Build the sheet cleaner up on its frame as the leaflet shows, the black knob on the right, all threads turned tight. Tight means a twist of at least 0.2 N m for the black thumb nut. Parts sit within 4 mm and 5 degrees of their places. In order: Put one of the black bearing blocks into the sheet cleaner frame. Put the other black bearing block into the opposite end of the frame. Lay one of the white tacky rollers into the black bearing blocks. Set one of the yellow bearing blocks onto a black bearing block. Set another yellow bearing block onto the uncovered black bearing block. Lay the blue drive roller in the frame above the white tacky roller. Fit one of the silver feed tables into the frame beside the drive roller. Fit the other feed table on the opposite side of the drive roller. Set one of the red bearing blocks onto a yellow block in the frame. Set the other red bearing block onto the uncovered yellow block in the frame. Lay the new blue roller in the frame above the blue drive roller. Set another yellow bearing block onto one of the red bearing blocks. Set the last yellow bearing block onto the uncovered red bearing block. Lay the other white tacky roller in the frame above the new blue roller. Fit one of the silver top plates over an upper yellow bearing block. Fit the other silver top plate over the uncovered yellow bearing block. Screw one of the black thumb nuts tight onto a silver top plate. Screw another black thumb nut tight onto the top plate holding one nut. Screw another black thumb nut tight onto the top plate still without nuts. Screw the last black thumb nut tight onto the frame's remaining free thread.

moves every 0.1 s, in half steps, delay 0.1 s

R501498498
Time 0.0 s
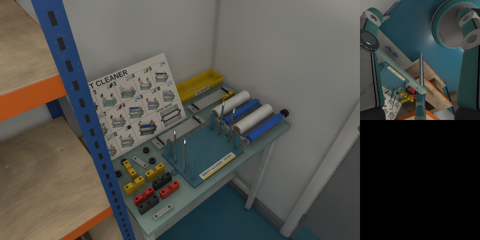C543 R628602355500600500421500439158t500410647i585472647m553573647r447573647l415472647e596476281

B502498501
B509491505
R499500502 B518483511
B527475516
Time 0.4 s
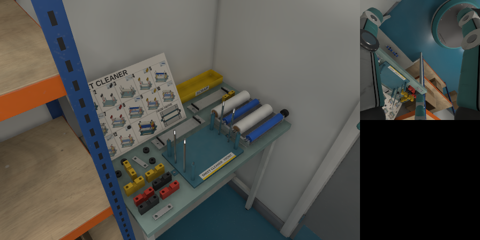C543 R627601359500600501422500437158t500410647i585472647m553573647r447573647l415472647e596476286

B534468519
B539463523
B544459526
B546457527
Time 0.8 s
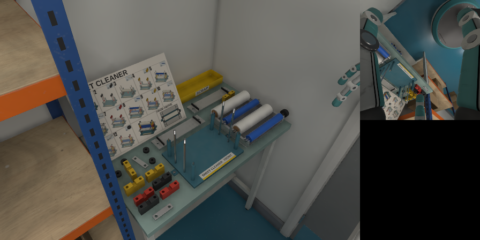C543 R620602385500600500426500432158t500410647i585472647m553573647r447573647l415472647e595476310

B547457527
R498500499 B545458526
B542461525
B537466522
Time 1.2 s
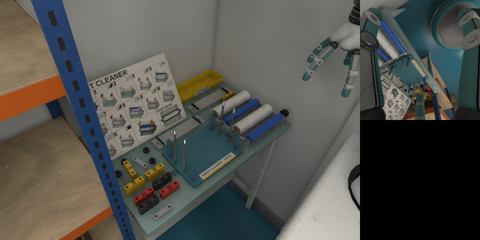C543 R610602415500600500432500427158t500410647i585472647m553573647r447573647l415472647e591476337

B531472518
B523478514
B514486509
B506494504
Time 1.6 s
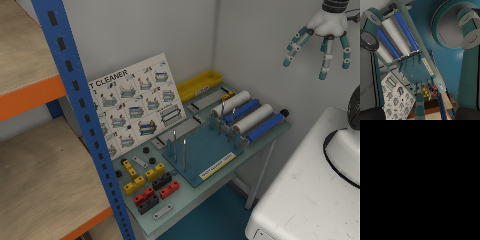C543 R604602430500600500435500424158t500410647i585472647m553573647r447573647l415472647e588476350

hold
hold
hold
hold
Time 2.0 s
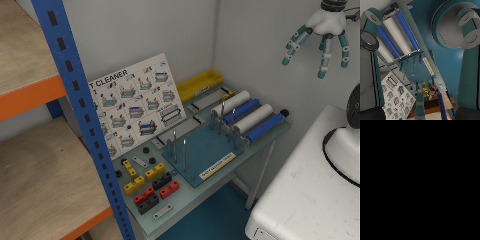C543 R604602429500600500436500424158t500410647i585472647m553573647r447573647l415472647e588476351

hold
hold
hold
hold
R501504498e500506500
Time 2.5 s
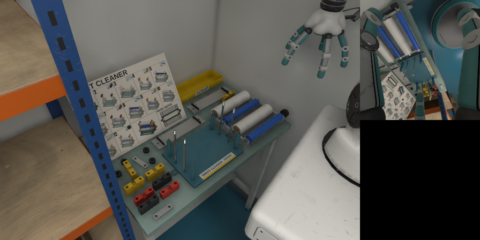C543 R604602430500600500436500424158t500410647i585472647m553573647r447573647l415472647e588476351

R501516498e500516500
R498528499e500528500
R498536499e500538500
R501544498e501542503
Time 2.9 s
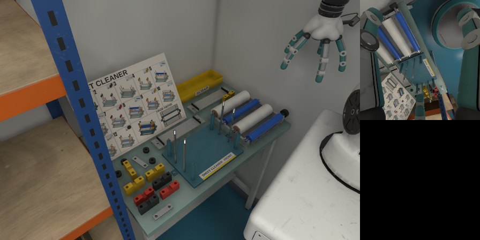C543 R604608430500600500436500424158t500410647i585472647m553573647r447573647l415472647e588482351

R501550498e501544506
R501546498e501542503
R498540499e500540500
R498538499e500540500
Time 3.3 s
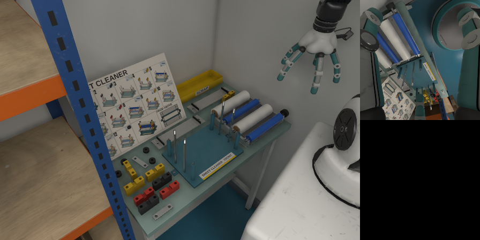C543 R604618430500600500436500424158t500410647i585472647m553573647r447573647l415472647e588491352

R499540497e500540500
R501538498e501540498
R501538498e500540500
R500536500e499540497
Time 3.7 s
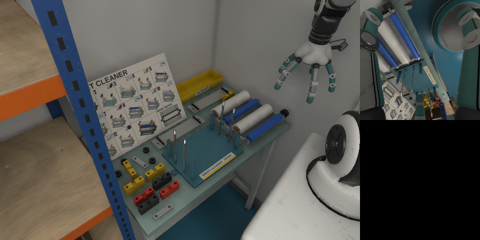C543 R604627430500600500436500424158t500410647i585472647m553573647r447573647l415472647e588500352

R500540500e500542500
R501540498e500542500
R499538497e500540500
R499538497e500540500
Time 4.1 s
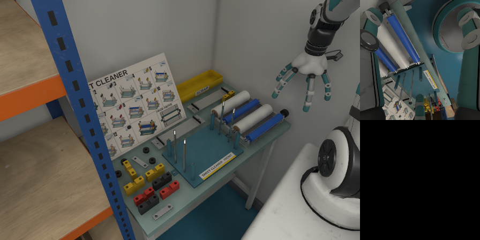C543 R604636430500600500436500424158t500410647i585472647m553573647r447573647l415472647e588509352

R498538499e500540500
R500538500e500540500
R500538500e500540500
R501534498e499540497
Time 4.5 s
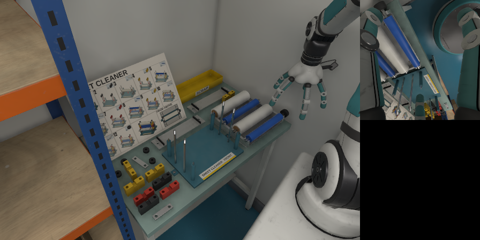C543 R604645430500600500436500424158t500410647i585472647m553573647r447573647l415472647e588518352

R501524498e498534492
R501512498e499520494
hold
hold
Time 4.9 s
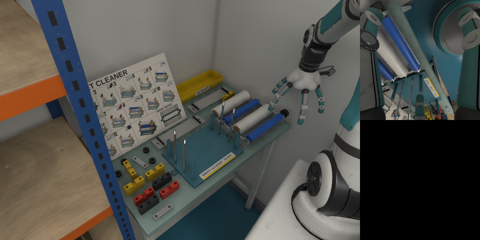C543 R604648430500600500436500424158t500410647i585472647m553573647r447573647l415472647e588523351

R486476492500506500500
R468458480500514500500
R437466461500528500500
R409488446499542502500
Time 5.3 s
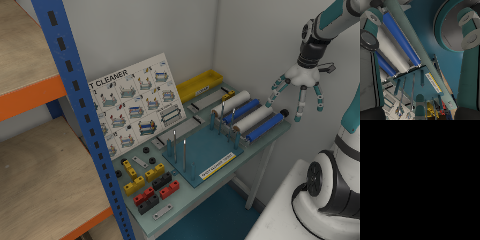C543 R596642426500600500427500432158t500410647i585472647m553573647r447573647l415472647e585520344

R396498441499548502500
R394500440499548502500
R397502439499548502500
R397502439499548502500
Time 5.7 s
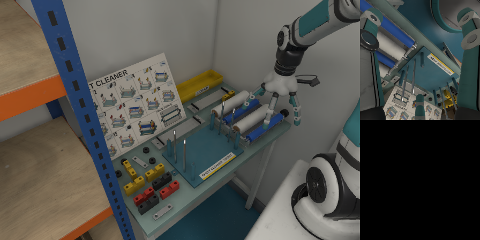C543 R573642413500600500407500462158t500410647i586472647m553573647r447573647l415472647e581518332

R396502441498548503500
R396500441500548504500
R396500441500548504500
R397502439498548503500
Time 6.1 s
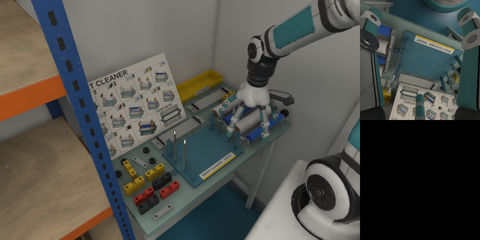C543 R550642399499600501400499498158t500410647i586472647m553573647r447573647l415472647e580517324

R396502441499548502500
R396500441501548503500
R396500441500548504500
R396502441500548504500
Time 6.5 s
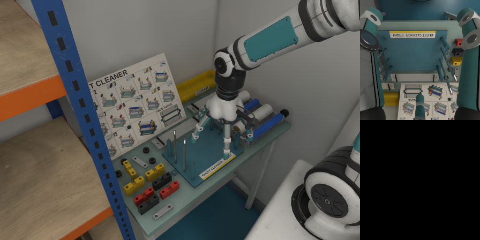C543 R527643386499600502406498534158t500410647i586472647m553573647r447573647l415472647e579517323

R396502441498548503500
R396502441498548503500
R399514443500546504500
R408532448500542504500
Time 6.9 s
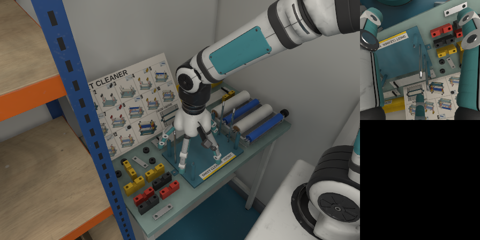C543 R505644373499600503425497566158t500410647i586472647m553573647r447573647l415472647e571518327

R433558464499532502500
R460580478499518502500
R482592491498508503500
R497594498
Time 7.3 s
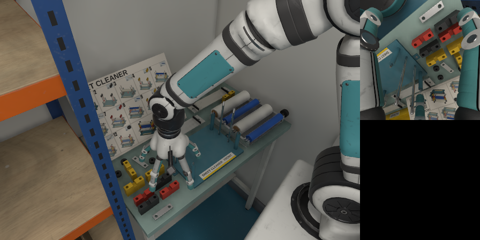C543 R494660367499600503437497577158t500410647i586472647m553573647r447573647l415472647e556522334

R502584501
R504564500
R504534500
hold
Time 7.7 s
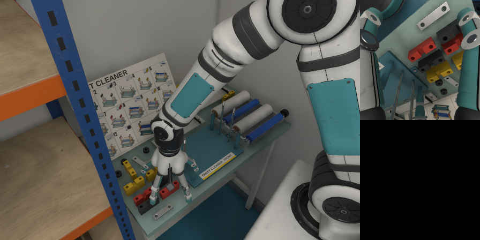C543 R494675367498600502437497577158t500410647i586472647m553573647r447573647l415472647e546527339

hold
hold
hold
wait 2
R504498500
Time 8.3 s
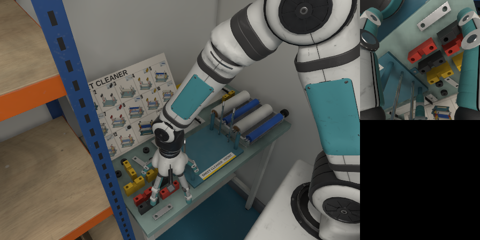C543 R494674367498600502437497577158t500410647i586472647m553573647r447573647l415472647e546527339

hold
hold
hold
Rm499499499r500499499
hold
Rm499498500r501498500
Rm497496500r503497500
Rr503496501
Rm497496500r503496500
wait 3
R502524504
R502550504
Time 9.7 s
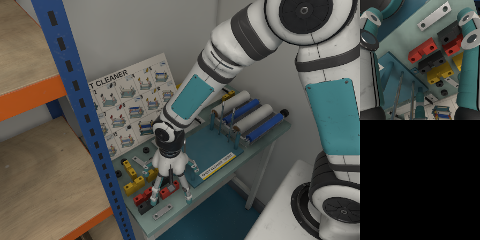C543 R494675367498600502437497577152t500410647i586472647m548566646r452566646l414472647e544528340

R501556503
R502548501
R504538500502500501500
R504530500
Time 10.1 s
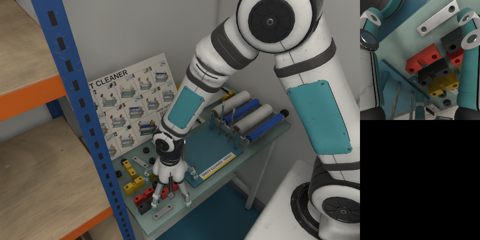C543 R494687368498600502437497577152t500410647i586472647m548566646r452566646l415472647e536534345

R503516499
hold
hold
hold
hold
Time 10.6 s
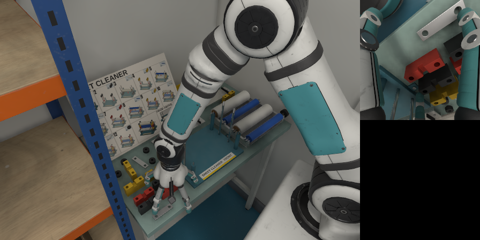C543 R494690368498600503437496577152t500410647i586472647m548566646r452566646l415472647e534535345

R504500498
R508500495
hold
R504498498
hold
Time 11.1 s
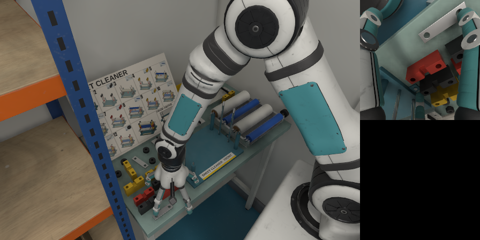C543 R495690367498600503437496577152t500410647i586472647m548566646r452566646l415472647e534535345

hold
Rm495493501r505494501
Rm493491502r507491502
Rm494491501r506491501
Rm495493500r505493500
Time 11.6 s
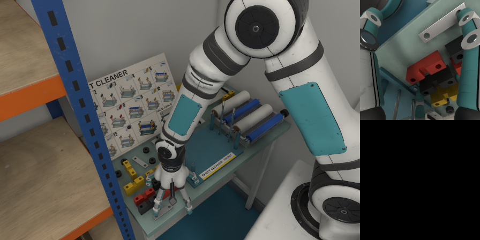C543 R495690367498600503437496577142t500410647i586472647m543559648r457560648l415472647e534535345

Rm495494500r505494500
Rm493494500r507494500
Rm491494500r510494500
Rm489495500r512495500
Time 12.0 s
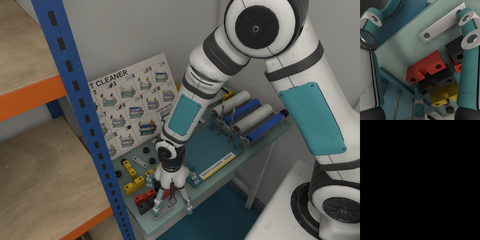C543 R495690367498600503437496577134t500410647i586472647m542553647r458554647l415472647e534535345

Rm486497499r514496499
Rm484498499r517497499
hold
hold
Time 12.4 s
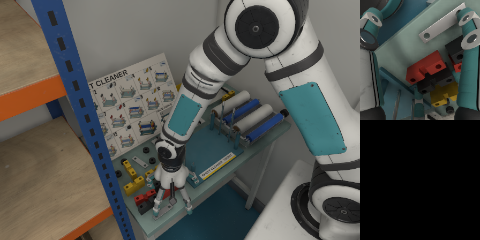C543 R495690367498600503437496577132t500410647i586472647m542552647r459552647l415472647e534535345

R502478501
R502454501
R503430499
R503414499
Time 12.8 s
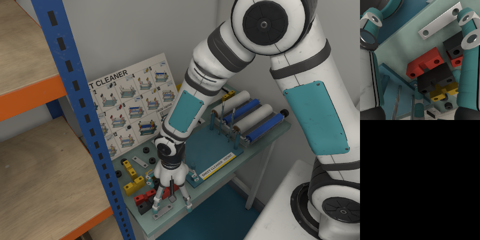C543 R495684367498600503436496577133t500410647i586472647m542552647r459552647l414472647e541530342

R502398501
R502386501500502500500
R502380501500504500500
R501384506500510500500
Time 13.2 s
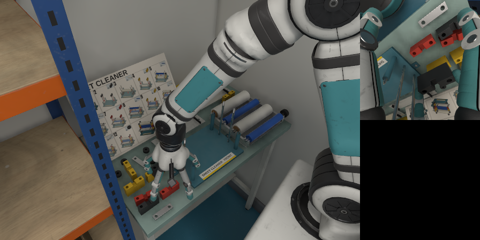C543 R495661367497600503437496578133t500410647i586472647m542552647r459552647l414472647e559521332

R499404516501534498500
R497428524504558498500
R495460532506570499500
R495486535506574499500
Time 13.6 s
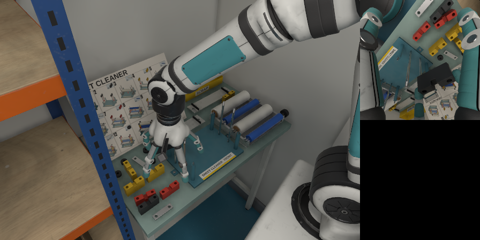C543 R494642371499600506464494593133t500410647i586472647m542553647r459552647l414472647e566519328

R496500533506576499500
R496502533507576500500
R496500533506576501500
R496498533506576501500
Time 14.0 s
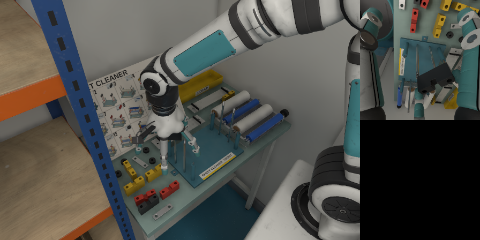C543 R493642378504599509521490597133t500410647i586472647m542553647r459552647l414472647e561520332

R496498533507574500500
R498500529506568499500
R498498522504554500500
R499498516504538500500
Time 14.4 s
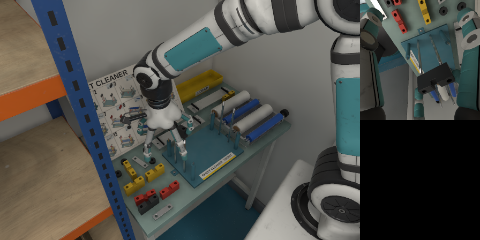C543 R492642385510599509568487572133t500410647i586472647m542553647r459552647l414472647e557522335

R502498508502520501500
hold
hold
hold
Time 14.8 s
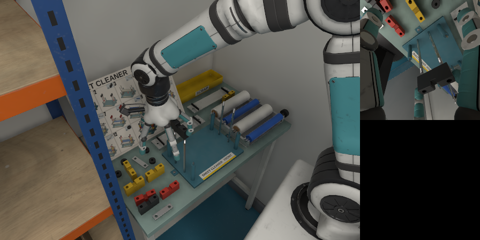C543 R491642386510599509577486563133t500410647i586472647m542553647r459552647l414472647e556522336

R503500499
R504504500499498502500
R506508499498498503500
R506508499498498503500
R504506498
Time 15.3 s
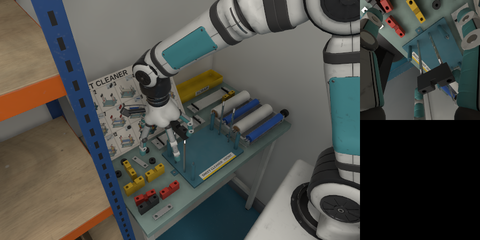C543 R492643386509599508576488564133t500410647i586472647m542553647r459552647l414472647e556522336

R503508499
R503508499
R504508500
R504508500
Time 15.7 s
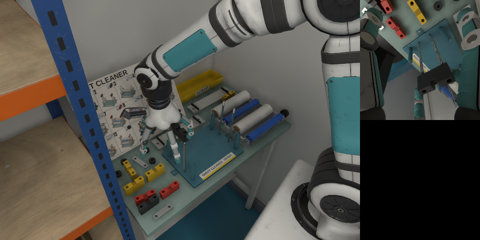C543 R492645386509599508576488564133t500410647i586472647m542553647r459552647l414472647e555523337

R504508500
R503508499
R503508499
R503508499
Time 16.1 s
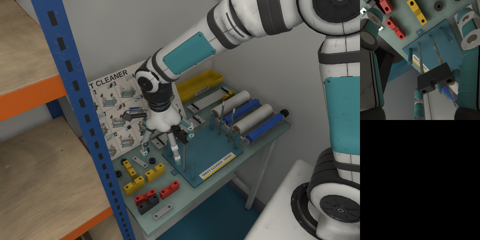C543 R492648386509599508576488564133t500410647i586472647m542553647r459552647l414472647e554523338

R503506499
R503504499
hold
hold
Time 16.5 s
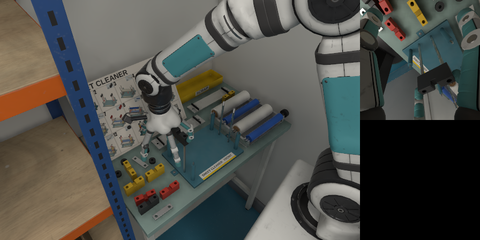C543 R492649386509599508576488564133t500410647i586472647m542553647r459552647l414472647e554524338

hold
R503528502499500502500
R503558502
R502578501
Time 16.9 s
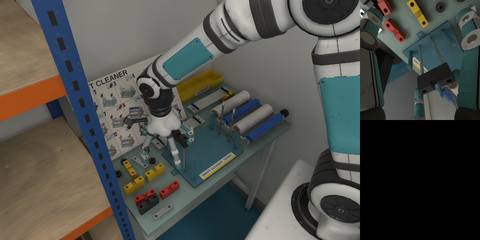C543 R492656386508599507576489564133t500410647i586472647m542553647r459552647l414472647e550525340

R503586499
R503590499
R503588499
R503580499
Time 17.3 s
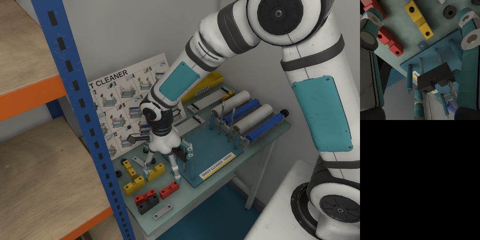C543 R492676386509599507576489564133t500410647i586472647m542553647r459552647l414472647e539533347

R503570499
R503552499
R502534501
R502514501
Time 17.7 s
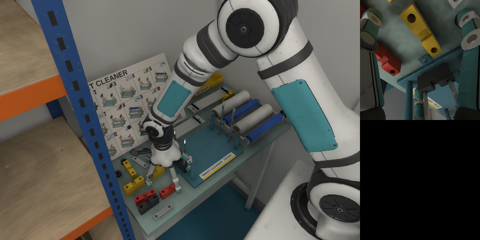C543 R492688386508599507576489564133t500410647i586472647m542553647r459552647l414472647e532540352

R504502500
hold
hold
Rm505507500r495507500
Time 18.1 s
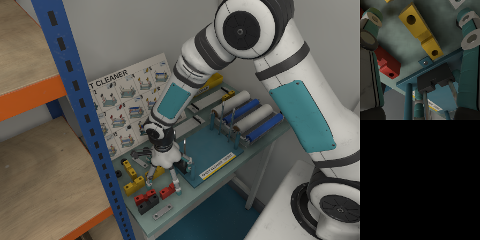C543 R492688386508599507576489564133t500410647i586472647m542553646r459552647l414472647e532540352

Rm506509499r494509499
Rm507510498r493510498
Rm507510498r494507499
Rr497503501
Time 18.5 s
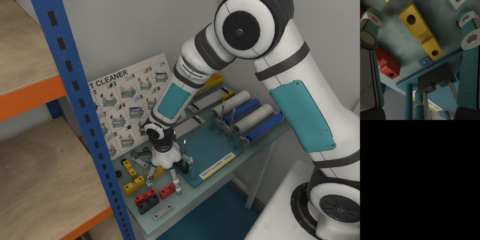C543 R492689386508599507576489564149t500410647i586472647m549563645r452562646l414472647e532540352

Rm503503500r499502501
Rm500499502
Rm497495504
Rm496495504
Rm495493504
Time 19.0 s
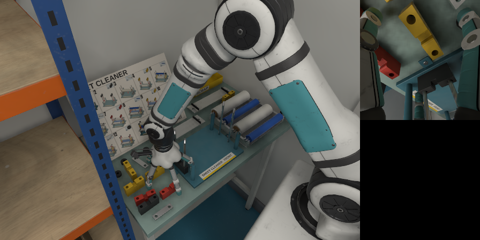C543 R492689386508599507576489564152t500410647i586472647m551564647r451564646l414472647e532540352

Rm496496501
Rm499500499
R501496498m503506496
R493478493m503506496
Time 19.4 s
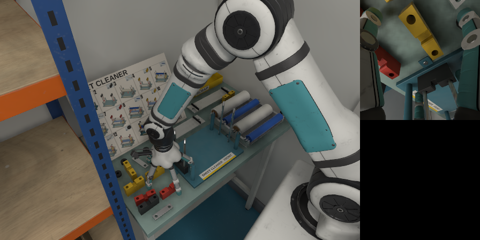C543 R492689386508599507576489564148t500410647i586472647m547560649r451564646l414472647e532540352

R484456488m503506496
R480434483m501503499
R482416484m500501501r500501501
R489394491m499500502r500501500
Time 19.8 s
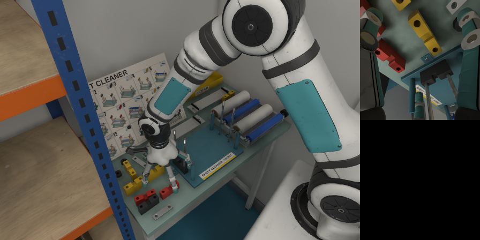C543 R488678383508599508576489564153t500410647i586472647m550566645r451564646l414472647e538533346

R498378496m498499501r501501500
R503372499498500499500r501501500
R502372501m499500500
R502374501
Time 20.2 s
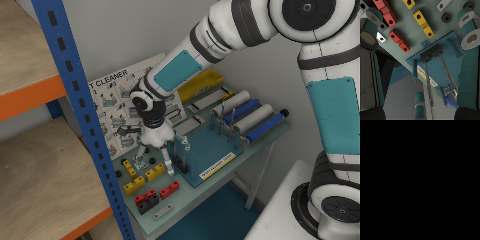C543 R487655382508599507576489564152t500410647i586472647m549566647r452565647l414472647e549526339

R507382497
R531434477498492499500
R553494455498480499500
R552540445497458501500
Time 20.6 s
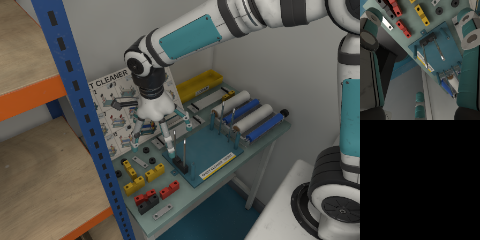C543 R491633378508599507573490568153t500410647i586472647m548566647r452566647l414472647e564519330

R537562448497436501500
R522566453497424501500
R511560455496420502500
R503558457494418501500
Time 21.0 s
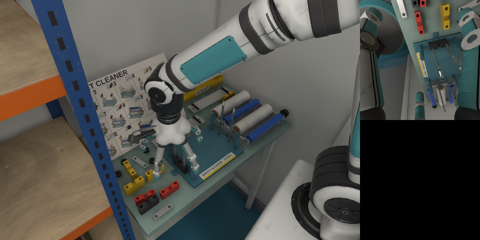C543 R497646367503600508532491594153t500410647i586472647m548566647r452566647l414472647e566519327

R497558458494418501500
R492558460496418500500
R485558460496420500500
R468566457496430500500
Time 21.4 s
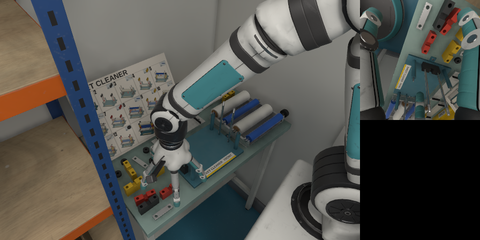C543 R496659358499600505470495595153t500410647i586472647m548566647r452566647l414472647e558521329

R450570455497442501500
R447560460497464501500
R456544473497484501500
R476522485499494502500
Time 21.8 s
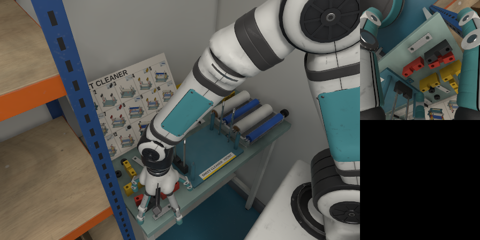C543 R485673349499600503438497578153t500410647i586472647m548566647r452566647l414472647e541528331

hold
hold
hold
Rt500491496
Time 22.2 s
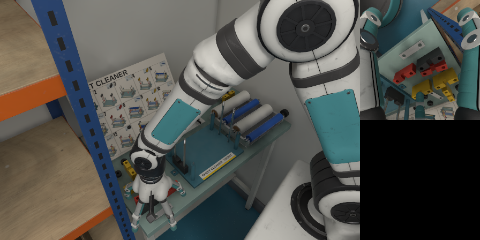C543 R483675347498600503437496577153t500410647i586472647m548566647r452566647l414472647e540528331

Rt500477486
R502498501t500476484
Rt500481485
Rt500491492
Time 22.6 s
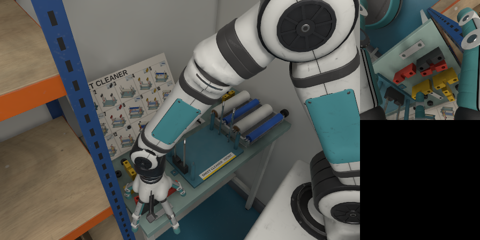C543 R483675348498600503437497577158t500387632i586472647m548566647r452566647l414472647e540528331

Rt500497497
hold
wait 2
R522500476
R539504456
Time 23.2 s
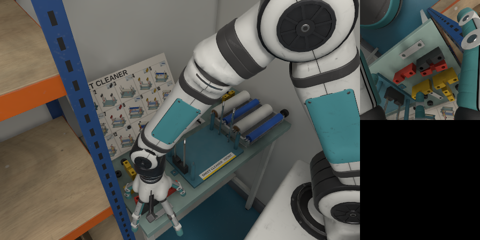C543 R483675347498600503437496578158t500381627i586472647m548566647r452566647l414472647e541528330

R535524463
R520548479
R510554492
R504546498
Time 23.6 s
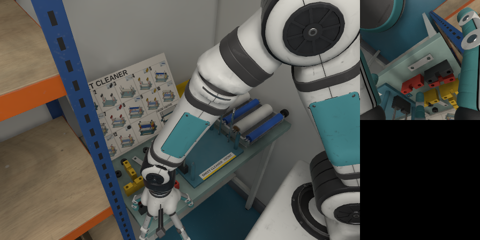C543 R489682340498600503437496577158t500381627i586472647m548566647r452566647l414472647e536530329

R502536501
R502528501
R503516499
hold
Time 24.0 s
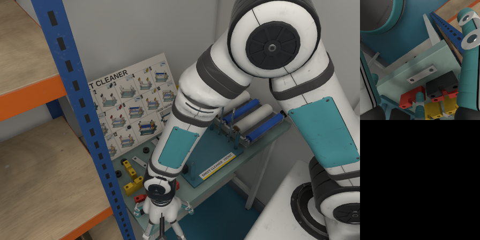C543 R489690340498600503437497578158t500381627i586472647m548566647r452566647l414472647e531534330

hold
R503498502
hold
R498498508
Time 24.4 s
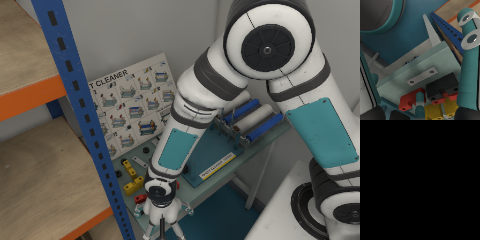C543 R489690340498600503437497577158t500381627i586472647m548566647r452566647l414472647e531534330

R492498514
R488498516
R488498516
R490498517
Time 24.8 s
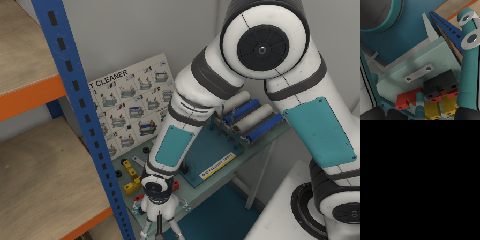C543 R486690343498600503437497577158t500381627i586472647m548566647r452566647l414472647e530535332

R493498515
R495498509
hold
hold
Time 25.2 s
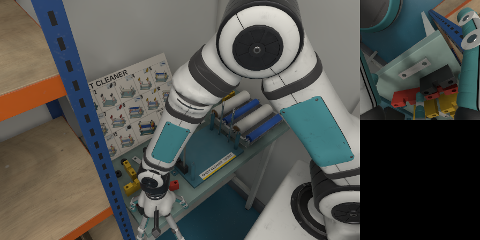C543 R485690345498600503437497577158t500381627i586472647m548566647r452566647l414472647e529536333

hold
Rm494491501r506492501
hold
Rm494492501r506492501
Rm495494500r505494500
Rm494494500r505494500
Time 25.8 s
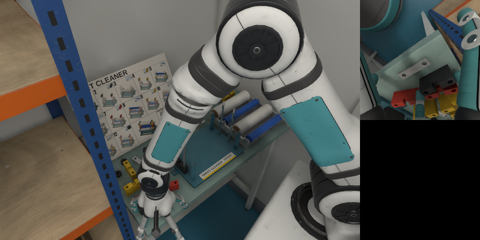C543 R485690345498600503437497577158t500381627i586472647m543558648r457558648l414472647e529536333

Rm492494500r506494500
Rm490494500r509494500
Rm488494500r511495500
Rm486495499r514496499
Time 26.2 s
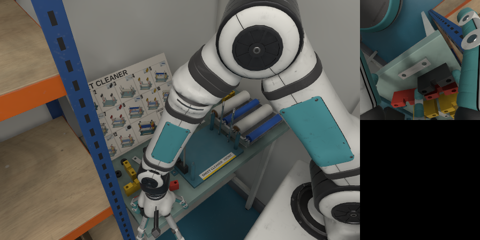C543 R485690345498600503437497577152t500381627i586472647m541552647r458553647l414472647e529536333

Rm484497499r517497499
hold
hold
R503476499
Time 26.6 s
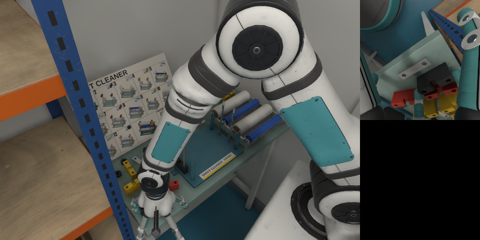C543 R485690345498600503437497577151t500381627i586472647m541552647r458552647l414472647e529536333

R503452499
R504428500
R502410501
R502392501
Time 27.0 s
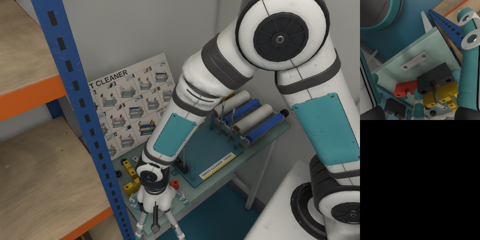C543 R485678345498600503437496577151t500381627i586472647m541552647r458552647l414472647e541528330

R502382501
R502378501
R506378506500502500500
R519388523501514498500
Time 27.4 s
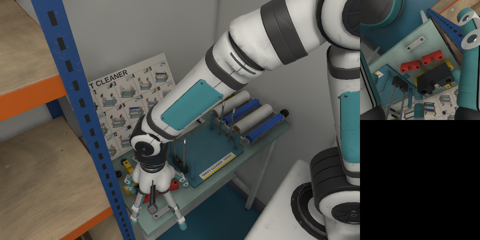C543 R485653345497600503437496577151t500381627i586472647m541552647r458552647l414472647e561519325

R533406549501528498500
R550444575503544499500
R562480594506554499500
R567500602506558499500
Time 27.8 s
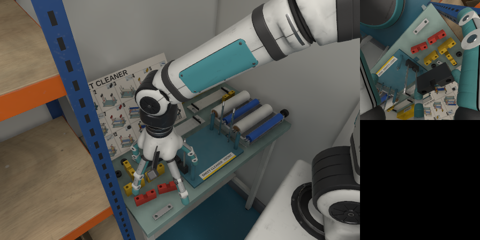C543 R494637358498600505458495591151t500381627i586472647m541552647r458552647l414472647e574517323

R568506603506560499500
R568510603506560499500
R568510603506560499500
R570510604506560499500
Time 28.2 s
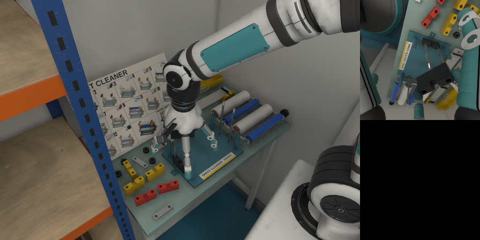C543 R506638377501600507496493600151t500381627i586472647m541552647r458552647l414472647e575517325

R570508604507560497500
R570510604507560497500
R567510605506558499500
R567508602506556499500
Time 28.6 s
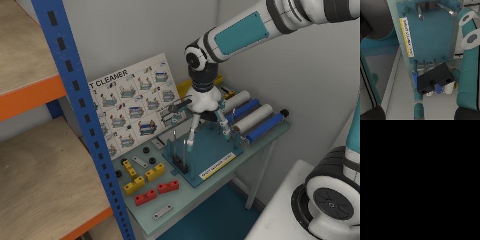C543 R523640402506599508545490588151t500381627i586472647m541552647r458552647l414472647e571519334

R564508595507554497500
R550508575506544499500
R536506553506532499500
R521502527
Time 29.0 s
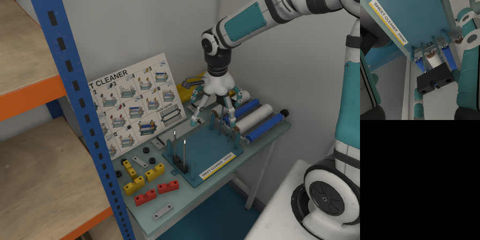C543 R535641421510599508574487566151t500381627i586472647m541552647r458552647l414472647e569521343

R507500507503504499500
hold
hold
hold
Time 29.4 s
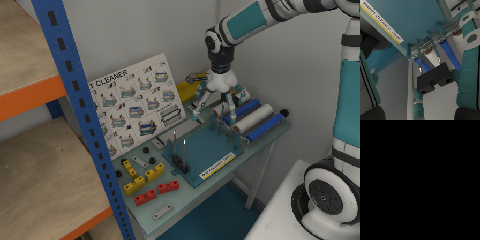C543 R536642423511599509577486563151t500381627i586472647m541552647r458552647l414472647e569521344

hold
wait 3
R501502498499500502500
R501506498498500503500
R503508499498502503500
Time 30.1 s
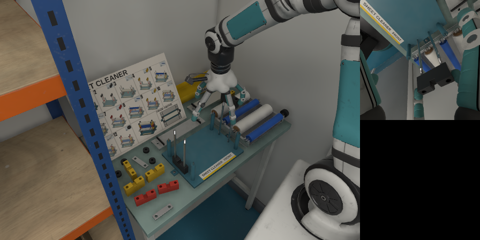C543 R536643423509599508577487563151t500381627i586472647m541552647r458552647l414472647e569521344

R503508499
R501510498499500502500
R501510498
R503510499
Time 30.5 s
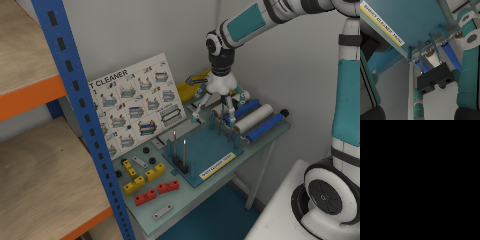C543 R536645423508599507577489563151t500381627i586472647m541552647r458552647l414472647e569522346

R503510499
R503508499
R501508498
R501510498
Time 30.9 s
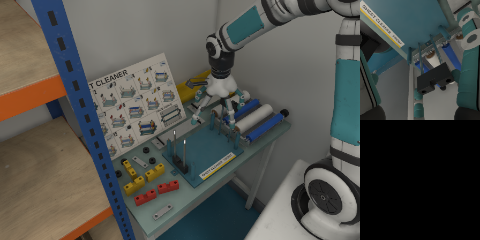C543 R536647423508599507577489563151t500381627i586472647m541552647r458552647l414472647e568522347

R503510499
R503506499
hold
hold
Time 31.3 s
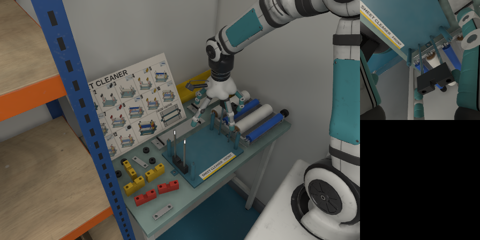C543 R536649423508599507577489563151t500381627i586472647m541552647r458552647l414472647e567523348

hold
R501528498
R501560498
R501582498501500498500
R501590498
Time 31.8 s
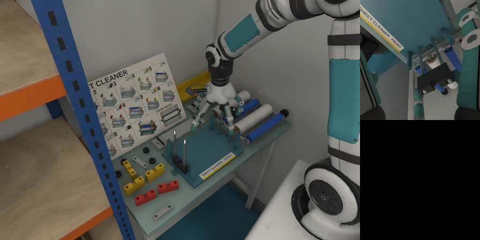C543 R536658423509599507577489563152t500381627i586472647m541552647r459553647l414472647e564526355

R501592498
R502590497
R502580497
R503568499
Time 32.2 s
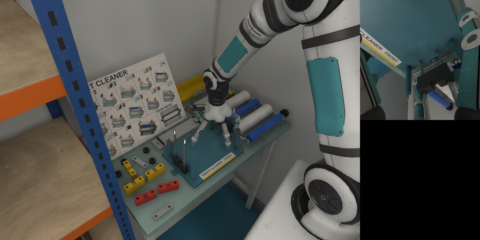C543 R536678423509599507577488563152t500381627i586472647m541552647r459553647l414472647e557534367

R503550499
R501532498
R501516498
hold
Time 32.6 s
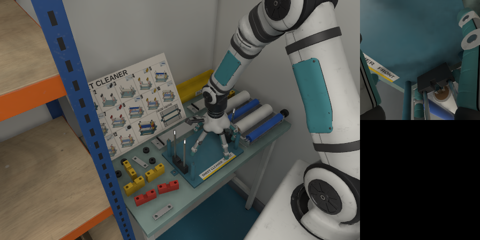C543 R536689423509599508577488563152t500381627i586472647m541552647r459553647l414472647e555539372

hold
Ri500500499m505507500r495507500l500500499
Rm506509499r494509499
Ri499500499m507510498r493510498l501500499
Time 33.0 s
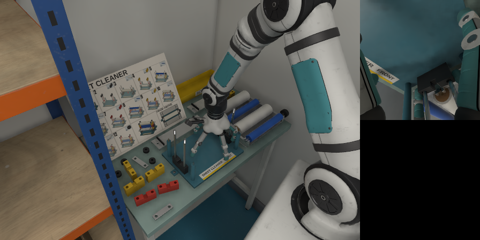C543 R536689423509599508577488563157t500381627i585472646m543555647r457556647l415472646e555539372

Ri497501500m506508499r494507499l503501500
Ri496501500m503504500r497503500l504501500
Ri495502500m501502501r498502501l505502500
Ri495502500m500500501l505502500
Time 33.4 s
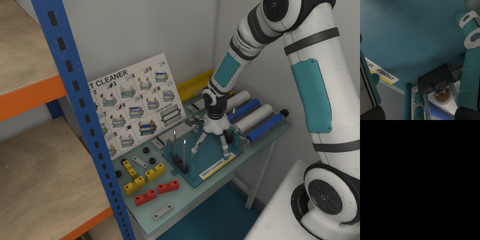C543 R536689423509599508577488563158t500381627i579474646m550565646r450565646l421474646e555539372

Ri495502501r500500501l505502501
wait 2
R493478493
R483456485
R479434480m499500500r501500500
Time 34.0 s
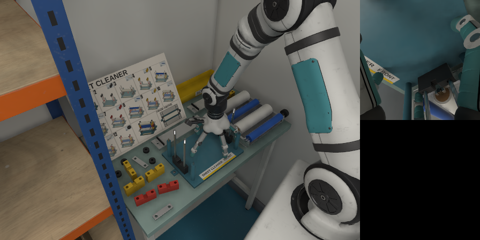C543 R535686422509599508577488563158t500381627i575476647m550564646r450565647l425476647e555536368

R481420481m499501500r501501500
R487400490r501501500
R497384498m499501500r501501500
R504376500500498500500
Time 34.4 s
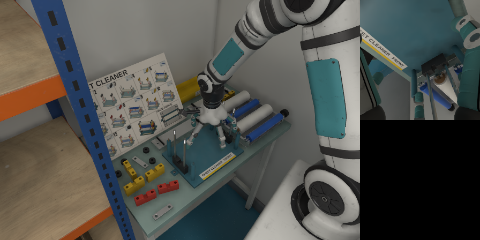C543 R531667419509599508577488563158t500381627i575476647m549565646r451565647l425476647e561526354

R512378507498490499500
R538398526496470500500m500501500
R566424545491450499500
R581460555490438501500
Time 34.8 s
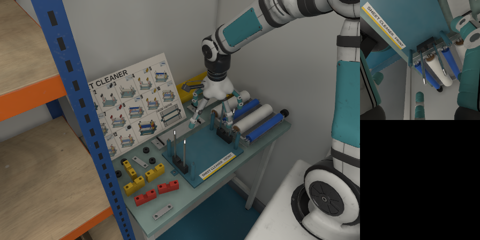C543 R537643422507599508566489574158t500381627i575476647m548566646r452566647l425476647e571521344

R582490557490434501500
R584502558491434499500
R587504558491432499500
R588504559491430499500
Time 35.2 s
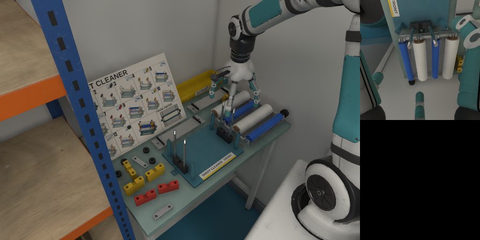C543 R554640435504600503522496597158t500381627i575476647m548566646r452566647l425476647e575523351

R590504560491426499500
R592508561491424499500
R593518562491424499500
R585534560493430500500
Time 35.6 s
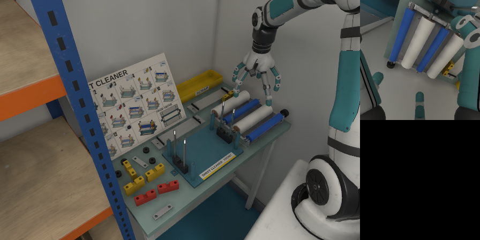C543 R574642448503600497466504594158t500381627i575476647m548566646r452566647l425476647e580529364

R563560543496450500500
R537582523498470499500
R516596508498486499500
R503594499
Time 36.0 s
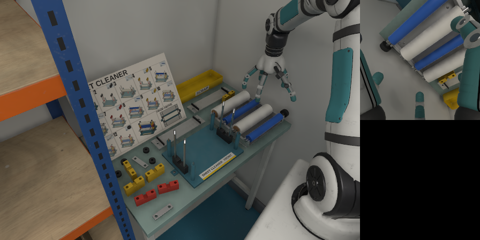C543 R587657457504600494437507578158t500381627i575476647m548566646r452566647l425476647e583538377

R499582497
R499560497503500499500
R499528497
hold
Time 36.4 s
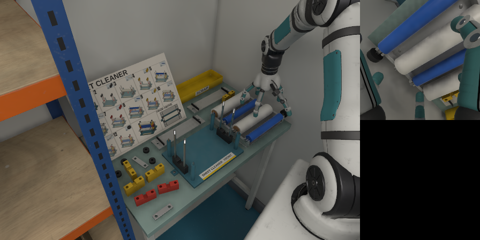C543 R587673457504600494437508577158t500381627i575476647m548566646r452566647l425476647e583544383

R499496497
R499498497
hold
hold
R499496497
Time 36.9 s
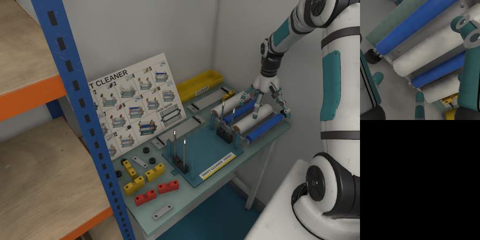C543 R586673457504600494437507577158t500381627i575476647m548566646r452566647l425476647e583544383

hold
hold
R500498496t500504503m497496500r503497500
Rt500517513m491487502r509488502
Rt500525516m491487502r509488502
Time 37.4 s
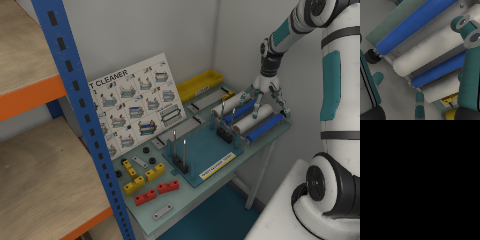C543 R586673457504600494437507577158t500384630i575476647m546564647r453564647l425476647e583544383

Rt500525514m492489501r508490501
Rt500527512m494492500r505493500
Rt500527509m495494499r504494499
Rt500528506m496495499r504495499
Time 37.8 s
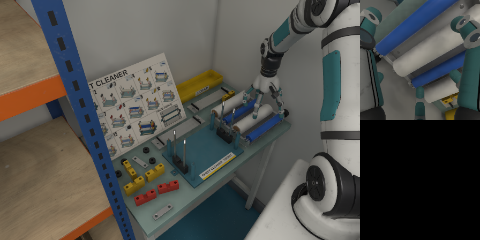C543 R586673457504600494437507577122t500418649i575476647m537550648r463551648l425476647e583544383

Rt500528503m498497499r503496499
Rt500528500r502498499
Rt500528497
Rt500522496
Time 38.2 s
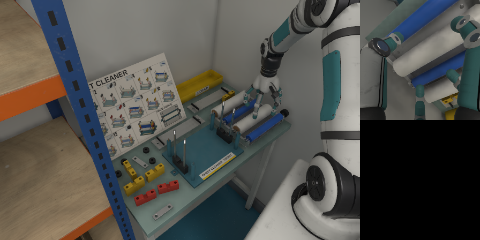C543 R586673457504600494437507577093t500451654i575476647m534546647r466547647l425476647e583544383

Rt500516494
hold
hold
hold
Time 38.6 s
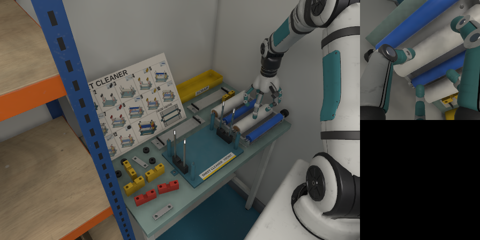C543 R586673457504600494437507577076t500476647i575476647m534546647r467546647l425476647e583544383

hold
hold
R480502483
R465510469
R472530473
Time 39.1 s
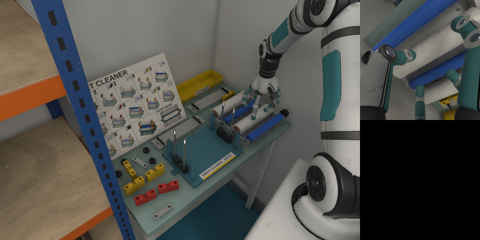C543 R582674454504600494437507577076t500476647i575476647m534546647r467546647l425476647e581542382

R490548487
R499550494
R502542497
R502534497
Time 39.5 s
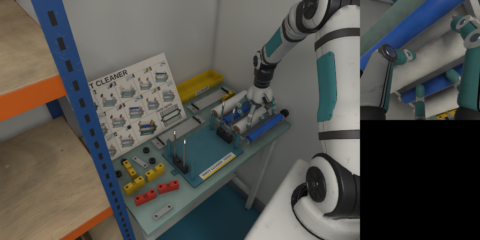C543 R581685452504600494437507577076t500476647i575476647m534546647r467546647l425476647e580547386

R502526497
R501512498
hold
R499498497
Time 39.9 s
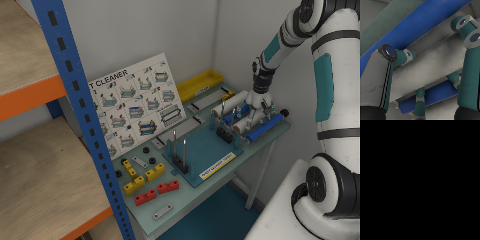C543 R581688452504600494437507577076t500476647i575476647m534546647r467546647l425476647e580549388

hold
Rt500506500i493502500m494492500r506491500l507502500
Ri487504502m491489499l513504502
Ri487504502m494492500r506492500l513504502
Rt500505499i488504500m495493499r505492499l511503500
Rt500508498i488505500m495491499r507490499l510504500
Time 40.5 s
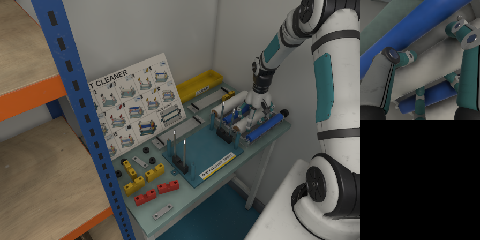C543 R581688452504600494437507577065t500479648i564478649m529541647r470541647l436478649e580549388

Rt500510497i488506500m493488498r508487498l510505500
Rt500512495i488508499m493485497r509486497l511507499
Rt500513493i491509499r508485497l509508499
Rt500513491i494510498m494484496l507509498
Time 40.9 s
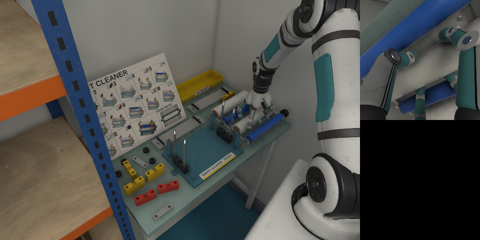C543 R581688452504600494437507577064t500481648i555480648m529541647r471541647l444480648e580549388

hold
hold
hold
R500478500
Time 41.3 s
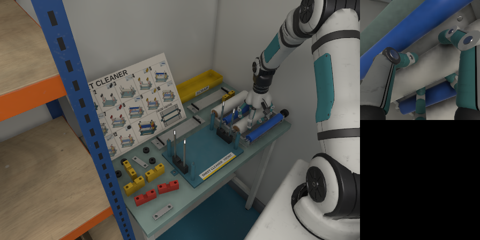C543 R581688452504600494437507577064t500482646i555481647m529542647r472542648l446482647e580549388

R500454500
R500430500
R499412497
R499394497
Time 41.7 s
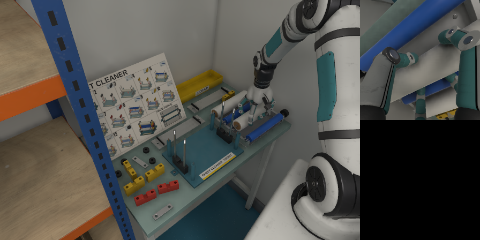C543 R581678452504600494437507577064t500482645i555481647m529542647r472543648l446482647e580542382

R499380497
R499376497
R494380491
R464402471502500501500
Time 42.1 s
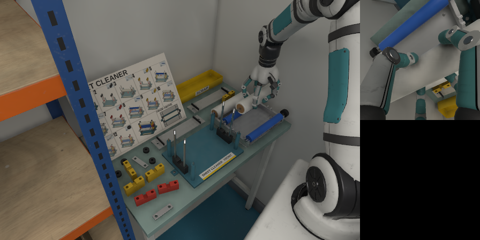C543 R581653452504600495437507577064t500482645i554481647m529542647r472543648l446482647e580532369

R434428448
R414446433502500501500
R409454430502500504500
R410456428
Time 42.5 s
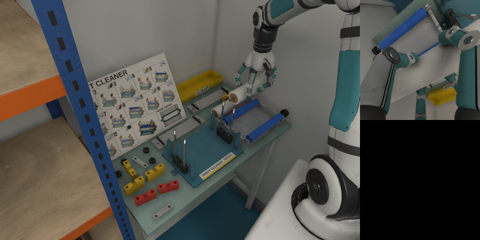C543 R565638441504600497437505577064t500482645i554481647m529542647r472543648l446482647e576524354

R410456428501498503500
R409458430502498504500
R409458430502500504500
R409456430502500504500
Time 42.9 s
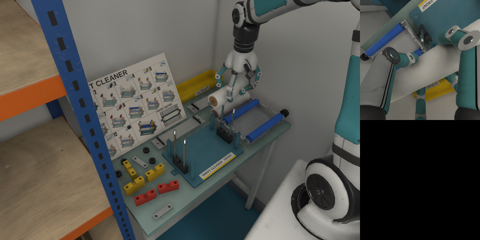C543 R545630425502600498436502577064t500482645i554481647m529542647r472543648l446482647e574519340

R413462432
R425490442501500503500
R442522457
R470558477501500503500
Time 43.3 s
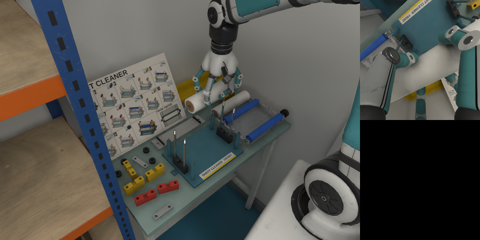C543 R527625412501600500436501577064t500482645i554481647m529542647r472543648l446482647e574518334

R493586493
R502596501
R503596502
R503596499
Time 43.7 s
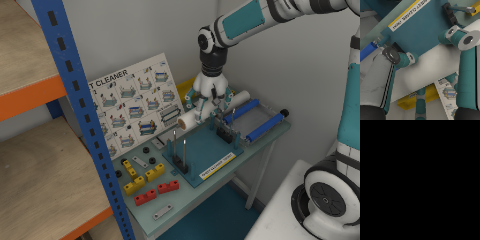C543 R525644410501600500436500577064t500482645i554481647m529542647r472543648l446482647e567521343

R503596499
R503596499
R503590499
R503574499
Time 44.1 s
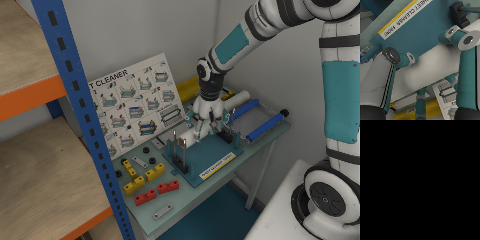C543 R525667410500600500436501577064t500482645i554481647m529542647r472543648l446482647e559528356

R501554498
R501526498
hold
hold
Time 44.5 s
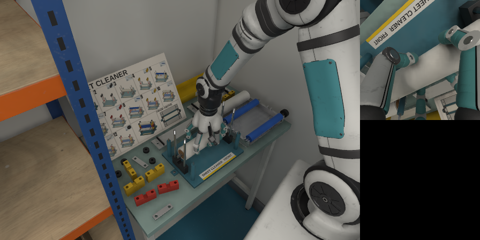C543 R525677410500600500436500577064t500482645i554481647m529542647r472543648l446482647e556531360

hold
hold
R502496501
R503496502
hold
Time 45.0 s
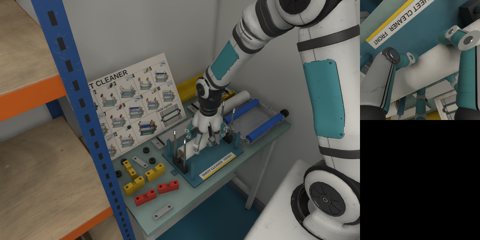C543 R525677410500600500436500577064t500482645i554481647m529542647r472543648l446482647e557531360

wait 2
R501498498
R504504498
R504506498
R503506499
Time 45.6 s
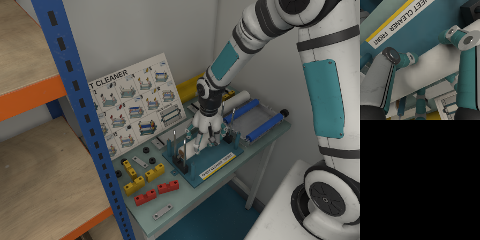C543 R525678410500600500436500577064t500482645i554481647m529542647r472543648l446482647e556532361

R501506498
R501508498500502500500
R503508499
R503508499
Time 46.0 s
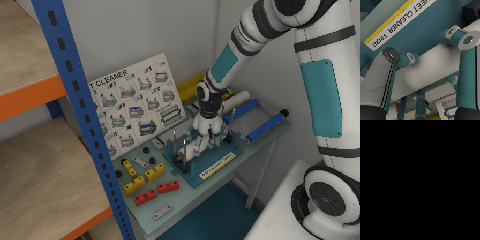C543 R525680410500600500437500578064t500482645i554481647m529542647r472543648l446482647e555533363

R503506499
R501506498
R501506498
R501508498
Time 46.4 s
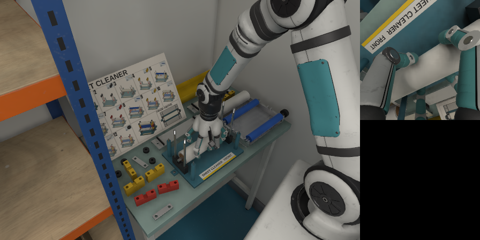C543 R525683410500600500437500578064t500482645i554481647m529542647r472543648l446482647e554534364

R502508501
R502506501
R503506499
R501506498
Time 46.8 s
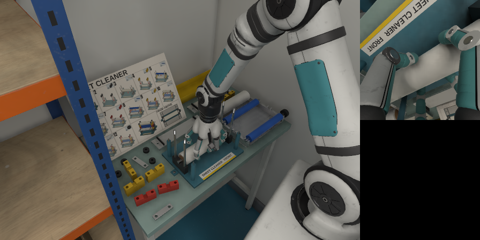C543 R525685410500600500437500578064t500482645i554481647m529542647r472543648l446482647e553535366

R501504498
hold
hold
Rt500488499i512496500m506508500r490514500l486496500
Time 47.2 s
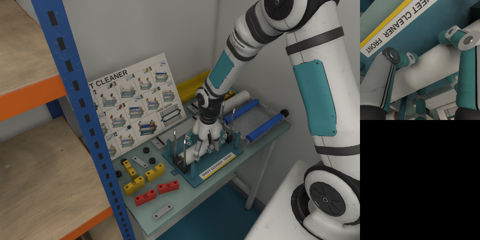C543 R525686410500600500437500578064t500482645i554481647m529542647r472543648l446482647e553536366

Rt500482503i516495499m509512500l484495499
Rt500474507i516495499m510513500r490514500l484495499
R503502499t500473504i512496498m504505499r490513498l488496498
Rt500473501i506499500m499497499r492509498l494498500
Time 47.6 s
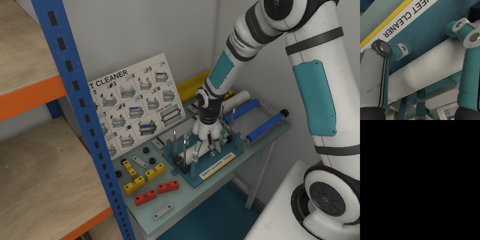C543 R525686410500600500437500578104t500455650i571476646m538554647r460558648l429477646e553536366

Rt500472499i503500501m497495500r493507499l497499501
Ri502500501m498496500r495504500l498499501
Rt500486499i503499501r497503500l497499501
Rt500490499i504499500l496499500
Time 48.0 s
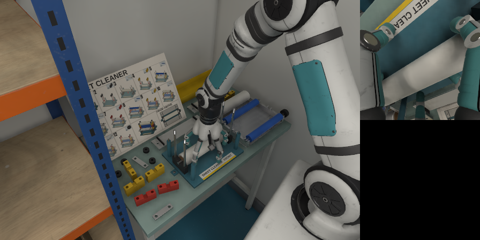C543 R526687410500600500437500578127t500427650i575475647m535549647r453566647l424475647e553536366

Rt500491499i504499500l496499500
Rt500492499i505499500m500499500l496499500
Rt500493499
R501494498t500493499
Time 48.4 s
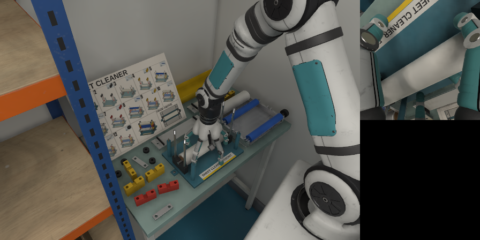C543 R525687410500600500437500578134t500416648i582474647m535548647r452566647l419474647e553536366

R501474498t500494498
R501448498
R503420499
R502398501
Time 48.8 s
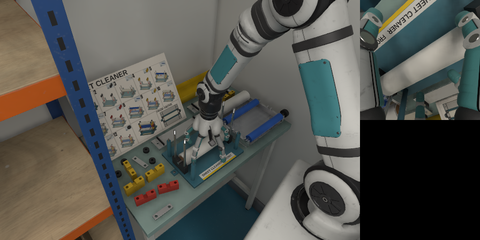C543 R525676410500600500437500578138t500410646i582474647m535548647r452566647l418473647e557530360

R500384500
R501376498
R503372502500502500500
R505378515500508500500
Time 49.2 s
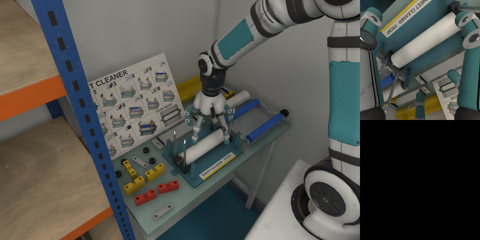C543 R526649410500600501437499578138t500410646i582474647m535548647r452566647l418474647e567521343

R514414551497528501500
R523458589497548501500
R528504611497558501500
R529536617499562502500
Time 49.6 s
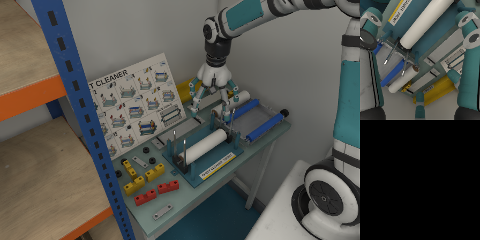C543 R529638427499600499464500593138t500410646i582474647m535548647r452566647l418474647e568523349

R530548615500564500500
R530550615500564500500
R530550615502564501500
R531550613502564501500
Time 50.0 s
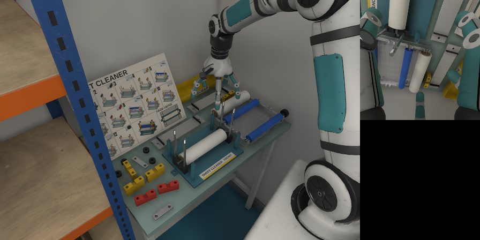C543 R536649452498600499512502599138t500410646i582474647m535548647r452566647l418474647e565534370

R531548613502564501500
R530550615504564500500
R529550614504564500500
R528548611503562502500
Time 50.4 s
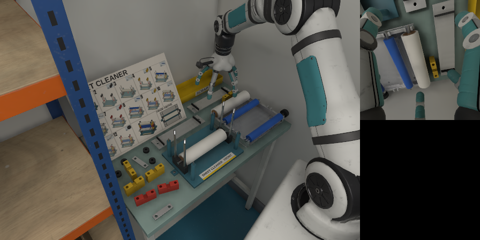C543 R542660477498600500557501582138t500410646i582474647m535548647r452566647l418474647e565552388

R525544600502556501500
R523540589503550499500
R519534580504546500500
R516530569504540500500
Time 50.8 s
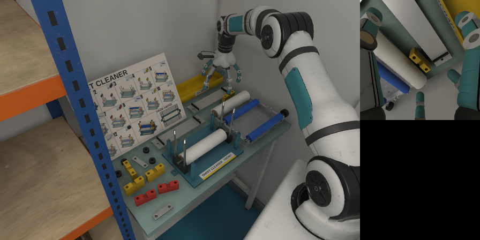C543 R547669498498600501584501554138t500410646i582474647m535548647r452566647l418474647e567575401

R514522553502530501500
R508512526502516501500
hold
hold
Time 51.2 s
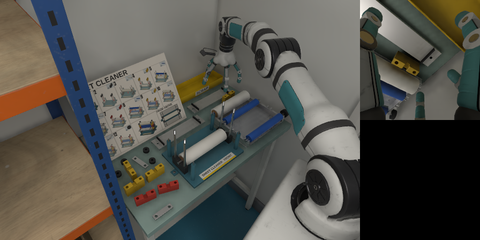C543 R549672505497600502591502541138t500410646i582474647m535548647r452566647l418474647e568588405

hold
hold
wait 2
R499496494
hold
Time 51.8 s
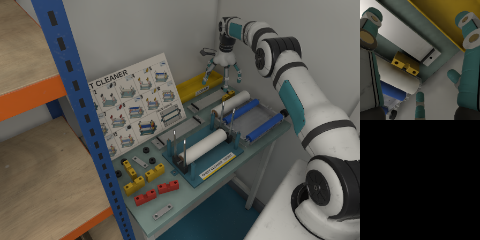C543 R549672505497600502591501541138t500410646i582474647m535548647r452566647l418474647e567587405

hold
hold
Ri510496496l504501500
R501498498i516494492
Ri516495492
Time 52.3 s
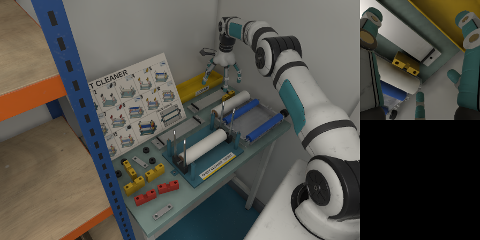C543 R549672505497600503591501541138t500410646i587472645m535548647r452566647l421474647e567587405

Ri515495491
Ri515495490
Ri512496491
hold
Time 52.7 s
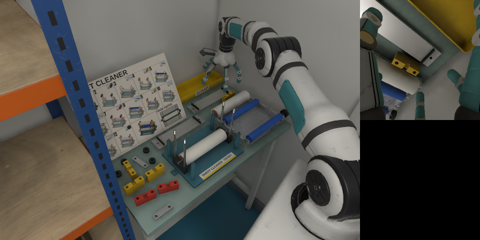C543 R549672505497600502591501541138t500410646i607465634m535548647r452566647l423475647e567587405

hold
hold
R499524497
R501548498
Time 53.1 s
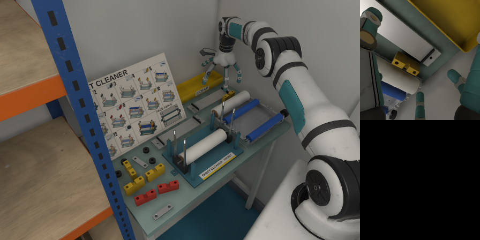C543 R549673505497600503591501541138t500410646i611464630m535548647r452566647l423475647e567589406

R501556498
R501546498
R500538496
R499528497
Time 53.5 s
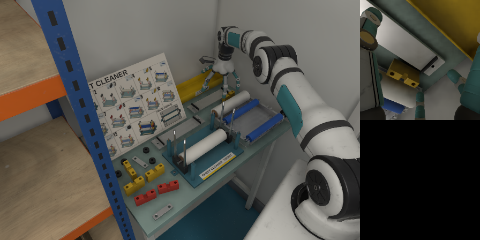C543 R549684505497600502591501541138t500410646i612464630m535548647r452566647l423475647e567596407

R499514497
hold
hold
hold
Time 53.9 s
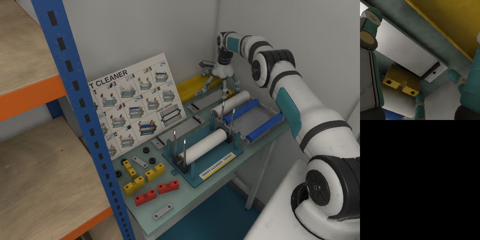C543 R549687505497600502591501541138t500410646i612464630m535548647r452566647l423475647e567597407

hold
Rr506491501l509503501
hold
Rr505492501l509503501
Rr504494500l507503500
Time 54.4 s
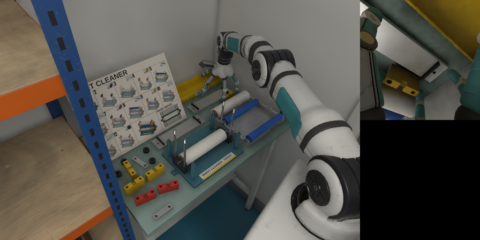C543 R549688505497600502591501541132t500410646i612464630m535548647r458559648l430477648e567597407

Rr505493500l508503500
Rr504491500l508504500
Rr503489500l508506500
Rr501488500l508509500
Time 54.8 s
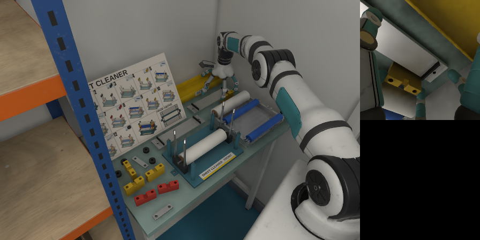C543 R549688505497600502591501541128t500410646i612464630m535548647r463555647l436476647e567597407

Rr499487499l507512499
Rr497485499l507515499
hold
hold
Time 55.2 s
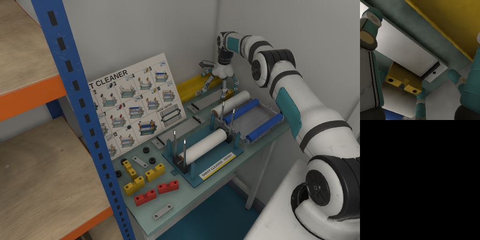C543 R549688505497600503591501541128t500410646i612464630m535548647r463555647l437477647e567597407

hold
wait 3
R500476496
R500454496
R501430494500502500500
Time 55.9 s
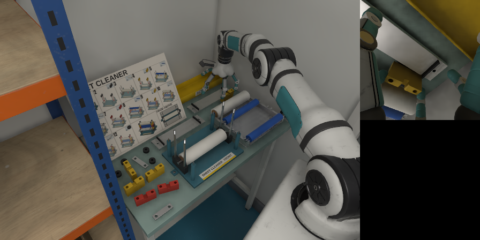C543 R549683505497600503591501541128t500410646i612464630m535548647r463555647l436477647e567593406

R503418488500506500500
R502408473498518499500
R504410455498530499500
R506422436496542500500
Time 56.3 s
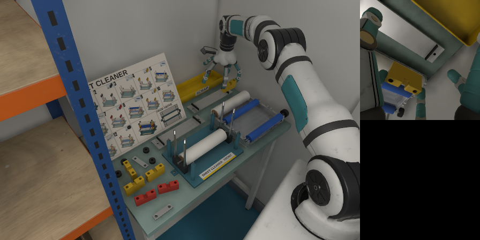C543 R549665500498600503596501529128t500410646i612464630m535548647r463555647l436477647e568574401

R508436418494552501500
R508446406494562501500
R509448398494570499500
R509448393493572500500
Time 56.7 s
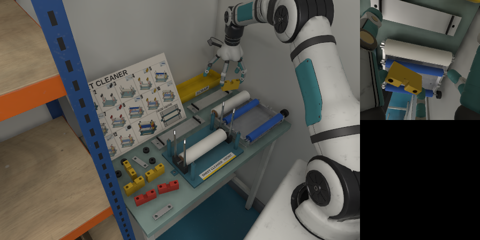C543 R551653481498600500598502483128t500410646i612464630m535548647r463555647l436477647e570550388

R509448393493572500500
R512448392493574500500
R512450392493574500500
R511452394493572500500
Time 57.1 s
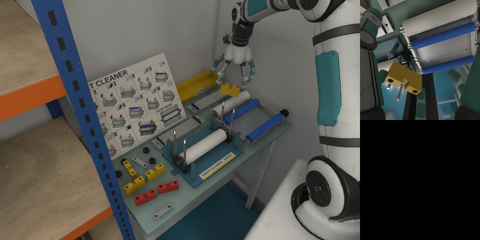C543 R554642457497600498574501433128t500410646i612464630m535548647r463555647l436477647e573533369

R511454399493570500500
R510472415493560500500
R506506445494538501500
R502524473496518500500
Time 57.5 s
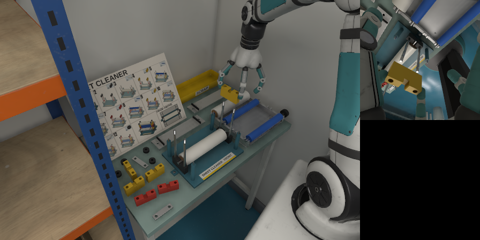C543 R555637439495600497539499408128t500410646i612464630m535548647r463555647l436477647e575524355

R501516494
hold
hold
hold
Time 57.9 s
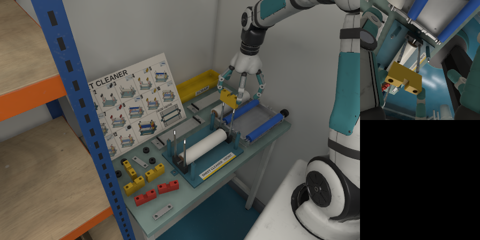C543 R555639438495600496537498407128t500410646i612464630m535548647r463555647l436477647e575525355

hold
hold
R503500499
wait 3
R501500498
R503502499
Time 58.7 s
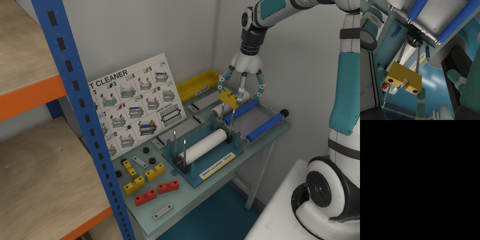C543 R555640439495600496537498407128t500410646i612464630m535548647r463555647l436477647e575525356

R503506499502502501500
R503508499503502499500
R503508499
R503508499
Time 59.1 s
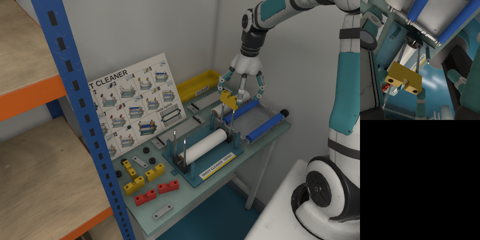C543 R556641439496600497536498407128t500410646i612464630m535548647r463555647l436477647e575525356

R503508499
R501508498
R501508498
R501508498
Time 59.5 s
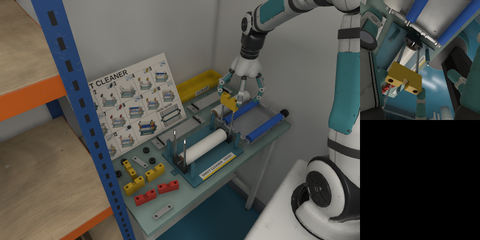C543 R556644439496600497536498407128t500410646i612464630m535548647r463555647l436477647e575526357

R501508498
R501508498
R501508498
R501508498
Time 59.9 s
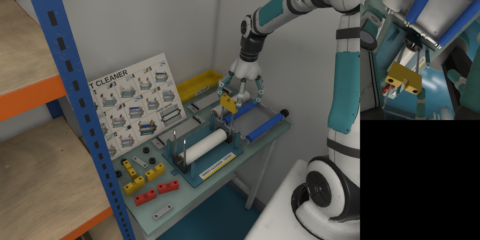C543 R556646439496600497536499407128t500410646i612464630m535548647r463555647l436477647e575526358

R502506497
hold
hold
hold
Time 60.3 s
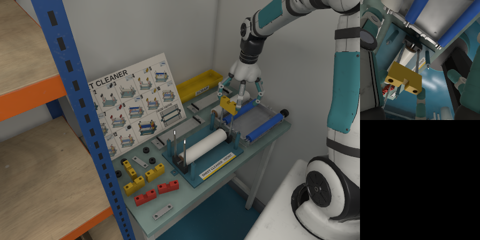C543 R556647439496600497536499407128t500410646i612464630m535548647r463555647l436477647e575526359

R501528498
R501560498
R500582500499498502500
R500588500499498502500
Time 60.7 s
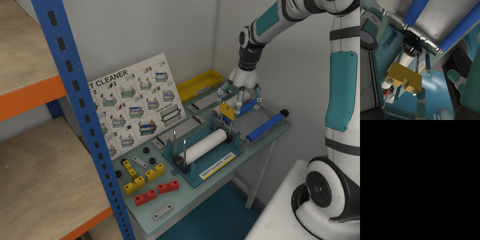C543 R556659439495600496537498407128t500410646i612464630m535548647r463555647l436477647e573530365

R501586498499500502500
R501576498
R501556498
R501534498
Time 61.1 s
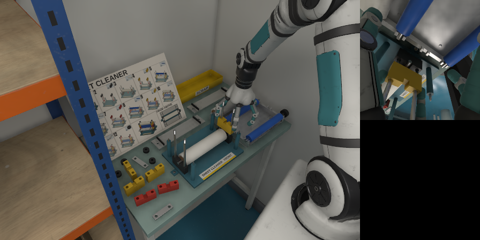C543 R556676439494600495537497407128t500410646i612464630m535548647r463555647l436477647e572537375

R502514497
R502504497
hold
hold
Ri499500500r495507500l493498500
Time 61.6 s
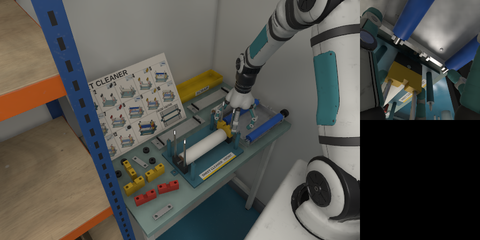C543 R556678439494600495537498407128t500410646i612464630m535548647r463555647l436477646e572538376

Ri488504509r494509499l492497500
Ri485505511r493510499l491497500
R499498497i487504509r495507499l491497499
Ri488504508r497504501l492498499
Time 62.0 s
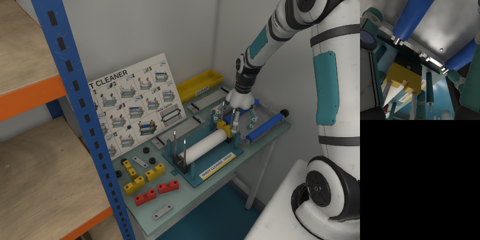C543 R556678439494600495537498407135t500410646i600467638m535548647r457564646l427474647e572538376

Ri489504507l493498499
Ri490503506l495499500
Rr499500501l499500501
Rr500500501l504502502
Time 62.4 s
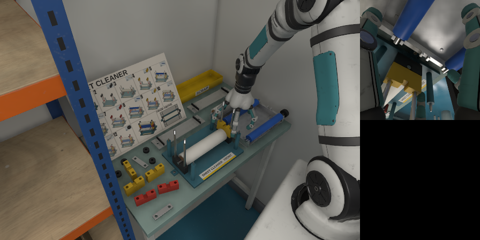C543 R556678439494600495537498407138t500410646i588471646m535548647r454567647l419471646e572538376

Rr500499500l509504502
Rr501498500l510504502
Rr501498499
R503494499l504502500
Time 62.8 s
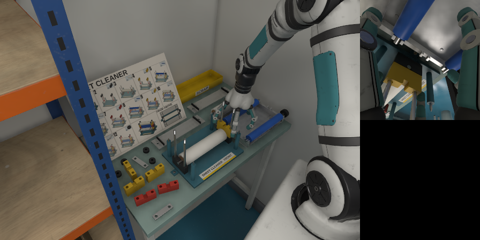C543 R556678439494600495537498407137t500410646i586472647m535548647r455566647l428475648e572538376

R510478506r500500498l499500498
R519456512r499501499l493498497
R521434515l492498498
R521418515r498501501
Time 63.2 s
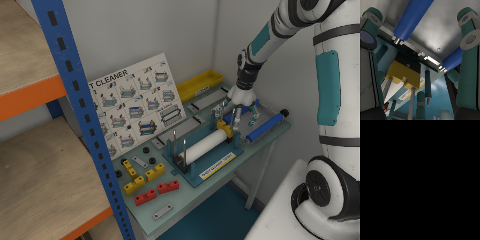C543 R558671441494600496537498407137t500410646i586472647m535548647r455566646l426474646e574535372

R514442508r498500501l498500501
Rr498500501l499501501
hold
R501498498
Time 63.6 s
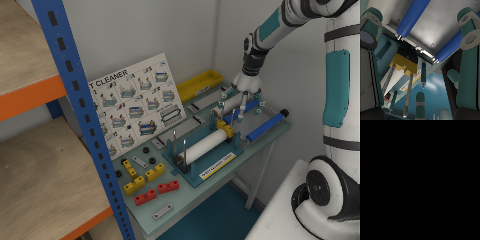C543 R561662443494600496537498407138t500410646i586472647m535548647r452566647l422474647e575532369

R499474497
R497444498500498500500
R480420487500488500500
R455410474500476500500
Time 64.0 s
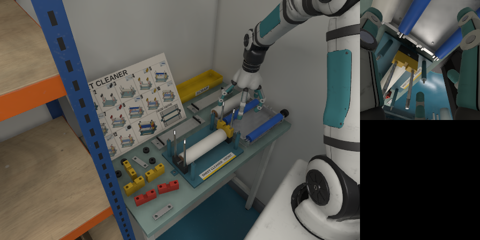C543 R560654442494600496538498408138t500410646i586472647m535548647r452566647l422475647e575529363

R426426459500462500500
R405456449500452500500
R395482442500448500500
R391496440500446500500
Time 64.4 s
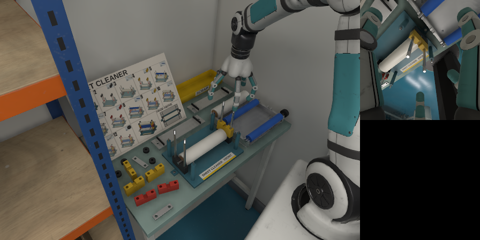C543 R542641433497600495565498424138t500410646i586472647m535548647r452566647l422475647e570524353

R391500440502444501500
R391502440502444501500
R391502440501444503500
R391502440499444502500
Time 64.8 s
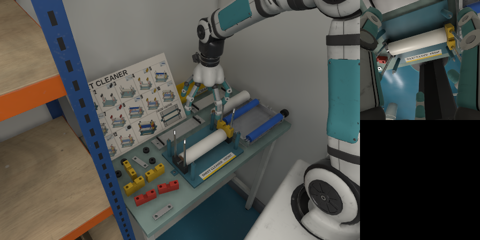C543 R518641420499600495590499457138t500410646i586472647m535548647r452566647l422475647e563524349

R391502440500444500500
R391502440501444503500
R393504441501444503500
R395510442501446503500
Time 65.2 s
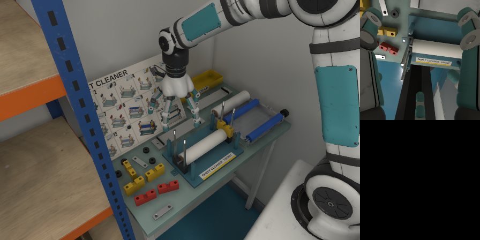C543 R493642407501600496600499499138t500410646i586472647m535548647r452566647l422475647e553527348

R403536448499452502500
R418564457500458500500
R447592472502472501500
R476610485501486503500
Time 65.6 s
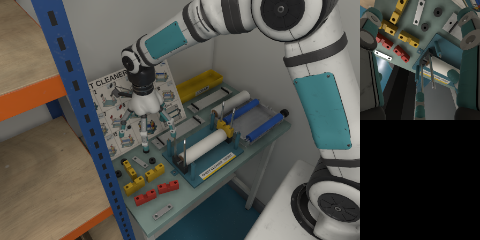C543 R473652396503600497594498534138t500410646i586472647m535548647r452566647l422475647e539534350

R496602495
R504580500
R503548502
hold
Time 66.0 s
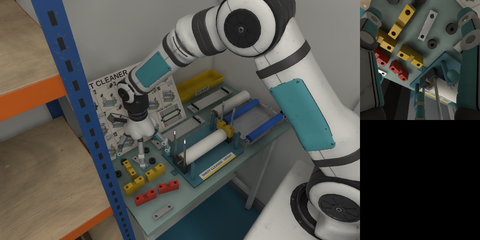C543 R471672395503600497593498537138t500410646i586472647m535548647r452566647l422475647e532541354

R504500500
hold
hold
hold
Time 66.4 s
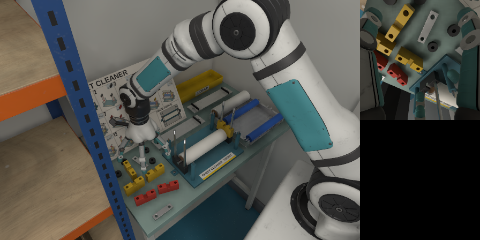C543 R471673395502600498593499537138t500410646i586472647m535548647r452566647l422475647e532541354

hold
R503498502
hold
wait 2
R503526499
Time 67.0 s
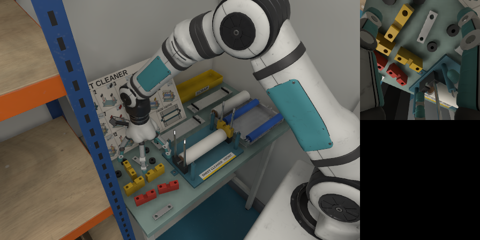C543 R471673396502600497593499537138t500410646i586472647m535548647r452566647l422475647e532541355

R506550499
R506556499
R503546499
R503538499
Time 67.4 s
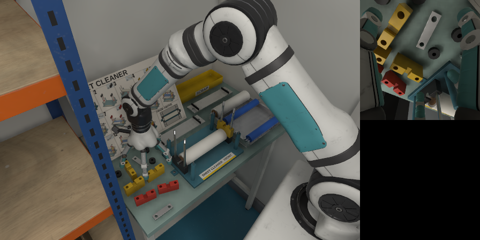C543 R472685395503600497593499537138t500410646i586472647m535548647r452566647l422475647e527547358

R503530499
R502516501
hold
hold
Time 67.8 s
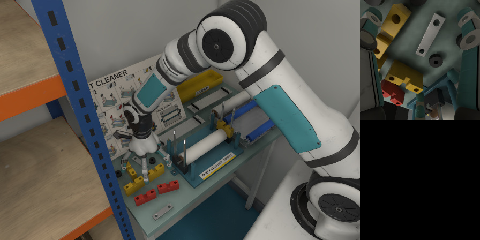C543 R472689395502600497593499537138t500410646i586472647m535548647r452566647l422475647e526549359

hold
R495498509
R488498519
R492498514
hold
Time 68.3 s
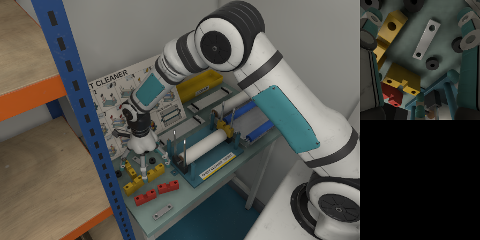C543 R470689398502600497593499537138t500410646i586472647m535548647r452566647l422475647e525551360

R503498499
hold
Rr503495500l506502500
Rr505492501l509503501
Rr505492501l509503501
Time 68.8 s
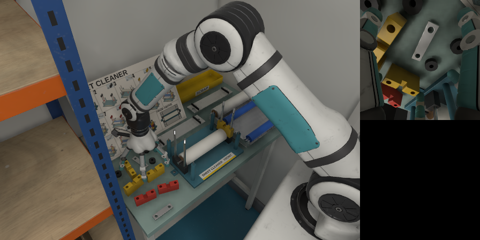C543 R470689398502600498593499537136t500410646i586472647m535548647r454564647l425476647e525551360

Rr505493501l509503501
Rr505494500l508503500
Rr504493500l508503500
Rr503492500l508505500
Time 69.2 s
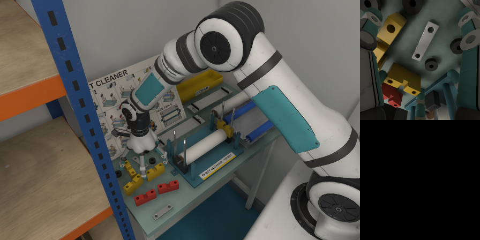C543 R470689398502600497593499537131t500410646i586472647m535548647r459558648l434477648e525551360

Rr501490500l508507500
Rr500488500l508510500
Rr498486499l507512499
Rr497484499l506514499
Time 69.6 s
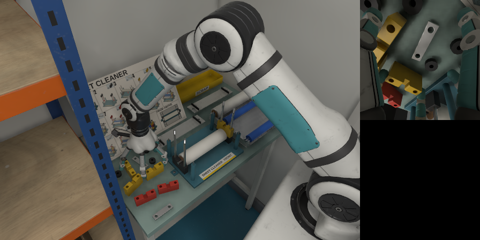C543 R470689398502600498593499537129t500410646i586472647m535548647r462556647l438477647e525551360

hold
hold
R503474499
R503448499
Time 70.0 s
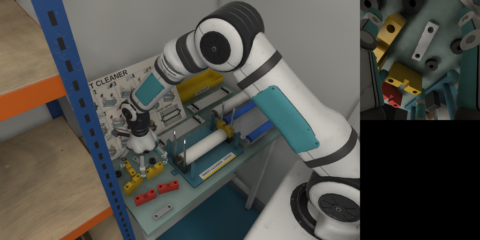C543 R470688398502600497593499537129t500410646i586472647m535548647r462556647l437477647e526550359

R502420501
R502400501
R503382502
R507376500498494499500
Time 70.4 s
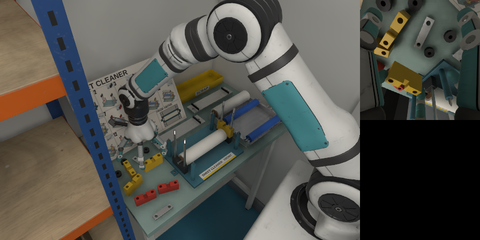C543 R470670398502600498593499537129t500410646i586472647m535548647r462556647l437477647e534539354

R516380493498474499500
R523392489498452496500
R534424483499434494500
R539458479500422493500
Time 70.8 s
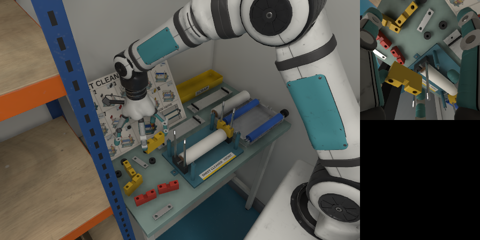C543 R473645396504600498580498560129t500410646i586472647m535548647r462556647l437477647e544530346

R541474478500418493500
R541476478500418493500
R543476480500418493500
R544476478498418492500
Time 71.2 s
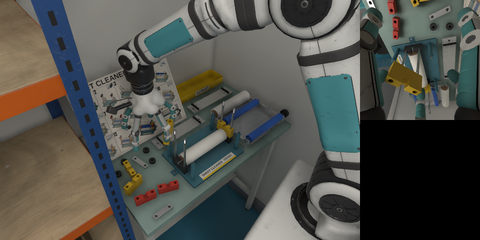C543 R482639391509600503530495595129t500410646i586472647m535548647r462556647l437477647e551525340

R541478478497418493500
R538484481499424494500
R528508485500446496500
R518530490499470497500
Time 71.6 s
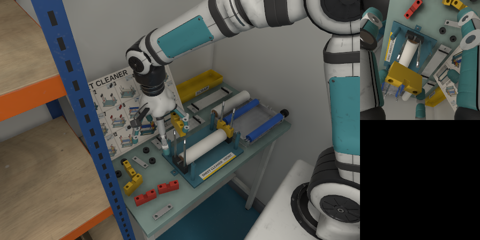C543 R490636387510599508472495596129t500410646i586472647m535548647r462556647l437477647e558522335

R508526498499488497500
hold
R503498499500500500500
hold
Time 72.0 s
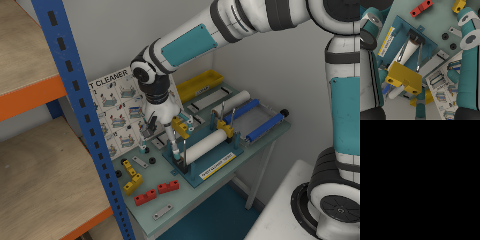C543 R491640386511599509463496593129t500410646i586472647m535548647r462556647l437477647e557522336

hold
R504500500498498503500
R506504499497496505500
R506504499497496505500
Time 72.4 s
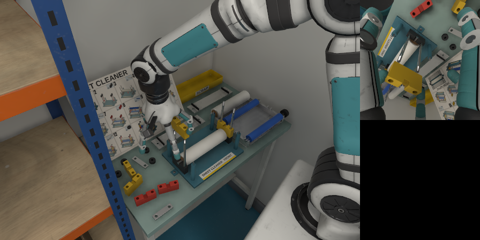C543 R492641386509599508462496593129t500410646i586472647m535548647r462556647l437477647e558522336

R504502498499496506500
R504504498
R504508498499500502500
R503510499
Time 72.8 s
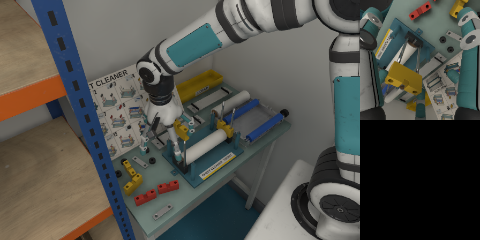C543 R492642386506600507461496592129t500410646i586472647m535548647r462556647l437477647e558522336

R502510501
R503508499
R504508500
R504508500
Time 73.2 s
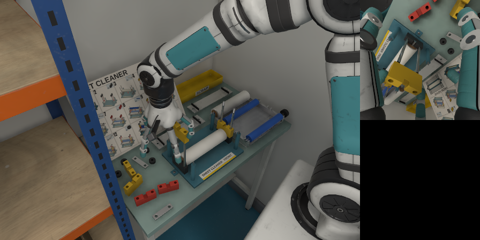C543 R492644385506600506461497592129t500410646i586472647m535548647r462556647l437477647e557522336

R502510501
R503510499
R503508499
hold
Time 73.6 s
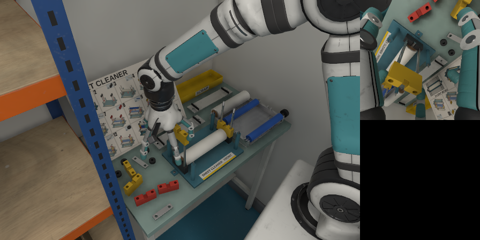C543 R492647386506600506461497592129t500410646i586472647m535548647r462556647l437477647e556523337

hold
hold
R503530499
R503562499
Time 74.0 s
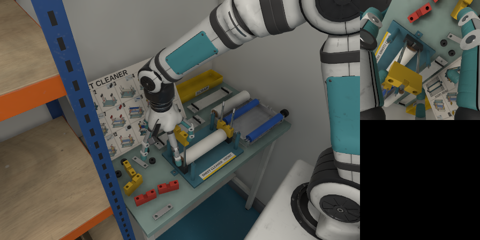C543 R492650385506600506461496592129t500410646i586472647m535548647r462556647l437477647e554523338

R502582501501500498500
R503588499r502491500l505506500
R503586499501500498500r502488500l508509500
R503574499r502485500l509511500
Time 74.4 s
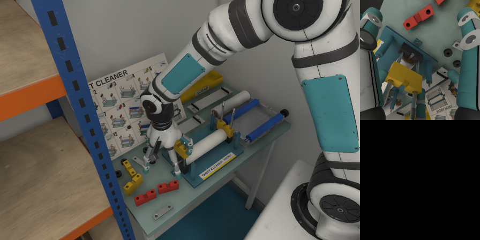C543 R492669386508599507461497592129t500410646i586472647m535548647r463556647l437477647e543530345

R503554499r501482500l510515499
R503536499r500479499l511516499
R503516499r501479499l512516499
R503504499
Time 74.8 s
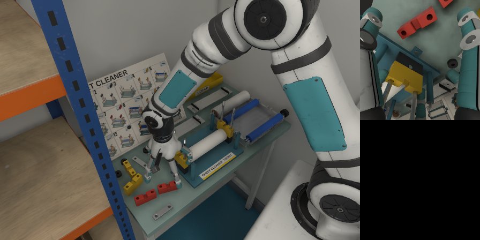C543 R492678386508599507461497592128t500410646i586472647m535548647r463556647l438477646e538534348

hold
hold
Rt500505501i501500499m494492500r495507500l492497500
Rt500519505m492490501r494509500l491497500
Rt500529506i500500499m492490500r492510498l489497499
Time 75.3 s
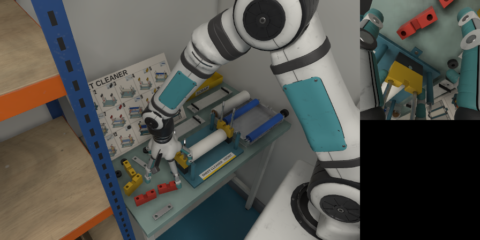C543 R492678385508599507461496592122t500417648i586472646m531542647r460560647l433475647e538534348

Rt500529505i498501500m493490500r494508499l491498500
Rt500529501i497501500m493490499r495504500l494500500
Rt500529498i496501501l496501501
Rt500523496i496501500r498499501l496500500
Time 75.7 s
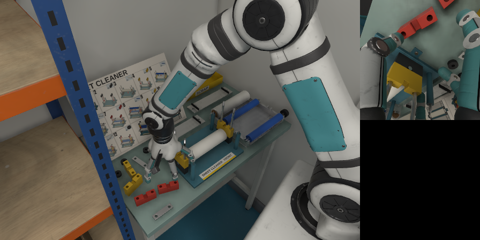C543 R492678385507599507461496592093t500457652i583473647m523531647r453568646l424474647e538534348

Rt500516495i497501500
Rt500509496
Rr501498500l499500500
hold
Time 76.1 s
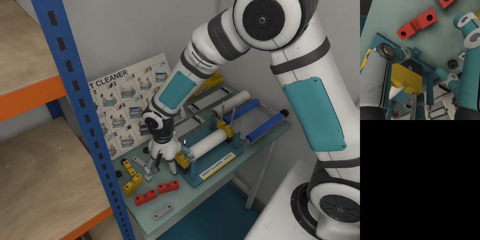C543 R492678386507599507461497592080t500473647i580474647m522530646r453566647l421474646e538534348

Rr501498500
R501494498
R494478494r500500501
R487456487r499501500
R480434483
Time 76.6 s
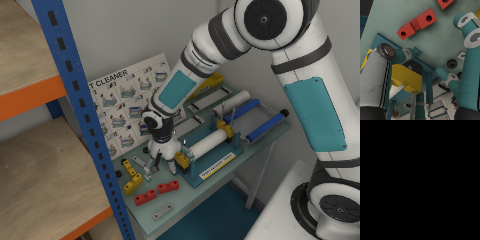C543 R490675385507599507461496592079t500474647i580474647m522530646r453565647l421474647e540532346

R480418483
R491398492
R510384504
R540394522499498502500l499500500
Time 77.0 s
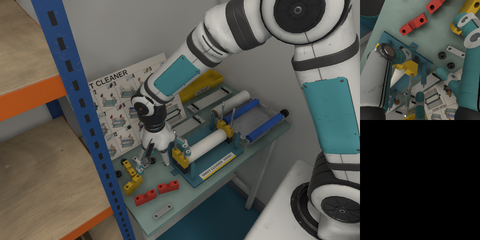C543 R487656382507599507461496592080t500474647i580474647m522530646r452566647l421474647e551524338

R569418540499494502500
R593454555497492501500
R605486562497492501500
R610500565497492501500
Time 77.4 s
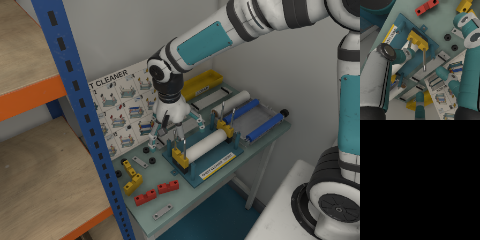C543 R503641391505600506456497590080t500474647i580474647m522530646r452566647l420474646e565520334

R612502566497492501500
R612502566498492499500
R611502564500492500500
R611502564499492502500
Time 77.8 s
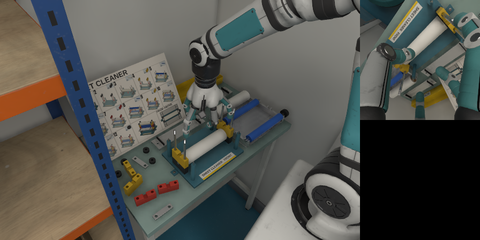C543 R527641405504600504451498587080t500474647i580474647m522530646r452566647l420474646e572519335

R613504565497492501500
R612504566498492499500
R610504565500492500500
R610502565500492500500
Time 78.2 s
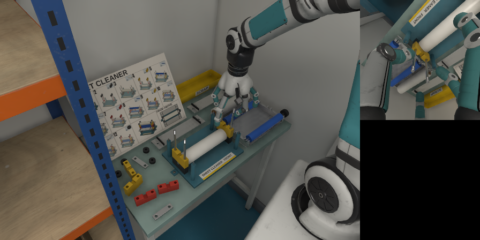C543 R551642419502600502446499584080t500474647i580474647m522530646r452566647l420474646e576520341

R612502566500492500500
R612504566498492499500
R610506565498492499500
R608514564498492499500
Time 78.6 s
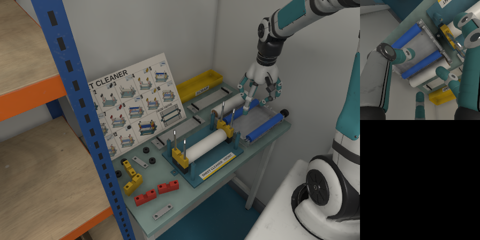C543 R575642434500600501441500580080t500474647i580474647m522530646r452566647l420474646e581523351

R603526558500494500500
R578554545500496500500
R549580528500496500500
R522598514
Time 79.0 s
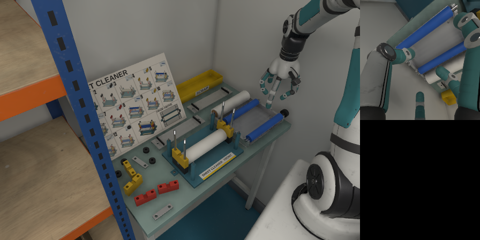C543 R594651445499600499437500578080t500474647i580474647m522530646r452566647l420474646e587529365

R507600504
R501588498
R499568497
R499538497
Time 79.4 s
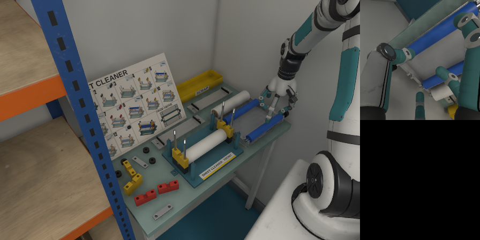C543 R596671446499600499437500577080t500474647i580474647m522530646r452566647l420474646e588537376

hold
hold
hold
R499498497
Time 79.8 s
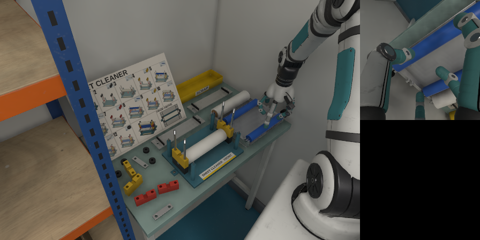C543 R596674446499600500437500577080t500474647i580474647m522530646r452566647l420474646e588538377

hold
R498498496
hold
hold
R499498497
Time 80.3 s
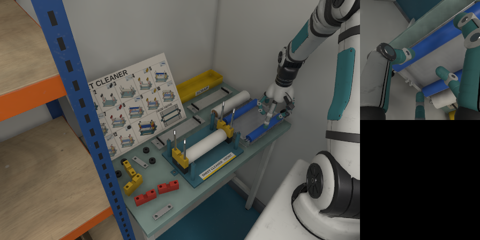C543 R595674446499600500437500577080t500474647i580474647m522530646r452566647l420474646e588538376

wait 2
Rr508489502
Rr510486503
Rr510486502
Rr510486501
Rr510486500
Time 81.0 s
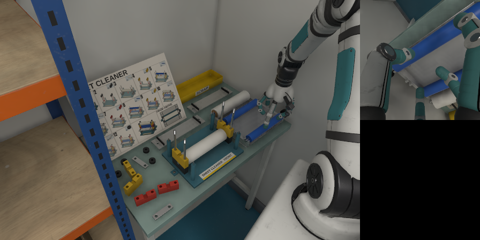C543 R595674446499600500437500577068t500474647i580474647m522530646r462552649l420474646e588538376

Rr510486499
Rr510486498
Rr508489497
Rr505493498
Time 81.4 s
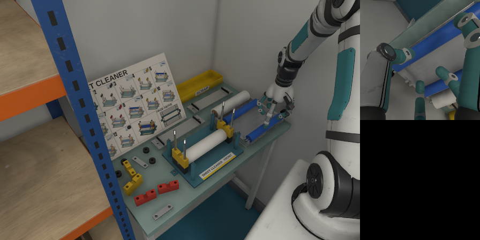C543 R595674446499600500437500577054t500474647i580474647m522530646r475535648l420474646e588538376

hold
hold
R481504481
R463512468
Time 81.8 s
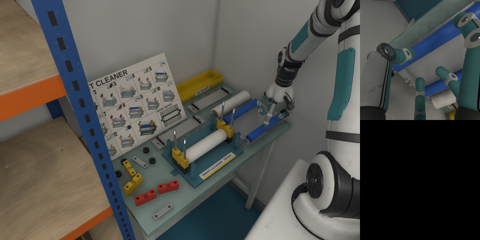C543 R595675446499600500437500577051t500474647i580474647m522530646r478530647l420474646e587537376

R471528475
R488546488
R499552494
R501544498
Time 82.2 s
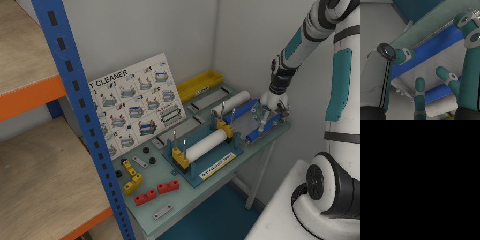C543 R590683441500600500437500577051t500474647i580474647m522530646r478530647l420474646e586540380

R501534498
R499526497
R499512497
hold
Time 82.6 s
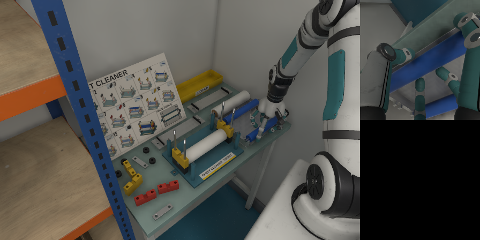C543 R590690441499600500437500577051t500474647i580474647m522530646r478530647l420474646e586544383

R501498498
hold
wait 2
Rt500508500i489504502m496494501r505494501l511504502
Ri486505503l514505503
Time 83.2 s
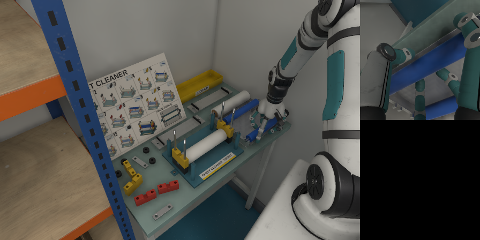C543 R590690441499600500437500577047t500476647i577475647m521529647r479529647l422474647e586544383

Ri487504502m495493500r505493500l513505502
Rt500503499i490503500m495494499r504493499l510503500
Rt500504499i493502500m495494499r503495499l507502500
Rt500506498i494502499m494491498r505492498l507502499
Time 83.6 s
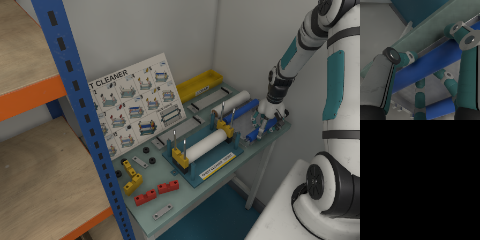C543 R590690441499600500437500577035t500480647i563479649m516523648r483523648l437479649e586544383

Rt500507497i493503499m494490497r506490497l508503499
Rt500508496i493504499m494489496r507489496l508504499
Rt500509495i493505499m493487494r508487494l509506499
Rt500509494i492507498m493486493r508486493l509507498
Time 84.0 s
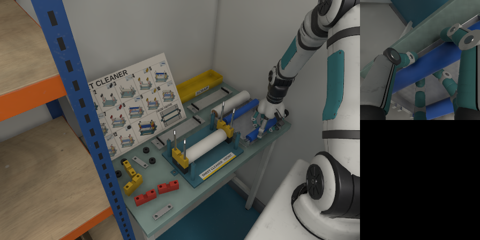C543 R590690441499600500437500577032t500481647i558480648m515522648r485522648l443480647e586544383

Rt500510494i492508498m494486493r507486493l508508498
hold
hold
Rt500500502i500501501m499496498r501496498l498501501
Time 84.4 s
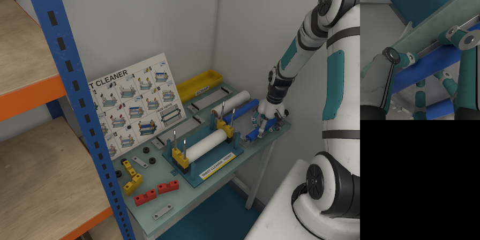C543 R590690441499600500437500577032t500482646i554481646m515523648r485522648l447482646e586544383

R501494498i500502501m498494497r502494497l497502501
Rt500500502i500503501m498492496r502493496l497503501
Ri500506500m497490495r502491495l497504500
Rt500503498i499507499m497488494r503489494l498506499
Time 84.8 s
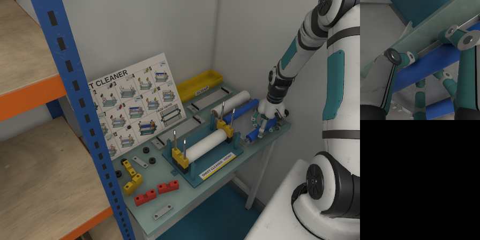C543 R590690441499600500437500577033t500480649i555480647m515522647r484522647l445480647e586544383

Rt500504496i499509498m496487494r505487494l499508498
hold
R501484498
R501464498t500501500i500502501m499497500r502497500l501502501
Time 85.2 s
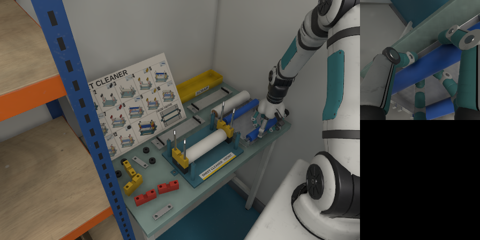C543 R590689441499600500437500577032t500481646i554481646m515522647r484522647l445481646e586543383

R499440497t500502500i500503502m499496500r503495500l502503502
R499420497t500504500i500505502m499493499r505493499l502505502
R499402497t500505499i500507501m498490497r506490497l503507501
R501386498t500506499i499508500m496487495r506487495l502508500
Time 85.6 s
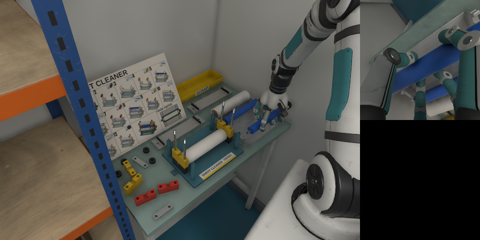C543 R590673441499600500437500577033t500481648i555481648m516523649r485523649l446481648e586535373

R499376497t500506497i498509498m495485493r505486493l502508498
R495372497
R469394486
R428430468
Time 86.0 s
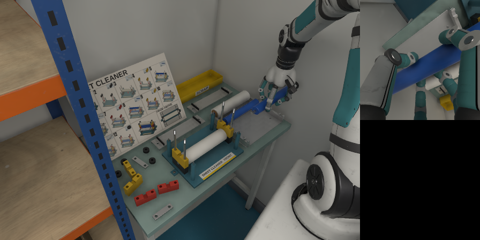C543 R587648440499600500437499577032t500482647i555482646m515522648r485523648l446482647e584525357

R399458454t500500499i499501500m499496498r500496498l499501500
R389468451m498494497r501494497
R390472449t500500498i499503500m497492495r500492496l498502500
R390472449t500502498i499505501m496490495r501490495l499504500
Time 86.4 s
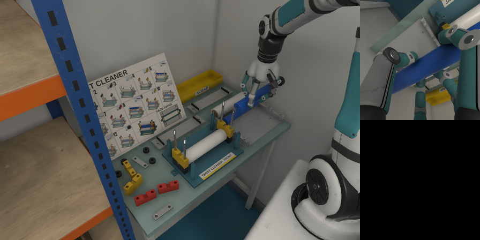C543 R564640430500600500437500577033t500480647i555480646m515522647r485522647l445480647e578521346

R390474449t500503498i499507501m496488495r502488495l499506500
R389474451t500505499i499509501m496486495r504487495l500508500
R388472450
R388472450
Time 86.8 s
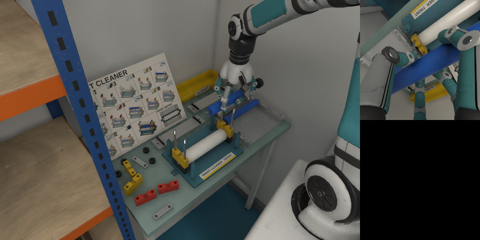C543 R543636420500600500437500577032t500480647i554481648m514521647r484521647l445480647e575520340

R406494459
R436534470
R466570484
R487592494
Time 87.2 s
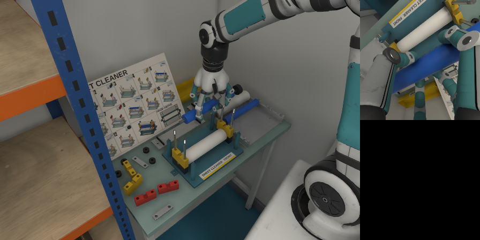C543 R524641412500600500437500577032t500480647i555481648m514521647r484521647l445480647e569521341

R498598499
R503598499
R503588499500500500500
R503570499
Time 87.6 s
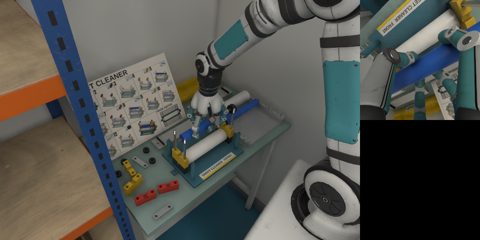C543 R523663412500600499437501577032t500480647i555481648m514521647r484521647l445480647e561526353

R503542499
R503514499
hold
R503496499
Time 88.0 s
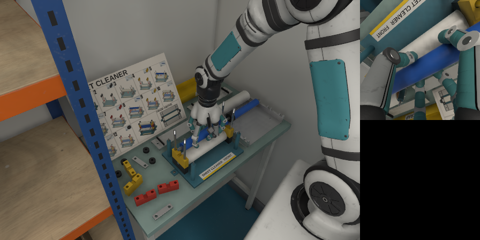C543 R524669412500600499437500577032t500480647i555481648m514521647r484521647l445480647e559528357

hold
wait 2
R502498501
hold
hold
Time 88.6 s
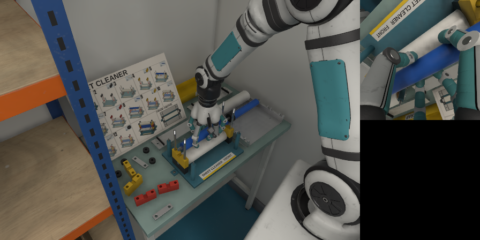C543 R524669412500600499437500577032t500480647i555481648m514521647r484521647l445480647e559529357

hold
R501498498
R501504498503500499500
R502506501
R502506501501502498500
R502506501
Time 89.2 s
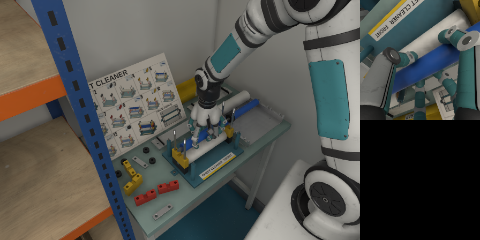C543 R524671413500600501437500577032t500480647i555481648m514521647r484521647l445480647e558529358

R501508498
R501508498
R503506499
R503506499
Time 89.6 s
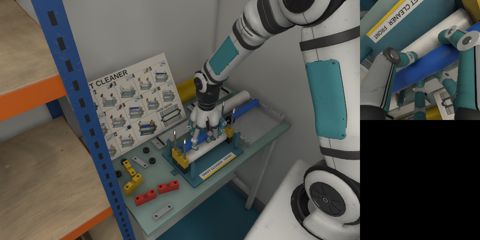C543 R523673412501600501437500578032t500480647i555481648m514521647r484521647l445480647e557530359

R503508499
R501508498
R500508500t500502499i499502498m500498499r501499500l501503500
R502496501t500503499i501503498m500497499r502498500l501505500
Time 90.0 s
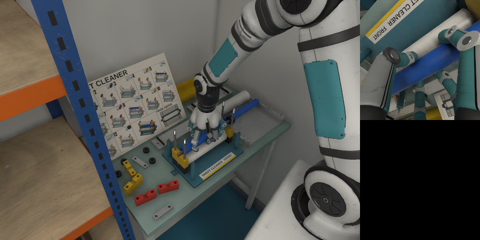C543 R524675412501600501437500578030t500481647i555481648m514521647r485520647l445480647e556531360

Rt500504499i502504497r502499500l502508499
Ri501506498m501495499r502497499l502510499
Rt500503499i501506499m500493498r502495498l502510499
Ri500506500m499490496r501492496
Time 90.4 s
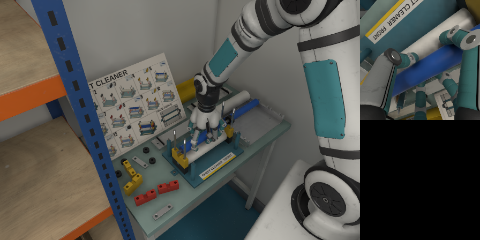C543 R524675413501600501437500578031t500483646i555482645m516523648r487523648l446485646e556531360

hold
R501488498
R501474498
R501468498
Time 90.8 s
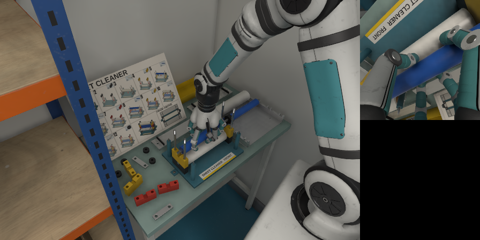C543 R523673413501600501437500578030t500484646i555482645m516522647r487523647l446485646e557530359

R503478499
hold
hold
hold
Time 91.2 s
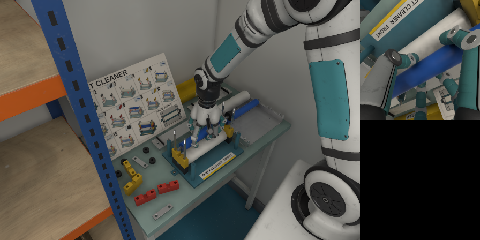C543 R524670412501600501437500578030t500484646i555482645m516522647r487523647l446485646e558529357

R501500498
R504504498499502502500
R505506496499504502500
R505506496499504502500
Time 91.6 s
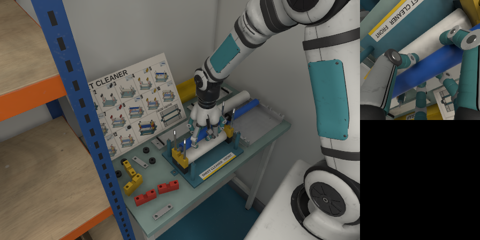C543 R524671412500600500438500578030t500484646i555482645m516522647r487523647l446485646e558529358

R504506498
R503506499
R501506498
R501506498
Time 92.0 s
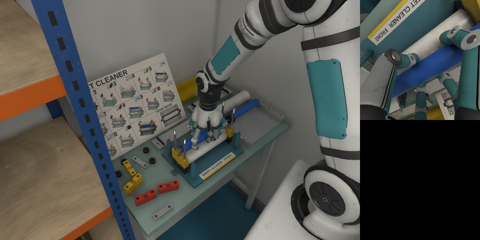C543 R524673412500600500439500579030t500484646i555482645m516522647r487523647l446485646e557530359

R503506499
R503508499
R501508498
R500506500
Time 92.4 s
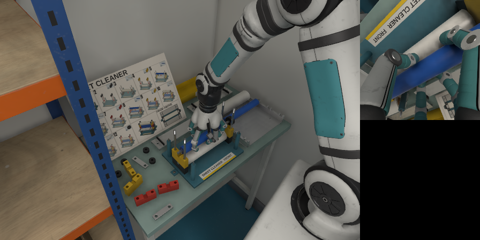C543 R524676412500600499439500579030t500484646i555482645m516522647r487523647l446485646e556531361

R502506501
R503506499
R501506498t500497501i499500502m498497499r498496500l500496501
R501506498t500496501i498501503m497495499r498493499l499493501
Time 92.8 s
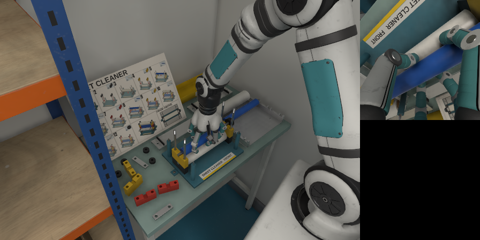C543 R524678412500600499439500579030t500484646i555482645m516522647r487523647l446485646e556532362

R503504499t500495501i496503503m496493498r497491499l499491501
Rt500498500i496505502m496492497r497489497l500496500
Rt500501499i496507500m496492496r498489496l500502499
R503496499i497509499m497492496l500505500
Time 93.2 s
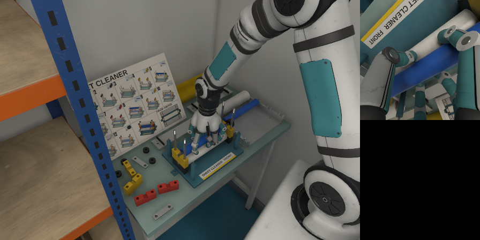C543 R524679412499600500439500579030t500479647i554480648m513520647r485520647l445477647e555533362

R504496498
hold
hold
hold
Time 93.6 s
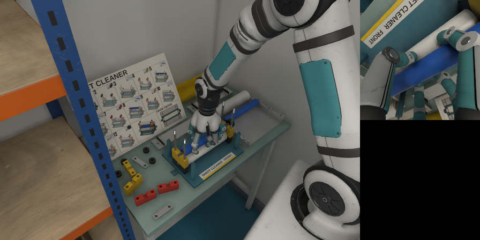C543 R524679412500600500438500579029t500480646i552481648m513520647r484520647l445481647e555533362

hold
R506484499
R506470499
R504462498t500502500i503502498m502500500r503500499l501502499
R504464498t500503500i504503497m504500500r504500499l501505499
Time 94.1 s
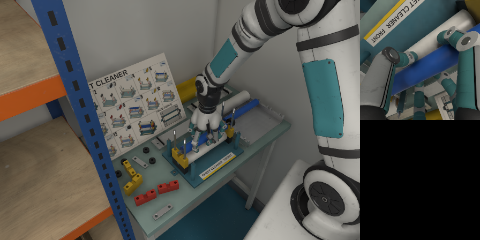C543 R524674412499600500439500579030t500480647i553482647m513520647r484520647l446479647e557530360

R503478499t500504500i505503497m505499500r506500498l501508498
Rt500504500i504504498m504497499r505498498l500509499
Rt500501500i503504500m502495498r503494497l498507499
Rt500498500i500503502m498492498r500491497l496504501
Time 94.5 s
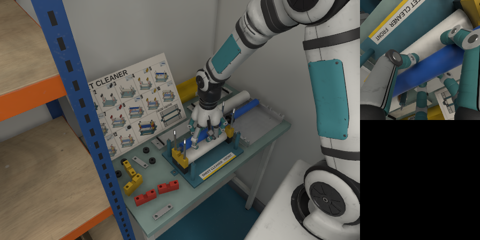C543 R524672412500600500439500579031t500484647i557483645m518522647r489524647l448486646e558529358

hold
R503500499500498500500
R503504499500496500500
R503508499
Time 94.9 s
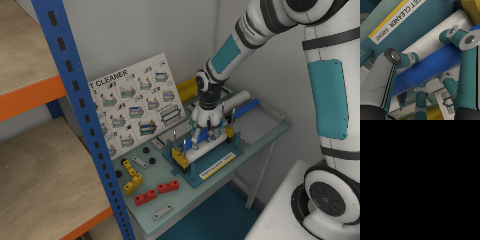C543 R524673412500600499438500578031t500482647i556481647m516521648r487522647l445485647e558530359

R503506499
R501506498
R501506498
R501508498
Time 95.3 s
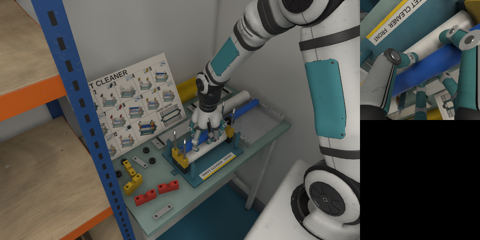C543 R524675412500600499438500578031t500482647i556481647m516521648r487522647l445485647e557531360

R503508499
R503506499
R503506499
R501506498
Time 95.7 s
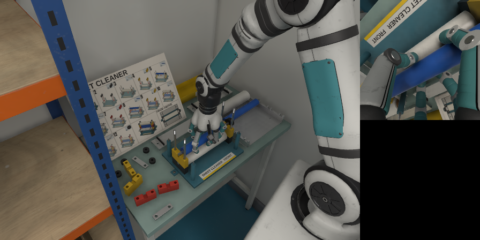C543 R524677412500600499438500578031t500482647i556481647m516521648r487522647l445484647e556532362

R501506498
R503508499
R503508499
Ri498501500m498498499r498497500l501497500
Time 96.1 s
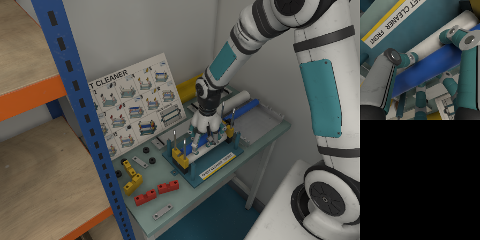C543 R524679412499600500438500578030t500482647i556482647m516521647r487522647l445484647e555533363

R504496498i496502500m496497498r497496500l502496500
Ri495503500m495496497r496494499l503495500
Ri495504500m495494497r496493499l503497500
Rm496493497r498492498l501501500
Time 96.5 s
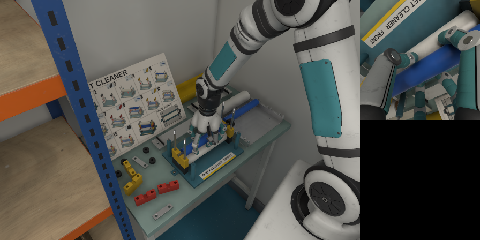C543 R524679412500600500437500578030t500482647i553481647m513521647r484521647l447479647e555533362

Ri498506499m497492497r499491497l499503500
hold
hold
R504484498
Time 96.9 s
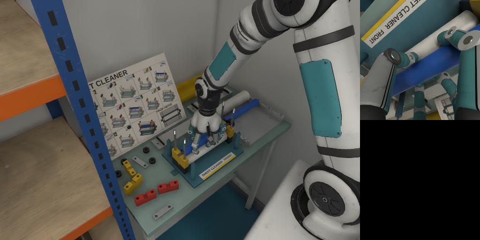C543 R524679412500600500437500578029t500482647i553481646m513520647r484520647l447481647e555533362

R504470498
R504462498i502501501m502500500r503500499l499502500
R503464499t500500499i505502501m504500500r504500498l498504499
R502478501i506502501m505500500r506500498l498507499
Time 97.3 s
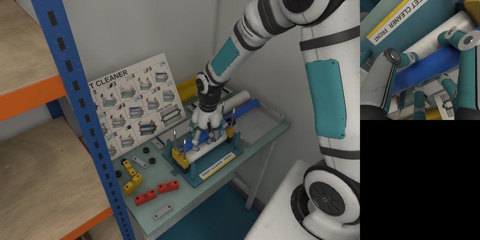C543 R524672412500600499437500578030t500482647i554482647m514521647r485522647l446481647e558530358

R502490501i505503501m505498500r505497498l497508500
Ri503503500m502495499r503494497
Rt500500501i499503499m499493498r501490497l498503501
hold
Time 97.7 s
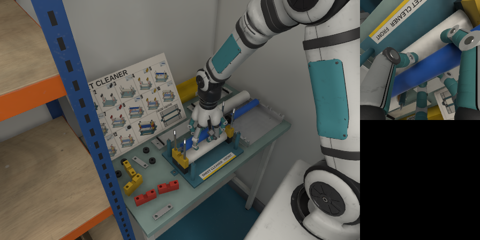C543 R524671412500600499438500578032t500482646i557482647m518522647r488523647l445485647e558529358

R501498498504500498500
R501500498505502496500
R501502498
R504506498502502497500
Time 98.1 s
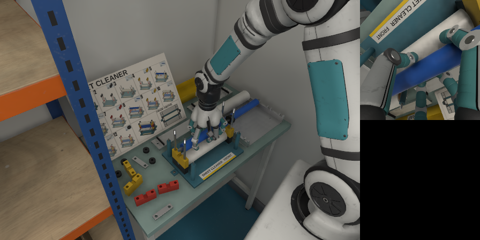C543 R524672412502600501438500579030t500482647i556481647m517521647r487522647l444483647e557529358

R504506498
R503506499
R502506501
R502508501
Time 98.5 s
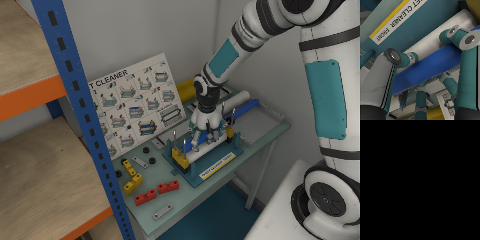C543 R525674412503600502439500579030t500482647i556481647m517521647r488522647l444483647e556530359

R501508498
R501506498
R501506498
R503506499
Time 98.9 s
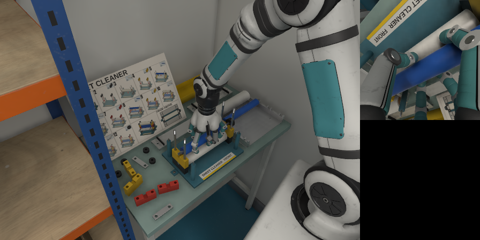C543 R524677412503600502439500579030t500482647i556481647m517521647r488522647l444483647e555532361

R503508499
R503506499
R501502498
R502500497i498502500m497499499r497497499l502498499
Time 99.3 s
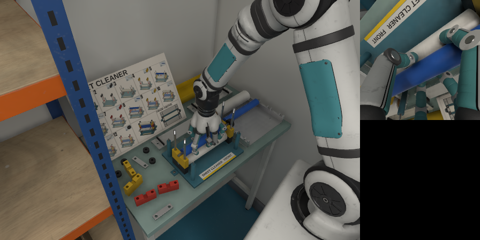C543 R524678412503600502439500579030t500482647i556481647m517521647r488522647l444484647e555532362

Ri496503500m495498499r496496499l504497498
Ri495504500m493497498r494494499l505497498
Rt500494499i503500500m500503499r493501499l495496499
R504498498500500500500t500492500i517496499m507508501r494508501l486497500
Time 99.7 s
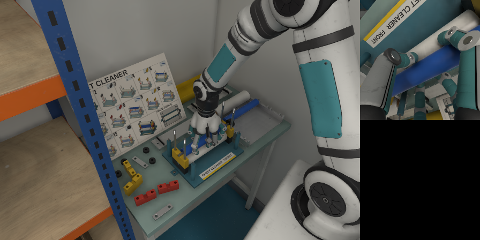C543 R524679412503600502438500579033t500480647i553482647m513522647r483523647l447480645e555532362

Rm510508502r495511502
R503500499i516495498m511509502r495515502l490499500
Ri509497500m508509501r494511501l493499501
Rm506509500r493508500l494499501
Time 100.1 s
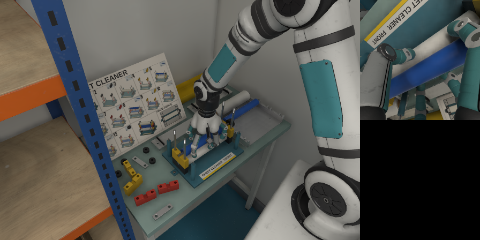C543 R525679411503600502438500579058t500474647i573476646m525533649r476537649l432478646e555532362

R502498501i503499501m506509500r492507499l494498501
Rm506509499r493507499l494498500
Rm506509499r493508499l496499500
Rm506509498r493508498
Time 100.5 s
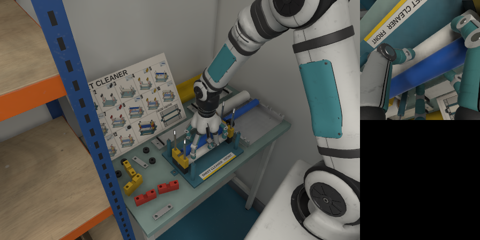C543 R525679412503600502438500579074t500474647i576475647m532543648r467545648l425476647e555532362

Rm505508499
hold
hold
R501476498r500501500
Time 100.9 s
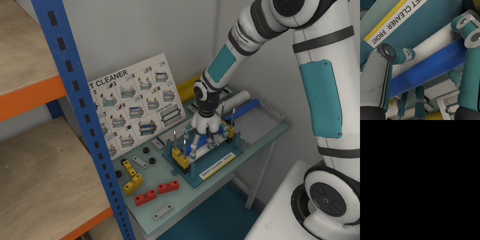C543 R525679412503600502438500579085t500474647i576475647m536551647r463551647l424476647e555532362

R501448498
R500422500
R498410508
R482414536
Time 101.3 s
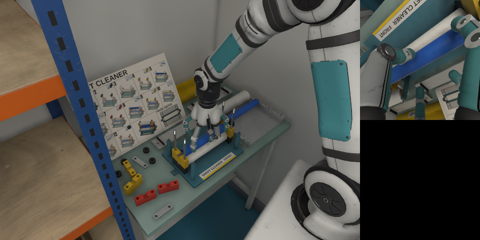C543 R524664412502600503438499579085t500474647i576475647m537551647r463551647l424476647e560526353

R465432568497498501500
R452462593496496502500
R449492602
R451524595498498503500
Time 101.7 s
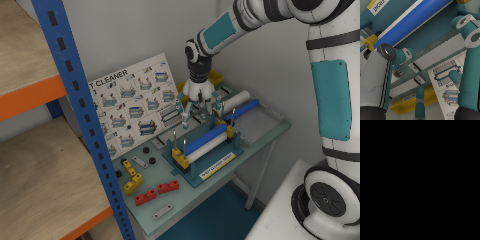C543 R514655431502600501437501578085t500474647i576475647m537551647r463551647l424476647e557531361

R460550576
R475574548501498503500
R489588521
R500582504
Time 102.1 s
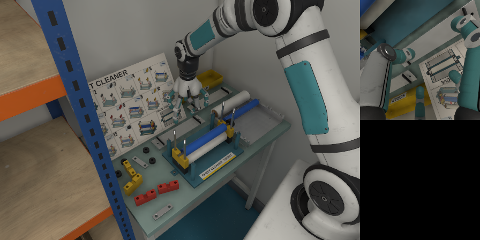C543 R508670442500600499436501577085t500474647i576475647m537551647r463551647l424476647e549544374

R501566498
R502536497
hold
hold
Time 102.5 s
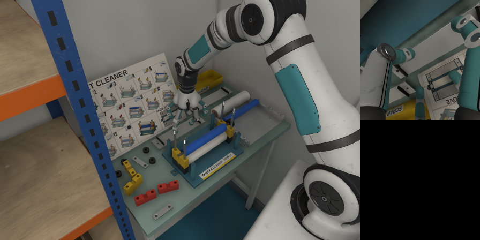C543 R508679442500600500436500577085t500474647i576475647m537551647r463551647l424476647e547548377

hold
Rt500510500
Rt500515498
Rt500521492
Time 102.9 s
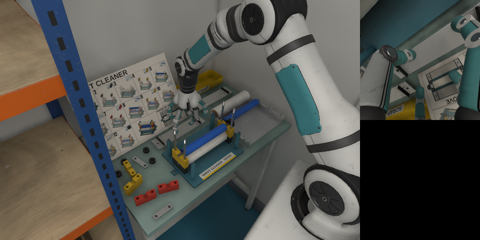C543 R508679442500600500436500577080t500482647i576475647m537551647r463551647l424476647e547548377

Rt500522488
Rt500521487
Rt500518488
Rt500512491
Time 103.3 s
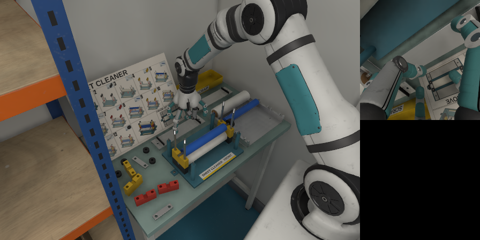C543 R508679442500600500436500577074t500509632i576475647m537551647r463551647l424476647e547548377

hold
hold
R481504486
R465514474
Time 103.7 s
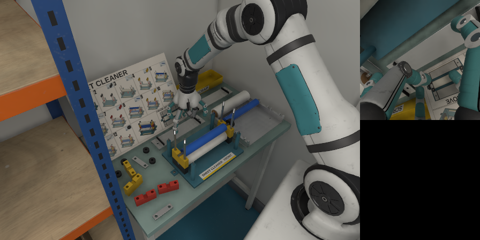C543 R506679441500600500436500577078t500515627i576475647m537551647r463551647l424476647e546548377

R471532478500502500500
R490548489
R500550496
R501542498
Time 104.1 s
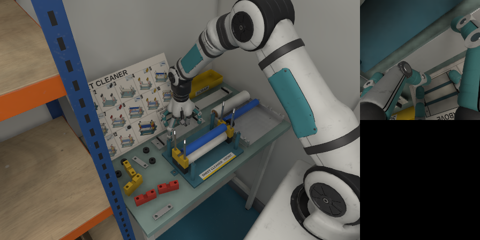C543 R502688438500600500437500577078t500516627i576475647m537551647r463551647l424476647e542553379

R501532498
R501526498
R503514499
hold
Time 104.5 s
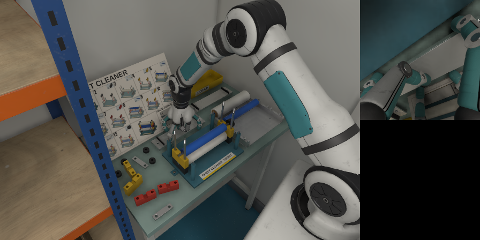C543 R502694438500600500437500577078t500516627i576475647m537551647r463551647l424476647e541556381

hold
Rm501500499
Ri492503501r506492500l508502501
Ri488504502m494492500r507489500l511503502
Ri489503501r510486499l511503501
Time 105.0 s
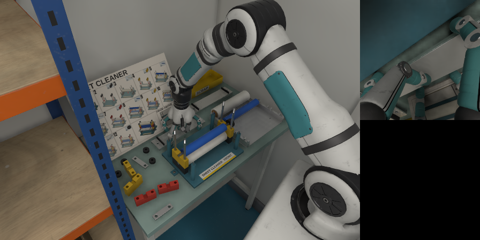C543 R502694438500600500437500577073t500516627i569478648m536550646r467546647l430477648e541556381

Ri491503500r509486498l509503500
Ri491504500m497495500r509486497l510505500
Rt500501498i490506500m496494499r506487497l510509500
Rt500501497i489509500m496493499r503487498l511513500
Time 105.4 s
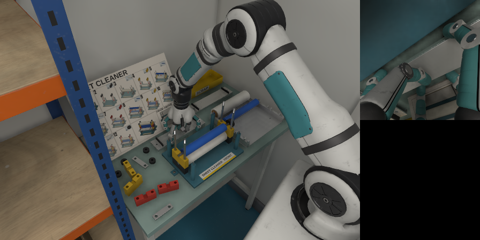C543 R502694438500600500437500577065t500516626i562477647m532544647r472542646l437476647e541556381

Rt500501496i490511499m495492498r499488498l511516499
Ri490513499m496491499r496488499l513517500
Rt500501498i491515499m496489499r494488499
hold
hold
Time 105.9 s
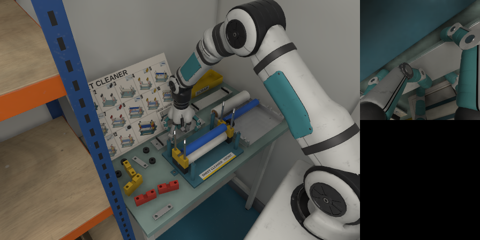C543 R503694438500600500437500578068t500518622i558480647m529546647r469544647l439478648e541556381

R500478500i501500500m503496500r501498500l503504499
R500452500i501500498m506493499r501497499l503506498
R501426498m507490499r502495499l501508498
R503408499t500499501i500505498m506488498r500492498l502511498
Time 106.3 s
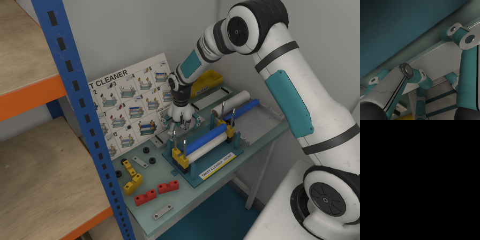C543 R502688438500600500437500577069t500518622i559478646m532545647r470546647l441479646e543551378

R503390499t500499502i499509500m503487499r498489499l503512499
R504378498i497513501m500487499r496487499l504512499
R517380480
R534392460
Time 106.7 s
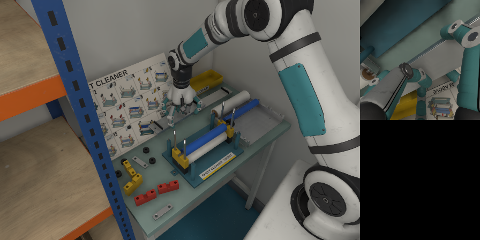C543 R503663438500600500437499577068t500517624i560477646m534544647r470546646l441481646e550538368

R552408438
R563422424
R569428418
R570428416
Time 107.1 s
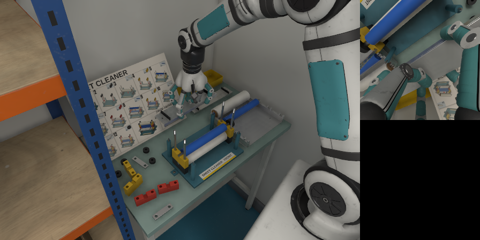C543 R514644424499600501437499577069t500517623i559477646m534544647r470546646l441481646e563524349

R570428416
R570430416
R569438418
R562458426
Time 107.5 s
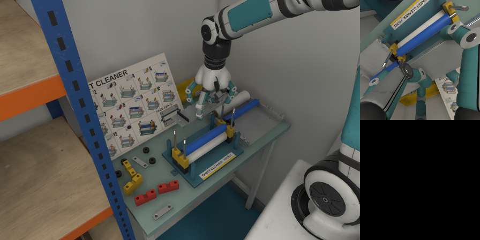C543 R529629405499600501437499577069t500517623i559477646m534544647r470546646l441481646e578517326

R541516452
R515574483
R502602501
R501606503
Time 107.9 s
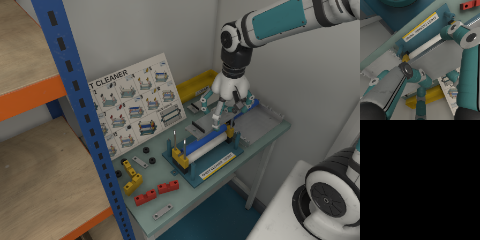C543 R536637397500600500437500577069t500517623i559477646m534544647r470546646l441481646e578517326

R502604501
R503598499
R503582499
R501562498
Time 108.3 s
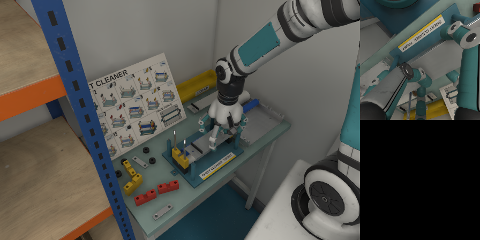C543 R536659397500600499437501577069t500517624i559477646m534544647r470546646l441481646e570520341

R501532498
hold
hold
hold
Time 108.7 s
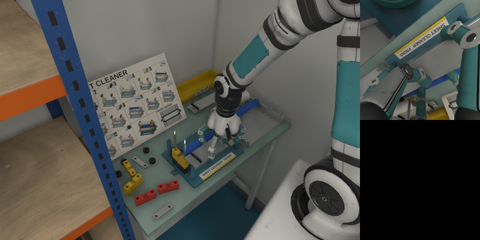C543 R536666397500600500437500577069t500517623i559477646m534544647r470546646l441481646e568522344

R502498501
R505500503502500501500
R507502504503502502500
R509502505503504502500
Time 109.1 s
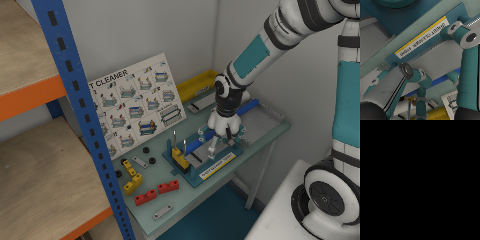C543 R537666397500600501437499578069t500517623i559477646m534544647r470546646l441481646e568522344

R507504504503504502500
R505506503
R502508501
R500508500
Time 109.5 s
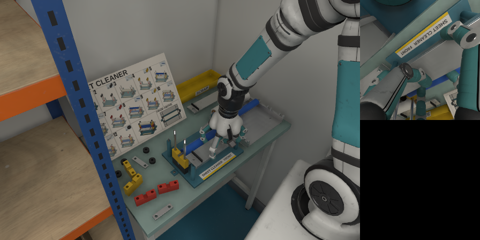C543 R538667398498600503439497579068t500517624i559477646m534544647r470546646l441481646e568522346

R501508498
R503508499
R503508499
R503508499
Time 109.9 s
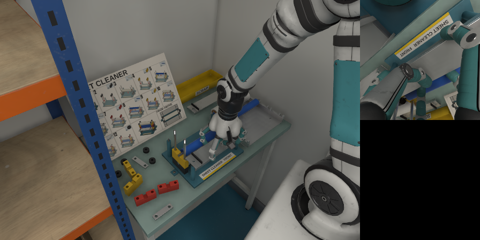C543 R538670398499600502439497579069t500517623i559477646m534544647r470546646l441481646e566523347

R501508498
R503508499
R502508501
R502508501
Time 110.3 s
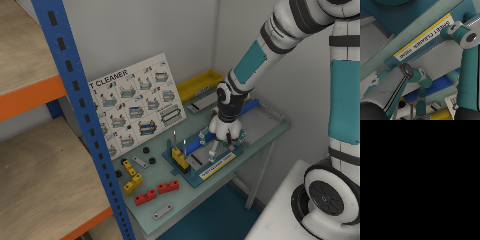C543 R538672398499600502439497579069t500517623i559477646m534544647r470546646l441481646e565524349

R503506499
R503502499
hold
hold
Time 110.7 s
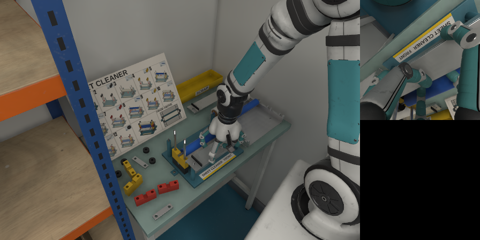C543 R538673398498600502439497579069t500517623i559477646m534544647r470546646l441481646e565524350

Ri508498501m508511500r491513500l491497501
Rt500501497i510497500m510514499r490514499l488496499
R502500501i512496499m510514499r491514499l485495498
Ri512496498m503505499r497505499l490497499
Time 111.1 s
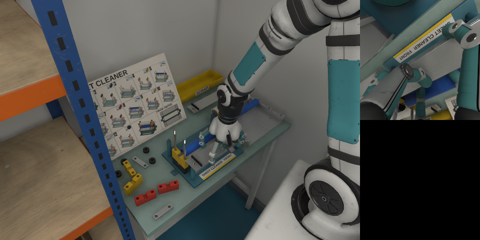C543 R538673398498600502439497579086t500518622i567475647m541554647r462556646l433478646e565524350

R501500498i506499500m497497500r501498500l496499501
Rm493492501r505492501
Rt500499501i502500501m495495500r503494500l499500501
Rt500498504i503500501m498499500r500497500l498499501
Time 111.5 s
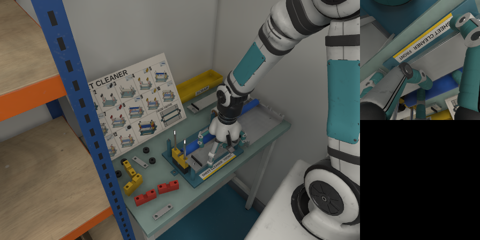C543 R538673398498600503439497579083t500518621i575473646m539552647r463554646l426476646e565524350

Ri504501501l498499501
Ri505500500m501502500l497499501
Rt500500502l496499501
Rt500500502l496499500
R502496501i501500500
R502476501
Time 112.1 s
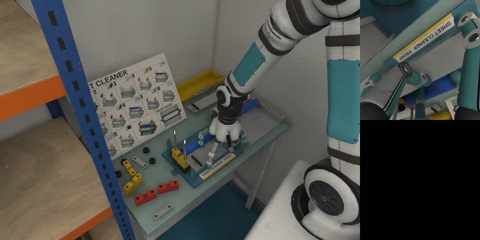C543 R538673398499600502439497579081t500516626i581473647m538552647r463553646l419474647e565524350

R501450498
R502424497
R503404499l499500500
R504390509
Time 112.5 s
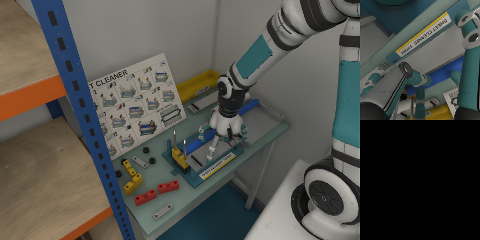C543 R538661398498600503439497579081t500516627i582473647m538552647r462553646l419474647e572519337

R503390525t500500499
R506422562t500500498r499500500
R508464599498500499500
R509502618497500498500
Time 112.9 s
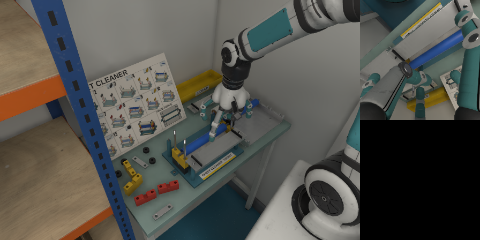C543 R539641407498600503439497579081t500516625i582473647m539552647r462553646l418474647e575519335

R509522623
R510528621
R509528618500498500500
R509528618
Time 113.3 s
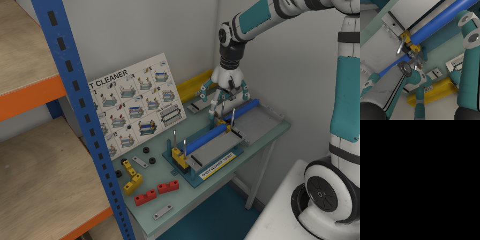C543 R540645434499600500438499579081t500516624i582473647m539552647r462552646l418474647e569526357

R511528619
R511528619
R509528618501498498500
R509528618
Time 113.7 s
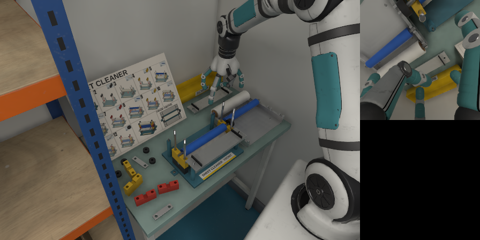C543 R542652460499600500438500578081t500516624i582473647m539552647r462552646l418474647e566540378

R510528617
R510534610
R507544600
R506562579
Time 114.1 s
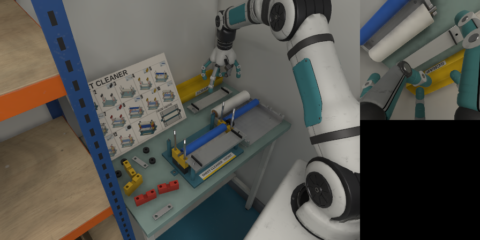C543 R544659485500600499437501578081t500516624i582473647m539552647r462552646l418474647e565562395

R505580553
R502580527503498499500
R499568509
R498540499
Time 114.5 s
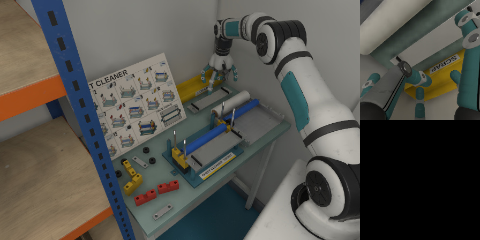C543 R545675496500600499436501577081t500516624i582473647m538552647r462552646l418474647e565579402

hold
R499498497
hold
hold
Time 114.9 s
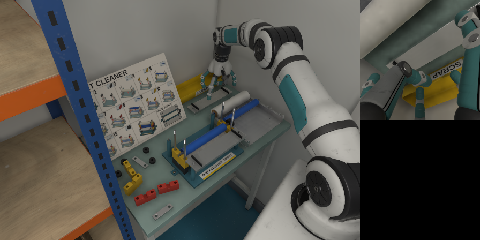C543 R545679496500600500436500577081t500516624i582473647m538552647r462552646l418474647e565579403

hold
hold
R499496494
hold
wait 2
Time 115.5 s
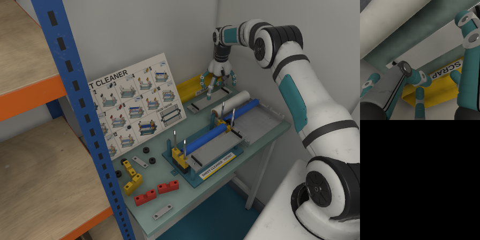C543 R545679495500600500436500577081t500516624i582473647m538552647r462552646l418474647e564579402

Rt500484517i498501500l502500500
Rt500481515
Rt500484510
Rt500486505
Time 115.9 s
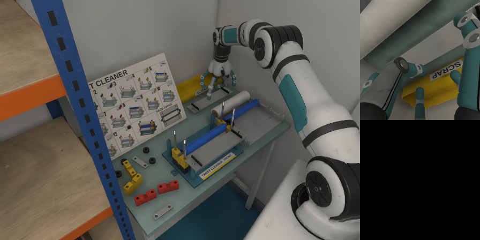C543 R545679495500600500436500577071t500499639i580474647m538552647r462552646l420474647e564579402

Rt500484505
Rt500483506
Rt500483505
hold
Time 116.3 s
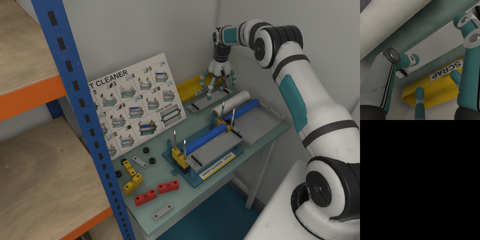C543 R545679495500600500436500577084t500479646i580474647m538552647r462552646l420474647e564579402

hold
hold
hold
R481502481500502500500
R465512469
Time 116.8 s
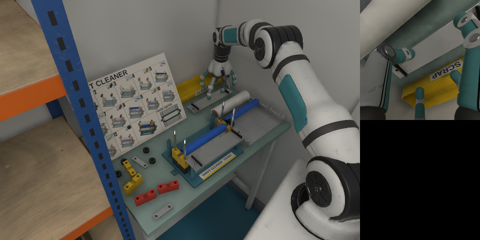C543 R544679495500600500437500577088t500473647i580474647m538552647r462552646l420474647e564578402

R471530475
R488546488
R498548496
R501540498
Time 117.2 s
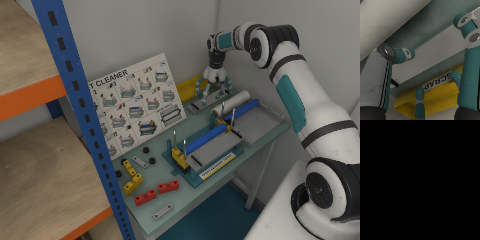C543 R539687491500600500437500578088t500473647i580474647m538552647r462552646l420474647e561581402

R501532498
R502526497
R499514497
hold
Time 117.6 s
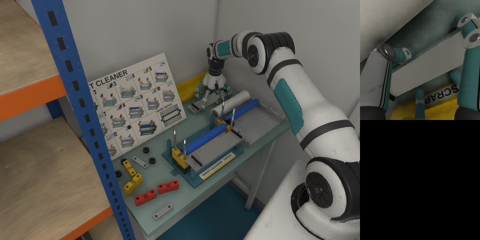C543 R539694491500600500437500578088t500473647i580474647m538552647r462552646l420474647e561584403

Rt500500499
Rt500501499
R501498498t500505499i496502500m493490500r507491500l504502500
Rt500510500i487504502m495494500l513504502
Ri487504502m490487499r506492500l513504502
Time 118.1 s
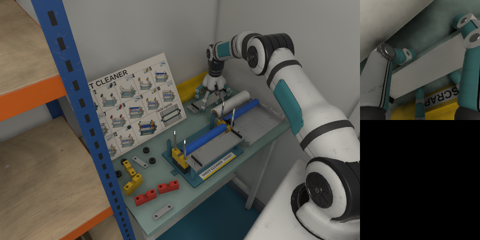C543 R539694491500600500437500578076t500478646i575476648m535547647r466547646l425476648e561584403

Rt500507500i488504501m490487498r504495500l512504501
Rt500511498i491503500m490486498r505491500l513505501
Rt500515497i490504500m492486498r506489500l514505501
Rt500518494i489505500m493484498r506488500l514506500
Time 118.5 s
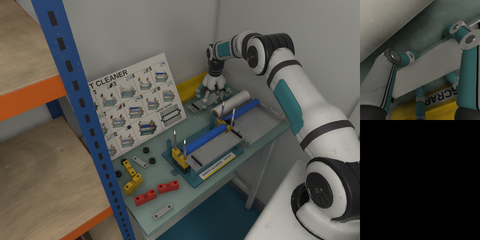C543 R539694491500600500437500578071t500480650i562479648m531546647r468546647l440479649e561584403

Rt500520490i489506499m495483497r506486499l511507499
Rt500520488i490507499m497482498r505483498l505507499
Rt500516489i493507498m499480497r504482498l500507498
hold
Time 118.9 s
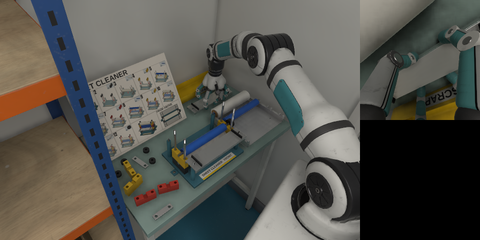C543 R539694491500600500437501578072t500483648i554481648m532547647r468548647l447482648e561585403

hold
Rt500503498i501502499m499492499r501492498l499501498
R499496497t500504497i502504499m498489499r500489498l498502498
R501480498t500506497i502505499m497485498r500487498l498503498
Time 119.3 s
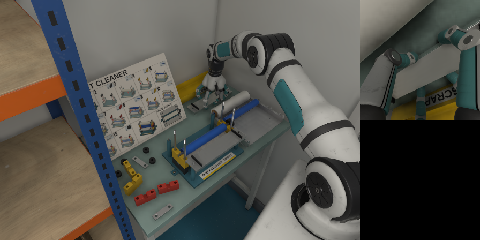C543 R539694491500600500437500578073t500481647i555480646m532547647r468548647l446481646e561584403

R501458498t500509496i502508500m497482498r501483498l498505499
R500434496t500512495i501510500m498481498r501480498l498507500
R499420490t500515494i500511500m499480497r501480497l499509501
R490410470
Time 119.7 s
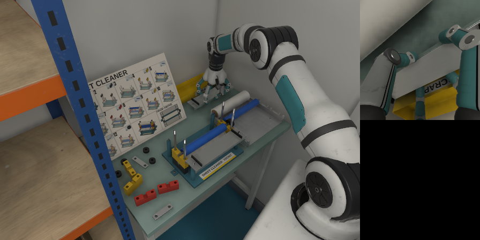C543 R539682491500600500437500578072t500481648i555481647m532547647r467546647l445480646e562576401

R481410446
R472428419t500504498i499502500m499493500r504494500l501504501
R465456401t500506496i498503500m499490500r505491500l501505501
R461472392t500508494i497504500m498486499r507487499l501507500
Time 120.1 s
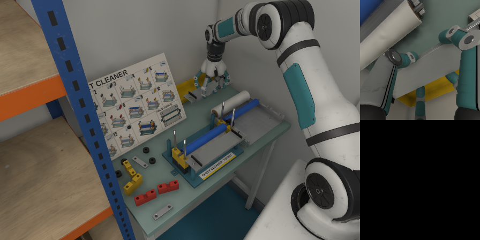C543 R533668475500600501437500578073t500481648i555480647m532547647r468548647l446481647e560555389

R460478389t500511493i497506500m498482498r506484498l501508499
R461480387t500513493i497508500m498481498r504482498l501508499
R461480387t500515493i497511500m498480498r501480498l500508499
R462480390497498501500
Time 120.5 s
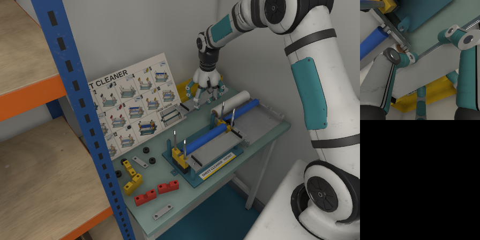C543 R524663450500600501437500578072t500482647i554480647m533547647r469548647l446482647e558540375

R462480390
R464484394
R467492405
R477514434
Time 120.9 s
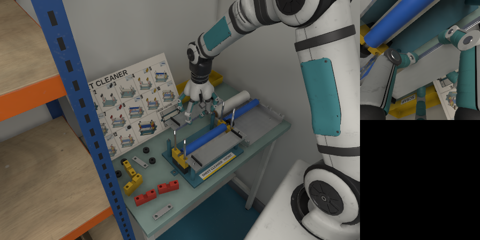C543 R516661427500600500436500577072t500482647i554481647m533547647r468548647l446482646e557532361

R489530465
R498524487
hold
hold
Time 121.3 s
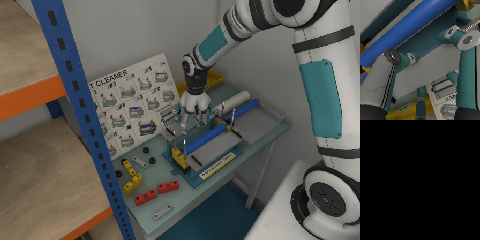C543 R514666423500600500436500577072t500482647i554481647m533547647r468548647l446482646e555532361

hold
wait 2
R502498501
R503498502
hold
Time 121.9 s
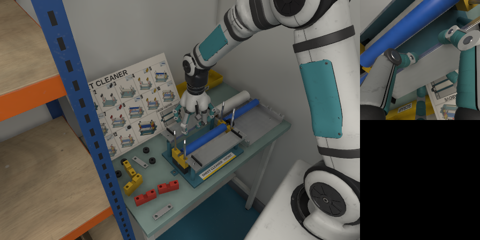C543 R515665423500600499436501577072t500482647i554481647m533547647r468548647l446482646e555532362

hold
hold
R503500499
R503504499499500502500
R504508498
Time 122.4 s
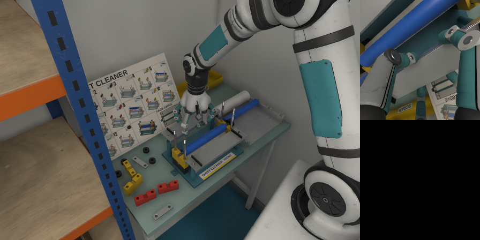C543 R515666423500600499436501577072t500482647i554481647m533547647r468548647l446482646e555533362

R503508499499502502500
R503508499
R503508499
R501508498
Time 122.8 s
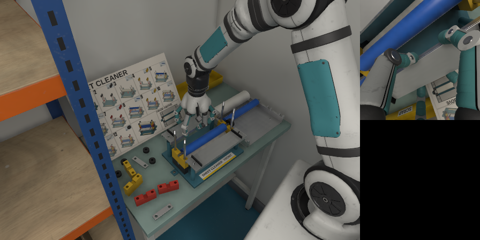C543 R515669423499600498437501578072t500482647i554481647m533547647r468548647l446482646e554534363

R501510498
R501510498
R502510501
R502508501
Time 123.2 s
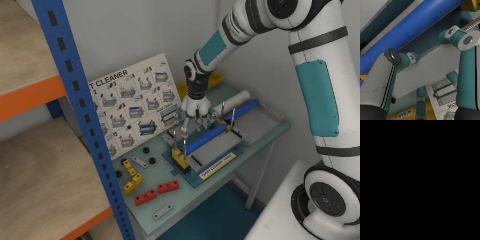C543 R515671423499600498437501578072t500482647i554481647m533547647r468548647l446482646e553535365

R502508501
R502506501t500503499i500502499m497492498r501491498l500500501
Rt500504499m497491498r501488498
Rt500506499i500504498m497489498r501485498
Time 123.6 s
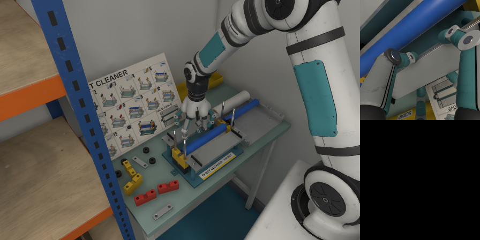C543 R515673423499600499437500578073t500481648i555480647m532547647r468547646l446480647e553535365

Rt500510497i500507499m496485498r502482498l499504500
Rt500513495i499510499m496483497r501480497l499507499
Rt500491497i512498500m505500500r493498500l488497500
Ri515496499m510506500r489504500l485496499
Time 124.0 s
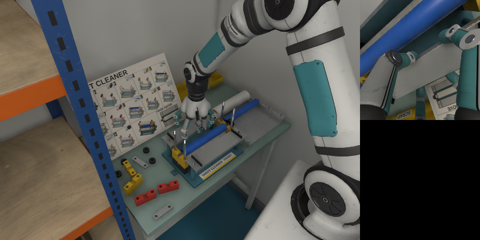C543 R515673423499600499437501577073t500480648i556480646m532547646r467546646l444479647e553535365

Rt500491497i516495498m513511499r487510499l483495498
Rt500491500i515495497m510513498r490514498l486496497
R501500498t500498502i505498501m500504500r500507500l494498501
Rt500502502i500501503m495498501r505500501l498500502
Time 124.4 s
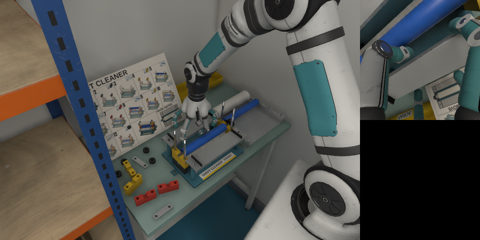C543 R515673423499600498437501578102t500468646i575474644m544558646r455558646l425474645e553535366

Rt500505501i499502503m495495501r506495501l499501502
Rt500503499i502501501r504496500l496500500
Rt500502499i504499500l495499500
Ri505499500m499499500r501499500l495499499
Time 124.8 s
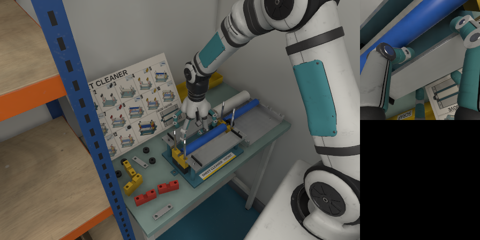C543 R515673423499600498437501578090t500473647i576475647m539553647r461554646l422474647e553535366

Ri504499500l497499500
Ri504499500l498500500
hold
R503486499
R503464499
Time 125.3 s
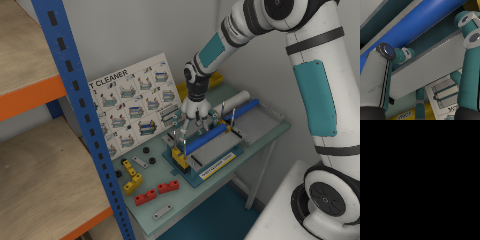C543 R515672423499600498437501578089t500473647i582474647m539553647r461553646l418473647e553535365

R503438499
R501414498
R500396496
R496386491500502500500
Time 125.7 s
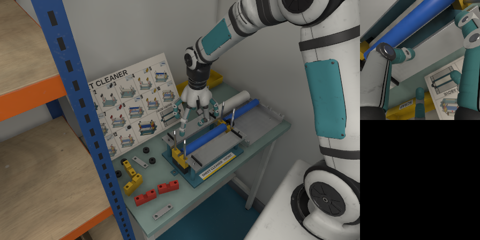C543 R515655423499600499437500578089t500473647i582474647m539553647r461553646l418474647e559528356

R487398468500506500500
R470422435500514500500
R458454408499518497500
R454482395499522497500
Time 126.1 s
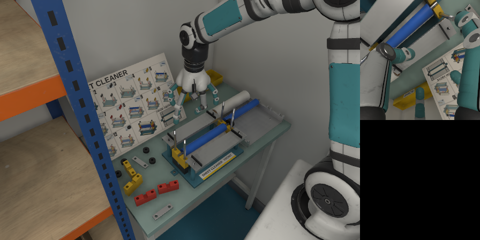C543 R509637410499600500445500583089t500473647i582474647m539553647r461553646l418474647e564522342

R452498391500524500500
R450502390499522502500
R452508391497522501500
R456522396498522499500
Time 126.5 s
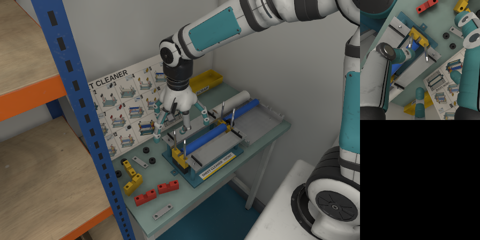C543 R498638386500600500460500592089t500473647i582474647m539553647r461553646l418474647e565520333

R463544414500518500500
R475570442499512502500
R487590471499506502500
R496598491
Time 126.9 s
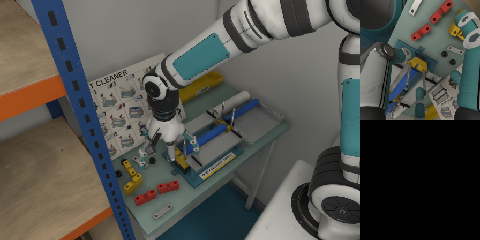C543 R491652372500600501469500595089t500473647i582474647m539553647r461553646l418474647e557522334

R503590499
R504574500499500502500
R503548499
R503520499
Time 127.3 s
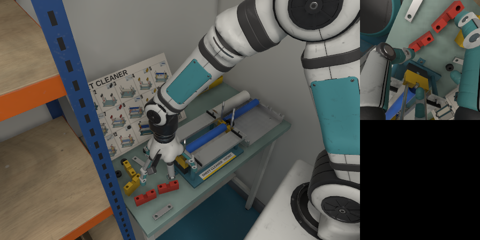C543 R491668372500600500469500595089t500473647i582474647m539553647r461553646l418474647e547527340

hold
hold
hold
Rt500506500i513496494m491487500r509487500l508503501
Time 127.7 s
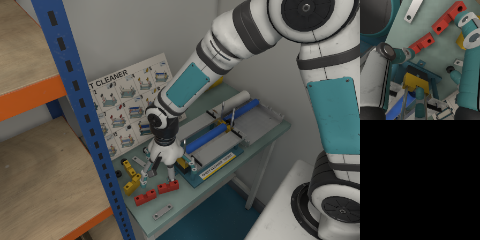C543 R491669372500600500469500595089t500473647i582474647m539553647r461553646l418474647e547527340

Ri516495492m492489501r508490501l511503502
Ri516495492m493490501r507490501l511503502
Ri515495491m494491501r506491501l510503501
Ri514495490m493491500r506491500l508503500
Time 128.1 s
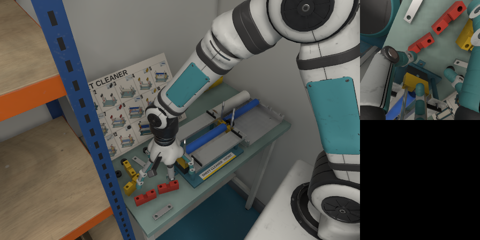C543 R491669372500600500469500595065t500479647i600468638m529540648r470541647l431477649e547527340

Ri512496491m493491500r507491500l506502499
Rm493491499r507491499l506502499
Rm493491499r507491499l506502499
Rm495493499r506492499l506502499
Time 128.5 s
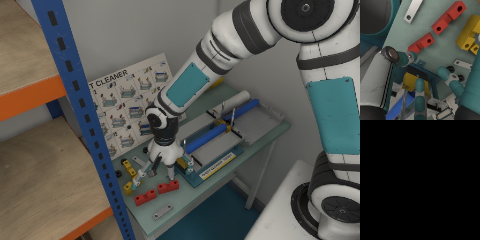C543 R491669372500600500469500595046t500479647i612464629m521529647r478530647l439480648e547527340

hold
Rl503501499
hold
R504502500
R503528499
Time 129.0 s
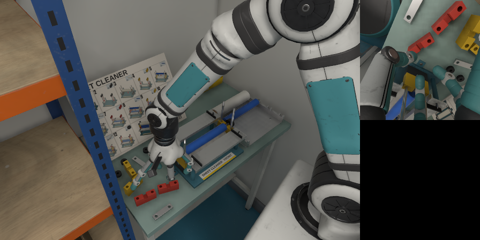C543 R491669372500600500469500595038t500479647i612464629m518525646r482525646l444482647e547527340

R502554501
R501566503
R502564501
R504556500
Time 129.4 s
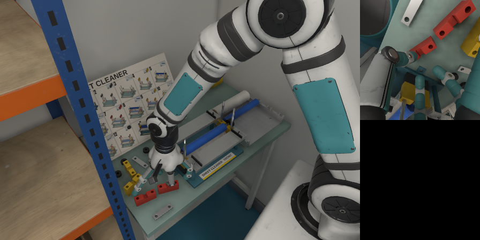C543 R491681372500600500469500595038t500479647i612464629m518525646r482524646l444482646e538533346

R504544500
R503534499
R503526499
R503514499
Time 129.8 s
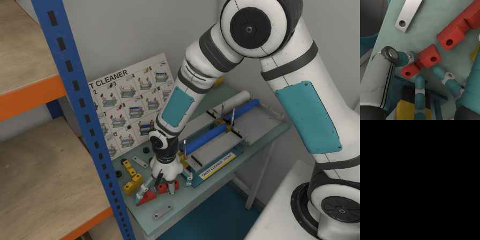C543 R491691372500600500469500595038t500479647i612464629m518525646r482524646l444482646e532538349

hold
hold
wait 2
Rt500511500m496494501r504494501
hold
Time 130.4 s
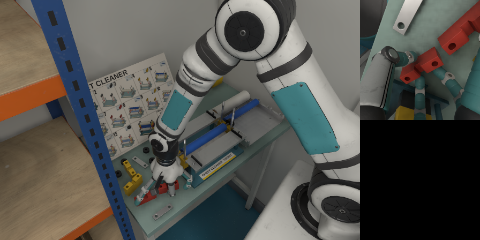C543 R491692372500600500469500595038t500480647i612464629m518525647r482524646l444482646e532539349

Rm496494501r504494501
Rm495493500r505493500
Rt500503499
Rt500505498m495493499r505494500
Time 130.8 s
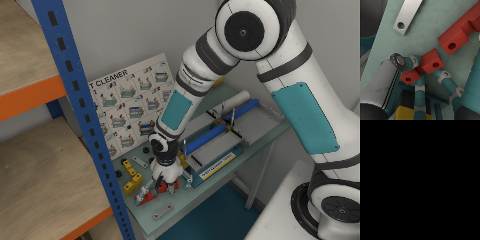C543 R491692372500600500469500595023t500488648i612464629m514519649r487519649l444482646e532538349

Rt500507497m494492498r506492498
Rt500509495
Rt500510494m496492497r503493497
Rt500512492m498493497
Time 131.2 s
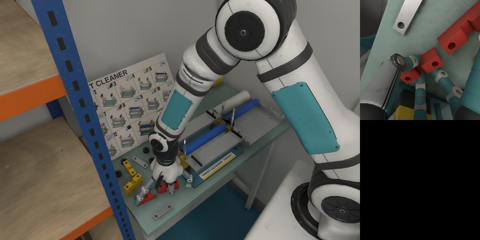C543 R491692372500600500469500595019t500488648i612464629m511518650r489517650l444482646e532538349

hold
hold
R503480499
R503456499
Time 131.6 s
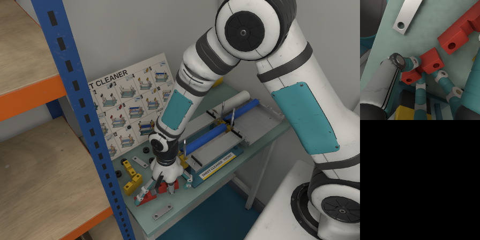C543 R491691372500600500469500595020t500490646i612464629m512519650r489519650l444482646e533537348

R502430501
R503412502
R503394502500504500500
R503386507500510500500
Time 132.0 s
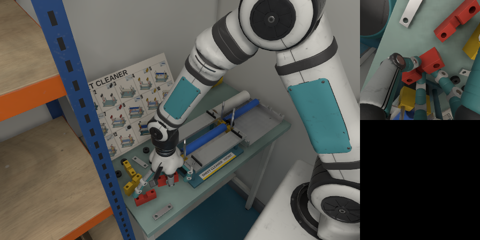C543 R491675372500600500470500595020t500490646i612464629m512519650r489519650l444482646e545528341

R510388518498528499500
R517396534498550499500
R520420543498566499500
R522442549500574500500
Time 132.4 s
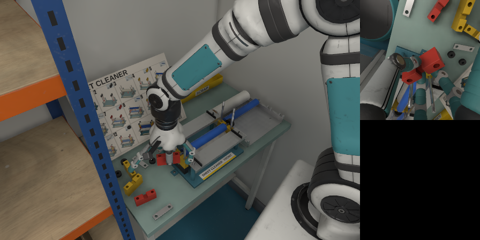C543 R494652377499600500497500600020t500490646i612464629m512519650r489519650l444482646e559521335

R524454550501578498500
R524456550501578498500
R525458548500574500500
R522466544500568500500
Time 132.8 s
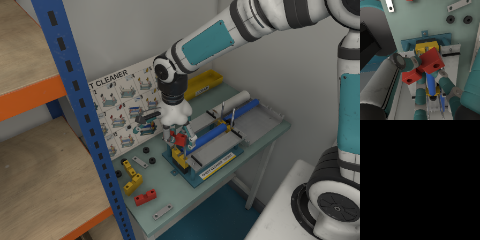C543 R498641388500600500553500585020t500490646i612464629m512519650r489519650l444482646e564520335

R516496531500550500500
R510522518500528500500
R506522506
R504508500501502498500
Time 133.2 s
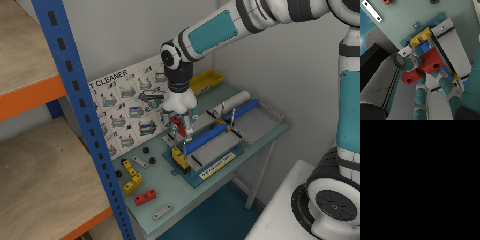C543 R501641394499600500577501564020t500490646i612464629m512519650r489519650l444482646e563521337

hold
hold
hold
R500498500503500499500
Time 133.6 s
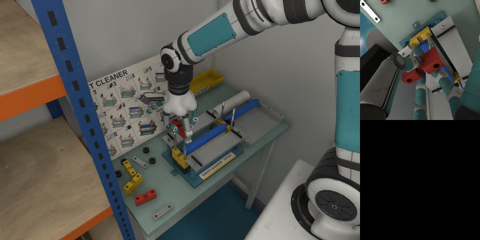C543 R501642394500600500577500564020t500490646i612464629m512519650r489519650l444482646e562521338

R500500500504500498500
R501500498503500495500
R501500498504500493500
R501500498505500496500
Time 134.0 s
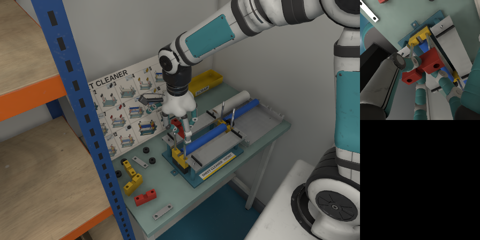C543 R501643394503600502577496563020t500490646i612464629m512519650r489519650l444482646e561521338

R502502497505500496500
R502500497505500496500
R501500498505502496500
R501500498503502495500
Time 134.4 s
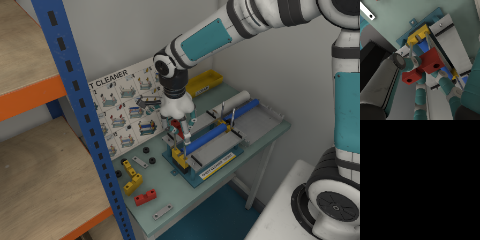C543 R500643394507600506577491563020t500490646i612464629m512519650r489519650l444482646e560521337

R501502498504500493500
R501502498506500494500
R501502498
R503504499501500498500
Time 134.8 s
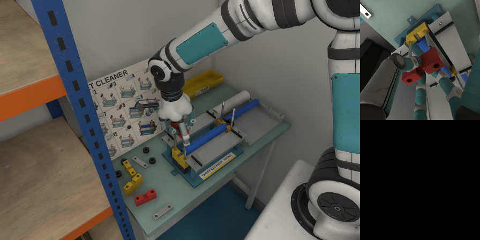C543 R500644393511599509577486562020t500490646i612464629m512519650r489519650l444482646e559522338

R503508499
R503508499
R504508500
R504508500
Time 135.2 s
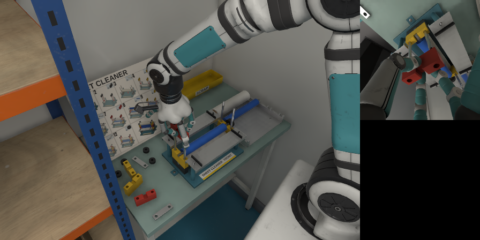C543 R500646393512599510577485562020t500490646i612464629m512519650r489519650l444482646e558522338

R503510499
R503508499
R503508499
R503508499
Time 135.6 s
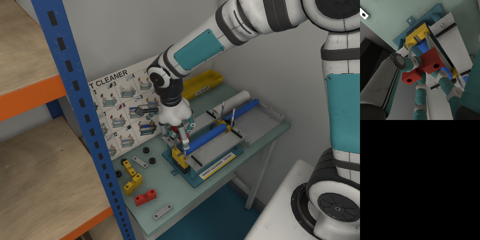C543 R500648393512599510577485562020t500490646i612464629m512519650r489519650l444482646e556523339

R503508499
hold
hold
hold
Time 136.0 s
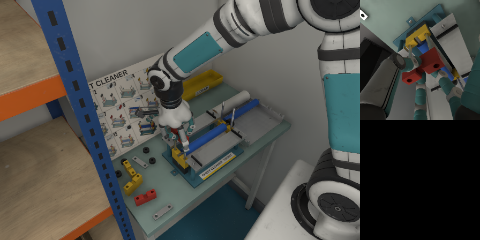C543 R500650393512599509577485562020t500490646i612464629m512519650r489519650l444482646e556523340

hold
R502530501
R503560499
R503574499
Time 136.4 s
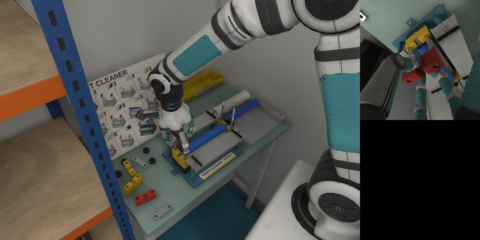C543 R500657393512599509577485562020t500490646i612464629m512519650r489519650l444482646e552525342

R503572499
R503556499
R503536499
R503516499
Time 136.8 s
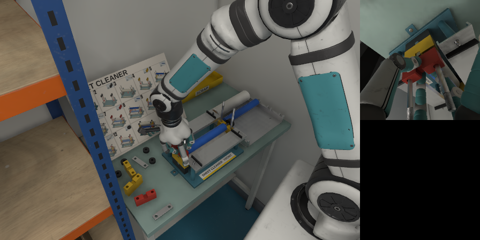C543 R500669393512599509577485562020t500490646i612464629m512519650r489519650l444482646e546530347

hold
hold
Rt500492500m505507500r495507500l489496500
Rt500490499m507509502r493509502l488496500
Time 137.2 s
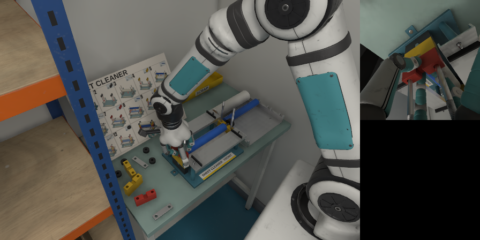C543 R500670393512599510577485562022t500489645i612464629m512520650r488520650l442481647e545530348

Rt500490499m510514504r490514504l489496500
Rt500489499m511514504r489514504l492497500
Rt500484501m511514502r488514502l493498500
Rt500481503m512514501r491510500l494498500
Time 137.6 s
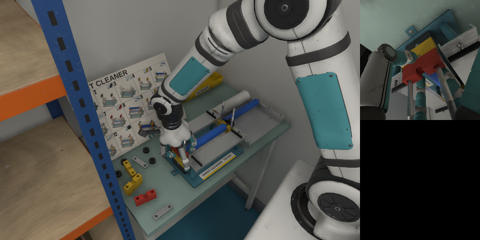C543 R500670393512599510577485562060t500473644i612464629m525536654r476536654l429477647e545530348

Rt500478503m512514500r492508499l494498500
Rt500478501m511514499r493508499
Rt500481500m511515498r493509499
Rm511515497r493509498l499500500
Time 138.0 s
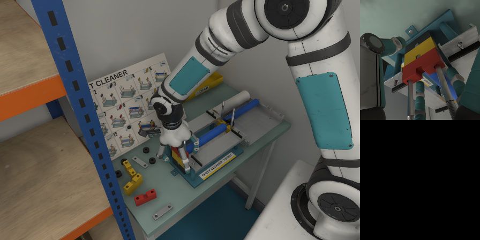C543 R500670393512599510577485562102t500446647i612464629m539554654r467547653l423475647e545530348

Rm510513496r494508498
Rm508511496r494508497
R502494501m507510496r493509497
R502474501m505507496r493510497
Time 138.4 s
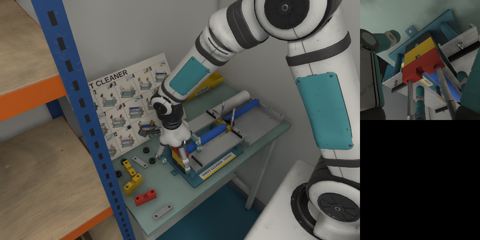C543 R500670393512599510577485562127t500441647i612464629m550569649r459557650l422475647e545530347

R504448500r493510497
R504422500r495506497
R501402498
R486396492499506502500r499501499
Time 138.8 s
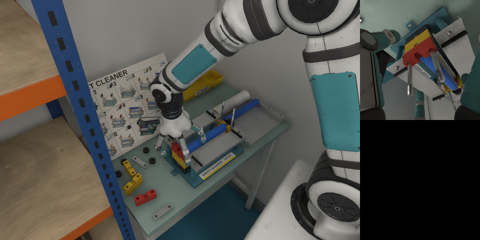C543 R500654393511599510577485562137t500441647i612464629m553572647r452565647l422475647e554524341

R467408485498514503500t500501499
R436458467494528506500t500503499
R406508454490542508500t500504499
R393534448490546508500
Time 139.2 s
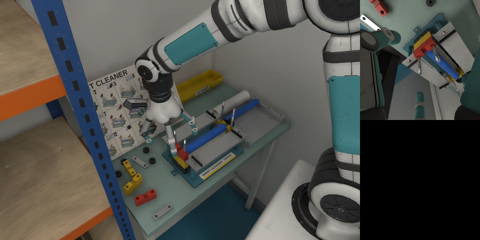C543 R487644386508600504589491545136t500443646i612464629m553573646r452566647l422475647e552524339

R396538448491544511500t500502499
R415550455494538510500
R440566468495528509500
R468586483497516505500
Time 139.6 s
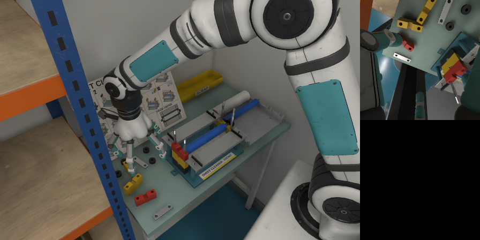C543 R467655376503600498598497519134t500445645i612464629m553573646r452566647l422475647e539531341

R491596495t500499500
R503590499t500499501
R504570500t500499501
R504538500
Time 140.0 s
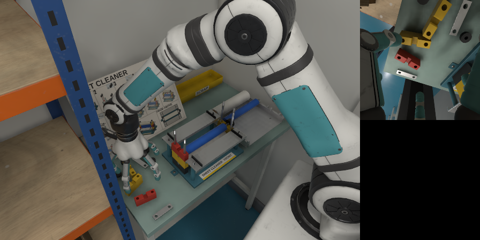C543 R466674376502600497599498517135t500444646i612464629m553573646r452566647l422475647e529539346

Rt500499500
hold
Rt500500499
R502502501t500501500
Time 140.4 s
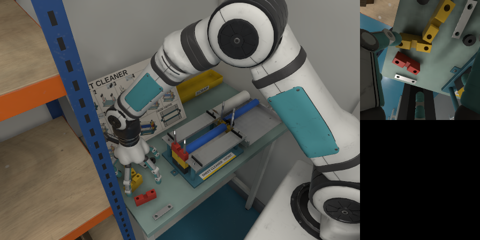C543 R466675376502600497599499517135t500444646i612464629m553573646r452566647l422475647e529540346

R503524499t500501500
R503548499
R503554499499498502500
R503548499
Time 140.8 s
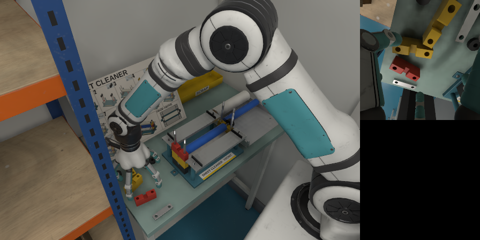C543 R466684376502600497598499518135t500444646i612464629m553573646r452566647l422475647e525544348

R503538499
R503530499
R503516499
hold
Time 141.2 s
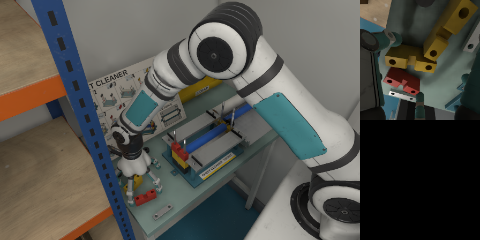C543 R466691375501600497598499518135t500445646i612464629m553573646r452566647l422475647e522548350

hold
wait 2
Rr506491501l510503501
hold
Rr506492501l509503501
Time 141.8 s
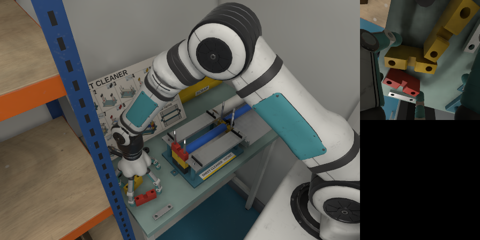C543 R466691375501600497598499518130t500445646i612464629m553573646r456560647l429477648e522548350

Rr505493500l508503500
Rr506492500l509504500
Rr505490500l509505500
Rr504488500l509508500
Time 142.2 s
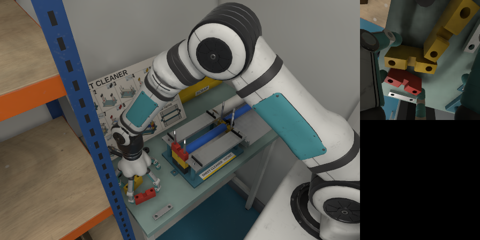C543 R466691375501600497598499518125t500444646i612464629m553573646r463556647l436476647e522548350

Rr501486499l509510499
Rr498484499l508513499
Rr497484499l508515499
hold
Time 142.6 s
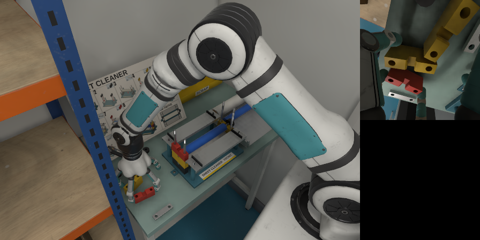C543 R466691375501600497598499518124t500445646i612464629m553573646r465555647l438476647e522548350

hold
R502476501
R502450501
R504426500
R504408500
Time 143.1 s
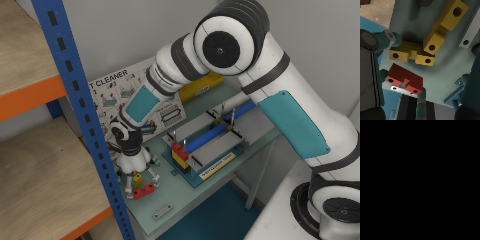C543 R466682375501600497598499518124t500445646i612464629m553573646r465555647l438477647e526543347

R502388501
R502378501
R502376501
R509378505498504499500
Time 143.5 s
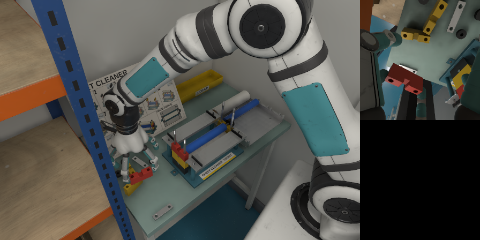C543 R466656376501600497598500518124t500445646i612464629m553573646r465555647l438477647e538532341

R530390521498514499500
R556408539498524499500
R581448555496534500500
R597482567496540500500
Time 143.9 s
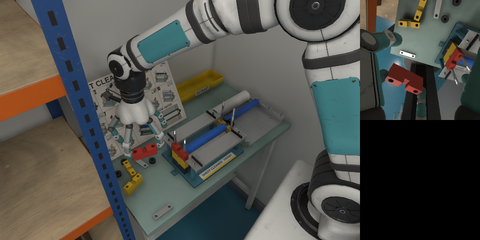C543 R477637383500600495600500501124t500445646i612464629m553573646r465555647l438477647e552524339

R601502572496544500500
R601506572496544500500
R604508571497544498500
R606506572498544499500
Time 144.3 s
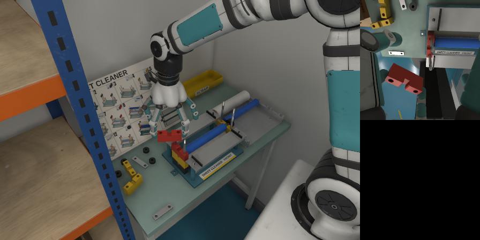C543 R499638399498600492595500467124t500445646i612464629m553573646r465555647l438477647e561522342

R604506571497544501500
R604506571497544501500
R604506571498544499500
R604508571497544498500
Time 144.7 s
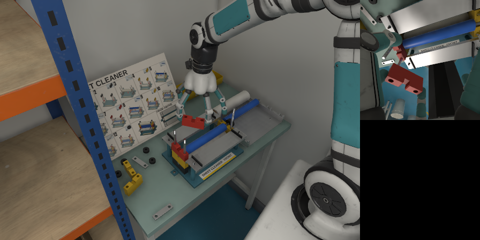C543 R521640415494599491578499438124t500445646i612464629m553573646r465555647l438477647e567522346

R601508572497544498500
R601506572498544499500
R601506569498542499500
R595506563498540499500
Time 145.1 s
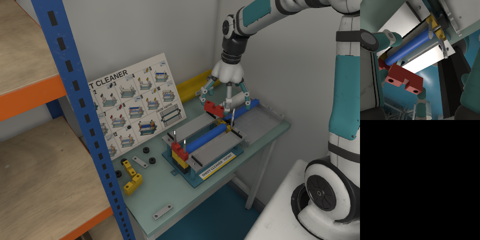C543 R543642430491599490553497415124t500445646i612464629m553573646r465555647l438477647e573524354

R576506552498532499500
R552502537498522499500
R526500518500512500500
R510498504
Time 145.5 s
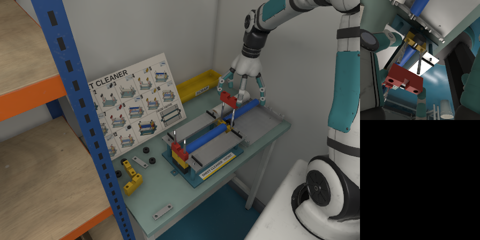C543 R556643439488599491537495407124t500445646i612464629m553573646r465555647l438477647e576526359

R502498497501500498500
hold
hold
hold
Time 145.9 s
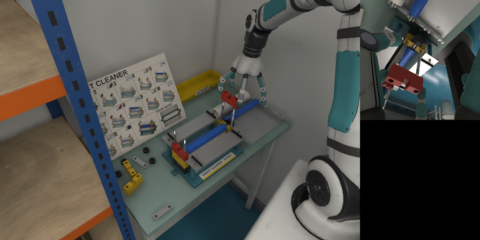C543 R556643439489599491537496407124t500445646i612464629m553573646r465555647l438477647e576526359

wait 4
R499500497
R500504496499502502500
R500508496
R502510497
R501508498
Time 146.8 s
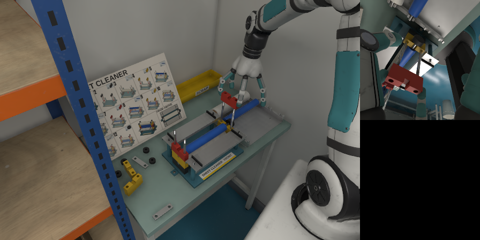C543 R556644438489599491536495407124t500445646i612464629m553573646r465555647l438477647e576527360

R501508498500502500500
R501508498
R501508498
R501508498
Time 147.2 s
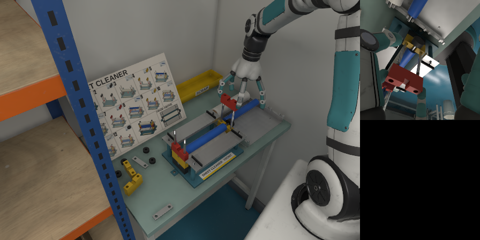C543 R556647438489599491535495407124t500445646i612464629m553573646r465555647l438477647e576527361

R501508498
R501510498
R502510497
R502508497
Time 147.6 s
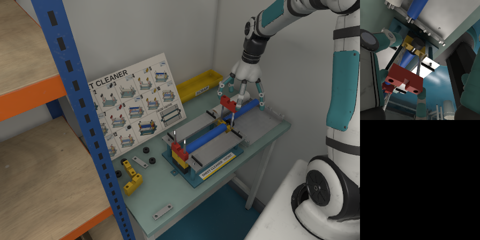C543 R556649438489599491535495407124t500445646i612464629m553573646r465555647l438477647e575528362

R501508498
R501506498
hold
hold
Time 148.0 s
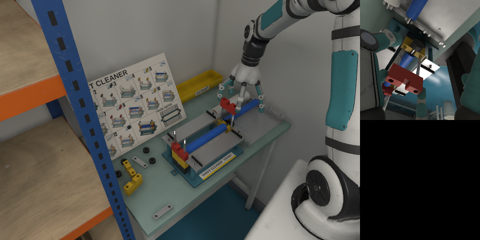C543 R556651438489599490535495407124t500445646i612464629m553573646r465555647l438477647e575528363

R501528498
R501558498
R501570498
R501566498
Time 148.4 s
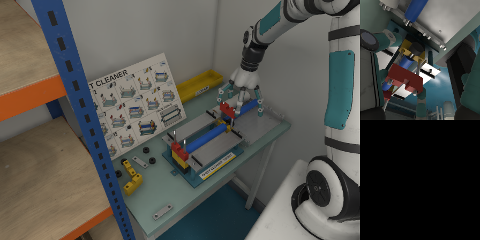C543 R556659438489599490535495407124t500445646i612464629m553573646r465555647l438477647e575532369

R501550498
R501532498
R501516498
hold
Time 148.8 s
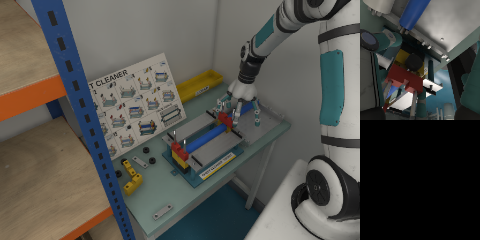C543 R556668438488599490535495407124t500445646i612464629m553573646r464555646l437477646e574535373

hold
R500506496501500498500
hold
hold
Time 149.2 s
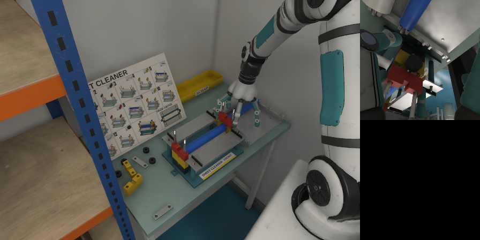C543 R556669438487599490535495407124t500445646i612464629m553573646r464555646l437477646e574535373

R499510497
R499514497
hold
hold
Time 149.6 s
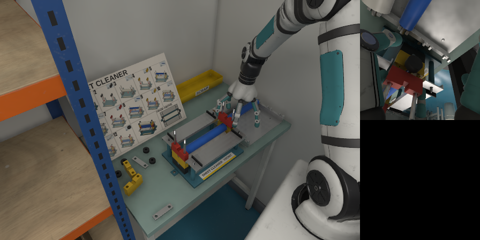C543 R555670438487599490535495407124t500445646i612464629m553573646r464555646l437477646e574536374

hold
Rt500514500i496501504m496495501r494508500l492497500
Rt500517501i487504510m490486505r493510499l490497499
Rt500517501i485505511m490486505r491512498l488496499
Rt500517500i485505510m490485504r493511498l491497499
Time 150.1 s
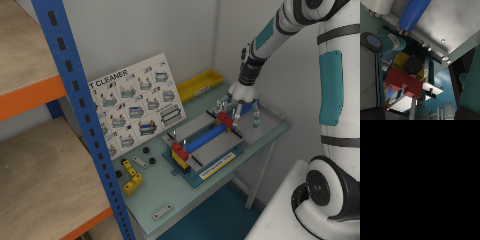C543 R556671438488599490535495407113t500459646i604466635m547564649r460561646l431475646e574536374

Rt500515498i485505508m489485502r493509498
Rt500510499i488504506m489485502r493506499l493499500
Rt500504499i491503503m490486500r492504499l494500500
Rt500500501i493502502m492489499r492502500l494501500
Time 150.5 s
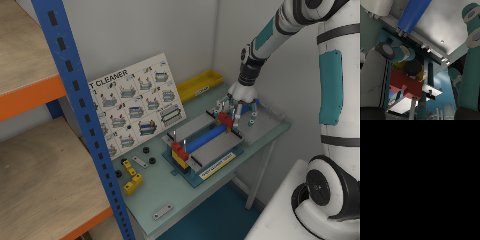C543 R556671439488599490535495407090t500475646i587472645m534546653r459565646l428473647e574536374

Rt500498501i494502501r492501500l493502499
Rm496495498r492499500l491502499
Rm496495498r492498499l489502498
Rm497496497l487502497
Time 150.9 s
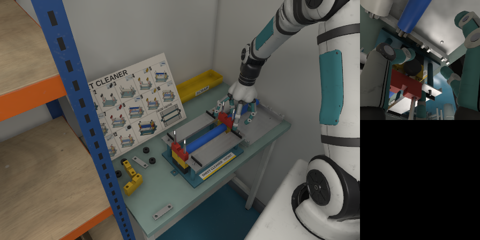C543 R556671439488599490535495407083t500473646i580474646m527536651r458564647l427473647e574536374

R499498494m497496497r494499498l484502496
R512494507m497496497r496500497l482501494
R531492522r498502498l482501494
R547494534r503502500l484499494
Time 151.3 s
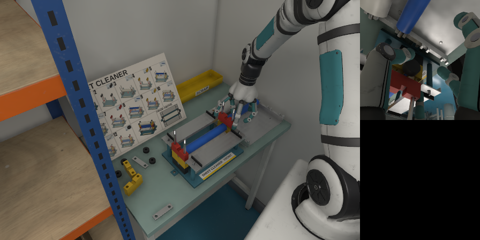C543 R558670440488599490535495406079t500473646i580474646m523531647r453562645l416474645e575537375

R552500541r503501501l501498500
R530510547r501500502l510499504
R502518550l511500504
R485520543l508501503
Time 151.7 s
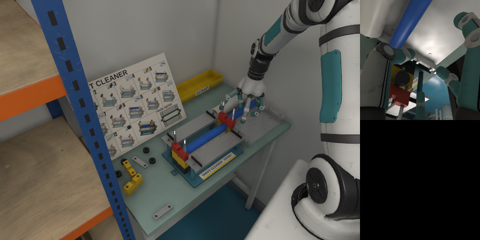C543 R566672450488599490535495407078t500473646i580474646m522530647r455564646l415473644e578543382

R478518529r499499500
R477514514l502501501
R479510504
R484504499
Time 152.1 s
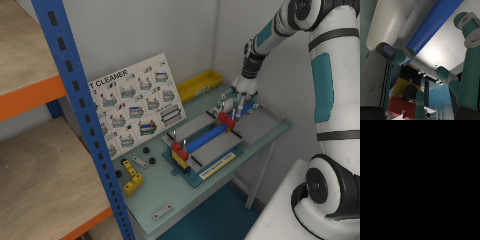C543 R561676456488599490535495407078t500473646i580474646m522530647r454563646l420474646e576547386

R490500496
R494498494
R495498492
R494498491
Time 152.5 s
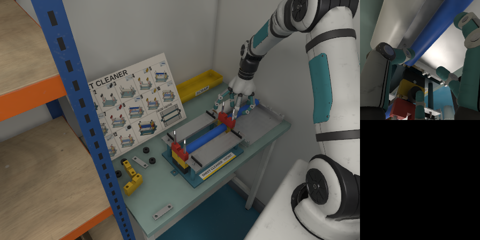C543 R559676456488599490535495407078t500473646i580474646m522530647r454562646l420474647e575547386

R494498494
R496498495r499501500
Rr498502500
Rr497503500
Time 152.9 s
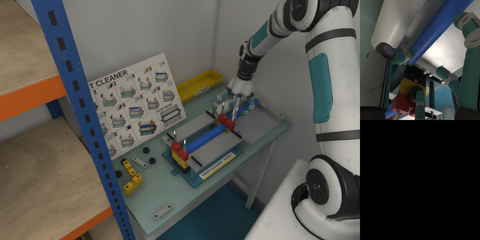C543 R558676455488599490535495407078t500473646i580474646m522530647r455562647l420474647e574546385

Rr496503500
Rr496502500
Rr496501500
R504496500503498502500r497500499
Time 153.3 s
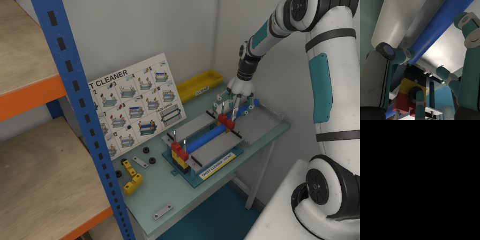C543 R558676455488599490535495407079t500473646i580474646m522530647r454564647l420474647e574546385

R516492508512492503500r498499499
R525488513523488505500r500499499
R521490511533482508500r502499500
R517494506539478510500r502500500
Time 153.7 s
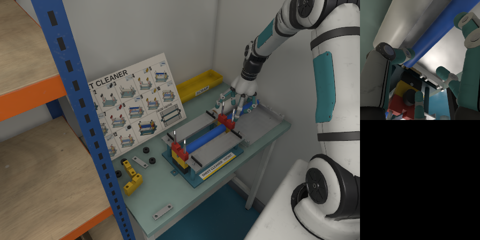C543 R562675458484599505544511411079t500473646i580474646m522530647r452563646l420474647e577542382

R514496504539478510500
R514496504534480509500r501500500
R511498505529484506500
R511498502525486506500
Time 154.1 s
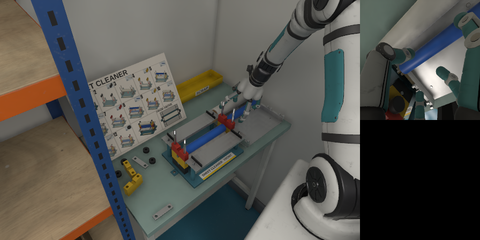C543 R564674460476593527555536424078t500473646i580474646m522530647r454563646l420474647e581538377

R507498500517490503500
R504498500
R500498500502498501500
hold
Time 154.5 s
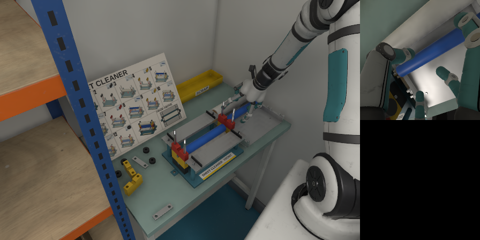C543 R565674461473591532558542430078t500473646i580474646m522530647r454563646l420474647e582538377

R501498498
Rr503497500
Rr511486502
Rr510486502
Rr510486501
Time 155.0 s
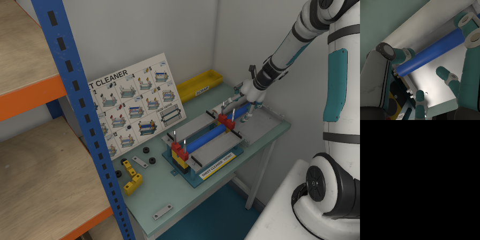C543 R565674461473591532558542430072t500473646i580474646m522530647r460555648l420474647e582538377

Rr510486499
Rr510487499
Rr509488499
Rr507490499
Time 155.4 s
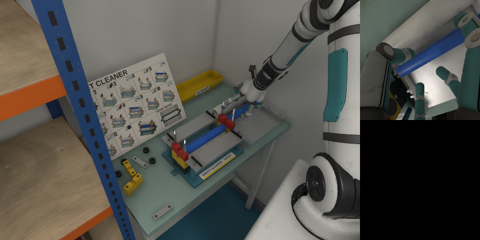C543 R565674461473591532558542430058t500473646i580474646m522530647r472539647l420474647e582538377

Rr505493499
hold
hold
R520502513
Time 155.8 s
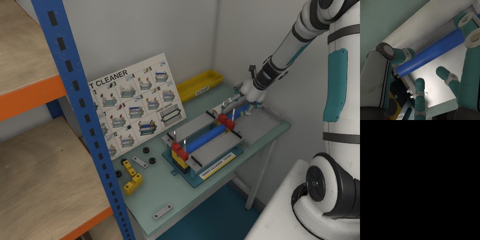C543 R565674461473591532558542430052t500473646i580474646m522530647r478531646l420474647e582538377

R535512526
R526530523
R508546514
R498548508
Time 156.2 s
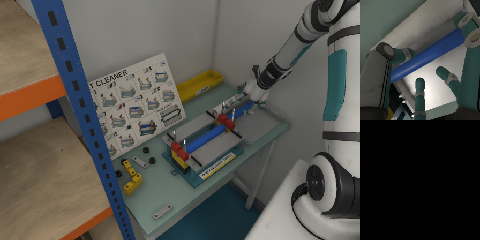C543 R570679465473591532558542430051t500473646i580474646m522530647r478530646l420474647e585543383

R495542504
R496532500
R497524501
R498514499
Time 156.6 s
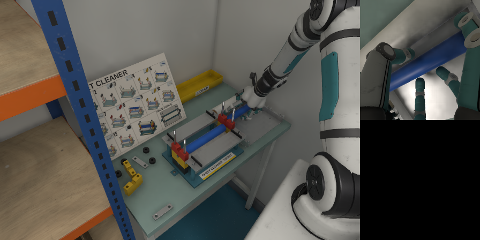C543 R569688466473591532558542430051t500473646i580474646m522530647r478530646l420474647e584549388

hold
hold
hold
hold
Rt500509500i494502500m495493500r505493500l506502500
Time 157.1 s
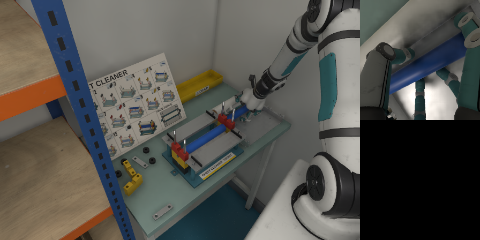C543 R569690467473591532558542430051t500473646i580474646m522530647r478530646l420474647e584549388

Ri486505503m495494501r504494501l514505503
Ri486505503m495493501r505493501l514505503
Rt500504499i487504501m496494499r504494499l512504501
Rt500505499m496494499r505494499l508502500
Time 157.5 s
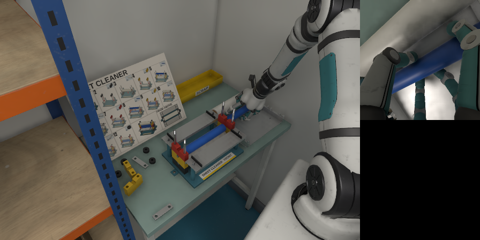C543 R569690467473591532558542430036t500480647i565479649m517524648r483524648l435479649e584549388

Rt500506498i494502499m494491497r506491498l506502499
Rt500507497i493503499m493489496r506491497l507503499
Rt500507496i492504499m493488495r506489496l507504499
Rt500508495i492505499m492487494r507487494l508505499
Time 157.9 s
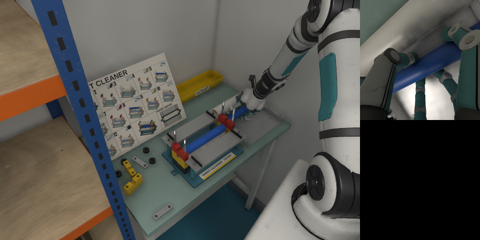C543 R569690467473591532558542430033t500481647i558480648m516522648r485522648l441480648e584549388

Rt500509495i491506499m492486493r507485493l508506499
R501496498t500509494i491507498m493486493r506485493l508507498
hold
hold
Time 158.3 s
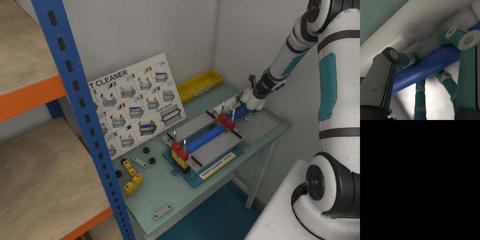C543 R569690467473591532558542430032t500482645i553481646m515522648r485522648l445481646e584549388

hold
R502494497
R502492497
hold
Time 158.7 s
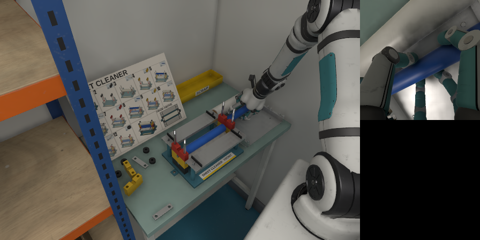C543 R569690467473591532558542430032t500482645i553481646m515522648r485522648l446481646e584549388

hold
hold
R502474492
R505450491
R505424491t500500503i503502501m498495498r501496498l500502501
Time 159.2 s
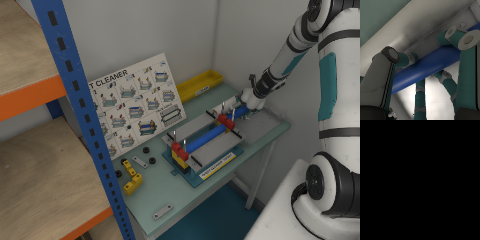C543 R569687466473591532558542430032t500482645i553481646m515522648r485522648l446481646e585546385

R502404497i505503501m498493496r502494496l499504501
R499386497t500502503i506504501m497491495r502492496l499505501
R498376496500496500500i505506501m496489495r503489495l500507501
R491374488499480497500t500504498i504508500m495486494r504487494l500508500
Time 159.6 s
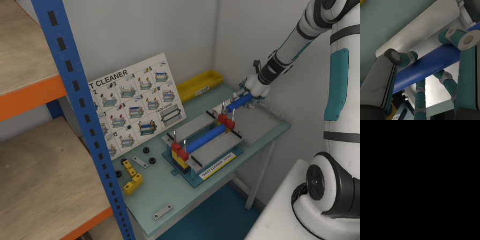C543 R570665466473591533558542430033t500481649i556481647m516523647r485523647l445481647e584534372

R481384477500462493500t500504495i502509499r504485493l501510499
R470418465499442490500
R463454456497424489500t500501498i498501499m498497500r501497500l500502499
R460474454497418489500t500501498i496502499m497494499r501495500l500503499
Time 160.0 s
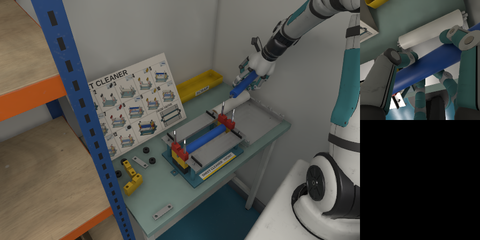C543 R565645460469592522580538454033t500481647i556482647m516522647r485522647l446481647e583528362

R457480452498416487500t500502498i495503499m496492498r502492499l500504499
R457482452498416487500t500503498i495504499m495488496r504488497l501506499
R457482452497418489500t500504499i496505499m494485493r505485494l502507499
R457482452497418489500t500505499i497507500m495485493r505485493l503508500
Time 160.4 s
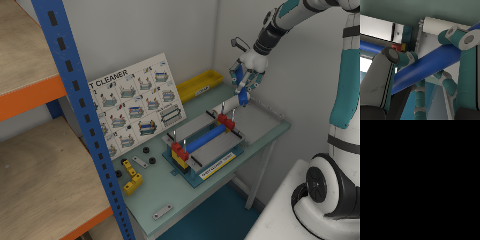C543 R556641449471596501595529511033t500481646i553481646m515522648r484522649l445481646e579527361

R457482452500418488500
R457482452504418490500
R458480451505418491500
R459482449508418495500
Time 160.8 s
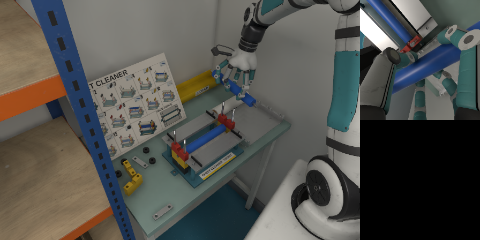C543 R546638438483598488573521566032t500481647i554480646m515522648r485522648l445481646e574526358

R457482448510420499500
R458482451512420500500
R459482449513418498500
R459482449513418498500
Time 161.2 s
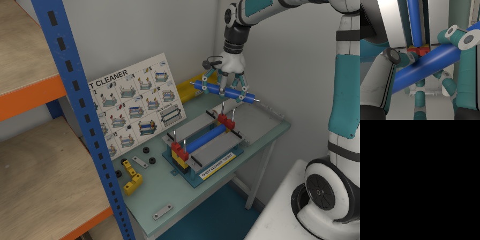C543 R537635427493599489520512597032t500481647i554480646m515522648r485522648l445481646e571523349

R459482449512420500500
R459488449512420500500
R461502453512422500500
R469540462508438498500
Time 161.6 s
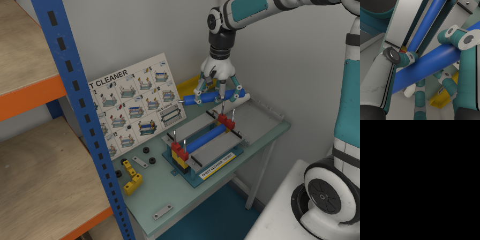C543 R528632417499600496460503591032t500481647i554480646m515521648r485522648l445481646e571520340

R481576474506458499500
R491596488502480501500
R499596494501494503500
R503580499
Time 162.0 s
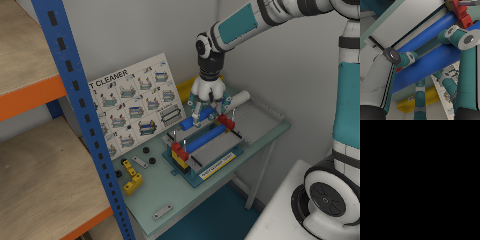C543 R523650412500600499437501577032t500481647i554480646m515521648r485522648l445481646e565523347

R504558500
R503530499
hold
hold
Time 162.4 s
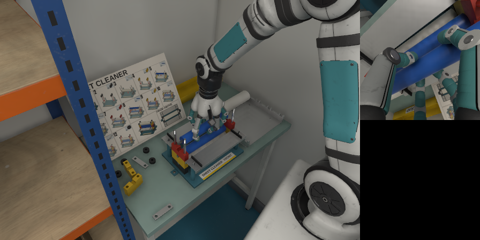C543 R524661412500600500436500577032t500481647i554480646m515521648r485522648l445481646e562526352

R503496499
hold
hold
R502498501
R502500501
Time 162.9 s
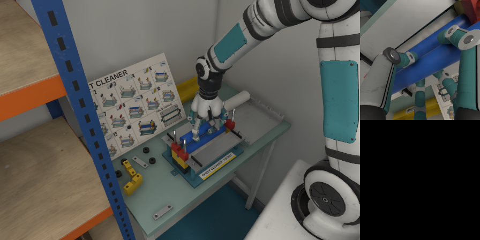C543 R524661412499600500437500577032t500481647i554480646m515521648r485522648l445481646e562526352

hold
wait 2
R503498499
R503502499
R503506499
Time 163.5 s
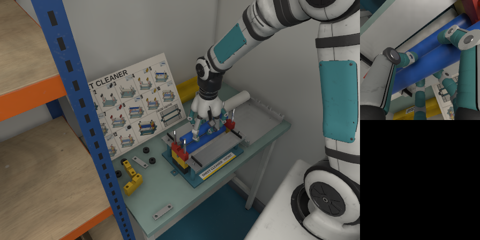C543 R524662412499600500437500577032t500481647i554480646m515521648r485522648l445481646e561526353

R503508499
R501508498
R501506498
R501506498
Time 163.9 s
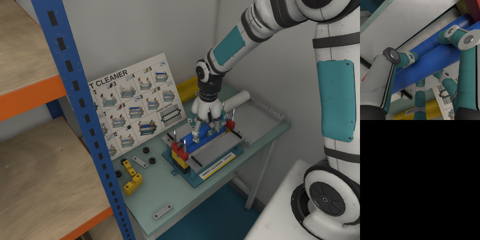C543 R524664412499600500437500577032t500481647i554480646m515521648r485522648l445481646e561527354

R503506499
R503508499
R503508499
R501506498
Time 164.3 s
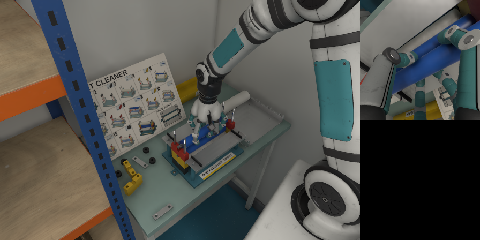C543 R524667412499600500437500577032t500481647i554480646m515521648r485522648l445481646e560528356

R501506498
R503508499
R503508499
R503504499
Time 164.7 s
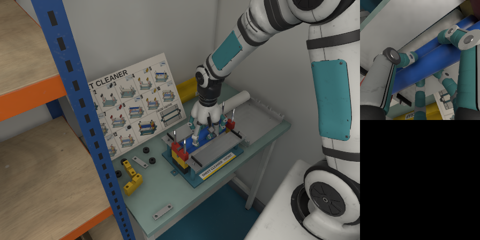C543 R524669412500600500437500577032t500481647i554480646m515521648r485522648l445481646e559528357

hold
hold
Rt500487500i513496500m505507500r495507500l488496500
Rt500490498i510497501m504506499r496506499l485495499
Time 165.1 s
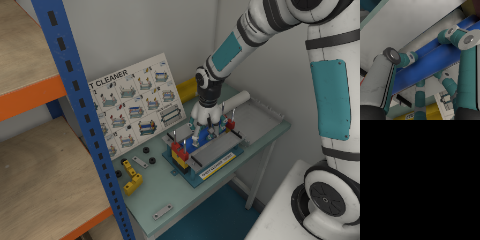C543 R524669412500600500437500577034t500479647i555479647m515522647r484522648l444481647e559528357

Rt500490497i511497500m504506499r496506499l484495498
R501500498t500498500i507498501m505506500r495506500l488496499
Rt500501501i505499501m503504500r497503500l495499501
Rt500503502i505500501m502502500
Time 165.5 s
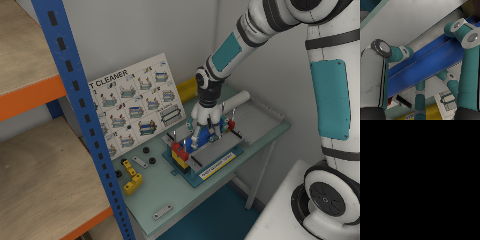C543 R524670412499600500437500577052t500470646i568476648m521529647r479529647l426475646e559529357

Rt500503501i505500501l498500502
Ri505500500l497499501
Ri506499500l496499500
Ri506499500l495499500
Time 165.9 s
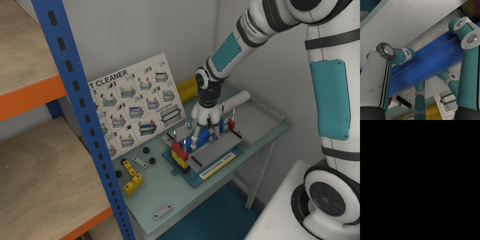C543 R524670412499600500437500577050t500473647i574476648m521530647r479529647l423475647e559529357

Ri505498500l495499500
Ri506498499
R502496501i506498499
R503478499i506498499
R503454499
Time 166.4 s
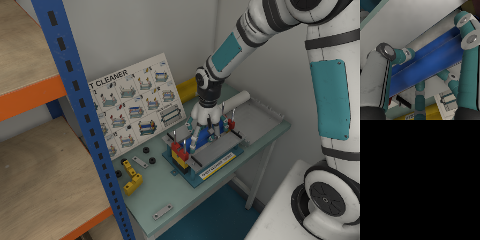C543 R524669412500600500437500577050t500473647i584473647m521530647r479529647l418474647e559528356

R503428499
R501410498
R497396498500498500500
R484392495500490500500
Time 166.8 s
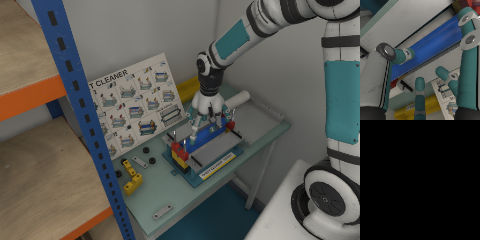C543 R524652412499600500436499577050t500473647i586472647m521530647r479529647l418474647e566522345

R452416482498468499500
R419450471498448499500
R399488466500436500500
R394514463500430500500
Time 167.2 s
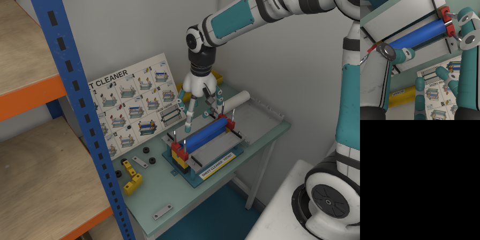C543 R511637408500600500417500556050t500473647i586472647m521530647r479529647l418474647e564521341

R395526461500430500500
R394526463499430502500
R394526463499430502500
R395526461499430502500
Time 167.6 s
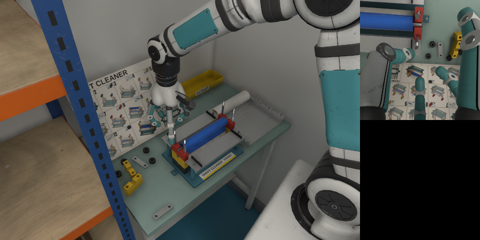C543 R487642399501600500400501506050t500473647i586472647m521530647r479529647l418474647e551526345

R396528462501430503500
R400534464501434503500
R417552470499444502500
R438572478499458502500
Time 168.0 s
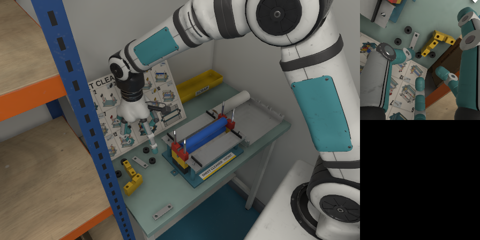C543 R464650391501600500410501456050t500473647i586472647m521530647r479529647l418474647e536535347

R465586488501476503500
R487588494501490503500
R500578500
R503560502
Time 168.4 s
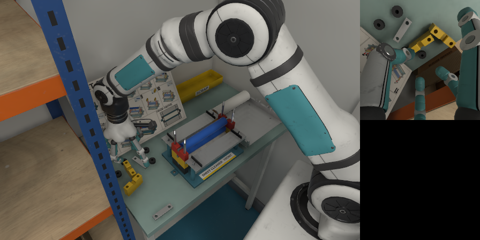C543 R457669389501600500419501442050t500473647i586472647m521530647r479529647l418474647e526544350

R504532500
hold
R503498499
hold
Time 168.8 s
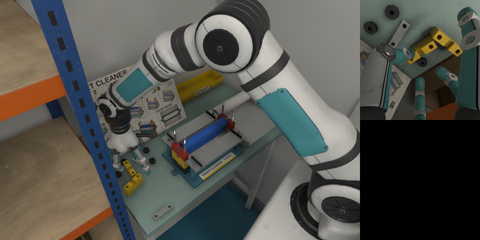C543 R457675389500600500419500442050t500473647i586472647m521530647r479529647l418474647e525546351

Rt500506500m497495500r503495500
hold
Rt500505500
hold
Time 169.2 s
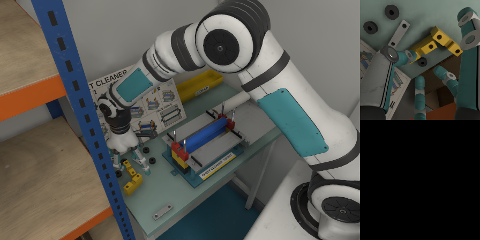C543 R457675389500600500419500442039t500479647i586472647m519525647r481525647l418474647e525546351

hold
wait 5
R502524501
R502550501
R503556499
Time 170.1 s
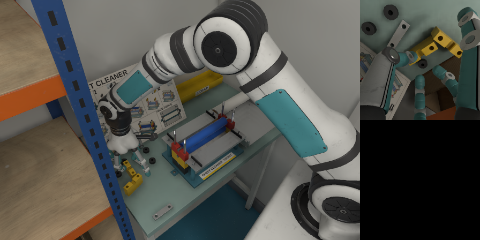C543 R457680389500600500419500442038t500480647i586472647m518525647r482525647l418474647e522549353

R503546499
R503538499
R503530499
R503516499
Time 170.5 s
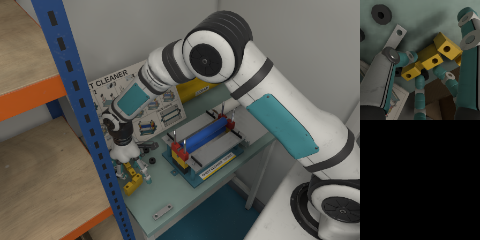C543 R457690389500600500419500442038t500480647i586472647m518525647r482525647l418474647e519554354

hold
hold
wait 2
Rt500509500m496494501r505494501
Rt500510500
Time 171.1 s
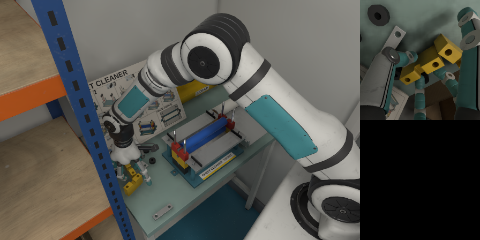C543 R457690389500600500419500442038t500480647i586472647m518525647r482524647l418474647e519554354

Rm496494501r505494501
Rm495493500r506492499
Rt500504499m494493499r506492498
Rt500506498m494493499r506491497
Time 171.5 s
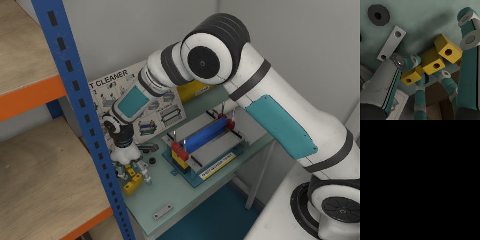C543 R456690389500600500419500442022t500487648i586472647m514519649r487518649l418474647e519554354

Rt500508496m493491497r506491496
Rt500510494m495491497
Rt500512492r505491496
Rt500514491m497492497
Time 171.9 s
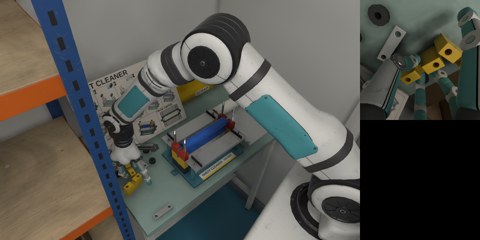C543 R456690389500600500419500442019t500488648i586472647m511517650r489517649l418474647e519554354

hold
hold
R503478502
R503454502
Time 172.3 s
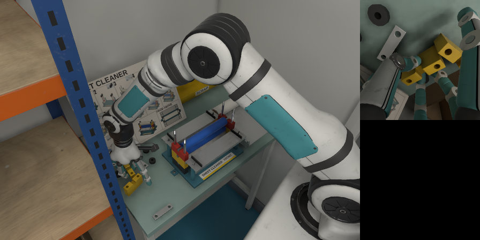C543 R457690389500600500419500442019t500489646i586472647m511518650r489518649l418474647e520553354

R503426499
R503408499
R502390501
R504382500
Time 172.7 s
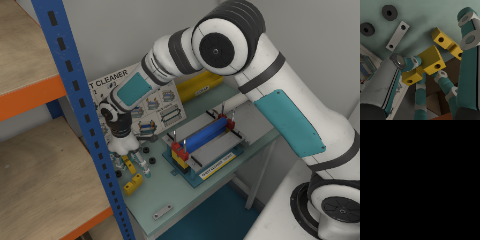C543 R457673389500600500419500442019t500489646i586472647m511518650r489518649l418474647e527543350

R509378501
R521382504
R556406508498498499500
R590434511498496499500
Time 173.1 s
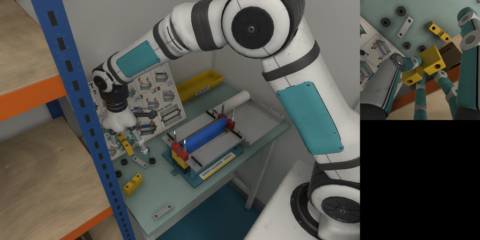C543 R459650389500600500419500442019t500489646i586472647m511518650r489518649l418474647e535535346

R611464514500494500500
R620486515500494500500
R620496515499494497500
R613498515
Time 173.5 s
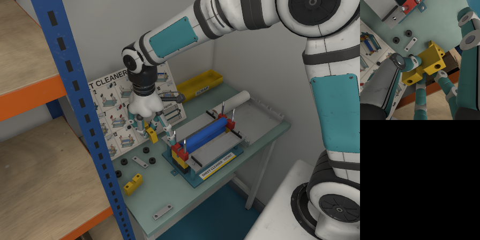C543 R484641392499600500421499438019t500489646i586472647m511518650r489518650l418474647e556523340

R591498512500496500500
R565498509
R535498505
hold
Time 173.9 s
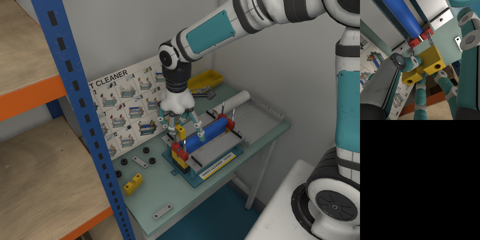C543 R501641394499600500423499437019t500490646i586472647m511518650r489518650l418474647e564521337

hold
hold
hold
R503498499497500501500
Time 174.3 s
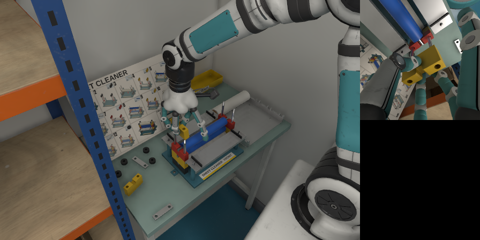C543 R502641395500600500423500437019t500490646i586472647m511518650r489518650l418474647e563521337

R504500500496500502500
R505502503497500505500
R503500502496500507500
R504500500494500506500
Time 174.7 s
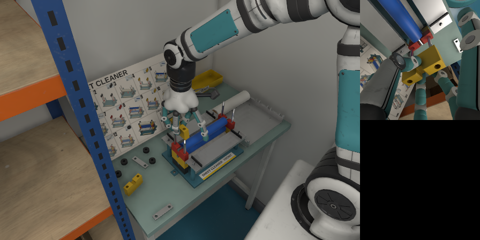C543 R502641395497600497423496437019t500490646i586472647m511518650r489518650l418474647e564521338

R504500500494500506500
R503500502495500504500
R503500502495500504500
R503500502496500507500
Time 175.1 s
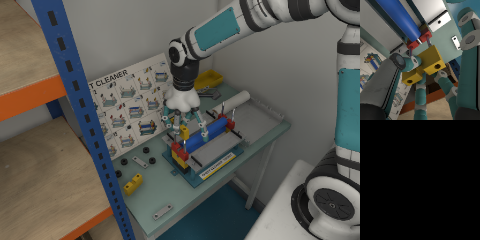C543 R502642395494600493423491437019t500490646i586472647m511518650r489518650l418474647e564521339

R504502500496500507500
R504502500495500504500
R504502500495500504500
R503504502
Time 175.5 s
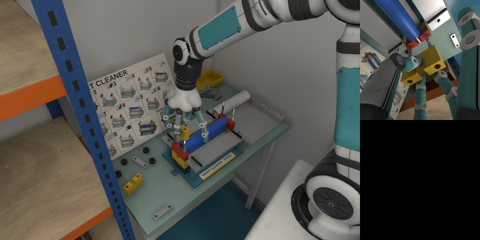C543 R502642395490599490423486437019t500490646i586472647m511518650r489518650l418474647e564521340

R504508500
R503508499
R503508499
R503508499
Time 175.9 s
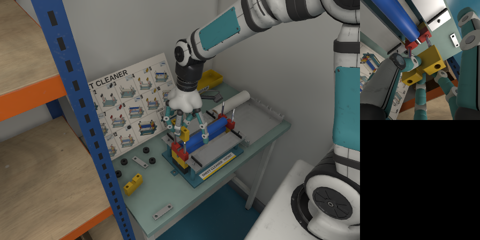C543 R502644395489599489424485437019t500490646i586472647m511518650r489518650l418474647e563522341

R503508499
R503508499
R503510499
R503510499
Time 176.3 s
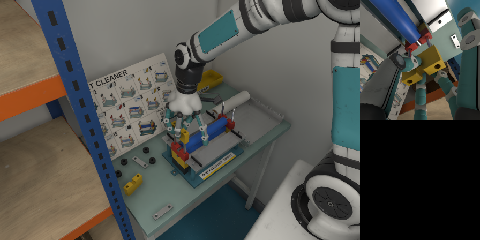C543 R502647395489599489424485437019t500490646i586472647m511518650r489518650l418474647e562522342

R503508499
R503504499
hold
hold
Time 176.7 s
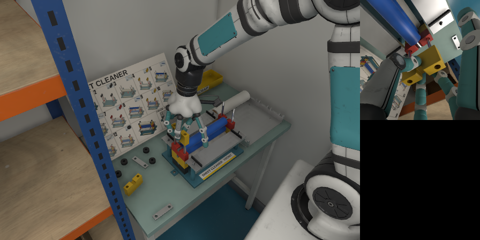C543 R502648395489599489424485437019t500490646i586472647m511518650r489518650l418474647e562522343

R503518499501500503500
R503538499
R503542499502500501500
R503536499
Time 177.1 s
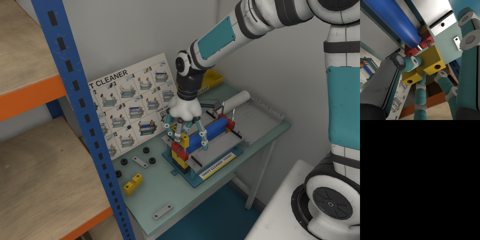C543 R502654395488599489424484437019t500490646i586472647m511518650r489518650l418474647e559524346

R503528499
R503522499
R502510501
hold
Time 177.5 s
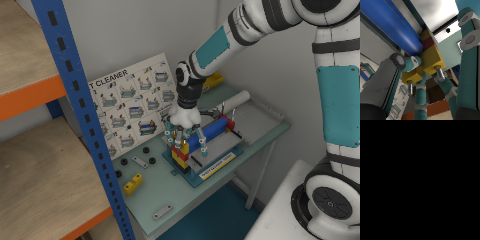C543 R502660395488599490424484437019t500490646i586472647m511518650r489518650l418474647e557525348

R503500499
hold
Rt500492500i502499498m503505501r495506501
Rt500490499i494502502m505507501r496506500
Rt500490499i493502502m505506500r496506500
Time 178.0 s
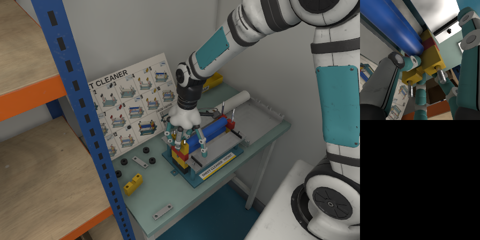C543 R502660395488599490424484437028t500484645i585472647m513522651r486522650l418474647e557525348

Rt500493500i492503502m504504499r496505499
Rt500498501i494502501m503502498r497502498
Ri494502500r498500498
Rt500501501i494502500m501500498
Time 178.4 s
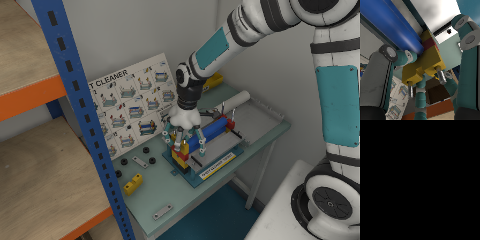C543 R502660395488599490424484437038t500479646i576475649m517525649r483525648l418474647e557525348

Rt500501501i494502500m501499498r499500499
Ri493502500
Ri493502500
Ri494502500
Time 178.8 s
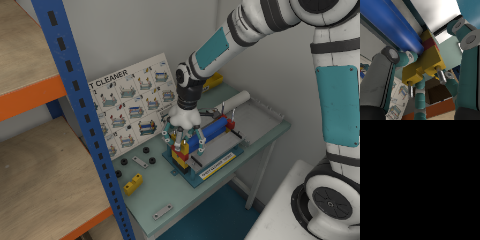C543 R502660395488599490424484437038t500479647i567478649m518524647r482525647l418474647e557525348

Ri494502500
Ri495502499
R503494499i495502499
R503474499i496502499
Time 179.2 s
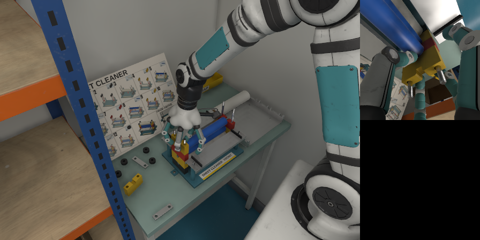C543 R502660395488599490424484437038t500480647i560480648m518524647r482525647l418474647e557525348

R501452498i496501499
R497428498500506500500i497501499
R487422494501514498500
R462464481500536496500
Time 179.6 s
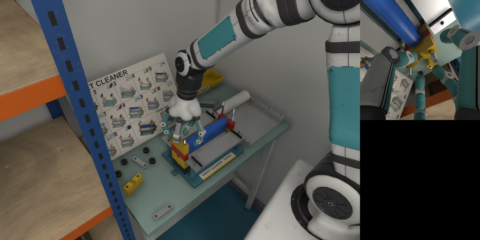C543 R501646395488599491420485441038t500480647i556482647m518524647r482525647l418474647e563522341

R438518467500558493500
R427544462499566490500
R427548462498568492500
R430546462500570493500
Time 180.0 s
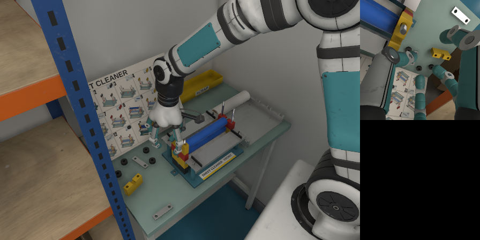C543 R486653387492600496402491484038t500480647i556482647m518524647r482525647l418474647e553525342

R430544462501570494500
R430546462500570493500
R427550462501572491500
R429552463501570491500
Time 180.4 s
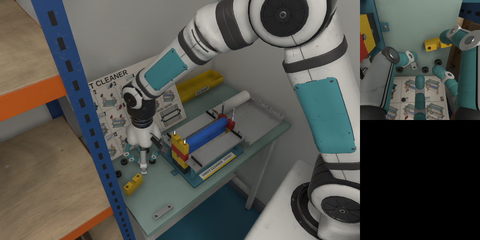C543 R470664379498600500407498537038t500480647i556482647m518524647r482525647l418474647e538533344

R451556472500550496500
R476554485500526500500
R493532496499510502500
hold
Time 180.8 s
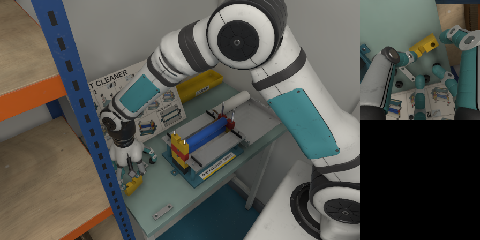C543 R462675375501600500419501559038t500480647i556482647m518524647r482525647l418474647e528540345

hold
hold
hold
hold
R503524499500502500500
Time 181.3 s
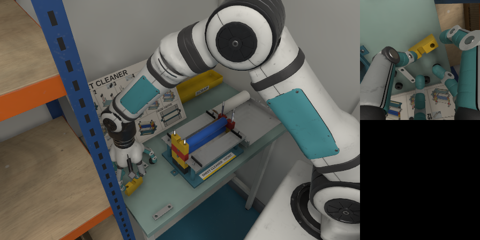C543 R462675375500600500419500559038t500480647i556482647m518524647r482525647l418474647e528540345

R503550499
R502556501
R502548501
R502538501
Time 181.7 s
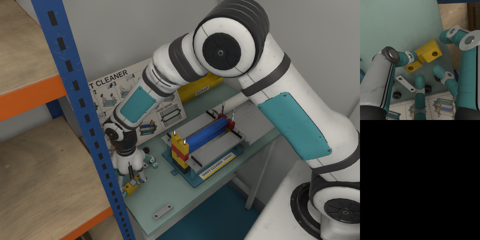C543 R462686375500600500419500559038t500480647i556482647m518524647r482525647l418474647e522546347

R504528500
R504516500
hold
hold
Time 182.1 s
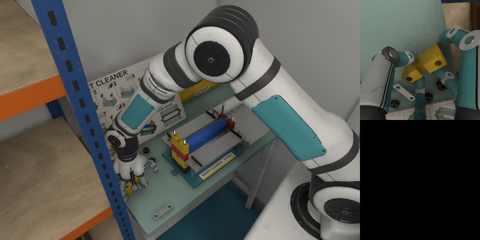C543 R462691375500600500419500559038t500480647i556482647m518524647r482525647l418474647e520548348

hold
Rt500510500m495494501r504494501
hold
Rm495494501r504494501
Rt500504499m494493498r505493499
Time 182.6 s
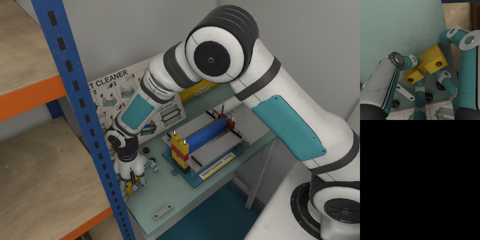C543 R462690375500600500419500559025t500488647i556482647m514519649r485520648l418474647e520548348

Rt500504499m493491497r505493499
Rt500506498m493490496r506492499
Rt500509497m493489495r506491498
Rt500511494m493487493r506491496
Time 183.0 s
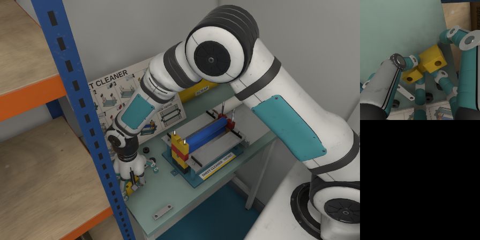C543 R462690375500600500419500559019t500487649i556482647m511517649r489517650l418474647e521548348

Rt500513492m493486492
Rt500515490m494485492
hold
hold
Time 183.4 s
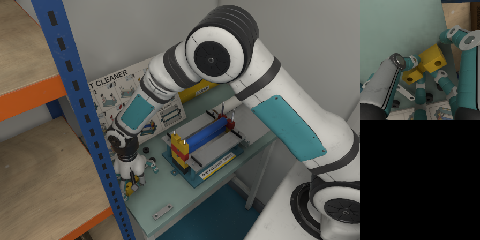C543 R462690375500600500419500559018t500488647i556482647m511516648r490517649l418474647e520548348

R503476499
R503450499
R502420501
R502400501
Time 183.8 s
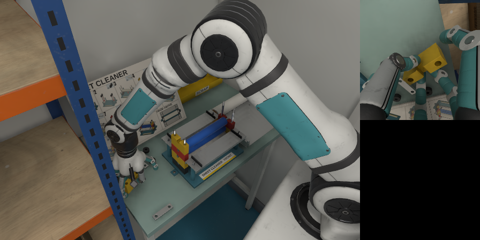C543 R462681375500600500419500559018t500488647i556482647m511516648r490517649l418474647e525543346

R502384501
R503376499
R503372502500498500500
R510374506500496500500
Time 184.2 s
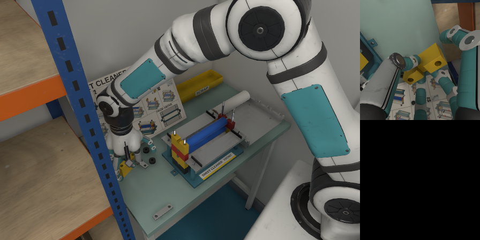C543 R462654375500600500419499559018t500488647i556482647m511516648r490517649l418474647e538532340

R536392525500484500500
R564416544498472499500
R590454560499462497500
R603488570501454498500
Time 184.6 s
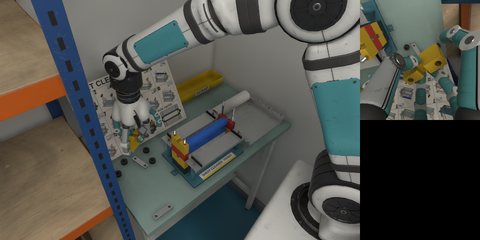C543 R475636383500600500409500542018t500488647i556482647m511516648r490517649l418474647e552524338

R606504572500452500500
R609506571500452500500
R609506571501452498500
R609506571501452498500
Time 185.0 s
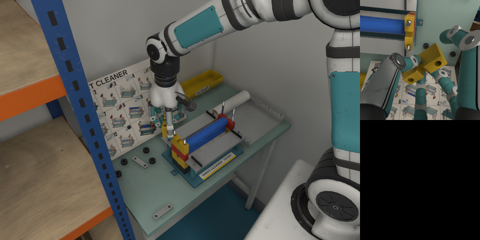C543 R498638399499600500400499507018t500488647i556482647m511516648r490518649l418474647e561522340

R608506573501452498500
R609506574503452499500
R609506574503450499500
R609506571501452498500
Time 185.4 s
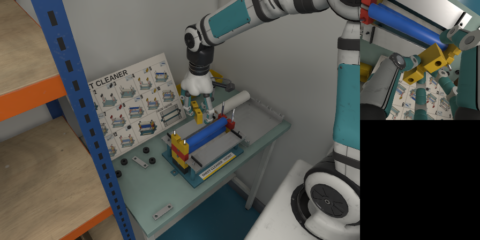C543 R521639415499600500405499470018t500488647i556482647m512516648r490518649l418474647e568521343

R604508571501454498500
R599506568501456498500
R581504555501464498500
R559504538501474498500
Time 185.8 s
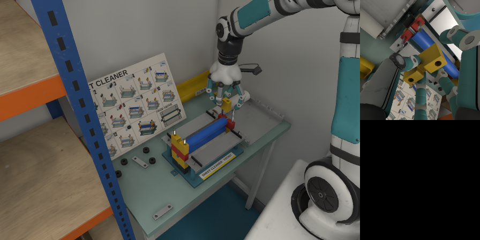C543 R542640429499600499419499442018t500488647i556482647m512516648r490518649l418474647e571523349

R531502519503486499500
hold
hold
hold
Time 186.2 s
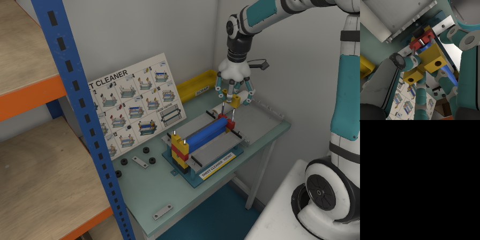C543 R546641432500600500423500437018t500488647i556482647m512516648r490518649l418474647e572523350

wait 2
R503500499
R503502499499504502500
R503502499498506503500
R502502501498506503500
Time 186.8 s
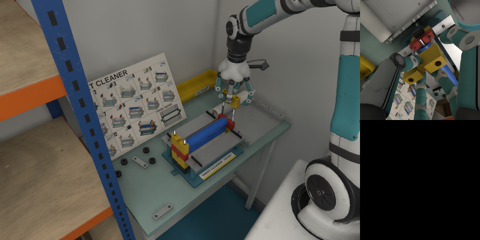C543 R546641432499600500422499438018t500488647i556482647m512516648r490518649l418474647e572523350

R502502501498506503500
R503504499499506506500
R503504499
R503506499499502502500
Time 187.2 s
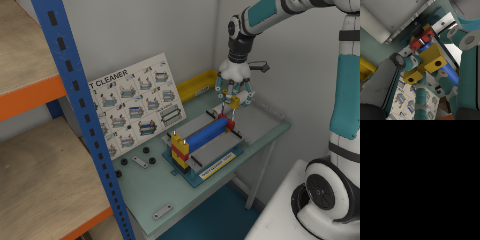C543 R546642432496600499419496442018t500488647i556482647m512516648r490518649l418474647e573523352

R501508498
R501510498
R503510499
R503508499
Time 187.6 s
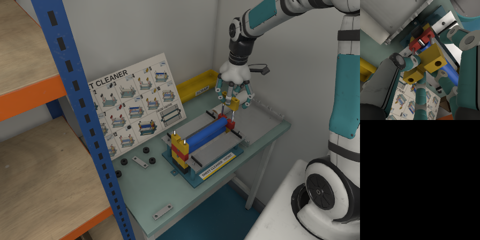C543 R546645432495600498419495442018t500488647i556482647m512516648r490518649l418474647e572524353

R501508498
R501510498t500503499m496495497
R503510499t500505499m495493495
R503510499t500507498m494492495
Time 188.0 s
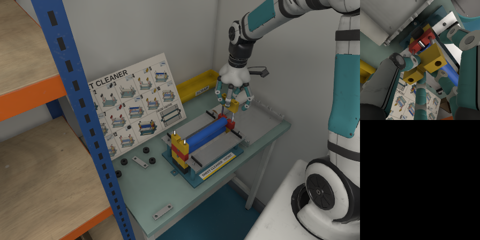C543 R546647432495600498419495442019t500487648i556482647m511516648r490517649l418474647e572525355

R503506499t500511495m493491494
R504506498t500514493m492489493
Rt500516490m492487492
hold
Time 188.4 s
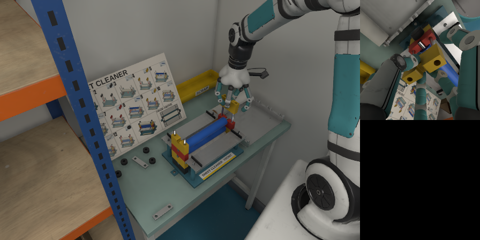C543 R546648432495600498419495442018t500488648i556482647m510516647r490517649l418474647e572525355

hold
R501516498508500495500t500503498m500495499
R499536497511500490500t500505497m499492498
R501542498507500493500t500506497m499489497
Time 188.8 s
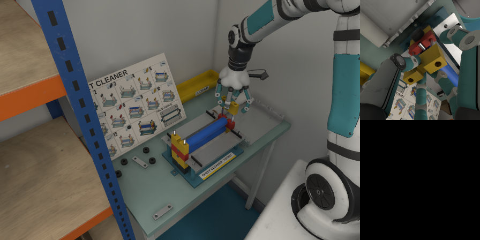C543 R546651432498600501419499442019t500487648i556482647m511517648r491518649l418474647e571525356

R502538501t500509495m497487495
R504530500t500512494m496485493
R504522500t500515492m496485492
hold
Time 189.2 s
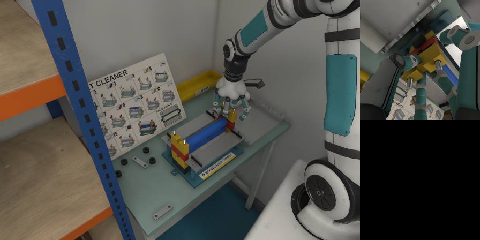C543 R546659432500600503419502442018t500487648i556482647m511515648r491517649l418474647e569527359

R502502501
Rt500504498m498496498
Rt500507497m497495496
Rt500497499i512496500m505506500r496506500l502500500
Rt500490499
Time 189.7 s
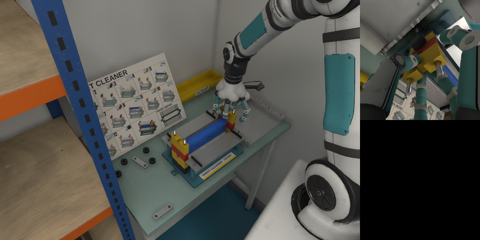C543 R545660432500600503419502442019t500487648i557482647m511516647r491517649l418474647e569528360

Rt500490499i511496500m505505500r495506500
R503498499t500490498i509497500m505506500r495506500
Rt500492500i507498500m505507500r494505499
Rt500496500i507498499m505508500r494505499
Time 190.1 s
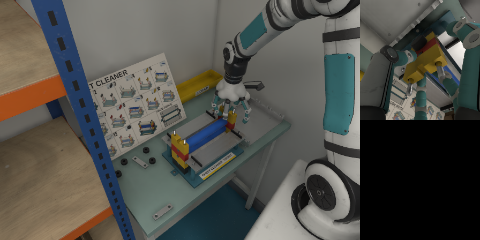C543 R546660432500600503419502442038t500475646i571477647m517523647r485525649l420474647e569528360

Ri507498499m506508500r494506499
Rt500501500m506508500r493507499
Rm507509500r493508500
Rm507509500r493509500
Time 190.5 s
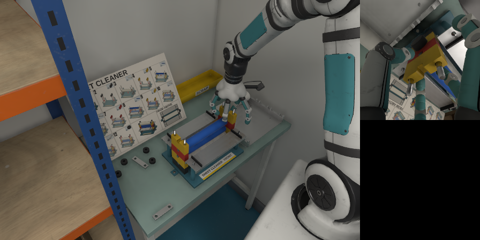C543 R546660432500600503419502442054t500473646i579475646m524533647r478532647l420474647e569528360

Rm507510499r493510500
Rm507510499r493510499
Rm506508499r493509499
R501494498
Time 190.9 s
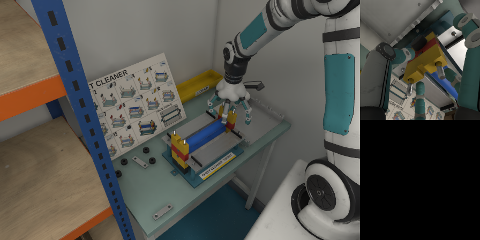C543 R546660432500600503419502442073t500473646i579475646m532544647r469543647l420474647e569528360

R501476498
R501454498
R503430499r499501500
R503414502500502500500
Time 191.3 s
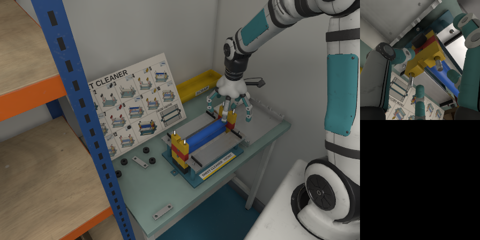C543 R546653432500600503419502442080t500473646i579475646m535548646r466547646l420474647e571525354

R509410520500518500500
R518422539500536500500
R530470563497554501500
R533520579497568501500
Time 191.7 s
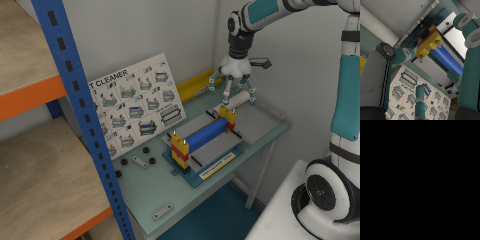C543 R548636438500600504409502459080t500473646i579475646m535548646r465548646l420474647e573524353

R535548587497576501500
R537552586499576502500
R538554584502574501500
R538554584502574501500
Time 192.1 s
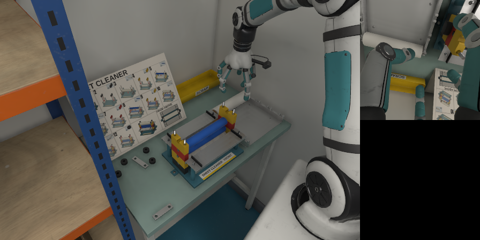C543 R556646457501600501401500514080t500473646i579475646m535548646r465548646l420474647e573534372

R538556584500576500500
R535558580500574500500
R529570567502562501500
R522578551502546501500
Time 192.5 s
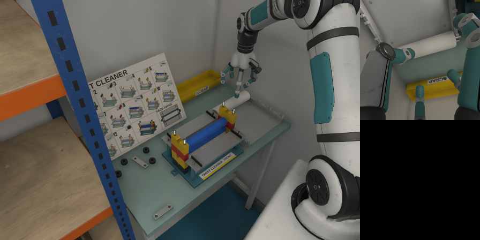C543 R564659475501600499423501564080t500473646i579475646m535548646r465548646l420474647e574550388

R514574530502528501500
R506558513502512501500
R502532501
R499508497503500499500
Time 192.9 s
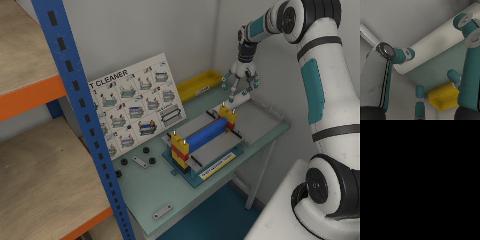C543 R566674482500600499437501577080t500473646i579475646m535548646r465548646l420474647e575559395

hold
hold
hold
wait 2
R499496494
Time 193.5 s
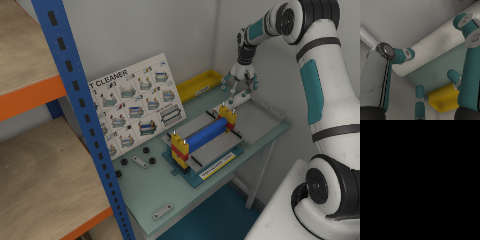C543 R566674482500600500436500577080t500473646i579475646m535548646r465548646l420474647e575559395

hold
R499498497
hold
hold
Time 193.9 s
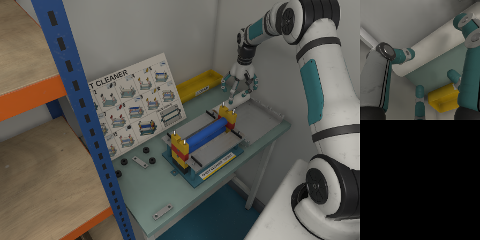C543 R566674481500600500436500577080t500473646i579475646m535548646r465548646l420474647e575558394

R481502481
R463508468
R470528472
R487546487
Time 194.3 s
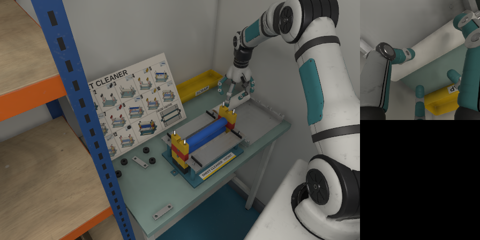C543 R561677477500600500436500577080t500473646i579475646m535548646r465548646l420474647e572557393

R498550496
R501542498
R501534498
R501526498
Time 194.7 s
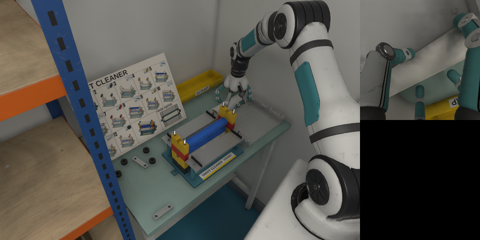C543 R561687477500600500436500577080t500473646i579475646m535548646r465548646l420474647e572563397

R499514497
hold
hold
hold
Rt500508500i487504502m493490500r507490500l509503501
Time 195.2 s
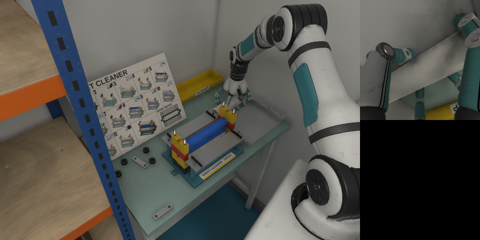C543 R560689477500600500436500577080t500473646i579475646m535548646r465548646l420474647e571564397

Ri485505503l512504502
Ri486504502l512504502
Rt500507499i489503500m497496500r503496500l510504501
Rt500509498i489504500m495494500r505494500l509503500
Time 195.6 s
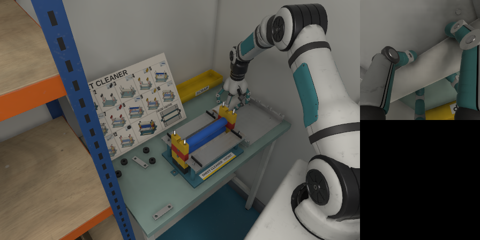C543 R560689477500600500436500577065t500479648i564478649m530541647r470541647l433478649e571564397

Rt500512497i489506500m493491500r507491500l509504500
R501498498t500513495i489507499m493489498r508488498l509505499
Rt500513493i491508499m493486497r508486497l508506499
Rt500513491i494508498m493484497r507485497l507506499
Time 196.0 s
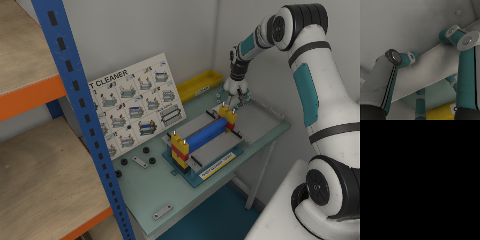C543 R561689477500600500436500577063t500481648i555481648m528542648r472541648l442480648e571564397

Rt500512490i497508498m495483497r505484497l507507499
hold
hold
R500474500t500501502i499502500m499495499r501496499l503502499
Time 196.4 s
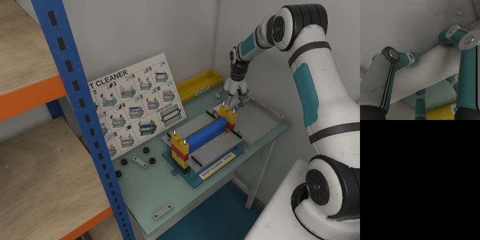C543 R561690477500600500436500577063t500481645i555481646m528541648r472541648l444481648e571564397

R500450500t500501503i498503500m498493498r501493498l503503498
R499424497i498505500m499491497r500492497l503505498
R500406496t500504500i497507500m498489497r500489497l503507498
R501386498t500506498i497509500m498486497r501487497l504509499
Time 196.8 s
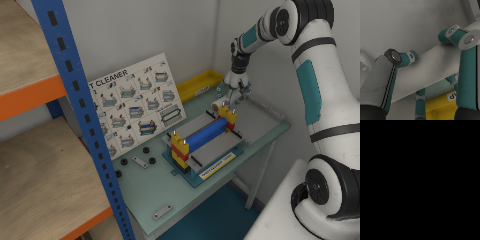C543 R560675477500600500436500577064t500480649i555480647m529541647r471541646l445480646e572556392

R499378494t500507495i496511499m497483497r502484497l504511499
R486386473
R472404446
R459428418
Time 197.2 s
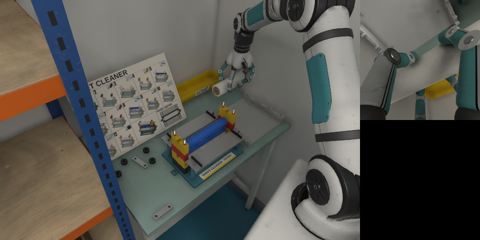C543 R558652471500600500436500577063t500481647i554481647m528541647r471541646l446481646e572542381

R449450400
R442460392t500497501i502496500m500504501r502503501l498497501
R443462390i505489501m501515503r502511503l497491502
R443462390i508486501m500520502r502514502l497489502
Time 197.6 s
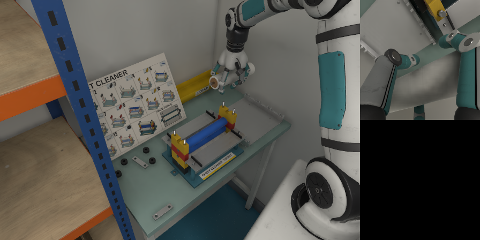C543 R546643449500600500436500577060t500481647i554482647m527537647r473542647l446480646e570529363

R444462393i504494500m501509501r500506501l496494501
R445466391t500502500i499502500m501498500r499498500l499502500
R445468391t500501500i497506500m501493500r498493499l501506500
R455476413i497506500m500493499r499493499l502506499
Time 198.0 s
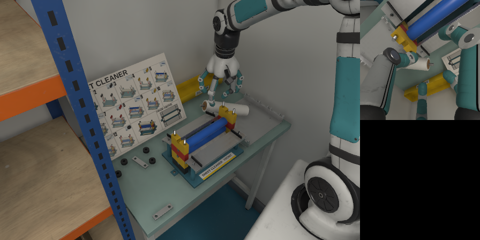C543 R533635425500600501436499577064t500482647i556479647m528543648r473543648l444479647e570521345

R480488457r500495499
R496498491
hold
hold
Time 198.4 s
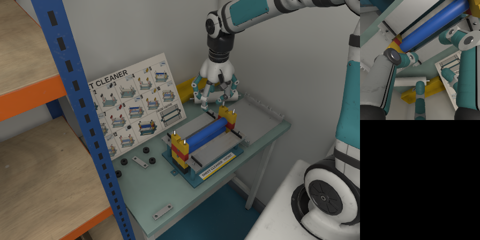C543 R530633420500600500436500577059t500482647i555482647m528539647r473538647l446482647e571520341

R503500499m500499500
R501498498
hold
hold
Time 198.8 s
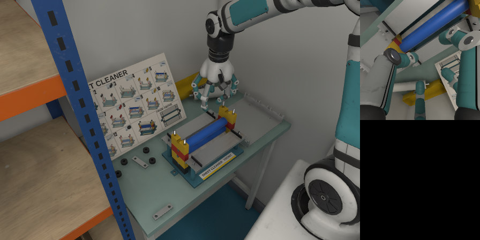C543 R530633420500600500436500577059t500482647i555482647m528538647r473538647l446482646e571520341

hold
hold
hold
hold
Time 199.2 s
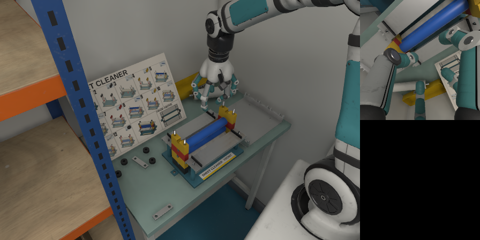C543 R530633420500600500436500577059t500482647i555482647m528538647r473538647l446482646e571520341

R510512525502504501500
R516528554502510501500
R521542581502514501500
R525548597502516501500
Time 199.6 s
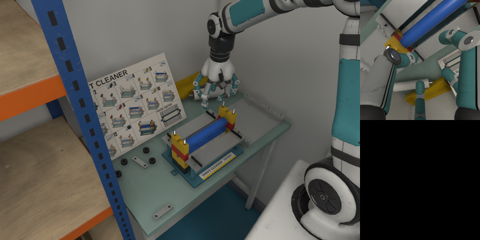C543 R532639430500600501442499581059t500482647i555482647m528538647r473538647l446482646e568524351

R527552606503516502500
R527554606504516500500
R528552604504518500500
R528552604504518500500
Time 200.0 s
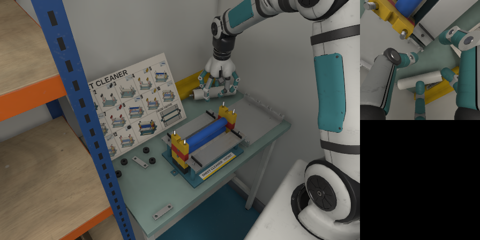C543 R538651454499600502452498588059t500482647i555482647m528538647r473538647l446482646e566535370

R526552603503518502500
R526552603505518503500
R526552603506516501500
R526552603504516500500
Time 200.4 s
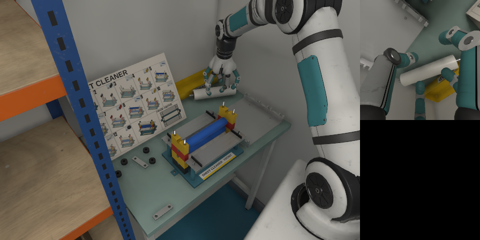C543 R544663477499600504464496593059t500482647i555482647m528538647r473538647l446482646e566551388

R526552603504518500500
R525548600506518501500
R519540580504514500500
R514528558504510500500
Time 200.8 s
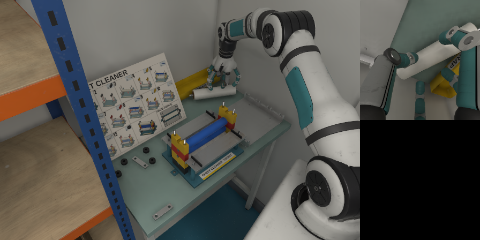C543 R549674498499600505476495597059t500482647i555482647m528538647r473538647l446482646e567574401

R507512530
hold
hold
hold
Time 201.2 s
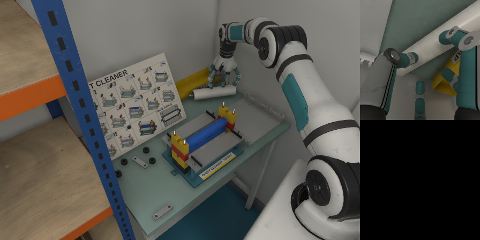C543 R550676502499600507478493597059t500482647i555482647m528538647r473538647l446482646e567579403

Rt500492500i513496500m507510500r493510500l488496500
Ri514496500l487496500
Ri513496500r494508500l488496500
Ri509497500l491497500
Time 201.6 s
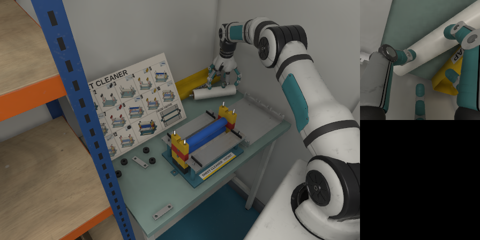C543 R550676502499600507478493597078t500475647i567478647m534547647r466547647l434478647e567579403

Rt500499500i508497500l493498500
Ri507497500l494498500
Ri507498499l494498500
Rl494498500
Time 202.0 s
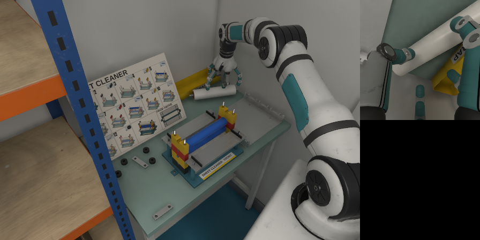C543 R550676502499600507478493597080t500474647i577475647m535548647r466548647l426476647e567579403

Rl494498500
Rl497499500
Ri501499500
hold
R497498498
R475502494
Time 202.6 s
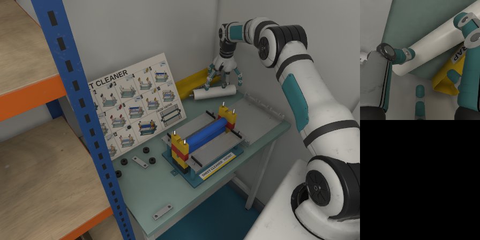C543 R549676502499600507478493597080t500474647i580474647m535548647r466548647l420474647e567579403

R455510489
R464528490500502500500
R486546496
R498550499
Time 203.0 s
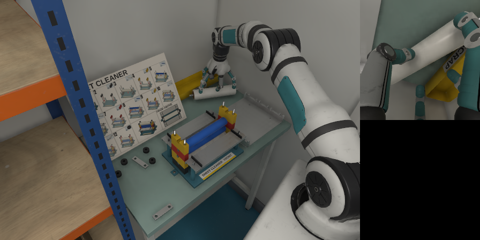C543 R543683501499600507479493598080t500474647i580474647m535548647r466548647l420474647e564583404

R501540498
R499532497
R499526497
R499514497
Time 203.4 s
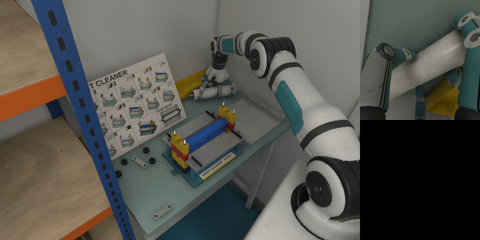C543 R543691501499600507479493598080t500474647i580474647m535548647r466548647l420474647e564589405

R501502498
hold
hold
Rt500508500i494502500m493490500r507490500l505502500
Ri486505503l513504503
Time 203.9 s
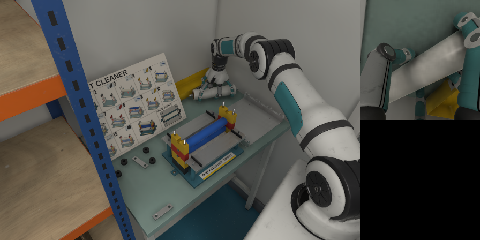C543 R543691501499600507479493598076t500476647i578474647m533546647r467546647l422474647e564589405

Ri486505503l513504503
Rt500507499i488504502m497496500l512504502
Rt500510497i490503500m495494499r504494499l507503500
Rt500512495i491504500m494491499r505492498l506503499
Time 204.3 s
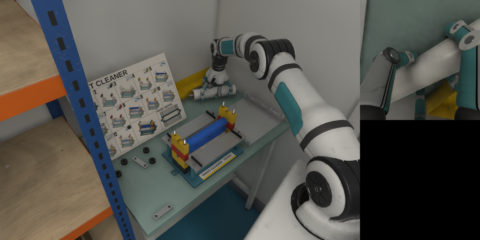C543 R543691501499600507479493598064t500480648i565478649m529541647r471541647l435478650e564589405

Rt500512494i492504499m493488498r506489497l505503499
Rt500513492i493505499m492486497r507487497l505504499
Rt500513491i494505499m493485497r507485497l505504499
Rt500513491i496506499r506484497l506505499
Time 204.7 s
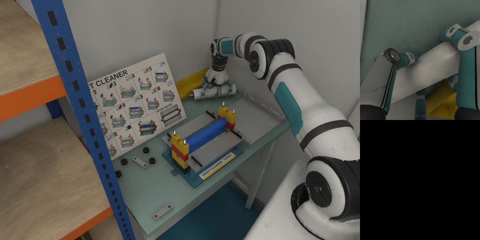C543 R543692501499600507479493597063t500481647i557480648m528541647r472541647l440480648e564589405

hold
hold
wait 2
R499492497500500500500
hold
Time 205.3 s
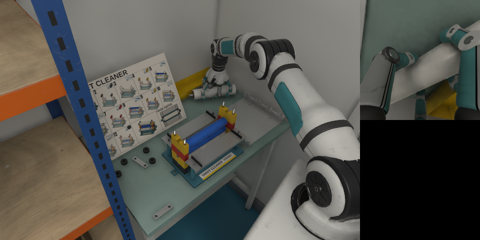C543 R543692501499600507479493597063t500481646i557481648m528541647r471541647l442481648e564589405

hold
hold
R501472498
R500448496
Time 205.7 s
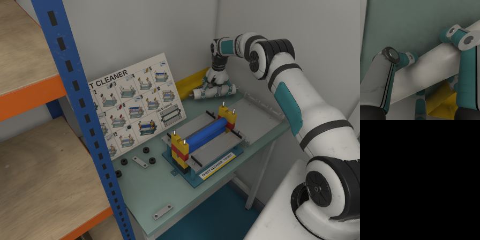C543 R543690501499600506479494597063t500482646i557481648m528541647r471541647l442481648e564588405

R497430482502498501500
R492422463500496500500t500500502i497502499m499496500r502496500l505502499
R488424436498492499500i495502498m499492498r503493498l506504498
R485436413498486499500t500501503i495503498m498489497r504490498l506505498
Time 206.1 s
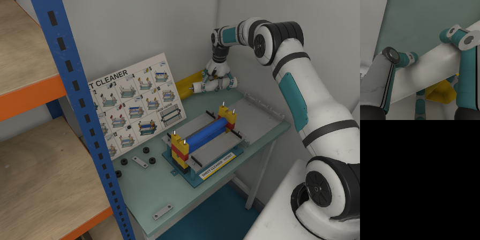C543 R541675493498600506475493597065t500480648i555480647m529542647r471542647l445480647e563570399

R483440398498484499500t500503501i495505498m498487497r504487497l506507498
R480438391497484498500t500506499i495508499m496486497r505485497l507509499
R479436389497484498500t500507494i494512499m494484496r505484496l507511499
R477436388496484500500
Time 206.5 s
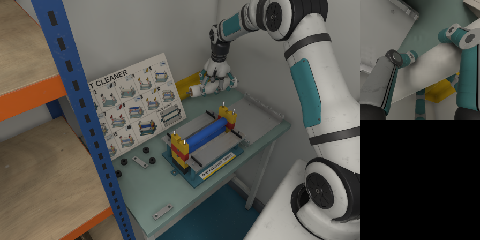C543 R537663471499600505463495593063t500480649i555480646m529540647r472540647l446481646e563547383

R479434389496484500500
R479436389496482500500
R479436389497482498500
R479436389497484498500
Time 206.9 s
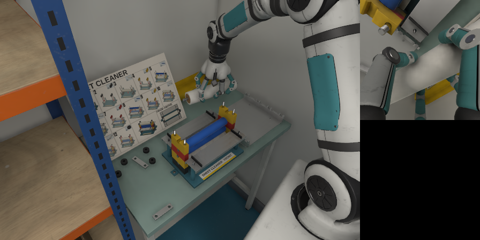C543 R532649446499600503452497587063t500480647i555480646m529540647r472540647l446481646e564531364

R479436389496484500500
R479436389496484500500
R480438391496484500500
R479442393496484500500
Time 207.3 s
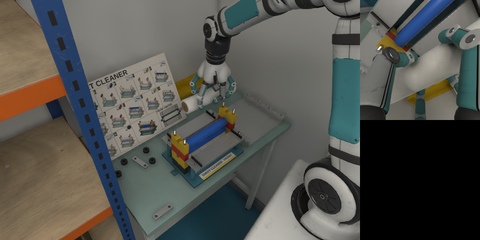C543 R527636422499600502441498581063t500480647i555480646m529540647r472540647l446481646e569521344

R484488420497488498500
R493550458498492499500
R498576487
R500566500
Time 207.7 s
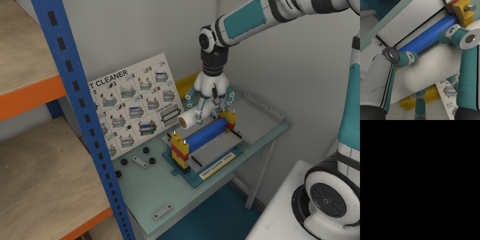C543 R525643410500600500436500577063t500480647i555480646m529540647r472540647l446481646e569520340

R502538501
R504512498
Rt500503500i499504502m497496500r501496500l500503502
R501494498t500504500i499506503m496494500r501494500l500505502
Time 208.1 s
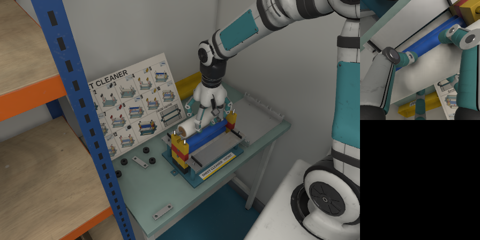C543 R525649410500600500436500577063t500480647i555480646m529541647r472541647l445480646e567521343

R500496500t500506499i498508502m495492499r501491499l500506502
Rt500507497i497509501m494488498r503487498l501508501
Rt500507496i496510499m494484497r504484497l502510499
R504498500t500507495i497509498m496482497r505483497l502511498
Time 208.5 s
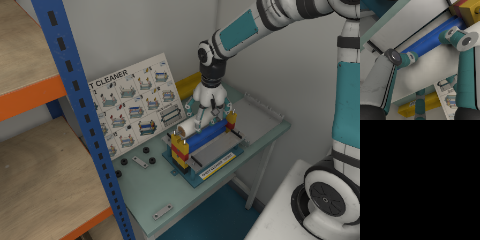C543 R525649410500600500436500577064t500481648i555482648m528542647r471541647l444481648e567521343

R503500502
hold
hold
hold
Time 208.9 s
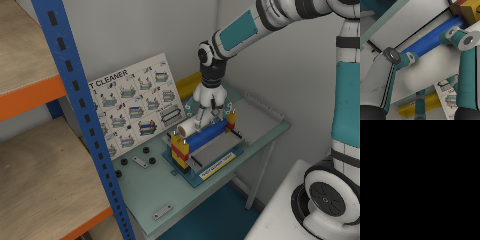C543 R525649411500600500436500577063t500481646i555482647m528542647r471541647l445481647e567522344

hold
R504500498
R504504498499498502500
R504506498
R503508499
R503508499
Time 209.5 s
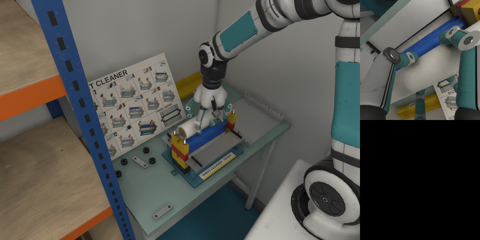C543 R525651410500600500436500577063t500481646i555482647m528542647r471541647l445481647e566522345

R503506499
R503506499
R503508499
R501508498
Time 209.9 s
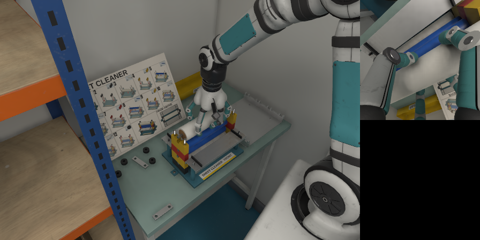C543 R525653410500600500436500577063t500481646i555482647m528542647r471541647l445481647e566523347

R501506498
R503506499
R503508499
R501508498
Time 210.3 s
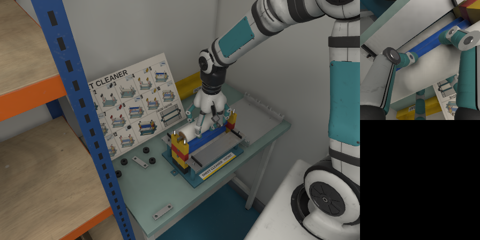C543 R526656410500600500436500576063t500481646i555482647m528542648r471541647l445481647e565523348

R501506498
R502506501
R502506501t500501500i499500499m499493498r503494498l502502499
Ri499501499m499491497r504492497l503503499
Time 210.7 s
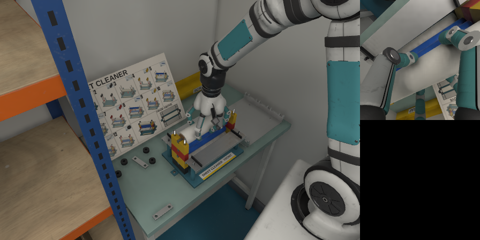C543 R525658410500600500436500577063t500481646i555482647m528542647r471541647l445481647e564524349

R501502498t500502500m500489497r504490497l503505499
Rt500504499i498505499m499486497r505487497l503508500
Rt500506498i497507499m498484497r505485497l503510500
R504500498t500496499i508501500m504496499r497499500l493503501
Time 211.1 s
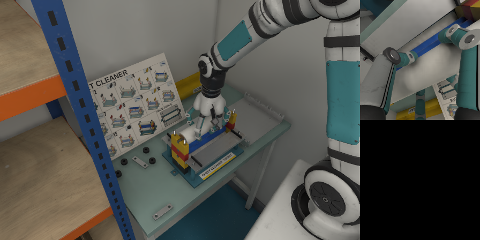C543 R525658411499600500436500577063t500480648i555480646m529540646r472540646l445480646e564524349

Rt500489498i512498500m508502499r492507499l488498500
Rt500491497i516496499m511508500r490510500l483496499
Rt500491500i516495498m511511500r489512500l484495498
R501500498t500498502i509496500m506511500r497506500l489495499
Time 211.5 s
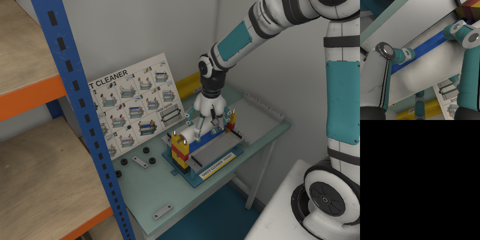C543 R525659410500600500436500577082t500471645i568477646m538545646r464548646l432477646e564524349

Rt500502501i503499501m498503500r502500500l495498500
Rt500504500i501500502m494498500r504497500l498500501
Rt500504500i502501502m495496501r503497501l498501502
Ri503500501
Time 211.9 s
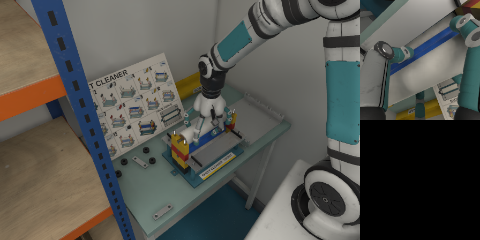C543 R525659410499600500436500577085t500472647i575474647m537550646r464550646l424474646e564524349

Ri505499500l497499500
Ri505499500m499499500r500499500l496499500
hold
Ri501500500
R503496499
R503480499
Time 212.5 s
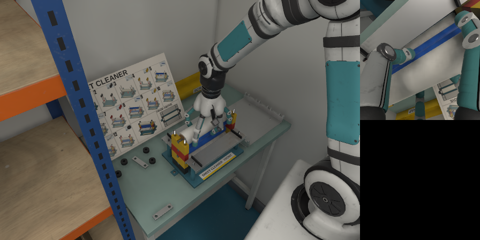C543 R525659410499600500436500576081t500474647i582474647m535548647r465548647l418474647e564524349

R503460499
R503448499
R503448499
R502466501
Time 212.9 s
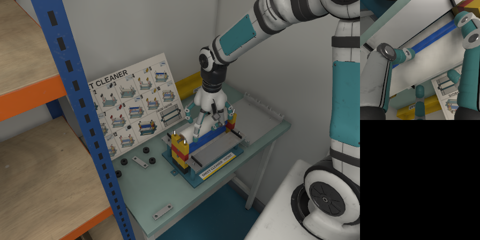C543 R526650410499600500436500576081t500474647i581474647m535548647r465548647l418474647e567521344

hold
hold
hold
hold
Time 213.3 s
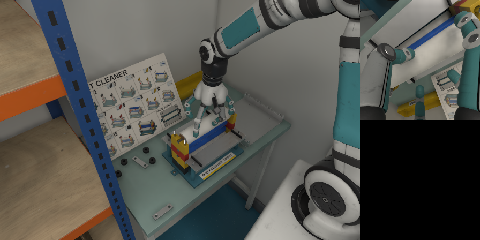C543 R525648411499600500436500577081t500474647i581474647m535548647r465548647l418474647e568521343

Rt500492503i505498498m502503501r498503501l495498498
Rt500473506i512496495m508511502r492511502l488496495
Rt500454503i525492487m511515501r489515501l476492488
Rt500449497i523493487m514520499r486520499l477493487
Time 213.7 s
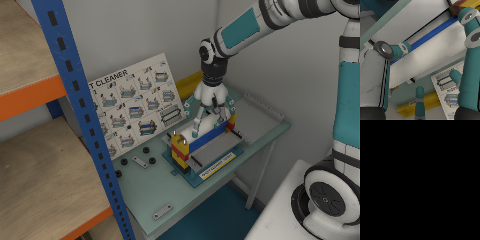C543 R525648410499600500436500577115t500446653i594469642m542558649r458558649l406469642e568521343

Rt500465494i518494488m511515498r489515498l483494488
Rt500482495i509497492l490497492
hold
hold
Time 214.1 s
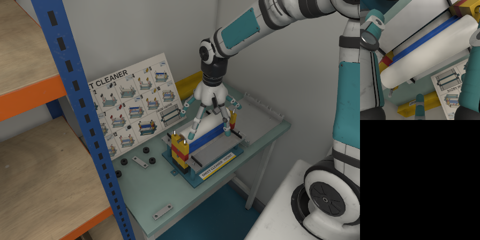C543 R526648410499600500436500577158t500411647i611464630m553572647r447573647l388464630e568521343

R492476486t500504500m499499500r501499500
R484458469t500510500m497496500r503496500
R471468447t500512500m495494500r505494500
R459490433t500510500m494492500r506492500
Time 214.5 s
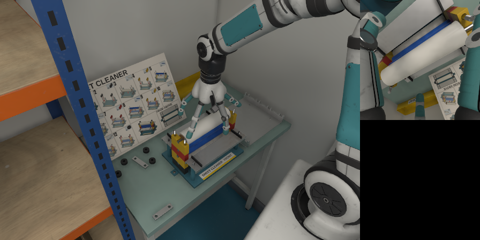C543 R522642404499600500436500577150t500420647i609465633m550568647r450568647l387463629e570519337

R453502427t500507500m494492500r506492500
R453504427t500505499m494492499r506492499
R453504427t500504499m494492499r506492499
R454504425499502502500t500505500m494492500r506492500
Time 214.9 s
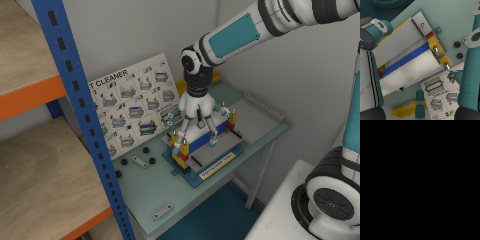C543 R511643388500600500436500577126t500428646i608465633m542558646r458558647l387463629e569519332

R454504425t500506500m494491500r506491500
R454504425t500507500m494491500r506491500
R453504427t500507500m493491500r507491500
R455506428t500508500m493491500r507491500
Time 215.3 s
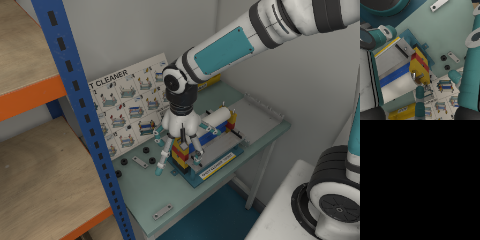C543 R500644371500600501436499577104t500436646i608465633m534547646r466547647l387463629e568518328

R455510428t500508500m493491500r507491500
R456516431500502500500t500508500m493490499r507490499
R463532442t500508500m493490495r507490495
R472548454497500501500t500509500m493490491r507490491
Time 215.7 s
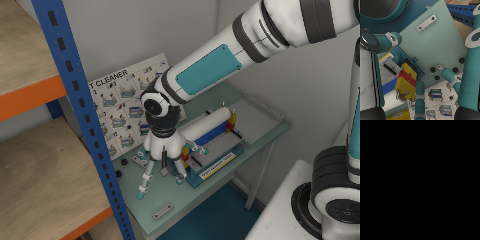C543 R490649356500600501437499578077t500446647i608465633m525535645r475535645l387463629e562520328

R483560471t500510500m494491489r506491489
R492568486t500511495m495492491r506492491
R499570494t500511492m495492495r505492495
R501570498t500510489m498497498r502497498
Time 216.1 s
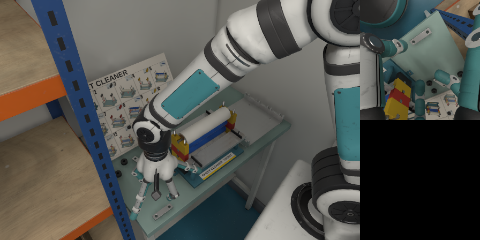C543 R487663352501600500437500578050t500461642i608465633m518524633r482524633l387463629e550524331

R503570499t500510491m498498499r502497499
R504568500t500510494m497497499r502497499
R503564502t500508498r502497500
R502554501t500497502i504499496r502498499l501500501
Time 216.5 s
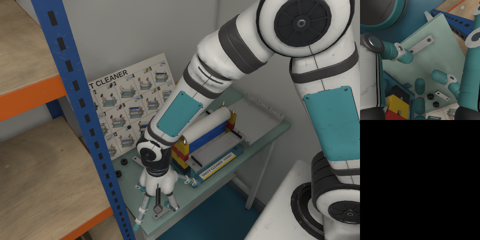C543 R488679352500600500437500578036t500473633i608465633m515521632r485521632l387463629e538530335

R503530499t500502498i502499498m496494496r505494496l503501503
R503508499t500497499i504498496m500500501r501500500l501500500
Rt500502499r499501501l499500499
Rt500501500m501502502r498502502
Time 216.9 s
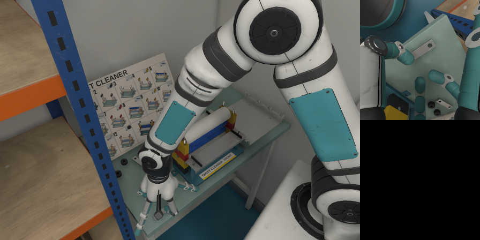C543 R487683352500600500437500578034t500471633i609464633m514519632r487519632l390464632e535532336

Rt500508496i502500498m497496497r503496498l499500499
Rt500502500i503499497m501500500r500501501l498499498
R502512501t500501501i504499496m501501501l497499497
R502538501i504499496
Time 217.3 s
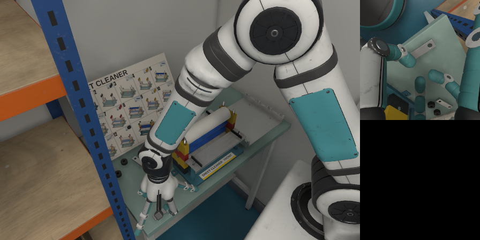C543 R487684352500600500437500578030t500476632i609464633m514518632r487519632l389464631e534533336

R502554501
R502552501r499500500
R502542501
R504534500
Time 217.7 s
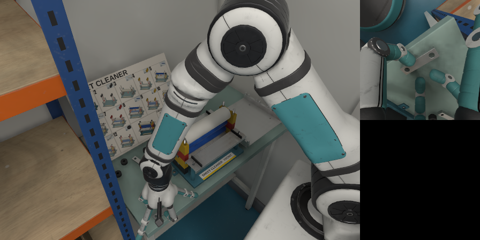C543 R487696352500600500437500578032t500476633i609465633m514519633r486520633l389464631e526540339

R504522500
R503508499
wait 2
Rt500503500m498498500r502498500l498499498
Rt500505500m497496500r503497500
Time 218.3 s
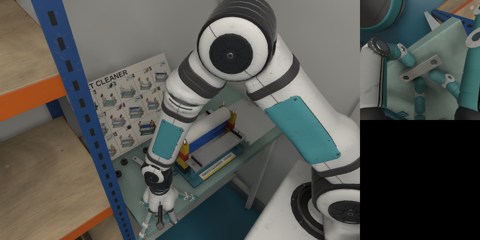C543 R487698352500600500437500578031t500476632i609465633m514519632r486519632l389464631e524541340

hold
Rt500504501m498497501r503497501
Rt500504501m498497501r502497501
Rt500504501m498497501r502497501
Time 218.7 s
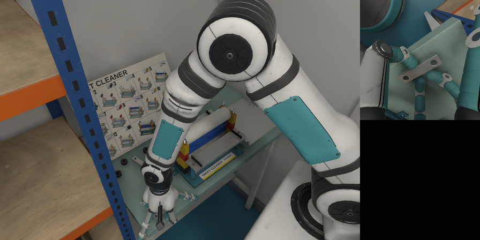C543 R487698352500600500437500578021t500482632i609465633m511515632r489515632l388463630e524541340

Rt500499500m500500501r503496500
R503500499t500501499m499499499r501499499
Rt500504497i501500499m498497497r501498497l503501502
Rt500506496i497501502m498496497r501498497l506502506
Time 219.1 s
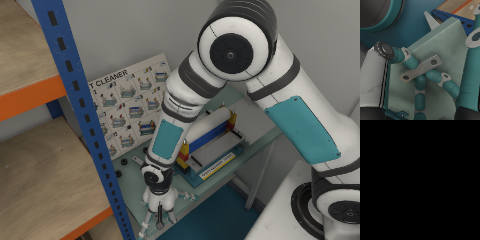C543 R487698352500600500437500578018t500482633i609465633m510514633r490514633l388463630e524541340

Rt500505497i495502504l508503507
Ri496501503r502497498l506502505
R502498501i498501502l506502505
R502498501r501496498
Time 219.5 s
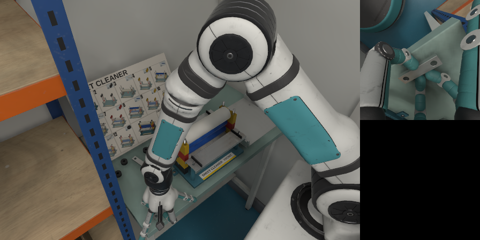C543 R487698352500600500437500578017t500484632i600467640m509514632r491514632l394466636e524541340

hold
R502488501
R502468501i499500500l505502504
R503444499
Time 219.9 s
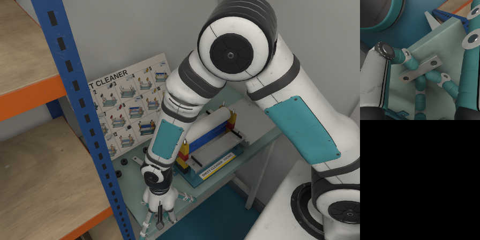C543 R487697352500600500437500578017t500484632i601468640m509514632r491514632l398466638e526539339

R503424499i498500501m499495497
R504408505500504500500i495502503
R508394514500514500500
R514396530500532500500
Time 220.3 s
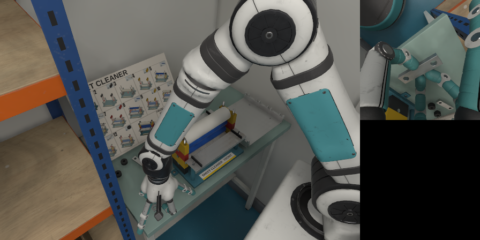C543 R488679353500600500439500579017t500484632i597469642m510514632r491514632l400467640e541528334

R521410550503554499500i497501502r500496498
R523428566503568499500
R524444571503574499500
R526454572503576499500
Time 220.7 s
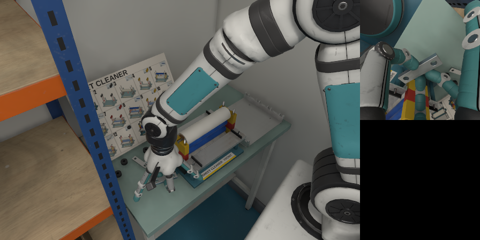C543 R492661364499600501477498597017t500484632i593470644m510514632r491514632l401467640e555522334

R526456572503576499500
R526456572504576498500
R526456572504576498500
R525458570503574499500
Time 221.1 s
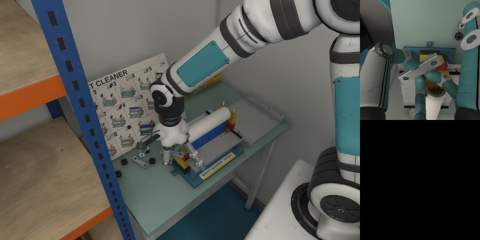C543 R497651380502600503535497594017t500484632i593470644m510514632r491514632l401467640e560521336

R526462568503570499500
R520482555503558499500
R514514534503536499500
R508526514503516499500
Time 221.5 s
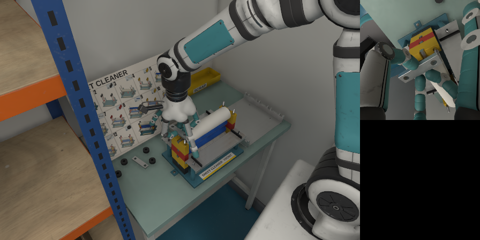C543 R501646393503600503574496567017t500483632i593470644m509514632r491514632l401467640e560522339

R504514505502506501500
hold
hold
hold
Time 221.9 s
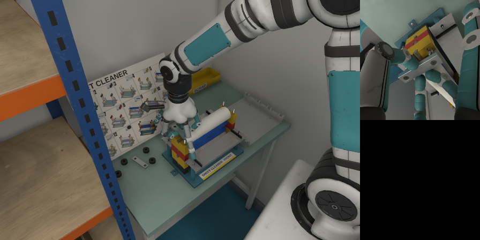C543 R502649395503600503577495563017t500483632i593470644m509514632r491514632l401467640e559522340

R501500498
R503504499
R503506499501500498500
R503508499
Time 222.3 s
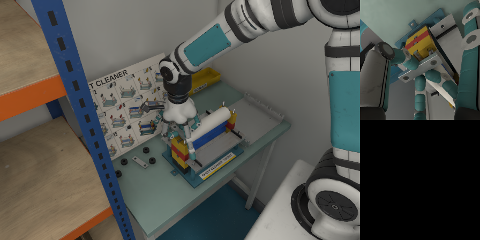C543 R502650395503600504577495563017t500483632i593470644m509514632r491514632l401467640e559523340

R503508499500500500500
R503506499
R503506499
R503508499
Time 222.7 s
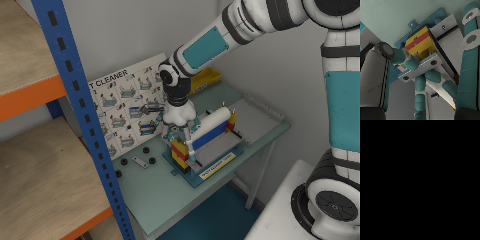C543 R502652395504600504577495563017t500483632i593470644m509514632r491514632l401467640e558523341

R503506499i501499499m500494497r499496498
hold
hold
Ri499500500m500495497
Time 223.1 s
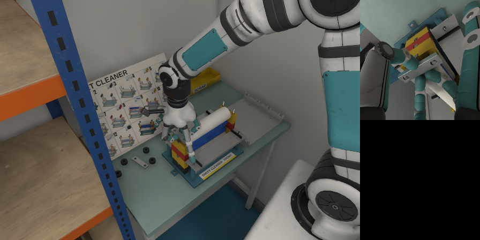C543 R502653394504600504577495563017t500483632i593470644m510513632r490514632l401467640e557523342

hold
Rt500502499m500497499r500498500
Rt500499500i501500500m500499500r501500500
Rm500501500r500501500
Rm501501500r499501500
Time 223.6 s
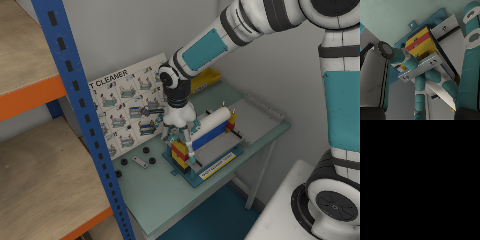C543 R502653394504600504577495563018t500482633i593470644m510514632r491514632l401467640e557523342

Rt500499500m501501500r498501500
Rt500498500i507498495m502502500r498502500l495499496
Ri511496493l494498496
Ri512496492l490497492
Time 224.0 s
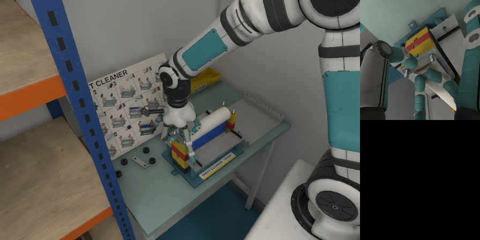C543 R502653394504600504577495563022t500480633i599468640m511515632r489516632l399467639e557523342

R503490499i511497492
R503476499i506498495l493498493
R503466499i504499496l495499496
R503464499i504499496l497499497
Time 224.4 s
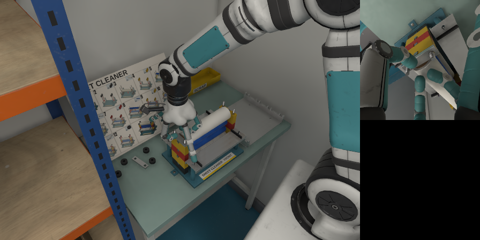C543 R502649394504600504577495563023t500480633i609465633m512516632r488516632l389464631e559522340

R502472501l498499498
hold
hold
hold
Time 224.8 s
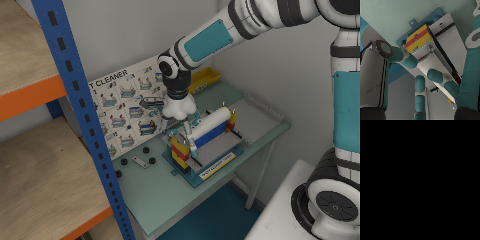C543 R502645394504600504577495563023t500480633i609465633m512516632r488516632l388463629e561522338

R493500500500482500500t500496500m502503500r498503500
R483500501499460502500m503504500r497504500
R471502501497442501500
R467504501498430499500
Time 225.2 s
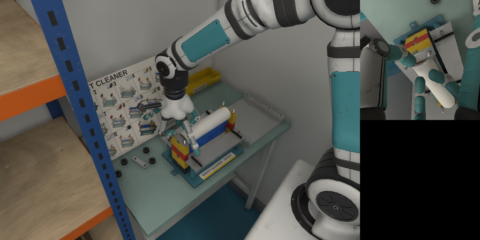C543 R498646395503600504558495582031t500476633i609465633m514519632r486519632l387463629e558522340

R462506500499424502500t500499500
R461504502499424502500
R463502503497424501500
R464504501497424501500
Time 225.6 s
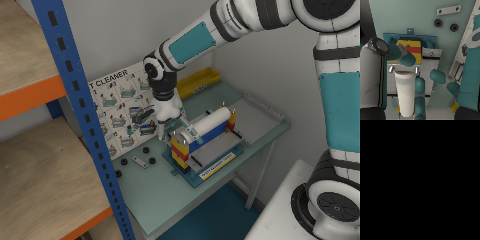C543 R489647395501600503503497600033t500476633i609465633m514520632r486520632l387463629e553525342

R464504501499424502500
R463504503499424502500
R463504503500424500500
R462504500498424499500
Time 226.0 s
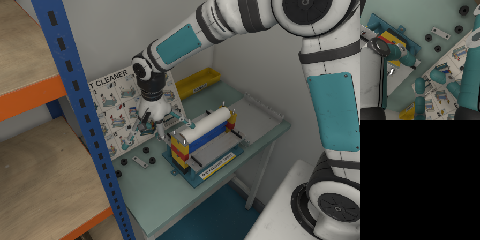C543 R480649396499600502448497585033t500476633i609465633m514520632r486520632l387463629e548528345

R462502500498424499500
R463504503500424500500
R463504503500424500500
R463506503498424499500
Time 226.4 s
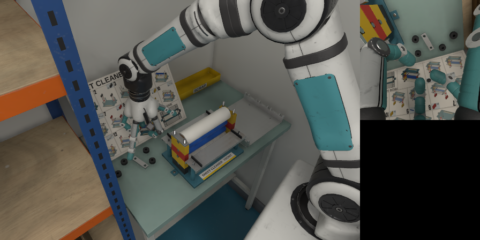C543 R471650396499600501409499542033t500476633i609465633m514520632r486520632l387463629e542531347

R464518501498424499500
R466534502500430500500
R474558500500448500500
R486582501500468500500
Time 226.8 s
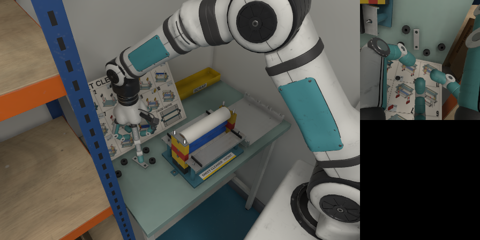C543 R463658396500600500400500493033t500476633i609465633m514520632r486520632l387463629e534538351

R494594501500486500500
R502592501501496503500
R504578500501500503500
R506560499
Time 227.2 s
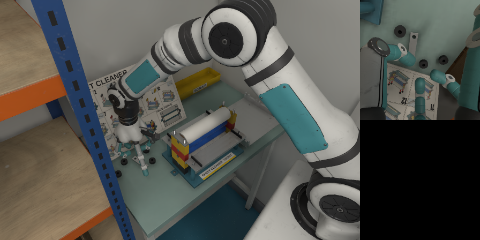C543 R462678396500600500401500486033t500476633i609465633m514520632r486520632l387463629e526547356

R503532499
hold
hold
hold
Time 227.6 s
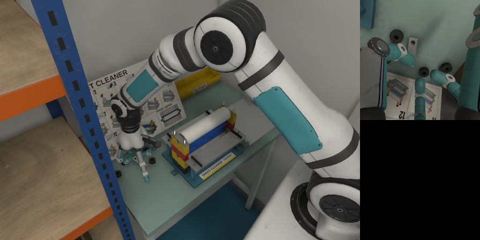C543 R462682396500600500401500486033t500476633i609465633m514520632r486520632l387463629e525549356

hold
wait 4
R504524500
R503550499
R502556501
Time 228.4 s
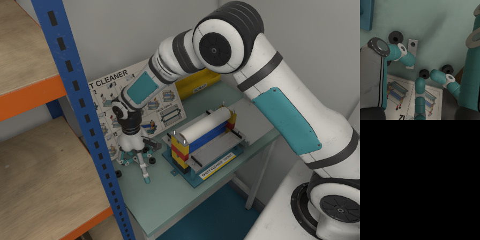C543 R462688396500600500401500486033t500476633i609465633m514520632r486520632l387463629e523552358

R502546501
R503538499
R503528499
R503516499
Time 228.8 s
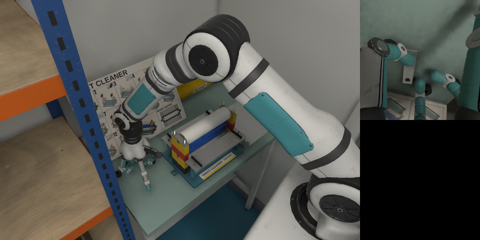C543 R462697396500600500401500486032t500476632i609465633m514520632r486519632l387463629e519557360

hold
Rr500501501
Rt500499502r500501502
Rr500502502
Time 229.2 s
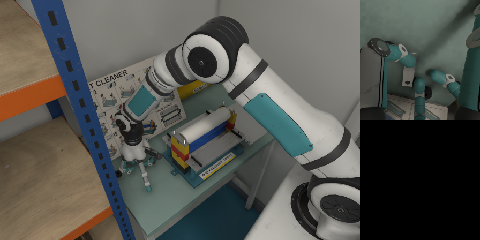C543 R462697396500600500401500487031t500477631i609465633m514520632r486518632l387463629e519557360

R511504490t500498503
R519504481
R524502472
R525502471t500495504
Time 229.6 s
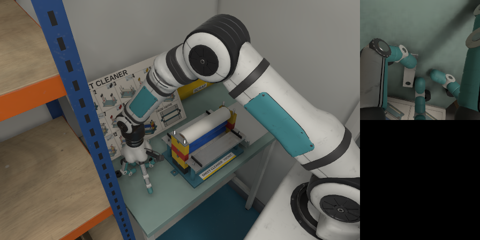C543 R465697393500600500401500486031t500478631i609465633m514520632r486520633l387463629e520555359

R526502474
R524502477t500495504r500500499
R517502484t500495504
Rt500494505
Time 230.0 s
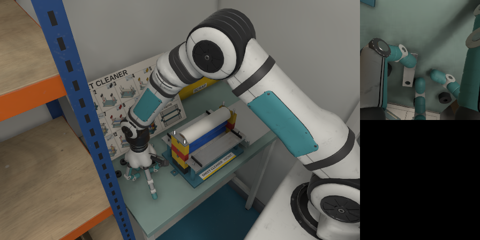C543 R469697389500600500401500486032t500477631i609465633m514520632r486520632l387463629e521553357

hold
R504504498t500494505
Rt500494505
R506502499
R506484499
R506460499t500494505
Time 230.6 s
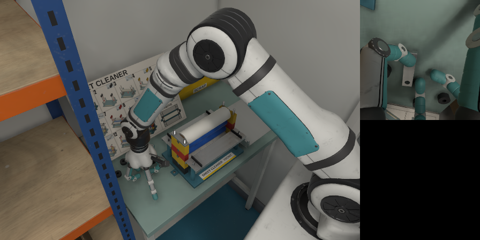C543 R469696388500600500401500486034t500473635i609465633m514520632r486520632l387463629e522552356

R503432499t500499501
R503410499t500503497
R503394499t500504496
R502382501t500503497
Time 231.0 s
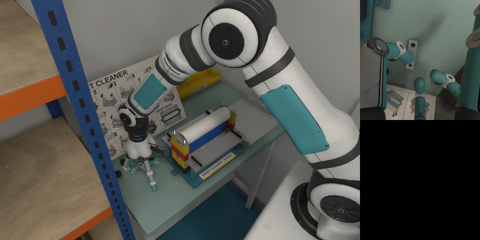C543 R469677388499600500401499486034t500474634i609465633m514520632r486520632l387463629e530541351

R502378501500502500500
R502380501500510500500
R503400502498534499500
R503424507498558499500
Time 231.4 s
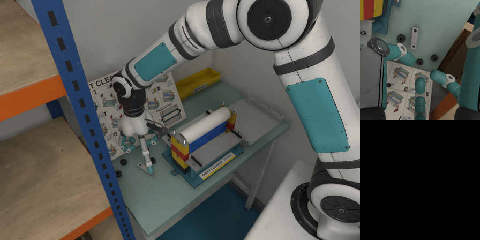C543 R469652389499600500400499498033t500475633i609465633m514520632r486520632l387463629e541531345

R502456508498572499500
R502484508498578499500
R502496508500578500500
R504496509500578500500
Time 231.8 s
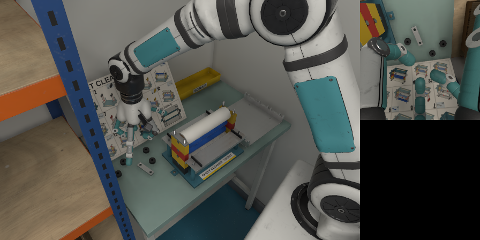C543 R469647390500600500415500553033t500475633i609465633m514520632r486520632l387463629e543530344

R505496508500578500500
R505496508500578500500
R503496507500580500500
R502496508500580500500
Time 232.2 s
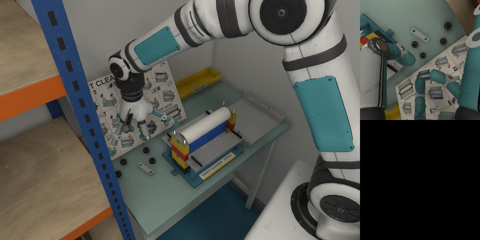C543 R469646392500600500460500592033t500475633i609465633m514520632r486520632l387463629e543530345

R503496507500578500500
R505496508500578500500
R505498508500578500500
R505502508500578500500
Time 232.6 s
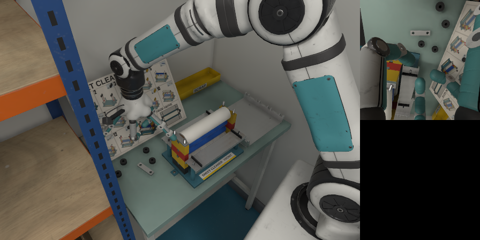C543 R469646394500600500519500598033t500475633i609465633m514520632r486520632l387463629e542531346

R503526507500572500500
R503556507502562501500
R502580504502538501500
R502592501500516500500
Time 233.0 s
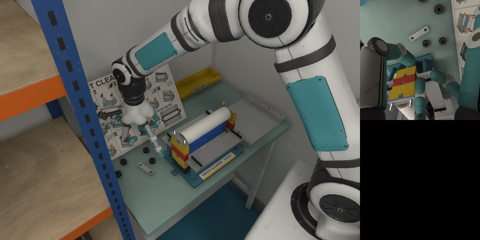C543 R469657395500600500560500580033t500475633i609465633m514520632r486520632l387463629e538534349

R503598499
R504596500
R504582500501500503500
R503564499
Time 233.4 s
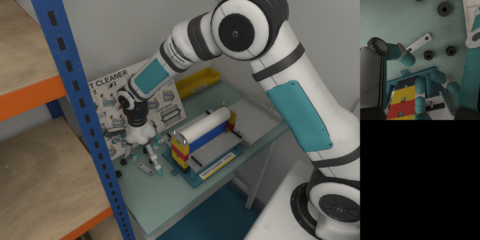C543 R469678395500600500562500579033t500475633i609465633m514520632r486520632l387463629e530543355

R503536499
R503512499
hold
hold
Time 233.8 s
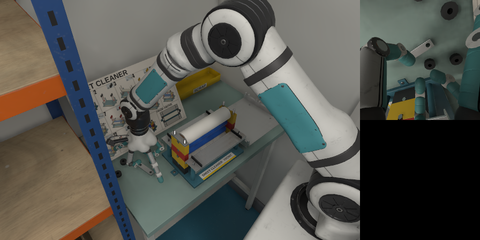C543 R469683395500600500562500579033t500475633i609465633m514520632r486520632l387463629e528546356

R500524500
R499550502
R499556502
R502546501
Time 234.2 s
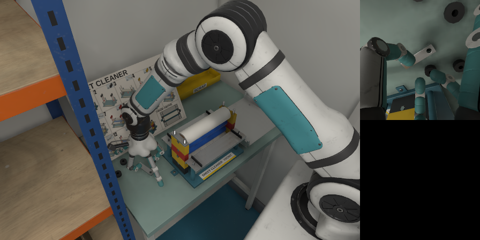C543 R469692395500600500562500579033t500475633i609465633m514520632r486520632l387463629e524551359

R503536499
R503528499
R503516499
Ri502499498
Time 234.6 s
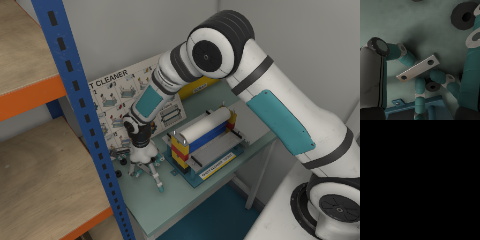C543 R469698395500600500562500579033t500475632i609465633m514520632r486520632l387463629e521555360

Ri506498495
Ri504498496
Rt500501500m499499500r500499500
R503500499t500505500m497496500r502496500
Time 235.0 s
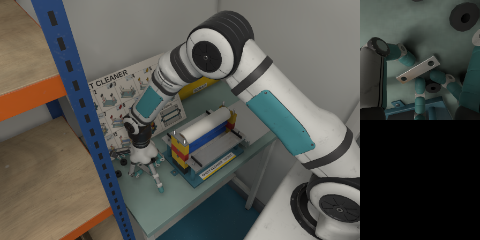C543 R469698395500600500562500579033t500476632i613463629m514520632r486520632l387463629e521555360

R503502499
R502504501t500504500m497496500r503497500
R502504501t500504501m498497501r503497501
Rm498497501r502497501
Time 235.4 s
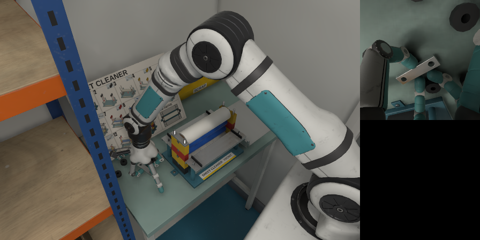C543 R469699395500600500561500579021t500482632i613463629m511515632r489516632l387463629e521555360

Rt500504501m498497501r502497501
Rt500498500m501500500
R503502499t500501499i499501501m499499499r501499499l501500501
Rt500503497i495502504m498497497r502498497l505502504
Rt500505497i494502505r502498498l506502505
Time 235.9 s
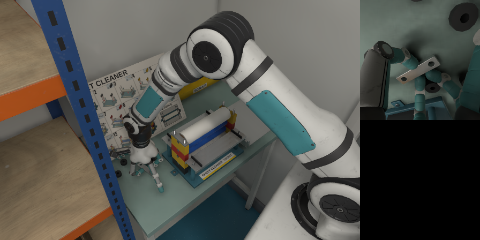C543 R469698395500600500562500579018t500482632i612463630m510514632r490514632l388463630e521555360

Ri494502505l506502505
Ri494502505l506502505
Ri494502505r501497498l506502505
Ri494502505m499496498l506502505
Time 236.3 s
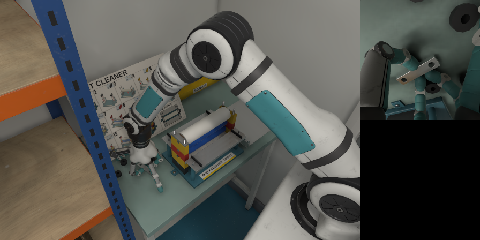C543 R469698395500600500562500579017t500484631i608465634m509514632r491514632l392465633e521555360

R504498500
R504480500
R504458500i494502505r500496498l506502505
R502430501i494502504l506502504
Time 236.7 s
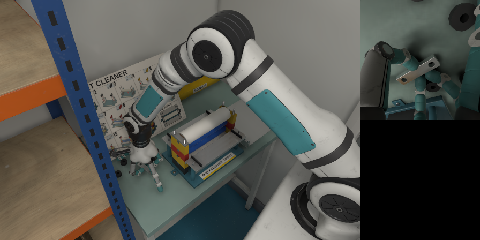C543 R469696395500600500562500579017t500483631i603466637m509514632r491514632l396466637e523552359

R503410499i494502504l506502504
R503392499i497501502l506502504
R502382501i496501502l506502503
R502376501
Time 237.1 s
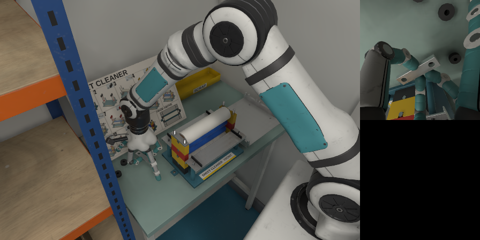C543 R469675395499600500561500579017t500483631i598468641m509514632r491514632l403469642e532540353

R503378502498496499500
R518386509500480500500i497501502m500496498l504501502
R539400517501462498500i496501502l504501502
R557434526501442498500
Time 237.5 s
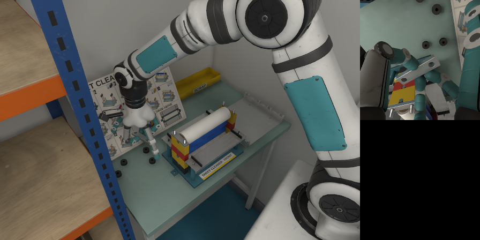C543 R472650396499600501553500585017t500483631i594469643m509514632r491514632l408470644e544530346

R568472530501428498500
R573492533501422498500
R573496533500422500500i499501500
R574498532500422500500
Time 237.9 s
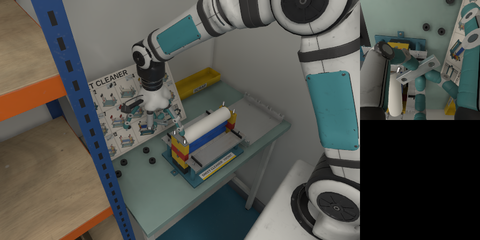C543 R486643403499600501501499600017t500483631i590470645m509514632r491514632l411471645e553526346

R574498532503422499500
R574498532503422499500
R574498532501420498500
R574498532501420498500
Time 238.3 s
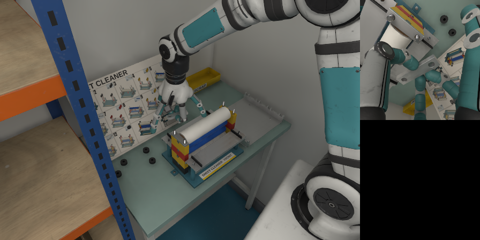C543 R502643410498600501445498583017t500483631i590471645m509514632r491514632l411471645e560524346

R573496533502422501500
R574498532502422501500
R574498532500422500500
R574498532500422500500
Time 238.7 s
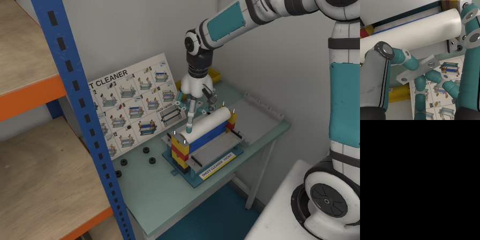C543 R518643417497600501407497537017t500483631i590471645m509514632r491514632l411471645e566523346

R574498532502420501500
R574498532502420501500
R573498531500422500500t500503499i499500500m500495498r499495498
R570500531500424500500
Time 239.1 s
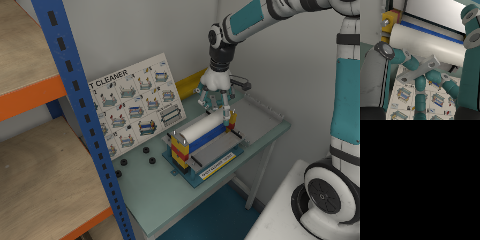C543 R534643424496600499402495478017t500483632i590471645m509514632r491514632l411471645e570523349

R565506528502430501500
R545522518502450501500
R525536508500474500500
R511526502501490498500
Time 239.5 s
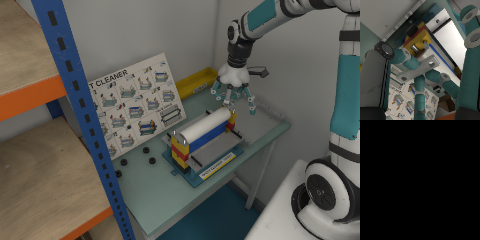C543 R546647429496600497421494439017t500483632i588471645m509513632r490513632l411471645e572524354

R503508499
R501498498500500500500
R501498498
hold
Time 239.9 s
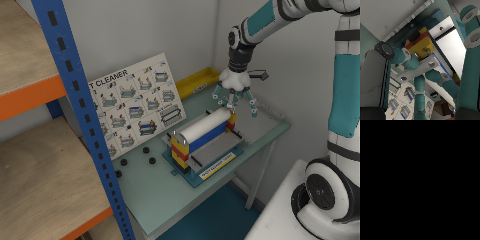C543 R546649430496600497423495437017t500483632i588471645m509513632r490513632l411471645e572525354

hold
hold
R502498497
hold
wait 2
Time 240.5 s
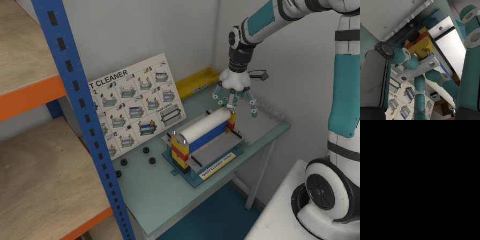C543 R546649429496600497423495437017t500483632i588471645m509513632r490513632l411471645e572524354

R499502497500498500500
R499506497500496500500
R499508497500494500500
R501510498t500504497m501496498r500497498
R501510498
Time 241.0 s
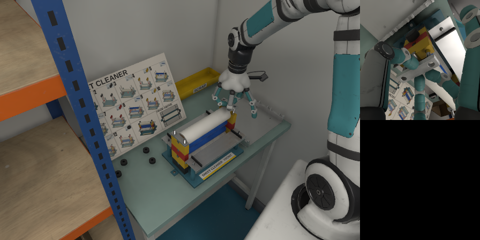C543 R546651429496600496425495434017t500483632i588471645m510513632r490513632l411471645e571525355

R503510499
R503508499
hold
R501498498
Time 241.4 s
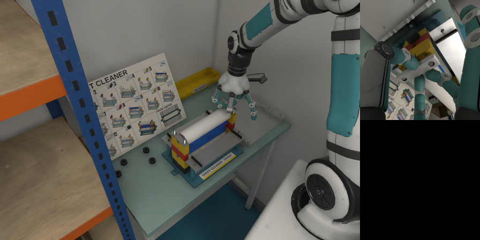C543 R546653429496600496425495434017t500483632i588471645m510513632r490513632l411471645e571526356

hold
hold
Rt500502499m500498499r500498499
Rt500501500m500499500r501500500
Rt500499500m500501500r500501500
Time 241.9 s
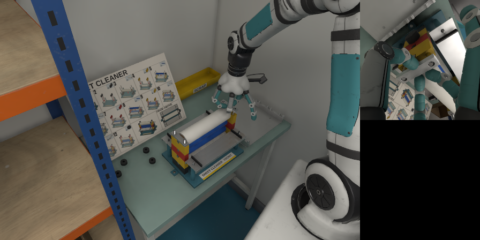C543 R546653429496600496425495434018t500482632i588471645m510513632r490513632l411471645e571525356

Rm501501500r499501500
Rt500499500
Rt500499500i502499499m502501500r499501500l498500499
Ri513496493m501502500l488496493
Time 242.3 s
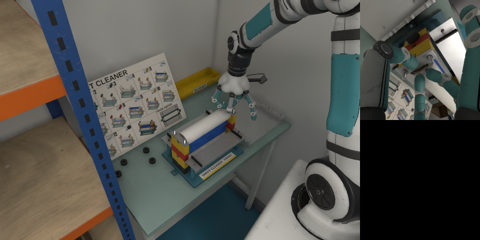C543 R546653429496600496425495434020t500481632i589471645m511514632r489514632l410471645e571525356

Rt500499500i515495492m501502500r499502501l487496492
R501490498t500499500i517495489l487496492
R501476498i512496491l489496492
R501466498i508497493l491497493
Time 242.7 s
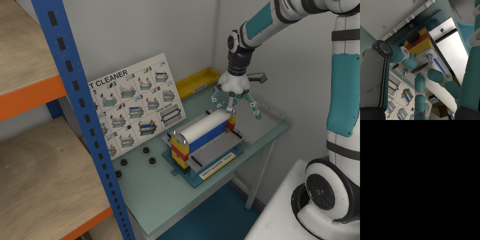C543 R546651429496600496425495434024t500480633i607465634m512516632r488516633l395466636e571525355

R501464498i505498496l493498494
R501474498
R503488499
hold
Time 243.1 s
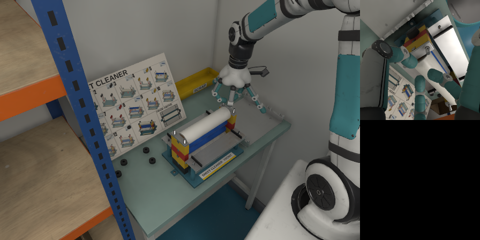C543 R546645429496600497425495434024t500480633i613463629m512516632r488516633l388464630e572524352

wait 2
Rt500497503i499501501m502502503r498502503
Rt500482512i493503506m510514512r490514512l507502506
Rt500462516i484505512m525535517r475535517l516505512
Rt500444511i478507514m532544512r468544512l523507515
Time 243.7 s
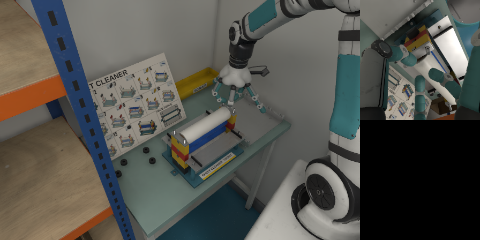C543 R546645429496600496425495434046t500468641i608465633m518525641r482525641l391465633e572524352

R501498498t500453502i480506511m528539502r472539502l520506511
Rt500469497i488504506m518525496r482525496l512504506
hold
hold
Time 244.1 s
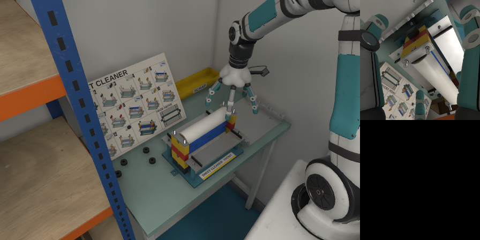C543 R546645429496600496425495434156t500412648i587472646m550569648r450569648l413472646e572524352

hold
R488476497500496500500t500507500i496501500m498497500r502498500l504501500
R469460493500492500500t500510500i493502500m496494500r504495500l507502500
R446472488503486499500t500511500i491503500m494492500r505493500l509503500
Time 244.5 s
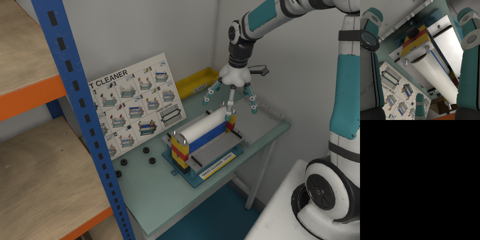C543 R544642429496600496426495433156t500414647i583473647m551570647r449570647l417473647e572523350

R429494485503482499500t500509500i491503500m494492500r506492500l509503500
R421504484500480500500t500506500i490503500m494492500r506492500l510503500
R418506485500480500500t500505499i490503499m494492499r506492499l510503499
R421508484502480501500t500505500i490503500m494491500r506492500l510503500
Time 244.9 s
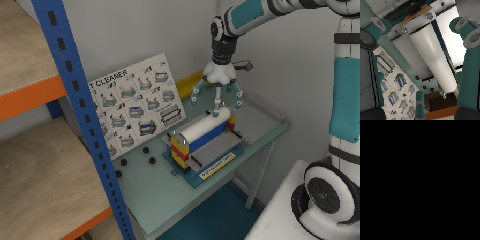C543 R528641426498600497436496423132t500426647i571477647m543559647r457560647l429477647e566524351

R421506484502480501500t500506500i490503500m494491500r506492500l510503500
R421506484502480501500t500507500i490504500m493491500r506491500l510504500
R421506484502480501500t500507500i489504500m493491500r506491500l511504500
R422506482502480501500t500508500i489504500m493491500r506491500l511504500
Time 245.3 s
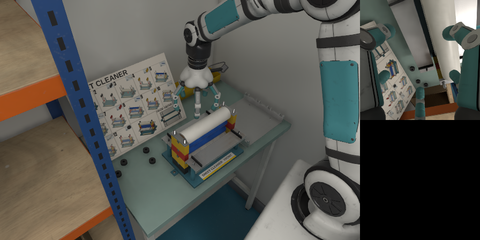C543 R510643423499600498448498414109t500434647i558481647m535548647r464550647l442481646e559527353

R421506484502480501500t500508500i489503500m493491500r507491500l511503500
R421506484500480500500t500508500i489503500m493491500r507491500l511503500
R421508484500480500500t500508500i489503500m493491500r507491500l511504500
R421508484502480501500t500509500i489504500m493490500r507491500l511504500
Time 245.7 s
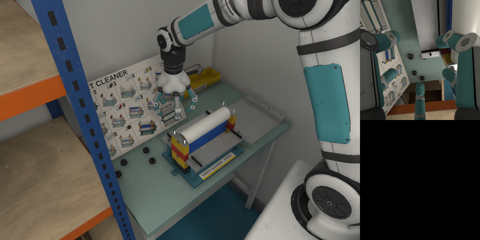C543 R492644419500600498462498407084t500444647i545485647m527538647r472539647l455485647e550531355

R422510485502480501500t500510500i489504500m493490500r507490500l511504500
R427520486502480501500t500511500i489504500m493490500r507490500l511504500
R433532487502482501500t500511500i489504500m493491500r507490500l511504500
R450546490502488501500t500511500i494502500m497495500r504495500l507502500
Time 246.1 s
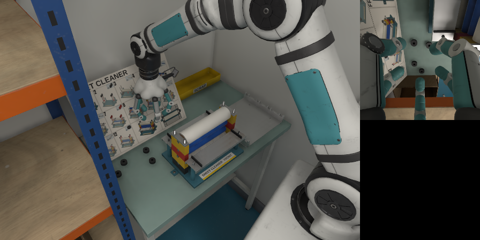C543 R474649416500600500477500403057t500457647i532490647m519526647r480528647l468490647e540537357

R469556493502492501500t500511500i494502500m497496500r504495500l505501500
R486560496t500511500r503496500l504501500
R494564499t500506500
R500566500t500506500
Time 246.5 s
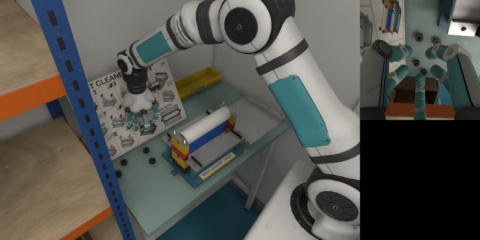C543 R468661415500600500482500402038t500471647i525492647m515521647r485521647l475492647e533544360

R502566501t500504498i494502497m496495497r503495497l506502497
R504560500t500502500i499500500m500499500r500500499l501500500
R504550500m501501500r499501500
R503528499500498500500i502499501l498499501
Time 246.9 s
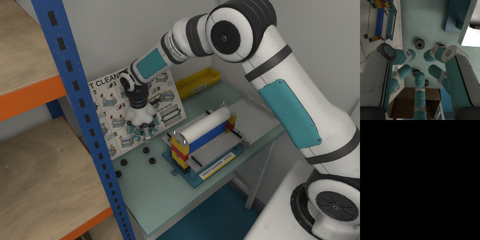C543 R468676415500600500482500402032t500475647i522493646m514519646r486519646l478493646e529550364

hold
R503498499
hold
R502498501
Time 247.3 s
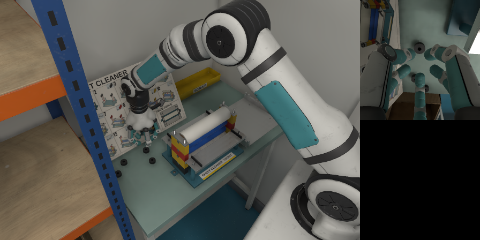C543 R468678415500600500483500401035t500474647i524492647m515521646r485520646l476492647e528551364

hold
R503512499
R503538499
R503554499
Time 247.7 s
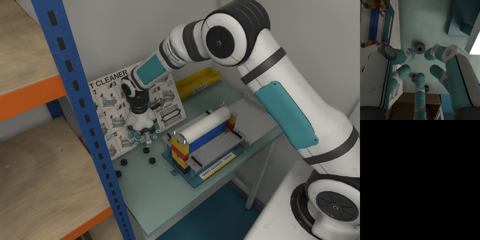C543 R468680415500600500483500401035t500474647i524492647m515521646r485520646l476492647e527553365

R502550501
R503542499
R503534499
R503522499
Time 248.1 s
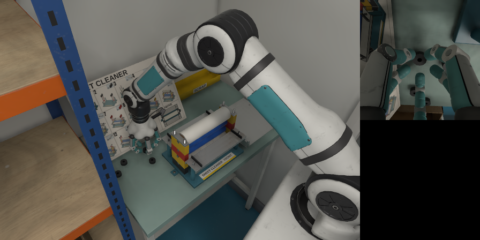C543 R468691415501600500483500401035t500474647i524492647m515521646r485520646l476492647e524559368

hold
R502500501
hold
hold
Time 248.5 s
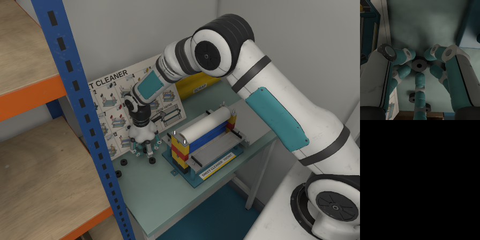C543 R468694415500600500483500401035t500474647i524492647m515521646r485520646l476492647e524560368

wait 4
Rt500505499i496501500m498498500r502497500l503501500
Rt500506499i495502500m497496500r503496500l505502500
Rt500506500i495502500r503496500
Ri496501500m497496500r503496500l504502500
Rt500502499i496501498m498497498r502497498l504501498
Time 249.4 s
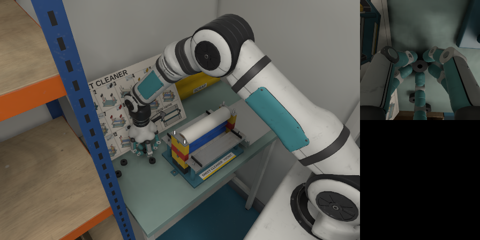C543 R468694415500600500483500401025t500480647i519494647m512517647r488517647l481494647e524559368

Rt500505497i492503496m496494496r505493496l508502496
Rt500507496i488504494m494491495r507490494l511503494
Rt500507496i489504494
hold
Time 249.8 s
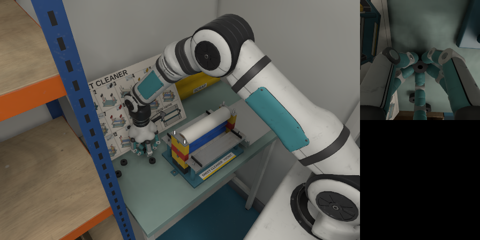C543 R468694415500600500483500401020t500482646i517494646m511515645r489515646l483495646e524560368

hold
R502476501m495493495r507491494
R502452501
R503428499
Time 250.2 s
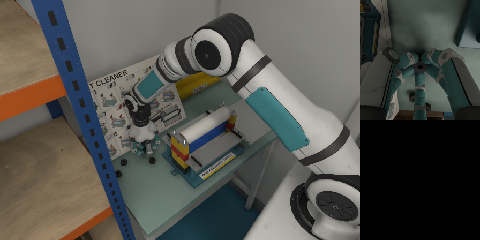C543 R467690415500600500483500401020t500482645i517494646m511515645r489515646l483495646e525557367

R506410499
R503392499
R506384499
R519384493500488500500
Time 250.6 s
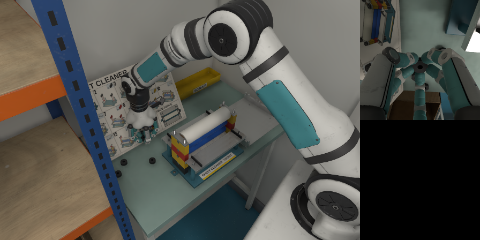C543 R468670415500600501483501401020t500482645i517494646m511515645r489515646l483495645e532545361

R537390483498472499500
R562410468498454499500
R586432456498436499500
R596450451500428500500
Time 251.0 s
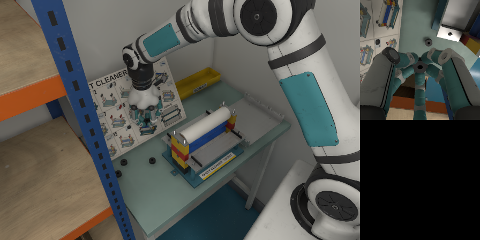C543 R478648409500600500509500400020t500482645i517494646m511515645r489515646l483495645e546531351

R593462452500430500500
R576474460498442499500
R552482473498458499500
R527490486498478499500
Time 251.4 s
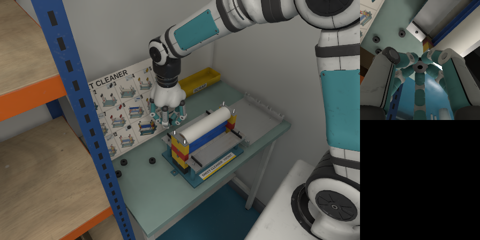C543 R495641400499600500554501416020t500482645i517494646m511515645r489515646l483495645e559522341

hold
hold
hold
hold
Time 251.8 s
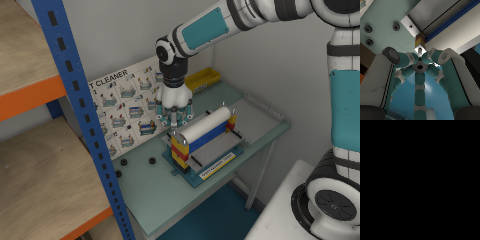C543 R497640399500600500559500419020t500482645i517494646m511515645r489515646l483495645e560522340

R504502500
R503506502
R502510501
R500510500
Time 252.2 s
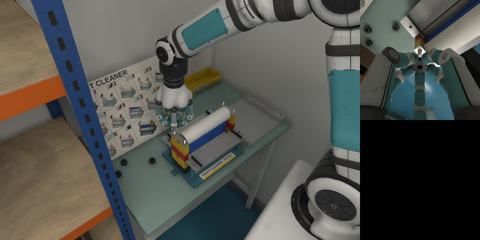C543 R497641399500600500559500419020t500482645i517494646m511515645r489515646l483495645e560522341

R503508499
R503508499
R503508499
R502508501t500506497i489505494m496493496
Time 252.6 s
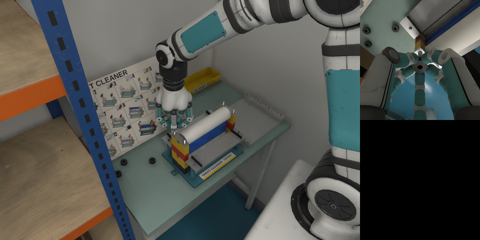C543 R497644399500600500559500419020t500482645i517494646m511515645r489515646l483495645e558523342

R502508501
R503510499
R503510499
R503508499
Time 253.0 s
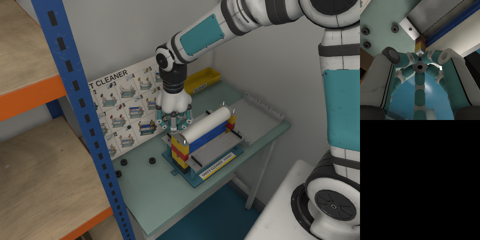C543 R497646399500600500559500419020t500482645i517494646m511515645r489515646l483495645e557524343

R503508499
R503508499
R503508499
R503508499
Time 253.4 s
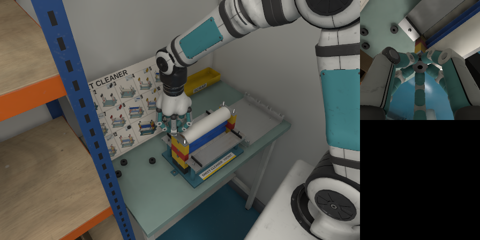C543 R497648399500600500559500419020t500482645i517494646m511515645r489515646l483495645e557524344

R502510501
R502508501
R504504500
hold
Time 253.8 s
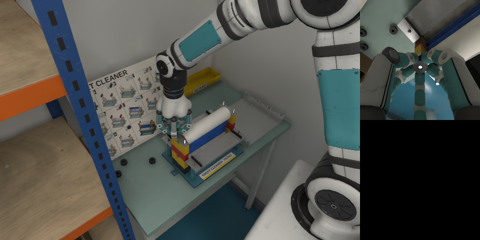C543 R497650399500600500559500419020t500482645i517494646m511514645r489515646l483495645e556525344

Rm496494497r508491494
hold
R503500499500508500500
R503500499500542500500
R504500498500580500500
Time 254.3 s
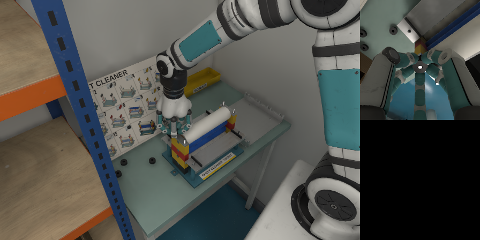C543 R497650399500600500557500418020t500482645i517494646m511514645r489515646l483495645e556525344

R502500497500598500500
R502500497500602500500i489507494m494495497r507490494l510501495
R502498497500602500500
R501498498500602500500
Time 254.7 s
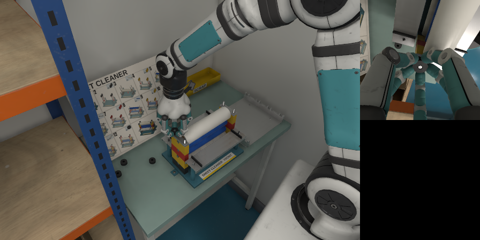C543 R497650399500600500484500401020t500482645i517494646m511514645r489515646l483494645e556524344

R501500498500604500500
R501500498500606500500
R501500498499606502500i491509494
R500500500499606502500
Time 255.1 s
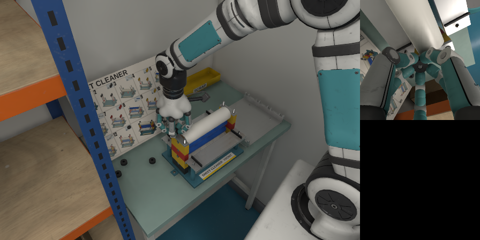C543 R497650399501600500419501442020t500482646i516492645m511514645r489515646l483495646e556525344

R500500500500606500500
R500500500500606500500
R498500499502608501500
R498500499502608501500t500504498i489509493m493494495r506490493
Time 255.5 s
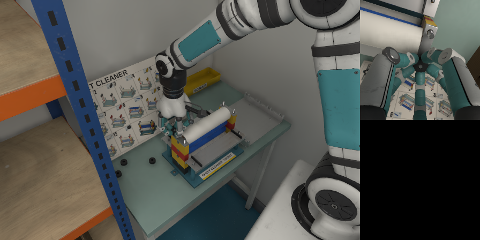C543 R497650399501600500402501518020t500483645i518493646m512515646r490515646l484495645e555525345

R500500500501606503500
R499500502499606502500
R499498502500608500500
R501498503502608501500
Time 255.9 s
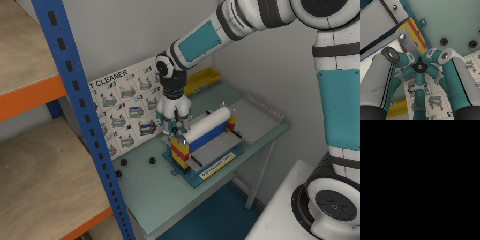C543 R497650399501600500445501583020t500482645i517494646m510515645r488514645l483494646e555525345

R501500503502606501500i490508494m496494497r508491494
R502500501501606503500
R502500501501606503500m495494496l510499496
R502500504500606500500
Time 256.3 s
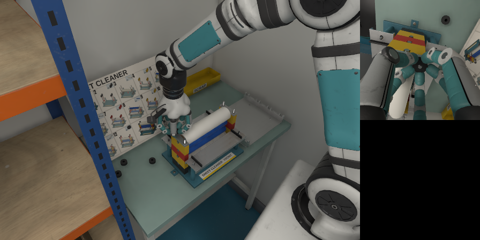C543 R497650399500600500522500598020t500482645i517494646m511515646r489515646l484495645e556525345

R503500502500606500500
R503498502502606501500
R504500500502604501500
R504500500500602500500r506490494l511502494
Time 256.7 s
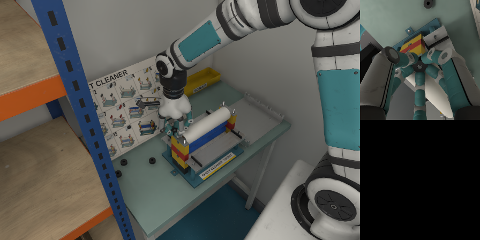C543 R497650399500600500585500552020t500482645i517494646m510515645r491516645l483493646e556525345

R503500499500602500500t500506498m496494496r503489495
R503500499500602500500
R503500499502600501500m497493497r501489496l510503495
R504500498502594501500
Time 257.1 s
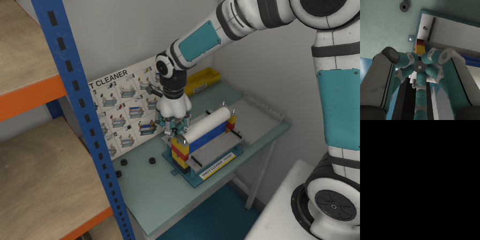C543 R497650399500600500598500478020t500482646i517494646m510515645r491516645l483493646e556525345

R504500498500558500500
R503500499500520500500
hold
R504500498500500500500r502488494l511504494
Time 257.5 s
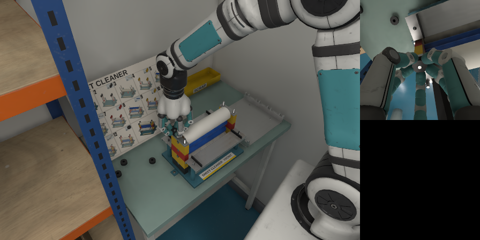C543 R497650399500600500584500445020t500482646i517495646m510514645r490516645l483494646e556525344

R504498498t500504498i493505496m497495498r502491496l508503496
R504490498t500502499i497502499m499498499r501497499l503501499
R503484499500492500500t500500499i500501500m500501500r500501500l499500500
R503484499500456500500t500500499i500500499
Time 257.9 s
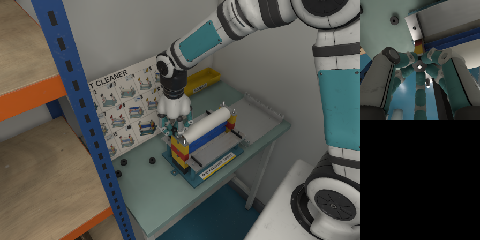C543 R497650399500600500584500446021t500480646i518494647m511515646r490516646l482493647e556524344

R503488499500418500500t500500499i501500499m501501499r499501499
R502498501500402500500t500498501i503499500m502502500r498501500l498499500
R501500503500400500500t500498501i503499501m502502501r498501501
R503498502500400500500t500498501r498501501l498500500
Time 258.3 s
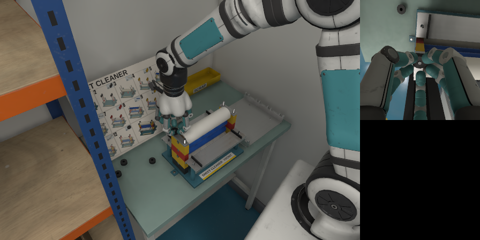C543 R497648399500600500600500503023t500480646i519494646m512516645r489517645l481493646e557524344

R503498502499398502500m501502501l498500501
R502498501499398502500r499501501
R502500501500400500500
R500500500500398500500i501500500
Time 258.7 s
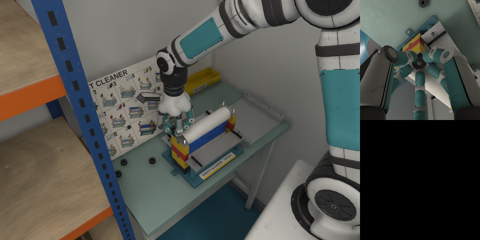C543 R497648400500600500570500572027t500479646i520494646m513518646r488518646l479493647e557524344

R500498500500396500500
R503498499500396500500
R503498499500394500500
R501498498500394500500
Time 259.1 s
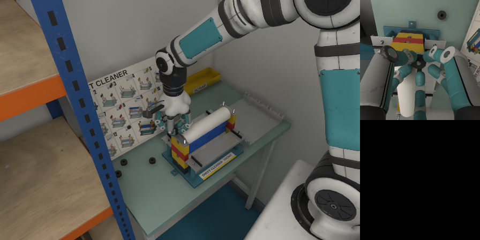C543 R497648400500600500498500600028t500478646i521494646m513518646r487518647l479493647e557524344

R500498500500394500500
R502498501500394500500
R503500499500394500500
R502500497500394500500
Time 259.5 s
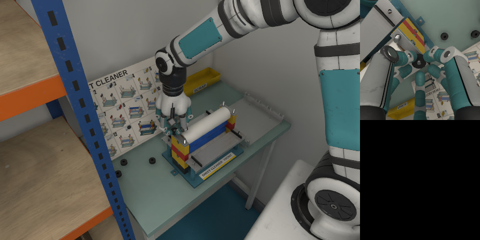C543 R497648400500600500426500568028t500478646i521494646m513518646r487518647l479493647e556524344

R501498498500396500500
R503498499500396500500
R503498499500394500500
R504498498500394500500
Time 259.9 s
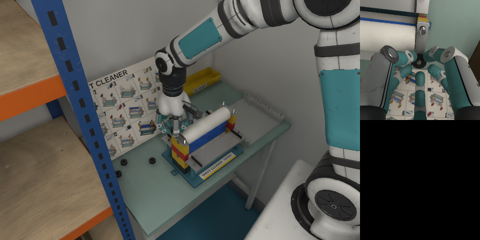C543 R497648399500600500400500494028t500478646i521494646m513518646r487518647l479493647e556524344

R504498498500396500500
R503498499500398500500
R503498499500398500500
R503498499500398500500
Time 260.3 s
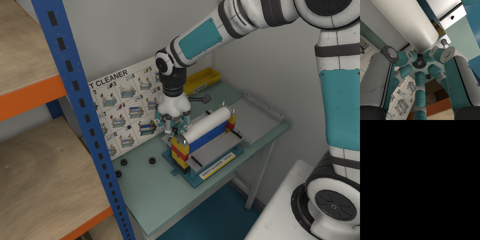C543 R497648399500600500434500425028t500478646i521494646m513518646r487518647l479493647e556524344

R504498500500398500500
R504498500500400500500
R504500500500400500500
R503500499499398502500
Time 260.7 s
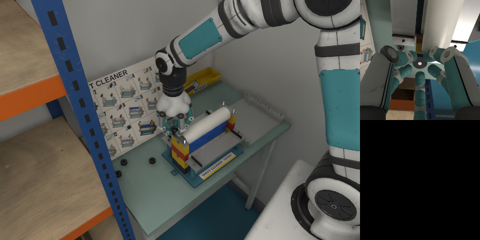C543 R497648399501600500505500400028t500478646i521494646m513518646r487518647l479493647e557524344

R503498499499402502500
R504498500500434500500
R504498500502474501500
hold
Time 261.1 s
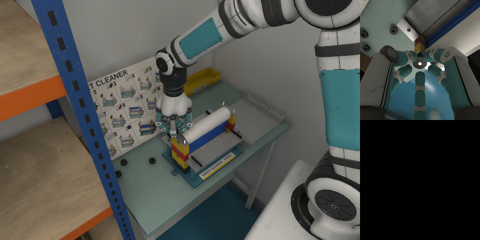C543 R497648399500600500559500419028t500478646i521494646m513518646r487518647l479493647e557524343

hold
R503502499t500502500i498500500m499498500r502497500l503501500
R503506499500508500500t500504500i496501500m498496500r503496500l504502500
R500506500500542500500t500501500i499500500m500499500r501498499l502501499
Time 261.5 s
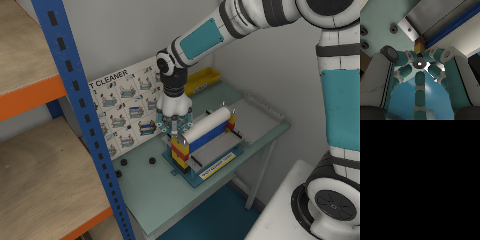C543 R497649399500600500559500419025t500480646i520494646m512517646r488517647l480493647e557524344

R500502500500580500500t500505498i493502497m496494497r504494496l508503496
R503500499500598500500t500505497i493502496m495494496r504494495l508502495
R503498499500602500500t500507497i492503496m494493496r505493496l508502496
R503498499500602500500r504494497
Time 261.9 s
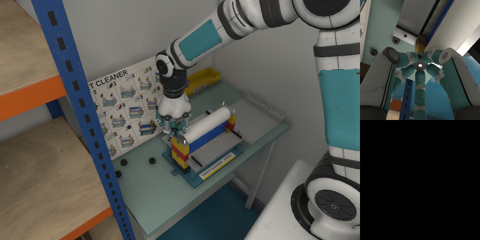C543 R497649399500600500503500400020t500482646i517494646m511515646r490514645l484495645e556524344

R503498499500600500500t500505498i495503497m496496497r502496499l505502498
R501500498500600500500
R501502498499602502500i496502498
R501502498499602502500
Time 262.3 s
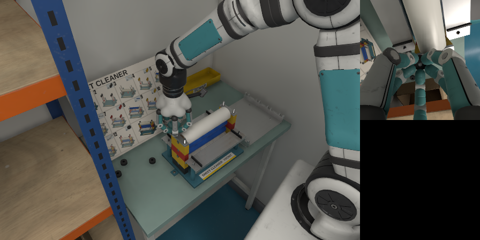C543 R497649399500600501433501426015t500483646i516495644m509513644r492512645l486495645e556524344

R503504499498604499500i495502498m498497499r502496498l505501498
R501504498498604499500t500504498i495502497m497496498r503496497l505501497
R500504500500606500500i493503497m497495498r503495497l507502497
R502504501500606500500t500503498i492503496m496495497r504494496l508502496
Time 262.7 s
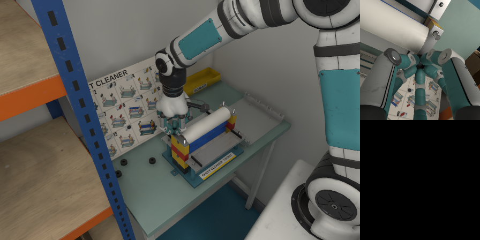C543 R497649399500600500400500495012t500486644i515494644m509511644r492511644l486496644e556524344

R502504501499606502500t500504498i491504495m495494496r505493495l509503495
R503506499499606502500t500505497i490504494m495493495r505492494l510503494
R503504499500606500500t500506497i489505494m494492495r506491494l511503494
R503504499500606500500t500507497i488505493m493491494r507490493l512504493
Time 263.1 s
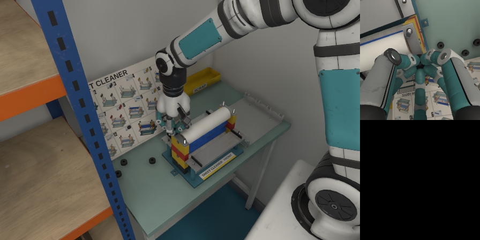C543 R497649400500600500428500569012t500486644i515494645m509511644r492511644l486496644e556524344

R503504499500606500500t500508496i487506492m493490493r508489492l513504492
R502504501500606500500t500507496i488505493m493491493r507490493l512503493
R502506501502606501500t500506497i489505494m494492494r506491494l511503494
R503506499502606501500t500505497i490504494
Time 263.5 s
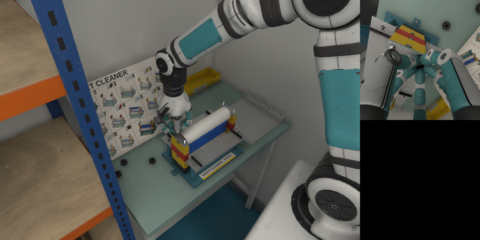C543 R497649400500600500500500600012t500486644i514494645m508511644r492511644l486496645e556524344

R503506499500606500500m495493495r506492494l510503494
R502506501500606500500i491504495r505492495
R502506501500604500500t500504498l509502495
R503506499500602500500
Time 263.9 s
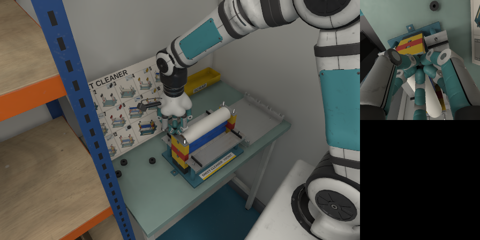C543 R497649399500600500572500570012t500486644i514494645m508511644r492511645l486496645e556524344

R503506499500602500500
R503506499500602500500
R503506499500602500500
R503506499501602498500
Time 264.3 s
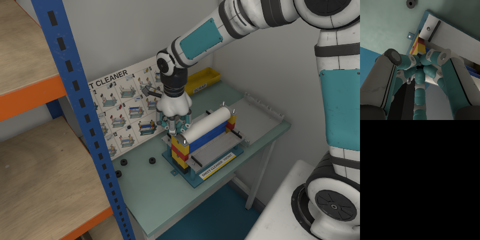C543 R498649399500600499600500499012t500486644i514494645m508511644r492511645l486496645e557524344

R503506499501596498500
R502504501500562500500
hold
R502504501500504500500
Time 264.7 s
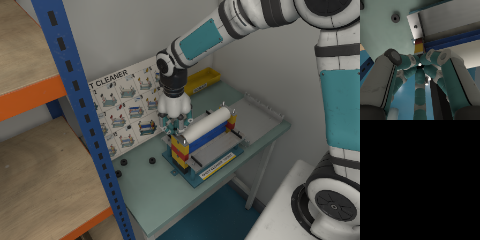C543 R497649399500600500584500446012t500486644i514494645m508511644r492511645l486496645e556524344

hold
hold
R502500501i492504495m496494496r505493495
R502496501500492500500t500501499i495503497m497496497r503496497l506501497
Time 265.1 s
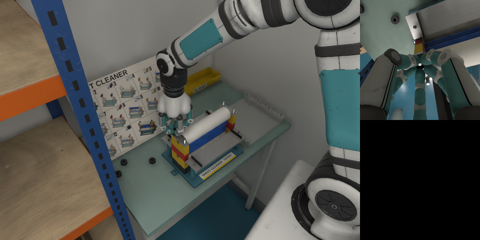C543 R497649399500600500584500445012t500486644i514494645m508511644r492511645l486496645e556524344

R503496502500456500500t500496501i501501500m501502500r499501500l499499500
R503496502500418500500t500492502i506499502m504506502r496506502l494497502
R503496502500402500500i507498502m505506503r495507502l492498502
R502498501500398500500
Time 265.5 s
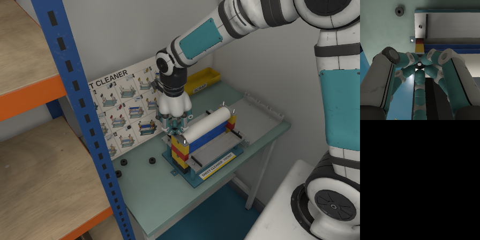C543 R497648399500600500600500493023t500479646i518494646m511516646r489516646l482494646e557524344

R502498501500398500500m502502501l497499501
R502498501499400502500
R503500499499398502500
R503500499500396500500
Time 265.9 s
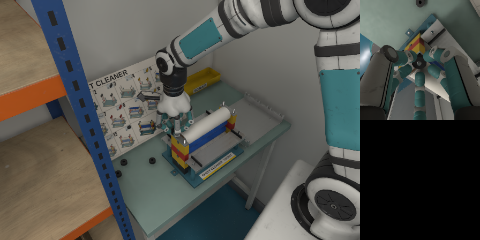C543 R497648399500600500576500565028t500478646i521493646m513518647r487518646l479493647e557524344

R502498501500396500500
R502498501500394500500
R502498501500394500500
R500498500500394500500
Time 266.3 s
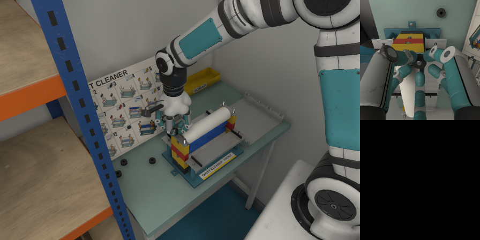C543 R497648400500600500506500600028t500478646i521493646m513518647r487518646l479493647e556524344

R501500498499394502500
R501500498499394502500
R503498499500396500500
R501498498500394500500
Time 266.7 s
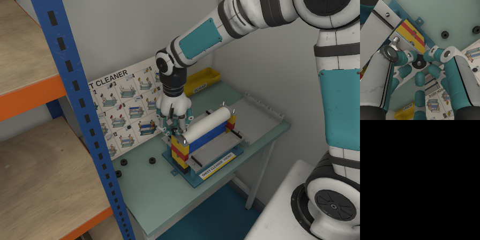C543 R497648399500600500432500574028t500478646i521493646m513518647r487518646l479493647e556524344

R501498498500394500500
R503498499500394500500
R503498499500394500500
R503498499500394500500
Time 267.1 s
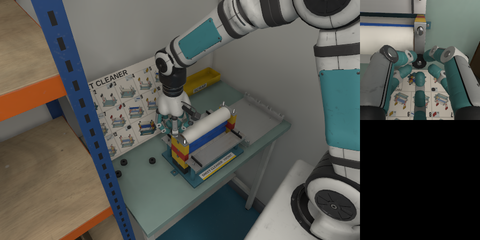C543 R497648399500600500400500502028t500478646i521493646m513518647r487518646l479493647e556524344

R503498499500394500500
R504500498500396500500
R504500498500398500500
R503498499500400500500
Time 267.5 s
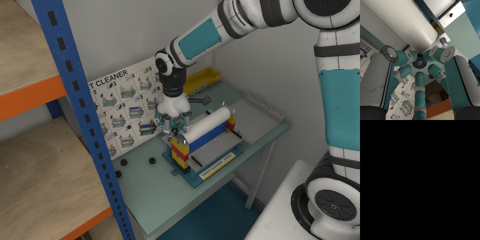C543 R497648399500600500429500430028t500478646i521493646m513518647r487518646l479493647e556524344

R503498499500400500500
R503498499499400502500
R504498500499398502500
R504498500502398501500
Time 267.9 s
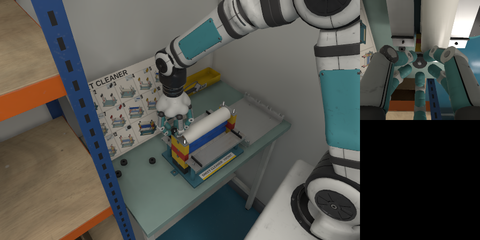C543 R497648399500600500497500400028t500478646i521493646m513518647r487518646l479493647e556524344

R504498500502400501500
R504498500500404500500
R504498500500438500500
R503498499500478500500
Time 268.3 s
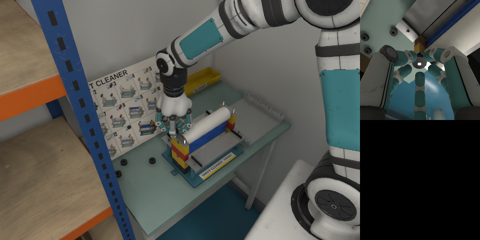C543 R497648399500600500558500419028t500478646i521493646m513518647r487518646l479493647e557524343

hold
hold
R502504501i499500500m499499500r501499500l502501500
R502508501500506500500t500504501i496501500m497496500r503496500l505502500
R503506499500542500500t500504500
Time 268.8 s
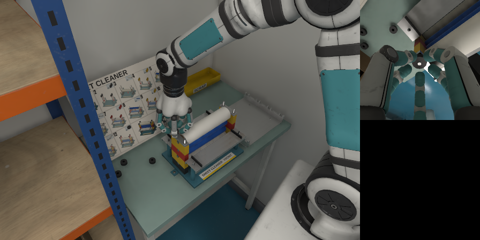C543 R497649399500600500559500419027t500478646i521493647m513518647r487518647l479493647e556524344

R503500499500580500500t500504498i494502497m496495497r504495497l507502496
R501500498500598500500t500509494i487504492m491489492r508489492l515504491
R501500498500602500500t500513492i482506489m487485488r511485489l520506487
R501498498500602500500t500513493m487485488l520506488
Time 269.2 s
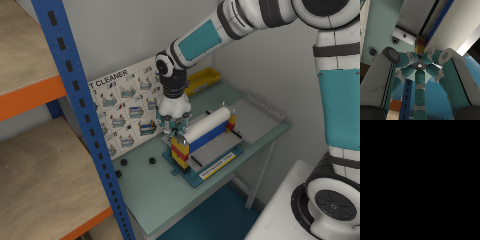C543 R497650399500600500503500400018t500482645i516495645m511513646r491513644l483495646e556524344

R503500499500602500500t500506497i491503496m491491493r504494497l511504494
R502502501500602500500t500505497i489504493m492491493r505492494l512504493
R502502501500604500500t500506497i488505493m492490493r506491493l513505492
R502504501500604500500i487505492m491489492r507490493l514505492
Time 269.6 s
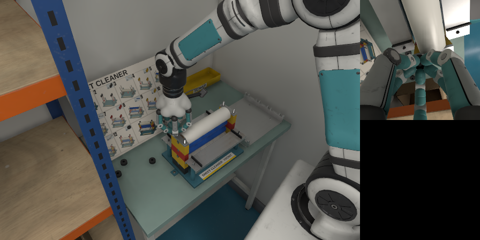C543 R497649399500600500432500426012t500486643i514495644m509511644r492511644l486495644e556524344

R502504501500606500500t500507496i486505491m490488491r507489492l515505491
R503504499500606500500t500508495i485506490m490487490r508488491l516506490
R503504499500606500500t500509495i484506489m489487489r509487490l517506489
R502504501500606500500t500510494i483506488m488486488r509486489l518506488
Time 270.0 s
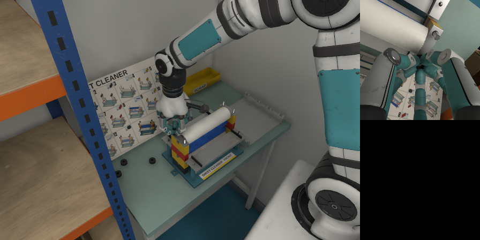C543 R497649399500600500400500498012t500486643i514495644m509511644r493512644l486495645e556524344

R502504501500606500500
R502504501502606501500
R502504501502606501500
R502504501499606502500
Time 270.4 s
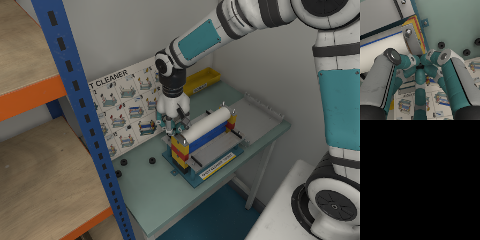C543 R497649399501600500429500571012t500486643i514495644m509511644r492511644l486495645e556525344

R502504501499606502500
R502504501502606501500
R502504501502604501500
R502504501500604500500
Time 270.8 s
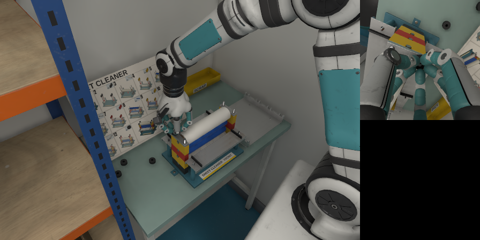C543 R497649399500600500502500600012t500486643i514495644m509511644r492511644l486495645e556524344

R502504501500606500500
R503504499502606501500
R503504499502606501500
R502504501500604500500
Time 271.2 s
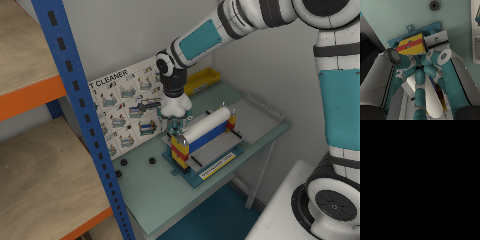C543 R498649399500600500573500568012t500486643i514495644m509511644r493512644l486495645e556524344

R502504501500602500500
R502504501500600500500
R503504499502600501500
R503504499502600501500
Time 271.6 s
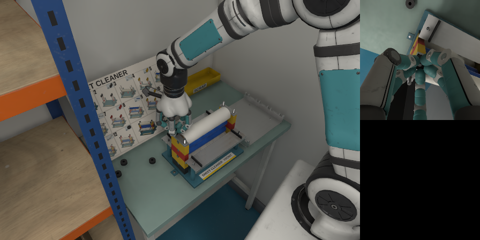C543 R498649399500600499600500498012t500486643i514495644m509511644r492511644l486495645e556524344

R502502501500594500500
R502502501500558500500
R502502501500520500500
hold
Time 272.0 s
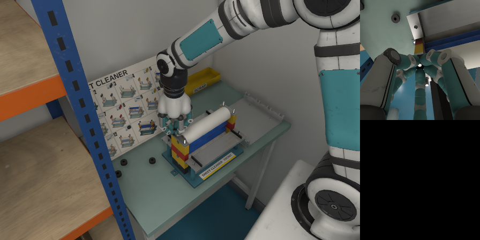C543 R497649399500600500584500446012t500486643i514495644m509511644r492512644l486495645e556524344

hold
R502498501t500508495i484506490m489487489r508487490l517506489
R502494501500492500500t500502499i493503496m495494496r503495496l508503495
R503494502500456500500t500494502i503500501m501503501r497503501l497499500
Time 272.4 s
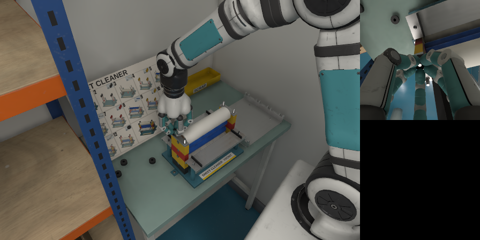C543 R497649399500600500585500448012t500486643i514495644m509511644r492511644l486495645e556524344

R503494502500416500500t500492503i507498502m504507502r495506503l493498502
R503494502502398501500t500492503i508497502m505507502r494507503l492498502
R502498501500396500500i505498502r496505502l495499502
R503500499500396500500m501502501r499502501
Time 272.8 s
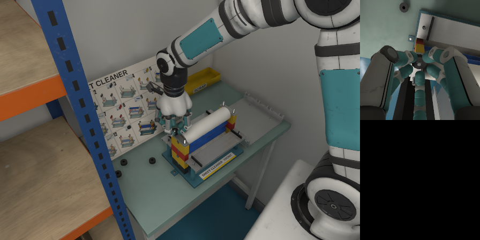C543 R497648399500600500599500515028t500478646i521493646m513518646r487518646l479493646e556524344

R502500501500394500500
R502498501500394500500
R502498501500396500500m500499500
R503498499500396500500
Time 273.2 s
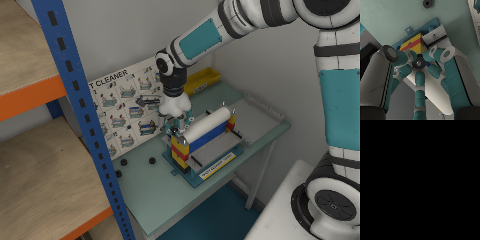C543 R497649400500600500558500582029t500478646i521493647m513518647r487518647l479493647e556524344

R501498498500396500500
R500500500500396500500
R502500501500396500500
R502498501498396499500
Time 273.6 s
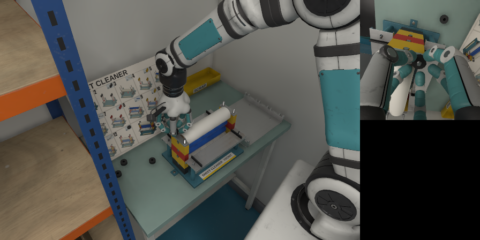C543 R497649400500600501482499598028t500478646i521493647m513518647r487518647l479493647e556524344

R501498498498396499500
R501498498499396502500
R503498499499394502500
R503498499500394500500
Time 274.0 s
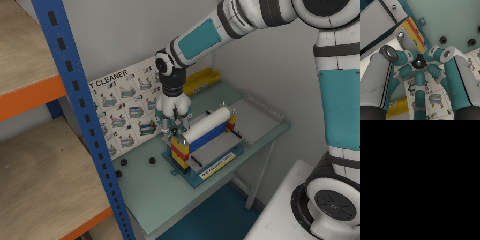C543 R497648399500600500417500556028t500478646i521493647m513518647r487518647l479493647e556524344

R501500498500396500500
R501500498500396500500
R503498499500396500500
R504498498500396500500
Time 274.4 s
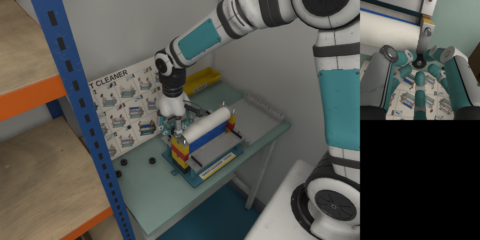C543 R497649399500600500402500480028t500478646i521493647m513518647r487518647l479493647e556524344

R504498498500396500500
R503498499500396500500
R504498500500396500500
R504498500499394502500
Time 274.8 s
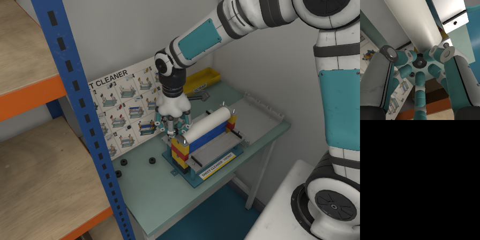C543 R497649399501600500445500416028t500478646i521493647m513518647r487518647l479493647e556524344

R506498499499394502500
R503498499502396501500
R503498499502396501500
R504498500500396500500
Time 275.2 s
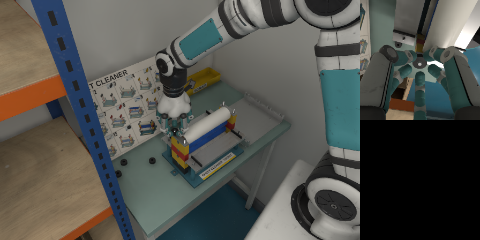C543 R497649399500600500522500403028t500478646i521493647m513518647r487518647l479493647e557524343

R504500500500424500500
R502500501500466500500
R503498499
hold
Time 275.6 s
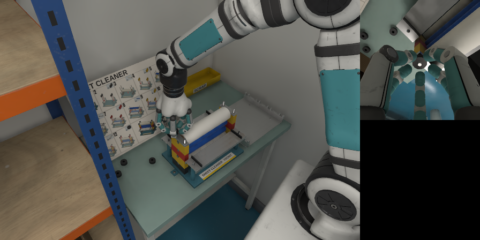C543 R497649399500600500554500416028t500478646i521493647m513518647r487518647l479493647e557524344

hold
hold
R502502501t500502500i498501500m498498500r501498500l503501500
R502506501500508500500t500505500i495502500m497496500r503495500l505501500
R503504499500544500500i495502500m497496500l505502500
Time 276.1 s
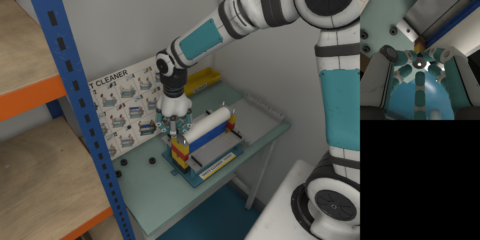C543 R497649399500600500554500416027t500478646i521493647m513517647r487518647l479493647e556524344

R501502498500582500500t500502499i497501498m498498498r502497498l504501498
R501502498500600500500t500504497i493502495m495494495r505494495l509502495
R503506499500604500500i493502496m494495496r504495496
R503508499500606500500m495496497r503496498l507501497
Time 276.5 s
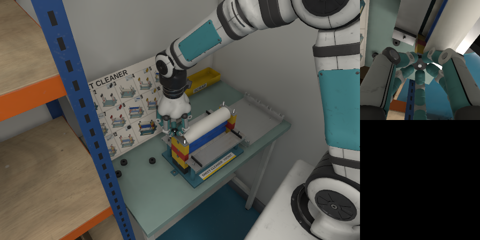C543 R497650399500600500495500400019t500482646i517494646m511513645r490514645l483495646e556524344

R503508499500606500500
R501512498500604500500i494502497r502496498
R501514498500604500500
R502514501500606500500l507501496
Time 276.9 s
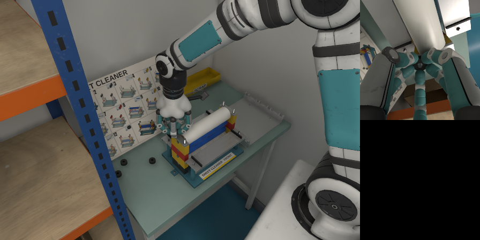C543 R497650399500600500425500434019t500481646i517494645m511513645r490513645l482495646e555525344

R502514501500606500500m494496498r502497498l508501496
R502514501499604502500t500505498i493503497m493495497r503496498l509502496
R502514501499604502500t500506497i491503496m493493496r505494496l510503495
R503514499498606499500
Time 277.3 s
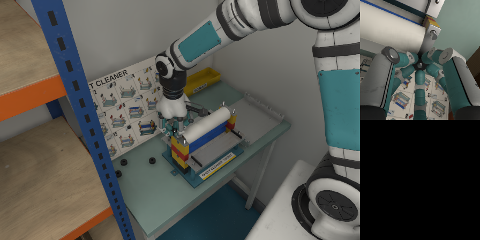C543 R497650399500600501400500507018t500482645i518494646m512514646r491513645l483494646e555525345

R500514500498606499500
R500514500500604500500t500506498i490504495m492493495r505493496l510503495
R502514501500604500500t500503499i494503497m495496497r502496498l507502497
R502514501499606502500i493504497m494496497r502495498
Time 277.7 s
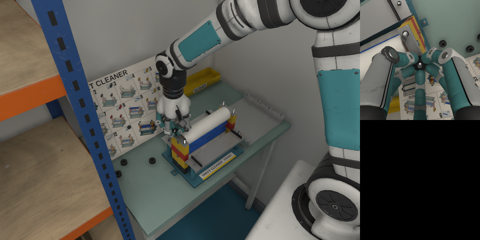C543 R497650400500600500435500576019t500481645i517493645m512512645r492514645l483496646e555525345

R502514501499606502500t500506498i492505496m492495496r503493497l509501496
R502512501500606500500t500508497m491495496r502492496l511500495
R503510499500606500500t500509496i492510495m492494495r501489495l513498494
R503510499500606500500t500509495i492512495m492494495r500488495l514494495
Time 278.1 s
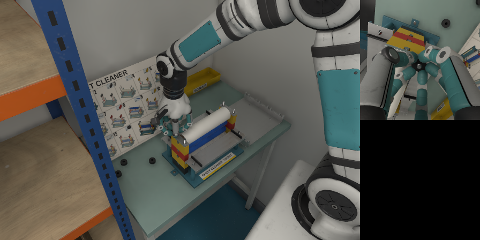C543 R497651400500600500509500600018t500481646i514488645m512511645r496515644l482501644e555525345

R503510499500606500500t500510495i492514494m490493494r499486495l514491495
R503510499500606500500t500511494i491515493m489493493r498484494l514490495
R503510499499606502500t500512494i490517493m487492493r498483494l515489495
R503510499499606502500t500512493i489519491m486492492r497481493l516488495
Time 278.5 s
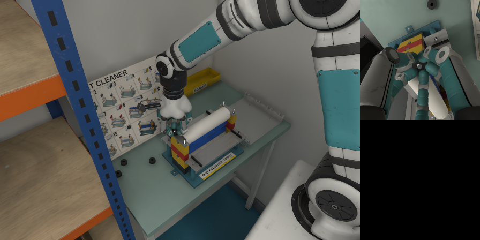C543 R497651399501600500577500563018t500481646i514488645m514510645r497516644l484502643e555525345

R503510499500608500500t500513493i489521491m484492492r496479492l518488493
R503510499500608500500t500515492i489522490m482494491r495478491l520484492
R501508494500606500500t500516491i487518489m482498493r495478491l523481490
R501508494500608500500t500517490i486519488m482500493r493478491l523478490
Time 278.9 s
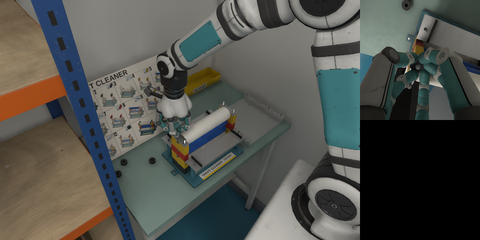C543 R498651400500600500599500489015t500480646i514493645m513505643r500514642l484508642e556525345

R498508496500580500500t501523486i482507488m485499494r492481493l522476490
R494508494500536500500t500518490i481505488m487490490r502484491l519490492
R493508496502510501500t500519489i482505488m487489490r502484491l519490492
R493508496t500520489i481506487m486489489r502483490l520490491
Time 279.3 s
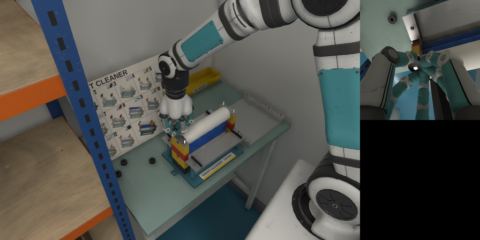C543 R499651400500600500585500447012t500480647i512496643m510505642r502511641l488510640e556525345

Rm487488489r504484490l520491490
R493502496t500510495i490504494m493495495r502492496l509498496
R493494496t500499500i500501500m499500500r499500500l499500500
R493488496m500501500r499500500
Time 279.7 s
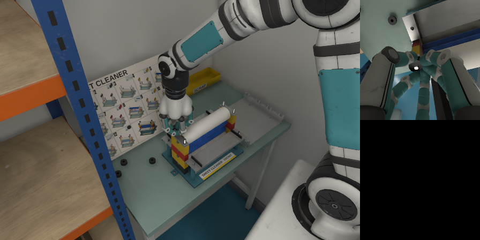C543 R498651400500600500584500446015t500479647i514495644m512506642r502513641l488511640e556525344

R496484495t500499500i499501499r499500500l498499500
R498484496t500499500i498501498m499500499r499499499
R499486497t500497500i502500499m501504500r495501500l496495501
R502492501t500496500i506499501m503509503r492506503l491494504
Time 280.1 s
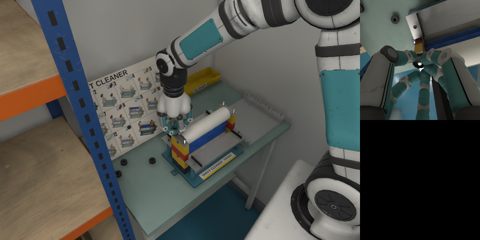C543 R497648399500600500584500446018t500478647i516494644m512507642r500515642l485509641e557524343

Rt500497500i507499502m504510503r491507504l492488505
Ri506499502m502509503r490504504l494489504
R503498499r492501502l497490502
Rt500501500r495499501l499494501
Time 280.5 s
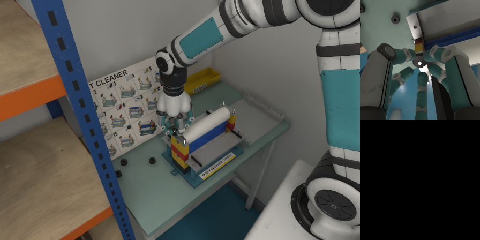C543 R497648399500600500584500446032t500475647i522493646m515518646r488520646l477496646e557524343

R503500499500472500500
R503506499500430500500t500507497i492503496m494494496r504493496l509501496
R503508502500404500500t500502500i499500501m499500501r500499501l500500501
R503504502500396500500t500503499i497501499m498498499r502497499l503501499
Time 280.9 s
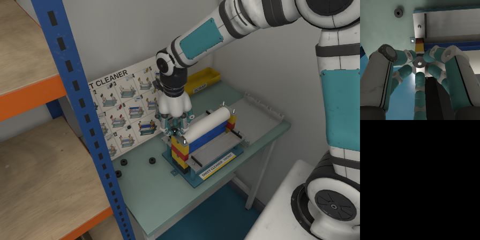C543 R497649399500600500599500488024t500479645i519494645m512516645r488516645l481494644e557524344

R502498501500394500500t500509496i488504494m493490494r507490494l511504494
R502498501500394500500t500501499i498501499m499498499r501498499l502500499
R502498501500394500500t500505498i492502497m495494497r504494497l507502497
R502498501498394499500t500494504i508497505m505507505r495507505l492497505
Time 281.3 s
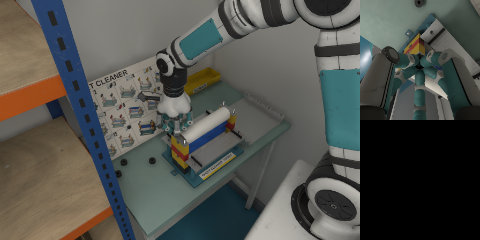C543 R497649400500600501577500563015t500483644i514496643m509512643r491512643l486495642e556524344

R502498501498396499500t500495503
R502500501499396502500
R503500499499422502500i503499501m502502501
R503498499500466500500
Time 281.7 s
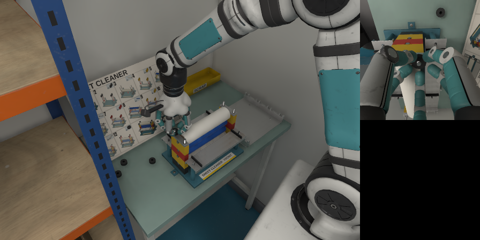C543 R497649400500600500517500599027t500478647i521493647m513518647r487517647l479493647e556524344

hold
hold
R503500499500500500500i499500500r501499500l501500500
R503504499t500504500i496501500m497497500r503497500l504501500
R503506499t500505500i495502500m497496500r503496500l505502500
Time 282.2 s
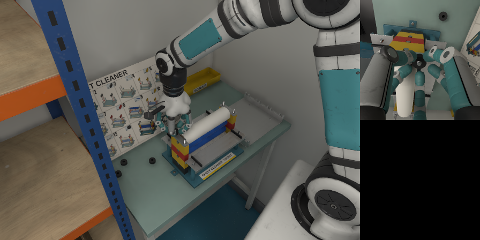C543 R497649400500600500513500599027t500478647i520493647m513518647r487517647l479493647e556524344

Rt500503500i498501500m498498500r501498500l503501500
Rt500505497i492503496m496494496r505493496l507502496
R502504501
R502508501500508500500t500506497i491502496m495494496r505493496l509502496
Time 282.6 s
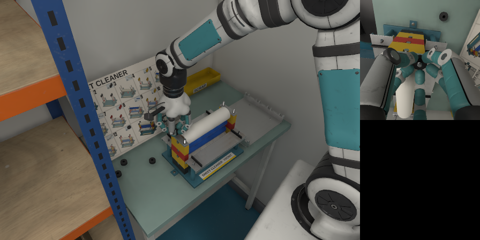C543 R497650399500600500513500599018t500482646i517495646m510514646r490513646l483495646e556525345

R502508501500544500500i492502497m496495498r504495497l508502497
R503512499502582501500
R504516500502600501500m496496498r502494498
R504518500500598500500i494506496m495498498r500492497l509497496
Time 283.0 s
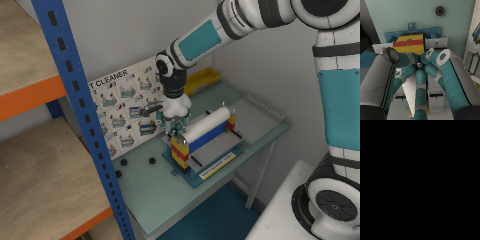C543 R497650399500600501552500586017t500483646i514492646m511511645r494515646l483498646e556525344

R504518500498562499500i495507496m495497497r500492497l508498497
R504516500498524499500
hold
hold
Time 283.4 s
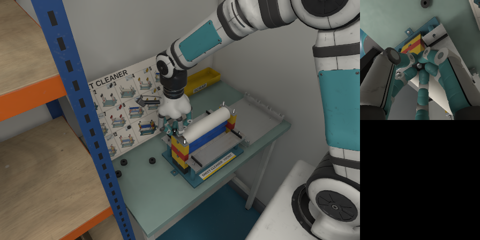C543 R497650399500600500579500561017t500482646i513489645m513509645r498516644l483502645e556525345

R504516500500536500500
R504516500500570500500
R504516500498582499500
R506516499498578499500
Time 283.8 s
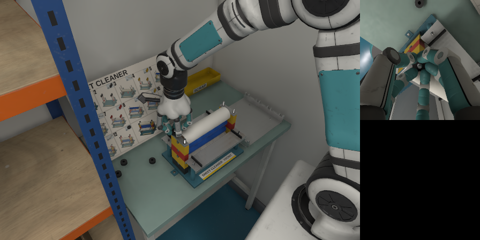C543 R497650400500600501594500533017t500482646i513490645m513507644r500516644l483505644e556525345

R504514498498550499500
hold
R503514495500506500500t500507497i495508498m492502500r495490499l509489499
Rt500508496i494509497m491501499r496489498l510489498
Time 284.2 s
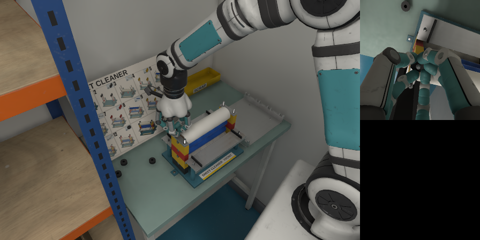C543 R497650400500600500600500505016t500481646i512489644m513505643r501515643l483508643e556525345

Rt500509496m490500498l511490497
R502514497498508499500i492510495m490500497r497488496l512490496
R503514495498536499500t500510495i491510494m489499496r497487496l513490496
R503514495497566501500t500511494i490510494m488498496r498486495l514490495
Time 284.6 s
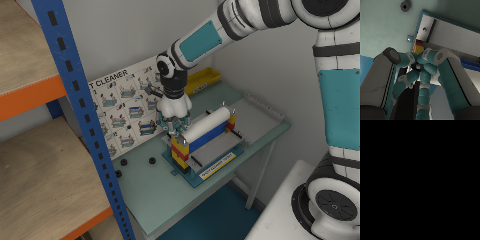C543 R497650400500600501600500500016t500482647i511489645m514504643r501515643l484508643e556525345

R503514495497580501500t500512494i490511493m487498496r497485495l514489496
R503512495498578499500t500513493i490513493m486498495l514486496
R501512494500550500500t500514493i489513492m486498495r497485494l515487496
Rt500514492i488512491r496485494l515486495
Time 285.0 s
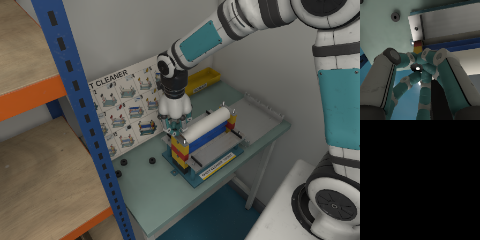C543 R498651400500600500586500449013t500482646i509488644m513501641r505513641l487513640e556525345

Rt500513493i490512492r495486495l513485496
Rt500512493i491512493m488500496r494487496l512485497
R500510493t500509495i493509495m494498497r499493497l508492498
R500500493t500503499i498503499m497500500r499497500l503497500
R500492493t500499500i500501500m500501500r499500500l499500500
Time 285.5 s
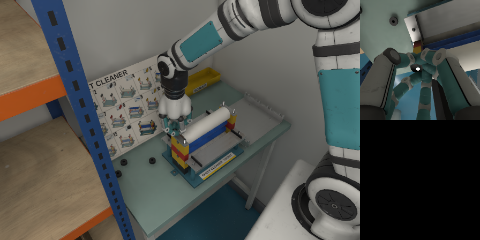C543 R498651400500600501585500447014t500482646i509487644m514500641r506513641l488513640e556525344

R501488494i500501500m500501500r499501500
R501486494t500500499i500501499m500501500l498500500
R502486497t500500499i500500499m499501499r499500500l498500500
R503488499t500497500i503500500m501504500r496503501l496497501
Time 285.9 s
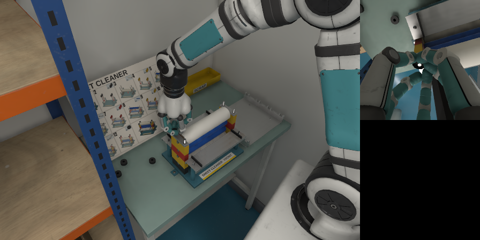C543 R497648399500600500584500446017t500481646i511488644m515502641r505514641l486513640e557524343

R502492501t500494500i509501501m504510503r489506503l492489504
Ri509500502m501514504r486505504l492486505
Ri509503502m500512504r487504504l493488504
Ri506503502m499509503r491502503l496490503
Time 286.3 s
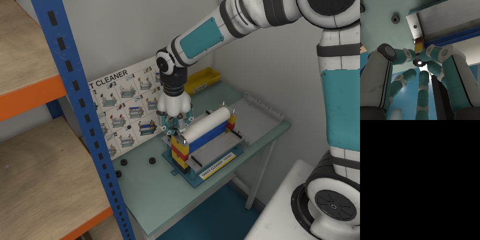C543 R497647399500600500584500446029t500475646i520489646m516515645r491519645l479500645e557524343

R503494499i504503501
R502466501500496500500r497501501l499496502
R499444502500486500500i501501500m500502500l499498500
R494460501500458500500
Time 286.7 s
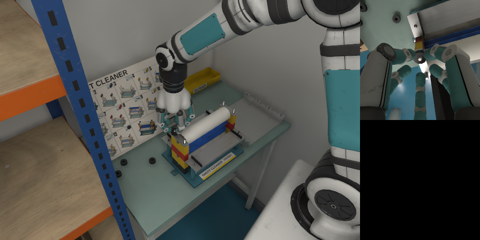C543 R497641399500600500587500450033t500475646i524492647m515519646r486520647l476493647e560522341

R487492502500432500500r499500500l500499500
R483508504498420499500
R483510504498416499500
R485510502500416500500
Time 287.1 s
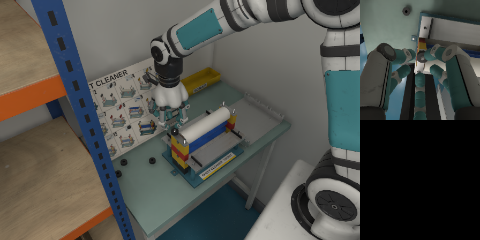C543 R493641400501600500600499505034t500475646i524492646m515520646r486520647l476492647e557524342

R485510502499418502500
R485510502499418502500
R485512502500418500500
R485510502502418501500
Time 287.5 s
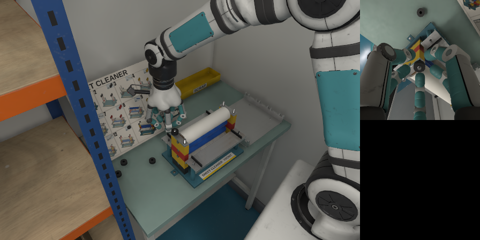C543 R489644400501600500578500563034t500475646i524492646m515520646r485520647l476492647e554525344

R485510502499418502500
R483510504500416500500
R483510504500416500500
R485510502499418502500
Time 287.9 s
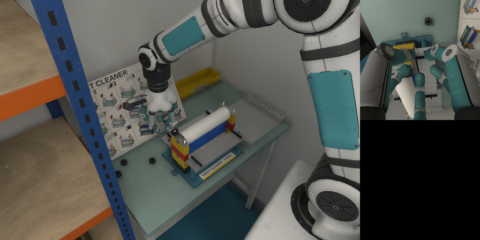C543 R485646401501600500525500597034t500475646i524492646m515520646r485520647l476492647e550527347

R485510502499418502500
R485510502500418500500
R483510504502418501500
R483508504502416501500
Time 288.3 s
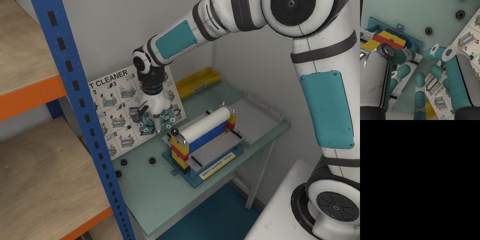C543 R481649402500600500463500593034t500475646i524492646m515520646r485520647l476492647e547529348

R485510502500416500500
R485510502500418500500
R485514502500418500500
R486534501500422500500
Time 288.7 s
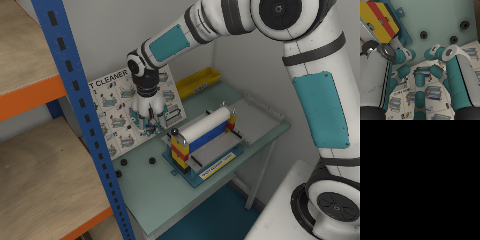C543 R478651402500600500420500560034t500475646i524492646m515520646r485520647l476492647e544531350

R487556502499430502500
R492580502499452502500
R499592502500476500500
R503586499
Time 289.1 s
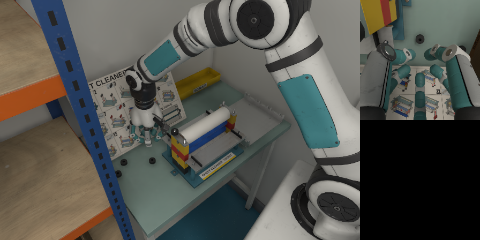C543 R475668403500600500402501518034t500475646i524492646m515520646r485520647l476492647e536539356

R503568499
R503536499
R503510499
hold
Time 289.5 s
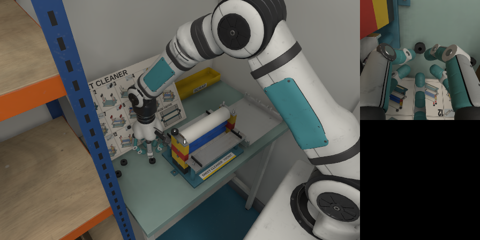C543 R475678402500600500402500518034t500475646i524492646m515520646r485520647l476492647e532543358

hold
R502524501
R502550501
R503556499
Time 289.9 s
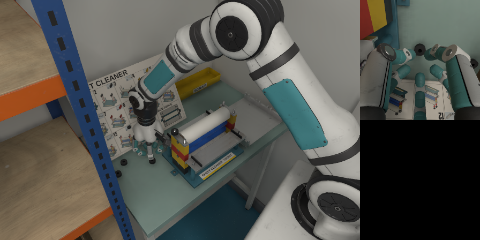C543 R475684402500600500402501518034t500475646i524492646m515520646r485520647l476492647e530547360

R502546501
R502536501
R503530499
R503516499
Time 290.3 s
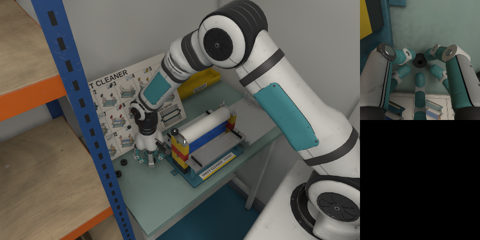C543 R475693403500600500402500518034t500475646i524492646m515520646r485520647l476492647e526552363

hold
hold
Rt500501500i499501500m499499500r501498500l502501500
Rt500504500i496502500m497497500r503496500l505502500
Rr503496500
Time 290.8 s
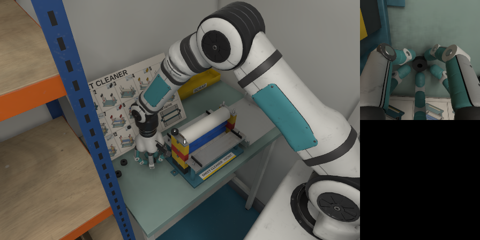C543 R475694402500600500402500518031t500476646i523493647m514519646r486519647l478493647e526552363

Rt500504500i495501500m497496500r503496500l505501500
Ri498500500m499498500r501499499l501500499
Rt500503499i495501498m497496498r503495498l506502498
Rt500506497i491503495m495493495r506492495l510503495
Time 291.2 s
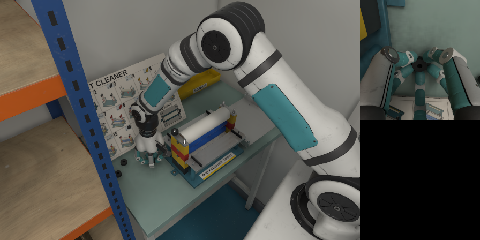C543 R475693402500600500402500518023t500480646i519494647m512516646r489516646l482494646e526552363

Rt500507496i488504493m494491494r507490494l512504494
hold
Rm495494496
Ri490503495l510503494
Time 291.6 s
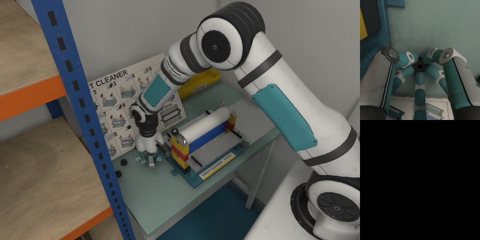C543 R475693402500600500402500518020t500481645i518494645m510514644r490515646l483495646e526552363

hold
hold
R503476499
R503450499
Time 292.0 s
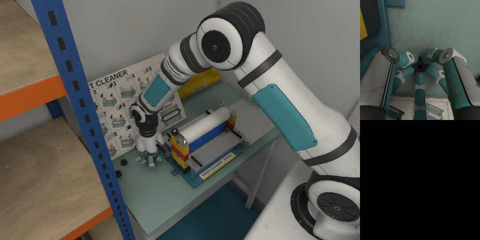C543 R475692402500600500402500518020t500481645i518494646m510514645r490515646l483495646e527551362

R502424501
R502404501
R503386499l510502495
R503378499500498500500
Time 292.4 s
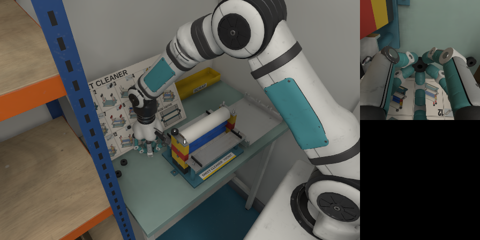C543 R475672402500600500402500518020t500481645i518494646m510514645r490515646l483495646e535540356

R506374499500492500500
R511378497498480499500
R524408491498454499500
R533444488500430500500
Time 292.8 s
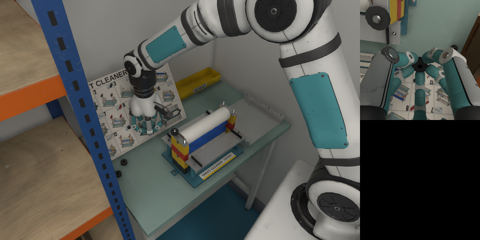C543 R477647401500600500400500499020t500481645i518494646m510514644r490514646l483495646e545530348

R540472485500420500500
R540486485500418500500
R538492484500418500500m496493496
R538494484499418497500
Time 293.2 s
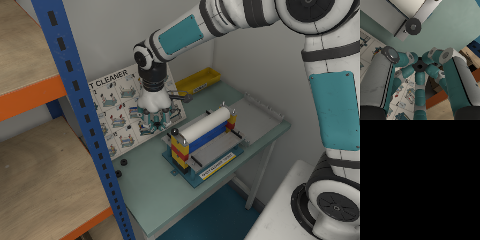C543 R485643398499600500419499442020t500481645i518494646m510514644r490514646l483495646e553525344

R540494485499418497500
R540494485500418500500
R540492485500418500500
R540492485500418500500
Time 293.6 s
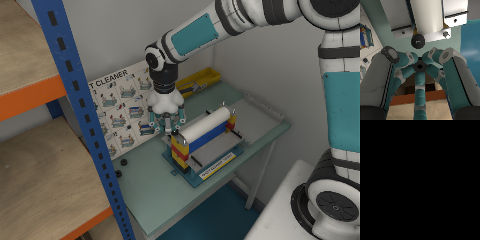C543 R493642394500600500469500405020t500481645i518494646m510514644r490514646l483495646e558523340

R538492484500418500500
R538494484500420500500
R540494485500420500500
R537492485500424500500i490504495l511501495
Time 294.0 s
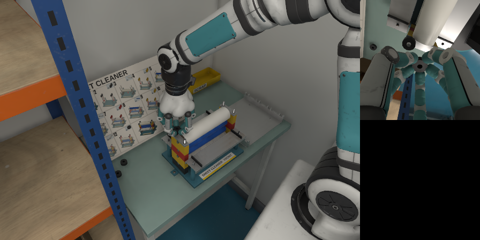C543 R501641391500600500529500404020t500481645i518494646m510514644r490514646l483495646e564520335

R531494488500440500500
R521496492498458499500
R512498496498478499500
R504498500500492500500
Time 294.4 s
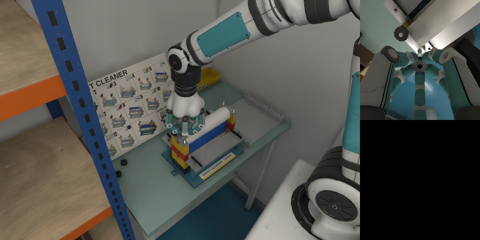C543 R506640389500600500559500420020t500481645i518494646m510514644r490514646l483494646e568519333

R502498501
hold
hold
R503504499
R503508499
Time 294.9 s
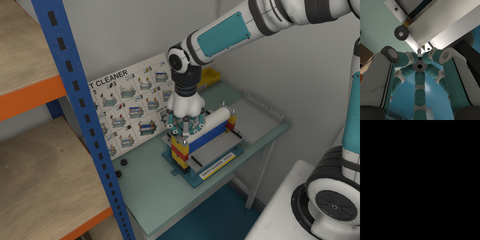C543 R506640389500600500560500420020t500481645i518494646m510514644r490514646l483494646e567519333

R503508499
R501508498
R501510498
R502510501
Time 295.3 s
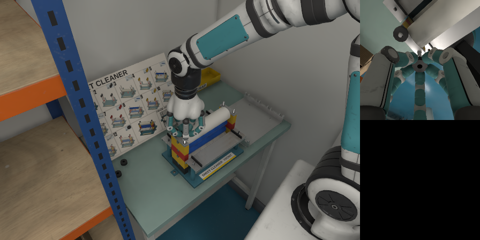C543 R506643389500600500560500420020t500481645i518494646m510514644r490514646l483494646e566519334

R502508501
R503508499
R503510499
R503510499
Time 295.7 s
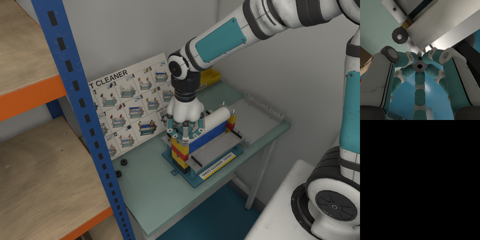C543 R506645389500600500560500420020t500481645i518494646m510514644r490514646l483494646e565520335

R503508499
R503508499
R502508501i489502495m497494497l511503494
R502508501
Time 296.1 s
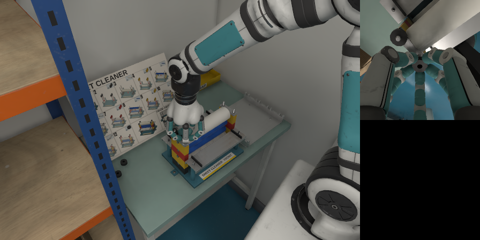C543 R506647389500600500560500420020t500481645i518494646m510514644r490514646l483494646e564520336

R503508499
R503510499
R503508499
R502508501
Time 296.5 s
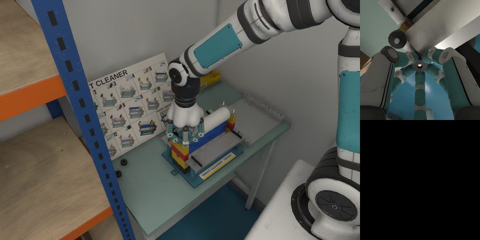C543 R506650389500600500560500420020t500481645i518493646m511514645r490514646l483495646e563521337

Ri489504495m495494497l511501495
R503498499
hold
hold
hold
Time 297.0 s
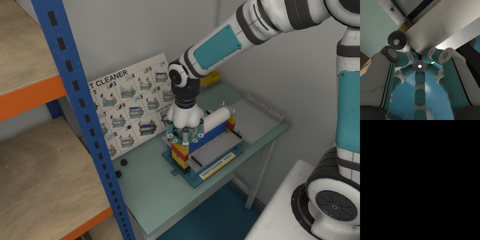C543 R506650389500600500560500420020t500481645i518494646m511514645r490514646l483494646e563521337

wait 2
R503500499500508500500
R504500500500544500500
R504500500500584500500i490505494l511501494
R503500499500600500500
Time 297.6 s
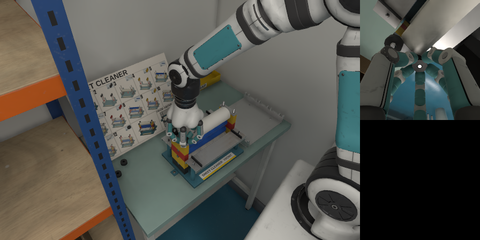C543 R506650389500600500531500405020t500481645i518494646m510514645r490514646l483494646e563521337

R503500499500602500500
R504502500500602500500
R503500499500602500500
R503500499500602500500
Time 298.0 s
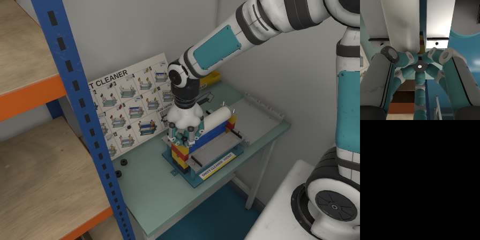C543 R505650389500600500456500410020t500481645i518494646m510514645r490514646l483494646e563521337

R503500499500604500500
R503500499499606502500
R503500499499606502500
R504500500500606500500
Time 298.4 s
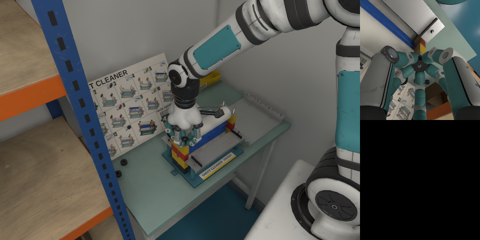C543 R505650389500600500405500469020t500481645i518494646m511513645r490514646l483495645e563521337

R504500500500606500500
R503500499500606500500
R503500499500606500500
R504500500499604502500
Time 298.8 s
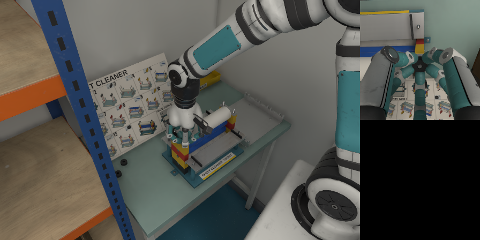C543 R505650389500600501412500547020t500481645i518494646m510514645r490514646l483495645e563521337

R504500500499604502500
R504500500500606500500t500505498m495494496r505490495l511500495
R504500500500606500500m495494495r500488495
R504500500500606500500
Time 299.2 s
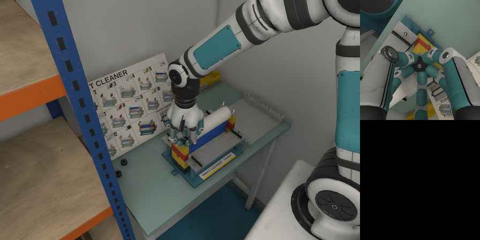C543 R505650389500600501472499596019t500480645i518494646m510514645r494515645l483494646e563521337

R504500500500606500500m496494496r498489496
R504500500499606502500
R506500499499606502500
R506500499500606500500t501506497i490503495m497494497l511503494
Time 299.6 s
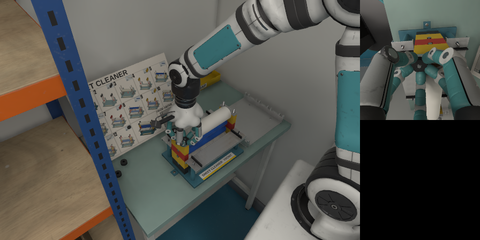C543 R506650390500600500550500587019t500480646i518495645m509513644r491514645l483493646e563521338

R506500499500606500500
R504500498500606500500
R504500498500604500500
R504500498500602500500
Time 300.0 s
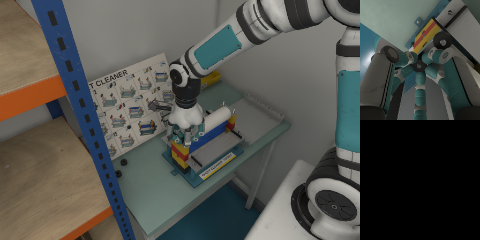C543 R506650389500600500597500524019t500480646i518494645m509513644r491514645l483493646e563521337

R503500499500602500500t501507497m498494497r499489496l511504494
R503500499500602500500
R503500499500588500500t501507497i493508496l512504494
R503500499501550498500t501506497i496512497m498493496r499488495l512503494
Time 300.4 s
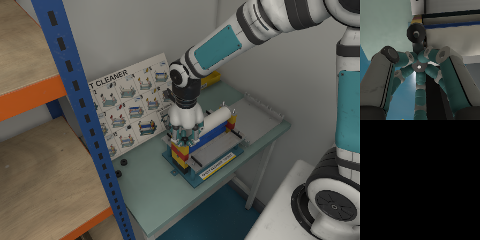C543 R506650389499600500589500454019t500481645i514489645m510514645r491515646l483494646e563521337

R503500499501516498500i497512497r499487495
R503500499500502500500
hold
R503498499t500504498i497504498m499495498r501493497l508502496
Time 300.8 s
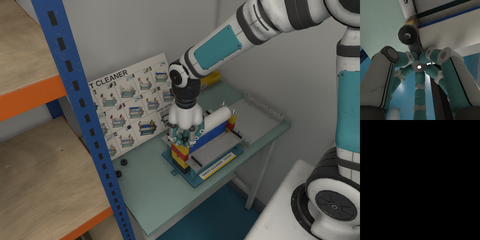C543 R506650389500600500585500447020t500481645i515491645m509514644r490514646l483493646e563521337

R503490499t500501499i499501499m500499499r500498499l502501499
R503484499500486500500t500499500i500499500m501500500r500501500l499500500
R503484499500448500500m501501500
R504492500500414500500
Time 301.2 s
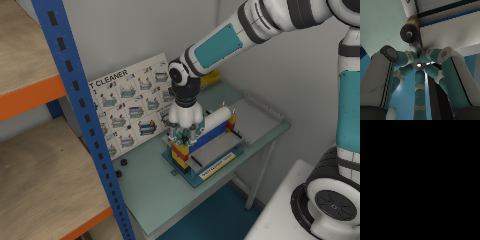C543 R506648389500600500593500463021t500479646i516491645m510514644r490515646l482493646e564520336

R503498502500402500500i503501500m501502501r498502500l498500500
R501500503500400500500i504502501m502502501r498503500l497500500
R502500501500400500500t500499501r498502501
R502498501500400500500i503501501m502502501
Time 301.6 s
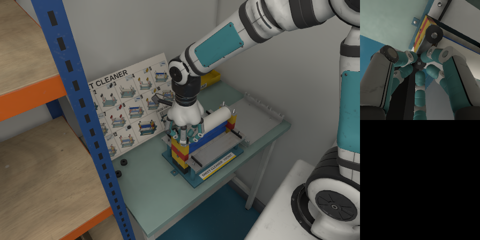C543 R506648389500600500593500537025t500479646i519492646m512516645r488517646l480493646e564520336

R502498501500398500500t500499501i502501501l499500501
R502498501500396500500m501501501r499500500
R502500501500394500500
R502498501500394500500
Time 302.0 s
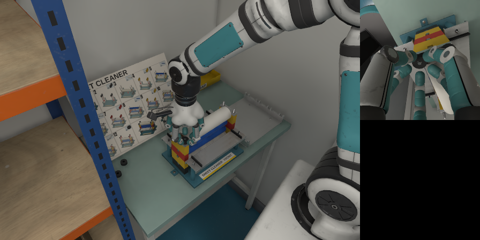C543 R506648390500600501540499592027t500478647i521493647m513518646r487517647l479493647e564520336

R501498498500394500500
R501498498500394500500
R503500499498394499500
R502498501498394499500
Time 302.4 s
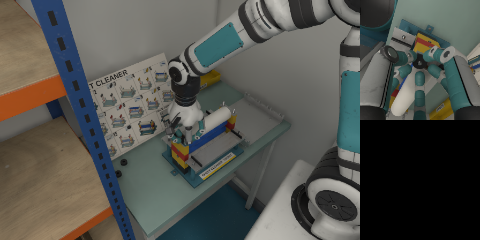C543 R506648389500600500461500592028t500478647i521493647m513518647r487517647l479493647e564520337

R500498500500394500500
R501498498500394500500
R504498498500394500500
R503498499500396500500
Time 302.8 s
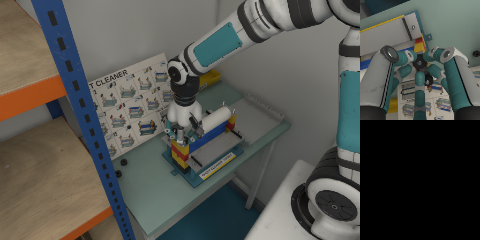C543 R505648389500600500406500535028t500478647i521493647m513518647r487517647l479493647e564520336

R503500499500396500500
R501500498500394500500
R502498497500394500500
R504498498500396500500
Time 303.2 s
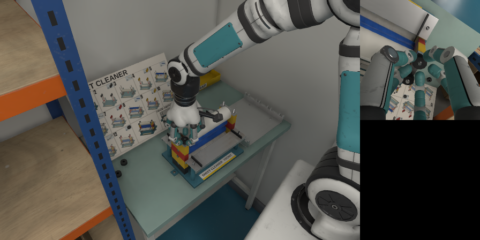C543 R505648389500600500409500457028t500478647i521493647m513518647r487517647l479493647e564520336

R504498500500398500500
R504498500500400500500
R503498499500400500500
R503498499500398500500
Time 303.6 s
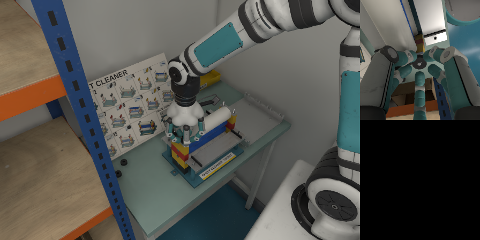C543 R506648389500600500465500406028t500478647i521493647m513518647r487517647l479493647e564520336

R504500500500398500500
R504500500500400500500
R504498500500400500500
R503498499500408500500
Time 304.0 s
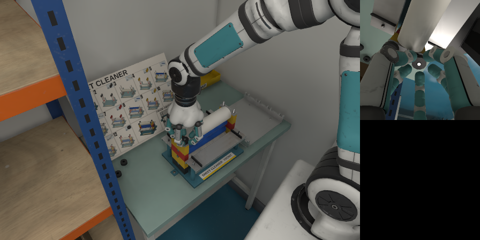C543 R506648389500600500540500408028t500478647i521493647m513518647r487517647l479493647e564520336

R503498499499446502500
hold
R503498502500498500500
hold
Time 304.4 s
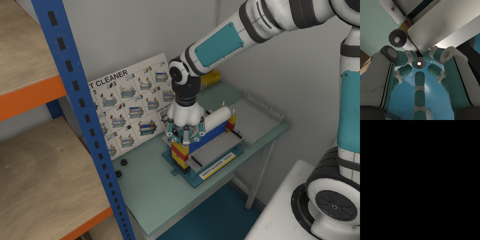C543 R506648389500600500561500421028t500478647i521493647m513518647r487517647l479493647e564520336

hold
R503504499t500502500i498501500m499498500r502498500l503501500
R503508499500508500500t500501500i499500500m499499500r501499500l502501500
R501504498500542500500t500505498i493502497m495494497r505494497l508503497
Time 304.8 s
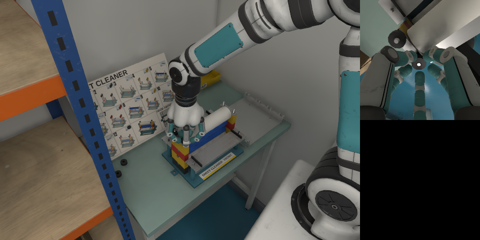C543 R506649389500600500559500419025t500479647i520493647m512517647r488516647l480493647e563521337

R501500498502580501500t500510495i486505493m491488493r509488493l515505492
R503500499502598501500t500510495i487505493m492489493r508489493
R503498499500602500500t500511494i487505492m492489492r507490493l515503491
R503500499499602502500t500508495i490503494m494492494r505493495l512502493
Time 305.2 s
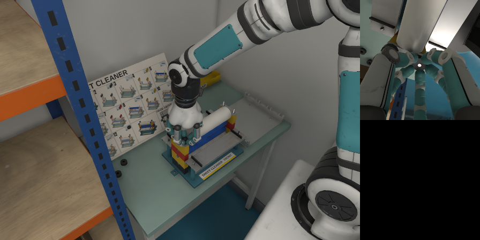C543 R505649389500600500495500400016t500482646i516495645m509513644r491512644l483495646e563521337

R503500499499600502500t500504498i497501498m499498499r500499499l506499497
R503504499498600499500i497501499m499498499r501498499l503501499
R502504501498602499500i496502498m498497498r502497498l505501497
R504504500500602500500t500501500i495502498m497496498r502496498l506502497
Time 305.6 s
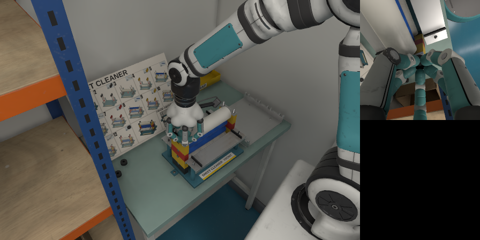C543 R505649389500600500427500432012t500486643i514495644m509512644r492512644l485496644e563521337

R504504500500604500500t500502499i494503496m496495497r503495497l507502496
R503504499500606500500
R503504502500606500500t500504498i492503495m495493495r505493495l509503495
R504504500499606502500i491503495m495492495r505492495l510503494
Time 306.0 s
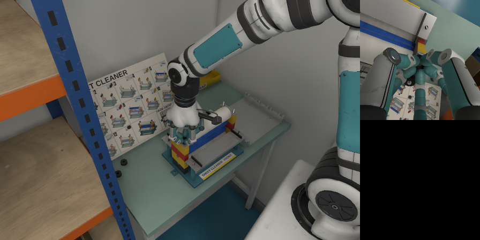C543 R505649389500600501400500504012t500486643i514495644m509512644r492512644l485496644e563521337

R504504500499606502500t500505497i489504494m494491494r506491494l511503493
R504504500498606499500t500506497i488504493m493490493r506490493l512504493
R504504500498606499500t500507496i487505492m492490492r507489492l514504492
R504504500500606500500t500508496i486505491m492489491l515504491
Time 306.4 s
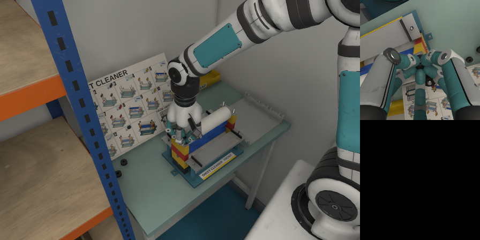C543 R505649389500600500434500575012t500486643i514495644m509512644r492512644l486496644e563521337

R504504500500606500500t500508495i485505490m491488491r508488491l516505490
R504504500500606500500t500509495i484506490m490487490r509487490l517505489
R504504500500606500500t500510494i483506489m490486489r510486489
R504504500500606500500
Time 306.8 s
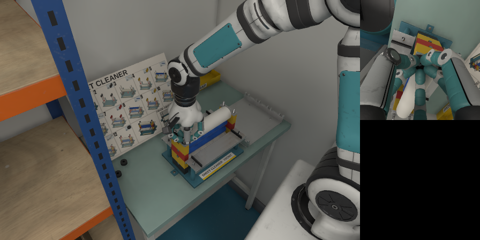C543 R506649389500600500509500600012t500486643i514495644m509512644r492512644l486496644e563521337

R504504500500604500500
R504504500502602501500
R504504500502602501500
R504504500500602500500
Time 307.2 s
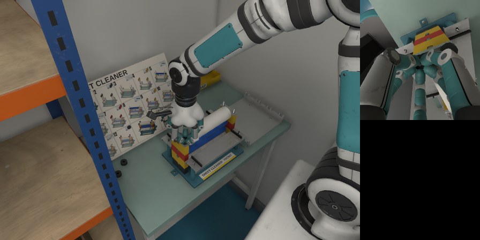C543 R506649389500600500576500564012t500486643i514495644m509512644r492512644l486496644e563521337

R504504500500600500500
R503504499500600500500
R503504499500602500500
R503504499500602500500
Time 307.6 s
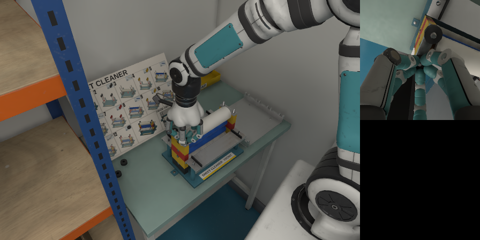C543 R506649389500600500600500493012t500486643i514495644m509512644r492512644l486496644e563521337

R503504499500598500500
R504504500500566500500
R504504500500526500500
hold
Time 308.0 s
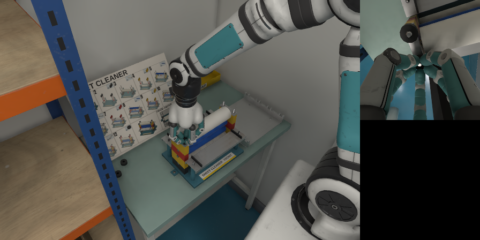C543 R506649389499600500585501447012t500486643i514495644m509512644r492511644l486496644e564520337

hold
R504498500t500509494i484506489m491487490r509487490
R504496500501492498500t500504498i491503495m495493495r504493495l509503495
R503494502500456500500t500496502i502500501m501502501r498502501l499499501
R503494502500418500500t500492503i507498502m504506503r495506503l494498502
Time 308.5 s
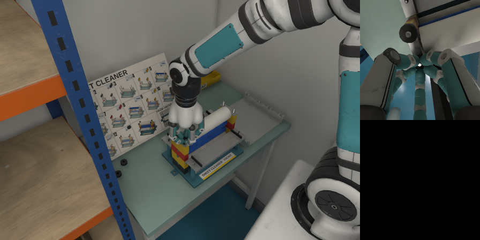C543 R506649389500600500588500452012t500486644i514495644m508511644r492511644l485495644e564520336

R503496502500402500500t500491503i508498503m505507503r494508503l493498502
R502498501500400500500t500495502i506498502r496505502
R502498501500398500500i502499501m502502501
R502498501500396500500
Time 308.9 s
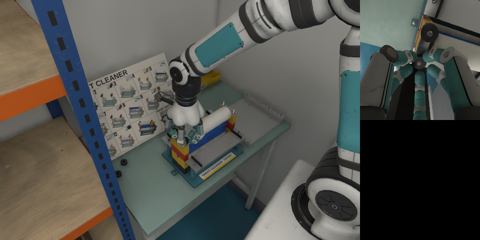C543 R506648389500600500597500523028t500477647i521493647m513518646r487518646l479493646e564520337

R502500501500394500500
R502500501500394500500
R502498501500394500500
R503498499500394500500
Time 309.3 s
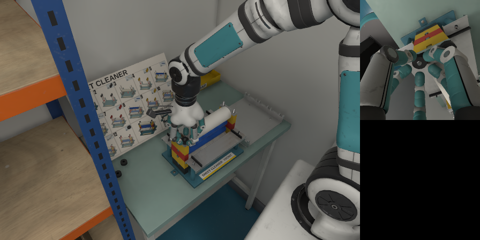C543 R506649390500600500551500586029t500477647i521493647m513518647r487518646l479493647e563521337

R503498499500394500500
R500498500500396500500
R500498500500396500500
R501500498500394500500
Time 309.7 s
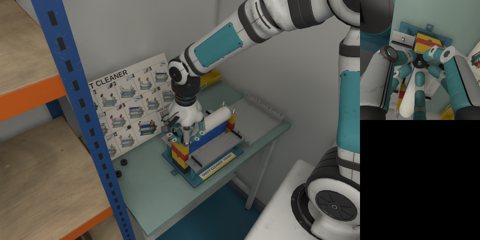C543 R505648390500600500473500596029t500477647i521493647m513518647r487518646l478493647e563521337

R503500499500394500500
R503498499500394500500
R503498499500394500500
R501498498500394500500
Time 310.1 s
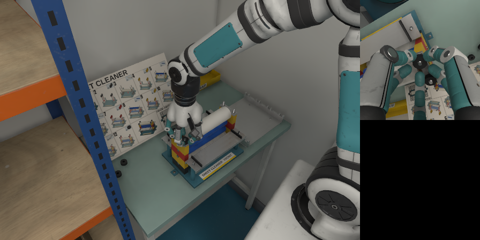C543 R505648389500600500412500547029t500477647i521493647m513518647r487518646l478493647e563521337

R501498498500394500500
R504498498500394500500
R504500498500396500500
R503500499500396500500
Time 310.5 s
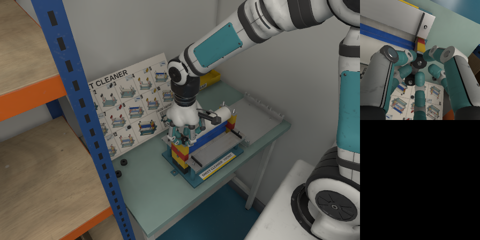C543 R505648389500600500405500469029t500477647i521493647m513518647r487518646l478493647e564520336

R503498499500394500500
R503498499500396500500
R504498500500398500500
R504498500500398500500
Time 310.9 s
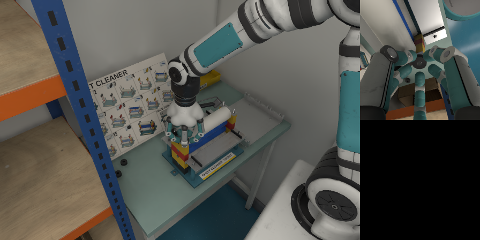C543 R505648389500600500455500411029t500477647i521493647m513518647r487518646l478493647e563520337

R504498500500400500500
R503498499500400500500
R503500499502398501500
R504500500502408501500
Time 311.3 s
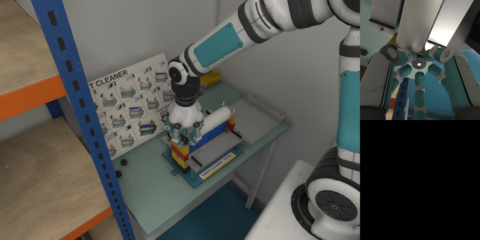C543 R506648389500600500530500405029t500477647i521493647m513518647r487518646l478493647e564520336

R504498500500446500500
hold
hold
Rt500501500
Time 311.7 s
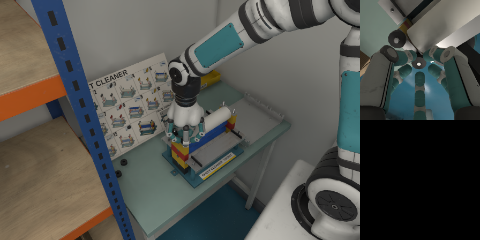C543 R506648389500600500560500420029t500477647i521493647m513518647r487518646l478493647e564520336

R503504499t500505500i496502500m497497500r502498500l503501500
R503506499499506502500i495502500m497496500r503497500l505501500
R503504499499542502500t500502500i499501500m499499500r501500500l501500500
R503502499500582500500t500505497i494502496m496495496r504495497l506502496
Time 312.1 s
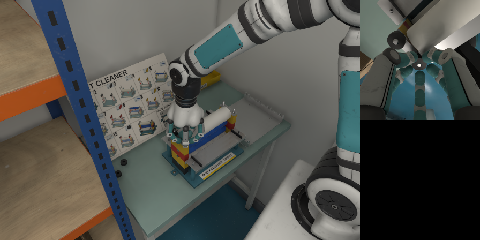C543 R506649389499600500549500413022t500481647i518494647m511515647r489516646l481494647e563521337

R503502499500598500500t500506496i492503495m495493495r504494496l508502495
R501500498500600500500t500508496i490503495m494492495r506492495l510503495
R501500498500602500500t500507497i493502497m495494497r504494497l508501497
R503500499500604500500t500506498i495501498m496495498r502496498l507501498
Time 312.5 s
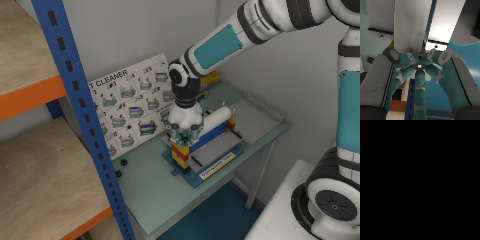C543 R506650389500600500475500403018t500482646i516495645m510514645r491513645l482495645e563521337

R503500499500606500500r502497499
R502500501500606500500l507500497
R502500501499606502500
R502502501499606502500r503496498
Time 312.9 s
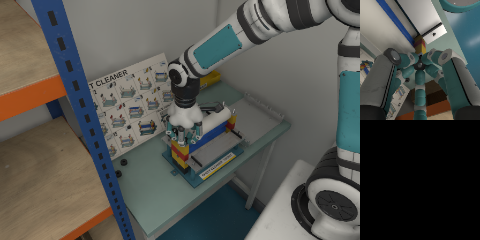C543 R505649389500600500413500451018t500482647i516495646m510514646r490514645l482495646e563521337

R502502501500606500500
R502500501500606500500m496495496
R502500501500604500500
R502502501499604502500
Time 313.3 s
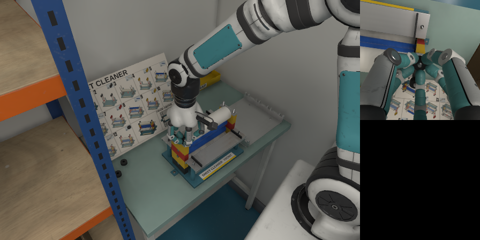C543 R505649389500600501404500528018t500482647i517495646m510514646r491514645l483495646e563521337

R502502501499606502500
R503500502500606500500
R503500502500606500500
R503502502500606500500
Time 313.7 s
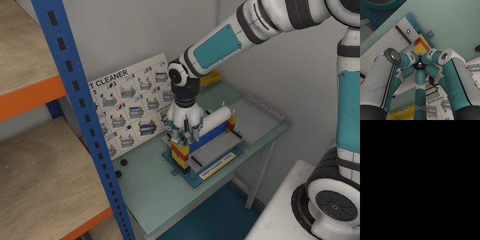C543 R505649389500600500454500589018t500482647i517495646m510513645r491514645l483495646e563521337

R503502502500606500500
R503500502500606500500
R503502502499606502500
R504502500502606501500i494500498m496497498r502495498
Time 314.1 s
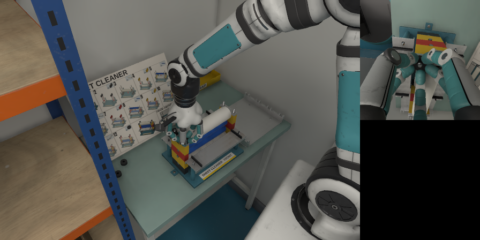C543 R506650389500600500532500595018t500482647i517495646m510513645r491514645l483494646e563521337

R504500500500606500500
R504502500500606500500
R504502500500606500500
R504502500500604500500
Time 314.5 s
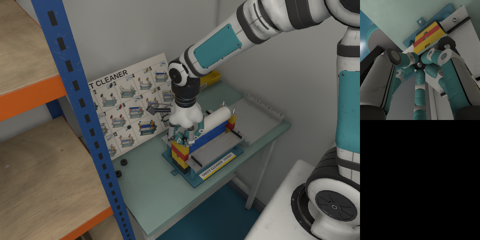C543 R506649389500600500590500543017t500482647i516494646m510513645r491513645l483494645e563521337

R504502500500604500500i494501497l505500498
R506502499500604500500r502496497
R506502499500604500500
R506502499500586500500
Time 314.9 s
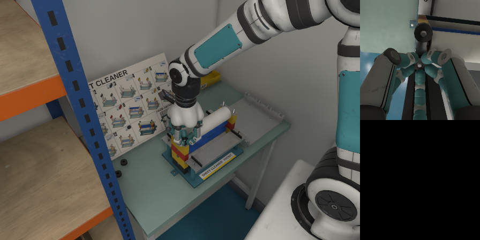C543 R506649389500600500594500466017t500482647i516494646m510513645r491512644l483494645e563521337

R504502500500546500500m497498499
hold
Rt500506497r501498499
hold
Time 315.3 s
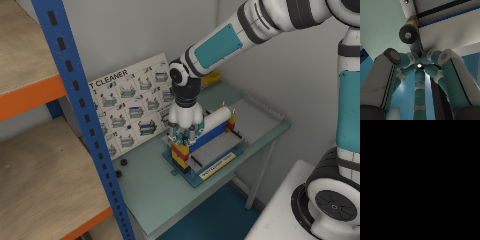C543 R506649389500600500585500447016t500482647i516495646m509513645r491512644l483493646e563521337

R504500500t500504498i497500499m499498499r501499500l503501499
R506496499t500501500i499500500m500499500r501500500l501500500
R506494499500482500500t500499500i501500500m500501500r500501500l499500500
R504496500500442500500i502500500m501501500r499501500
R502498501500408500500t500499500m501502500r498502500l498500500
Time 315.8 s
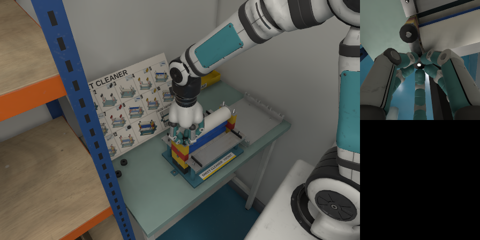C543 R506649389500600500590500457017t500481647i516494646m509513645r491512644l483493646e564520337

R502498501500396500500t500498500i502499500m501502500l498499500
R502498501500396500500t500497500i502499500m501502500l498499500
R502498501500396500500l499500500
R502498501500394500500i502499501m501502501r499501501
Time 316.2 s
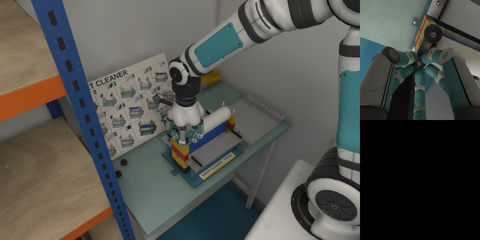C543 R506649389500600500594500533021t500479647i518494646m511515645r490514644l481493646e563521337

R502498501500394500500i502500501m502502501r498503502l499500501
R502500501500396500500i502500501m502502501l498500501
R502500501499396502500
R502498501499394502500r499502501
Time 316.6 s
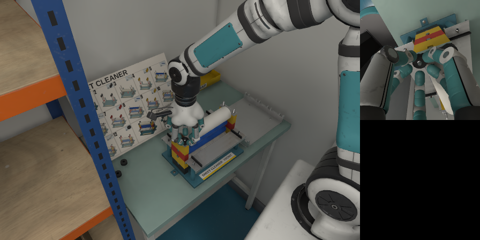C543 R506649389500600500542500591026t500478647i520493646m512517646r488516646l480493646e563521337

R502498501500394500500
R500498500500396500500
R501498498500396500500
R501498498500394500500
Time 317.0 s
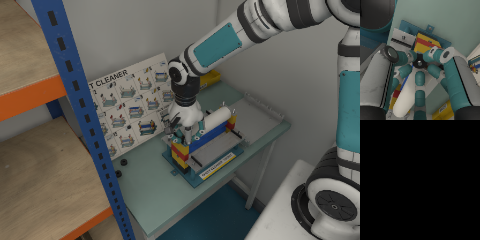C543 R505649390500600500464500593027t500478647i520493647m513517646r488517646l479493646e563521337

R501498498500394500500
R503500499500396500500
R503500499500396500500
R503498499500394500500
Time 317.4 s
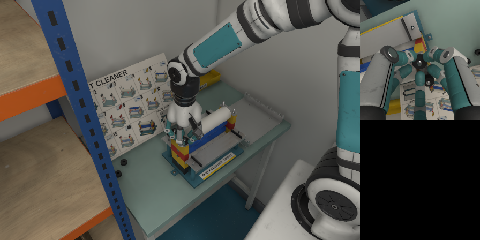C543 R505649389500600500408500539027t500478647i520493647m513517646r488518646l479493646e563521337

R501498498500394500500
R504498498500396500500
R504498498500396500500
R503498499500394500500
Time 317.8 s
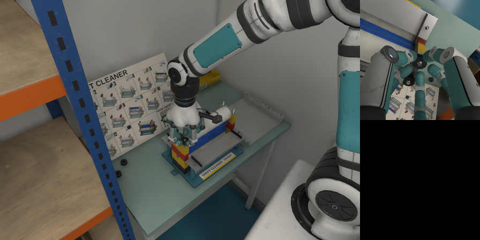C543 R505649389500600500408500462027t500478647i520493647m513517646r488518646l479493646e563521337

R503498499500394500500
R503500499500396500500
R504500500500396500500
R504498500500394500500
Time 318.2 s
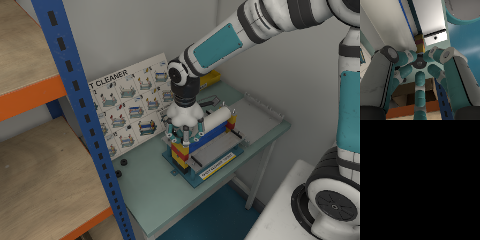C543 R505649389500600500463500407027t500478647i520493647m513517646r488518646l479493646e563521337

R504498500500394500500
R503498499500396500500
R503498499499400502500
R504498500499434502500
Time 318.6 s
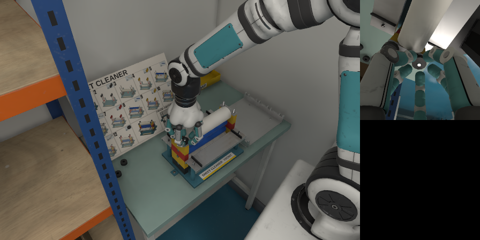C543 R506649389500600500541500409027t500478647i520493647m513517646r488518646l479493646e564520337

R504498500500476500500
hold
hold
R503504499t500502500i499500500r500499500l501501500
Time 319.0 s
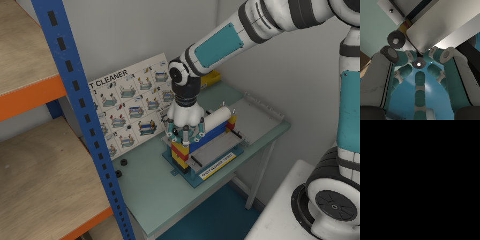C543 R506649389500600500558500419027t500478647i520493647m513517646r487518646l479493646e564520336

R503506499500508500500t500505500i495501500m498497500r502496500l504502500
R503504499500544500500t500505500r503496500
R501502498500582500500t500500499i496501500m497497501l504501500
R501504498500598500500t500507496i492503495m495494496r505493495l509502495
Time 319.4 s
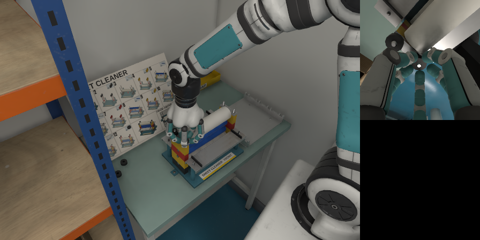C543 R506650389500600500538500408021t500481647i518494647m511515646r489515647l481495647e563521337

R503506499500602500500t500515492i481507488m490486490r510485489l519504489
R503508499500602500500t500518490i475509483m487482485r513481485l523506485
R503510499500602500500t500513493i482507488m492489491r508486490l517503490
R503516499500602500500t500506497i489504493m495494495r505493495l510502494
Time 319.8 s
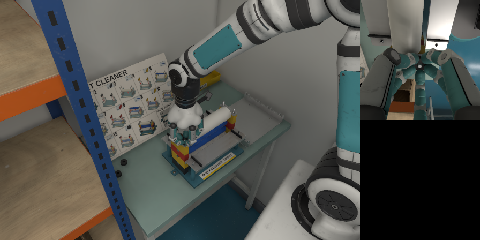C543 R505649389500600500464500407011t500488644i514495645m509511644r492512644l485497645e563521337

R503518499500602500500t500505498i489504494m495493495r506492495l511502494
R503520499497602501500t500505497i487505493m494492494r507491494l512502493
R503520499497602501500t500506496i486505492m493491493r507489493l513502492
R502520501498604499500t500507496i485505491m492490492r508488492l514503491
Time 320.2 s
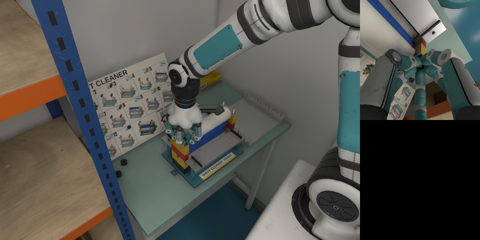C543 R505650389500600500409500459011t500488643i515495644m509511644r492512644l485497645e563521337

R502520501498604499500t500508496i484506491m491489492l516503491
R502520501499602502500t500509495i483506490m491489491r509487491l517503490
R502520501500602500500i482507489m490488490r509486490l518504489
R502520501500602500500t500510494i481507488m489487489r510485489l519504488
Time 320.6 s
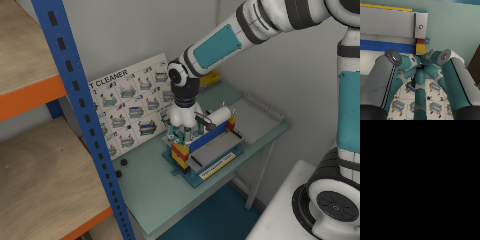C543 R505650389500600500406500534011t500488643i515495645m509511644r492512644l485497645e562521338

R502520501500602500500t500511493i480507487m488486488r510484488l520504487
R503520502500604500500t500512493i479508486m488485488r511483487l521504486
R503520502500604500500i478508485m487484486r511482486l522505485
R504520500500604500500t500513492i477509484m486484486r512482485
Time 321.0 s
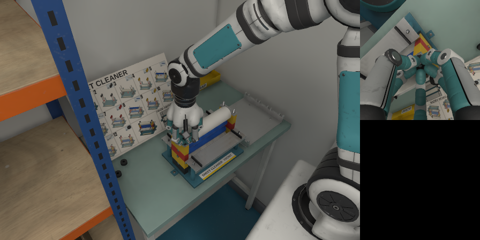C543 R506650389500600500457500590011t500487643i515494645m510511644r493512644l485497645e562521338

R503520499500604500500t500514491i476510483m485483485r512481485l523505484
R502520501500604500500t500515491i475510482m483482484r511479484l524504483
R501520503501600498500t500516490i475512481m481482482r510478483l525502482
R501520503501576498500i474513480m478483481r509475482l525500482
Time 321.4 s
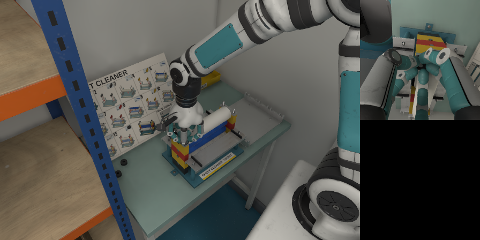C543 R506650389499600499531501595014t500488643i513490645m516508644r499516643l486503643e563521337

R502520504501552498500t500516490i474515480m477483481r507474482l526498482
R502520504501540498500i475516479m476484480r506473481l527497481
R501520506501536498500
R501520506501538498500
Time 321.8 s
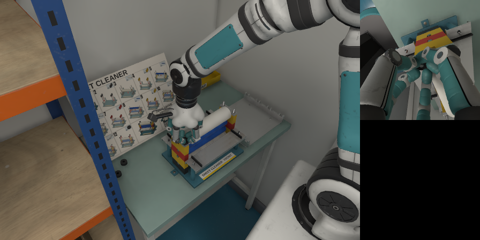C543 R506650389499600500563501577016t500489642i511487644m519505643r504517642l487507642e563521337

R503520507501538498500i476517480m474486481r503473482l525494483
R502518508502538497500
R502518508500538496500
R502518508500538496500i477517481m473487482r500473484l523493485
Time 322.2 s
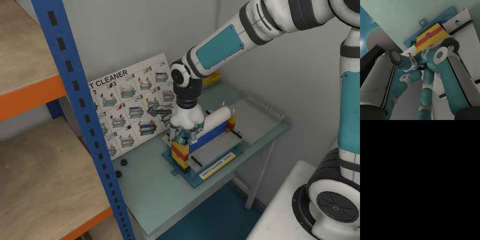C543 R506650388499600500581501558017t500489642i511487644m520503643r507517641l489509641e563521337

R504518509502538497500
R504518509502538497500t500515491m473489484r498474486l521491486
R504518509500538496500
R505518510500536496500t500514493i479517483l520490488
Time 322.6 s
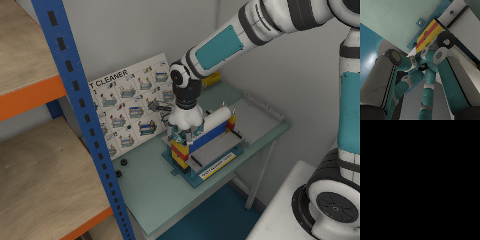C543 R505650388498600500594502535018t500489641i510487643m521501642r511517640l491511639e563521337

R507518507500524496500t500513493m475491485r496476488l513493492
Rt500511494i480514484m479494488r495484493l505499497
R514516504t500509495i481513486m480496490r495485494l504498498
Rt500508495i482513487m481497491r494486495l503498499
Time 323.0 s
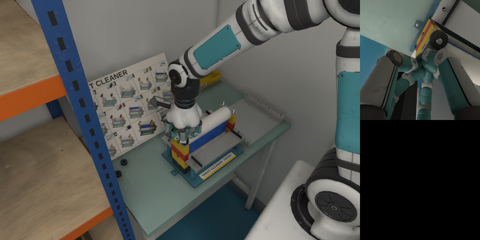C543 R504650389498600500597502522009t500492641i510490643m516499640r509510637l501503634e563521337

R514516504499508497500t500507496i484512488m482498492r493487496l502497500
R514516504499544497500r493488496
R513516501500584496500t500506497i485512489m483499493l501497500
R514516499499602494500l502497500
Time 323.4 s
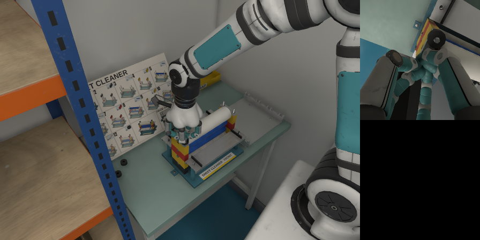C543 R504650389498600500600502500009t500491641i510490643m516499640r508510637l500503635e563521337

R514516499498600496500t500507496i484512488m482498492r494487496
R515516498498564496500i483513487l503498499
Ri483513488
Rt500505498i486512491m485501496r493489498l500497502
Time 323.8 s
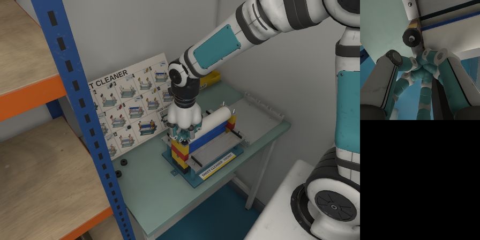C543 R505650390498600501584502446008t500492641i510490643m515499639r508510637l500503635e563521338

Rt500506497i485512489m484500495r493489497l501497501
Ri485511489m486498495r496490497l502497501
R513506494t500501500i491509493m489502498r493494500l496495504
R513498494t500491503i503505499m495511503r486503505l485492509
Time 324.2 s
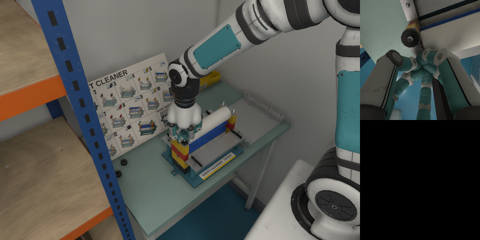C543 R505650390499600501584501446008t500491642i511489644m514500640r507510638l499503635e563521337

R512494496t500485505i512502502m502518506r481510508l478490511
R507492497t500487504i512502502m506516506r486510506l480492509
R503492499m504512504r490507503l481494507
R502490501i504500501l493498502
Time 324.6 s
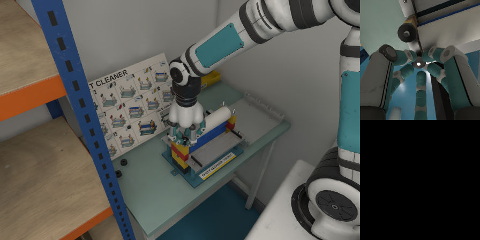C543 R506648389500600500584500446031t500476646i522492646m515517646r488520646l478493646e564520336

Rr497501501
Rl501500500
hold
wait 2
R503504499502456501500t500502500m499499500r502498499l502501500
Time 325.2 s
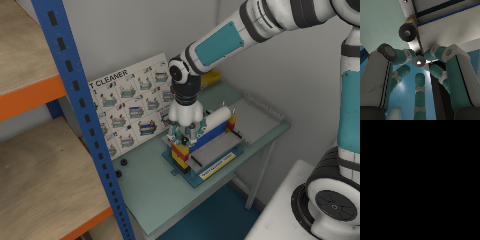C543 R506648389500600500584500446034t500475647i523492646m515520646r485521647l476492647e564520336

R502508501502412501500i499501500l502501500
R502506501500396500500t500508496i490504495m493491495r507490494l511504494
R502500501500396500500t500501500i499501500m499499500r501498500l502501500
R503498502500396500500t500502499i498501499m499498499r501498499l503501499
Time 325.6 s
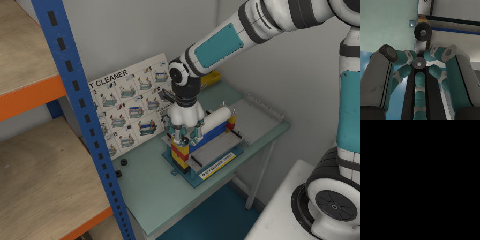C543 R506649389500600500600500506022t500480645i519494644m511516644r489515644l482494644e564520337

R503498502500394500500t500507497i492502496m495492496r505493496l509503496
R502500501500414500500t500499501i502499501m501501501r499501501l499499501
R503500499500458500500t500503499i496501498m497496498r503496498l505501498
Rt500495503i505498504m504506504r496506504l493497504
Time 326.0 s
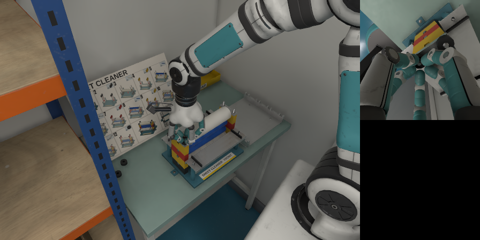C543 R506649389500600500574500567018t500482645i517495644m510513644r490513644l485495644e563521337

R503498499t500496502i504499503m503504503l493498503
Rl493498503
R502500501t500502501i500500501m499499501r500499501l501501501
R502504501t500505500i496501500m497496500r503496500l504501500
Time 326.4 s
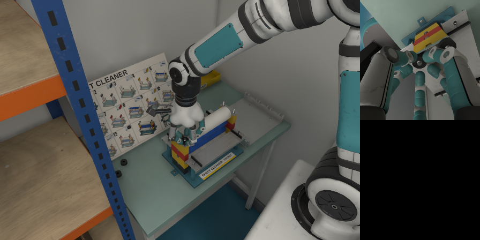C543 R506649389500600500574500568027t500478647i520493646m513517647r488517647l479493647e563521337

R503506499l505502500
Rt500504498i496501498m497496498r503496498l505502498
R504504500t500505497i494502496m496494496r503495496l507502496
R503506502
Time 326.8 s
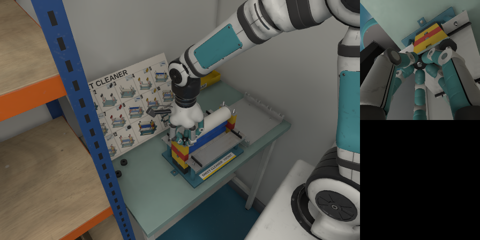C543 R506650389500600500574500567018t500482646i516495645m510514646r491513645l483495646e563521337

R503510502500518500500i496501498m496495496r502498498
R504512500500560500500i498501499r501499499l506501497
R504514500500592500500
R504518500500604500500m497497498r499497500l505499498
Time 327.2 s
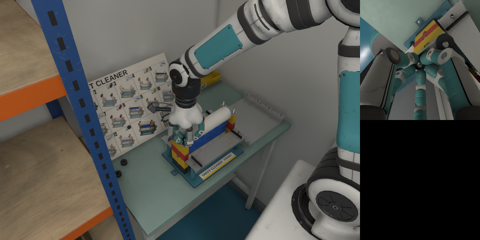C543 R506650389499600501594500535016t500482646i514492644m510512645r494514644l484497645e563521337

R504518500498586499500i498504499r499495499l505499498
R506518499498544499500
hold
hold
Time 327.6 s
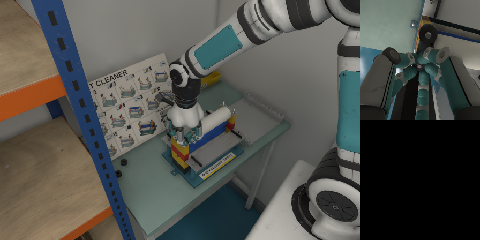C543 R506650389499600501600501497017t500482646i513489643m512510644r498516643l483501644e563521337

R506518499498532499500
R506518499498562499500
R506518499498570499500
R504518498498566499500
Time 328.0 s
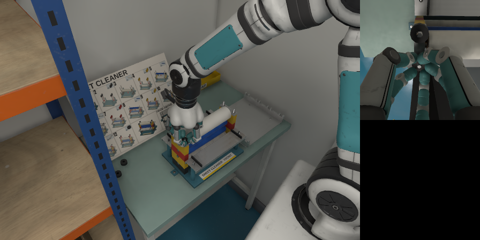C543 R506650389499600501593501464016t500481646i512491643m513508643r499516643l483503644e563521337

R504518498498544499500
hold
hold
hold
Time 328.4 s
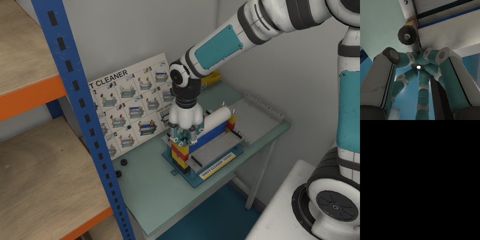C543 R506650389499600501585501447016t500482646i512490643m513506643r499516643l483505644e563521337

R504506498t500502499i500503500m497501500r498498500l503497500
R502498497t500500499i499500500m500499500r500499500l501500500
R502494497t500499500i500500499m501500500r500501500l499500500
R503490499i501500500m501501500l498500500
R503488499t500499500r499502500
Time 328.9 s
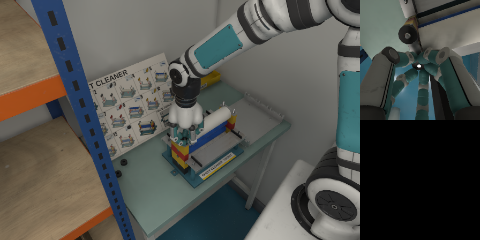C543 R506649389500600500585500447017t500481646i513489643m514506643r498515643l483505644e564521337

R503490499t500498500i503500500m501503500r498502500l497498500
R503494499t500495500i508500502m502509502r492504502l495493502
Ri508501503m501510503r491504503l495491503
Ri507502502m501509502r492503502l497492502
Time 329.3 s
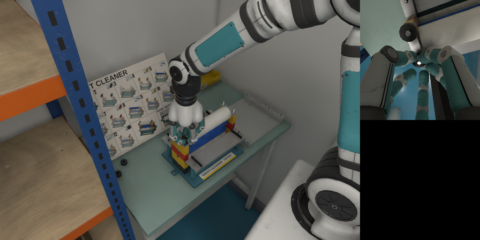C543 R506648389500600500585500447025t500477646i518490644m515512644r493518644l479500645e564520336

Ri504502501m500506501r495501501l498495501
R503492499i503501501m500503501r497501501l499497500
R502466501m500502501r498500501l499498500
R497440501500492500500
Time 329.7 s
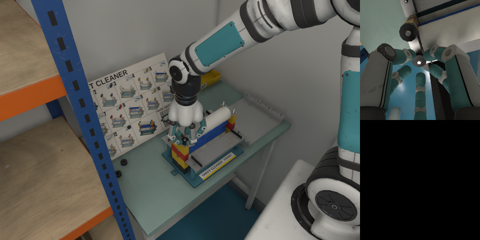C543 R506646389500600500585500447033t500475646i523492646m515520646r487520646l476494646e566520335

R481446505500466500500
R460470508500438500500
R448504513500424500500
R445528513500420500500
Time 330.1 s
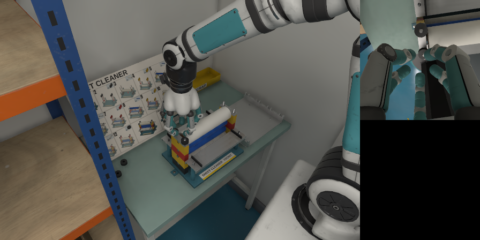C543 R499637390500600500597500477034t500475646i524492647m515520646r486520647l476493646e563520335

R444538510500418500500
R446538511500418500500
R446538511499418502500
R446536511499418502500
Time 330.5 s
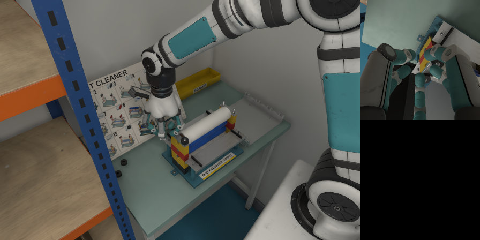C543 R487646393501600500593499538034t500475646i524492647m515520646r486520647l476493646e551526343

R447536510501418503500
R447536510501418503500
R446536511500418500500
R446538511500418500500
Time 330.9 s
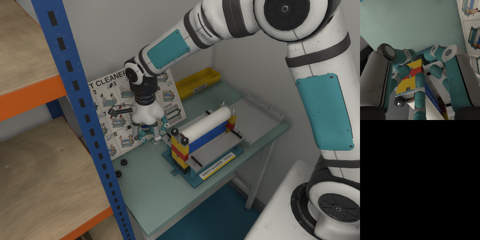C543 R474654395500600500553500585034t500475646i524492647m515520646r486520647l476493646e540533349

R446538511501418503500
R446536511501418503500
R446536511499418502500
R446536511500418500500
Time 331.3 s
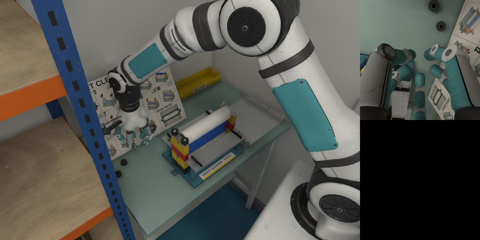C543 R461663398500600500492500600034t500475646i524492647m515520646r486520647l476493646e530542353

R446538511502418501500
R449540511501422503500
R465548507499444502500
R483552504499468502500
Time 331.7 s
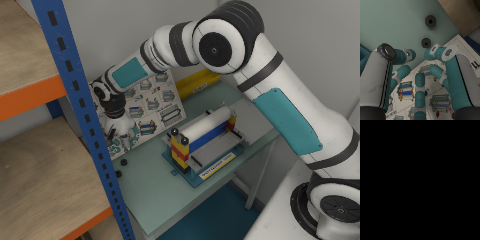C543 R450672400500600500438500579034t500475646i524492647m515520646r486520647l476493646e521553357

R494534501502486501500
R499508502502496501500
R503498499
hold
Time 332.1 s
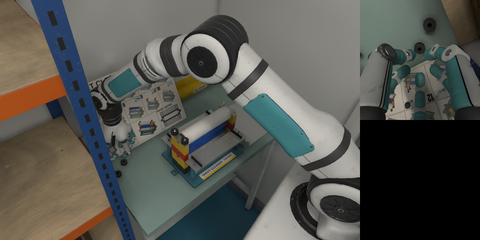C543 R448678401500600500431500572034t500475646i524492647m515520646r486520647l476493646e519556358

hold
hold
R502524501
R502550501
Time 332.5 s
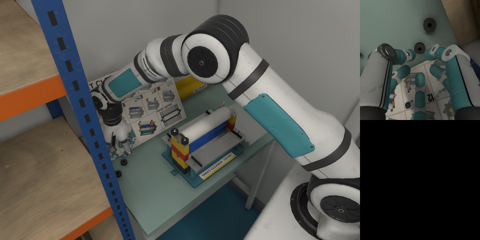C543 R448680401500600500431500572034t500475646i524492647m515520646r486520647l476493646e518557358

R503556502
R502546501
R503536499
R503528499
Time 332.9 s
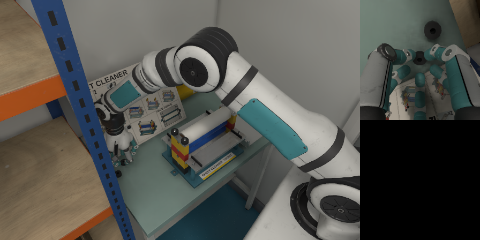C543 R448691401500600500431500572034t500475646i524492647m515520646r486520647l476493646e515563360

R503516499
hold
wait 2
Rt500503500i497501500m498498500r502497500l503500500
Rt500504500i495502500m497497500r503496500l504501500
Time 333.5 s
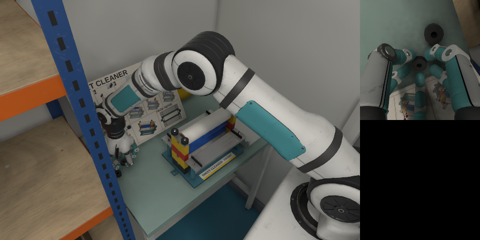C543 R448694401500600500431500572033t500475646i524492647m515520646r486520647l476493646e515565360

Rt500504500m497496500r503496500l504501500
Rt500504500i496502500m497496500r502497500l504501500
Rt500501500i497501499m499498499r502497499l502501499
Rt500504498i493502496m496495497r504494496l506502497
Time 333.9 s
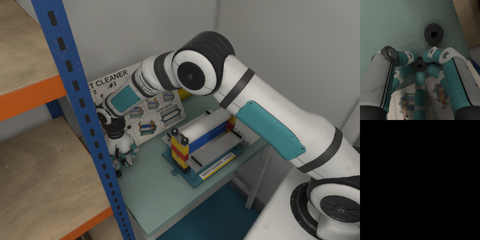C543 R448694401500600500431500572024t500480647i519494647m512516647r488516647l481494646e515565360

Rt500507496i489503494m494492495r507490494l510503495
Rt500508496i489504494m494492495r507490494l510503495
Ri490504495
hold
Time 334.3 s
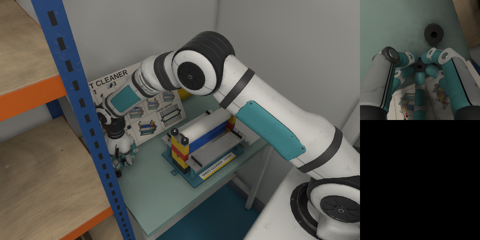C543 R448694401500600500431500572020t500481646i517494646m510514645r489515646l483494645e515565360

Rt500506497
Rm496493496
hold
R502488501
R502468501
R504444500
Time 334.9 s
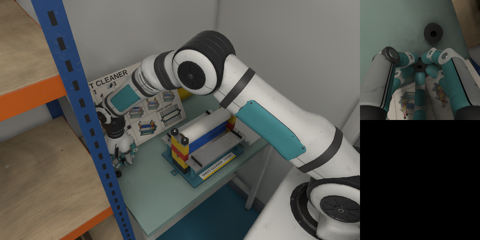C543 R448691401500600500431500572020t500481646i517494646m510514645r489515646l483494645e515563360

R504422500
R510406504500494500500
R522394506500484500500
R544402516500468500500
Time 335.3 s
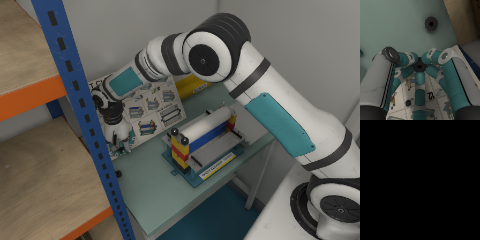C543 R450671401500600501427499568020t500481646i517494646m510514645r489515646l483494645e522551357

R573422526498446499500
R591446535498432499500
R599464537500426500500
R602474537500424500500
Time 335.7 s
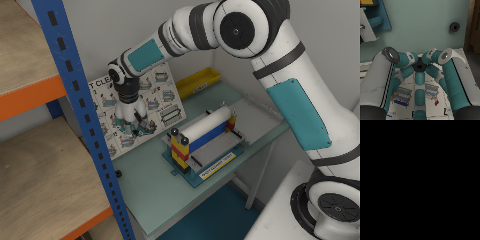C543 R468659408499600500404499527020t500481646i517494646m510514645r489515646l483494645e536539356

R600474536501424498500
R600474536501424498500
R602474537501422498500
R602474537501422498500
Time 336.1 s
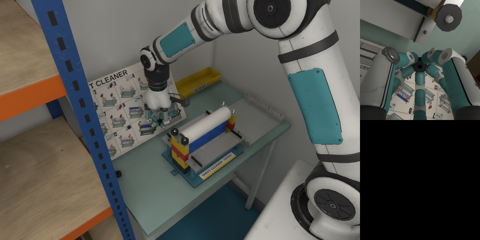C543 R490653416499600500405499469020t500481646i517494646m510514645r489515646l483494645e548532356

R600474536501424498500
R600474536499424497500
R599474537499422497500
R599474537500422500500
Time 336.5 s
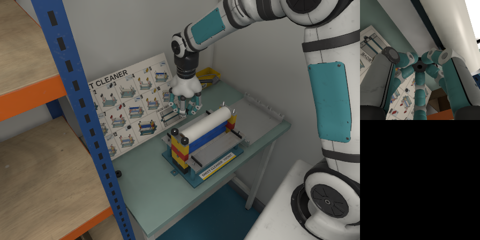C543 R511648424500600500438500422020t500481646i517494646m510514645r489515646l483494645e559527355

R600474536500424500500
R599474533501424498500
R597474534501426498500
R583478530501436498500
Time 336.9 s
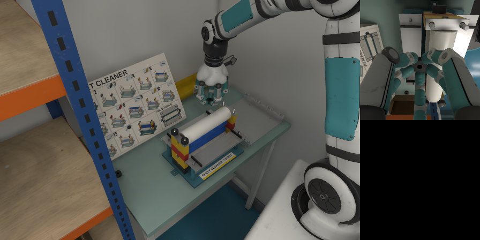C543 R533642432499600500490500401020t500481646i517494646m510514645r489515646l483494645e567525353

R562484522500452500500
R537490513500470500500
R516494505
R504498500501498498500
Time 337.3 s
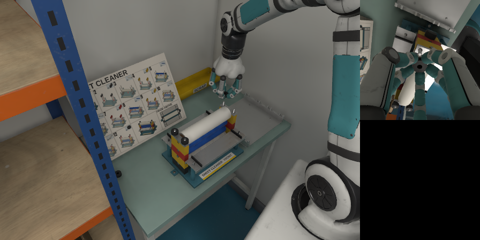C543 R542640436499600499514500401020t500481646i517494646m510514645r489515646l483494645e571524354

R501498498
hold
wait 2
R499500497
hold
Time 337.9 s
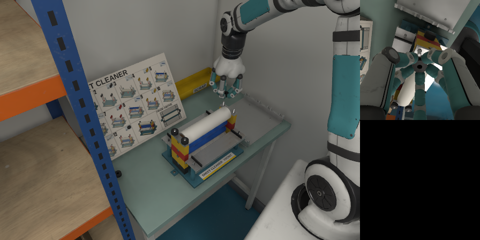C543 R542640436500600500514500401020t500481646i517494646m510514645r489515646l483494645e570524354

hold
Ri491504495
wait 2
R503502499
R503506499
R501508498
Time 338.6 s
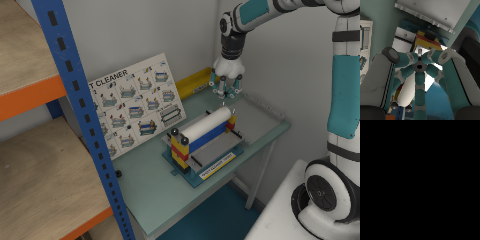C543 R542641436500600500514500401020t500481646i517494646m510514645r489515646l483494645e570525354

R501508498
R501510498
R504510498500498500500
R504508498
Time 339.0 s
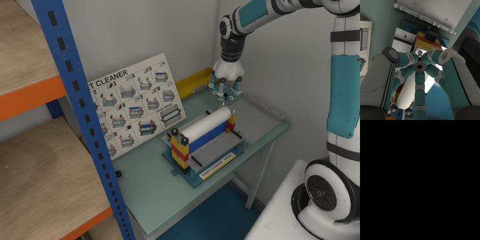C543 R542643436500600500514500401020t500481646i517494646m510514645r489515646l483494645e570525355

R501508498
R501508498
R501510498
R503510499
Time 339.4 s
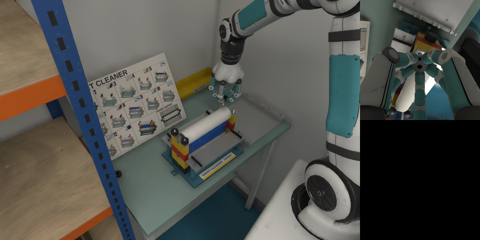C543 R542645436500600500515500401020t500481646i517494646m510514645r489515646l483494645e569526356

R501508498
R501506498
R501508498
R503508499
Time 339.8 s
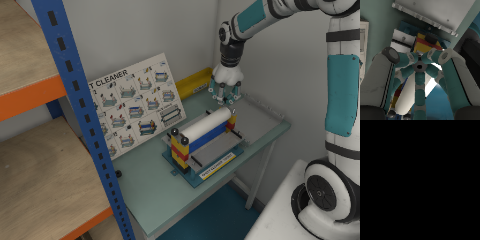C543 R542648436500600500515500401020t500481646i517494646m510514645r489515646l483494645e569526357

R503508499
R501510498
R501508498
R501504498t500505497i494503497m497495497r505492496l507502496
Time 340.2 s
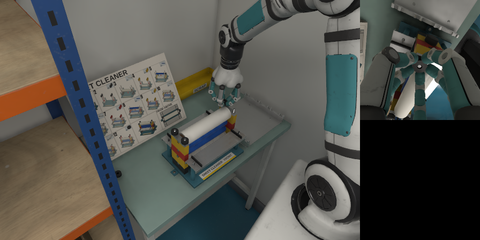C543 R542650436500600500515500401020t500481646i517494646m510514645r489515646l483494645e569527358

Rt500506497i492504496m496493496r506492495l508502496
Rt500507497r506491495
Rl509503496
R504502498500508500500
R502502497500542500500
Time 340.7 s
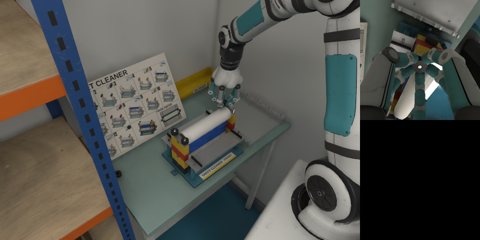C543 R542650436500600500514500401020t500482646i517494646m510514645r489515646l483495645e569527358

R500500496500580500500
R499500497500598500500
R499502497500602500500m494494495l509502495
R499500497500602500500
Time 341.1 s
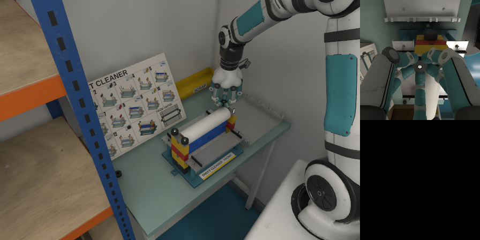C543 R542650436500600500457500410020t500482646i517493646m513512645r490515646l483495645e569527358

R499500497500602500500i492506495m488498496r505490494l510500495
R499500497499602502500
R498500499499604502500
R500500500500604500500
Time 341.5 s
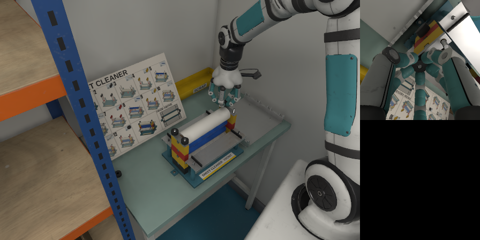C543 R542650436500600500406500465020t500482646i517494646m511513645r489515646l483494645e569527358

R500500500500604500500
R500500500500606500500
R500500500500606500500i495510496
R500500500500608500500i497512497l510500495
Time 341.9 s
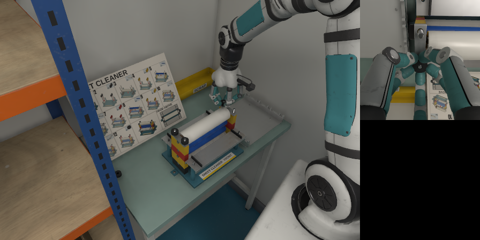C543 R542650436500600500409500542020t500482646i514490645m511514645r489515646l483495645e569527358

R499500502499608502500
R501500503502606501500
R502500501502606501500
R502500501500606500500
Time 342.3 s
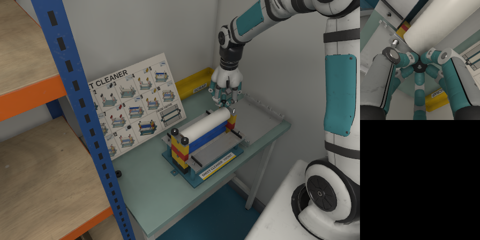C543 R542650436500600500467500595020t500482646i517493646m510515645r489515646l484494645e569527358

R497502501499608502500i492509496r505490495l507501497
R498502503502608501500t500504498i491510495m489491493l505501497
R501502503502608501500r508492495
R501502503500608500500
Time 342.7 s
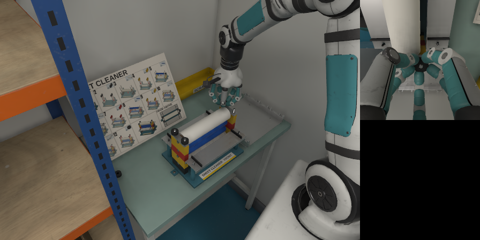C543 R542650435500600500545500589020t500482645i517494646m510516646r487513646l484494644e569527358

R503502502500608500500
R503502502500608500500i493508495m492491493r510494495l506503497
R504502500500606500500
R504502500500602500500
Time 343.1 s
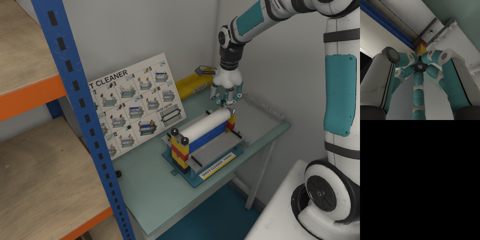C543 R542650436500600500596500528020t500482645i517494646m510515645r487513646l484493644e569527359

R506502499500602500500
R506502499500602500500i493507495m493490493r511495494l506503497
R504502498501602498500
R504502498501602498500
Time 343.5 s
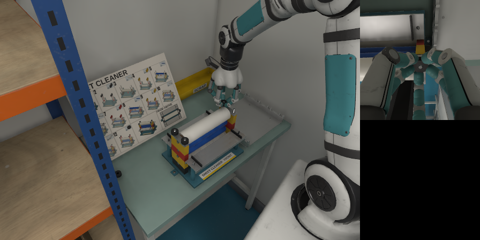C543 R541650436499600500588500453020t500482645i517494646m511515645r488514646l484494644e569527358

R504500498500596500500
R504500498500564500500i494509496m492491494r504489495l506503497
Ri494510496r499489496
R503500495500504500500
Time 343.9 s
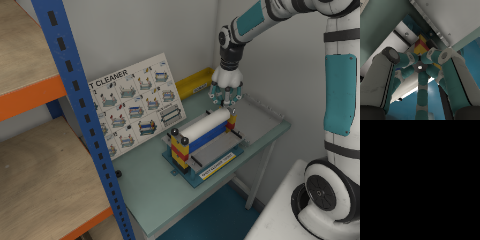C543 R542650436500600500551500414020t500482645i517494645m510515645r495517645l483494644e569527358

Ri494509496m494491494r499489496l507504496
R502500497i494505496m495492495r501492497l506504497
R502494497t500502499i498502499m498497499r500497499l502502499
R502486497498496499500t500500499i500499500m500501500r500501500l500501500
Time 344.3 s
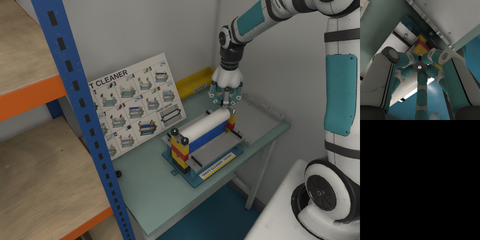C543 R542650436500600500549501413020t500481645i517494646m510515645r494517645l483493645e569527358

R502484497500462500500t500499500i501500500l499500500
R504490498500422500500m501500500
R503498499500402500500i502499500m501501500r498501500
R502500501500398500500t500498501i502499500m502502501r496501501l498500501
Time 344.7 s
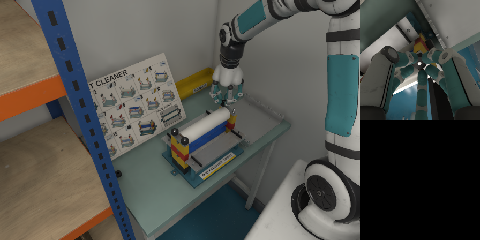C543 R542648435500600500579500438021t500481645i518494646m510515645r494517645l482493645e569526357

R502498501500398500500i502499500m502502501r495501501
R502498501500396500500t500498501i502500501r496500502l498500502
R500498500502396501500r497500501l498500501
R501498498502394501500m501501501
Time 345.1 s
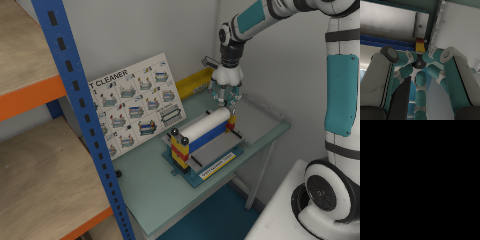C543 R542648436500600500599500512026t500479646i520493646m512517646r488518646l480493646e569526357

R501498498500394500500
R501498498500394500500
R500498500500394500500
R500498500500396500500
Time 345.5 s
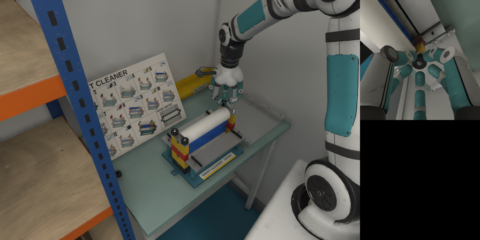C543 R542648436500600500560500580027t500478647i521493647m513518647r487518646l479493646e569526357

R501500498500396500500
R501500498500394500500
R501498498500394500500
R501498498500394500500
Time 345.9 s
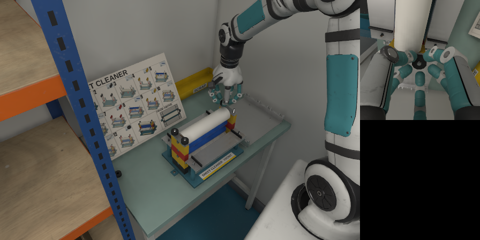C543 R541648436500600500484500599027t500478647i521493647m513518647r487518646l479493646e569526358

R501498498500394500500
R501498498500394500500
R499498497500394500500
R500498496500394500500
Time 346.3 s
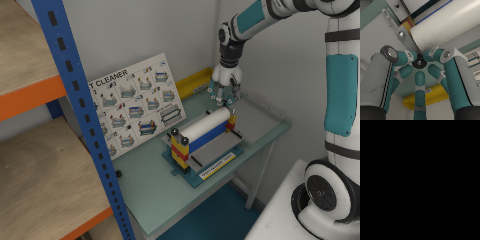C543 R541648436500600500418500557027t500478647i521493647m513518647r487518646l479493646e569527358

R502498497500394500500
R502498497502396501500
R502498497502398501500
R504498498500400500500
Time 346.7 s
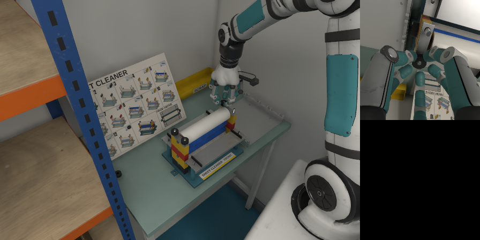C543 R541648435499600500402499481027t500478647i521493647m513518647r487518646l479493646e569526357

R503498499500400500500
R501500498500400500500
R502500497502400501500
R504498498502398501500
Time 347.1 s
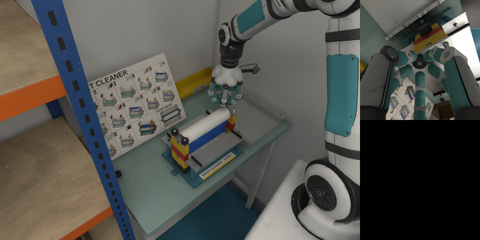C543 R541648435500600500442500418027t500478647i521493647m513518647r487518646l479493646e569526357

R504496498500398500500
R503498499500404500500
R503498499500438500500
R503498499
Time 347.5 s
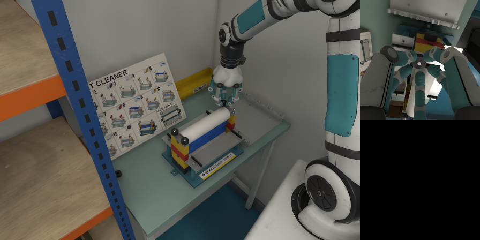C543 R542648435500600500510500401027t500478647i521493647m513518647r487518646l479493646e569526357

R501498498502496501500
hold
hold
R501502498t500501500i498500500m499498500r500499500l501500500
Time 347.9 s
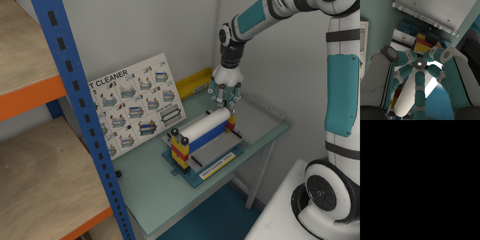C543 R542648435500600500515500401027t500478647i521493647m513518647r487518646l479493646e569526357

R501506498500508500500t500504500i496501500m498496500r502496500l504501500
R501506498500544500500t500504498i494502497m496495497r503495498l505502498
R501502498500580500500t500501500i498500500m499499500r501500500l501500500
R501500498500598500500i499500500m499499500r500501500
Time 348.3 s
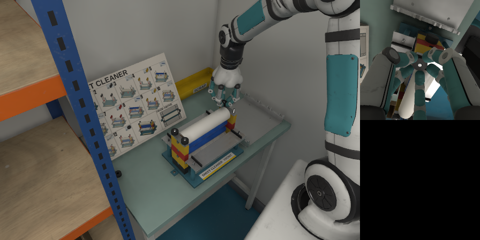C543 R542649435500600500492500400021t500481646i518494646m511515646r489514646l482495646e569526358

R501500498500602500500t500507497i491503495m494492495r505493496l509502495
R501500498500602500500t500514493i482507489m488485490r511485490l518505490
R499500497500600500500t500517490i478508485m485482485r513482486l522507486
R501498498499600502500i479507487r512483487
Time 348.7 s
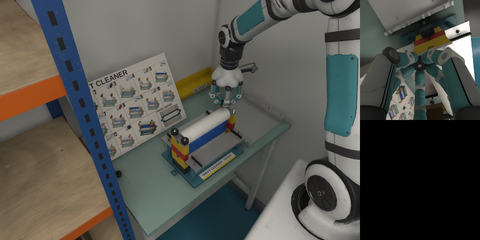C543 R542649436500600501425500434018t500482646i516494645m511514646r491513645l484494645e569526358

R501500498499602502500t500513493i484506491m488486490r508489493l514506492
R500504500498602499500t500508496i486506491m491488491r508488492l514505491
R500504500498602499500t500508495i484506490m491487490r509487491l515506490
R501504498500606500500t500509494i483506489m490486489r509487490l516506489
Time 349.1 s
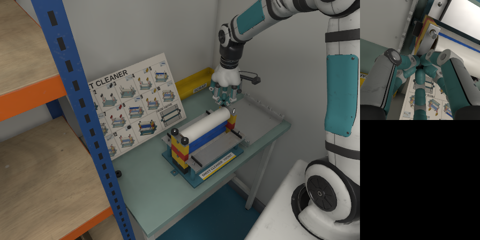C543 R541649436500600500400500504011t500486644i514495644m508511644r492511644l486495644e569527358

R503504499500606500500
R503504499499606502500t500509495i484506490m490487490l516506490
R503504499499606502500
R503504499500606500500
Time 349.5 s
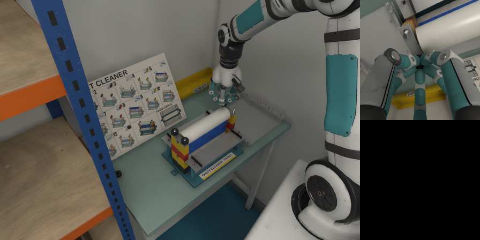C543 R541649436500600500434500575011t500486644i514495645m508511644r492511644l486495644e569527358

R501504498500606500500
R501504498500606500500
R503504499500606500500t500508495i485506490m491487490r508488491l515506490
R501504498500606500500
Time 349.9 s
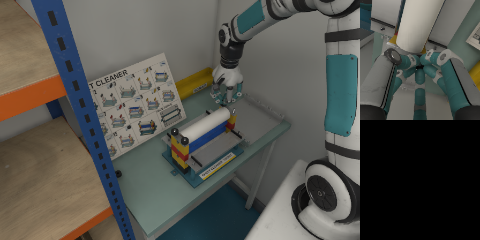C543 R542649436500600500508500600011t500486644i514495645m508511644r492511644l486495644e569527358

R501504498500606500500i486506491m491488491l514505491
R501504498500606500500
R501504498500604500500
R501504498500602500500
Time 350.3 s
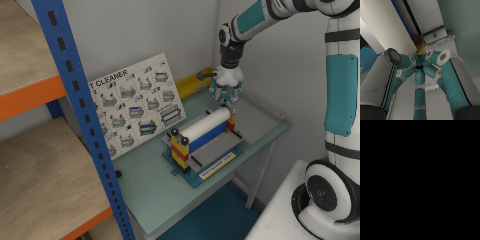C543 R542649436500600500571500570012t500486644i514495645m508511644r492511644l486495644e569527358

R501504498500602500500
R501504498500602500500
R501504498500602500500
R501504498500602500500
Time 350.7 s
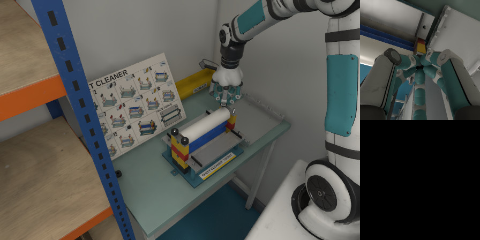C543 R542649436500600500600500491012t500486644i514495645m508511644r492511644l486495644e569527358

R501504498500600500500
R501504498500600500500
R501504498500598500500
R501504498500566500500
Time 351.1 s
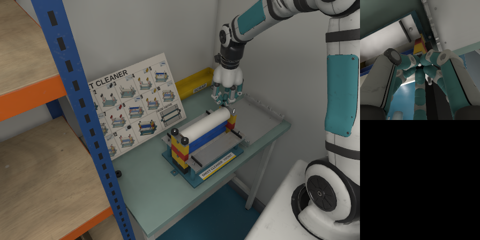C543 R542649435500600500566500424012t500486644i514495645m508511644r492511644l486495644e569526357

R501504498500526500500
hold
hold
R501500498t500507496i486505491m492488491r508489492
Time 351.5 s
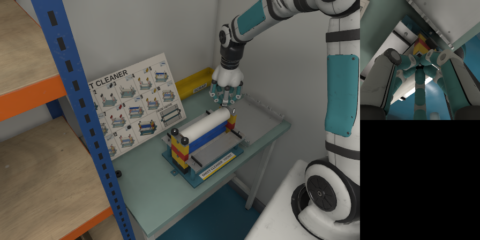C543 R542649435500600501548501412012t500486644i514495645m508511644r492511644l486495644e569526357

R503496499500492500500t500502498i493503495m496494495r504495496l507503495
R503496499500458500500t500495501i502500500m502502500r498503500l498500500
R503496499500420500500t500492503i507499502m505506502r495507503l493499502
R502496501500402500500t500492503i508498502m505507503r494508503l493499502
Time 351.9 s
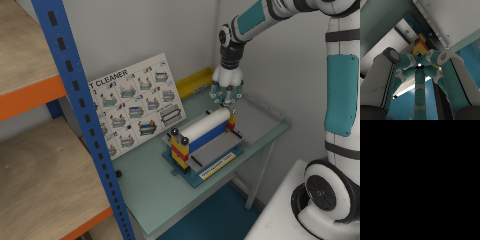C543 R542649435500600500573500432018t500482645i516495645m510513644r491513644l484494645e569526357

R502496501500398500500r496505502
R503498499500398500500i502499501m501502501l498499501
R503498499500398500500
R500498500500400500500
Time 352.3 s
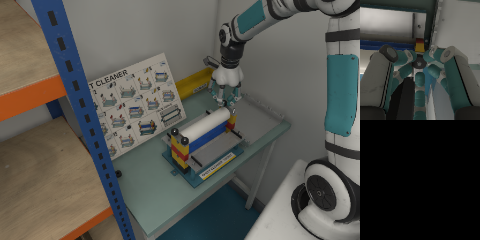C543 R542649436500600500600500502029t500477646i521493647m513518647r487518646l479493647e569526357

R500498500500400500500
R501500498500398500500
R501500498500396500500
R500498500500396500500
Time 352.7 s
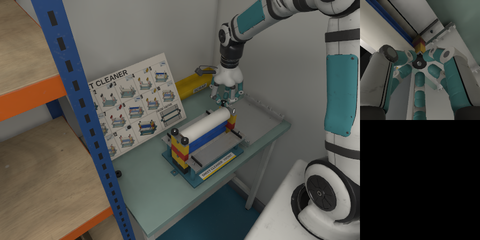C543 R542649436500600500570500572029t500477646i521493647m513518647r487518646l479493647e569526358

R500498500500394500500
R501498498500394500500
R501498498500394500500
R501498498500394500500
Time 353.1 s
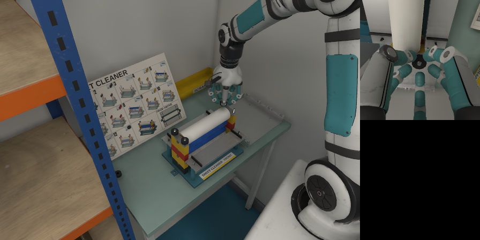C543 R542648436500600500496500600029t500477646i521493647m513518647r487518646l479493647e569526358

R501500498500394500500
R501500498500394500500
R501498498500394500500
R500498496500394500500
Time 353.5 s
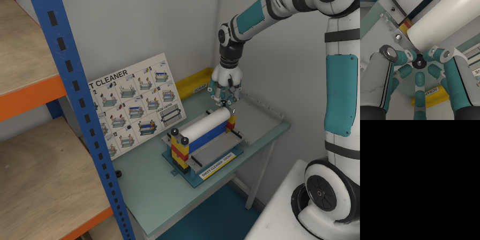C543 R541649436500600500425500566029t500477646i521493647m513518647r487518646l479493647e569527358

R500498496500396500500
R501498498500396500500
R501498498500396500500
R502498497500396500500
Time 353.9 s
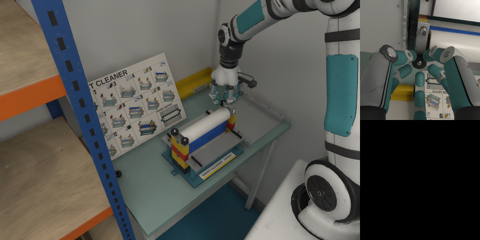C543 R541649436500600500400500493029t500477646i521493647m513518647r487518646l479493647e569527358

R502498497500398500500
R504498498500400500500
R504498498500400500500
R504498498502398501500
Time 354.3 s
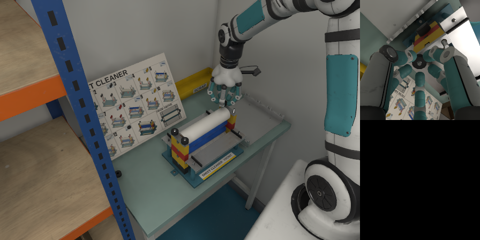C543 R541649435500600500433500425029t500477646i521493647m513518647r487518646l479493647e569526357

R501498498502398501500
R503498499500400500500
R503498499500402500500
R503498499500434500500
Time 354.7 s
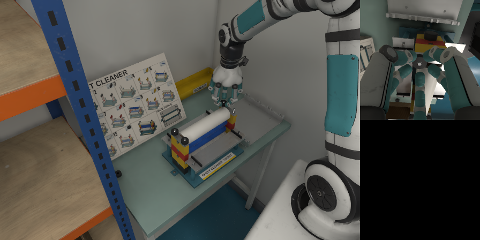C543 R542649435500600500503500400029t500477646i521493647m513518647r487518646l479493647e569526357

R502498497500474500500
hold
hold
R503504499t500501500i499501500m499499500l501500500
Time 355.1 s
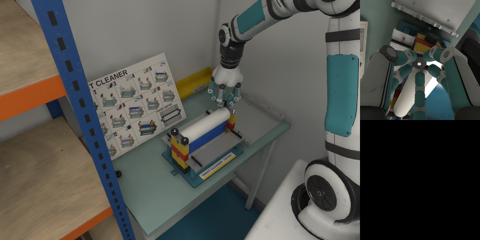C543 R542648435500600500515500401029t500477646i521493647m513518647r487518646l479493647e569526357

R503508499500508500500t500504500i496502500m497496500r502497500l504502500
R501504498500544500500t500505500r503496500l504502500
R499500497500580500500
R501500498500596500500t500504497i493502496m496494496r503496497l507501496
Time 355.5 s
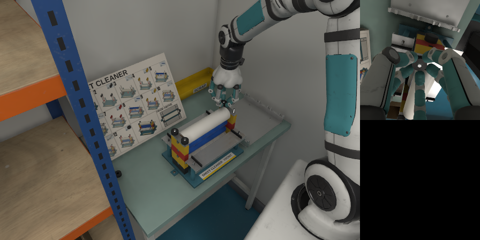C543 R542650435500600500483500401022t500480647i519494647m511515647r489515646l481495647e569527358

R501500498500600500500t500510494i485505491m490488491r507490492l515503491
R501500498500602500500t500512493i482506489m487487489r509488490l519504489
R501498498500602500500t500513493i481506488m487486489r510488491l520504488
R500498500500602500500t500514492i480506487m487485488r509488492l522504487
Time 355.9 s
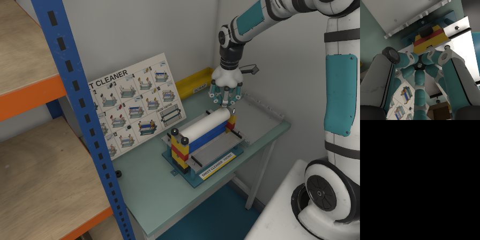C543 R542649435500600500420500441015t500483645i515496645m509512645r491511643l483496646e569527358

R500500500500604500500t500509495i487503492m491491493r505494496l516502491
R500504500500606500500m492491493r506493495l513503493
R500504500500606500500i486504492m492490492r506492494l514503492
R502504501500606500500t500506496i485504491m491489491r507491493l515504491
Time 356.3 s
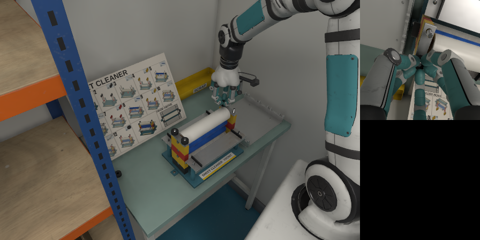C543 R541649436500600500401500516011t500486643i514496645m509511644r492511643l485496645e569527358

R502504501499606502500t500507496i484505490m490488491r508490492l516504490
R502504501499606502500t500508495i483505489m490487489r508489491l517504489
R503504499500606500500t500509495m489486489r509488491l518505489
R503504499500606500500t500510494i481506487m488486488r509487490l519505487
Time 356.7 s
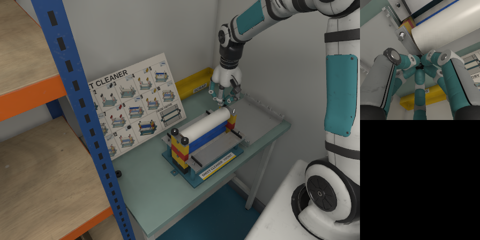C543 R541649436500600500443500582011t500486643i514496645m509511644r492511643l485496645e569527358

R503504499499606502500
R503504499499606502500
R503504499500606500500
R503504499500604500500
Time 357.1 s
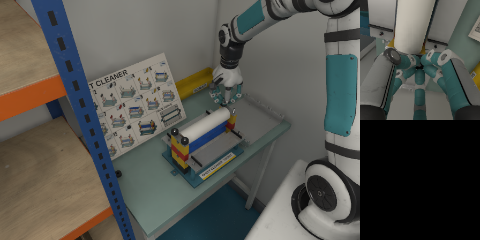C543 R542649436500600500520500598011t500486643i514496645m509511644r492511643l485496645e569527358

R504504498500604500500
R504504498500606500500
R502504497500606500500
R502504497500606500500
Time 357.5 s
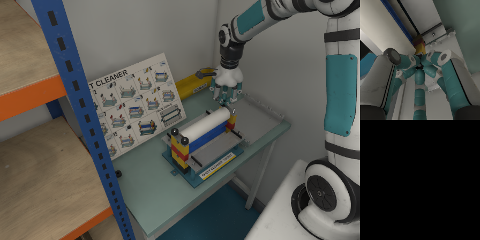C543 R542649436500600500584500554011t500486643i514496645m509511644r492511643l485496645e569527358

R502504497500606500500
R502504497500604500500
R502504497500600500500
R502504497500600500500
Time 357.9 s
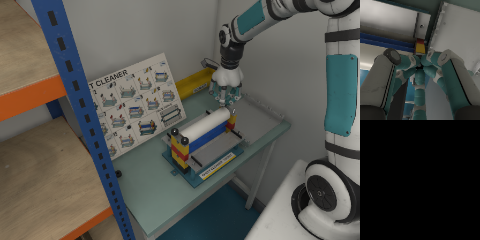C543 R542649436500600500598500478011t500486643i514496645m509511644r492511643l485496645e569527358

R501504498500602500500
R499504497500602500500
R499504497500594500500
R501504498500558500500
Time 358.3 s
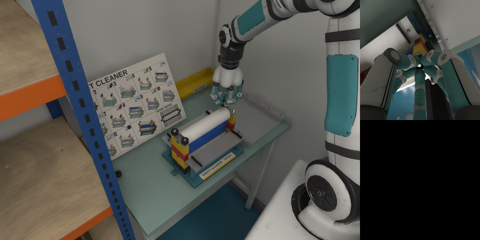C543 R542649435500600500556500417011t500486643i514496645m509511644r492511643l485496645e569527358

R501504498500520500500
hold
hold
R501500498t500508495i483505489m490487489r508489491l517504489
R501496498500492500500t500502499i492502495m495495496r503496497l509501495
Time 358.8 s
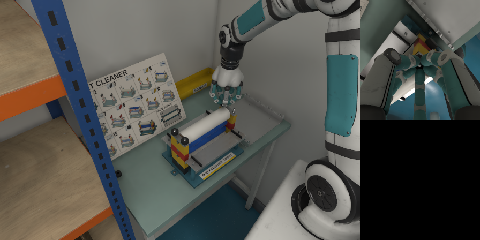C543 R542649435500600500548500413011t500486643i514496645m509511644r492511643l485496645e569527358

R501494498500454500500t500494502i503499500m502504501r497504502l498498500
R503494499500416500500t500492503i507497502m504507502r495507503l495497502
R502496501500398500500t500491504i507497502m505508503r495508504l493497502
R502498501500394500500t500496502i505498502m503505502r497505502l495498502
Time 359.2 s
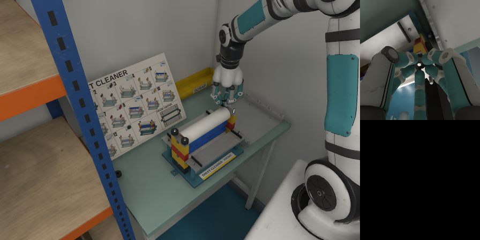C543 R542649436500600500586500449025t500479646i519494646m512516646r488516646l481494646e569526358

R500498500500396500500i502499501r499502501
R501498498500396500500
R503500499500396500500
R503500499499396502500
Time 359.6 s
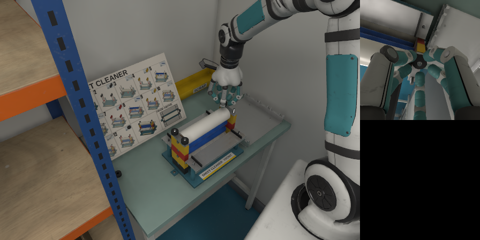C543 R542649436500600500599500516029t500477647i521493647m513518647r487518647l479493647e569527358

R500498500499394502500
R500498500502394501500
R501498498502396501500
R501498498500396500500
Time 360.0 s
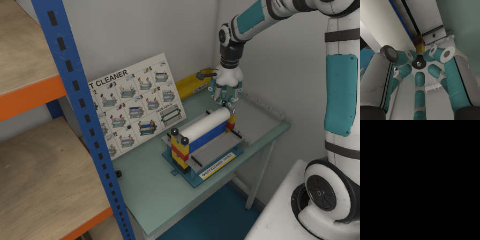C543 R542649436500600500549500587029t500477647i521493647m513518647r487518647l479493647e569527358

R501498498500396500500
R501500498500396500500
R501498498500396500500
R501498498500394500500
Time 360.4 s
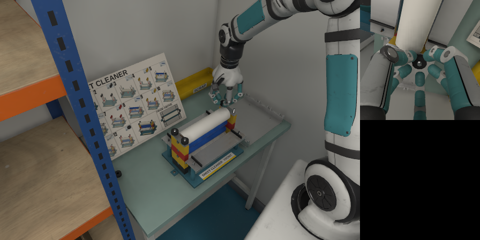C543 R542649436500600500472500596028t500478647i521493647m513518647r487518647l479493647e569527358

R499498497500394500500
R499498497500396500500
R501498498500396500500
R501500498500396500500
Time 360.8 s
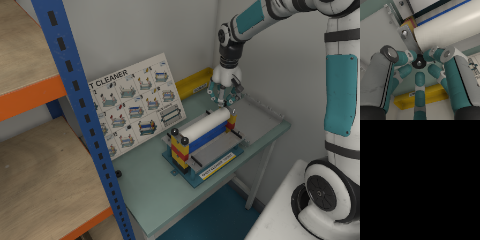C543 R541649436500600500411500546028t500478647i521493647m513518647r487518647l479493647e569527358

R502500497502396501500
R502498497502396501500
R502496497500396500500
R502498497500394500500
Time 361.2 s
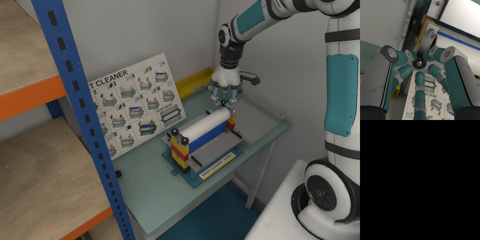C543 R541649435500600500405500470028t500478647i521493647m513518647r487518647l479493647e569526358

R503500499500394500500
R503498499500396500500
R504498498502396501500
R504498498502396501500
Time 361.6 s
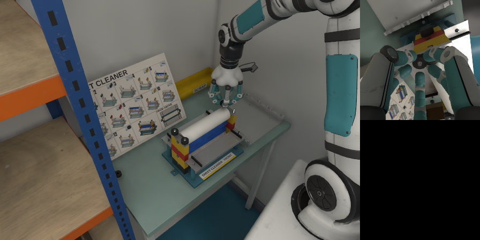C543 R542649435500600500456500410028t500478647i521493647m513518647r487518647l479493647e569526358

R504498498500396500500
R501498498500422500500
R501498498500466500500
hold
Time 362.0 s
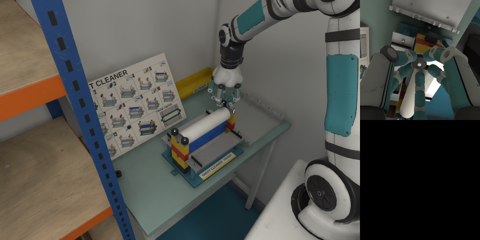C543 R542649435500600500509500400028t500478647i521493647m513518647r487518647l479493647e569526358

hold
R501500498502500501500t500501500
R501502498t500504500i496501500m498497500r502497500l504501500
R501504498500508500500t500505500i495502500m497496500r503496500l505502500
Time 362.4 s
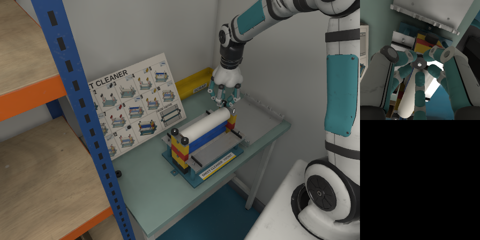C543 R542649435500600500509500400027t500479647i521493647m513518647r487518647l479493647e569526357

R501504498500544500500t500505500i495502500m497496500r503496500l505502500
R501502498500580500500t500504498i494502497m497495497r504495497l505502497
R502504497500598500500t500505497i493503495m496495496r504495496l506501496
R501506498500602500500
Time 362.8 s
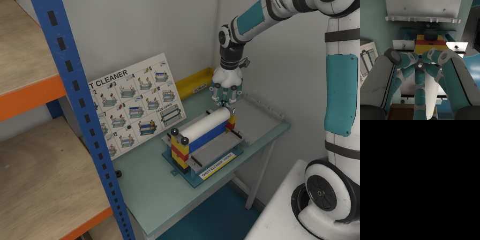C543 R542650436500600501460501409019t500482646i518494646m510514646r490514646l483495646e569527358

R499508497499602502500r502497497
R499510497499602502500i494502497
R499512497498602499500m497497498r502497498
R498514499498604499500
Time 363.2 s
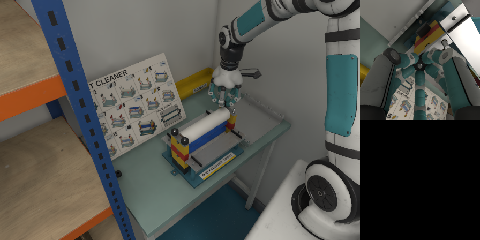C543 R542650436500600501407500462019t500482646i518494646m510514645r489514645l483495645e568527358

R500516500499606502500t500505497i492502497m496495497r504496498l507500497
R500514500499606502500t500507497i491503496m495494497r504495498l508500497
R500514500499606502500t500507496i490504495m494493495r505493496l509502495
R498514499500608500500t500508496i491509495m493491495r506491495l510502495
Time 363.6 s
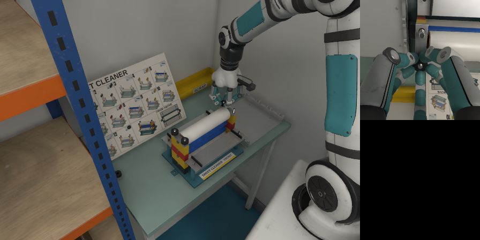C543 R542651436500600500408499540019t500482646i514488645m512514645r491514645l483496645e569527359

R498512499498608499500i492511495m492491494l511502495
R498512499499608502500t500509496i494513496m489490493r505489494l512501495
R500514500499608502500t500510495i491512494m490489492r506488493l513502493
R500514500500608500500
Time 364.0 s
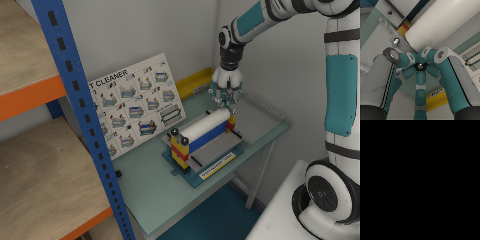C543 R542650436500600500465500594018t500483646i511487643m512513645r492514645l484497645e569527359

R499514502500608500500
R497514501500608500500t500510495i489512493m487489492r506487493l513501493
R499514502500608500500t500508496i491512493m488490492r504488493l512500494
R499514502500608500500t500505498i496510496m490494495r501492496l507498497
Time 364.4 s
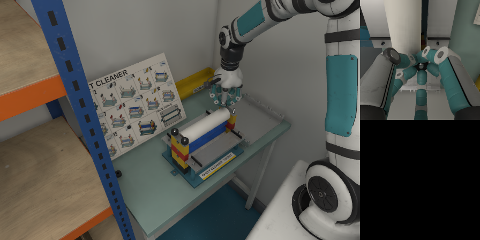C543 R542650435500600500543500590018t500485644i512487644m515512645r494515644l485499644e569527359

R501514503500608500500t500501500i500509499m492498498r498495499l503497500
R501514503500608500500
R502512504500608500500t500504498i499511498m490498497r498493498l505497498
R503510499500608500500t500506497i495507497m493496497r499491497l509499496
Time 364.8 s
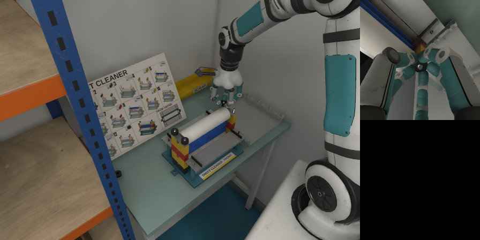C543 R542651436500600499595500532020t500481646i514488645m513512645r496517644l482501644e568527359

R502508497500608500500t500508496i493507496m495495497r498490497l510495496
R503506499500586500500t500509496i493510496m493495496r501490496l509489498
R503506499501544498500t500510495i493512495m489496495r502489495l508485499
R501506498t500511494i490511494m488499496r502489495l509483499
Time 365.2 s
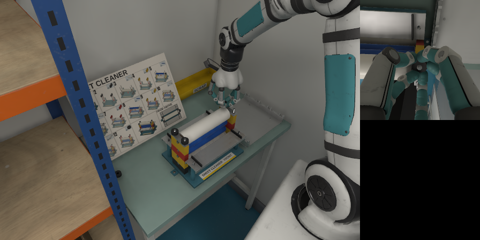C543 R542651436500600499597500475019t500481646i513487644m516507644r495516644l485507641e568527359

Rt500513494i489511493m487499496r502488495l510481499
Rt500514493i488512492m486498495r502488494l512480498
R501506498502524501500t500515492i487512491m485497495r503487493l513480497
R501506498502566501500t500516491i486513490m485497494r504486492l514479496
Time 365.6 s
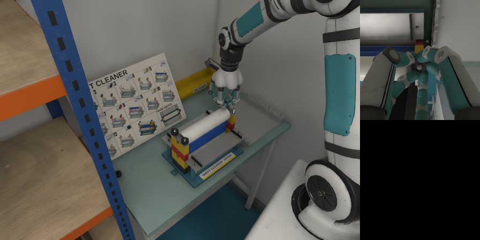C543 R542651435500600500595500468018t500481646i512486644m515509644r497516644l486507641e569527359

R501506498500596500500t500517490i485514489m486494493l514478496
R500504500500606500500t500519489i486517489m486493492r501485493l514477497
R500504500500586500500t500520488i486519488r498484493l511474498
R500504500500544500500t500521487i485520487m484493491r498483492l512473498
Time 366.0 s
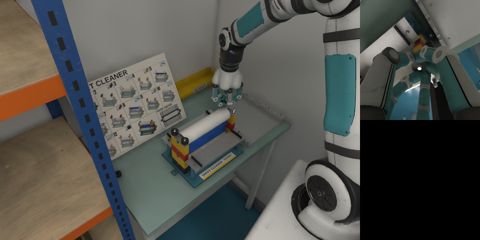C543 R542652435499600500559500419018t500481646i510484643m515508644r501516642l490510638e569527359

Rt500522486i485521486m483492491r498481492l512473498
Ri484522485m482492490r497480491l513472498
Ri483523484m481491489r497479490l514471497
R503498499t500511494i490511493m491494495r501490496l508487500
R503490499t500499500i500499500m500499500r501500500l500500499
R503484499i501500500m500501500r499500500l499500500
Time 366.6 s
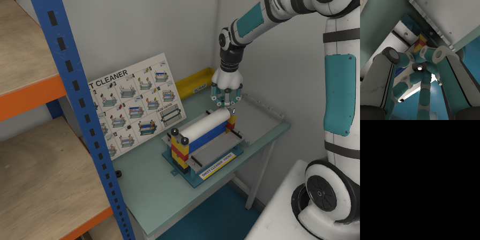C543 R542652435499600500550500414020t500481646i510483643m516507644r502517642l490511638e569527359

R503480499r498500500
R503482499t500500499i501501500m500501500r498500500l499499500
R501488498t500497500i505502501m501505501r494503502l494495503
R500492500t500496500i507501502m500509502r492506503l491489506
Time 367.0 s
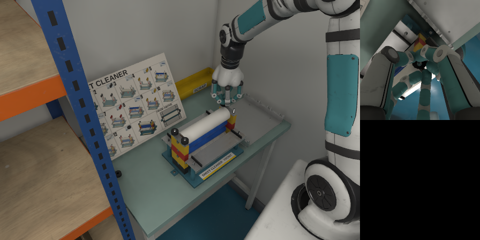C543 R542648435500600500549500413022t500479646i512483644m516508644r501518642l488510639e569526357

Ri509505502m499509502r488503503l490488506
Rt500498500i507507502m499507501r490501502l493489505
Ri505506501m499504501r493499501l495493503
Rr496500501l497495502
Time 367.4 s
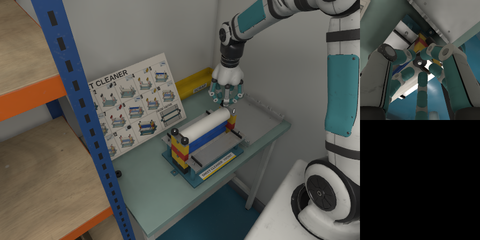C543 R542648436500600500549500413032t500475646i521490646m515518646r488521646l478496645e569526357

R491492492500496500500i502501500m500502500
R471482482500490500500m500501500
R444480468501482503500
R415486455500472504500
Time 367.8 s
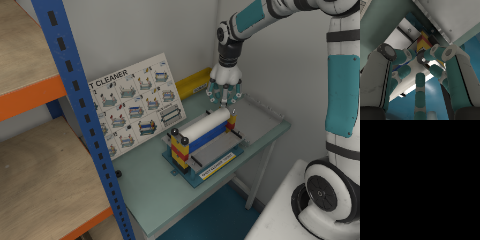C543 R537645433499600500554500416034t500475646i524492646m515520646r486520647l476493647e568525354

R399492447500466504500
R395494445500464504500
R395494445500466504500
R395494445499466506500
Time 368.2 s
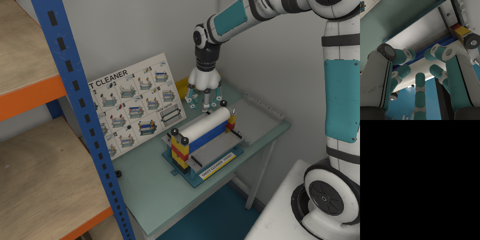C543 R515644422497600499573502432034t500475646i524492646m515520646r486520647l476493647e561525350

R395494445499464506500
R395494445499464506500
R394494447499466506500
R396494448499466506500
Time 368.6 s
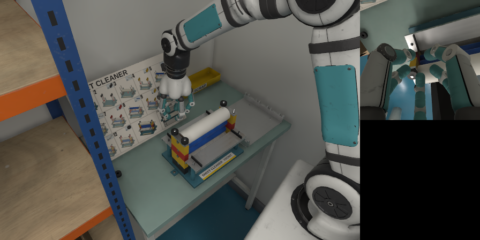C543 R491643410494600498589504454034t500475646i524492646m515520646r486520647l476493647e553527349

R396494448500466504500
R396492448500466504500
R394496447499466506500
R397498446497466505500
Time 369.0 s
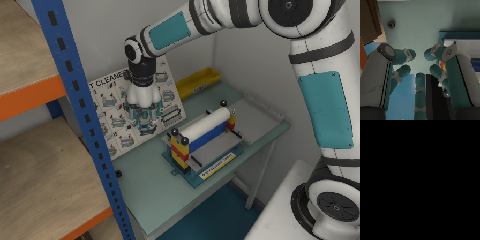C543 R467642398492600496597506479034t500475646i524492646m515520646r486520647l476493647e543531348

R407516452497468505500
R423544462499474506500
R448570473500482504500
R477586488
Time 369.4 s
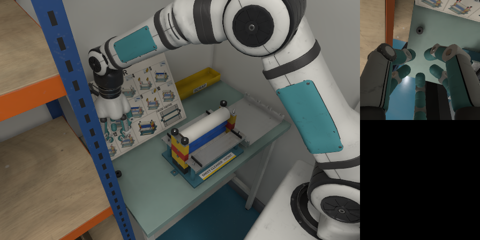C543 R447649388491599493600509500034t500475646i524492646m515520646r486520647l476493647e530540349

R497596498501498503500
R503598502
R504588500
R503572499
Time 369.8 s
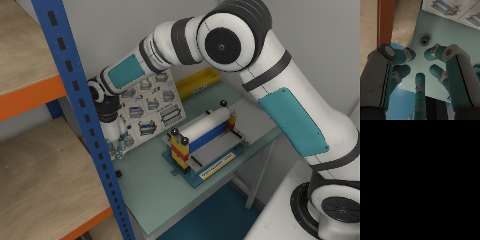C543 R445670387491599493600509503034t500475646i524492646m515520646r486520647l476493647e523548352

R503548499
R504520500
hold
hold
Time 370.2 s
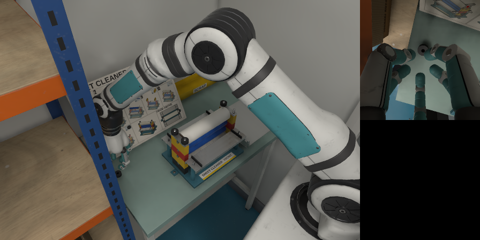C543 R445678387490599493599510503034t500475646i524492646m515520646r486520647l476493647e521551354

hold
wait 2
R503498502
hold
hold
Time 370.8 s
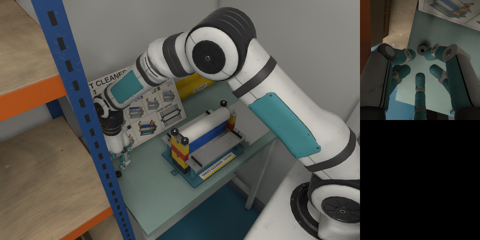C543 R445678388490599493599510503034t500475646i524492646m515520646r486520647l476493647e521551354

hold
R501524498503500495500
R501548498506500490500
R501554498
R502546501503500499500
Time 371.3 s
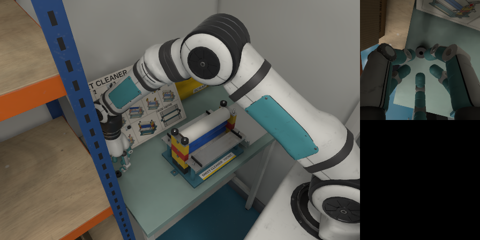C543 R445685387495600495600505503034t500475646i524492646m515520646r486520647l476493647e517557354

R504538500
R503528499
R501514498
hold
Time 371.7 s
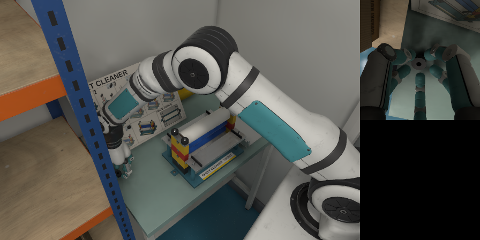C543 R445693387495600496600505503034t500475646i524492646m515520646r486520647l476493647e514561355

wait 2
Rt500501500i499501500m499499500r500498500l502500500
Rt500504500i496502500m497497500r502496500l505501500
Rt500504500m497496500r503496500
Rt500504500i496501500m497496500r503496500l505502500
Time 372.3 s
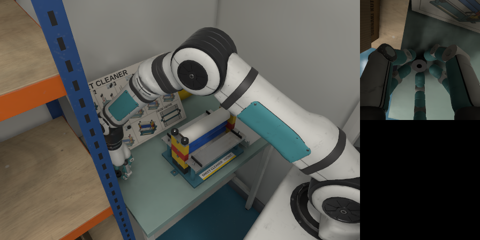C543 R445694387495600496600505503029t500477646i522493646m513518647r487518647l479493647e514561355

Rt500500499i499500499m499499499r501499499l502501499
Rt500504498i494502497m497495497r504495497l506502497
Rt500507497i491503496m494492495r506492495l510503495
Rt500505498i493502497m495494496r504494496l508503496
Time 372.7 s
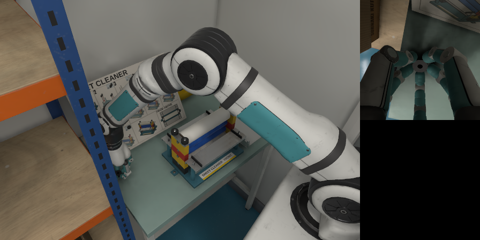C543 R445694387495600496600505503022t500480645i518494645m512516646r489515645l482494646e514561355

Rr503495497
Rm496494497
hold
Rt500504498i493502497
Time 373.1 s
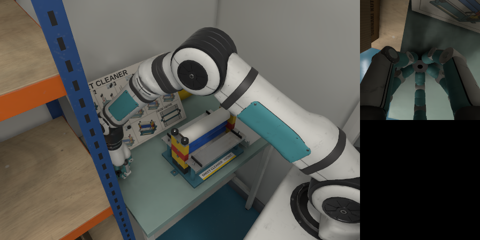C543 R445694387495600496600505503021t500481645i518494645m511515645r490514645l483494646e514561355

hold
R502494501
R502476501
R503454502
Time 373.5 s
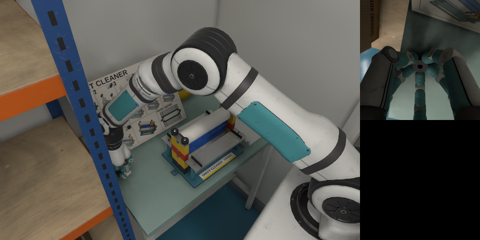C543 R445693387495600496600505503021t500481645i518494645m511515646r490514645l483494646e515560355

R504428500
R503408499
R502390501t500505498i492503496m495493496r504494497l508503496
R502380501t500506497i491503495m494492495l509503495
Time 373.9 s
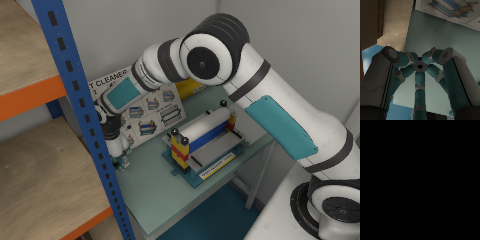C543 R445676387494600496600506503021t500481645i518494645m511515646r490514645l483494646e522549352

R506376501499494497500t500507497i490504495m494491495r505492496l510504495
R514380504499484497500
R534406514500460500500i490503495
R553436521500436500500
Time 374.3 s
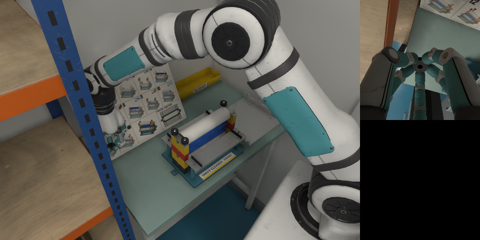C543 R447650388495600496599505513020t500482645i518495645m511515646r490514645l483494646e531539348

R562468522498424499500
R562488522498420499500
R563496524500420500500
R563496524500420500500
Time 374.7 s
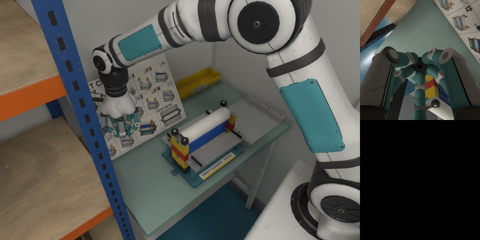C543 R460644393498600494576505565020t500481645i517494645m511515646r490514645l483494646e539534348

R564494523500420500500
R562494522500420500500
R562496522501420498500
R564496523501420498500
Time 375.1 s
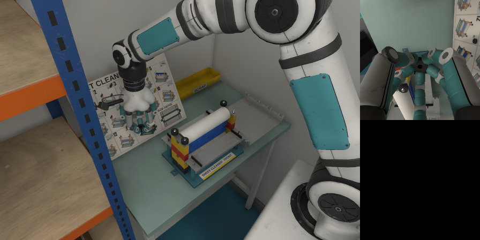C543 R474644398502600494525505597020t500481645i517494645m511515646r490514645l483494646e545530348

R564496523500420500500
R564496523500420500500
R563496520500420500500
R562494522500420500500
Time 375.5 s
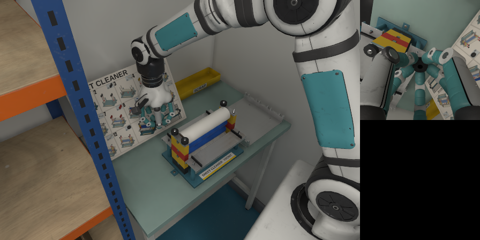C543 R487643403505600497465505594020t500481645i517494645m511515646r490514645l483494646e551527347

R564496523501420498500
R563496520501420498500
R563494520500420500500
R564496523500420500500
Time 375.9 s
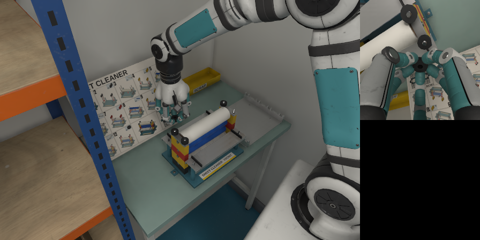C543 R501642407506600500418505557020t500481645i518494645m510516646r490514645l484494646e558524346

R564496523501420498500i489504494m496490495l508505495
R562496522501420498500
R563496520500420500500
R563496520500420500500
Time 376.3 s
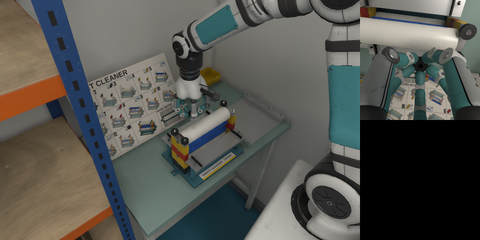C543 R514642413505600504400505500020t500482645i518494646m510516646r490514645l484495645e564522343

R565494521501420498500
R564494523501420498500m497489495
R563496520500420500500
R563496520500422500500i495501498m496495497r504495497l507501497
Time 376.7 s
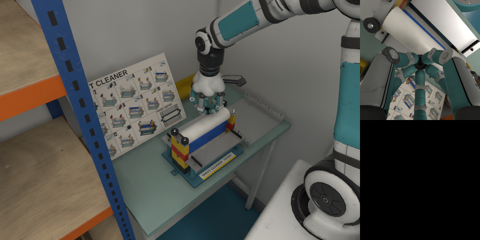C543 R528641417502600506418505442009t500486643i511496642m508509643r493510643l489497643e570520342

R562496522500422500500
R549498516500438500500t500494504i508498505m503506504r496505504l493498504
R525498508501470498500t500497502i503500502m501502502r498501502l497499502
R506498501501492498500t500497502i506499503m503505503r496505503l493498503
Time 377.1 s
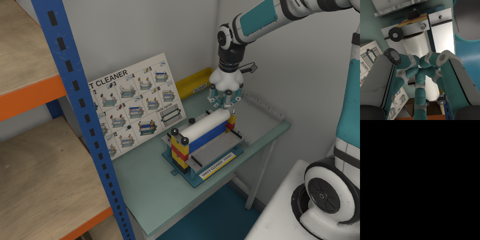C543 R539641421498600505455504411013t500484645i513495644m508511644r492511645l488496644e573520341

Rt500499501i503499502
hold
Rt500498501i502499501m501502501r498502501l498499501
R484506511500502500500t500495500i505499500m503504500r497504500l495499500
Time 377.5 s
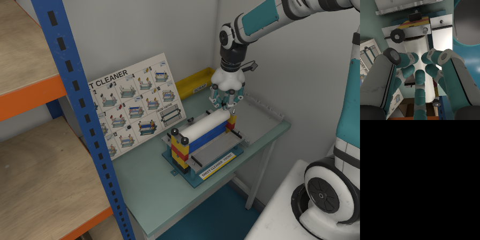C543 R539641421499600506457505410019t500482646i517494647m510514646r490514646l483494646e573520341

R459516529497506501500t500493500i507498500m504506500r496506500l493498500
R433526548496510500500
R413534562496512500500
R405538566496514500500
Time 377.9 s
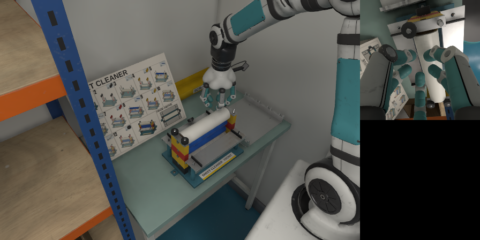C543 R528645429500600503452503412032t500475647i523493647m514519646r486520646l477493646e564526355

R405538566496514500500
R424546552497510501500
R452560532499508502500
R480560514
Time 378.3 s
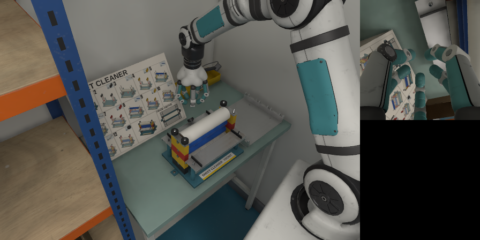C543 R509655442501600500444500417034t500475647i524492647m514520646r486520646l476492646e552539370

R497550501
R507532493
R513514487
R513502487
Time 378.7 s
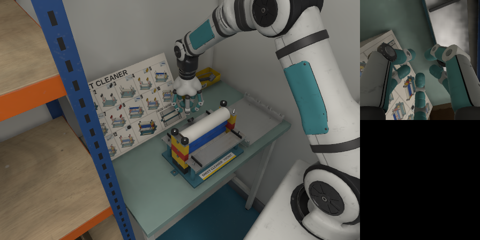C543 R508665442500600500443500418034t500475647i524492647m514520646r485520646l476492646e551541372

R509498489
R508498491
R508498491
R508498491
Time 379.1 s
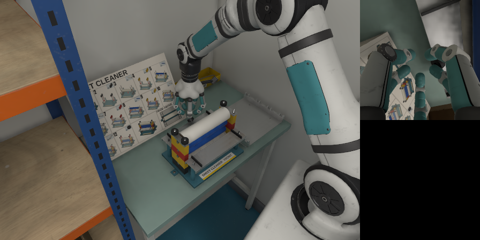C543 R510665440500600500443500418034t500475647i524492647m514520646r485520646l476492646e552540371

R508498491
R508498491
R508498491
R506498494
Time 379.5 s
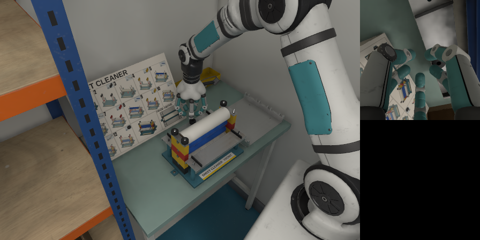C543 R512665438500600500443500418034t500475647i524492647m514520646r485520646l476492646e552538370

hold
hold
R504494482498498499500
R507488462495494497500
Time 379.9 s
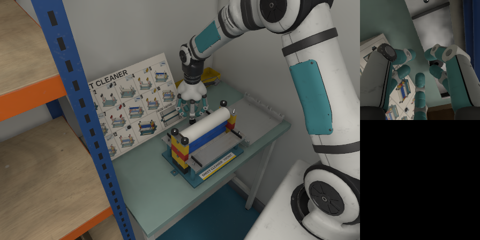C543 R512665437500600500443500418034t500475647i524492647m514520646r485520646l476492646e553538369

R507490462495494497500
R505498473497496498500
R502508485
R501514494498500499500
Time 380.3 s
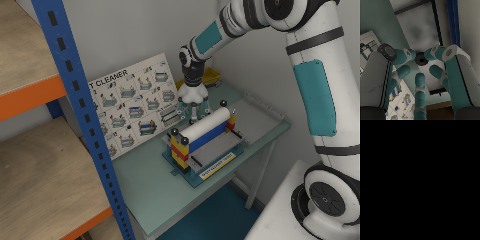C543 R513664430502600497446499416034t500475647i524492647m514520646r486520646l476492646e553536366

R503520499
R502518501
R503510499
hold
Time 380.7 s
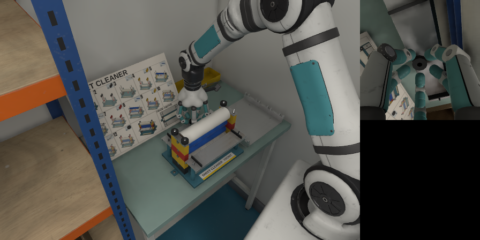C543 R513668430503600496446498416034t500475647i524492647m514520646r486520646l476492646e552538368

hold
hold
Rt500502500i498500500m499499500r501499500l501500500
Rt500505500i495501500m498496500r503496500l504501500
Rt500505500
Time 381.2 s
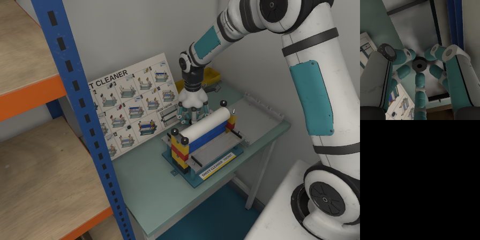C543 R513668430503600496446498416032t500476647i523492647m514520646r486520646l476492646e552538368

Rt500505500i495502500m497496500r503496500l504501500
Rr502497500l504501500
Rt500503498i496502498m497497498r502496498l504501498
Rt500506497i492503496m495493496r505493496l507503497
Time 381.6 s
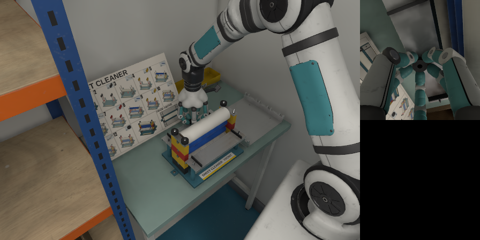C543 R513668430503600496446498416023t500481647i518494647m512516647r489516647l481494646e552538368

Rt500508496i490503494m494491494r507491494l509503495
Rm494491494r507491494
Rl508503495
Rm494492495l508504495
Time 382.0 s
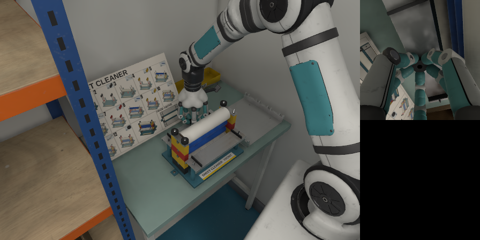C543 R513668430503600496446498416020t500482646i516495645m511515645r489515646l483494645e552538368

hold
Rt500507496
R501496498
R501480498
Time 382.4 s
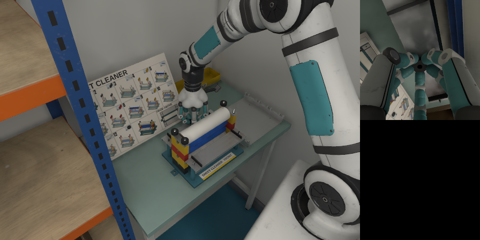C543 R513668430503600496446498416020t500482646i516495645m511515645r489515646l483494645e552537368

R501458498
R503436499
R510422499500496500500
R533416497500484500500
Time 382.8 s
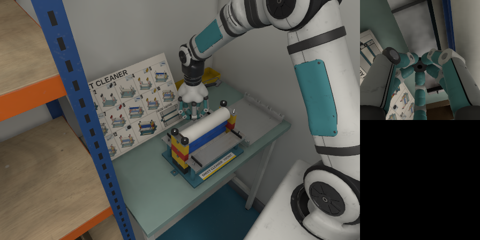C543 R513658430502600497447499415020t500482646i516495645m511515645r489515646l483494645e556532362

R561418493500470500500
R587438488500456500500
R603462486500446500500
R607480486499444497500
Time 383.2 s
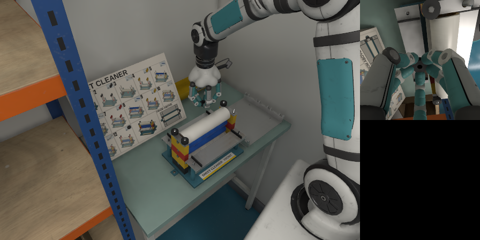C543 R525644428503600498465499406020t500482646i516495645m511515645r489515646l483494645e564526354

R602486487499448497500
R579490490500458500500
R556492492500470500500
R529494494
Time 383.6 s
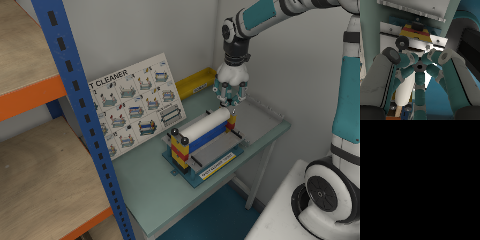C543 R548640426503600499506499400020t500482646i516495645m511515645r489515646l483494645e573521346

R509498496499496497500i491501495r507492494l507504496
hold
hold
hold
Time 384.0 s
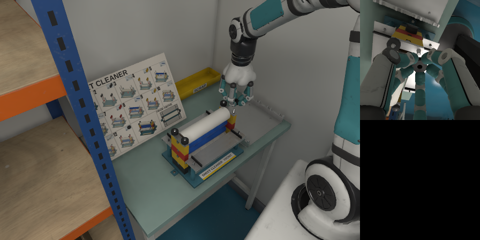C543 R550640425504600499510499400020t500482646i516494645m511514645r490515645l483494645e574521345

R502502501
R502508501
R503510499
R503510499
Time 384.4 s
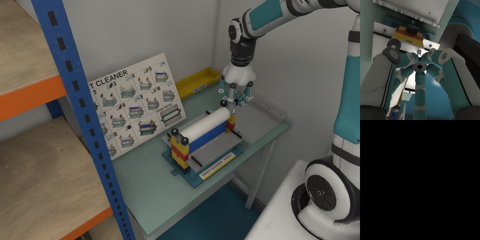C543 R550641425505600499510499400020t500482646i516494645m511514645r490515645l483494645e573521346

R503508499
R500508500
R500508500i492502496m493493495
R503508499
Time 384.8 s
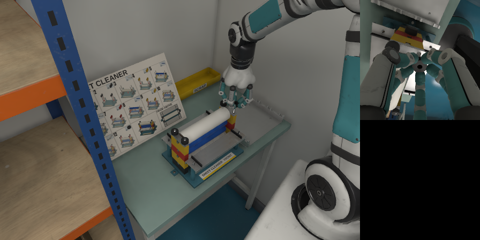C543 R550644426505600499510499400020t500482646i516494645m511514645r490515645l483494645e573522348

R503510499
R501510498
R501508498
R501508498
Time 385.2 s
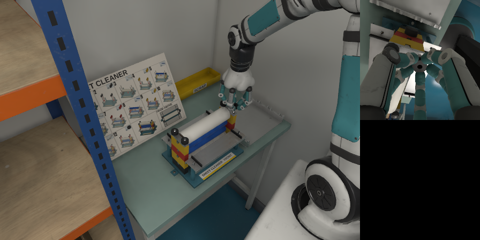C543 R550646426505600499510498400020t500482646i516494645m511515645r490515645l483494645e572522349

R501508498
R501508498
R503510499
R503510499
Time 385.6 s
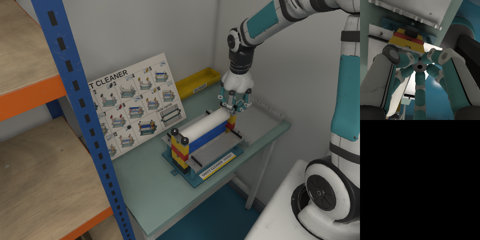C543 R550648426505600499510499400020t500482646i516494645m511515645r490515645l483494645e572523350

R501508498
R501508498
hold
R501502498
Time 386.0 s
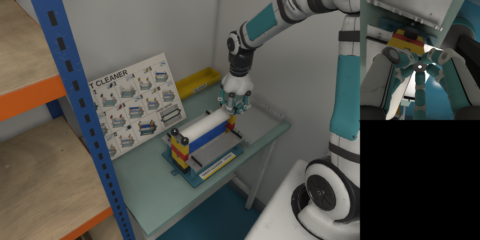C543 R550650426505600499510499400020t500482646i516494645m511515645r490515645l483494645e572523351

hold
hold
R501502498501500506500
R503502499502500508500
R503502499500500507500i492502496m493491494r505491495l506503497
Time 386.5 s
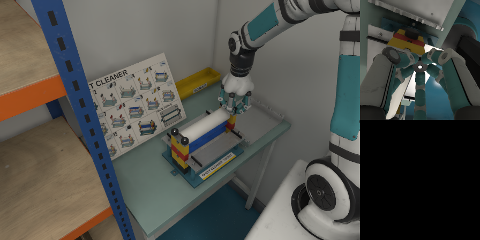C543 R550650426502600500510500400020t500482645i516494645m511515645r490515645l483494645e572523351

R501502498501500503500
hold
hold
R501502498499544502500
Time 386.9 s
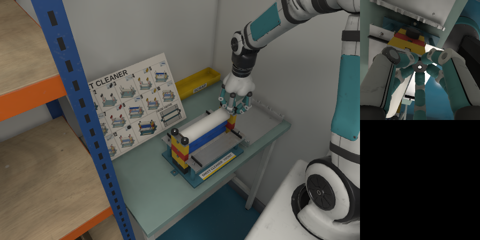C543 R550650426500600500510500400020t500482646i516494645m511514645r489515645l482494645e573523350

R499500497499588502500t500508496m493493495r506491495
R499500497500604500500
R499500497500608500500
R498500499500608500500
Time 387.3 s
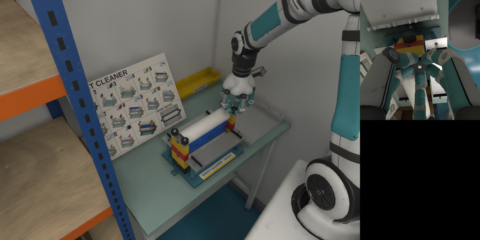C543 R550650426500600500441500419020t500482646i516494645m511514645r489515645l482494645e573523350

R498500499500606500500
R498500499500606500500
R499500502500606500500
R499500502500606500500
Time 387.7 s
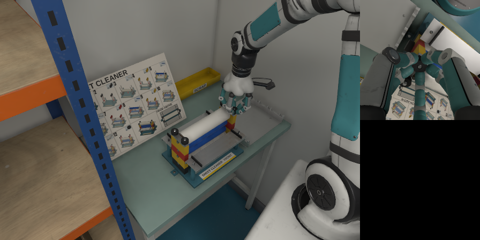C543 R550650426500600500401500486020t500482646i516494645m511514645r489515645l482494645e573523350

R499500502502606501500
R499500502502606501500
R501500503500606500500
R501500503500606500500
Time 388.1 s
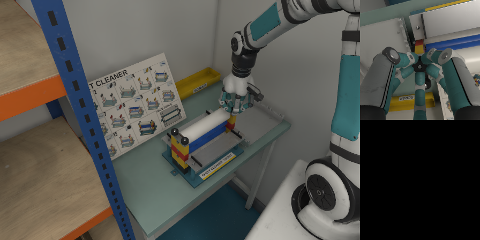C543 R550650426500600500421500561020t500482646i516494645m511514645r489514645l482494645e573523350

R501500503502606501500
R501500503502606501500
R502500504500606500500
R502500504500606500500
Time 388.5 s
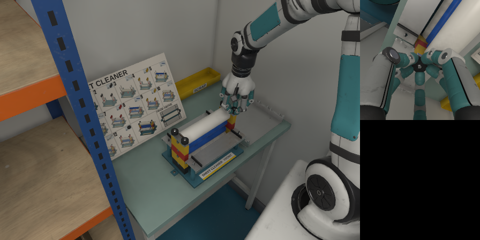C543 R550650426500600500489500599020t500482646i516494645m511514645r489514645l482494645e573523351

R503500502500606500500
R503500502502606501500
R503500502502606501500
R504500500500606500500
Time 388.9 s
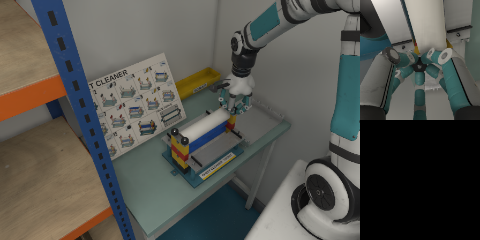C543 R550650426500600500564500577020t500482646i516494645m511514645r489514645l482493645e573523350

R504500500500606500500
R504500500500606500500
R504500500500606500500i493502497m494493496r506492495l508504496
R506500499500606500500
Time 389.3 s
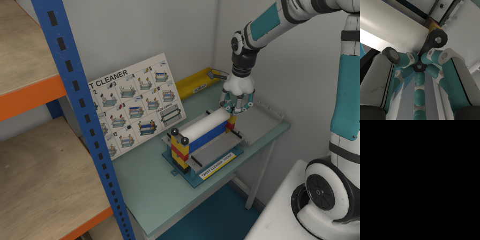C543 R550650426500600500600500508020t500482645i517494646m511514645r490514645l483494645e573523350

R504502500500606500500
R503502499500606500500
R504502498501608498500
R504500498500606500500
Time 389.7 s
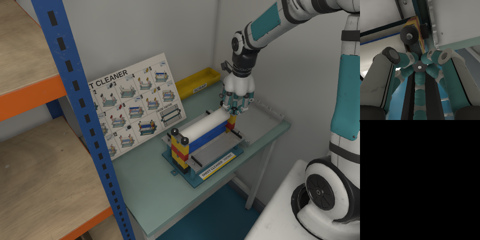C543 R550650426500600500574500433020t500482646i516494645m511514645r489514645l482494645e573523350

R502500497500578500500
R504500498500536500500
hold
hold
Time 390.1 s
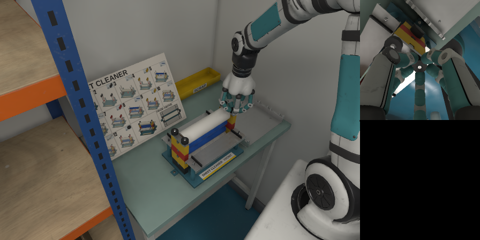C543 R550650426500600501546501411020t500482646i516494645m511514645r489514645l482494645e573523350

R501492498t500506497i495502498m496495497r505494496l505503497
R501484498498492499500t500502499i499501499m499498499r501498499l502501499
R503484499500456500500t500499500i500500499m500501500r499500500l499500500
R503488499502418501500r499501500
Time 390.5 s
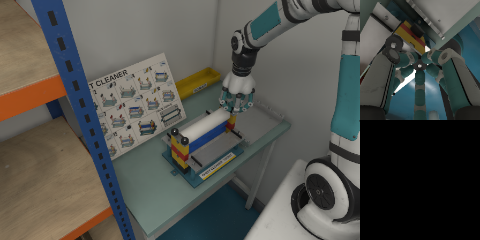C543 R550648426500600500558500419019t500482645i516495645m511514645r490514645l483494645e573522349

R503498499500402500500t500497501i503499501m501502501r498503501l498499501
R502500501500400500500i504499502m501502501l498500501
R502498501500398500500t500498501m501502501r499502501l498500501
R503498499500396500500m501502501l498500501
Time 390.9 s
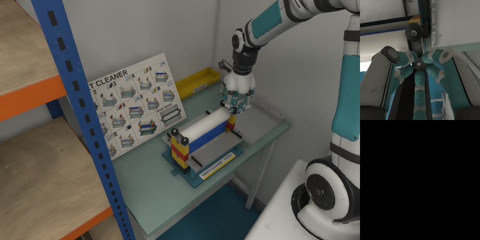C543 R550648426500600500598500481024t500479646i519494646m512516646r488516646l481494646e573522349

R500498500500394500500t500499500
R500500500500394500500t500499500i501500500r499501500
R500500500500394500500
R501498498500396500500
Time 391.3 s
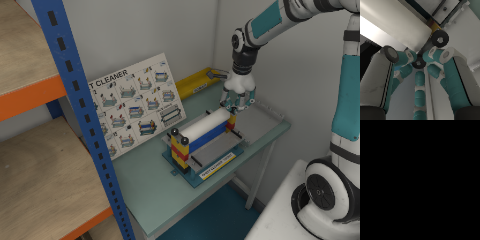C543 R550648426500600500582500558027t500478647i520493647m512517646r487517646l480493647e573522349

R500498500500396500500
R500498500500394500500
R500500500500394500500
R501498498500394500500
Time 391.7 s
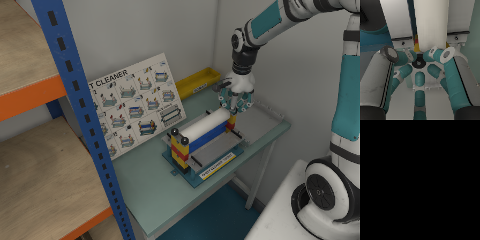C543 R550648426500600500515500599027t500478647i521493647m512517646r487518646l480493647e573522349

R501498498500394500500
R501498498500394500500
R501500498500394500500
R501500498500396500500
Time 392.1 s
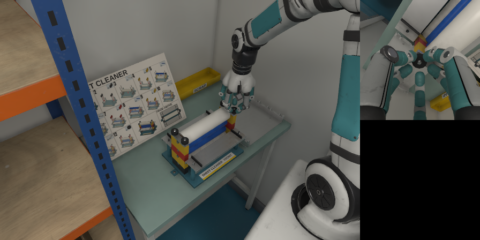C543 R550648426500600500439500579027t500478647i521493647m512517646r487518646l480493647e573522349

R501498498500396500500
R499498497500394500500
R499498497500394500500
R502498497501394498500
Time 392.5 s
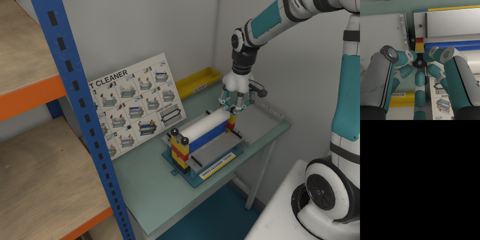C543 R549648426500600500401500512027t500478647i521493647m512517646r487518646l480493647e573522349

R504498498500394500500
R502500497500394500500
R501500498500396500500
R501498498500396500500
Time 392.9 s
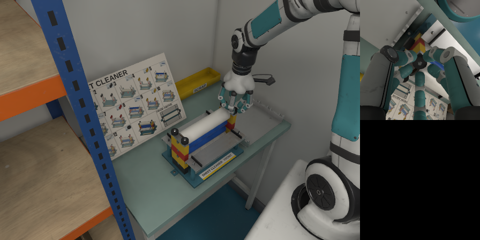C543 R550648426500600500423500437027t500478647i521493647m512517646r487518646l480493647e573522349

R503498499500398500500
R504498498500400500500
R504498498500400500500
R503498499502412501500
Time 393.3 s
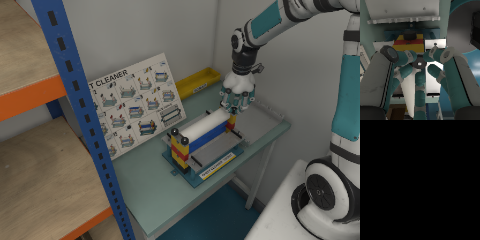C543 R550648425500600500489500401027t500478647i521493647m512517646r487518646l480493647e573522349

R503500499502450501500
R501500498500484500500
hold
hold
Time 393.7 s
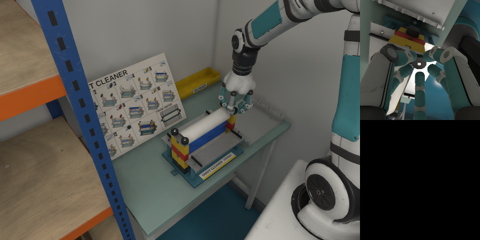C543 R550648425500600500511500401027t500478647i521493647m512517646r487518646l480493647e573522349

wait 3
R501498498
hold
hold
R501504498t500503500i498501500m499498500r501499500l502501500
R501508498500508500500t500505500i496501500m498497500r503497500l504501500
R501506498500542500500t500502500i498500500m499499500r501498500l502501500
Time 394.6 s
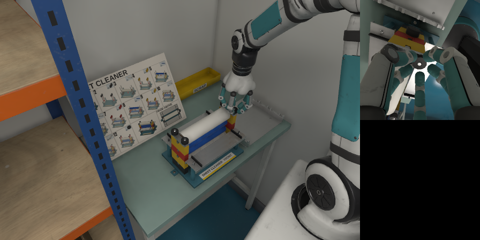C543 R550649425500600500509500400024t500480647i519494647m512516647r488517646l481494647e573523349

R501500498500580500500t500504498i494502497m496495497r504495497l506502497
R501500498500598500500t500505496i492503495m495493495r504494496l508502495
R501500498500600500500t500508496i490505495m494492495r506492496l511502495
R501498498500600500500i490504495l511501495
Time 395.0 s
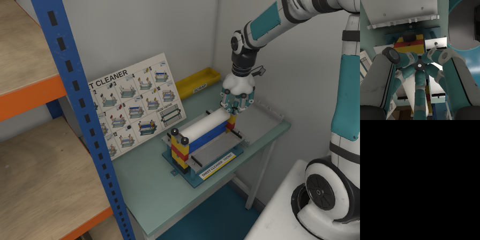C543 R550649425500600500445500417018t500482646i517494646m510514645r490513645l482495646e573523350

R500498500500602500500
R500500500500602500500t500505498i494502497m497496498r502497498l508500497
R500500500500604500500
R500500500500606500500l508499497
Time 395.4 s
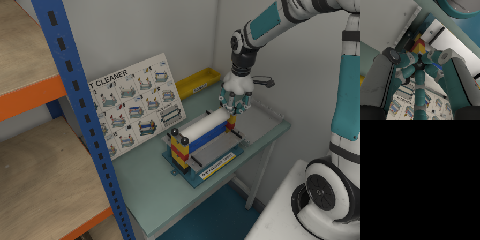C543 R550649426500600500402500479018t500482646i517494646m510513645r490513645l483495646e573523350

R500500500500606500500m497497498
R500500500500606500500
R501500498502606501500
R503500499502606501500l508500496
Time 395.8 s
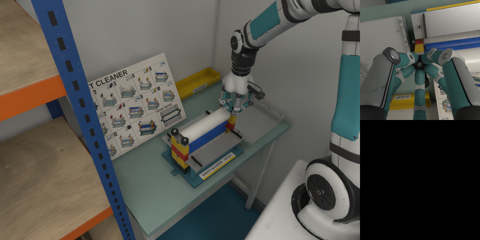C543 R550649426500600500417500556018t500481646i517495646m510513645r490513645l483495647e573523350

R502500501500606500500
R502500501500606500500
R502500501500606500500
R503500499500606500500
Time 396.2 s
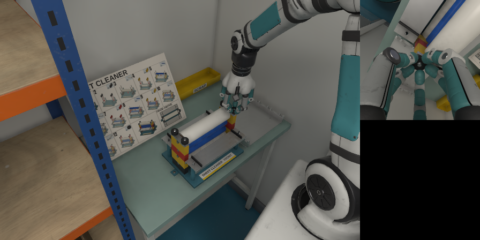C543 R550649426500600500484500599018t500482646i517495646m510513645r490513645l483495646e573523350

R503500499500606500500
R503500499500604500500
R503500499500604500500t500506497i493501497m498497499l509499496
R503500499502606501500
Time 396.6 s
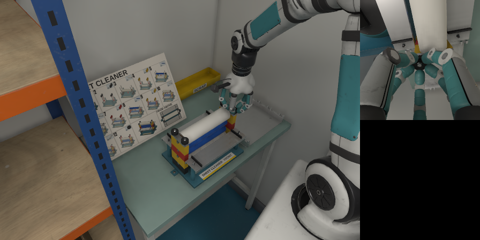C543 R550649426500600500559500581018t500482646i517495646m510513645r490513645l483495646e573523350

R501500498502606501500
R501500498500606500500
R501502498500606500500m497497498
R501502498500606500500
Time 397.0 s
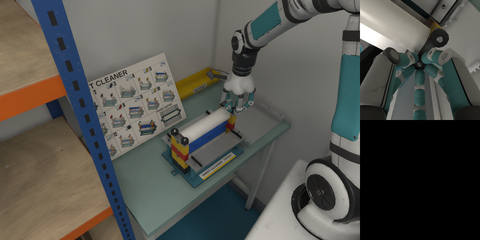C543 R550649426500600500599500513018t500482646i517494646m510513646r490513645l483495646e573523350

R501500498500604500500r502498499l509498496
R501500498500602500500
R501500498500602500500
R501502498500602500500
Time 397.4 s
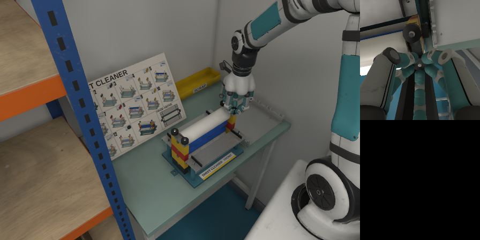C543 R550649425500600500579500439018t500482646i517494646m510513646r490513645l483494646e573523350

R501502498500592500500
R501500498502554501500
R501500498500518500500
R501502498500502500500
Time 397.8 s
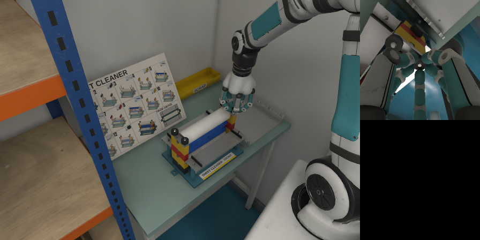C543 R550649425500600500546500411018t500482646i517494646m510513646r490513645l483494646e573523350

hold
hold
R503496499t500504498i495501498m498498499r501499499l506500497
R503492499500492500500t500501500i499500500m500499500r500499500l502500500
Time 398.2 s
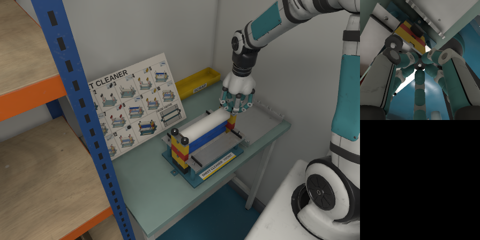C543 R550649425500600500546500411017t500483646i517495646m510513646r490513645l484494646e573523349

R503494499500456500500t500499500i501500500m500501500r500501500l499500500
R503498499500420500500t500497501i503499501m501502501r499501501l497500501
R503498499500402500500t500496501i504499501m503504501r498504501l495499501
R502498501500398500500t500496501i504499501m503504501r497504501l496499501
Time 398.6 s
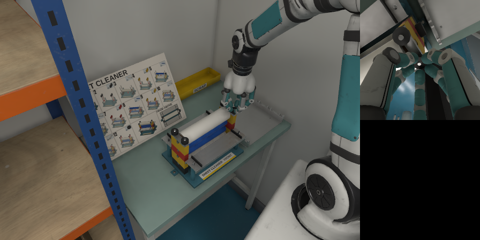C543 R550648425500600500583500445020t500481646i518494646m510514646r490514645l483494646e573522349

R500498500500398500500
R500500500500396500500l498500500
R502498501500396500500m501501500r499501501
R502498501500396500500
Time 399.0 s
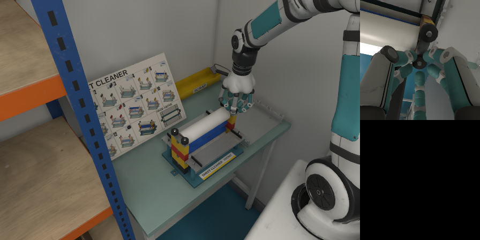C543 R550648426500600500598500520027t500478647i521494647m513517647r487517646l480493646e573523349

R501498498500394500500
R501500498500394500500r500501500
R500498500499394502500
R500498500499394502500
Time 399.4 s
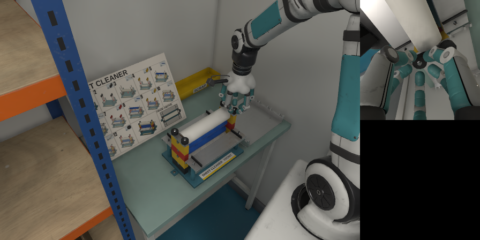C543 R550648426500600500553500585028t500478647i521494647m513518646r487518647l479493646e573523350

R500500500500394500500
R501500498500394500500
R501498498500394500500
R501498498500396500500
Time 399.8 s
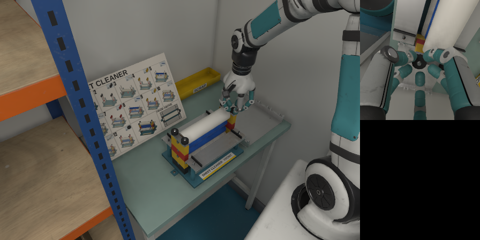C543 R550648426500600500476500597028t500478647i521494647m513518646r487518647l479493646e573523350

R499498497500396500500
R499498497500394500500
R501498498500394500500
R501500498500394500500
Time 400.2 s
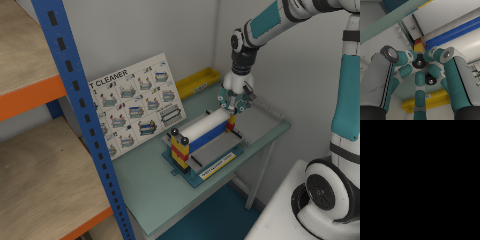C543 R550648426500600500413500550028t500478647i521494647m513518646r487518647l479493646e573523349

R501500498500394500500
R502498497500394500500
R502498497500394500500
R501498498500396500500
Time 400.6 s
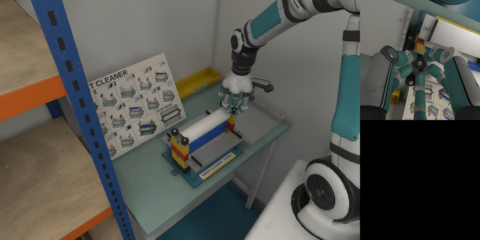C543 R550648425500600500404500472028t500478647i521494647m513518646r487518647l479493646e573522349

R501498498500398500500
R501498498500400500500
R504500498500400500500
R504500498500400500500
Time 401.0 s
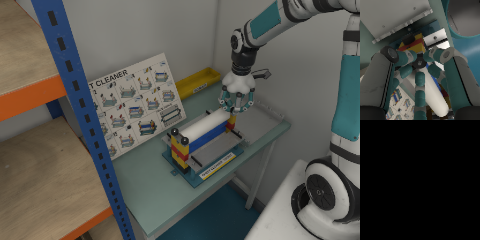C543 R550648425500600500451500413028t500478647i521494647m513518646r487518647l479493646e573522349

R503498499500400500500
R503498499501408503500
R503498499501446503500
R501498498500482500500
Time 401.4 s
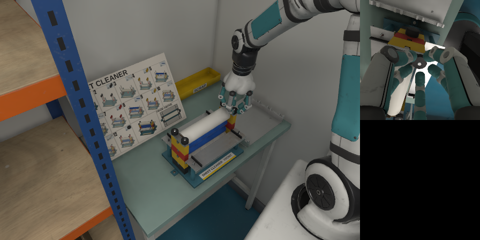C543 R550648425500600500508500400028t500478647i521494647m513518646r487518647l479493646e573522349

hold
hold
R503504499t500503500i497501500m499499500r501498500l502501500
R503508499500508500500i498500500m499498500
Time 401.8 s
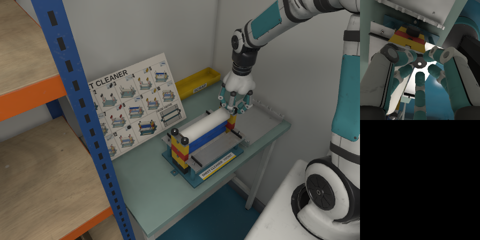C543 R550649425500600500511500401027t500479647i520494647m513517646r487518647l480493646e573522349

R501506498500544500500t500505497i493502496m496494497r504494497l506502497
R499502497500580500500t500505497i492502496m495494496r505494496l507502496
R499500497500598500500t500507497i491503496m495493496r505493496l508503496
R501498498500602500500i491504496l507502497
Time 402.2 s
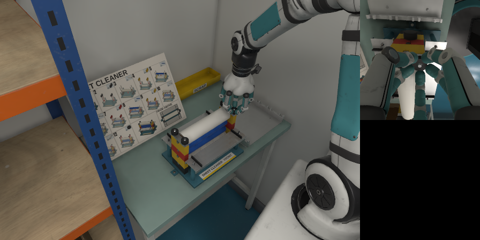C543 R550650425500600500461500408019t500481646i517493646m510513645r490515645l483495645e573523350

R501498498500602500500
R499500497500600500500t500505498i494504497m498497499r502495498l505500498
R498500499500600500500
R500500500500602500500
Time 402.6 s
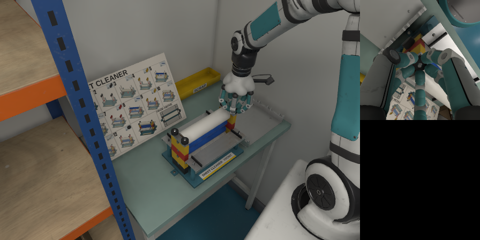C543 R550650426500600500408500461019t500481646i517494646m510513645r490514645l483494645e573523350

R500500500500602500500
R500500500500602500500
R500500500500604500500
R500500500500606500500
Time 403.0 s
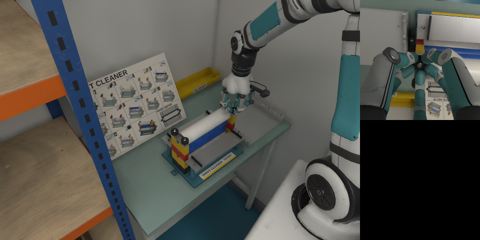C543 R550650426500600500407500537019t500481646i517494646m510513645r489514646l483494645e573523350

R500500500500606500500
R502500501502606501500
R502500501502606501500
R502500501500606500500
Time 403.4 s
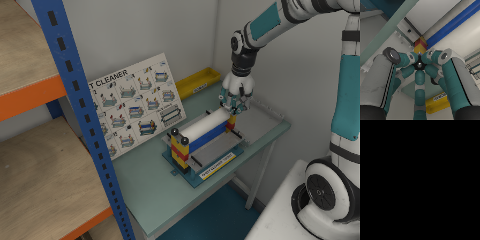C543 R550650426500600500462500593019t500481646i517494646m509513645r489514646l483494645e573523350

R502500501500606500500
R502500501500606500500
R503500499500606500500
R503500499502606501500m500497498
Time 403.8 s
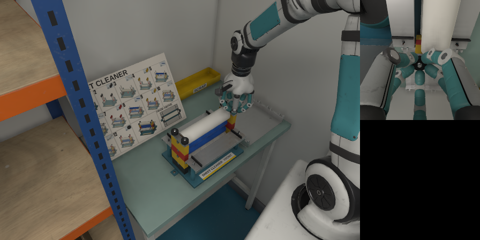C543 R550650426500600500541500591019t500481646i517494646m509513645r489514646l483494645e573523350

R503500499502606501500
R503500499500606500500
R503500499500606500500
R503500499500606500500
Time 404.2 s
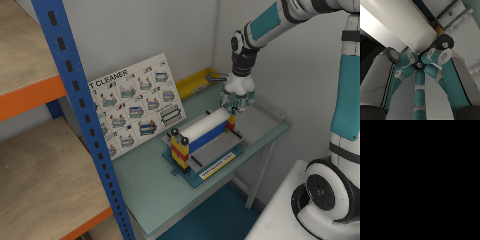C543 R550650426500600500594500534019t500481646i517494646m510513644r489514646l483494645e573523350

R504500498500604500500
R504500498500600500500
R502500497502600501500
R502500497500602500500
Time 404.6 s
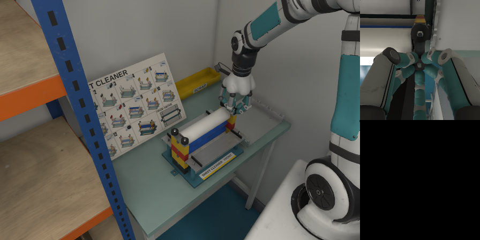C543 R550650426500600500591500458019t500482646i517494646m510513644r490514646l483494645e573523350

R502500497500602500500
R502500497500596500500t500505497i493503496m499499500r502495497l504500498
R502500497500562500500
hold
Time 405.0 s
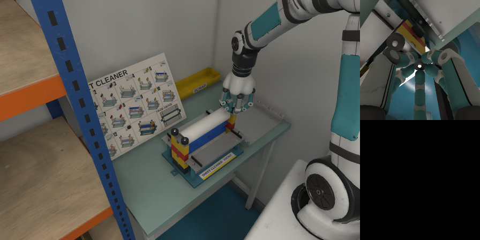C543 R550650426500600500547500412019t500481646i517494646m510513644r490514645l484494645e573523350

R501500498500504500500
hold
hold
R502496497i495502498r501496499l504500499
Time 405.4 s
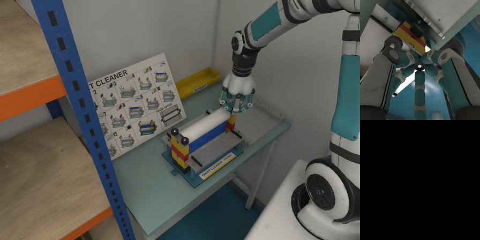C543 R550650426500600500545500411018t500482646i516494646m510513645r490514645l484494645e573523350

R502492497500492500500t500501499i498501499m500499500r500499499l501500499
R501494498500454500500t500499500i501500500m500501500r500501500l499500500
R502498501500414500500t500496502i503499501r499503501l497500501
R502498501500398500500t500496501i505498501m502503500r498504501l496499501
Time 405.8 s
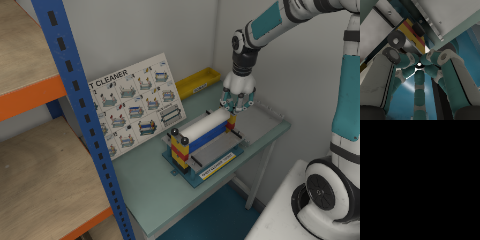C543 R550649425500600500572500431018t500482645i516494645m510513645r490513644l484494645e573522349

R502498501500396500500t500497501i504499501m502503501r498503501l496499501
R502498501500394500500t500498501i503499501m502503502r498503502
R502498501500394500500m502503501l498500501
R500498500500394500500t500499500i502500500m501502501
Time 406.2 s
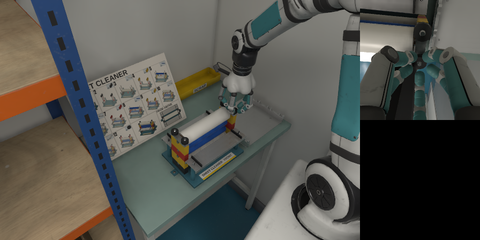C543 R550649426500600500600500503026t500479647i520493646m512516646r487517646l480493646e573523350

R501498498500394500500i501500500r500501500l499500501
R501498498500396500500
R502498501499396502500
R500500500499394502500
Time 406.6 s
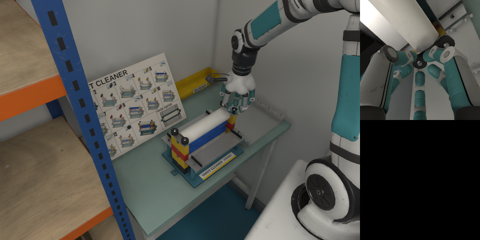C543 R550649426500600500567500574027t500478646i521493646m513518646r487518646l479493647e573523350

R500500500500394500500
R501498498500394500500
R500498500500396500500
R500498500500396500500
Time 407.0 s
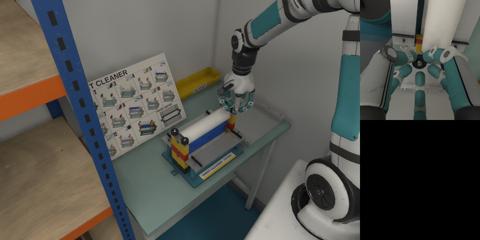C543 R550649426500600500493500600027t500478646i521493646m513518646r487518646l479493647e573523350

R499500497500394500500
R499500497500394500500
R501498498500394500500
R501498498500394500500
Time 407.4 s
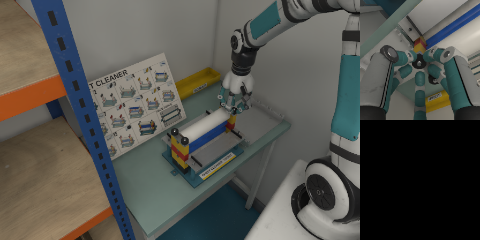C543 R550649426500600500423500564027t500478646i521493646m513518646r487518646l479493647e573523350

R502498497500396500500
R502498497500396500500
R501498498500394500500
R501500498500394500500
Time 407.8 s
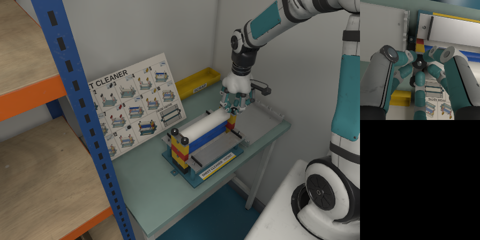C543 R550649426500600500401500490027t500478646i521493646m513518646r487518646l479493647e573523350

R501500498500394500500
R502498497500396500500
R502498497500396500500
R504498498500394500500
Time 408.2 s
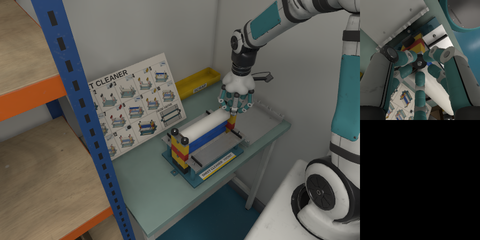C543 R550649425500600500438500422027t500478646i521493646m513518646r487518646l479493647e573522349

R503498499500396500500
R503498499500398500500
R503498499500422500500
R503498499499464502500
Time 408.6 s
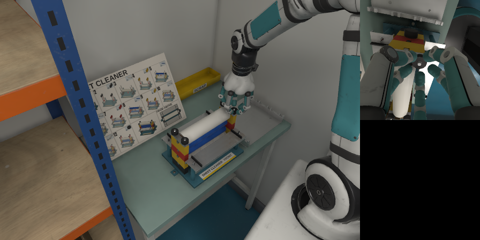C543 R550649425501600500505500400027t500478646i521493646m513518646r487518646l479493647e573522349

hold
R501500498502500501500
hold
R501498498500500500500
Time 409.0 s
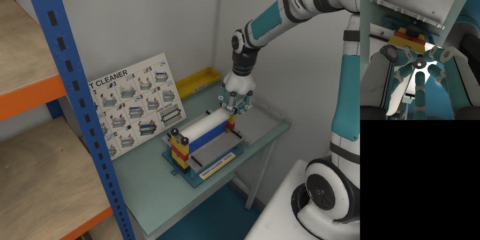C543 R550649425500600500509500400027t500478646i521493646m513518646r487518646l479493647e573522349

R501500498t500503500i497501500m498498500r502497500l504501500
R503506499t500504500i496501500m497496500r503496500l505502500
R500506500500524500500t500504500i496502500r503496500
R500502500500564500500t500504498i494502497m496495497r504495497l507502496
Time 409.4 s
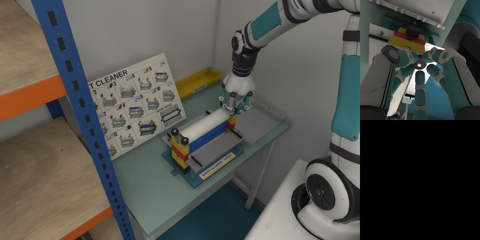C543 R550649425500600500502500400020t500482646i518494647m511515647r490515647l482495647e573523350

R501502498500592500500i493502496m496495496r503495496l508501496
R501506498500602500500t500503498l507500496
R501508498500602500500i495502497r501498498
R501510498500602500500
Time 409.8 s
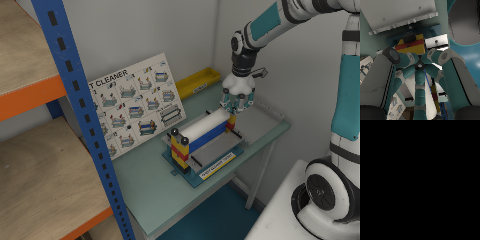C543 R550650426500600501435500424018t500482645i517494646m510514645r491513644l483496646e573523350

R501512498500604500500l506499497
R501514498497604501500r501498500
R501516498497602501500
R501516498498602499500r501499500
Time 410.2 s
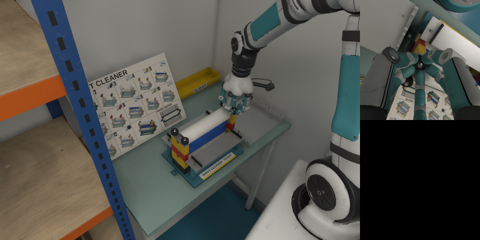C543 R550650426500600500400500491018t500482645i517495645m510514645r491513645l483495645e573523351

R501516498500602500500r502497499l506502498
R501516498499604502500
R501516498497604501500
R500516500497602501500
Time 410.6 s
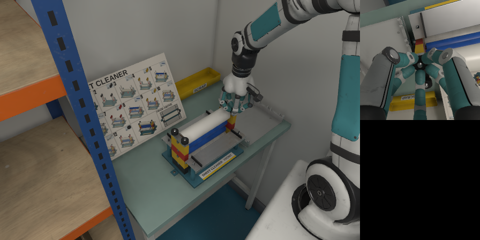C543 R550650426500600501423500563018t500482645i517494645m511514645r491513645l483496646e573523351

R500516500498602499500
R501516498500604500500
R501516498500604500500
R500516500499604502500
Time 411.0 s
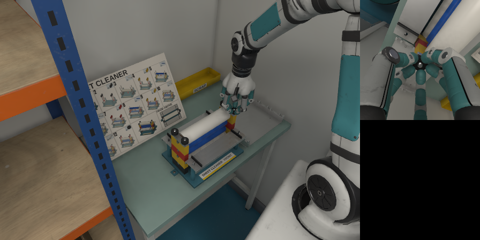C543 R550650426500600501489499599018t500481646i517492645m512513645r493514645l484497645e573523351

R500516500499604502500
R501514498500602500500
R501514498498602499500t500505497i497509498m495498498r497494498l508495497
R501514498497604501500t500506497i497510498m493497497r496492498l509494497
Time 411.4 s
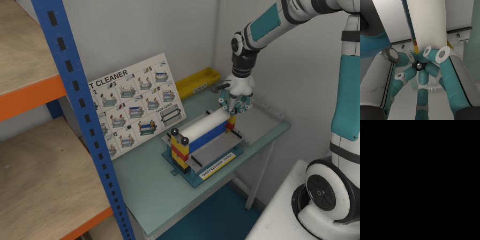C543 R550650426500600501561499580019t500481646i513487644m513511644r497516643l483502644e573523351

R503512499499606502500t500507497i497512498m492497497r495490498l510492497
R504512498500606500500t500508496i497514497m490497496r495489498l511490497
R502512497500604500500t500506497i501513499m493502499r492493500l507488499
R501514498500604500500t500505498i499509499m494500499r495494500l506493499
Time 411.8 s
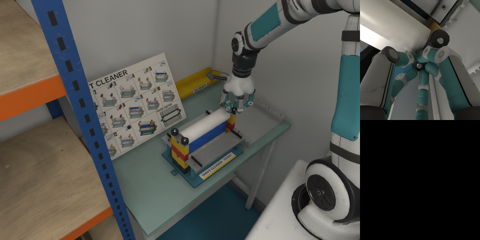C543 R550650426500600501599500515017t500481645i514490644m514509644r496514643l484503644e573523350

R501516498497596501500
R501516498497558501500
R501516498498522499500
hold
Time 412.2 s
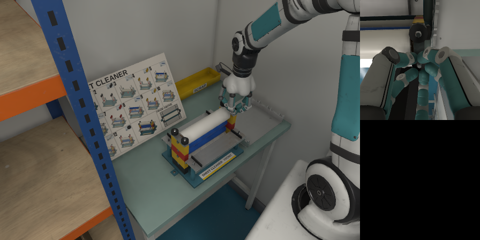C543 R550650426500600500596500471017t500482645i513488644m512510644r498516643l484504643e573523350

hold
R501516498500546500500
R501516498500590500500
R502516497497606501500
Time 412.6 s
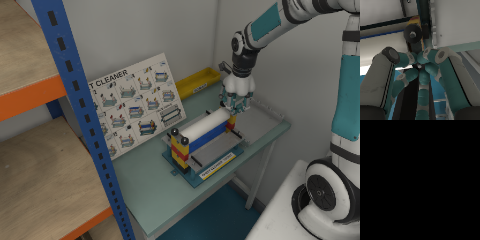C543 R550650426500600501581501442016t500482646i513490644m513508644r498515643l484505643e573523350

R499516497497600501500
R499516497500562500500
R499516497500524500500
hold
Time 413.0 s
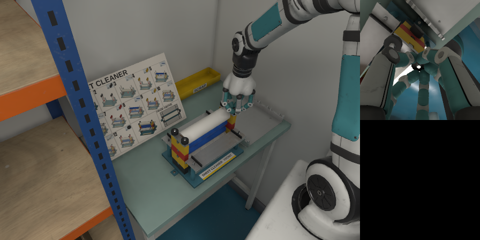C543 R550650425500600501547501412017t500481646i511488643m512507643r499516643l485509642e573523350

hold
R499506497t500503499i500506500m497501500r496496500l502495501
R499498497t500501499i500502500m499501500r499499500l501497500
R501494498t500499500i500500499m501500500r500500499l500500499
R501490498i500499500r500501500l499501500
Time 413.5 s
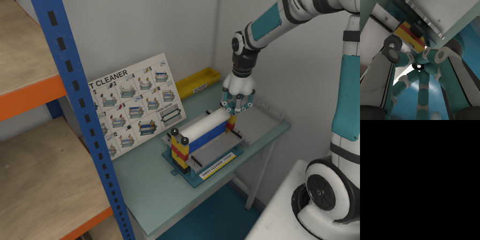C543 R550650425500600500546500411017t500481646i512489644m513508644r498515643l485507643e573523349

R501488498t500499500i501499500m501501500l499501500
R501488498t500496500i506501501m502507501r494504502l494494502
Rt500496500i509502502m502510502r490504503l493489503
Ri509503502m501509502r490503502l493488503
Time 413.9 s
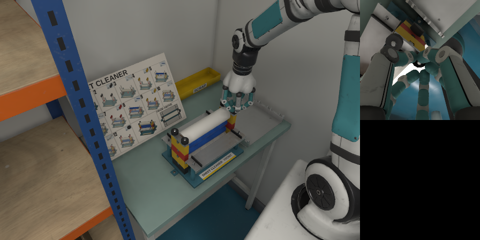C543 R550647425500600500545500411023t500478646i515489644m514511644r495518644l482505643e573522348

Rt500498500i506502502m501506502r493502502l496491502
Ri504502501m500504501r496501501
R501494498t500498501i504501501m501504501r497502501l497497501
R501470498t500495501i506499501m503506501r496505501l494497501
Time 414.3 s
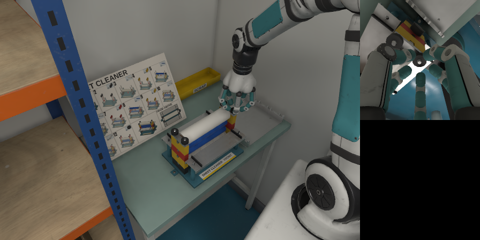C543 R550647425500600500545500411033t500475646i523492646m515519646r486520646l477494646e573522348

R501442494t500492500i508498500m505507500r494507500l491496500
R504420470t500490500i510497500m506509500r493509500l490496500
R508412444t500489500i511496500m507509500r493509500l489496500
R510410426t500489500i511496500m507510500r493510500l489496500
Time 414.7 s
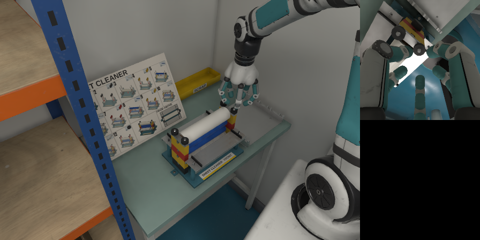C543 R551634421500600500545501411053t500465647i532490646m520528646r480528646l467490646e577518334

R509418424t500489500i511496500m507509500r493509500l489496500
R508434434t500489500i511497500m507509500r493509500l489496500
R506454452t500489500i511497500m507509500r493509500l489496500
R503476476t500489500i511496500m507510500r493510500l489496500
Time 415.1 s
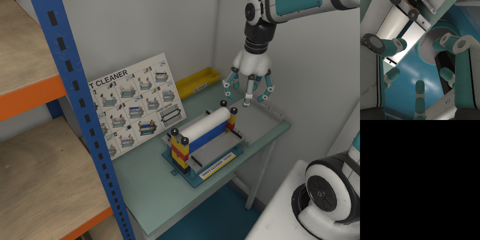C543 R552618406500600501545501411081t500451647i546485647m528539646r472539647l454485646e584517315

Rt500489500i511496500m507510500r493510500l489496500
R502500501t500489500i512496500m507510500r493510500l489497500
Rt500489500i511497500m507509500r493509500l489497500
Rt500489500i511497500m507509500r493509500l489497500
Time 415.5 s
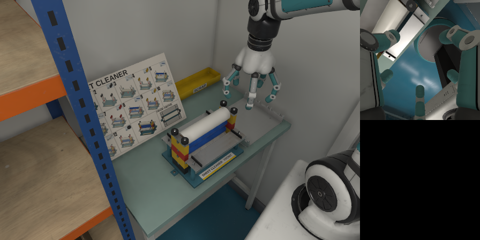C543 R552616404500600500545500411110t500437647i559480647m537551647r463551647l441481647e584517314

Rt500489500i511497500m507509500r493509500l489496500
Rt500489500i511496500m507509500r493509500l489496500
R501500503t500489500i511496500m506509500r494509500l489496500
Rt500490500i511496500m506509500r494509500l489497500
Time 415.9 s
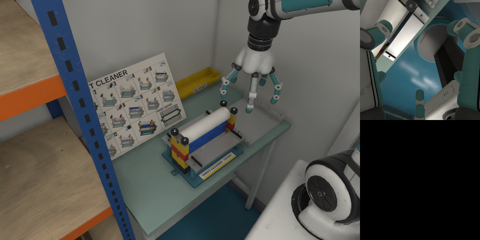C543 R552616404500600500545500411138t500422647i573476647m546562647r454562647l427476647e584517315

Rt500489500i510497500m506509500r494509500l490497500
Rt500494500i507498500l493498500
Rt500497500m502503500
hold
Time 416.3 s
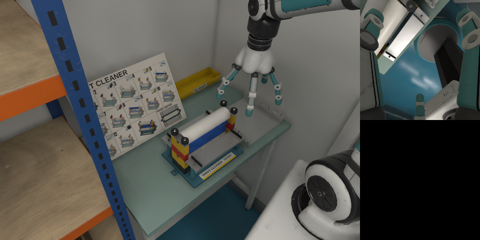C543 R552616405500600500545500411158t500410647i586472647m553573647r447573647l414472647e584517315

hold
hold
hold
hold
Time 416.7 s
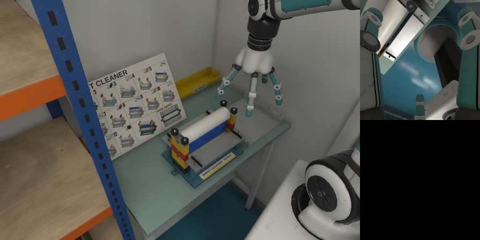C543 R552616405500600500545500411158t500410647i586472647m553573647r447573647l414472647e584517315

hold
hold
hold
hold
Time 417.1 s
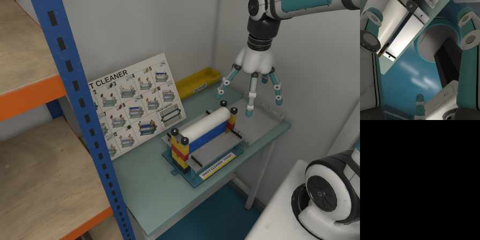C543 R552616405500600500545500411158t500410647i586472647m553573647r447573647l414472647e584517315

done
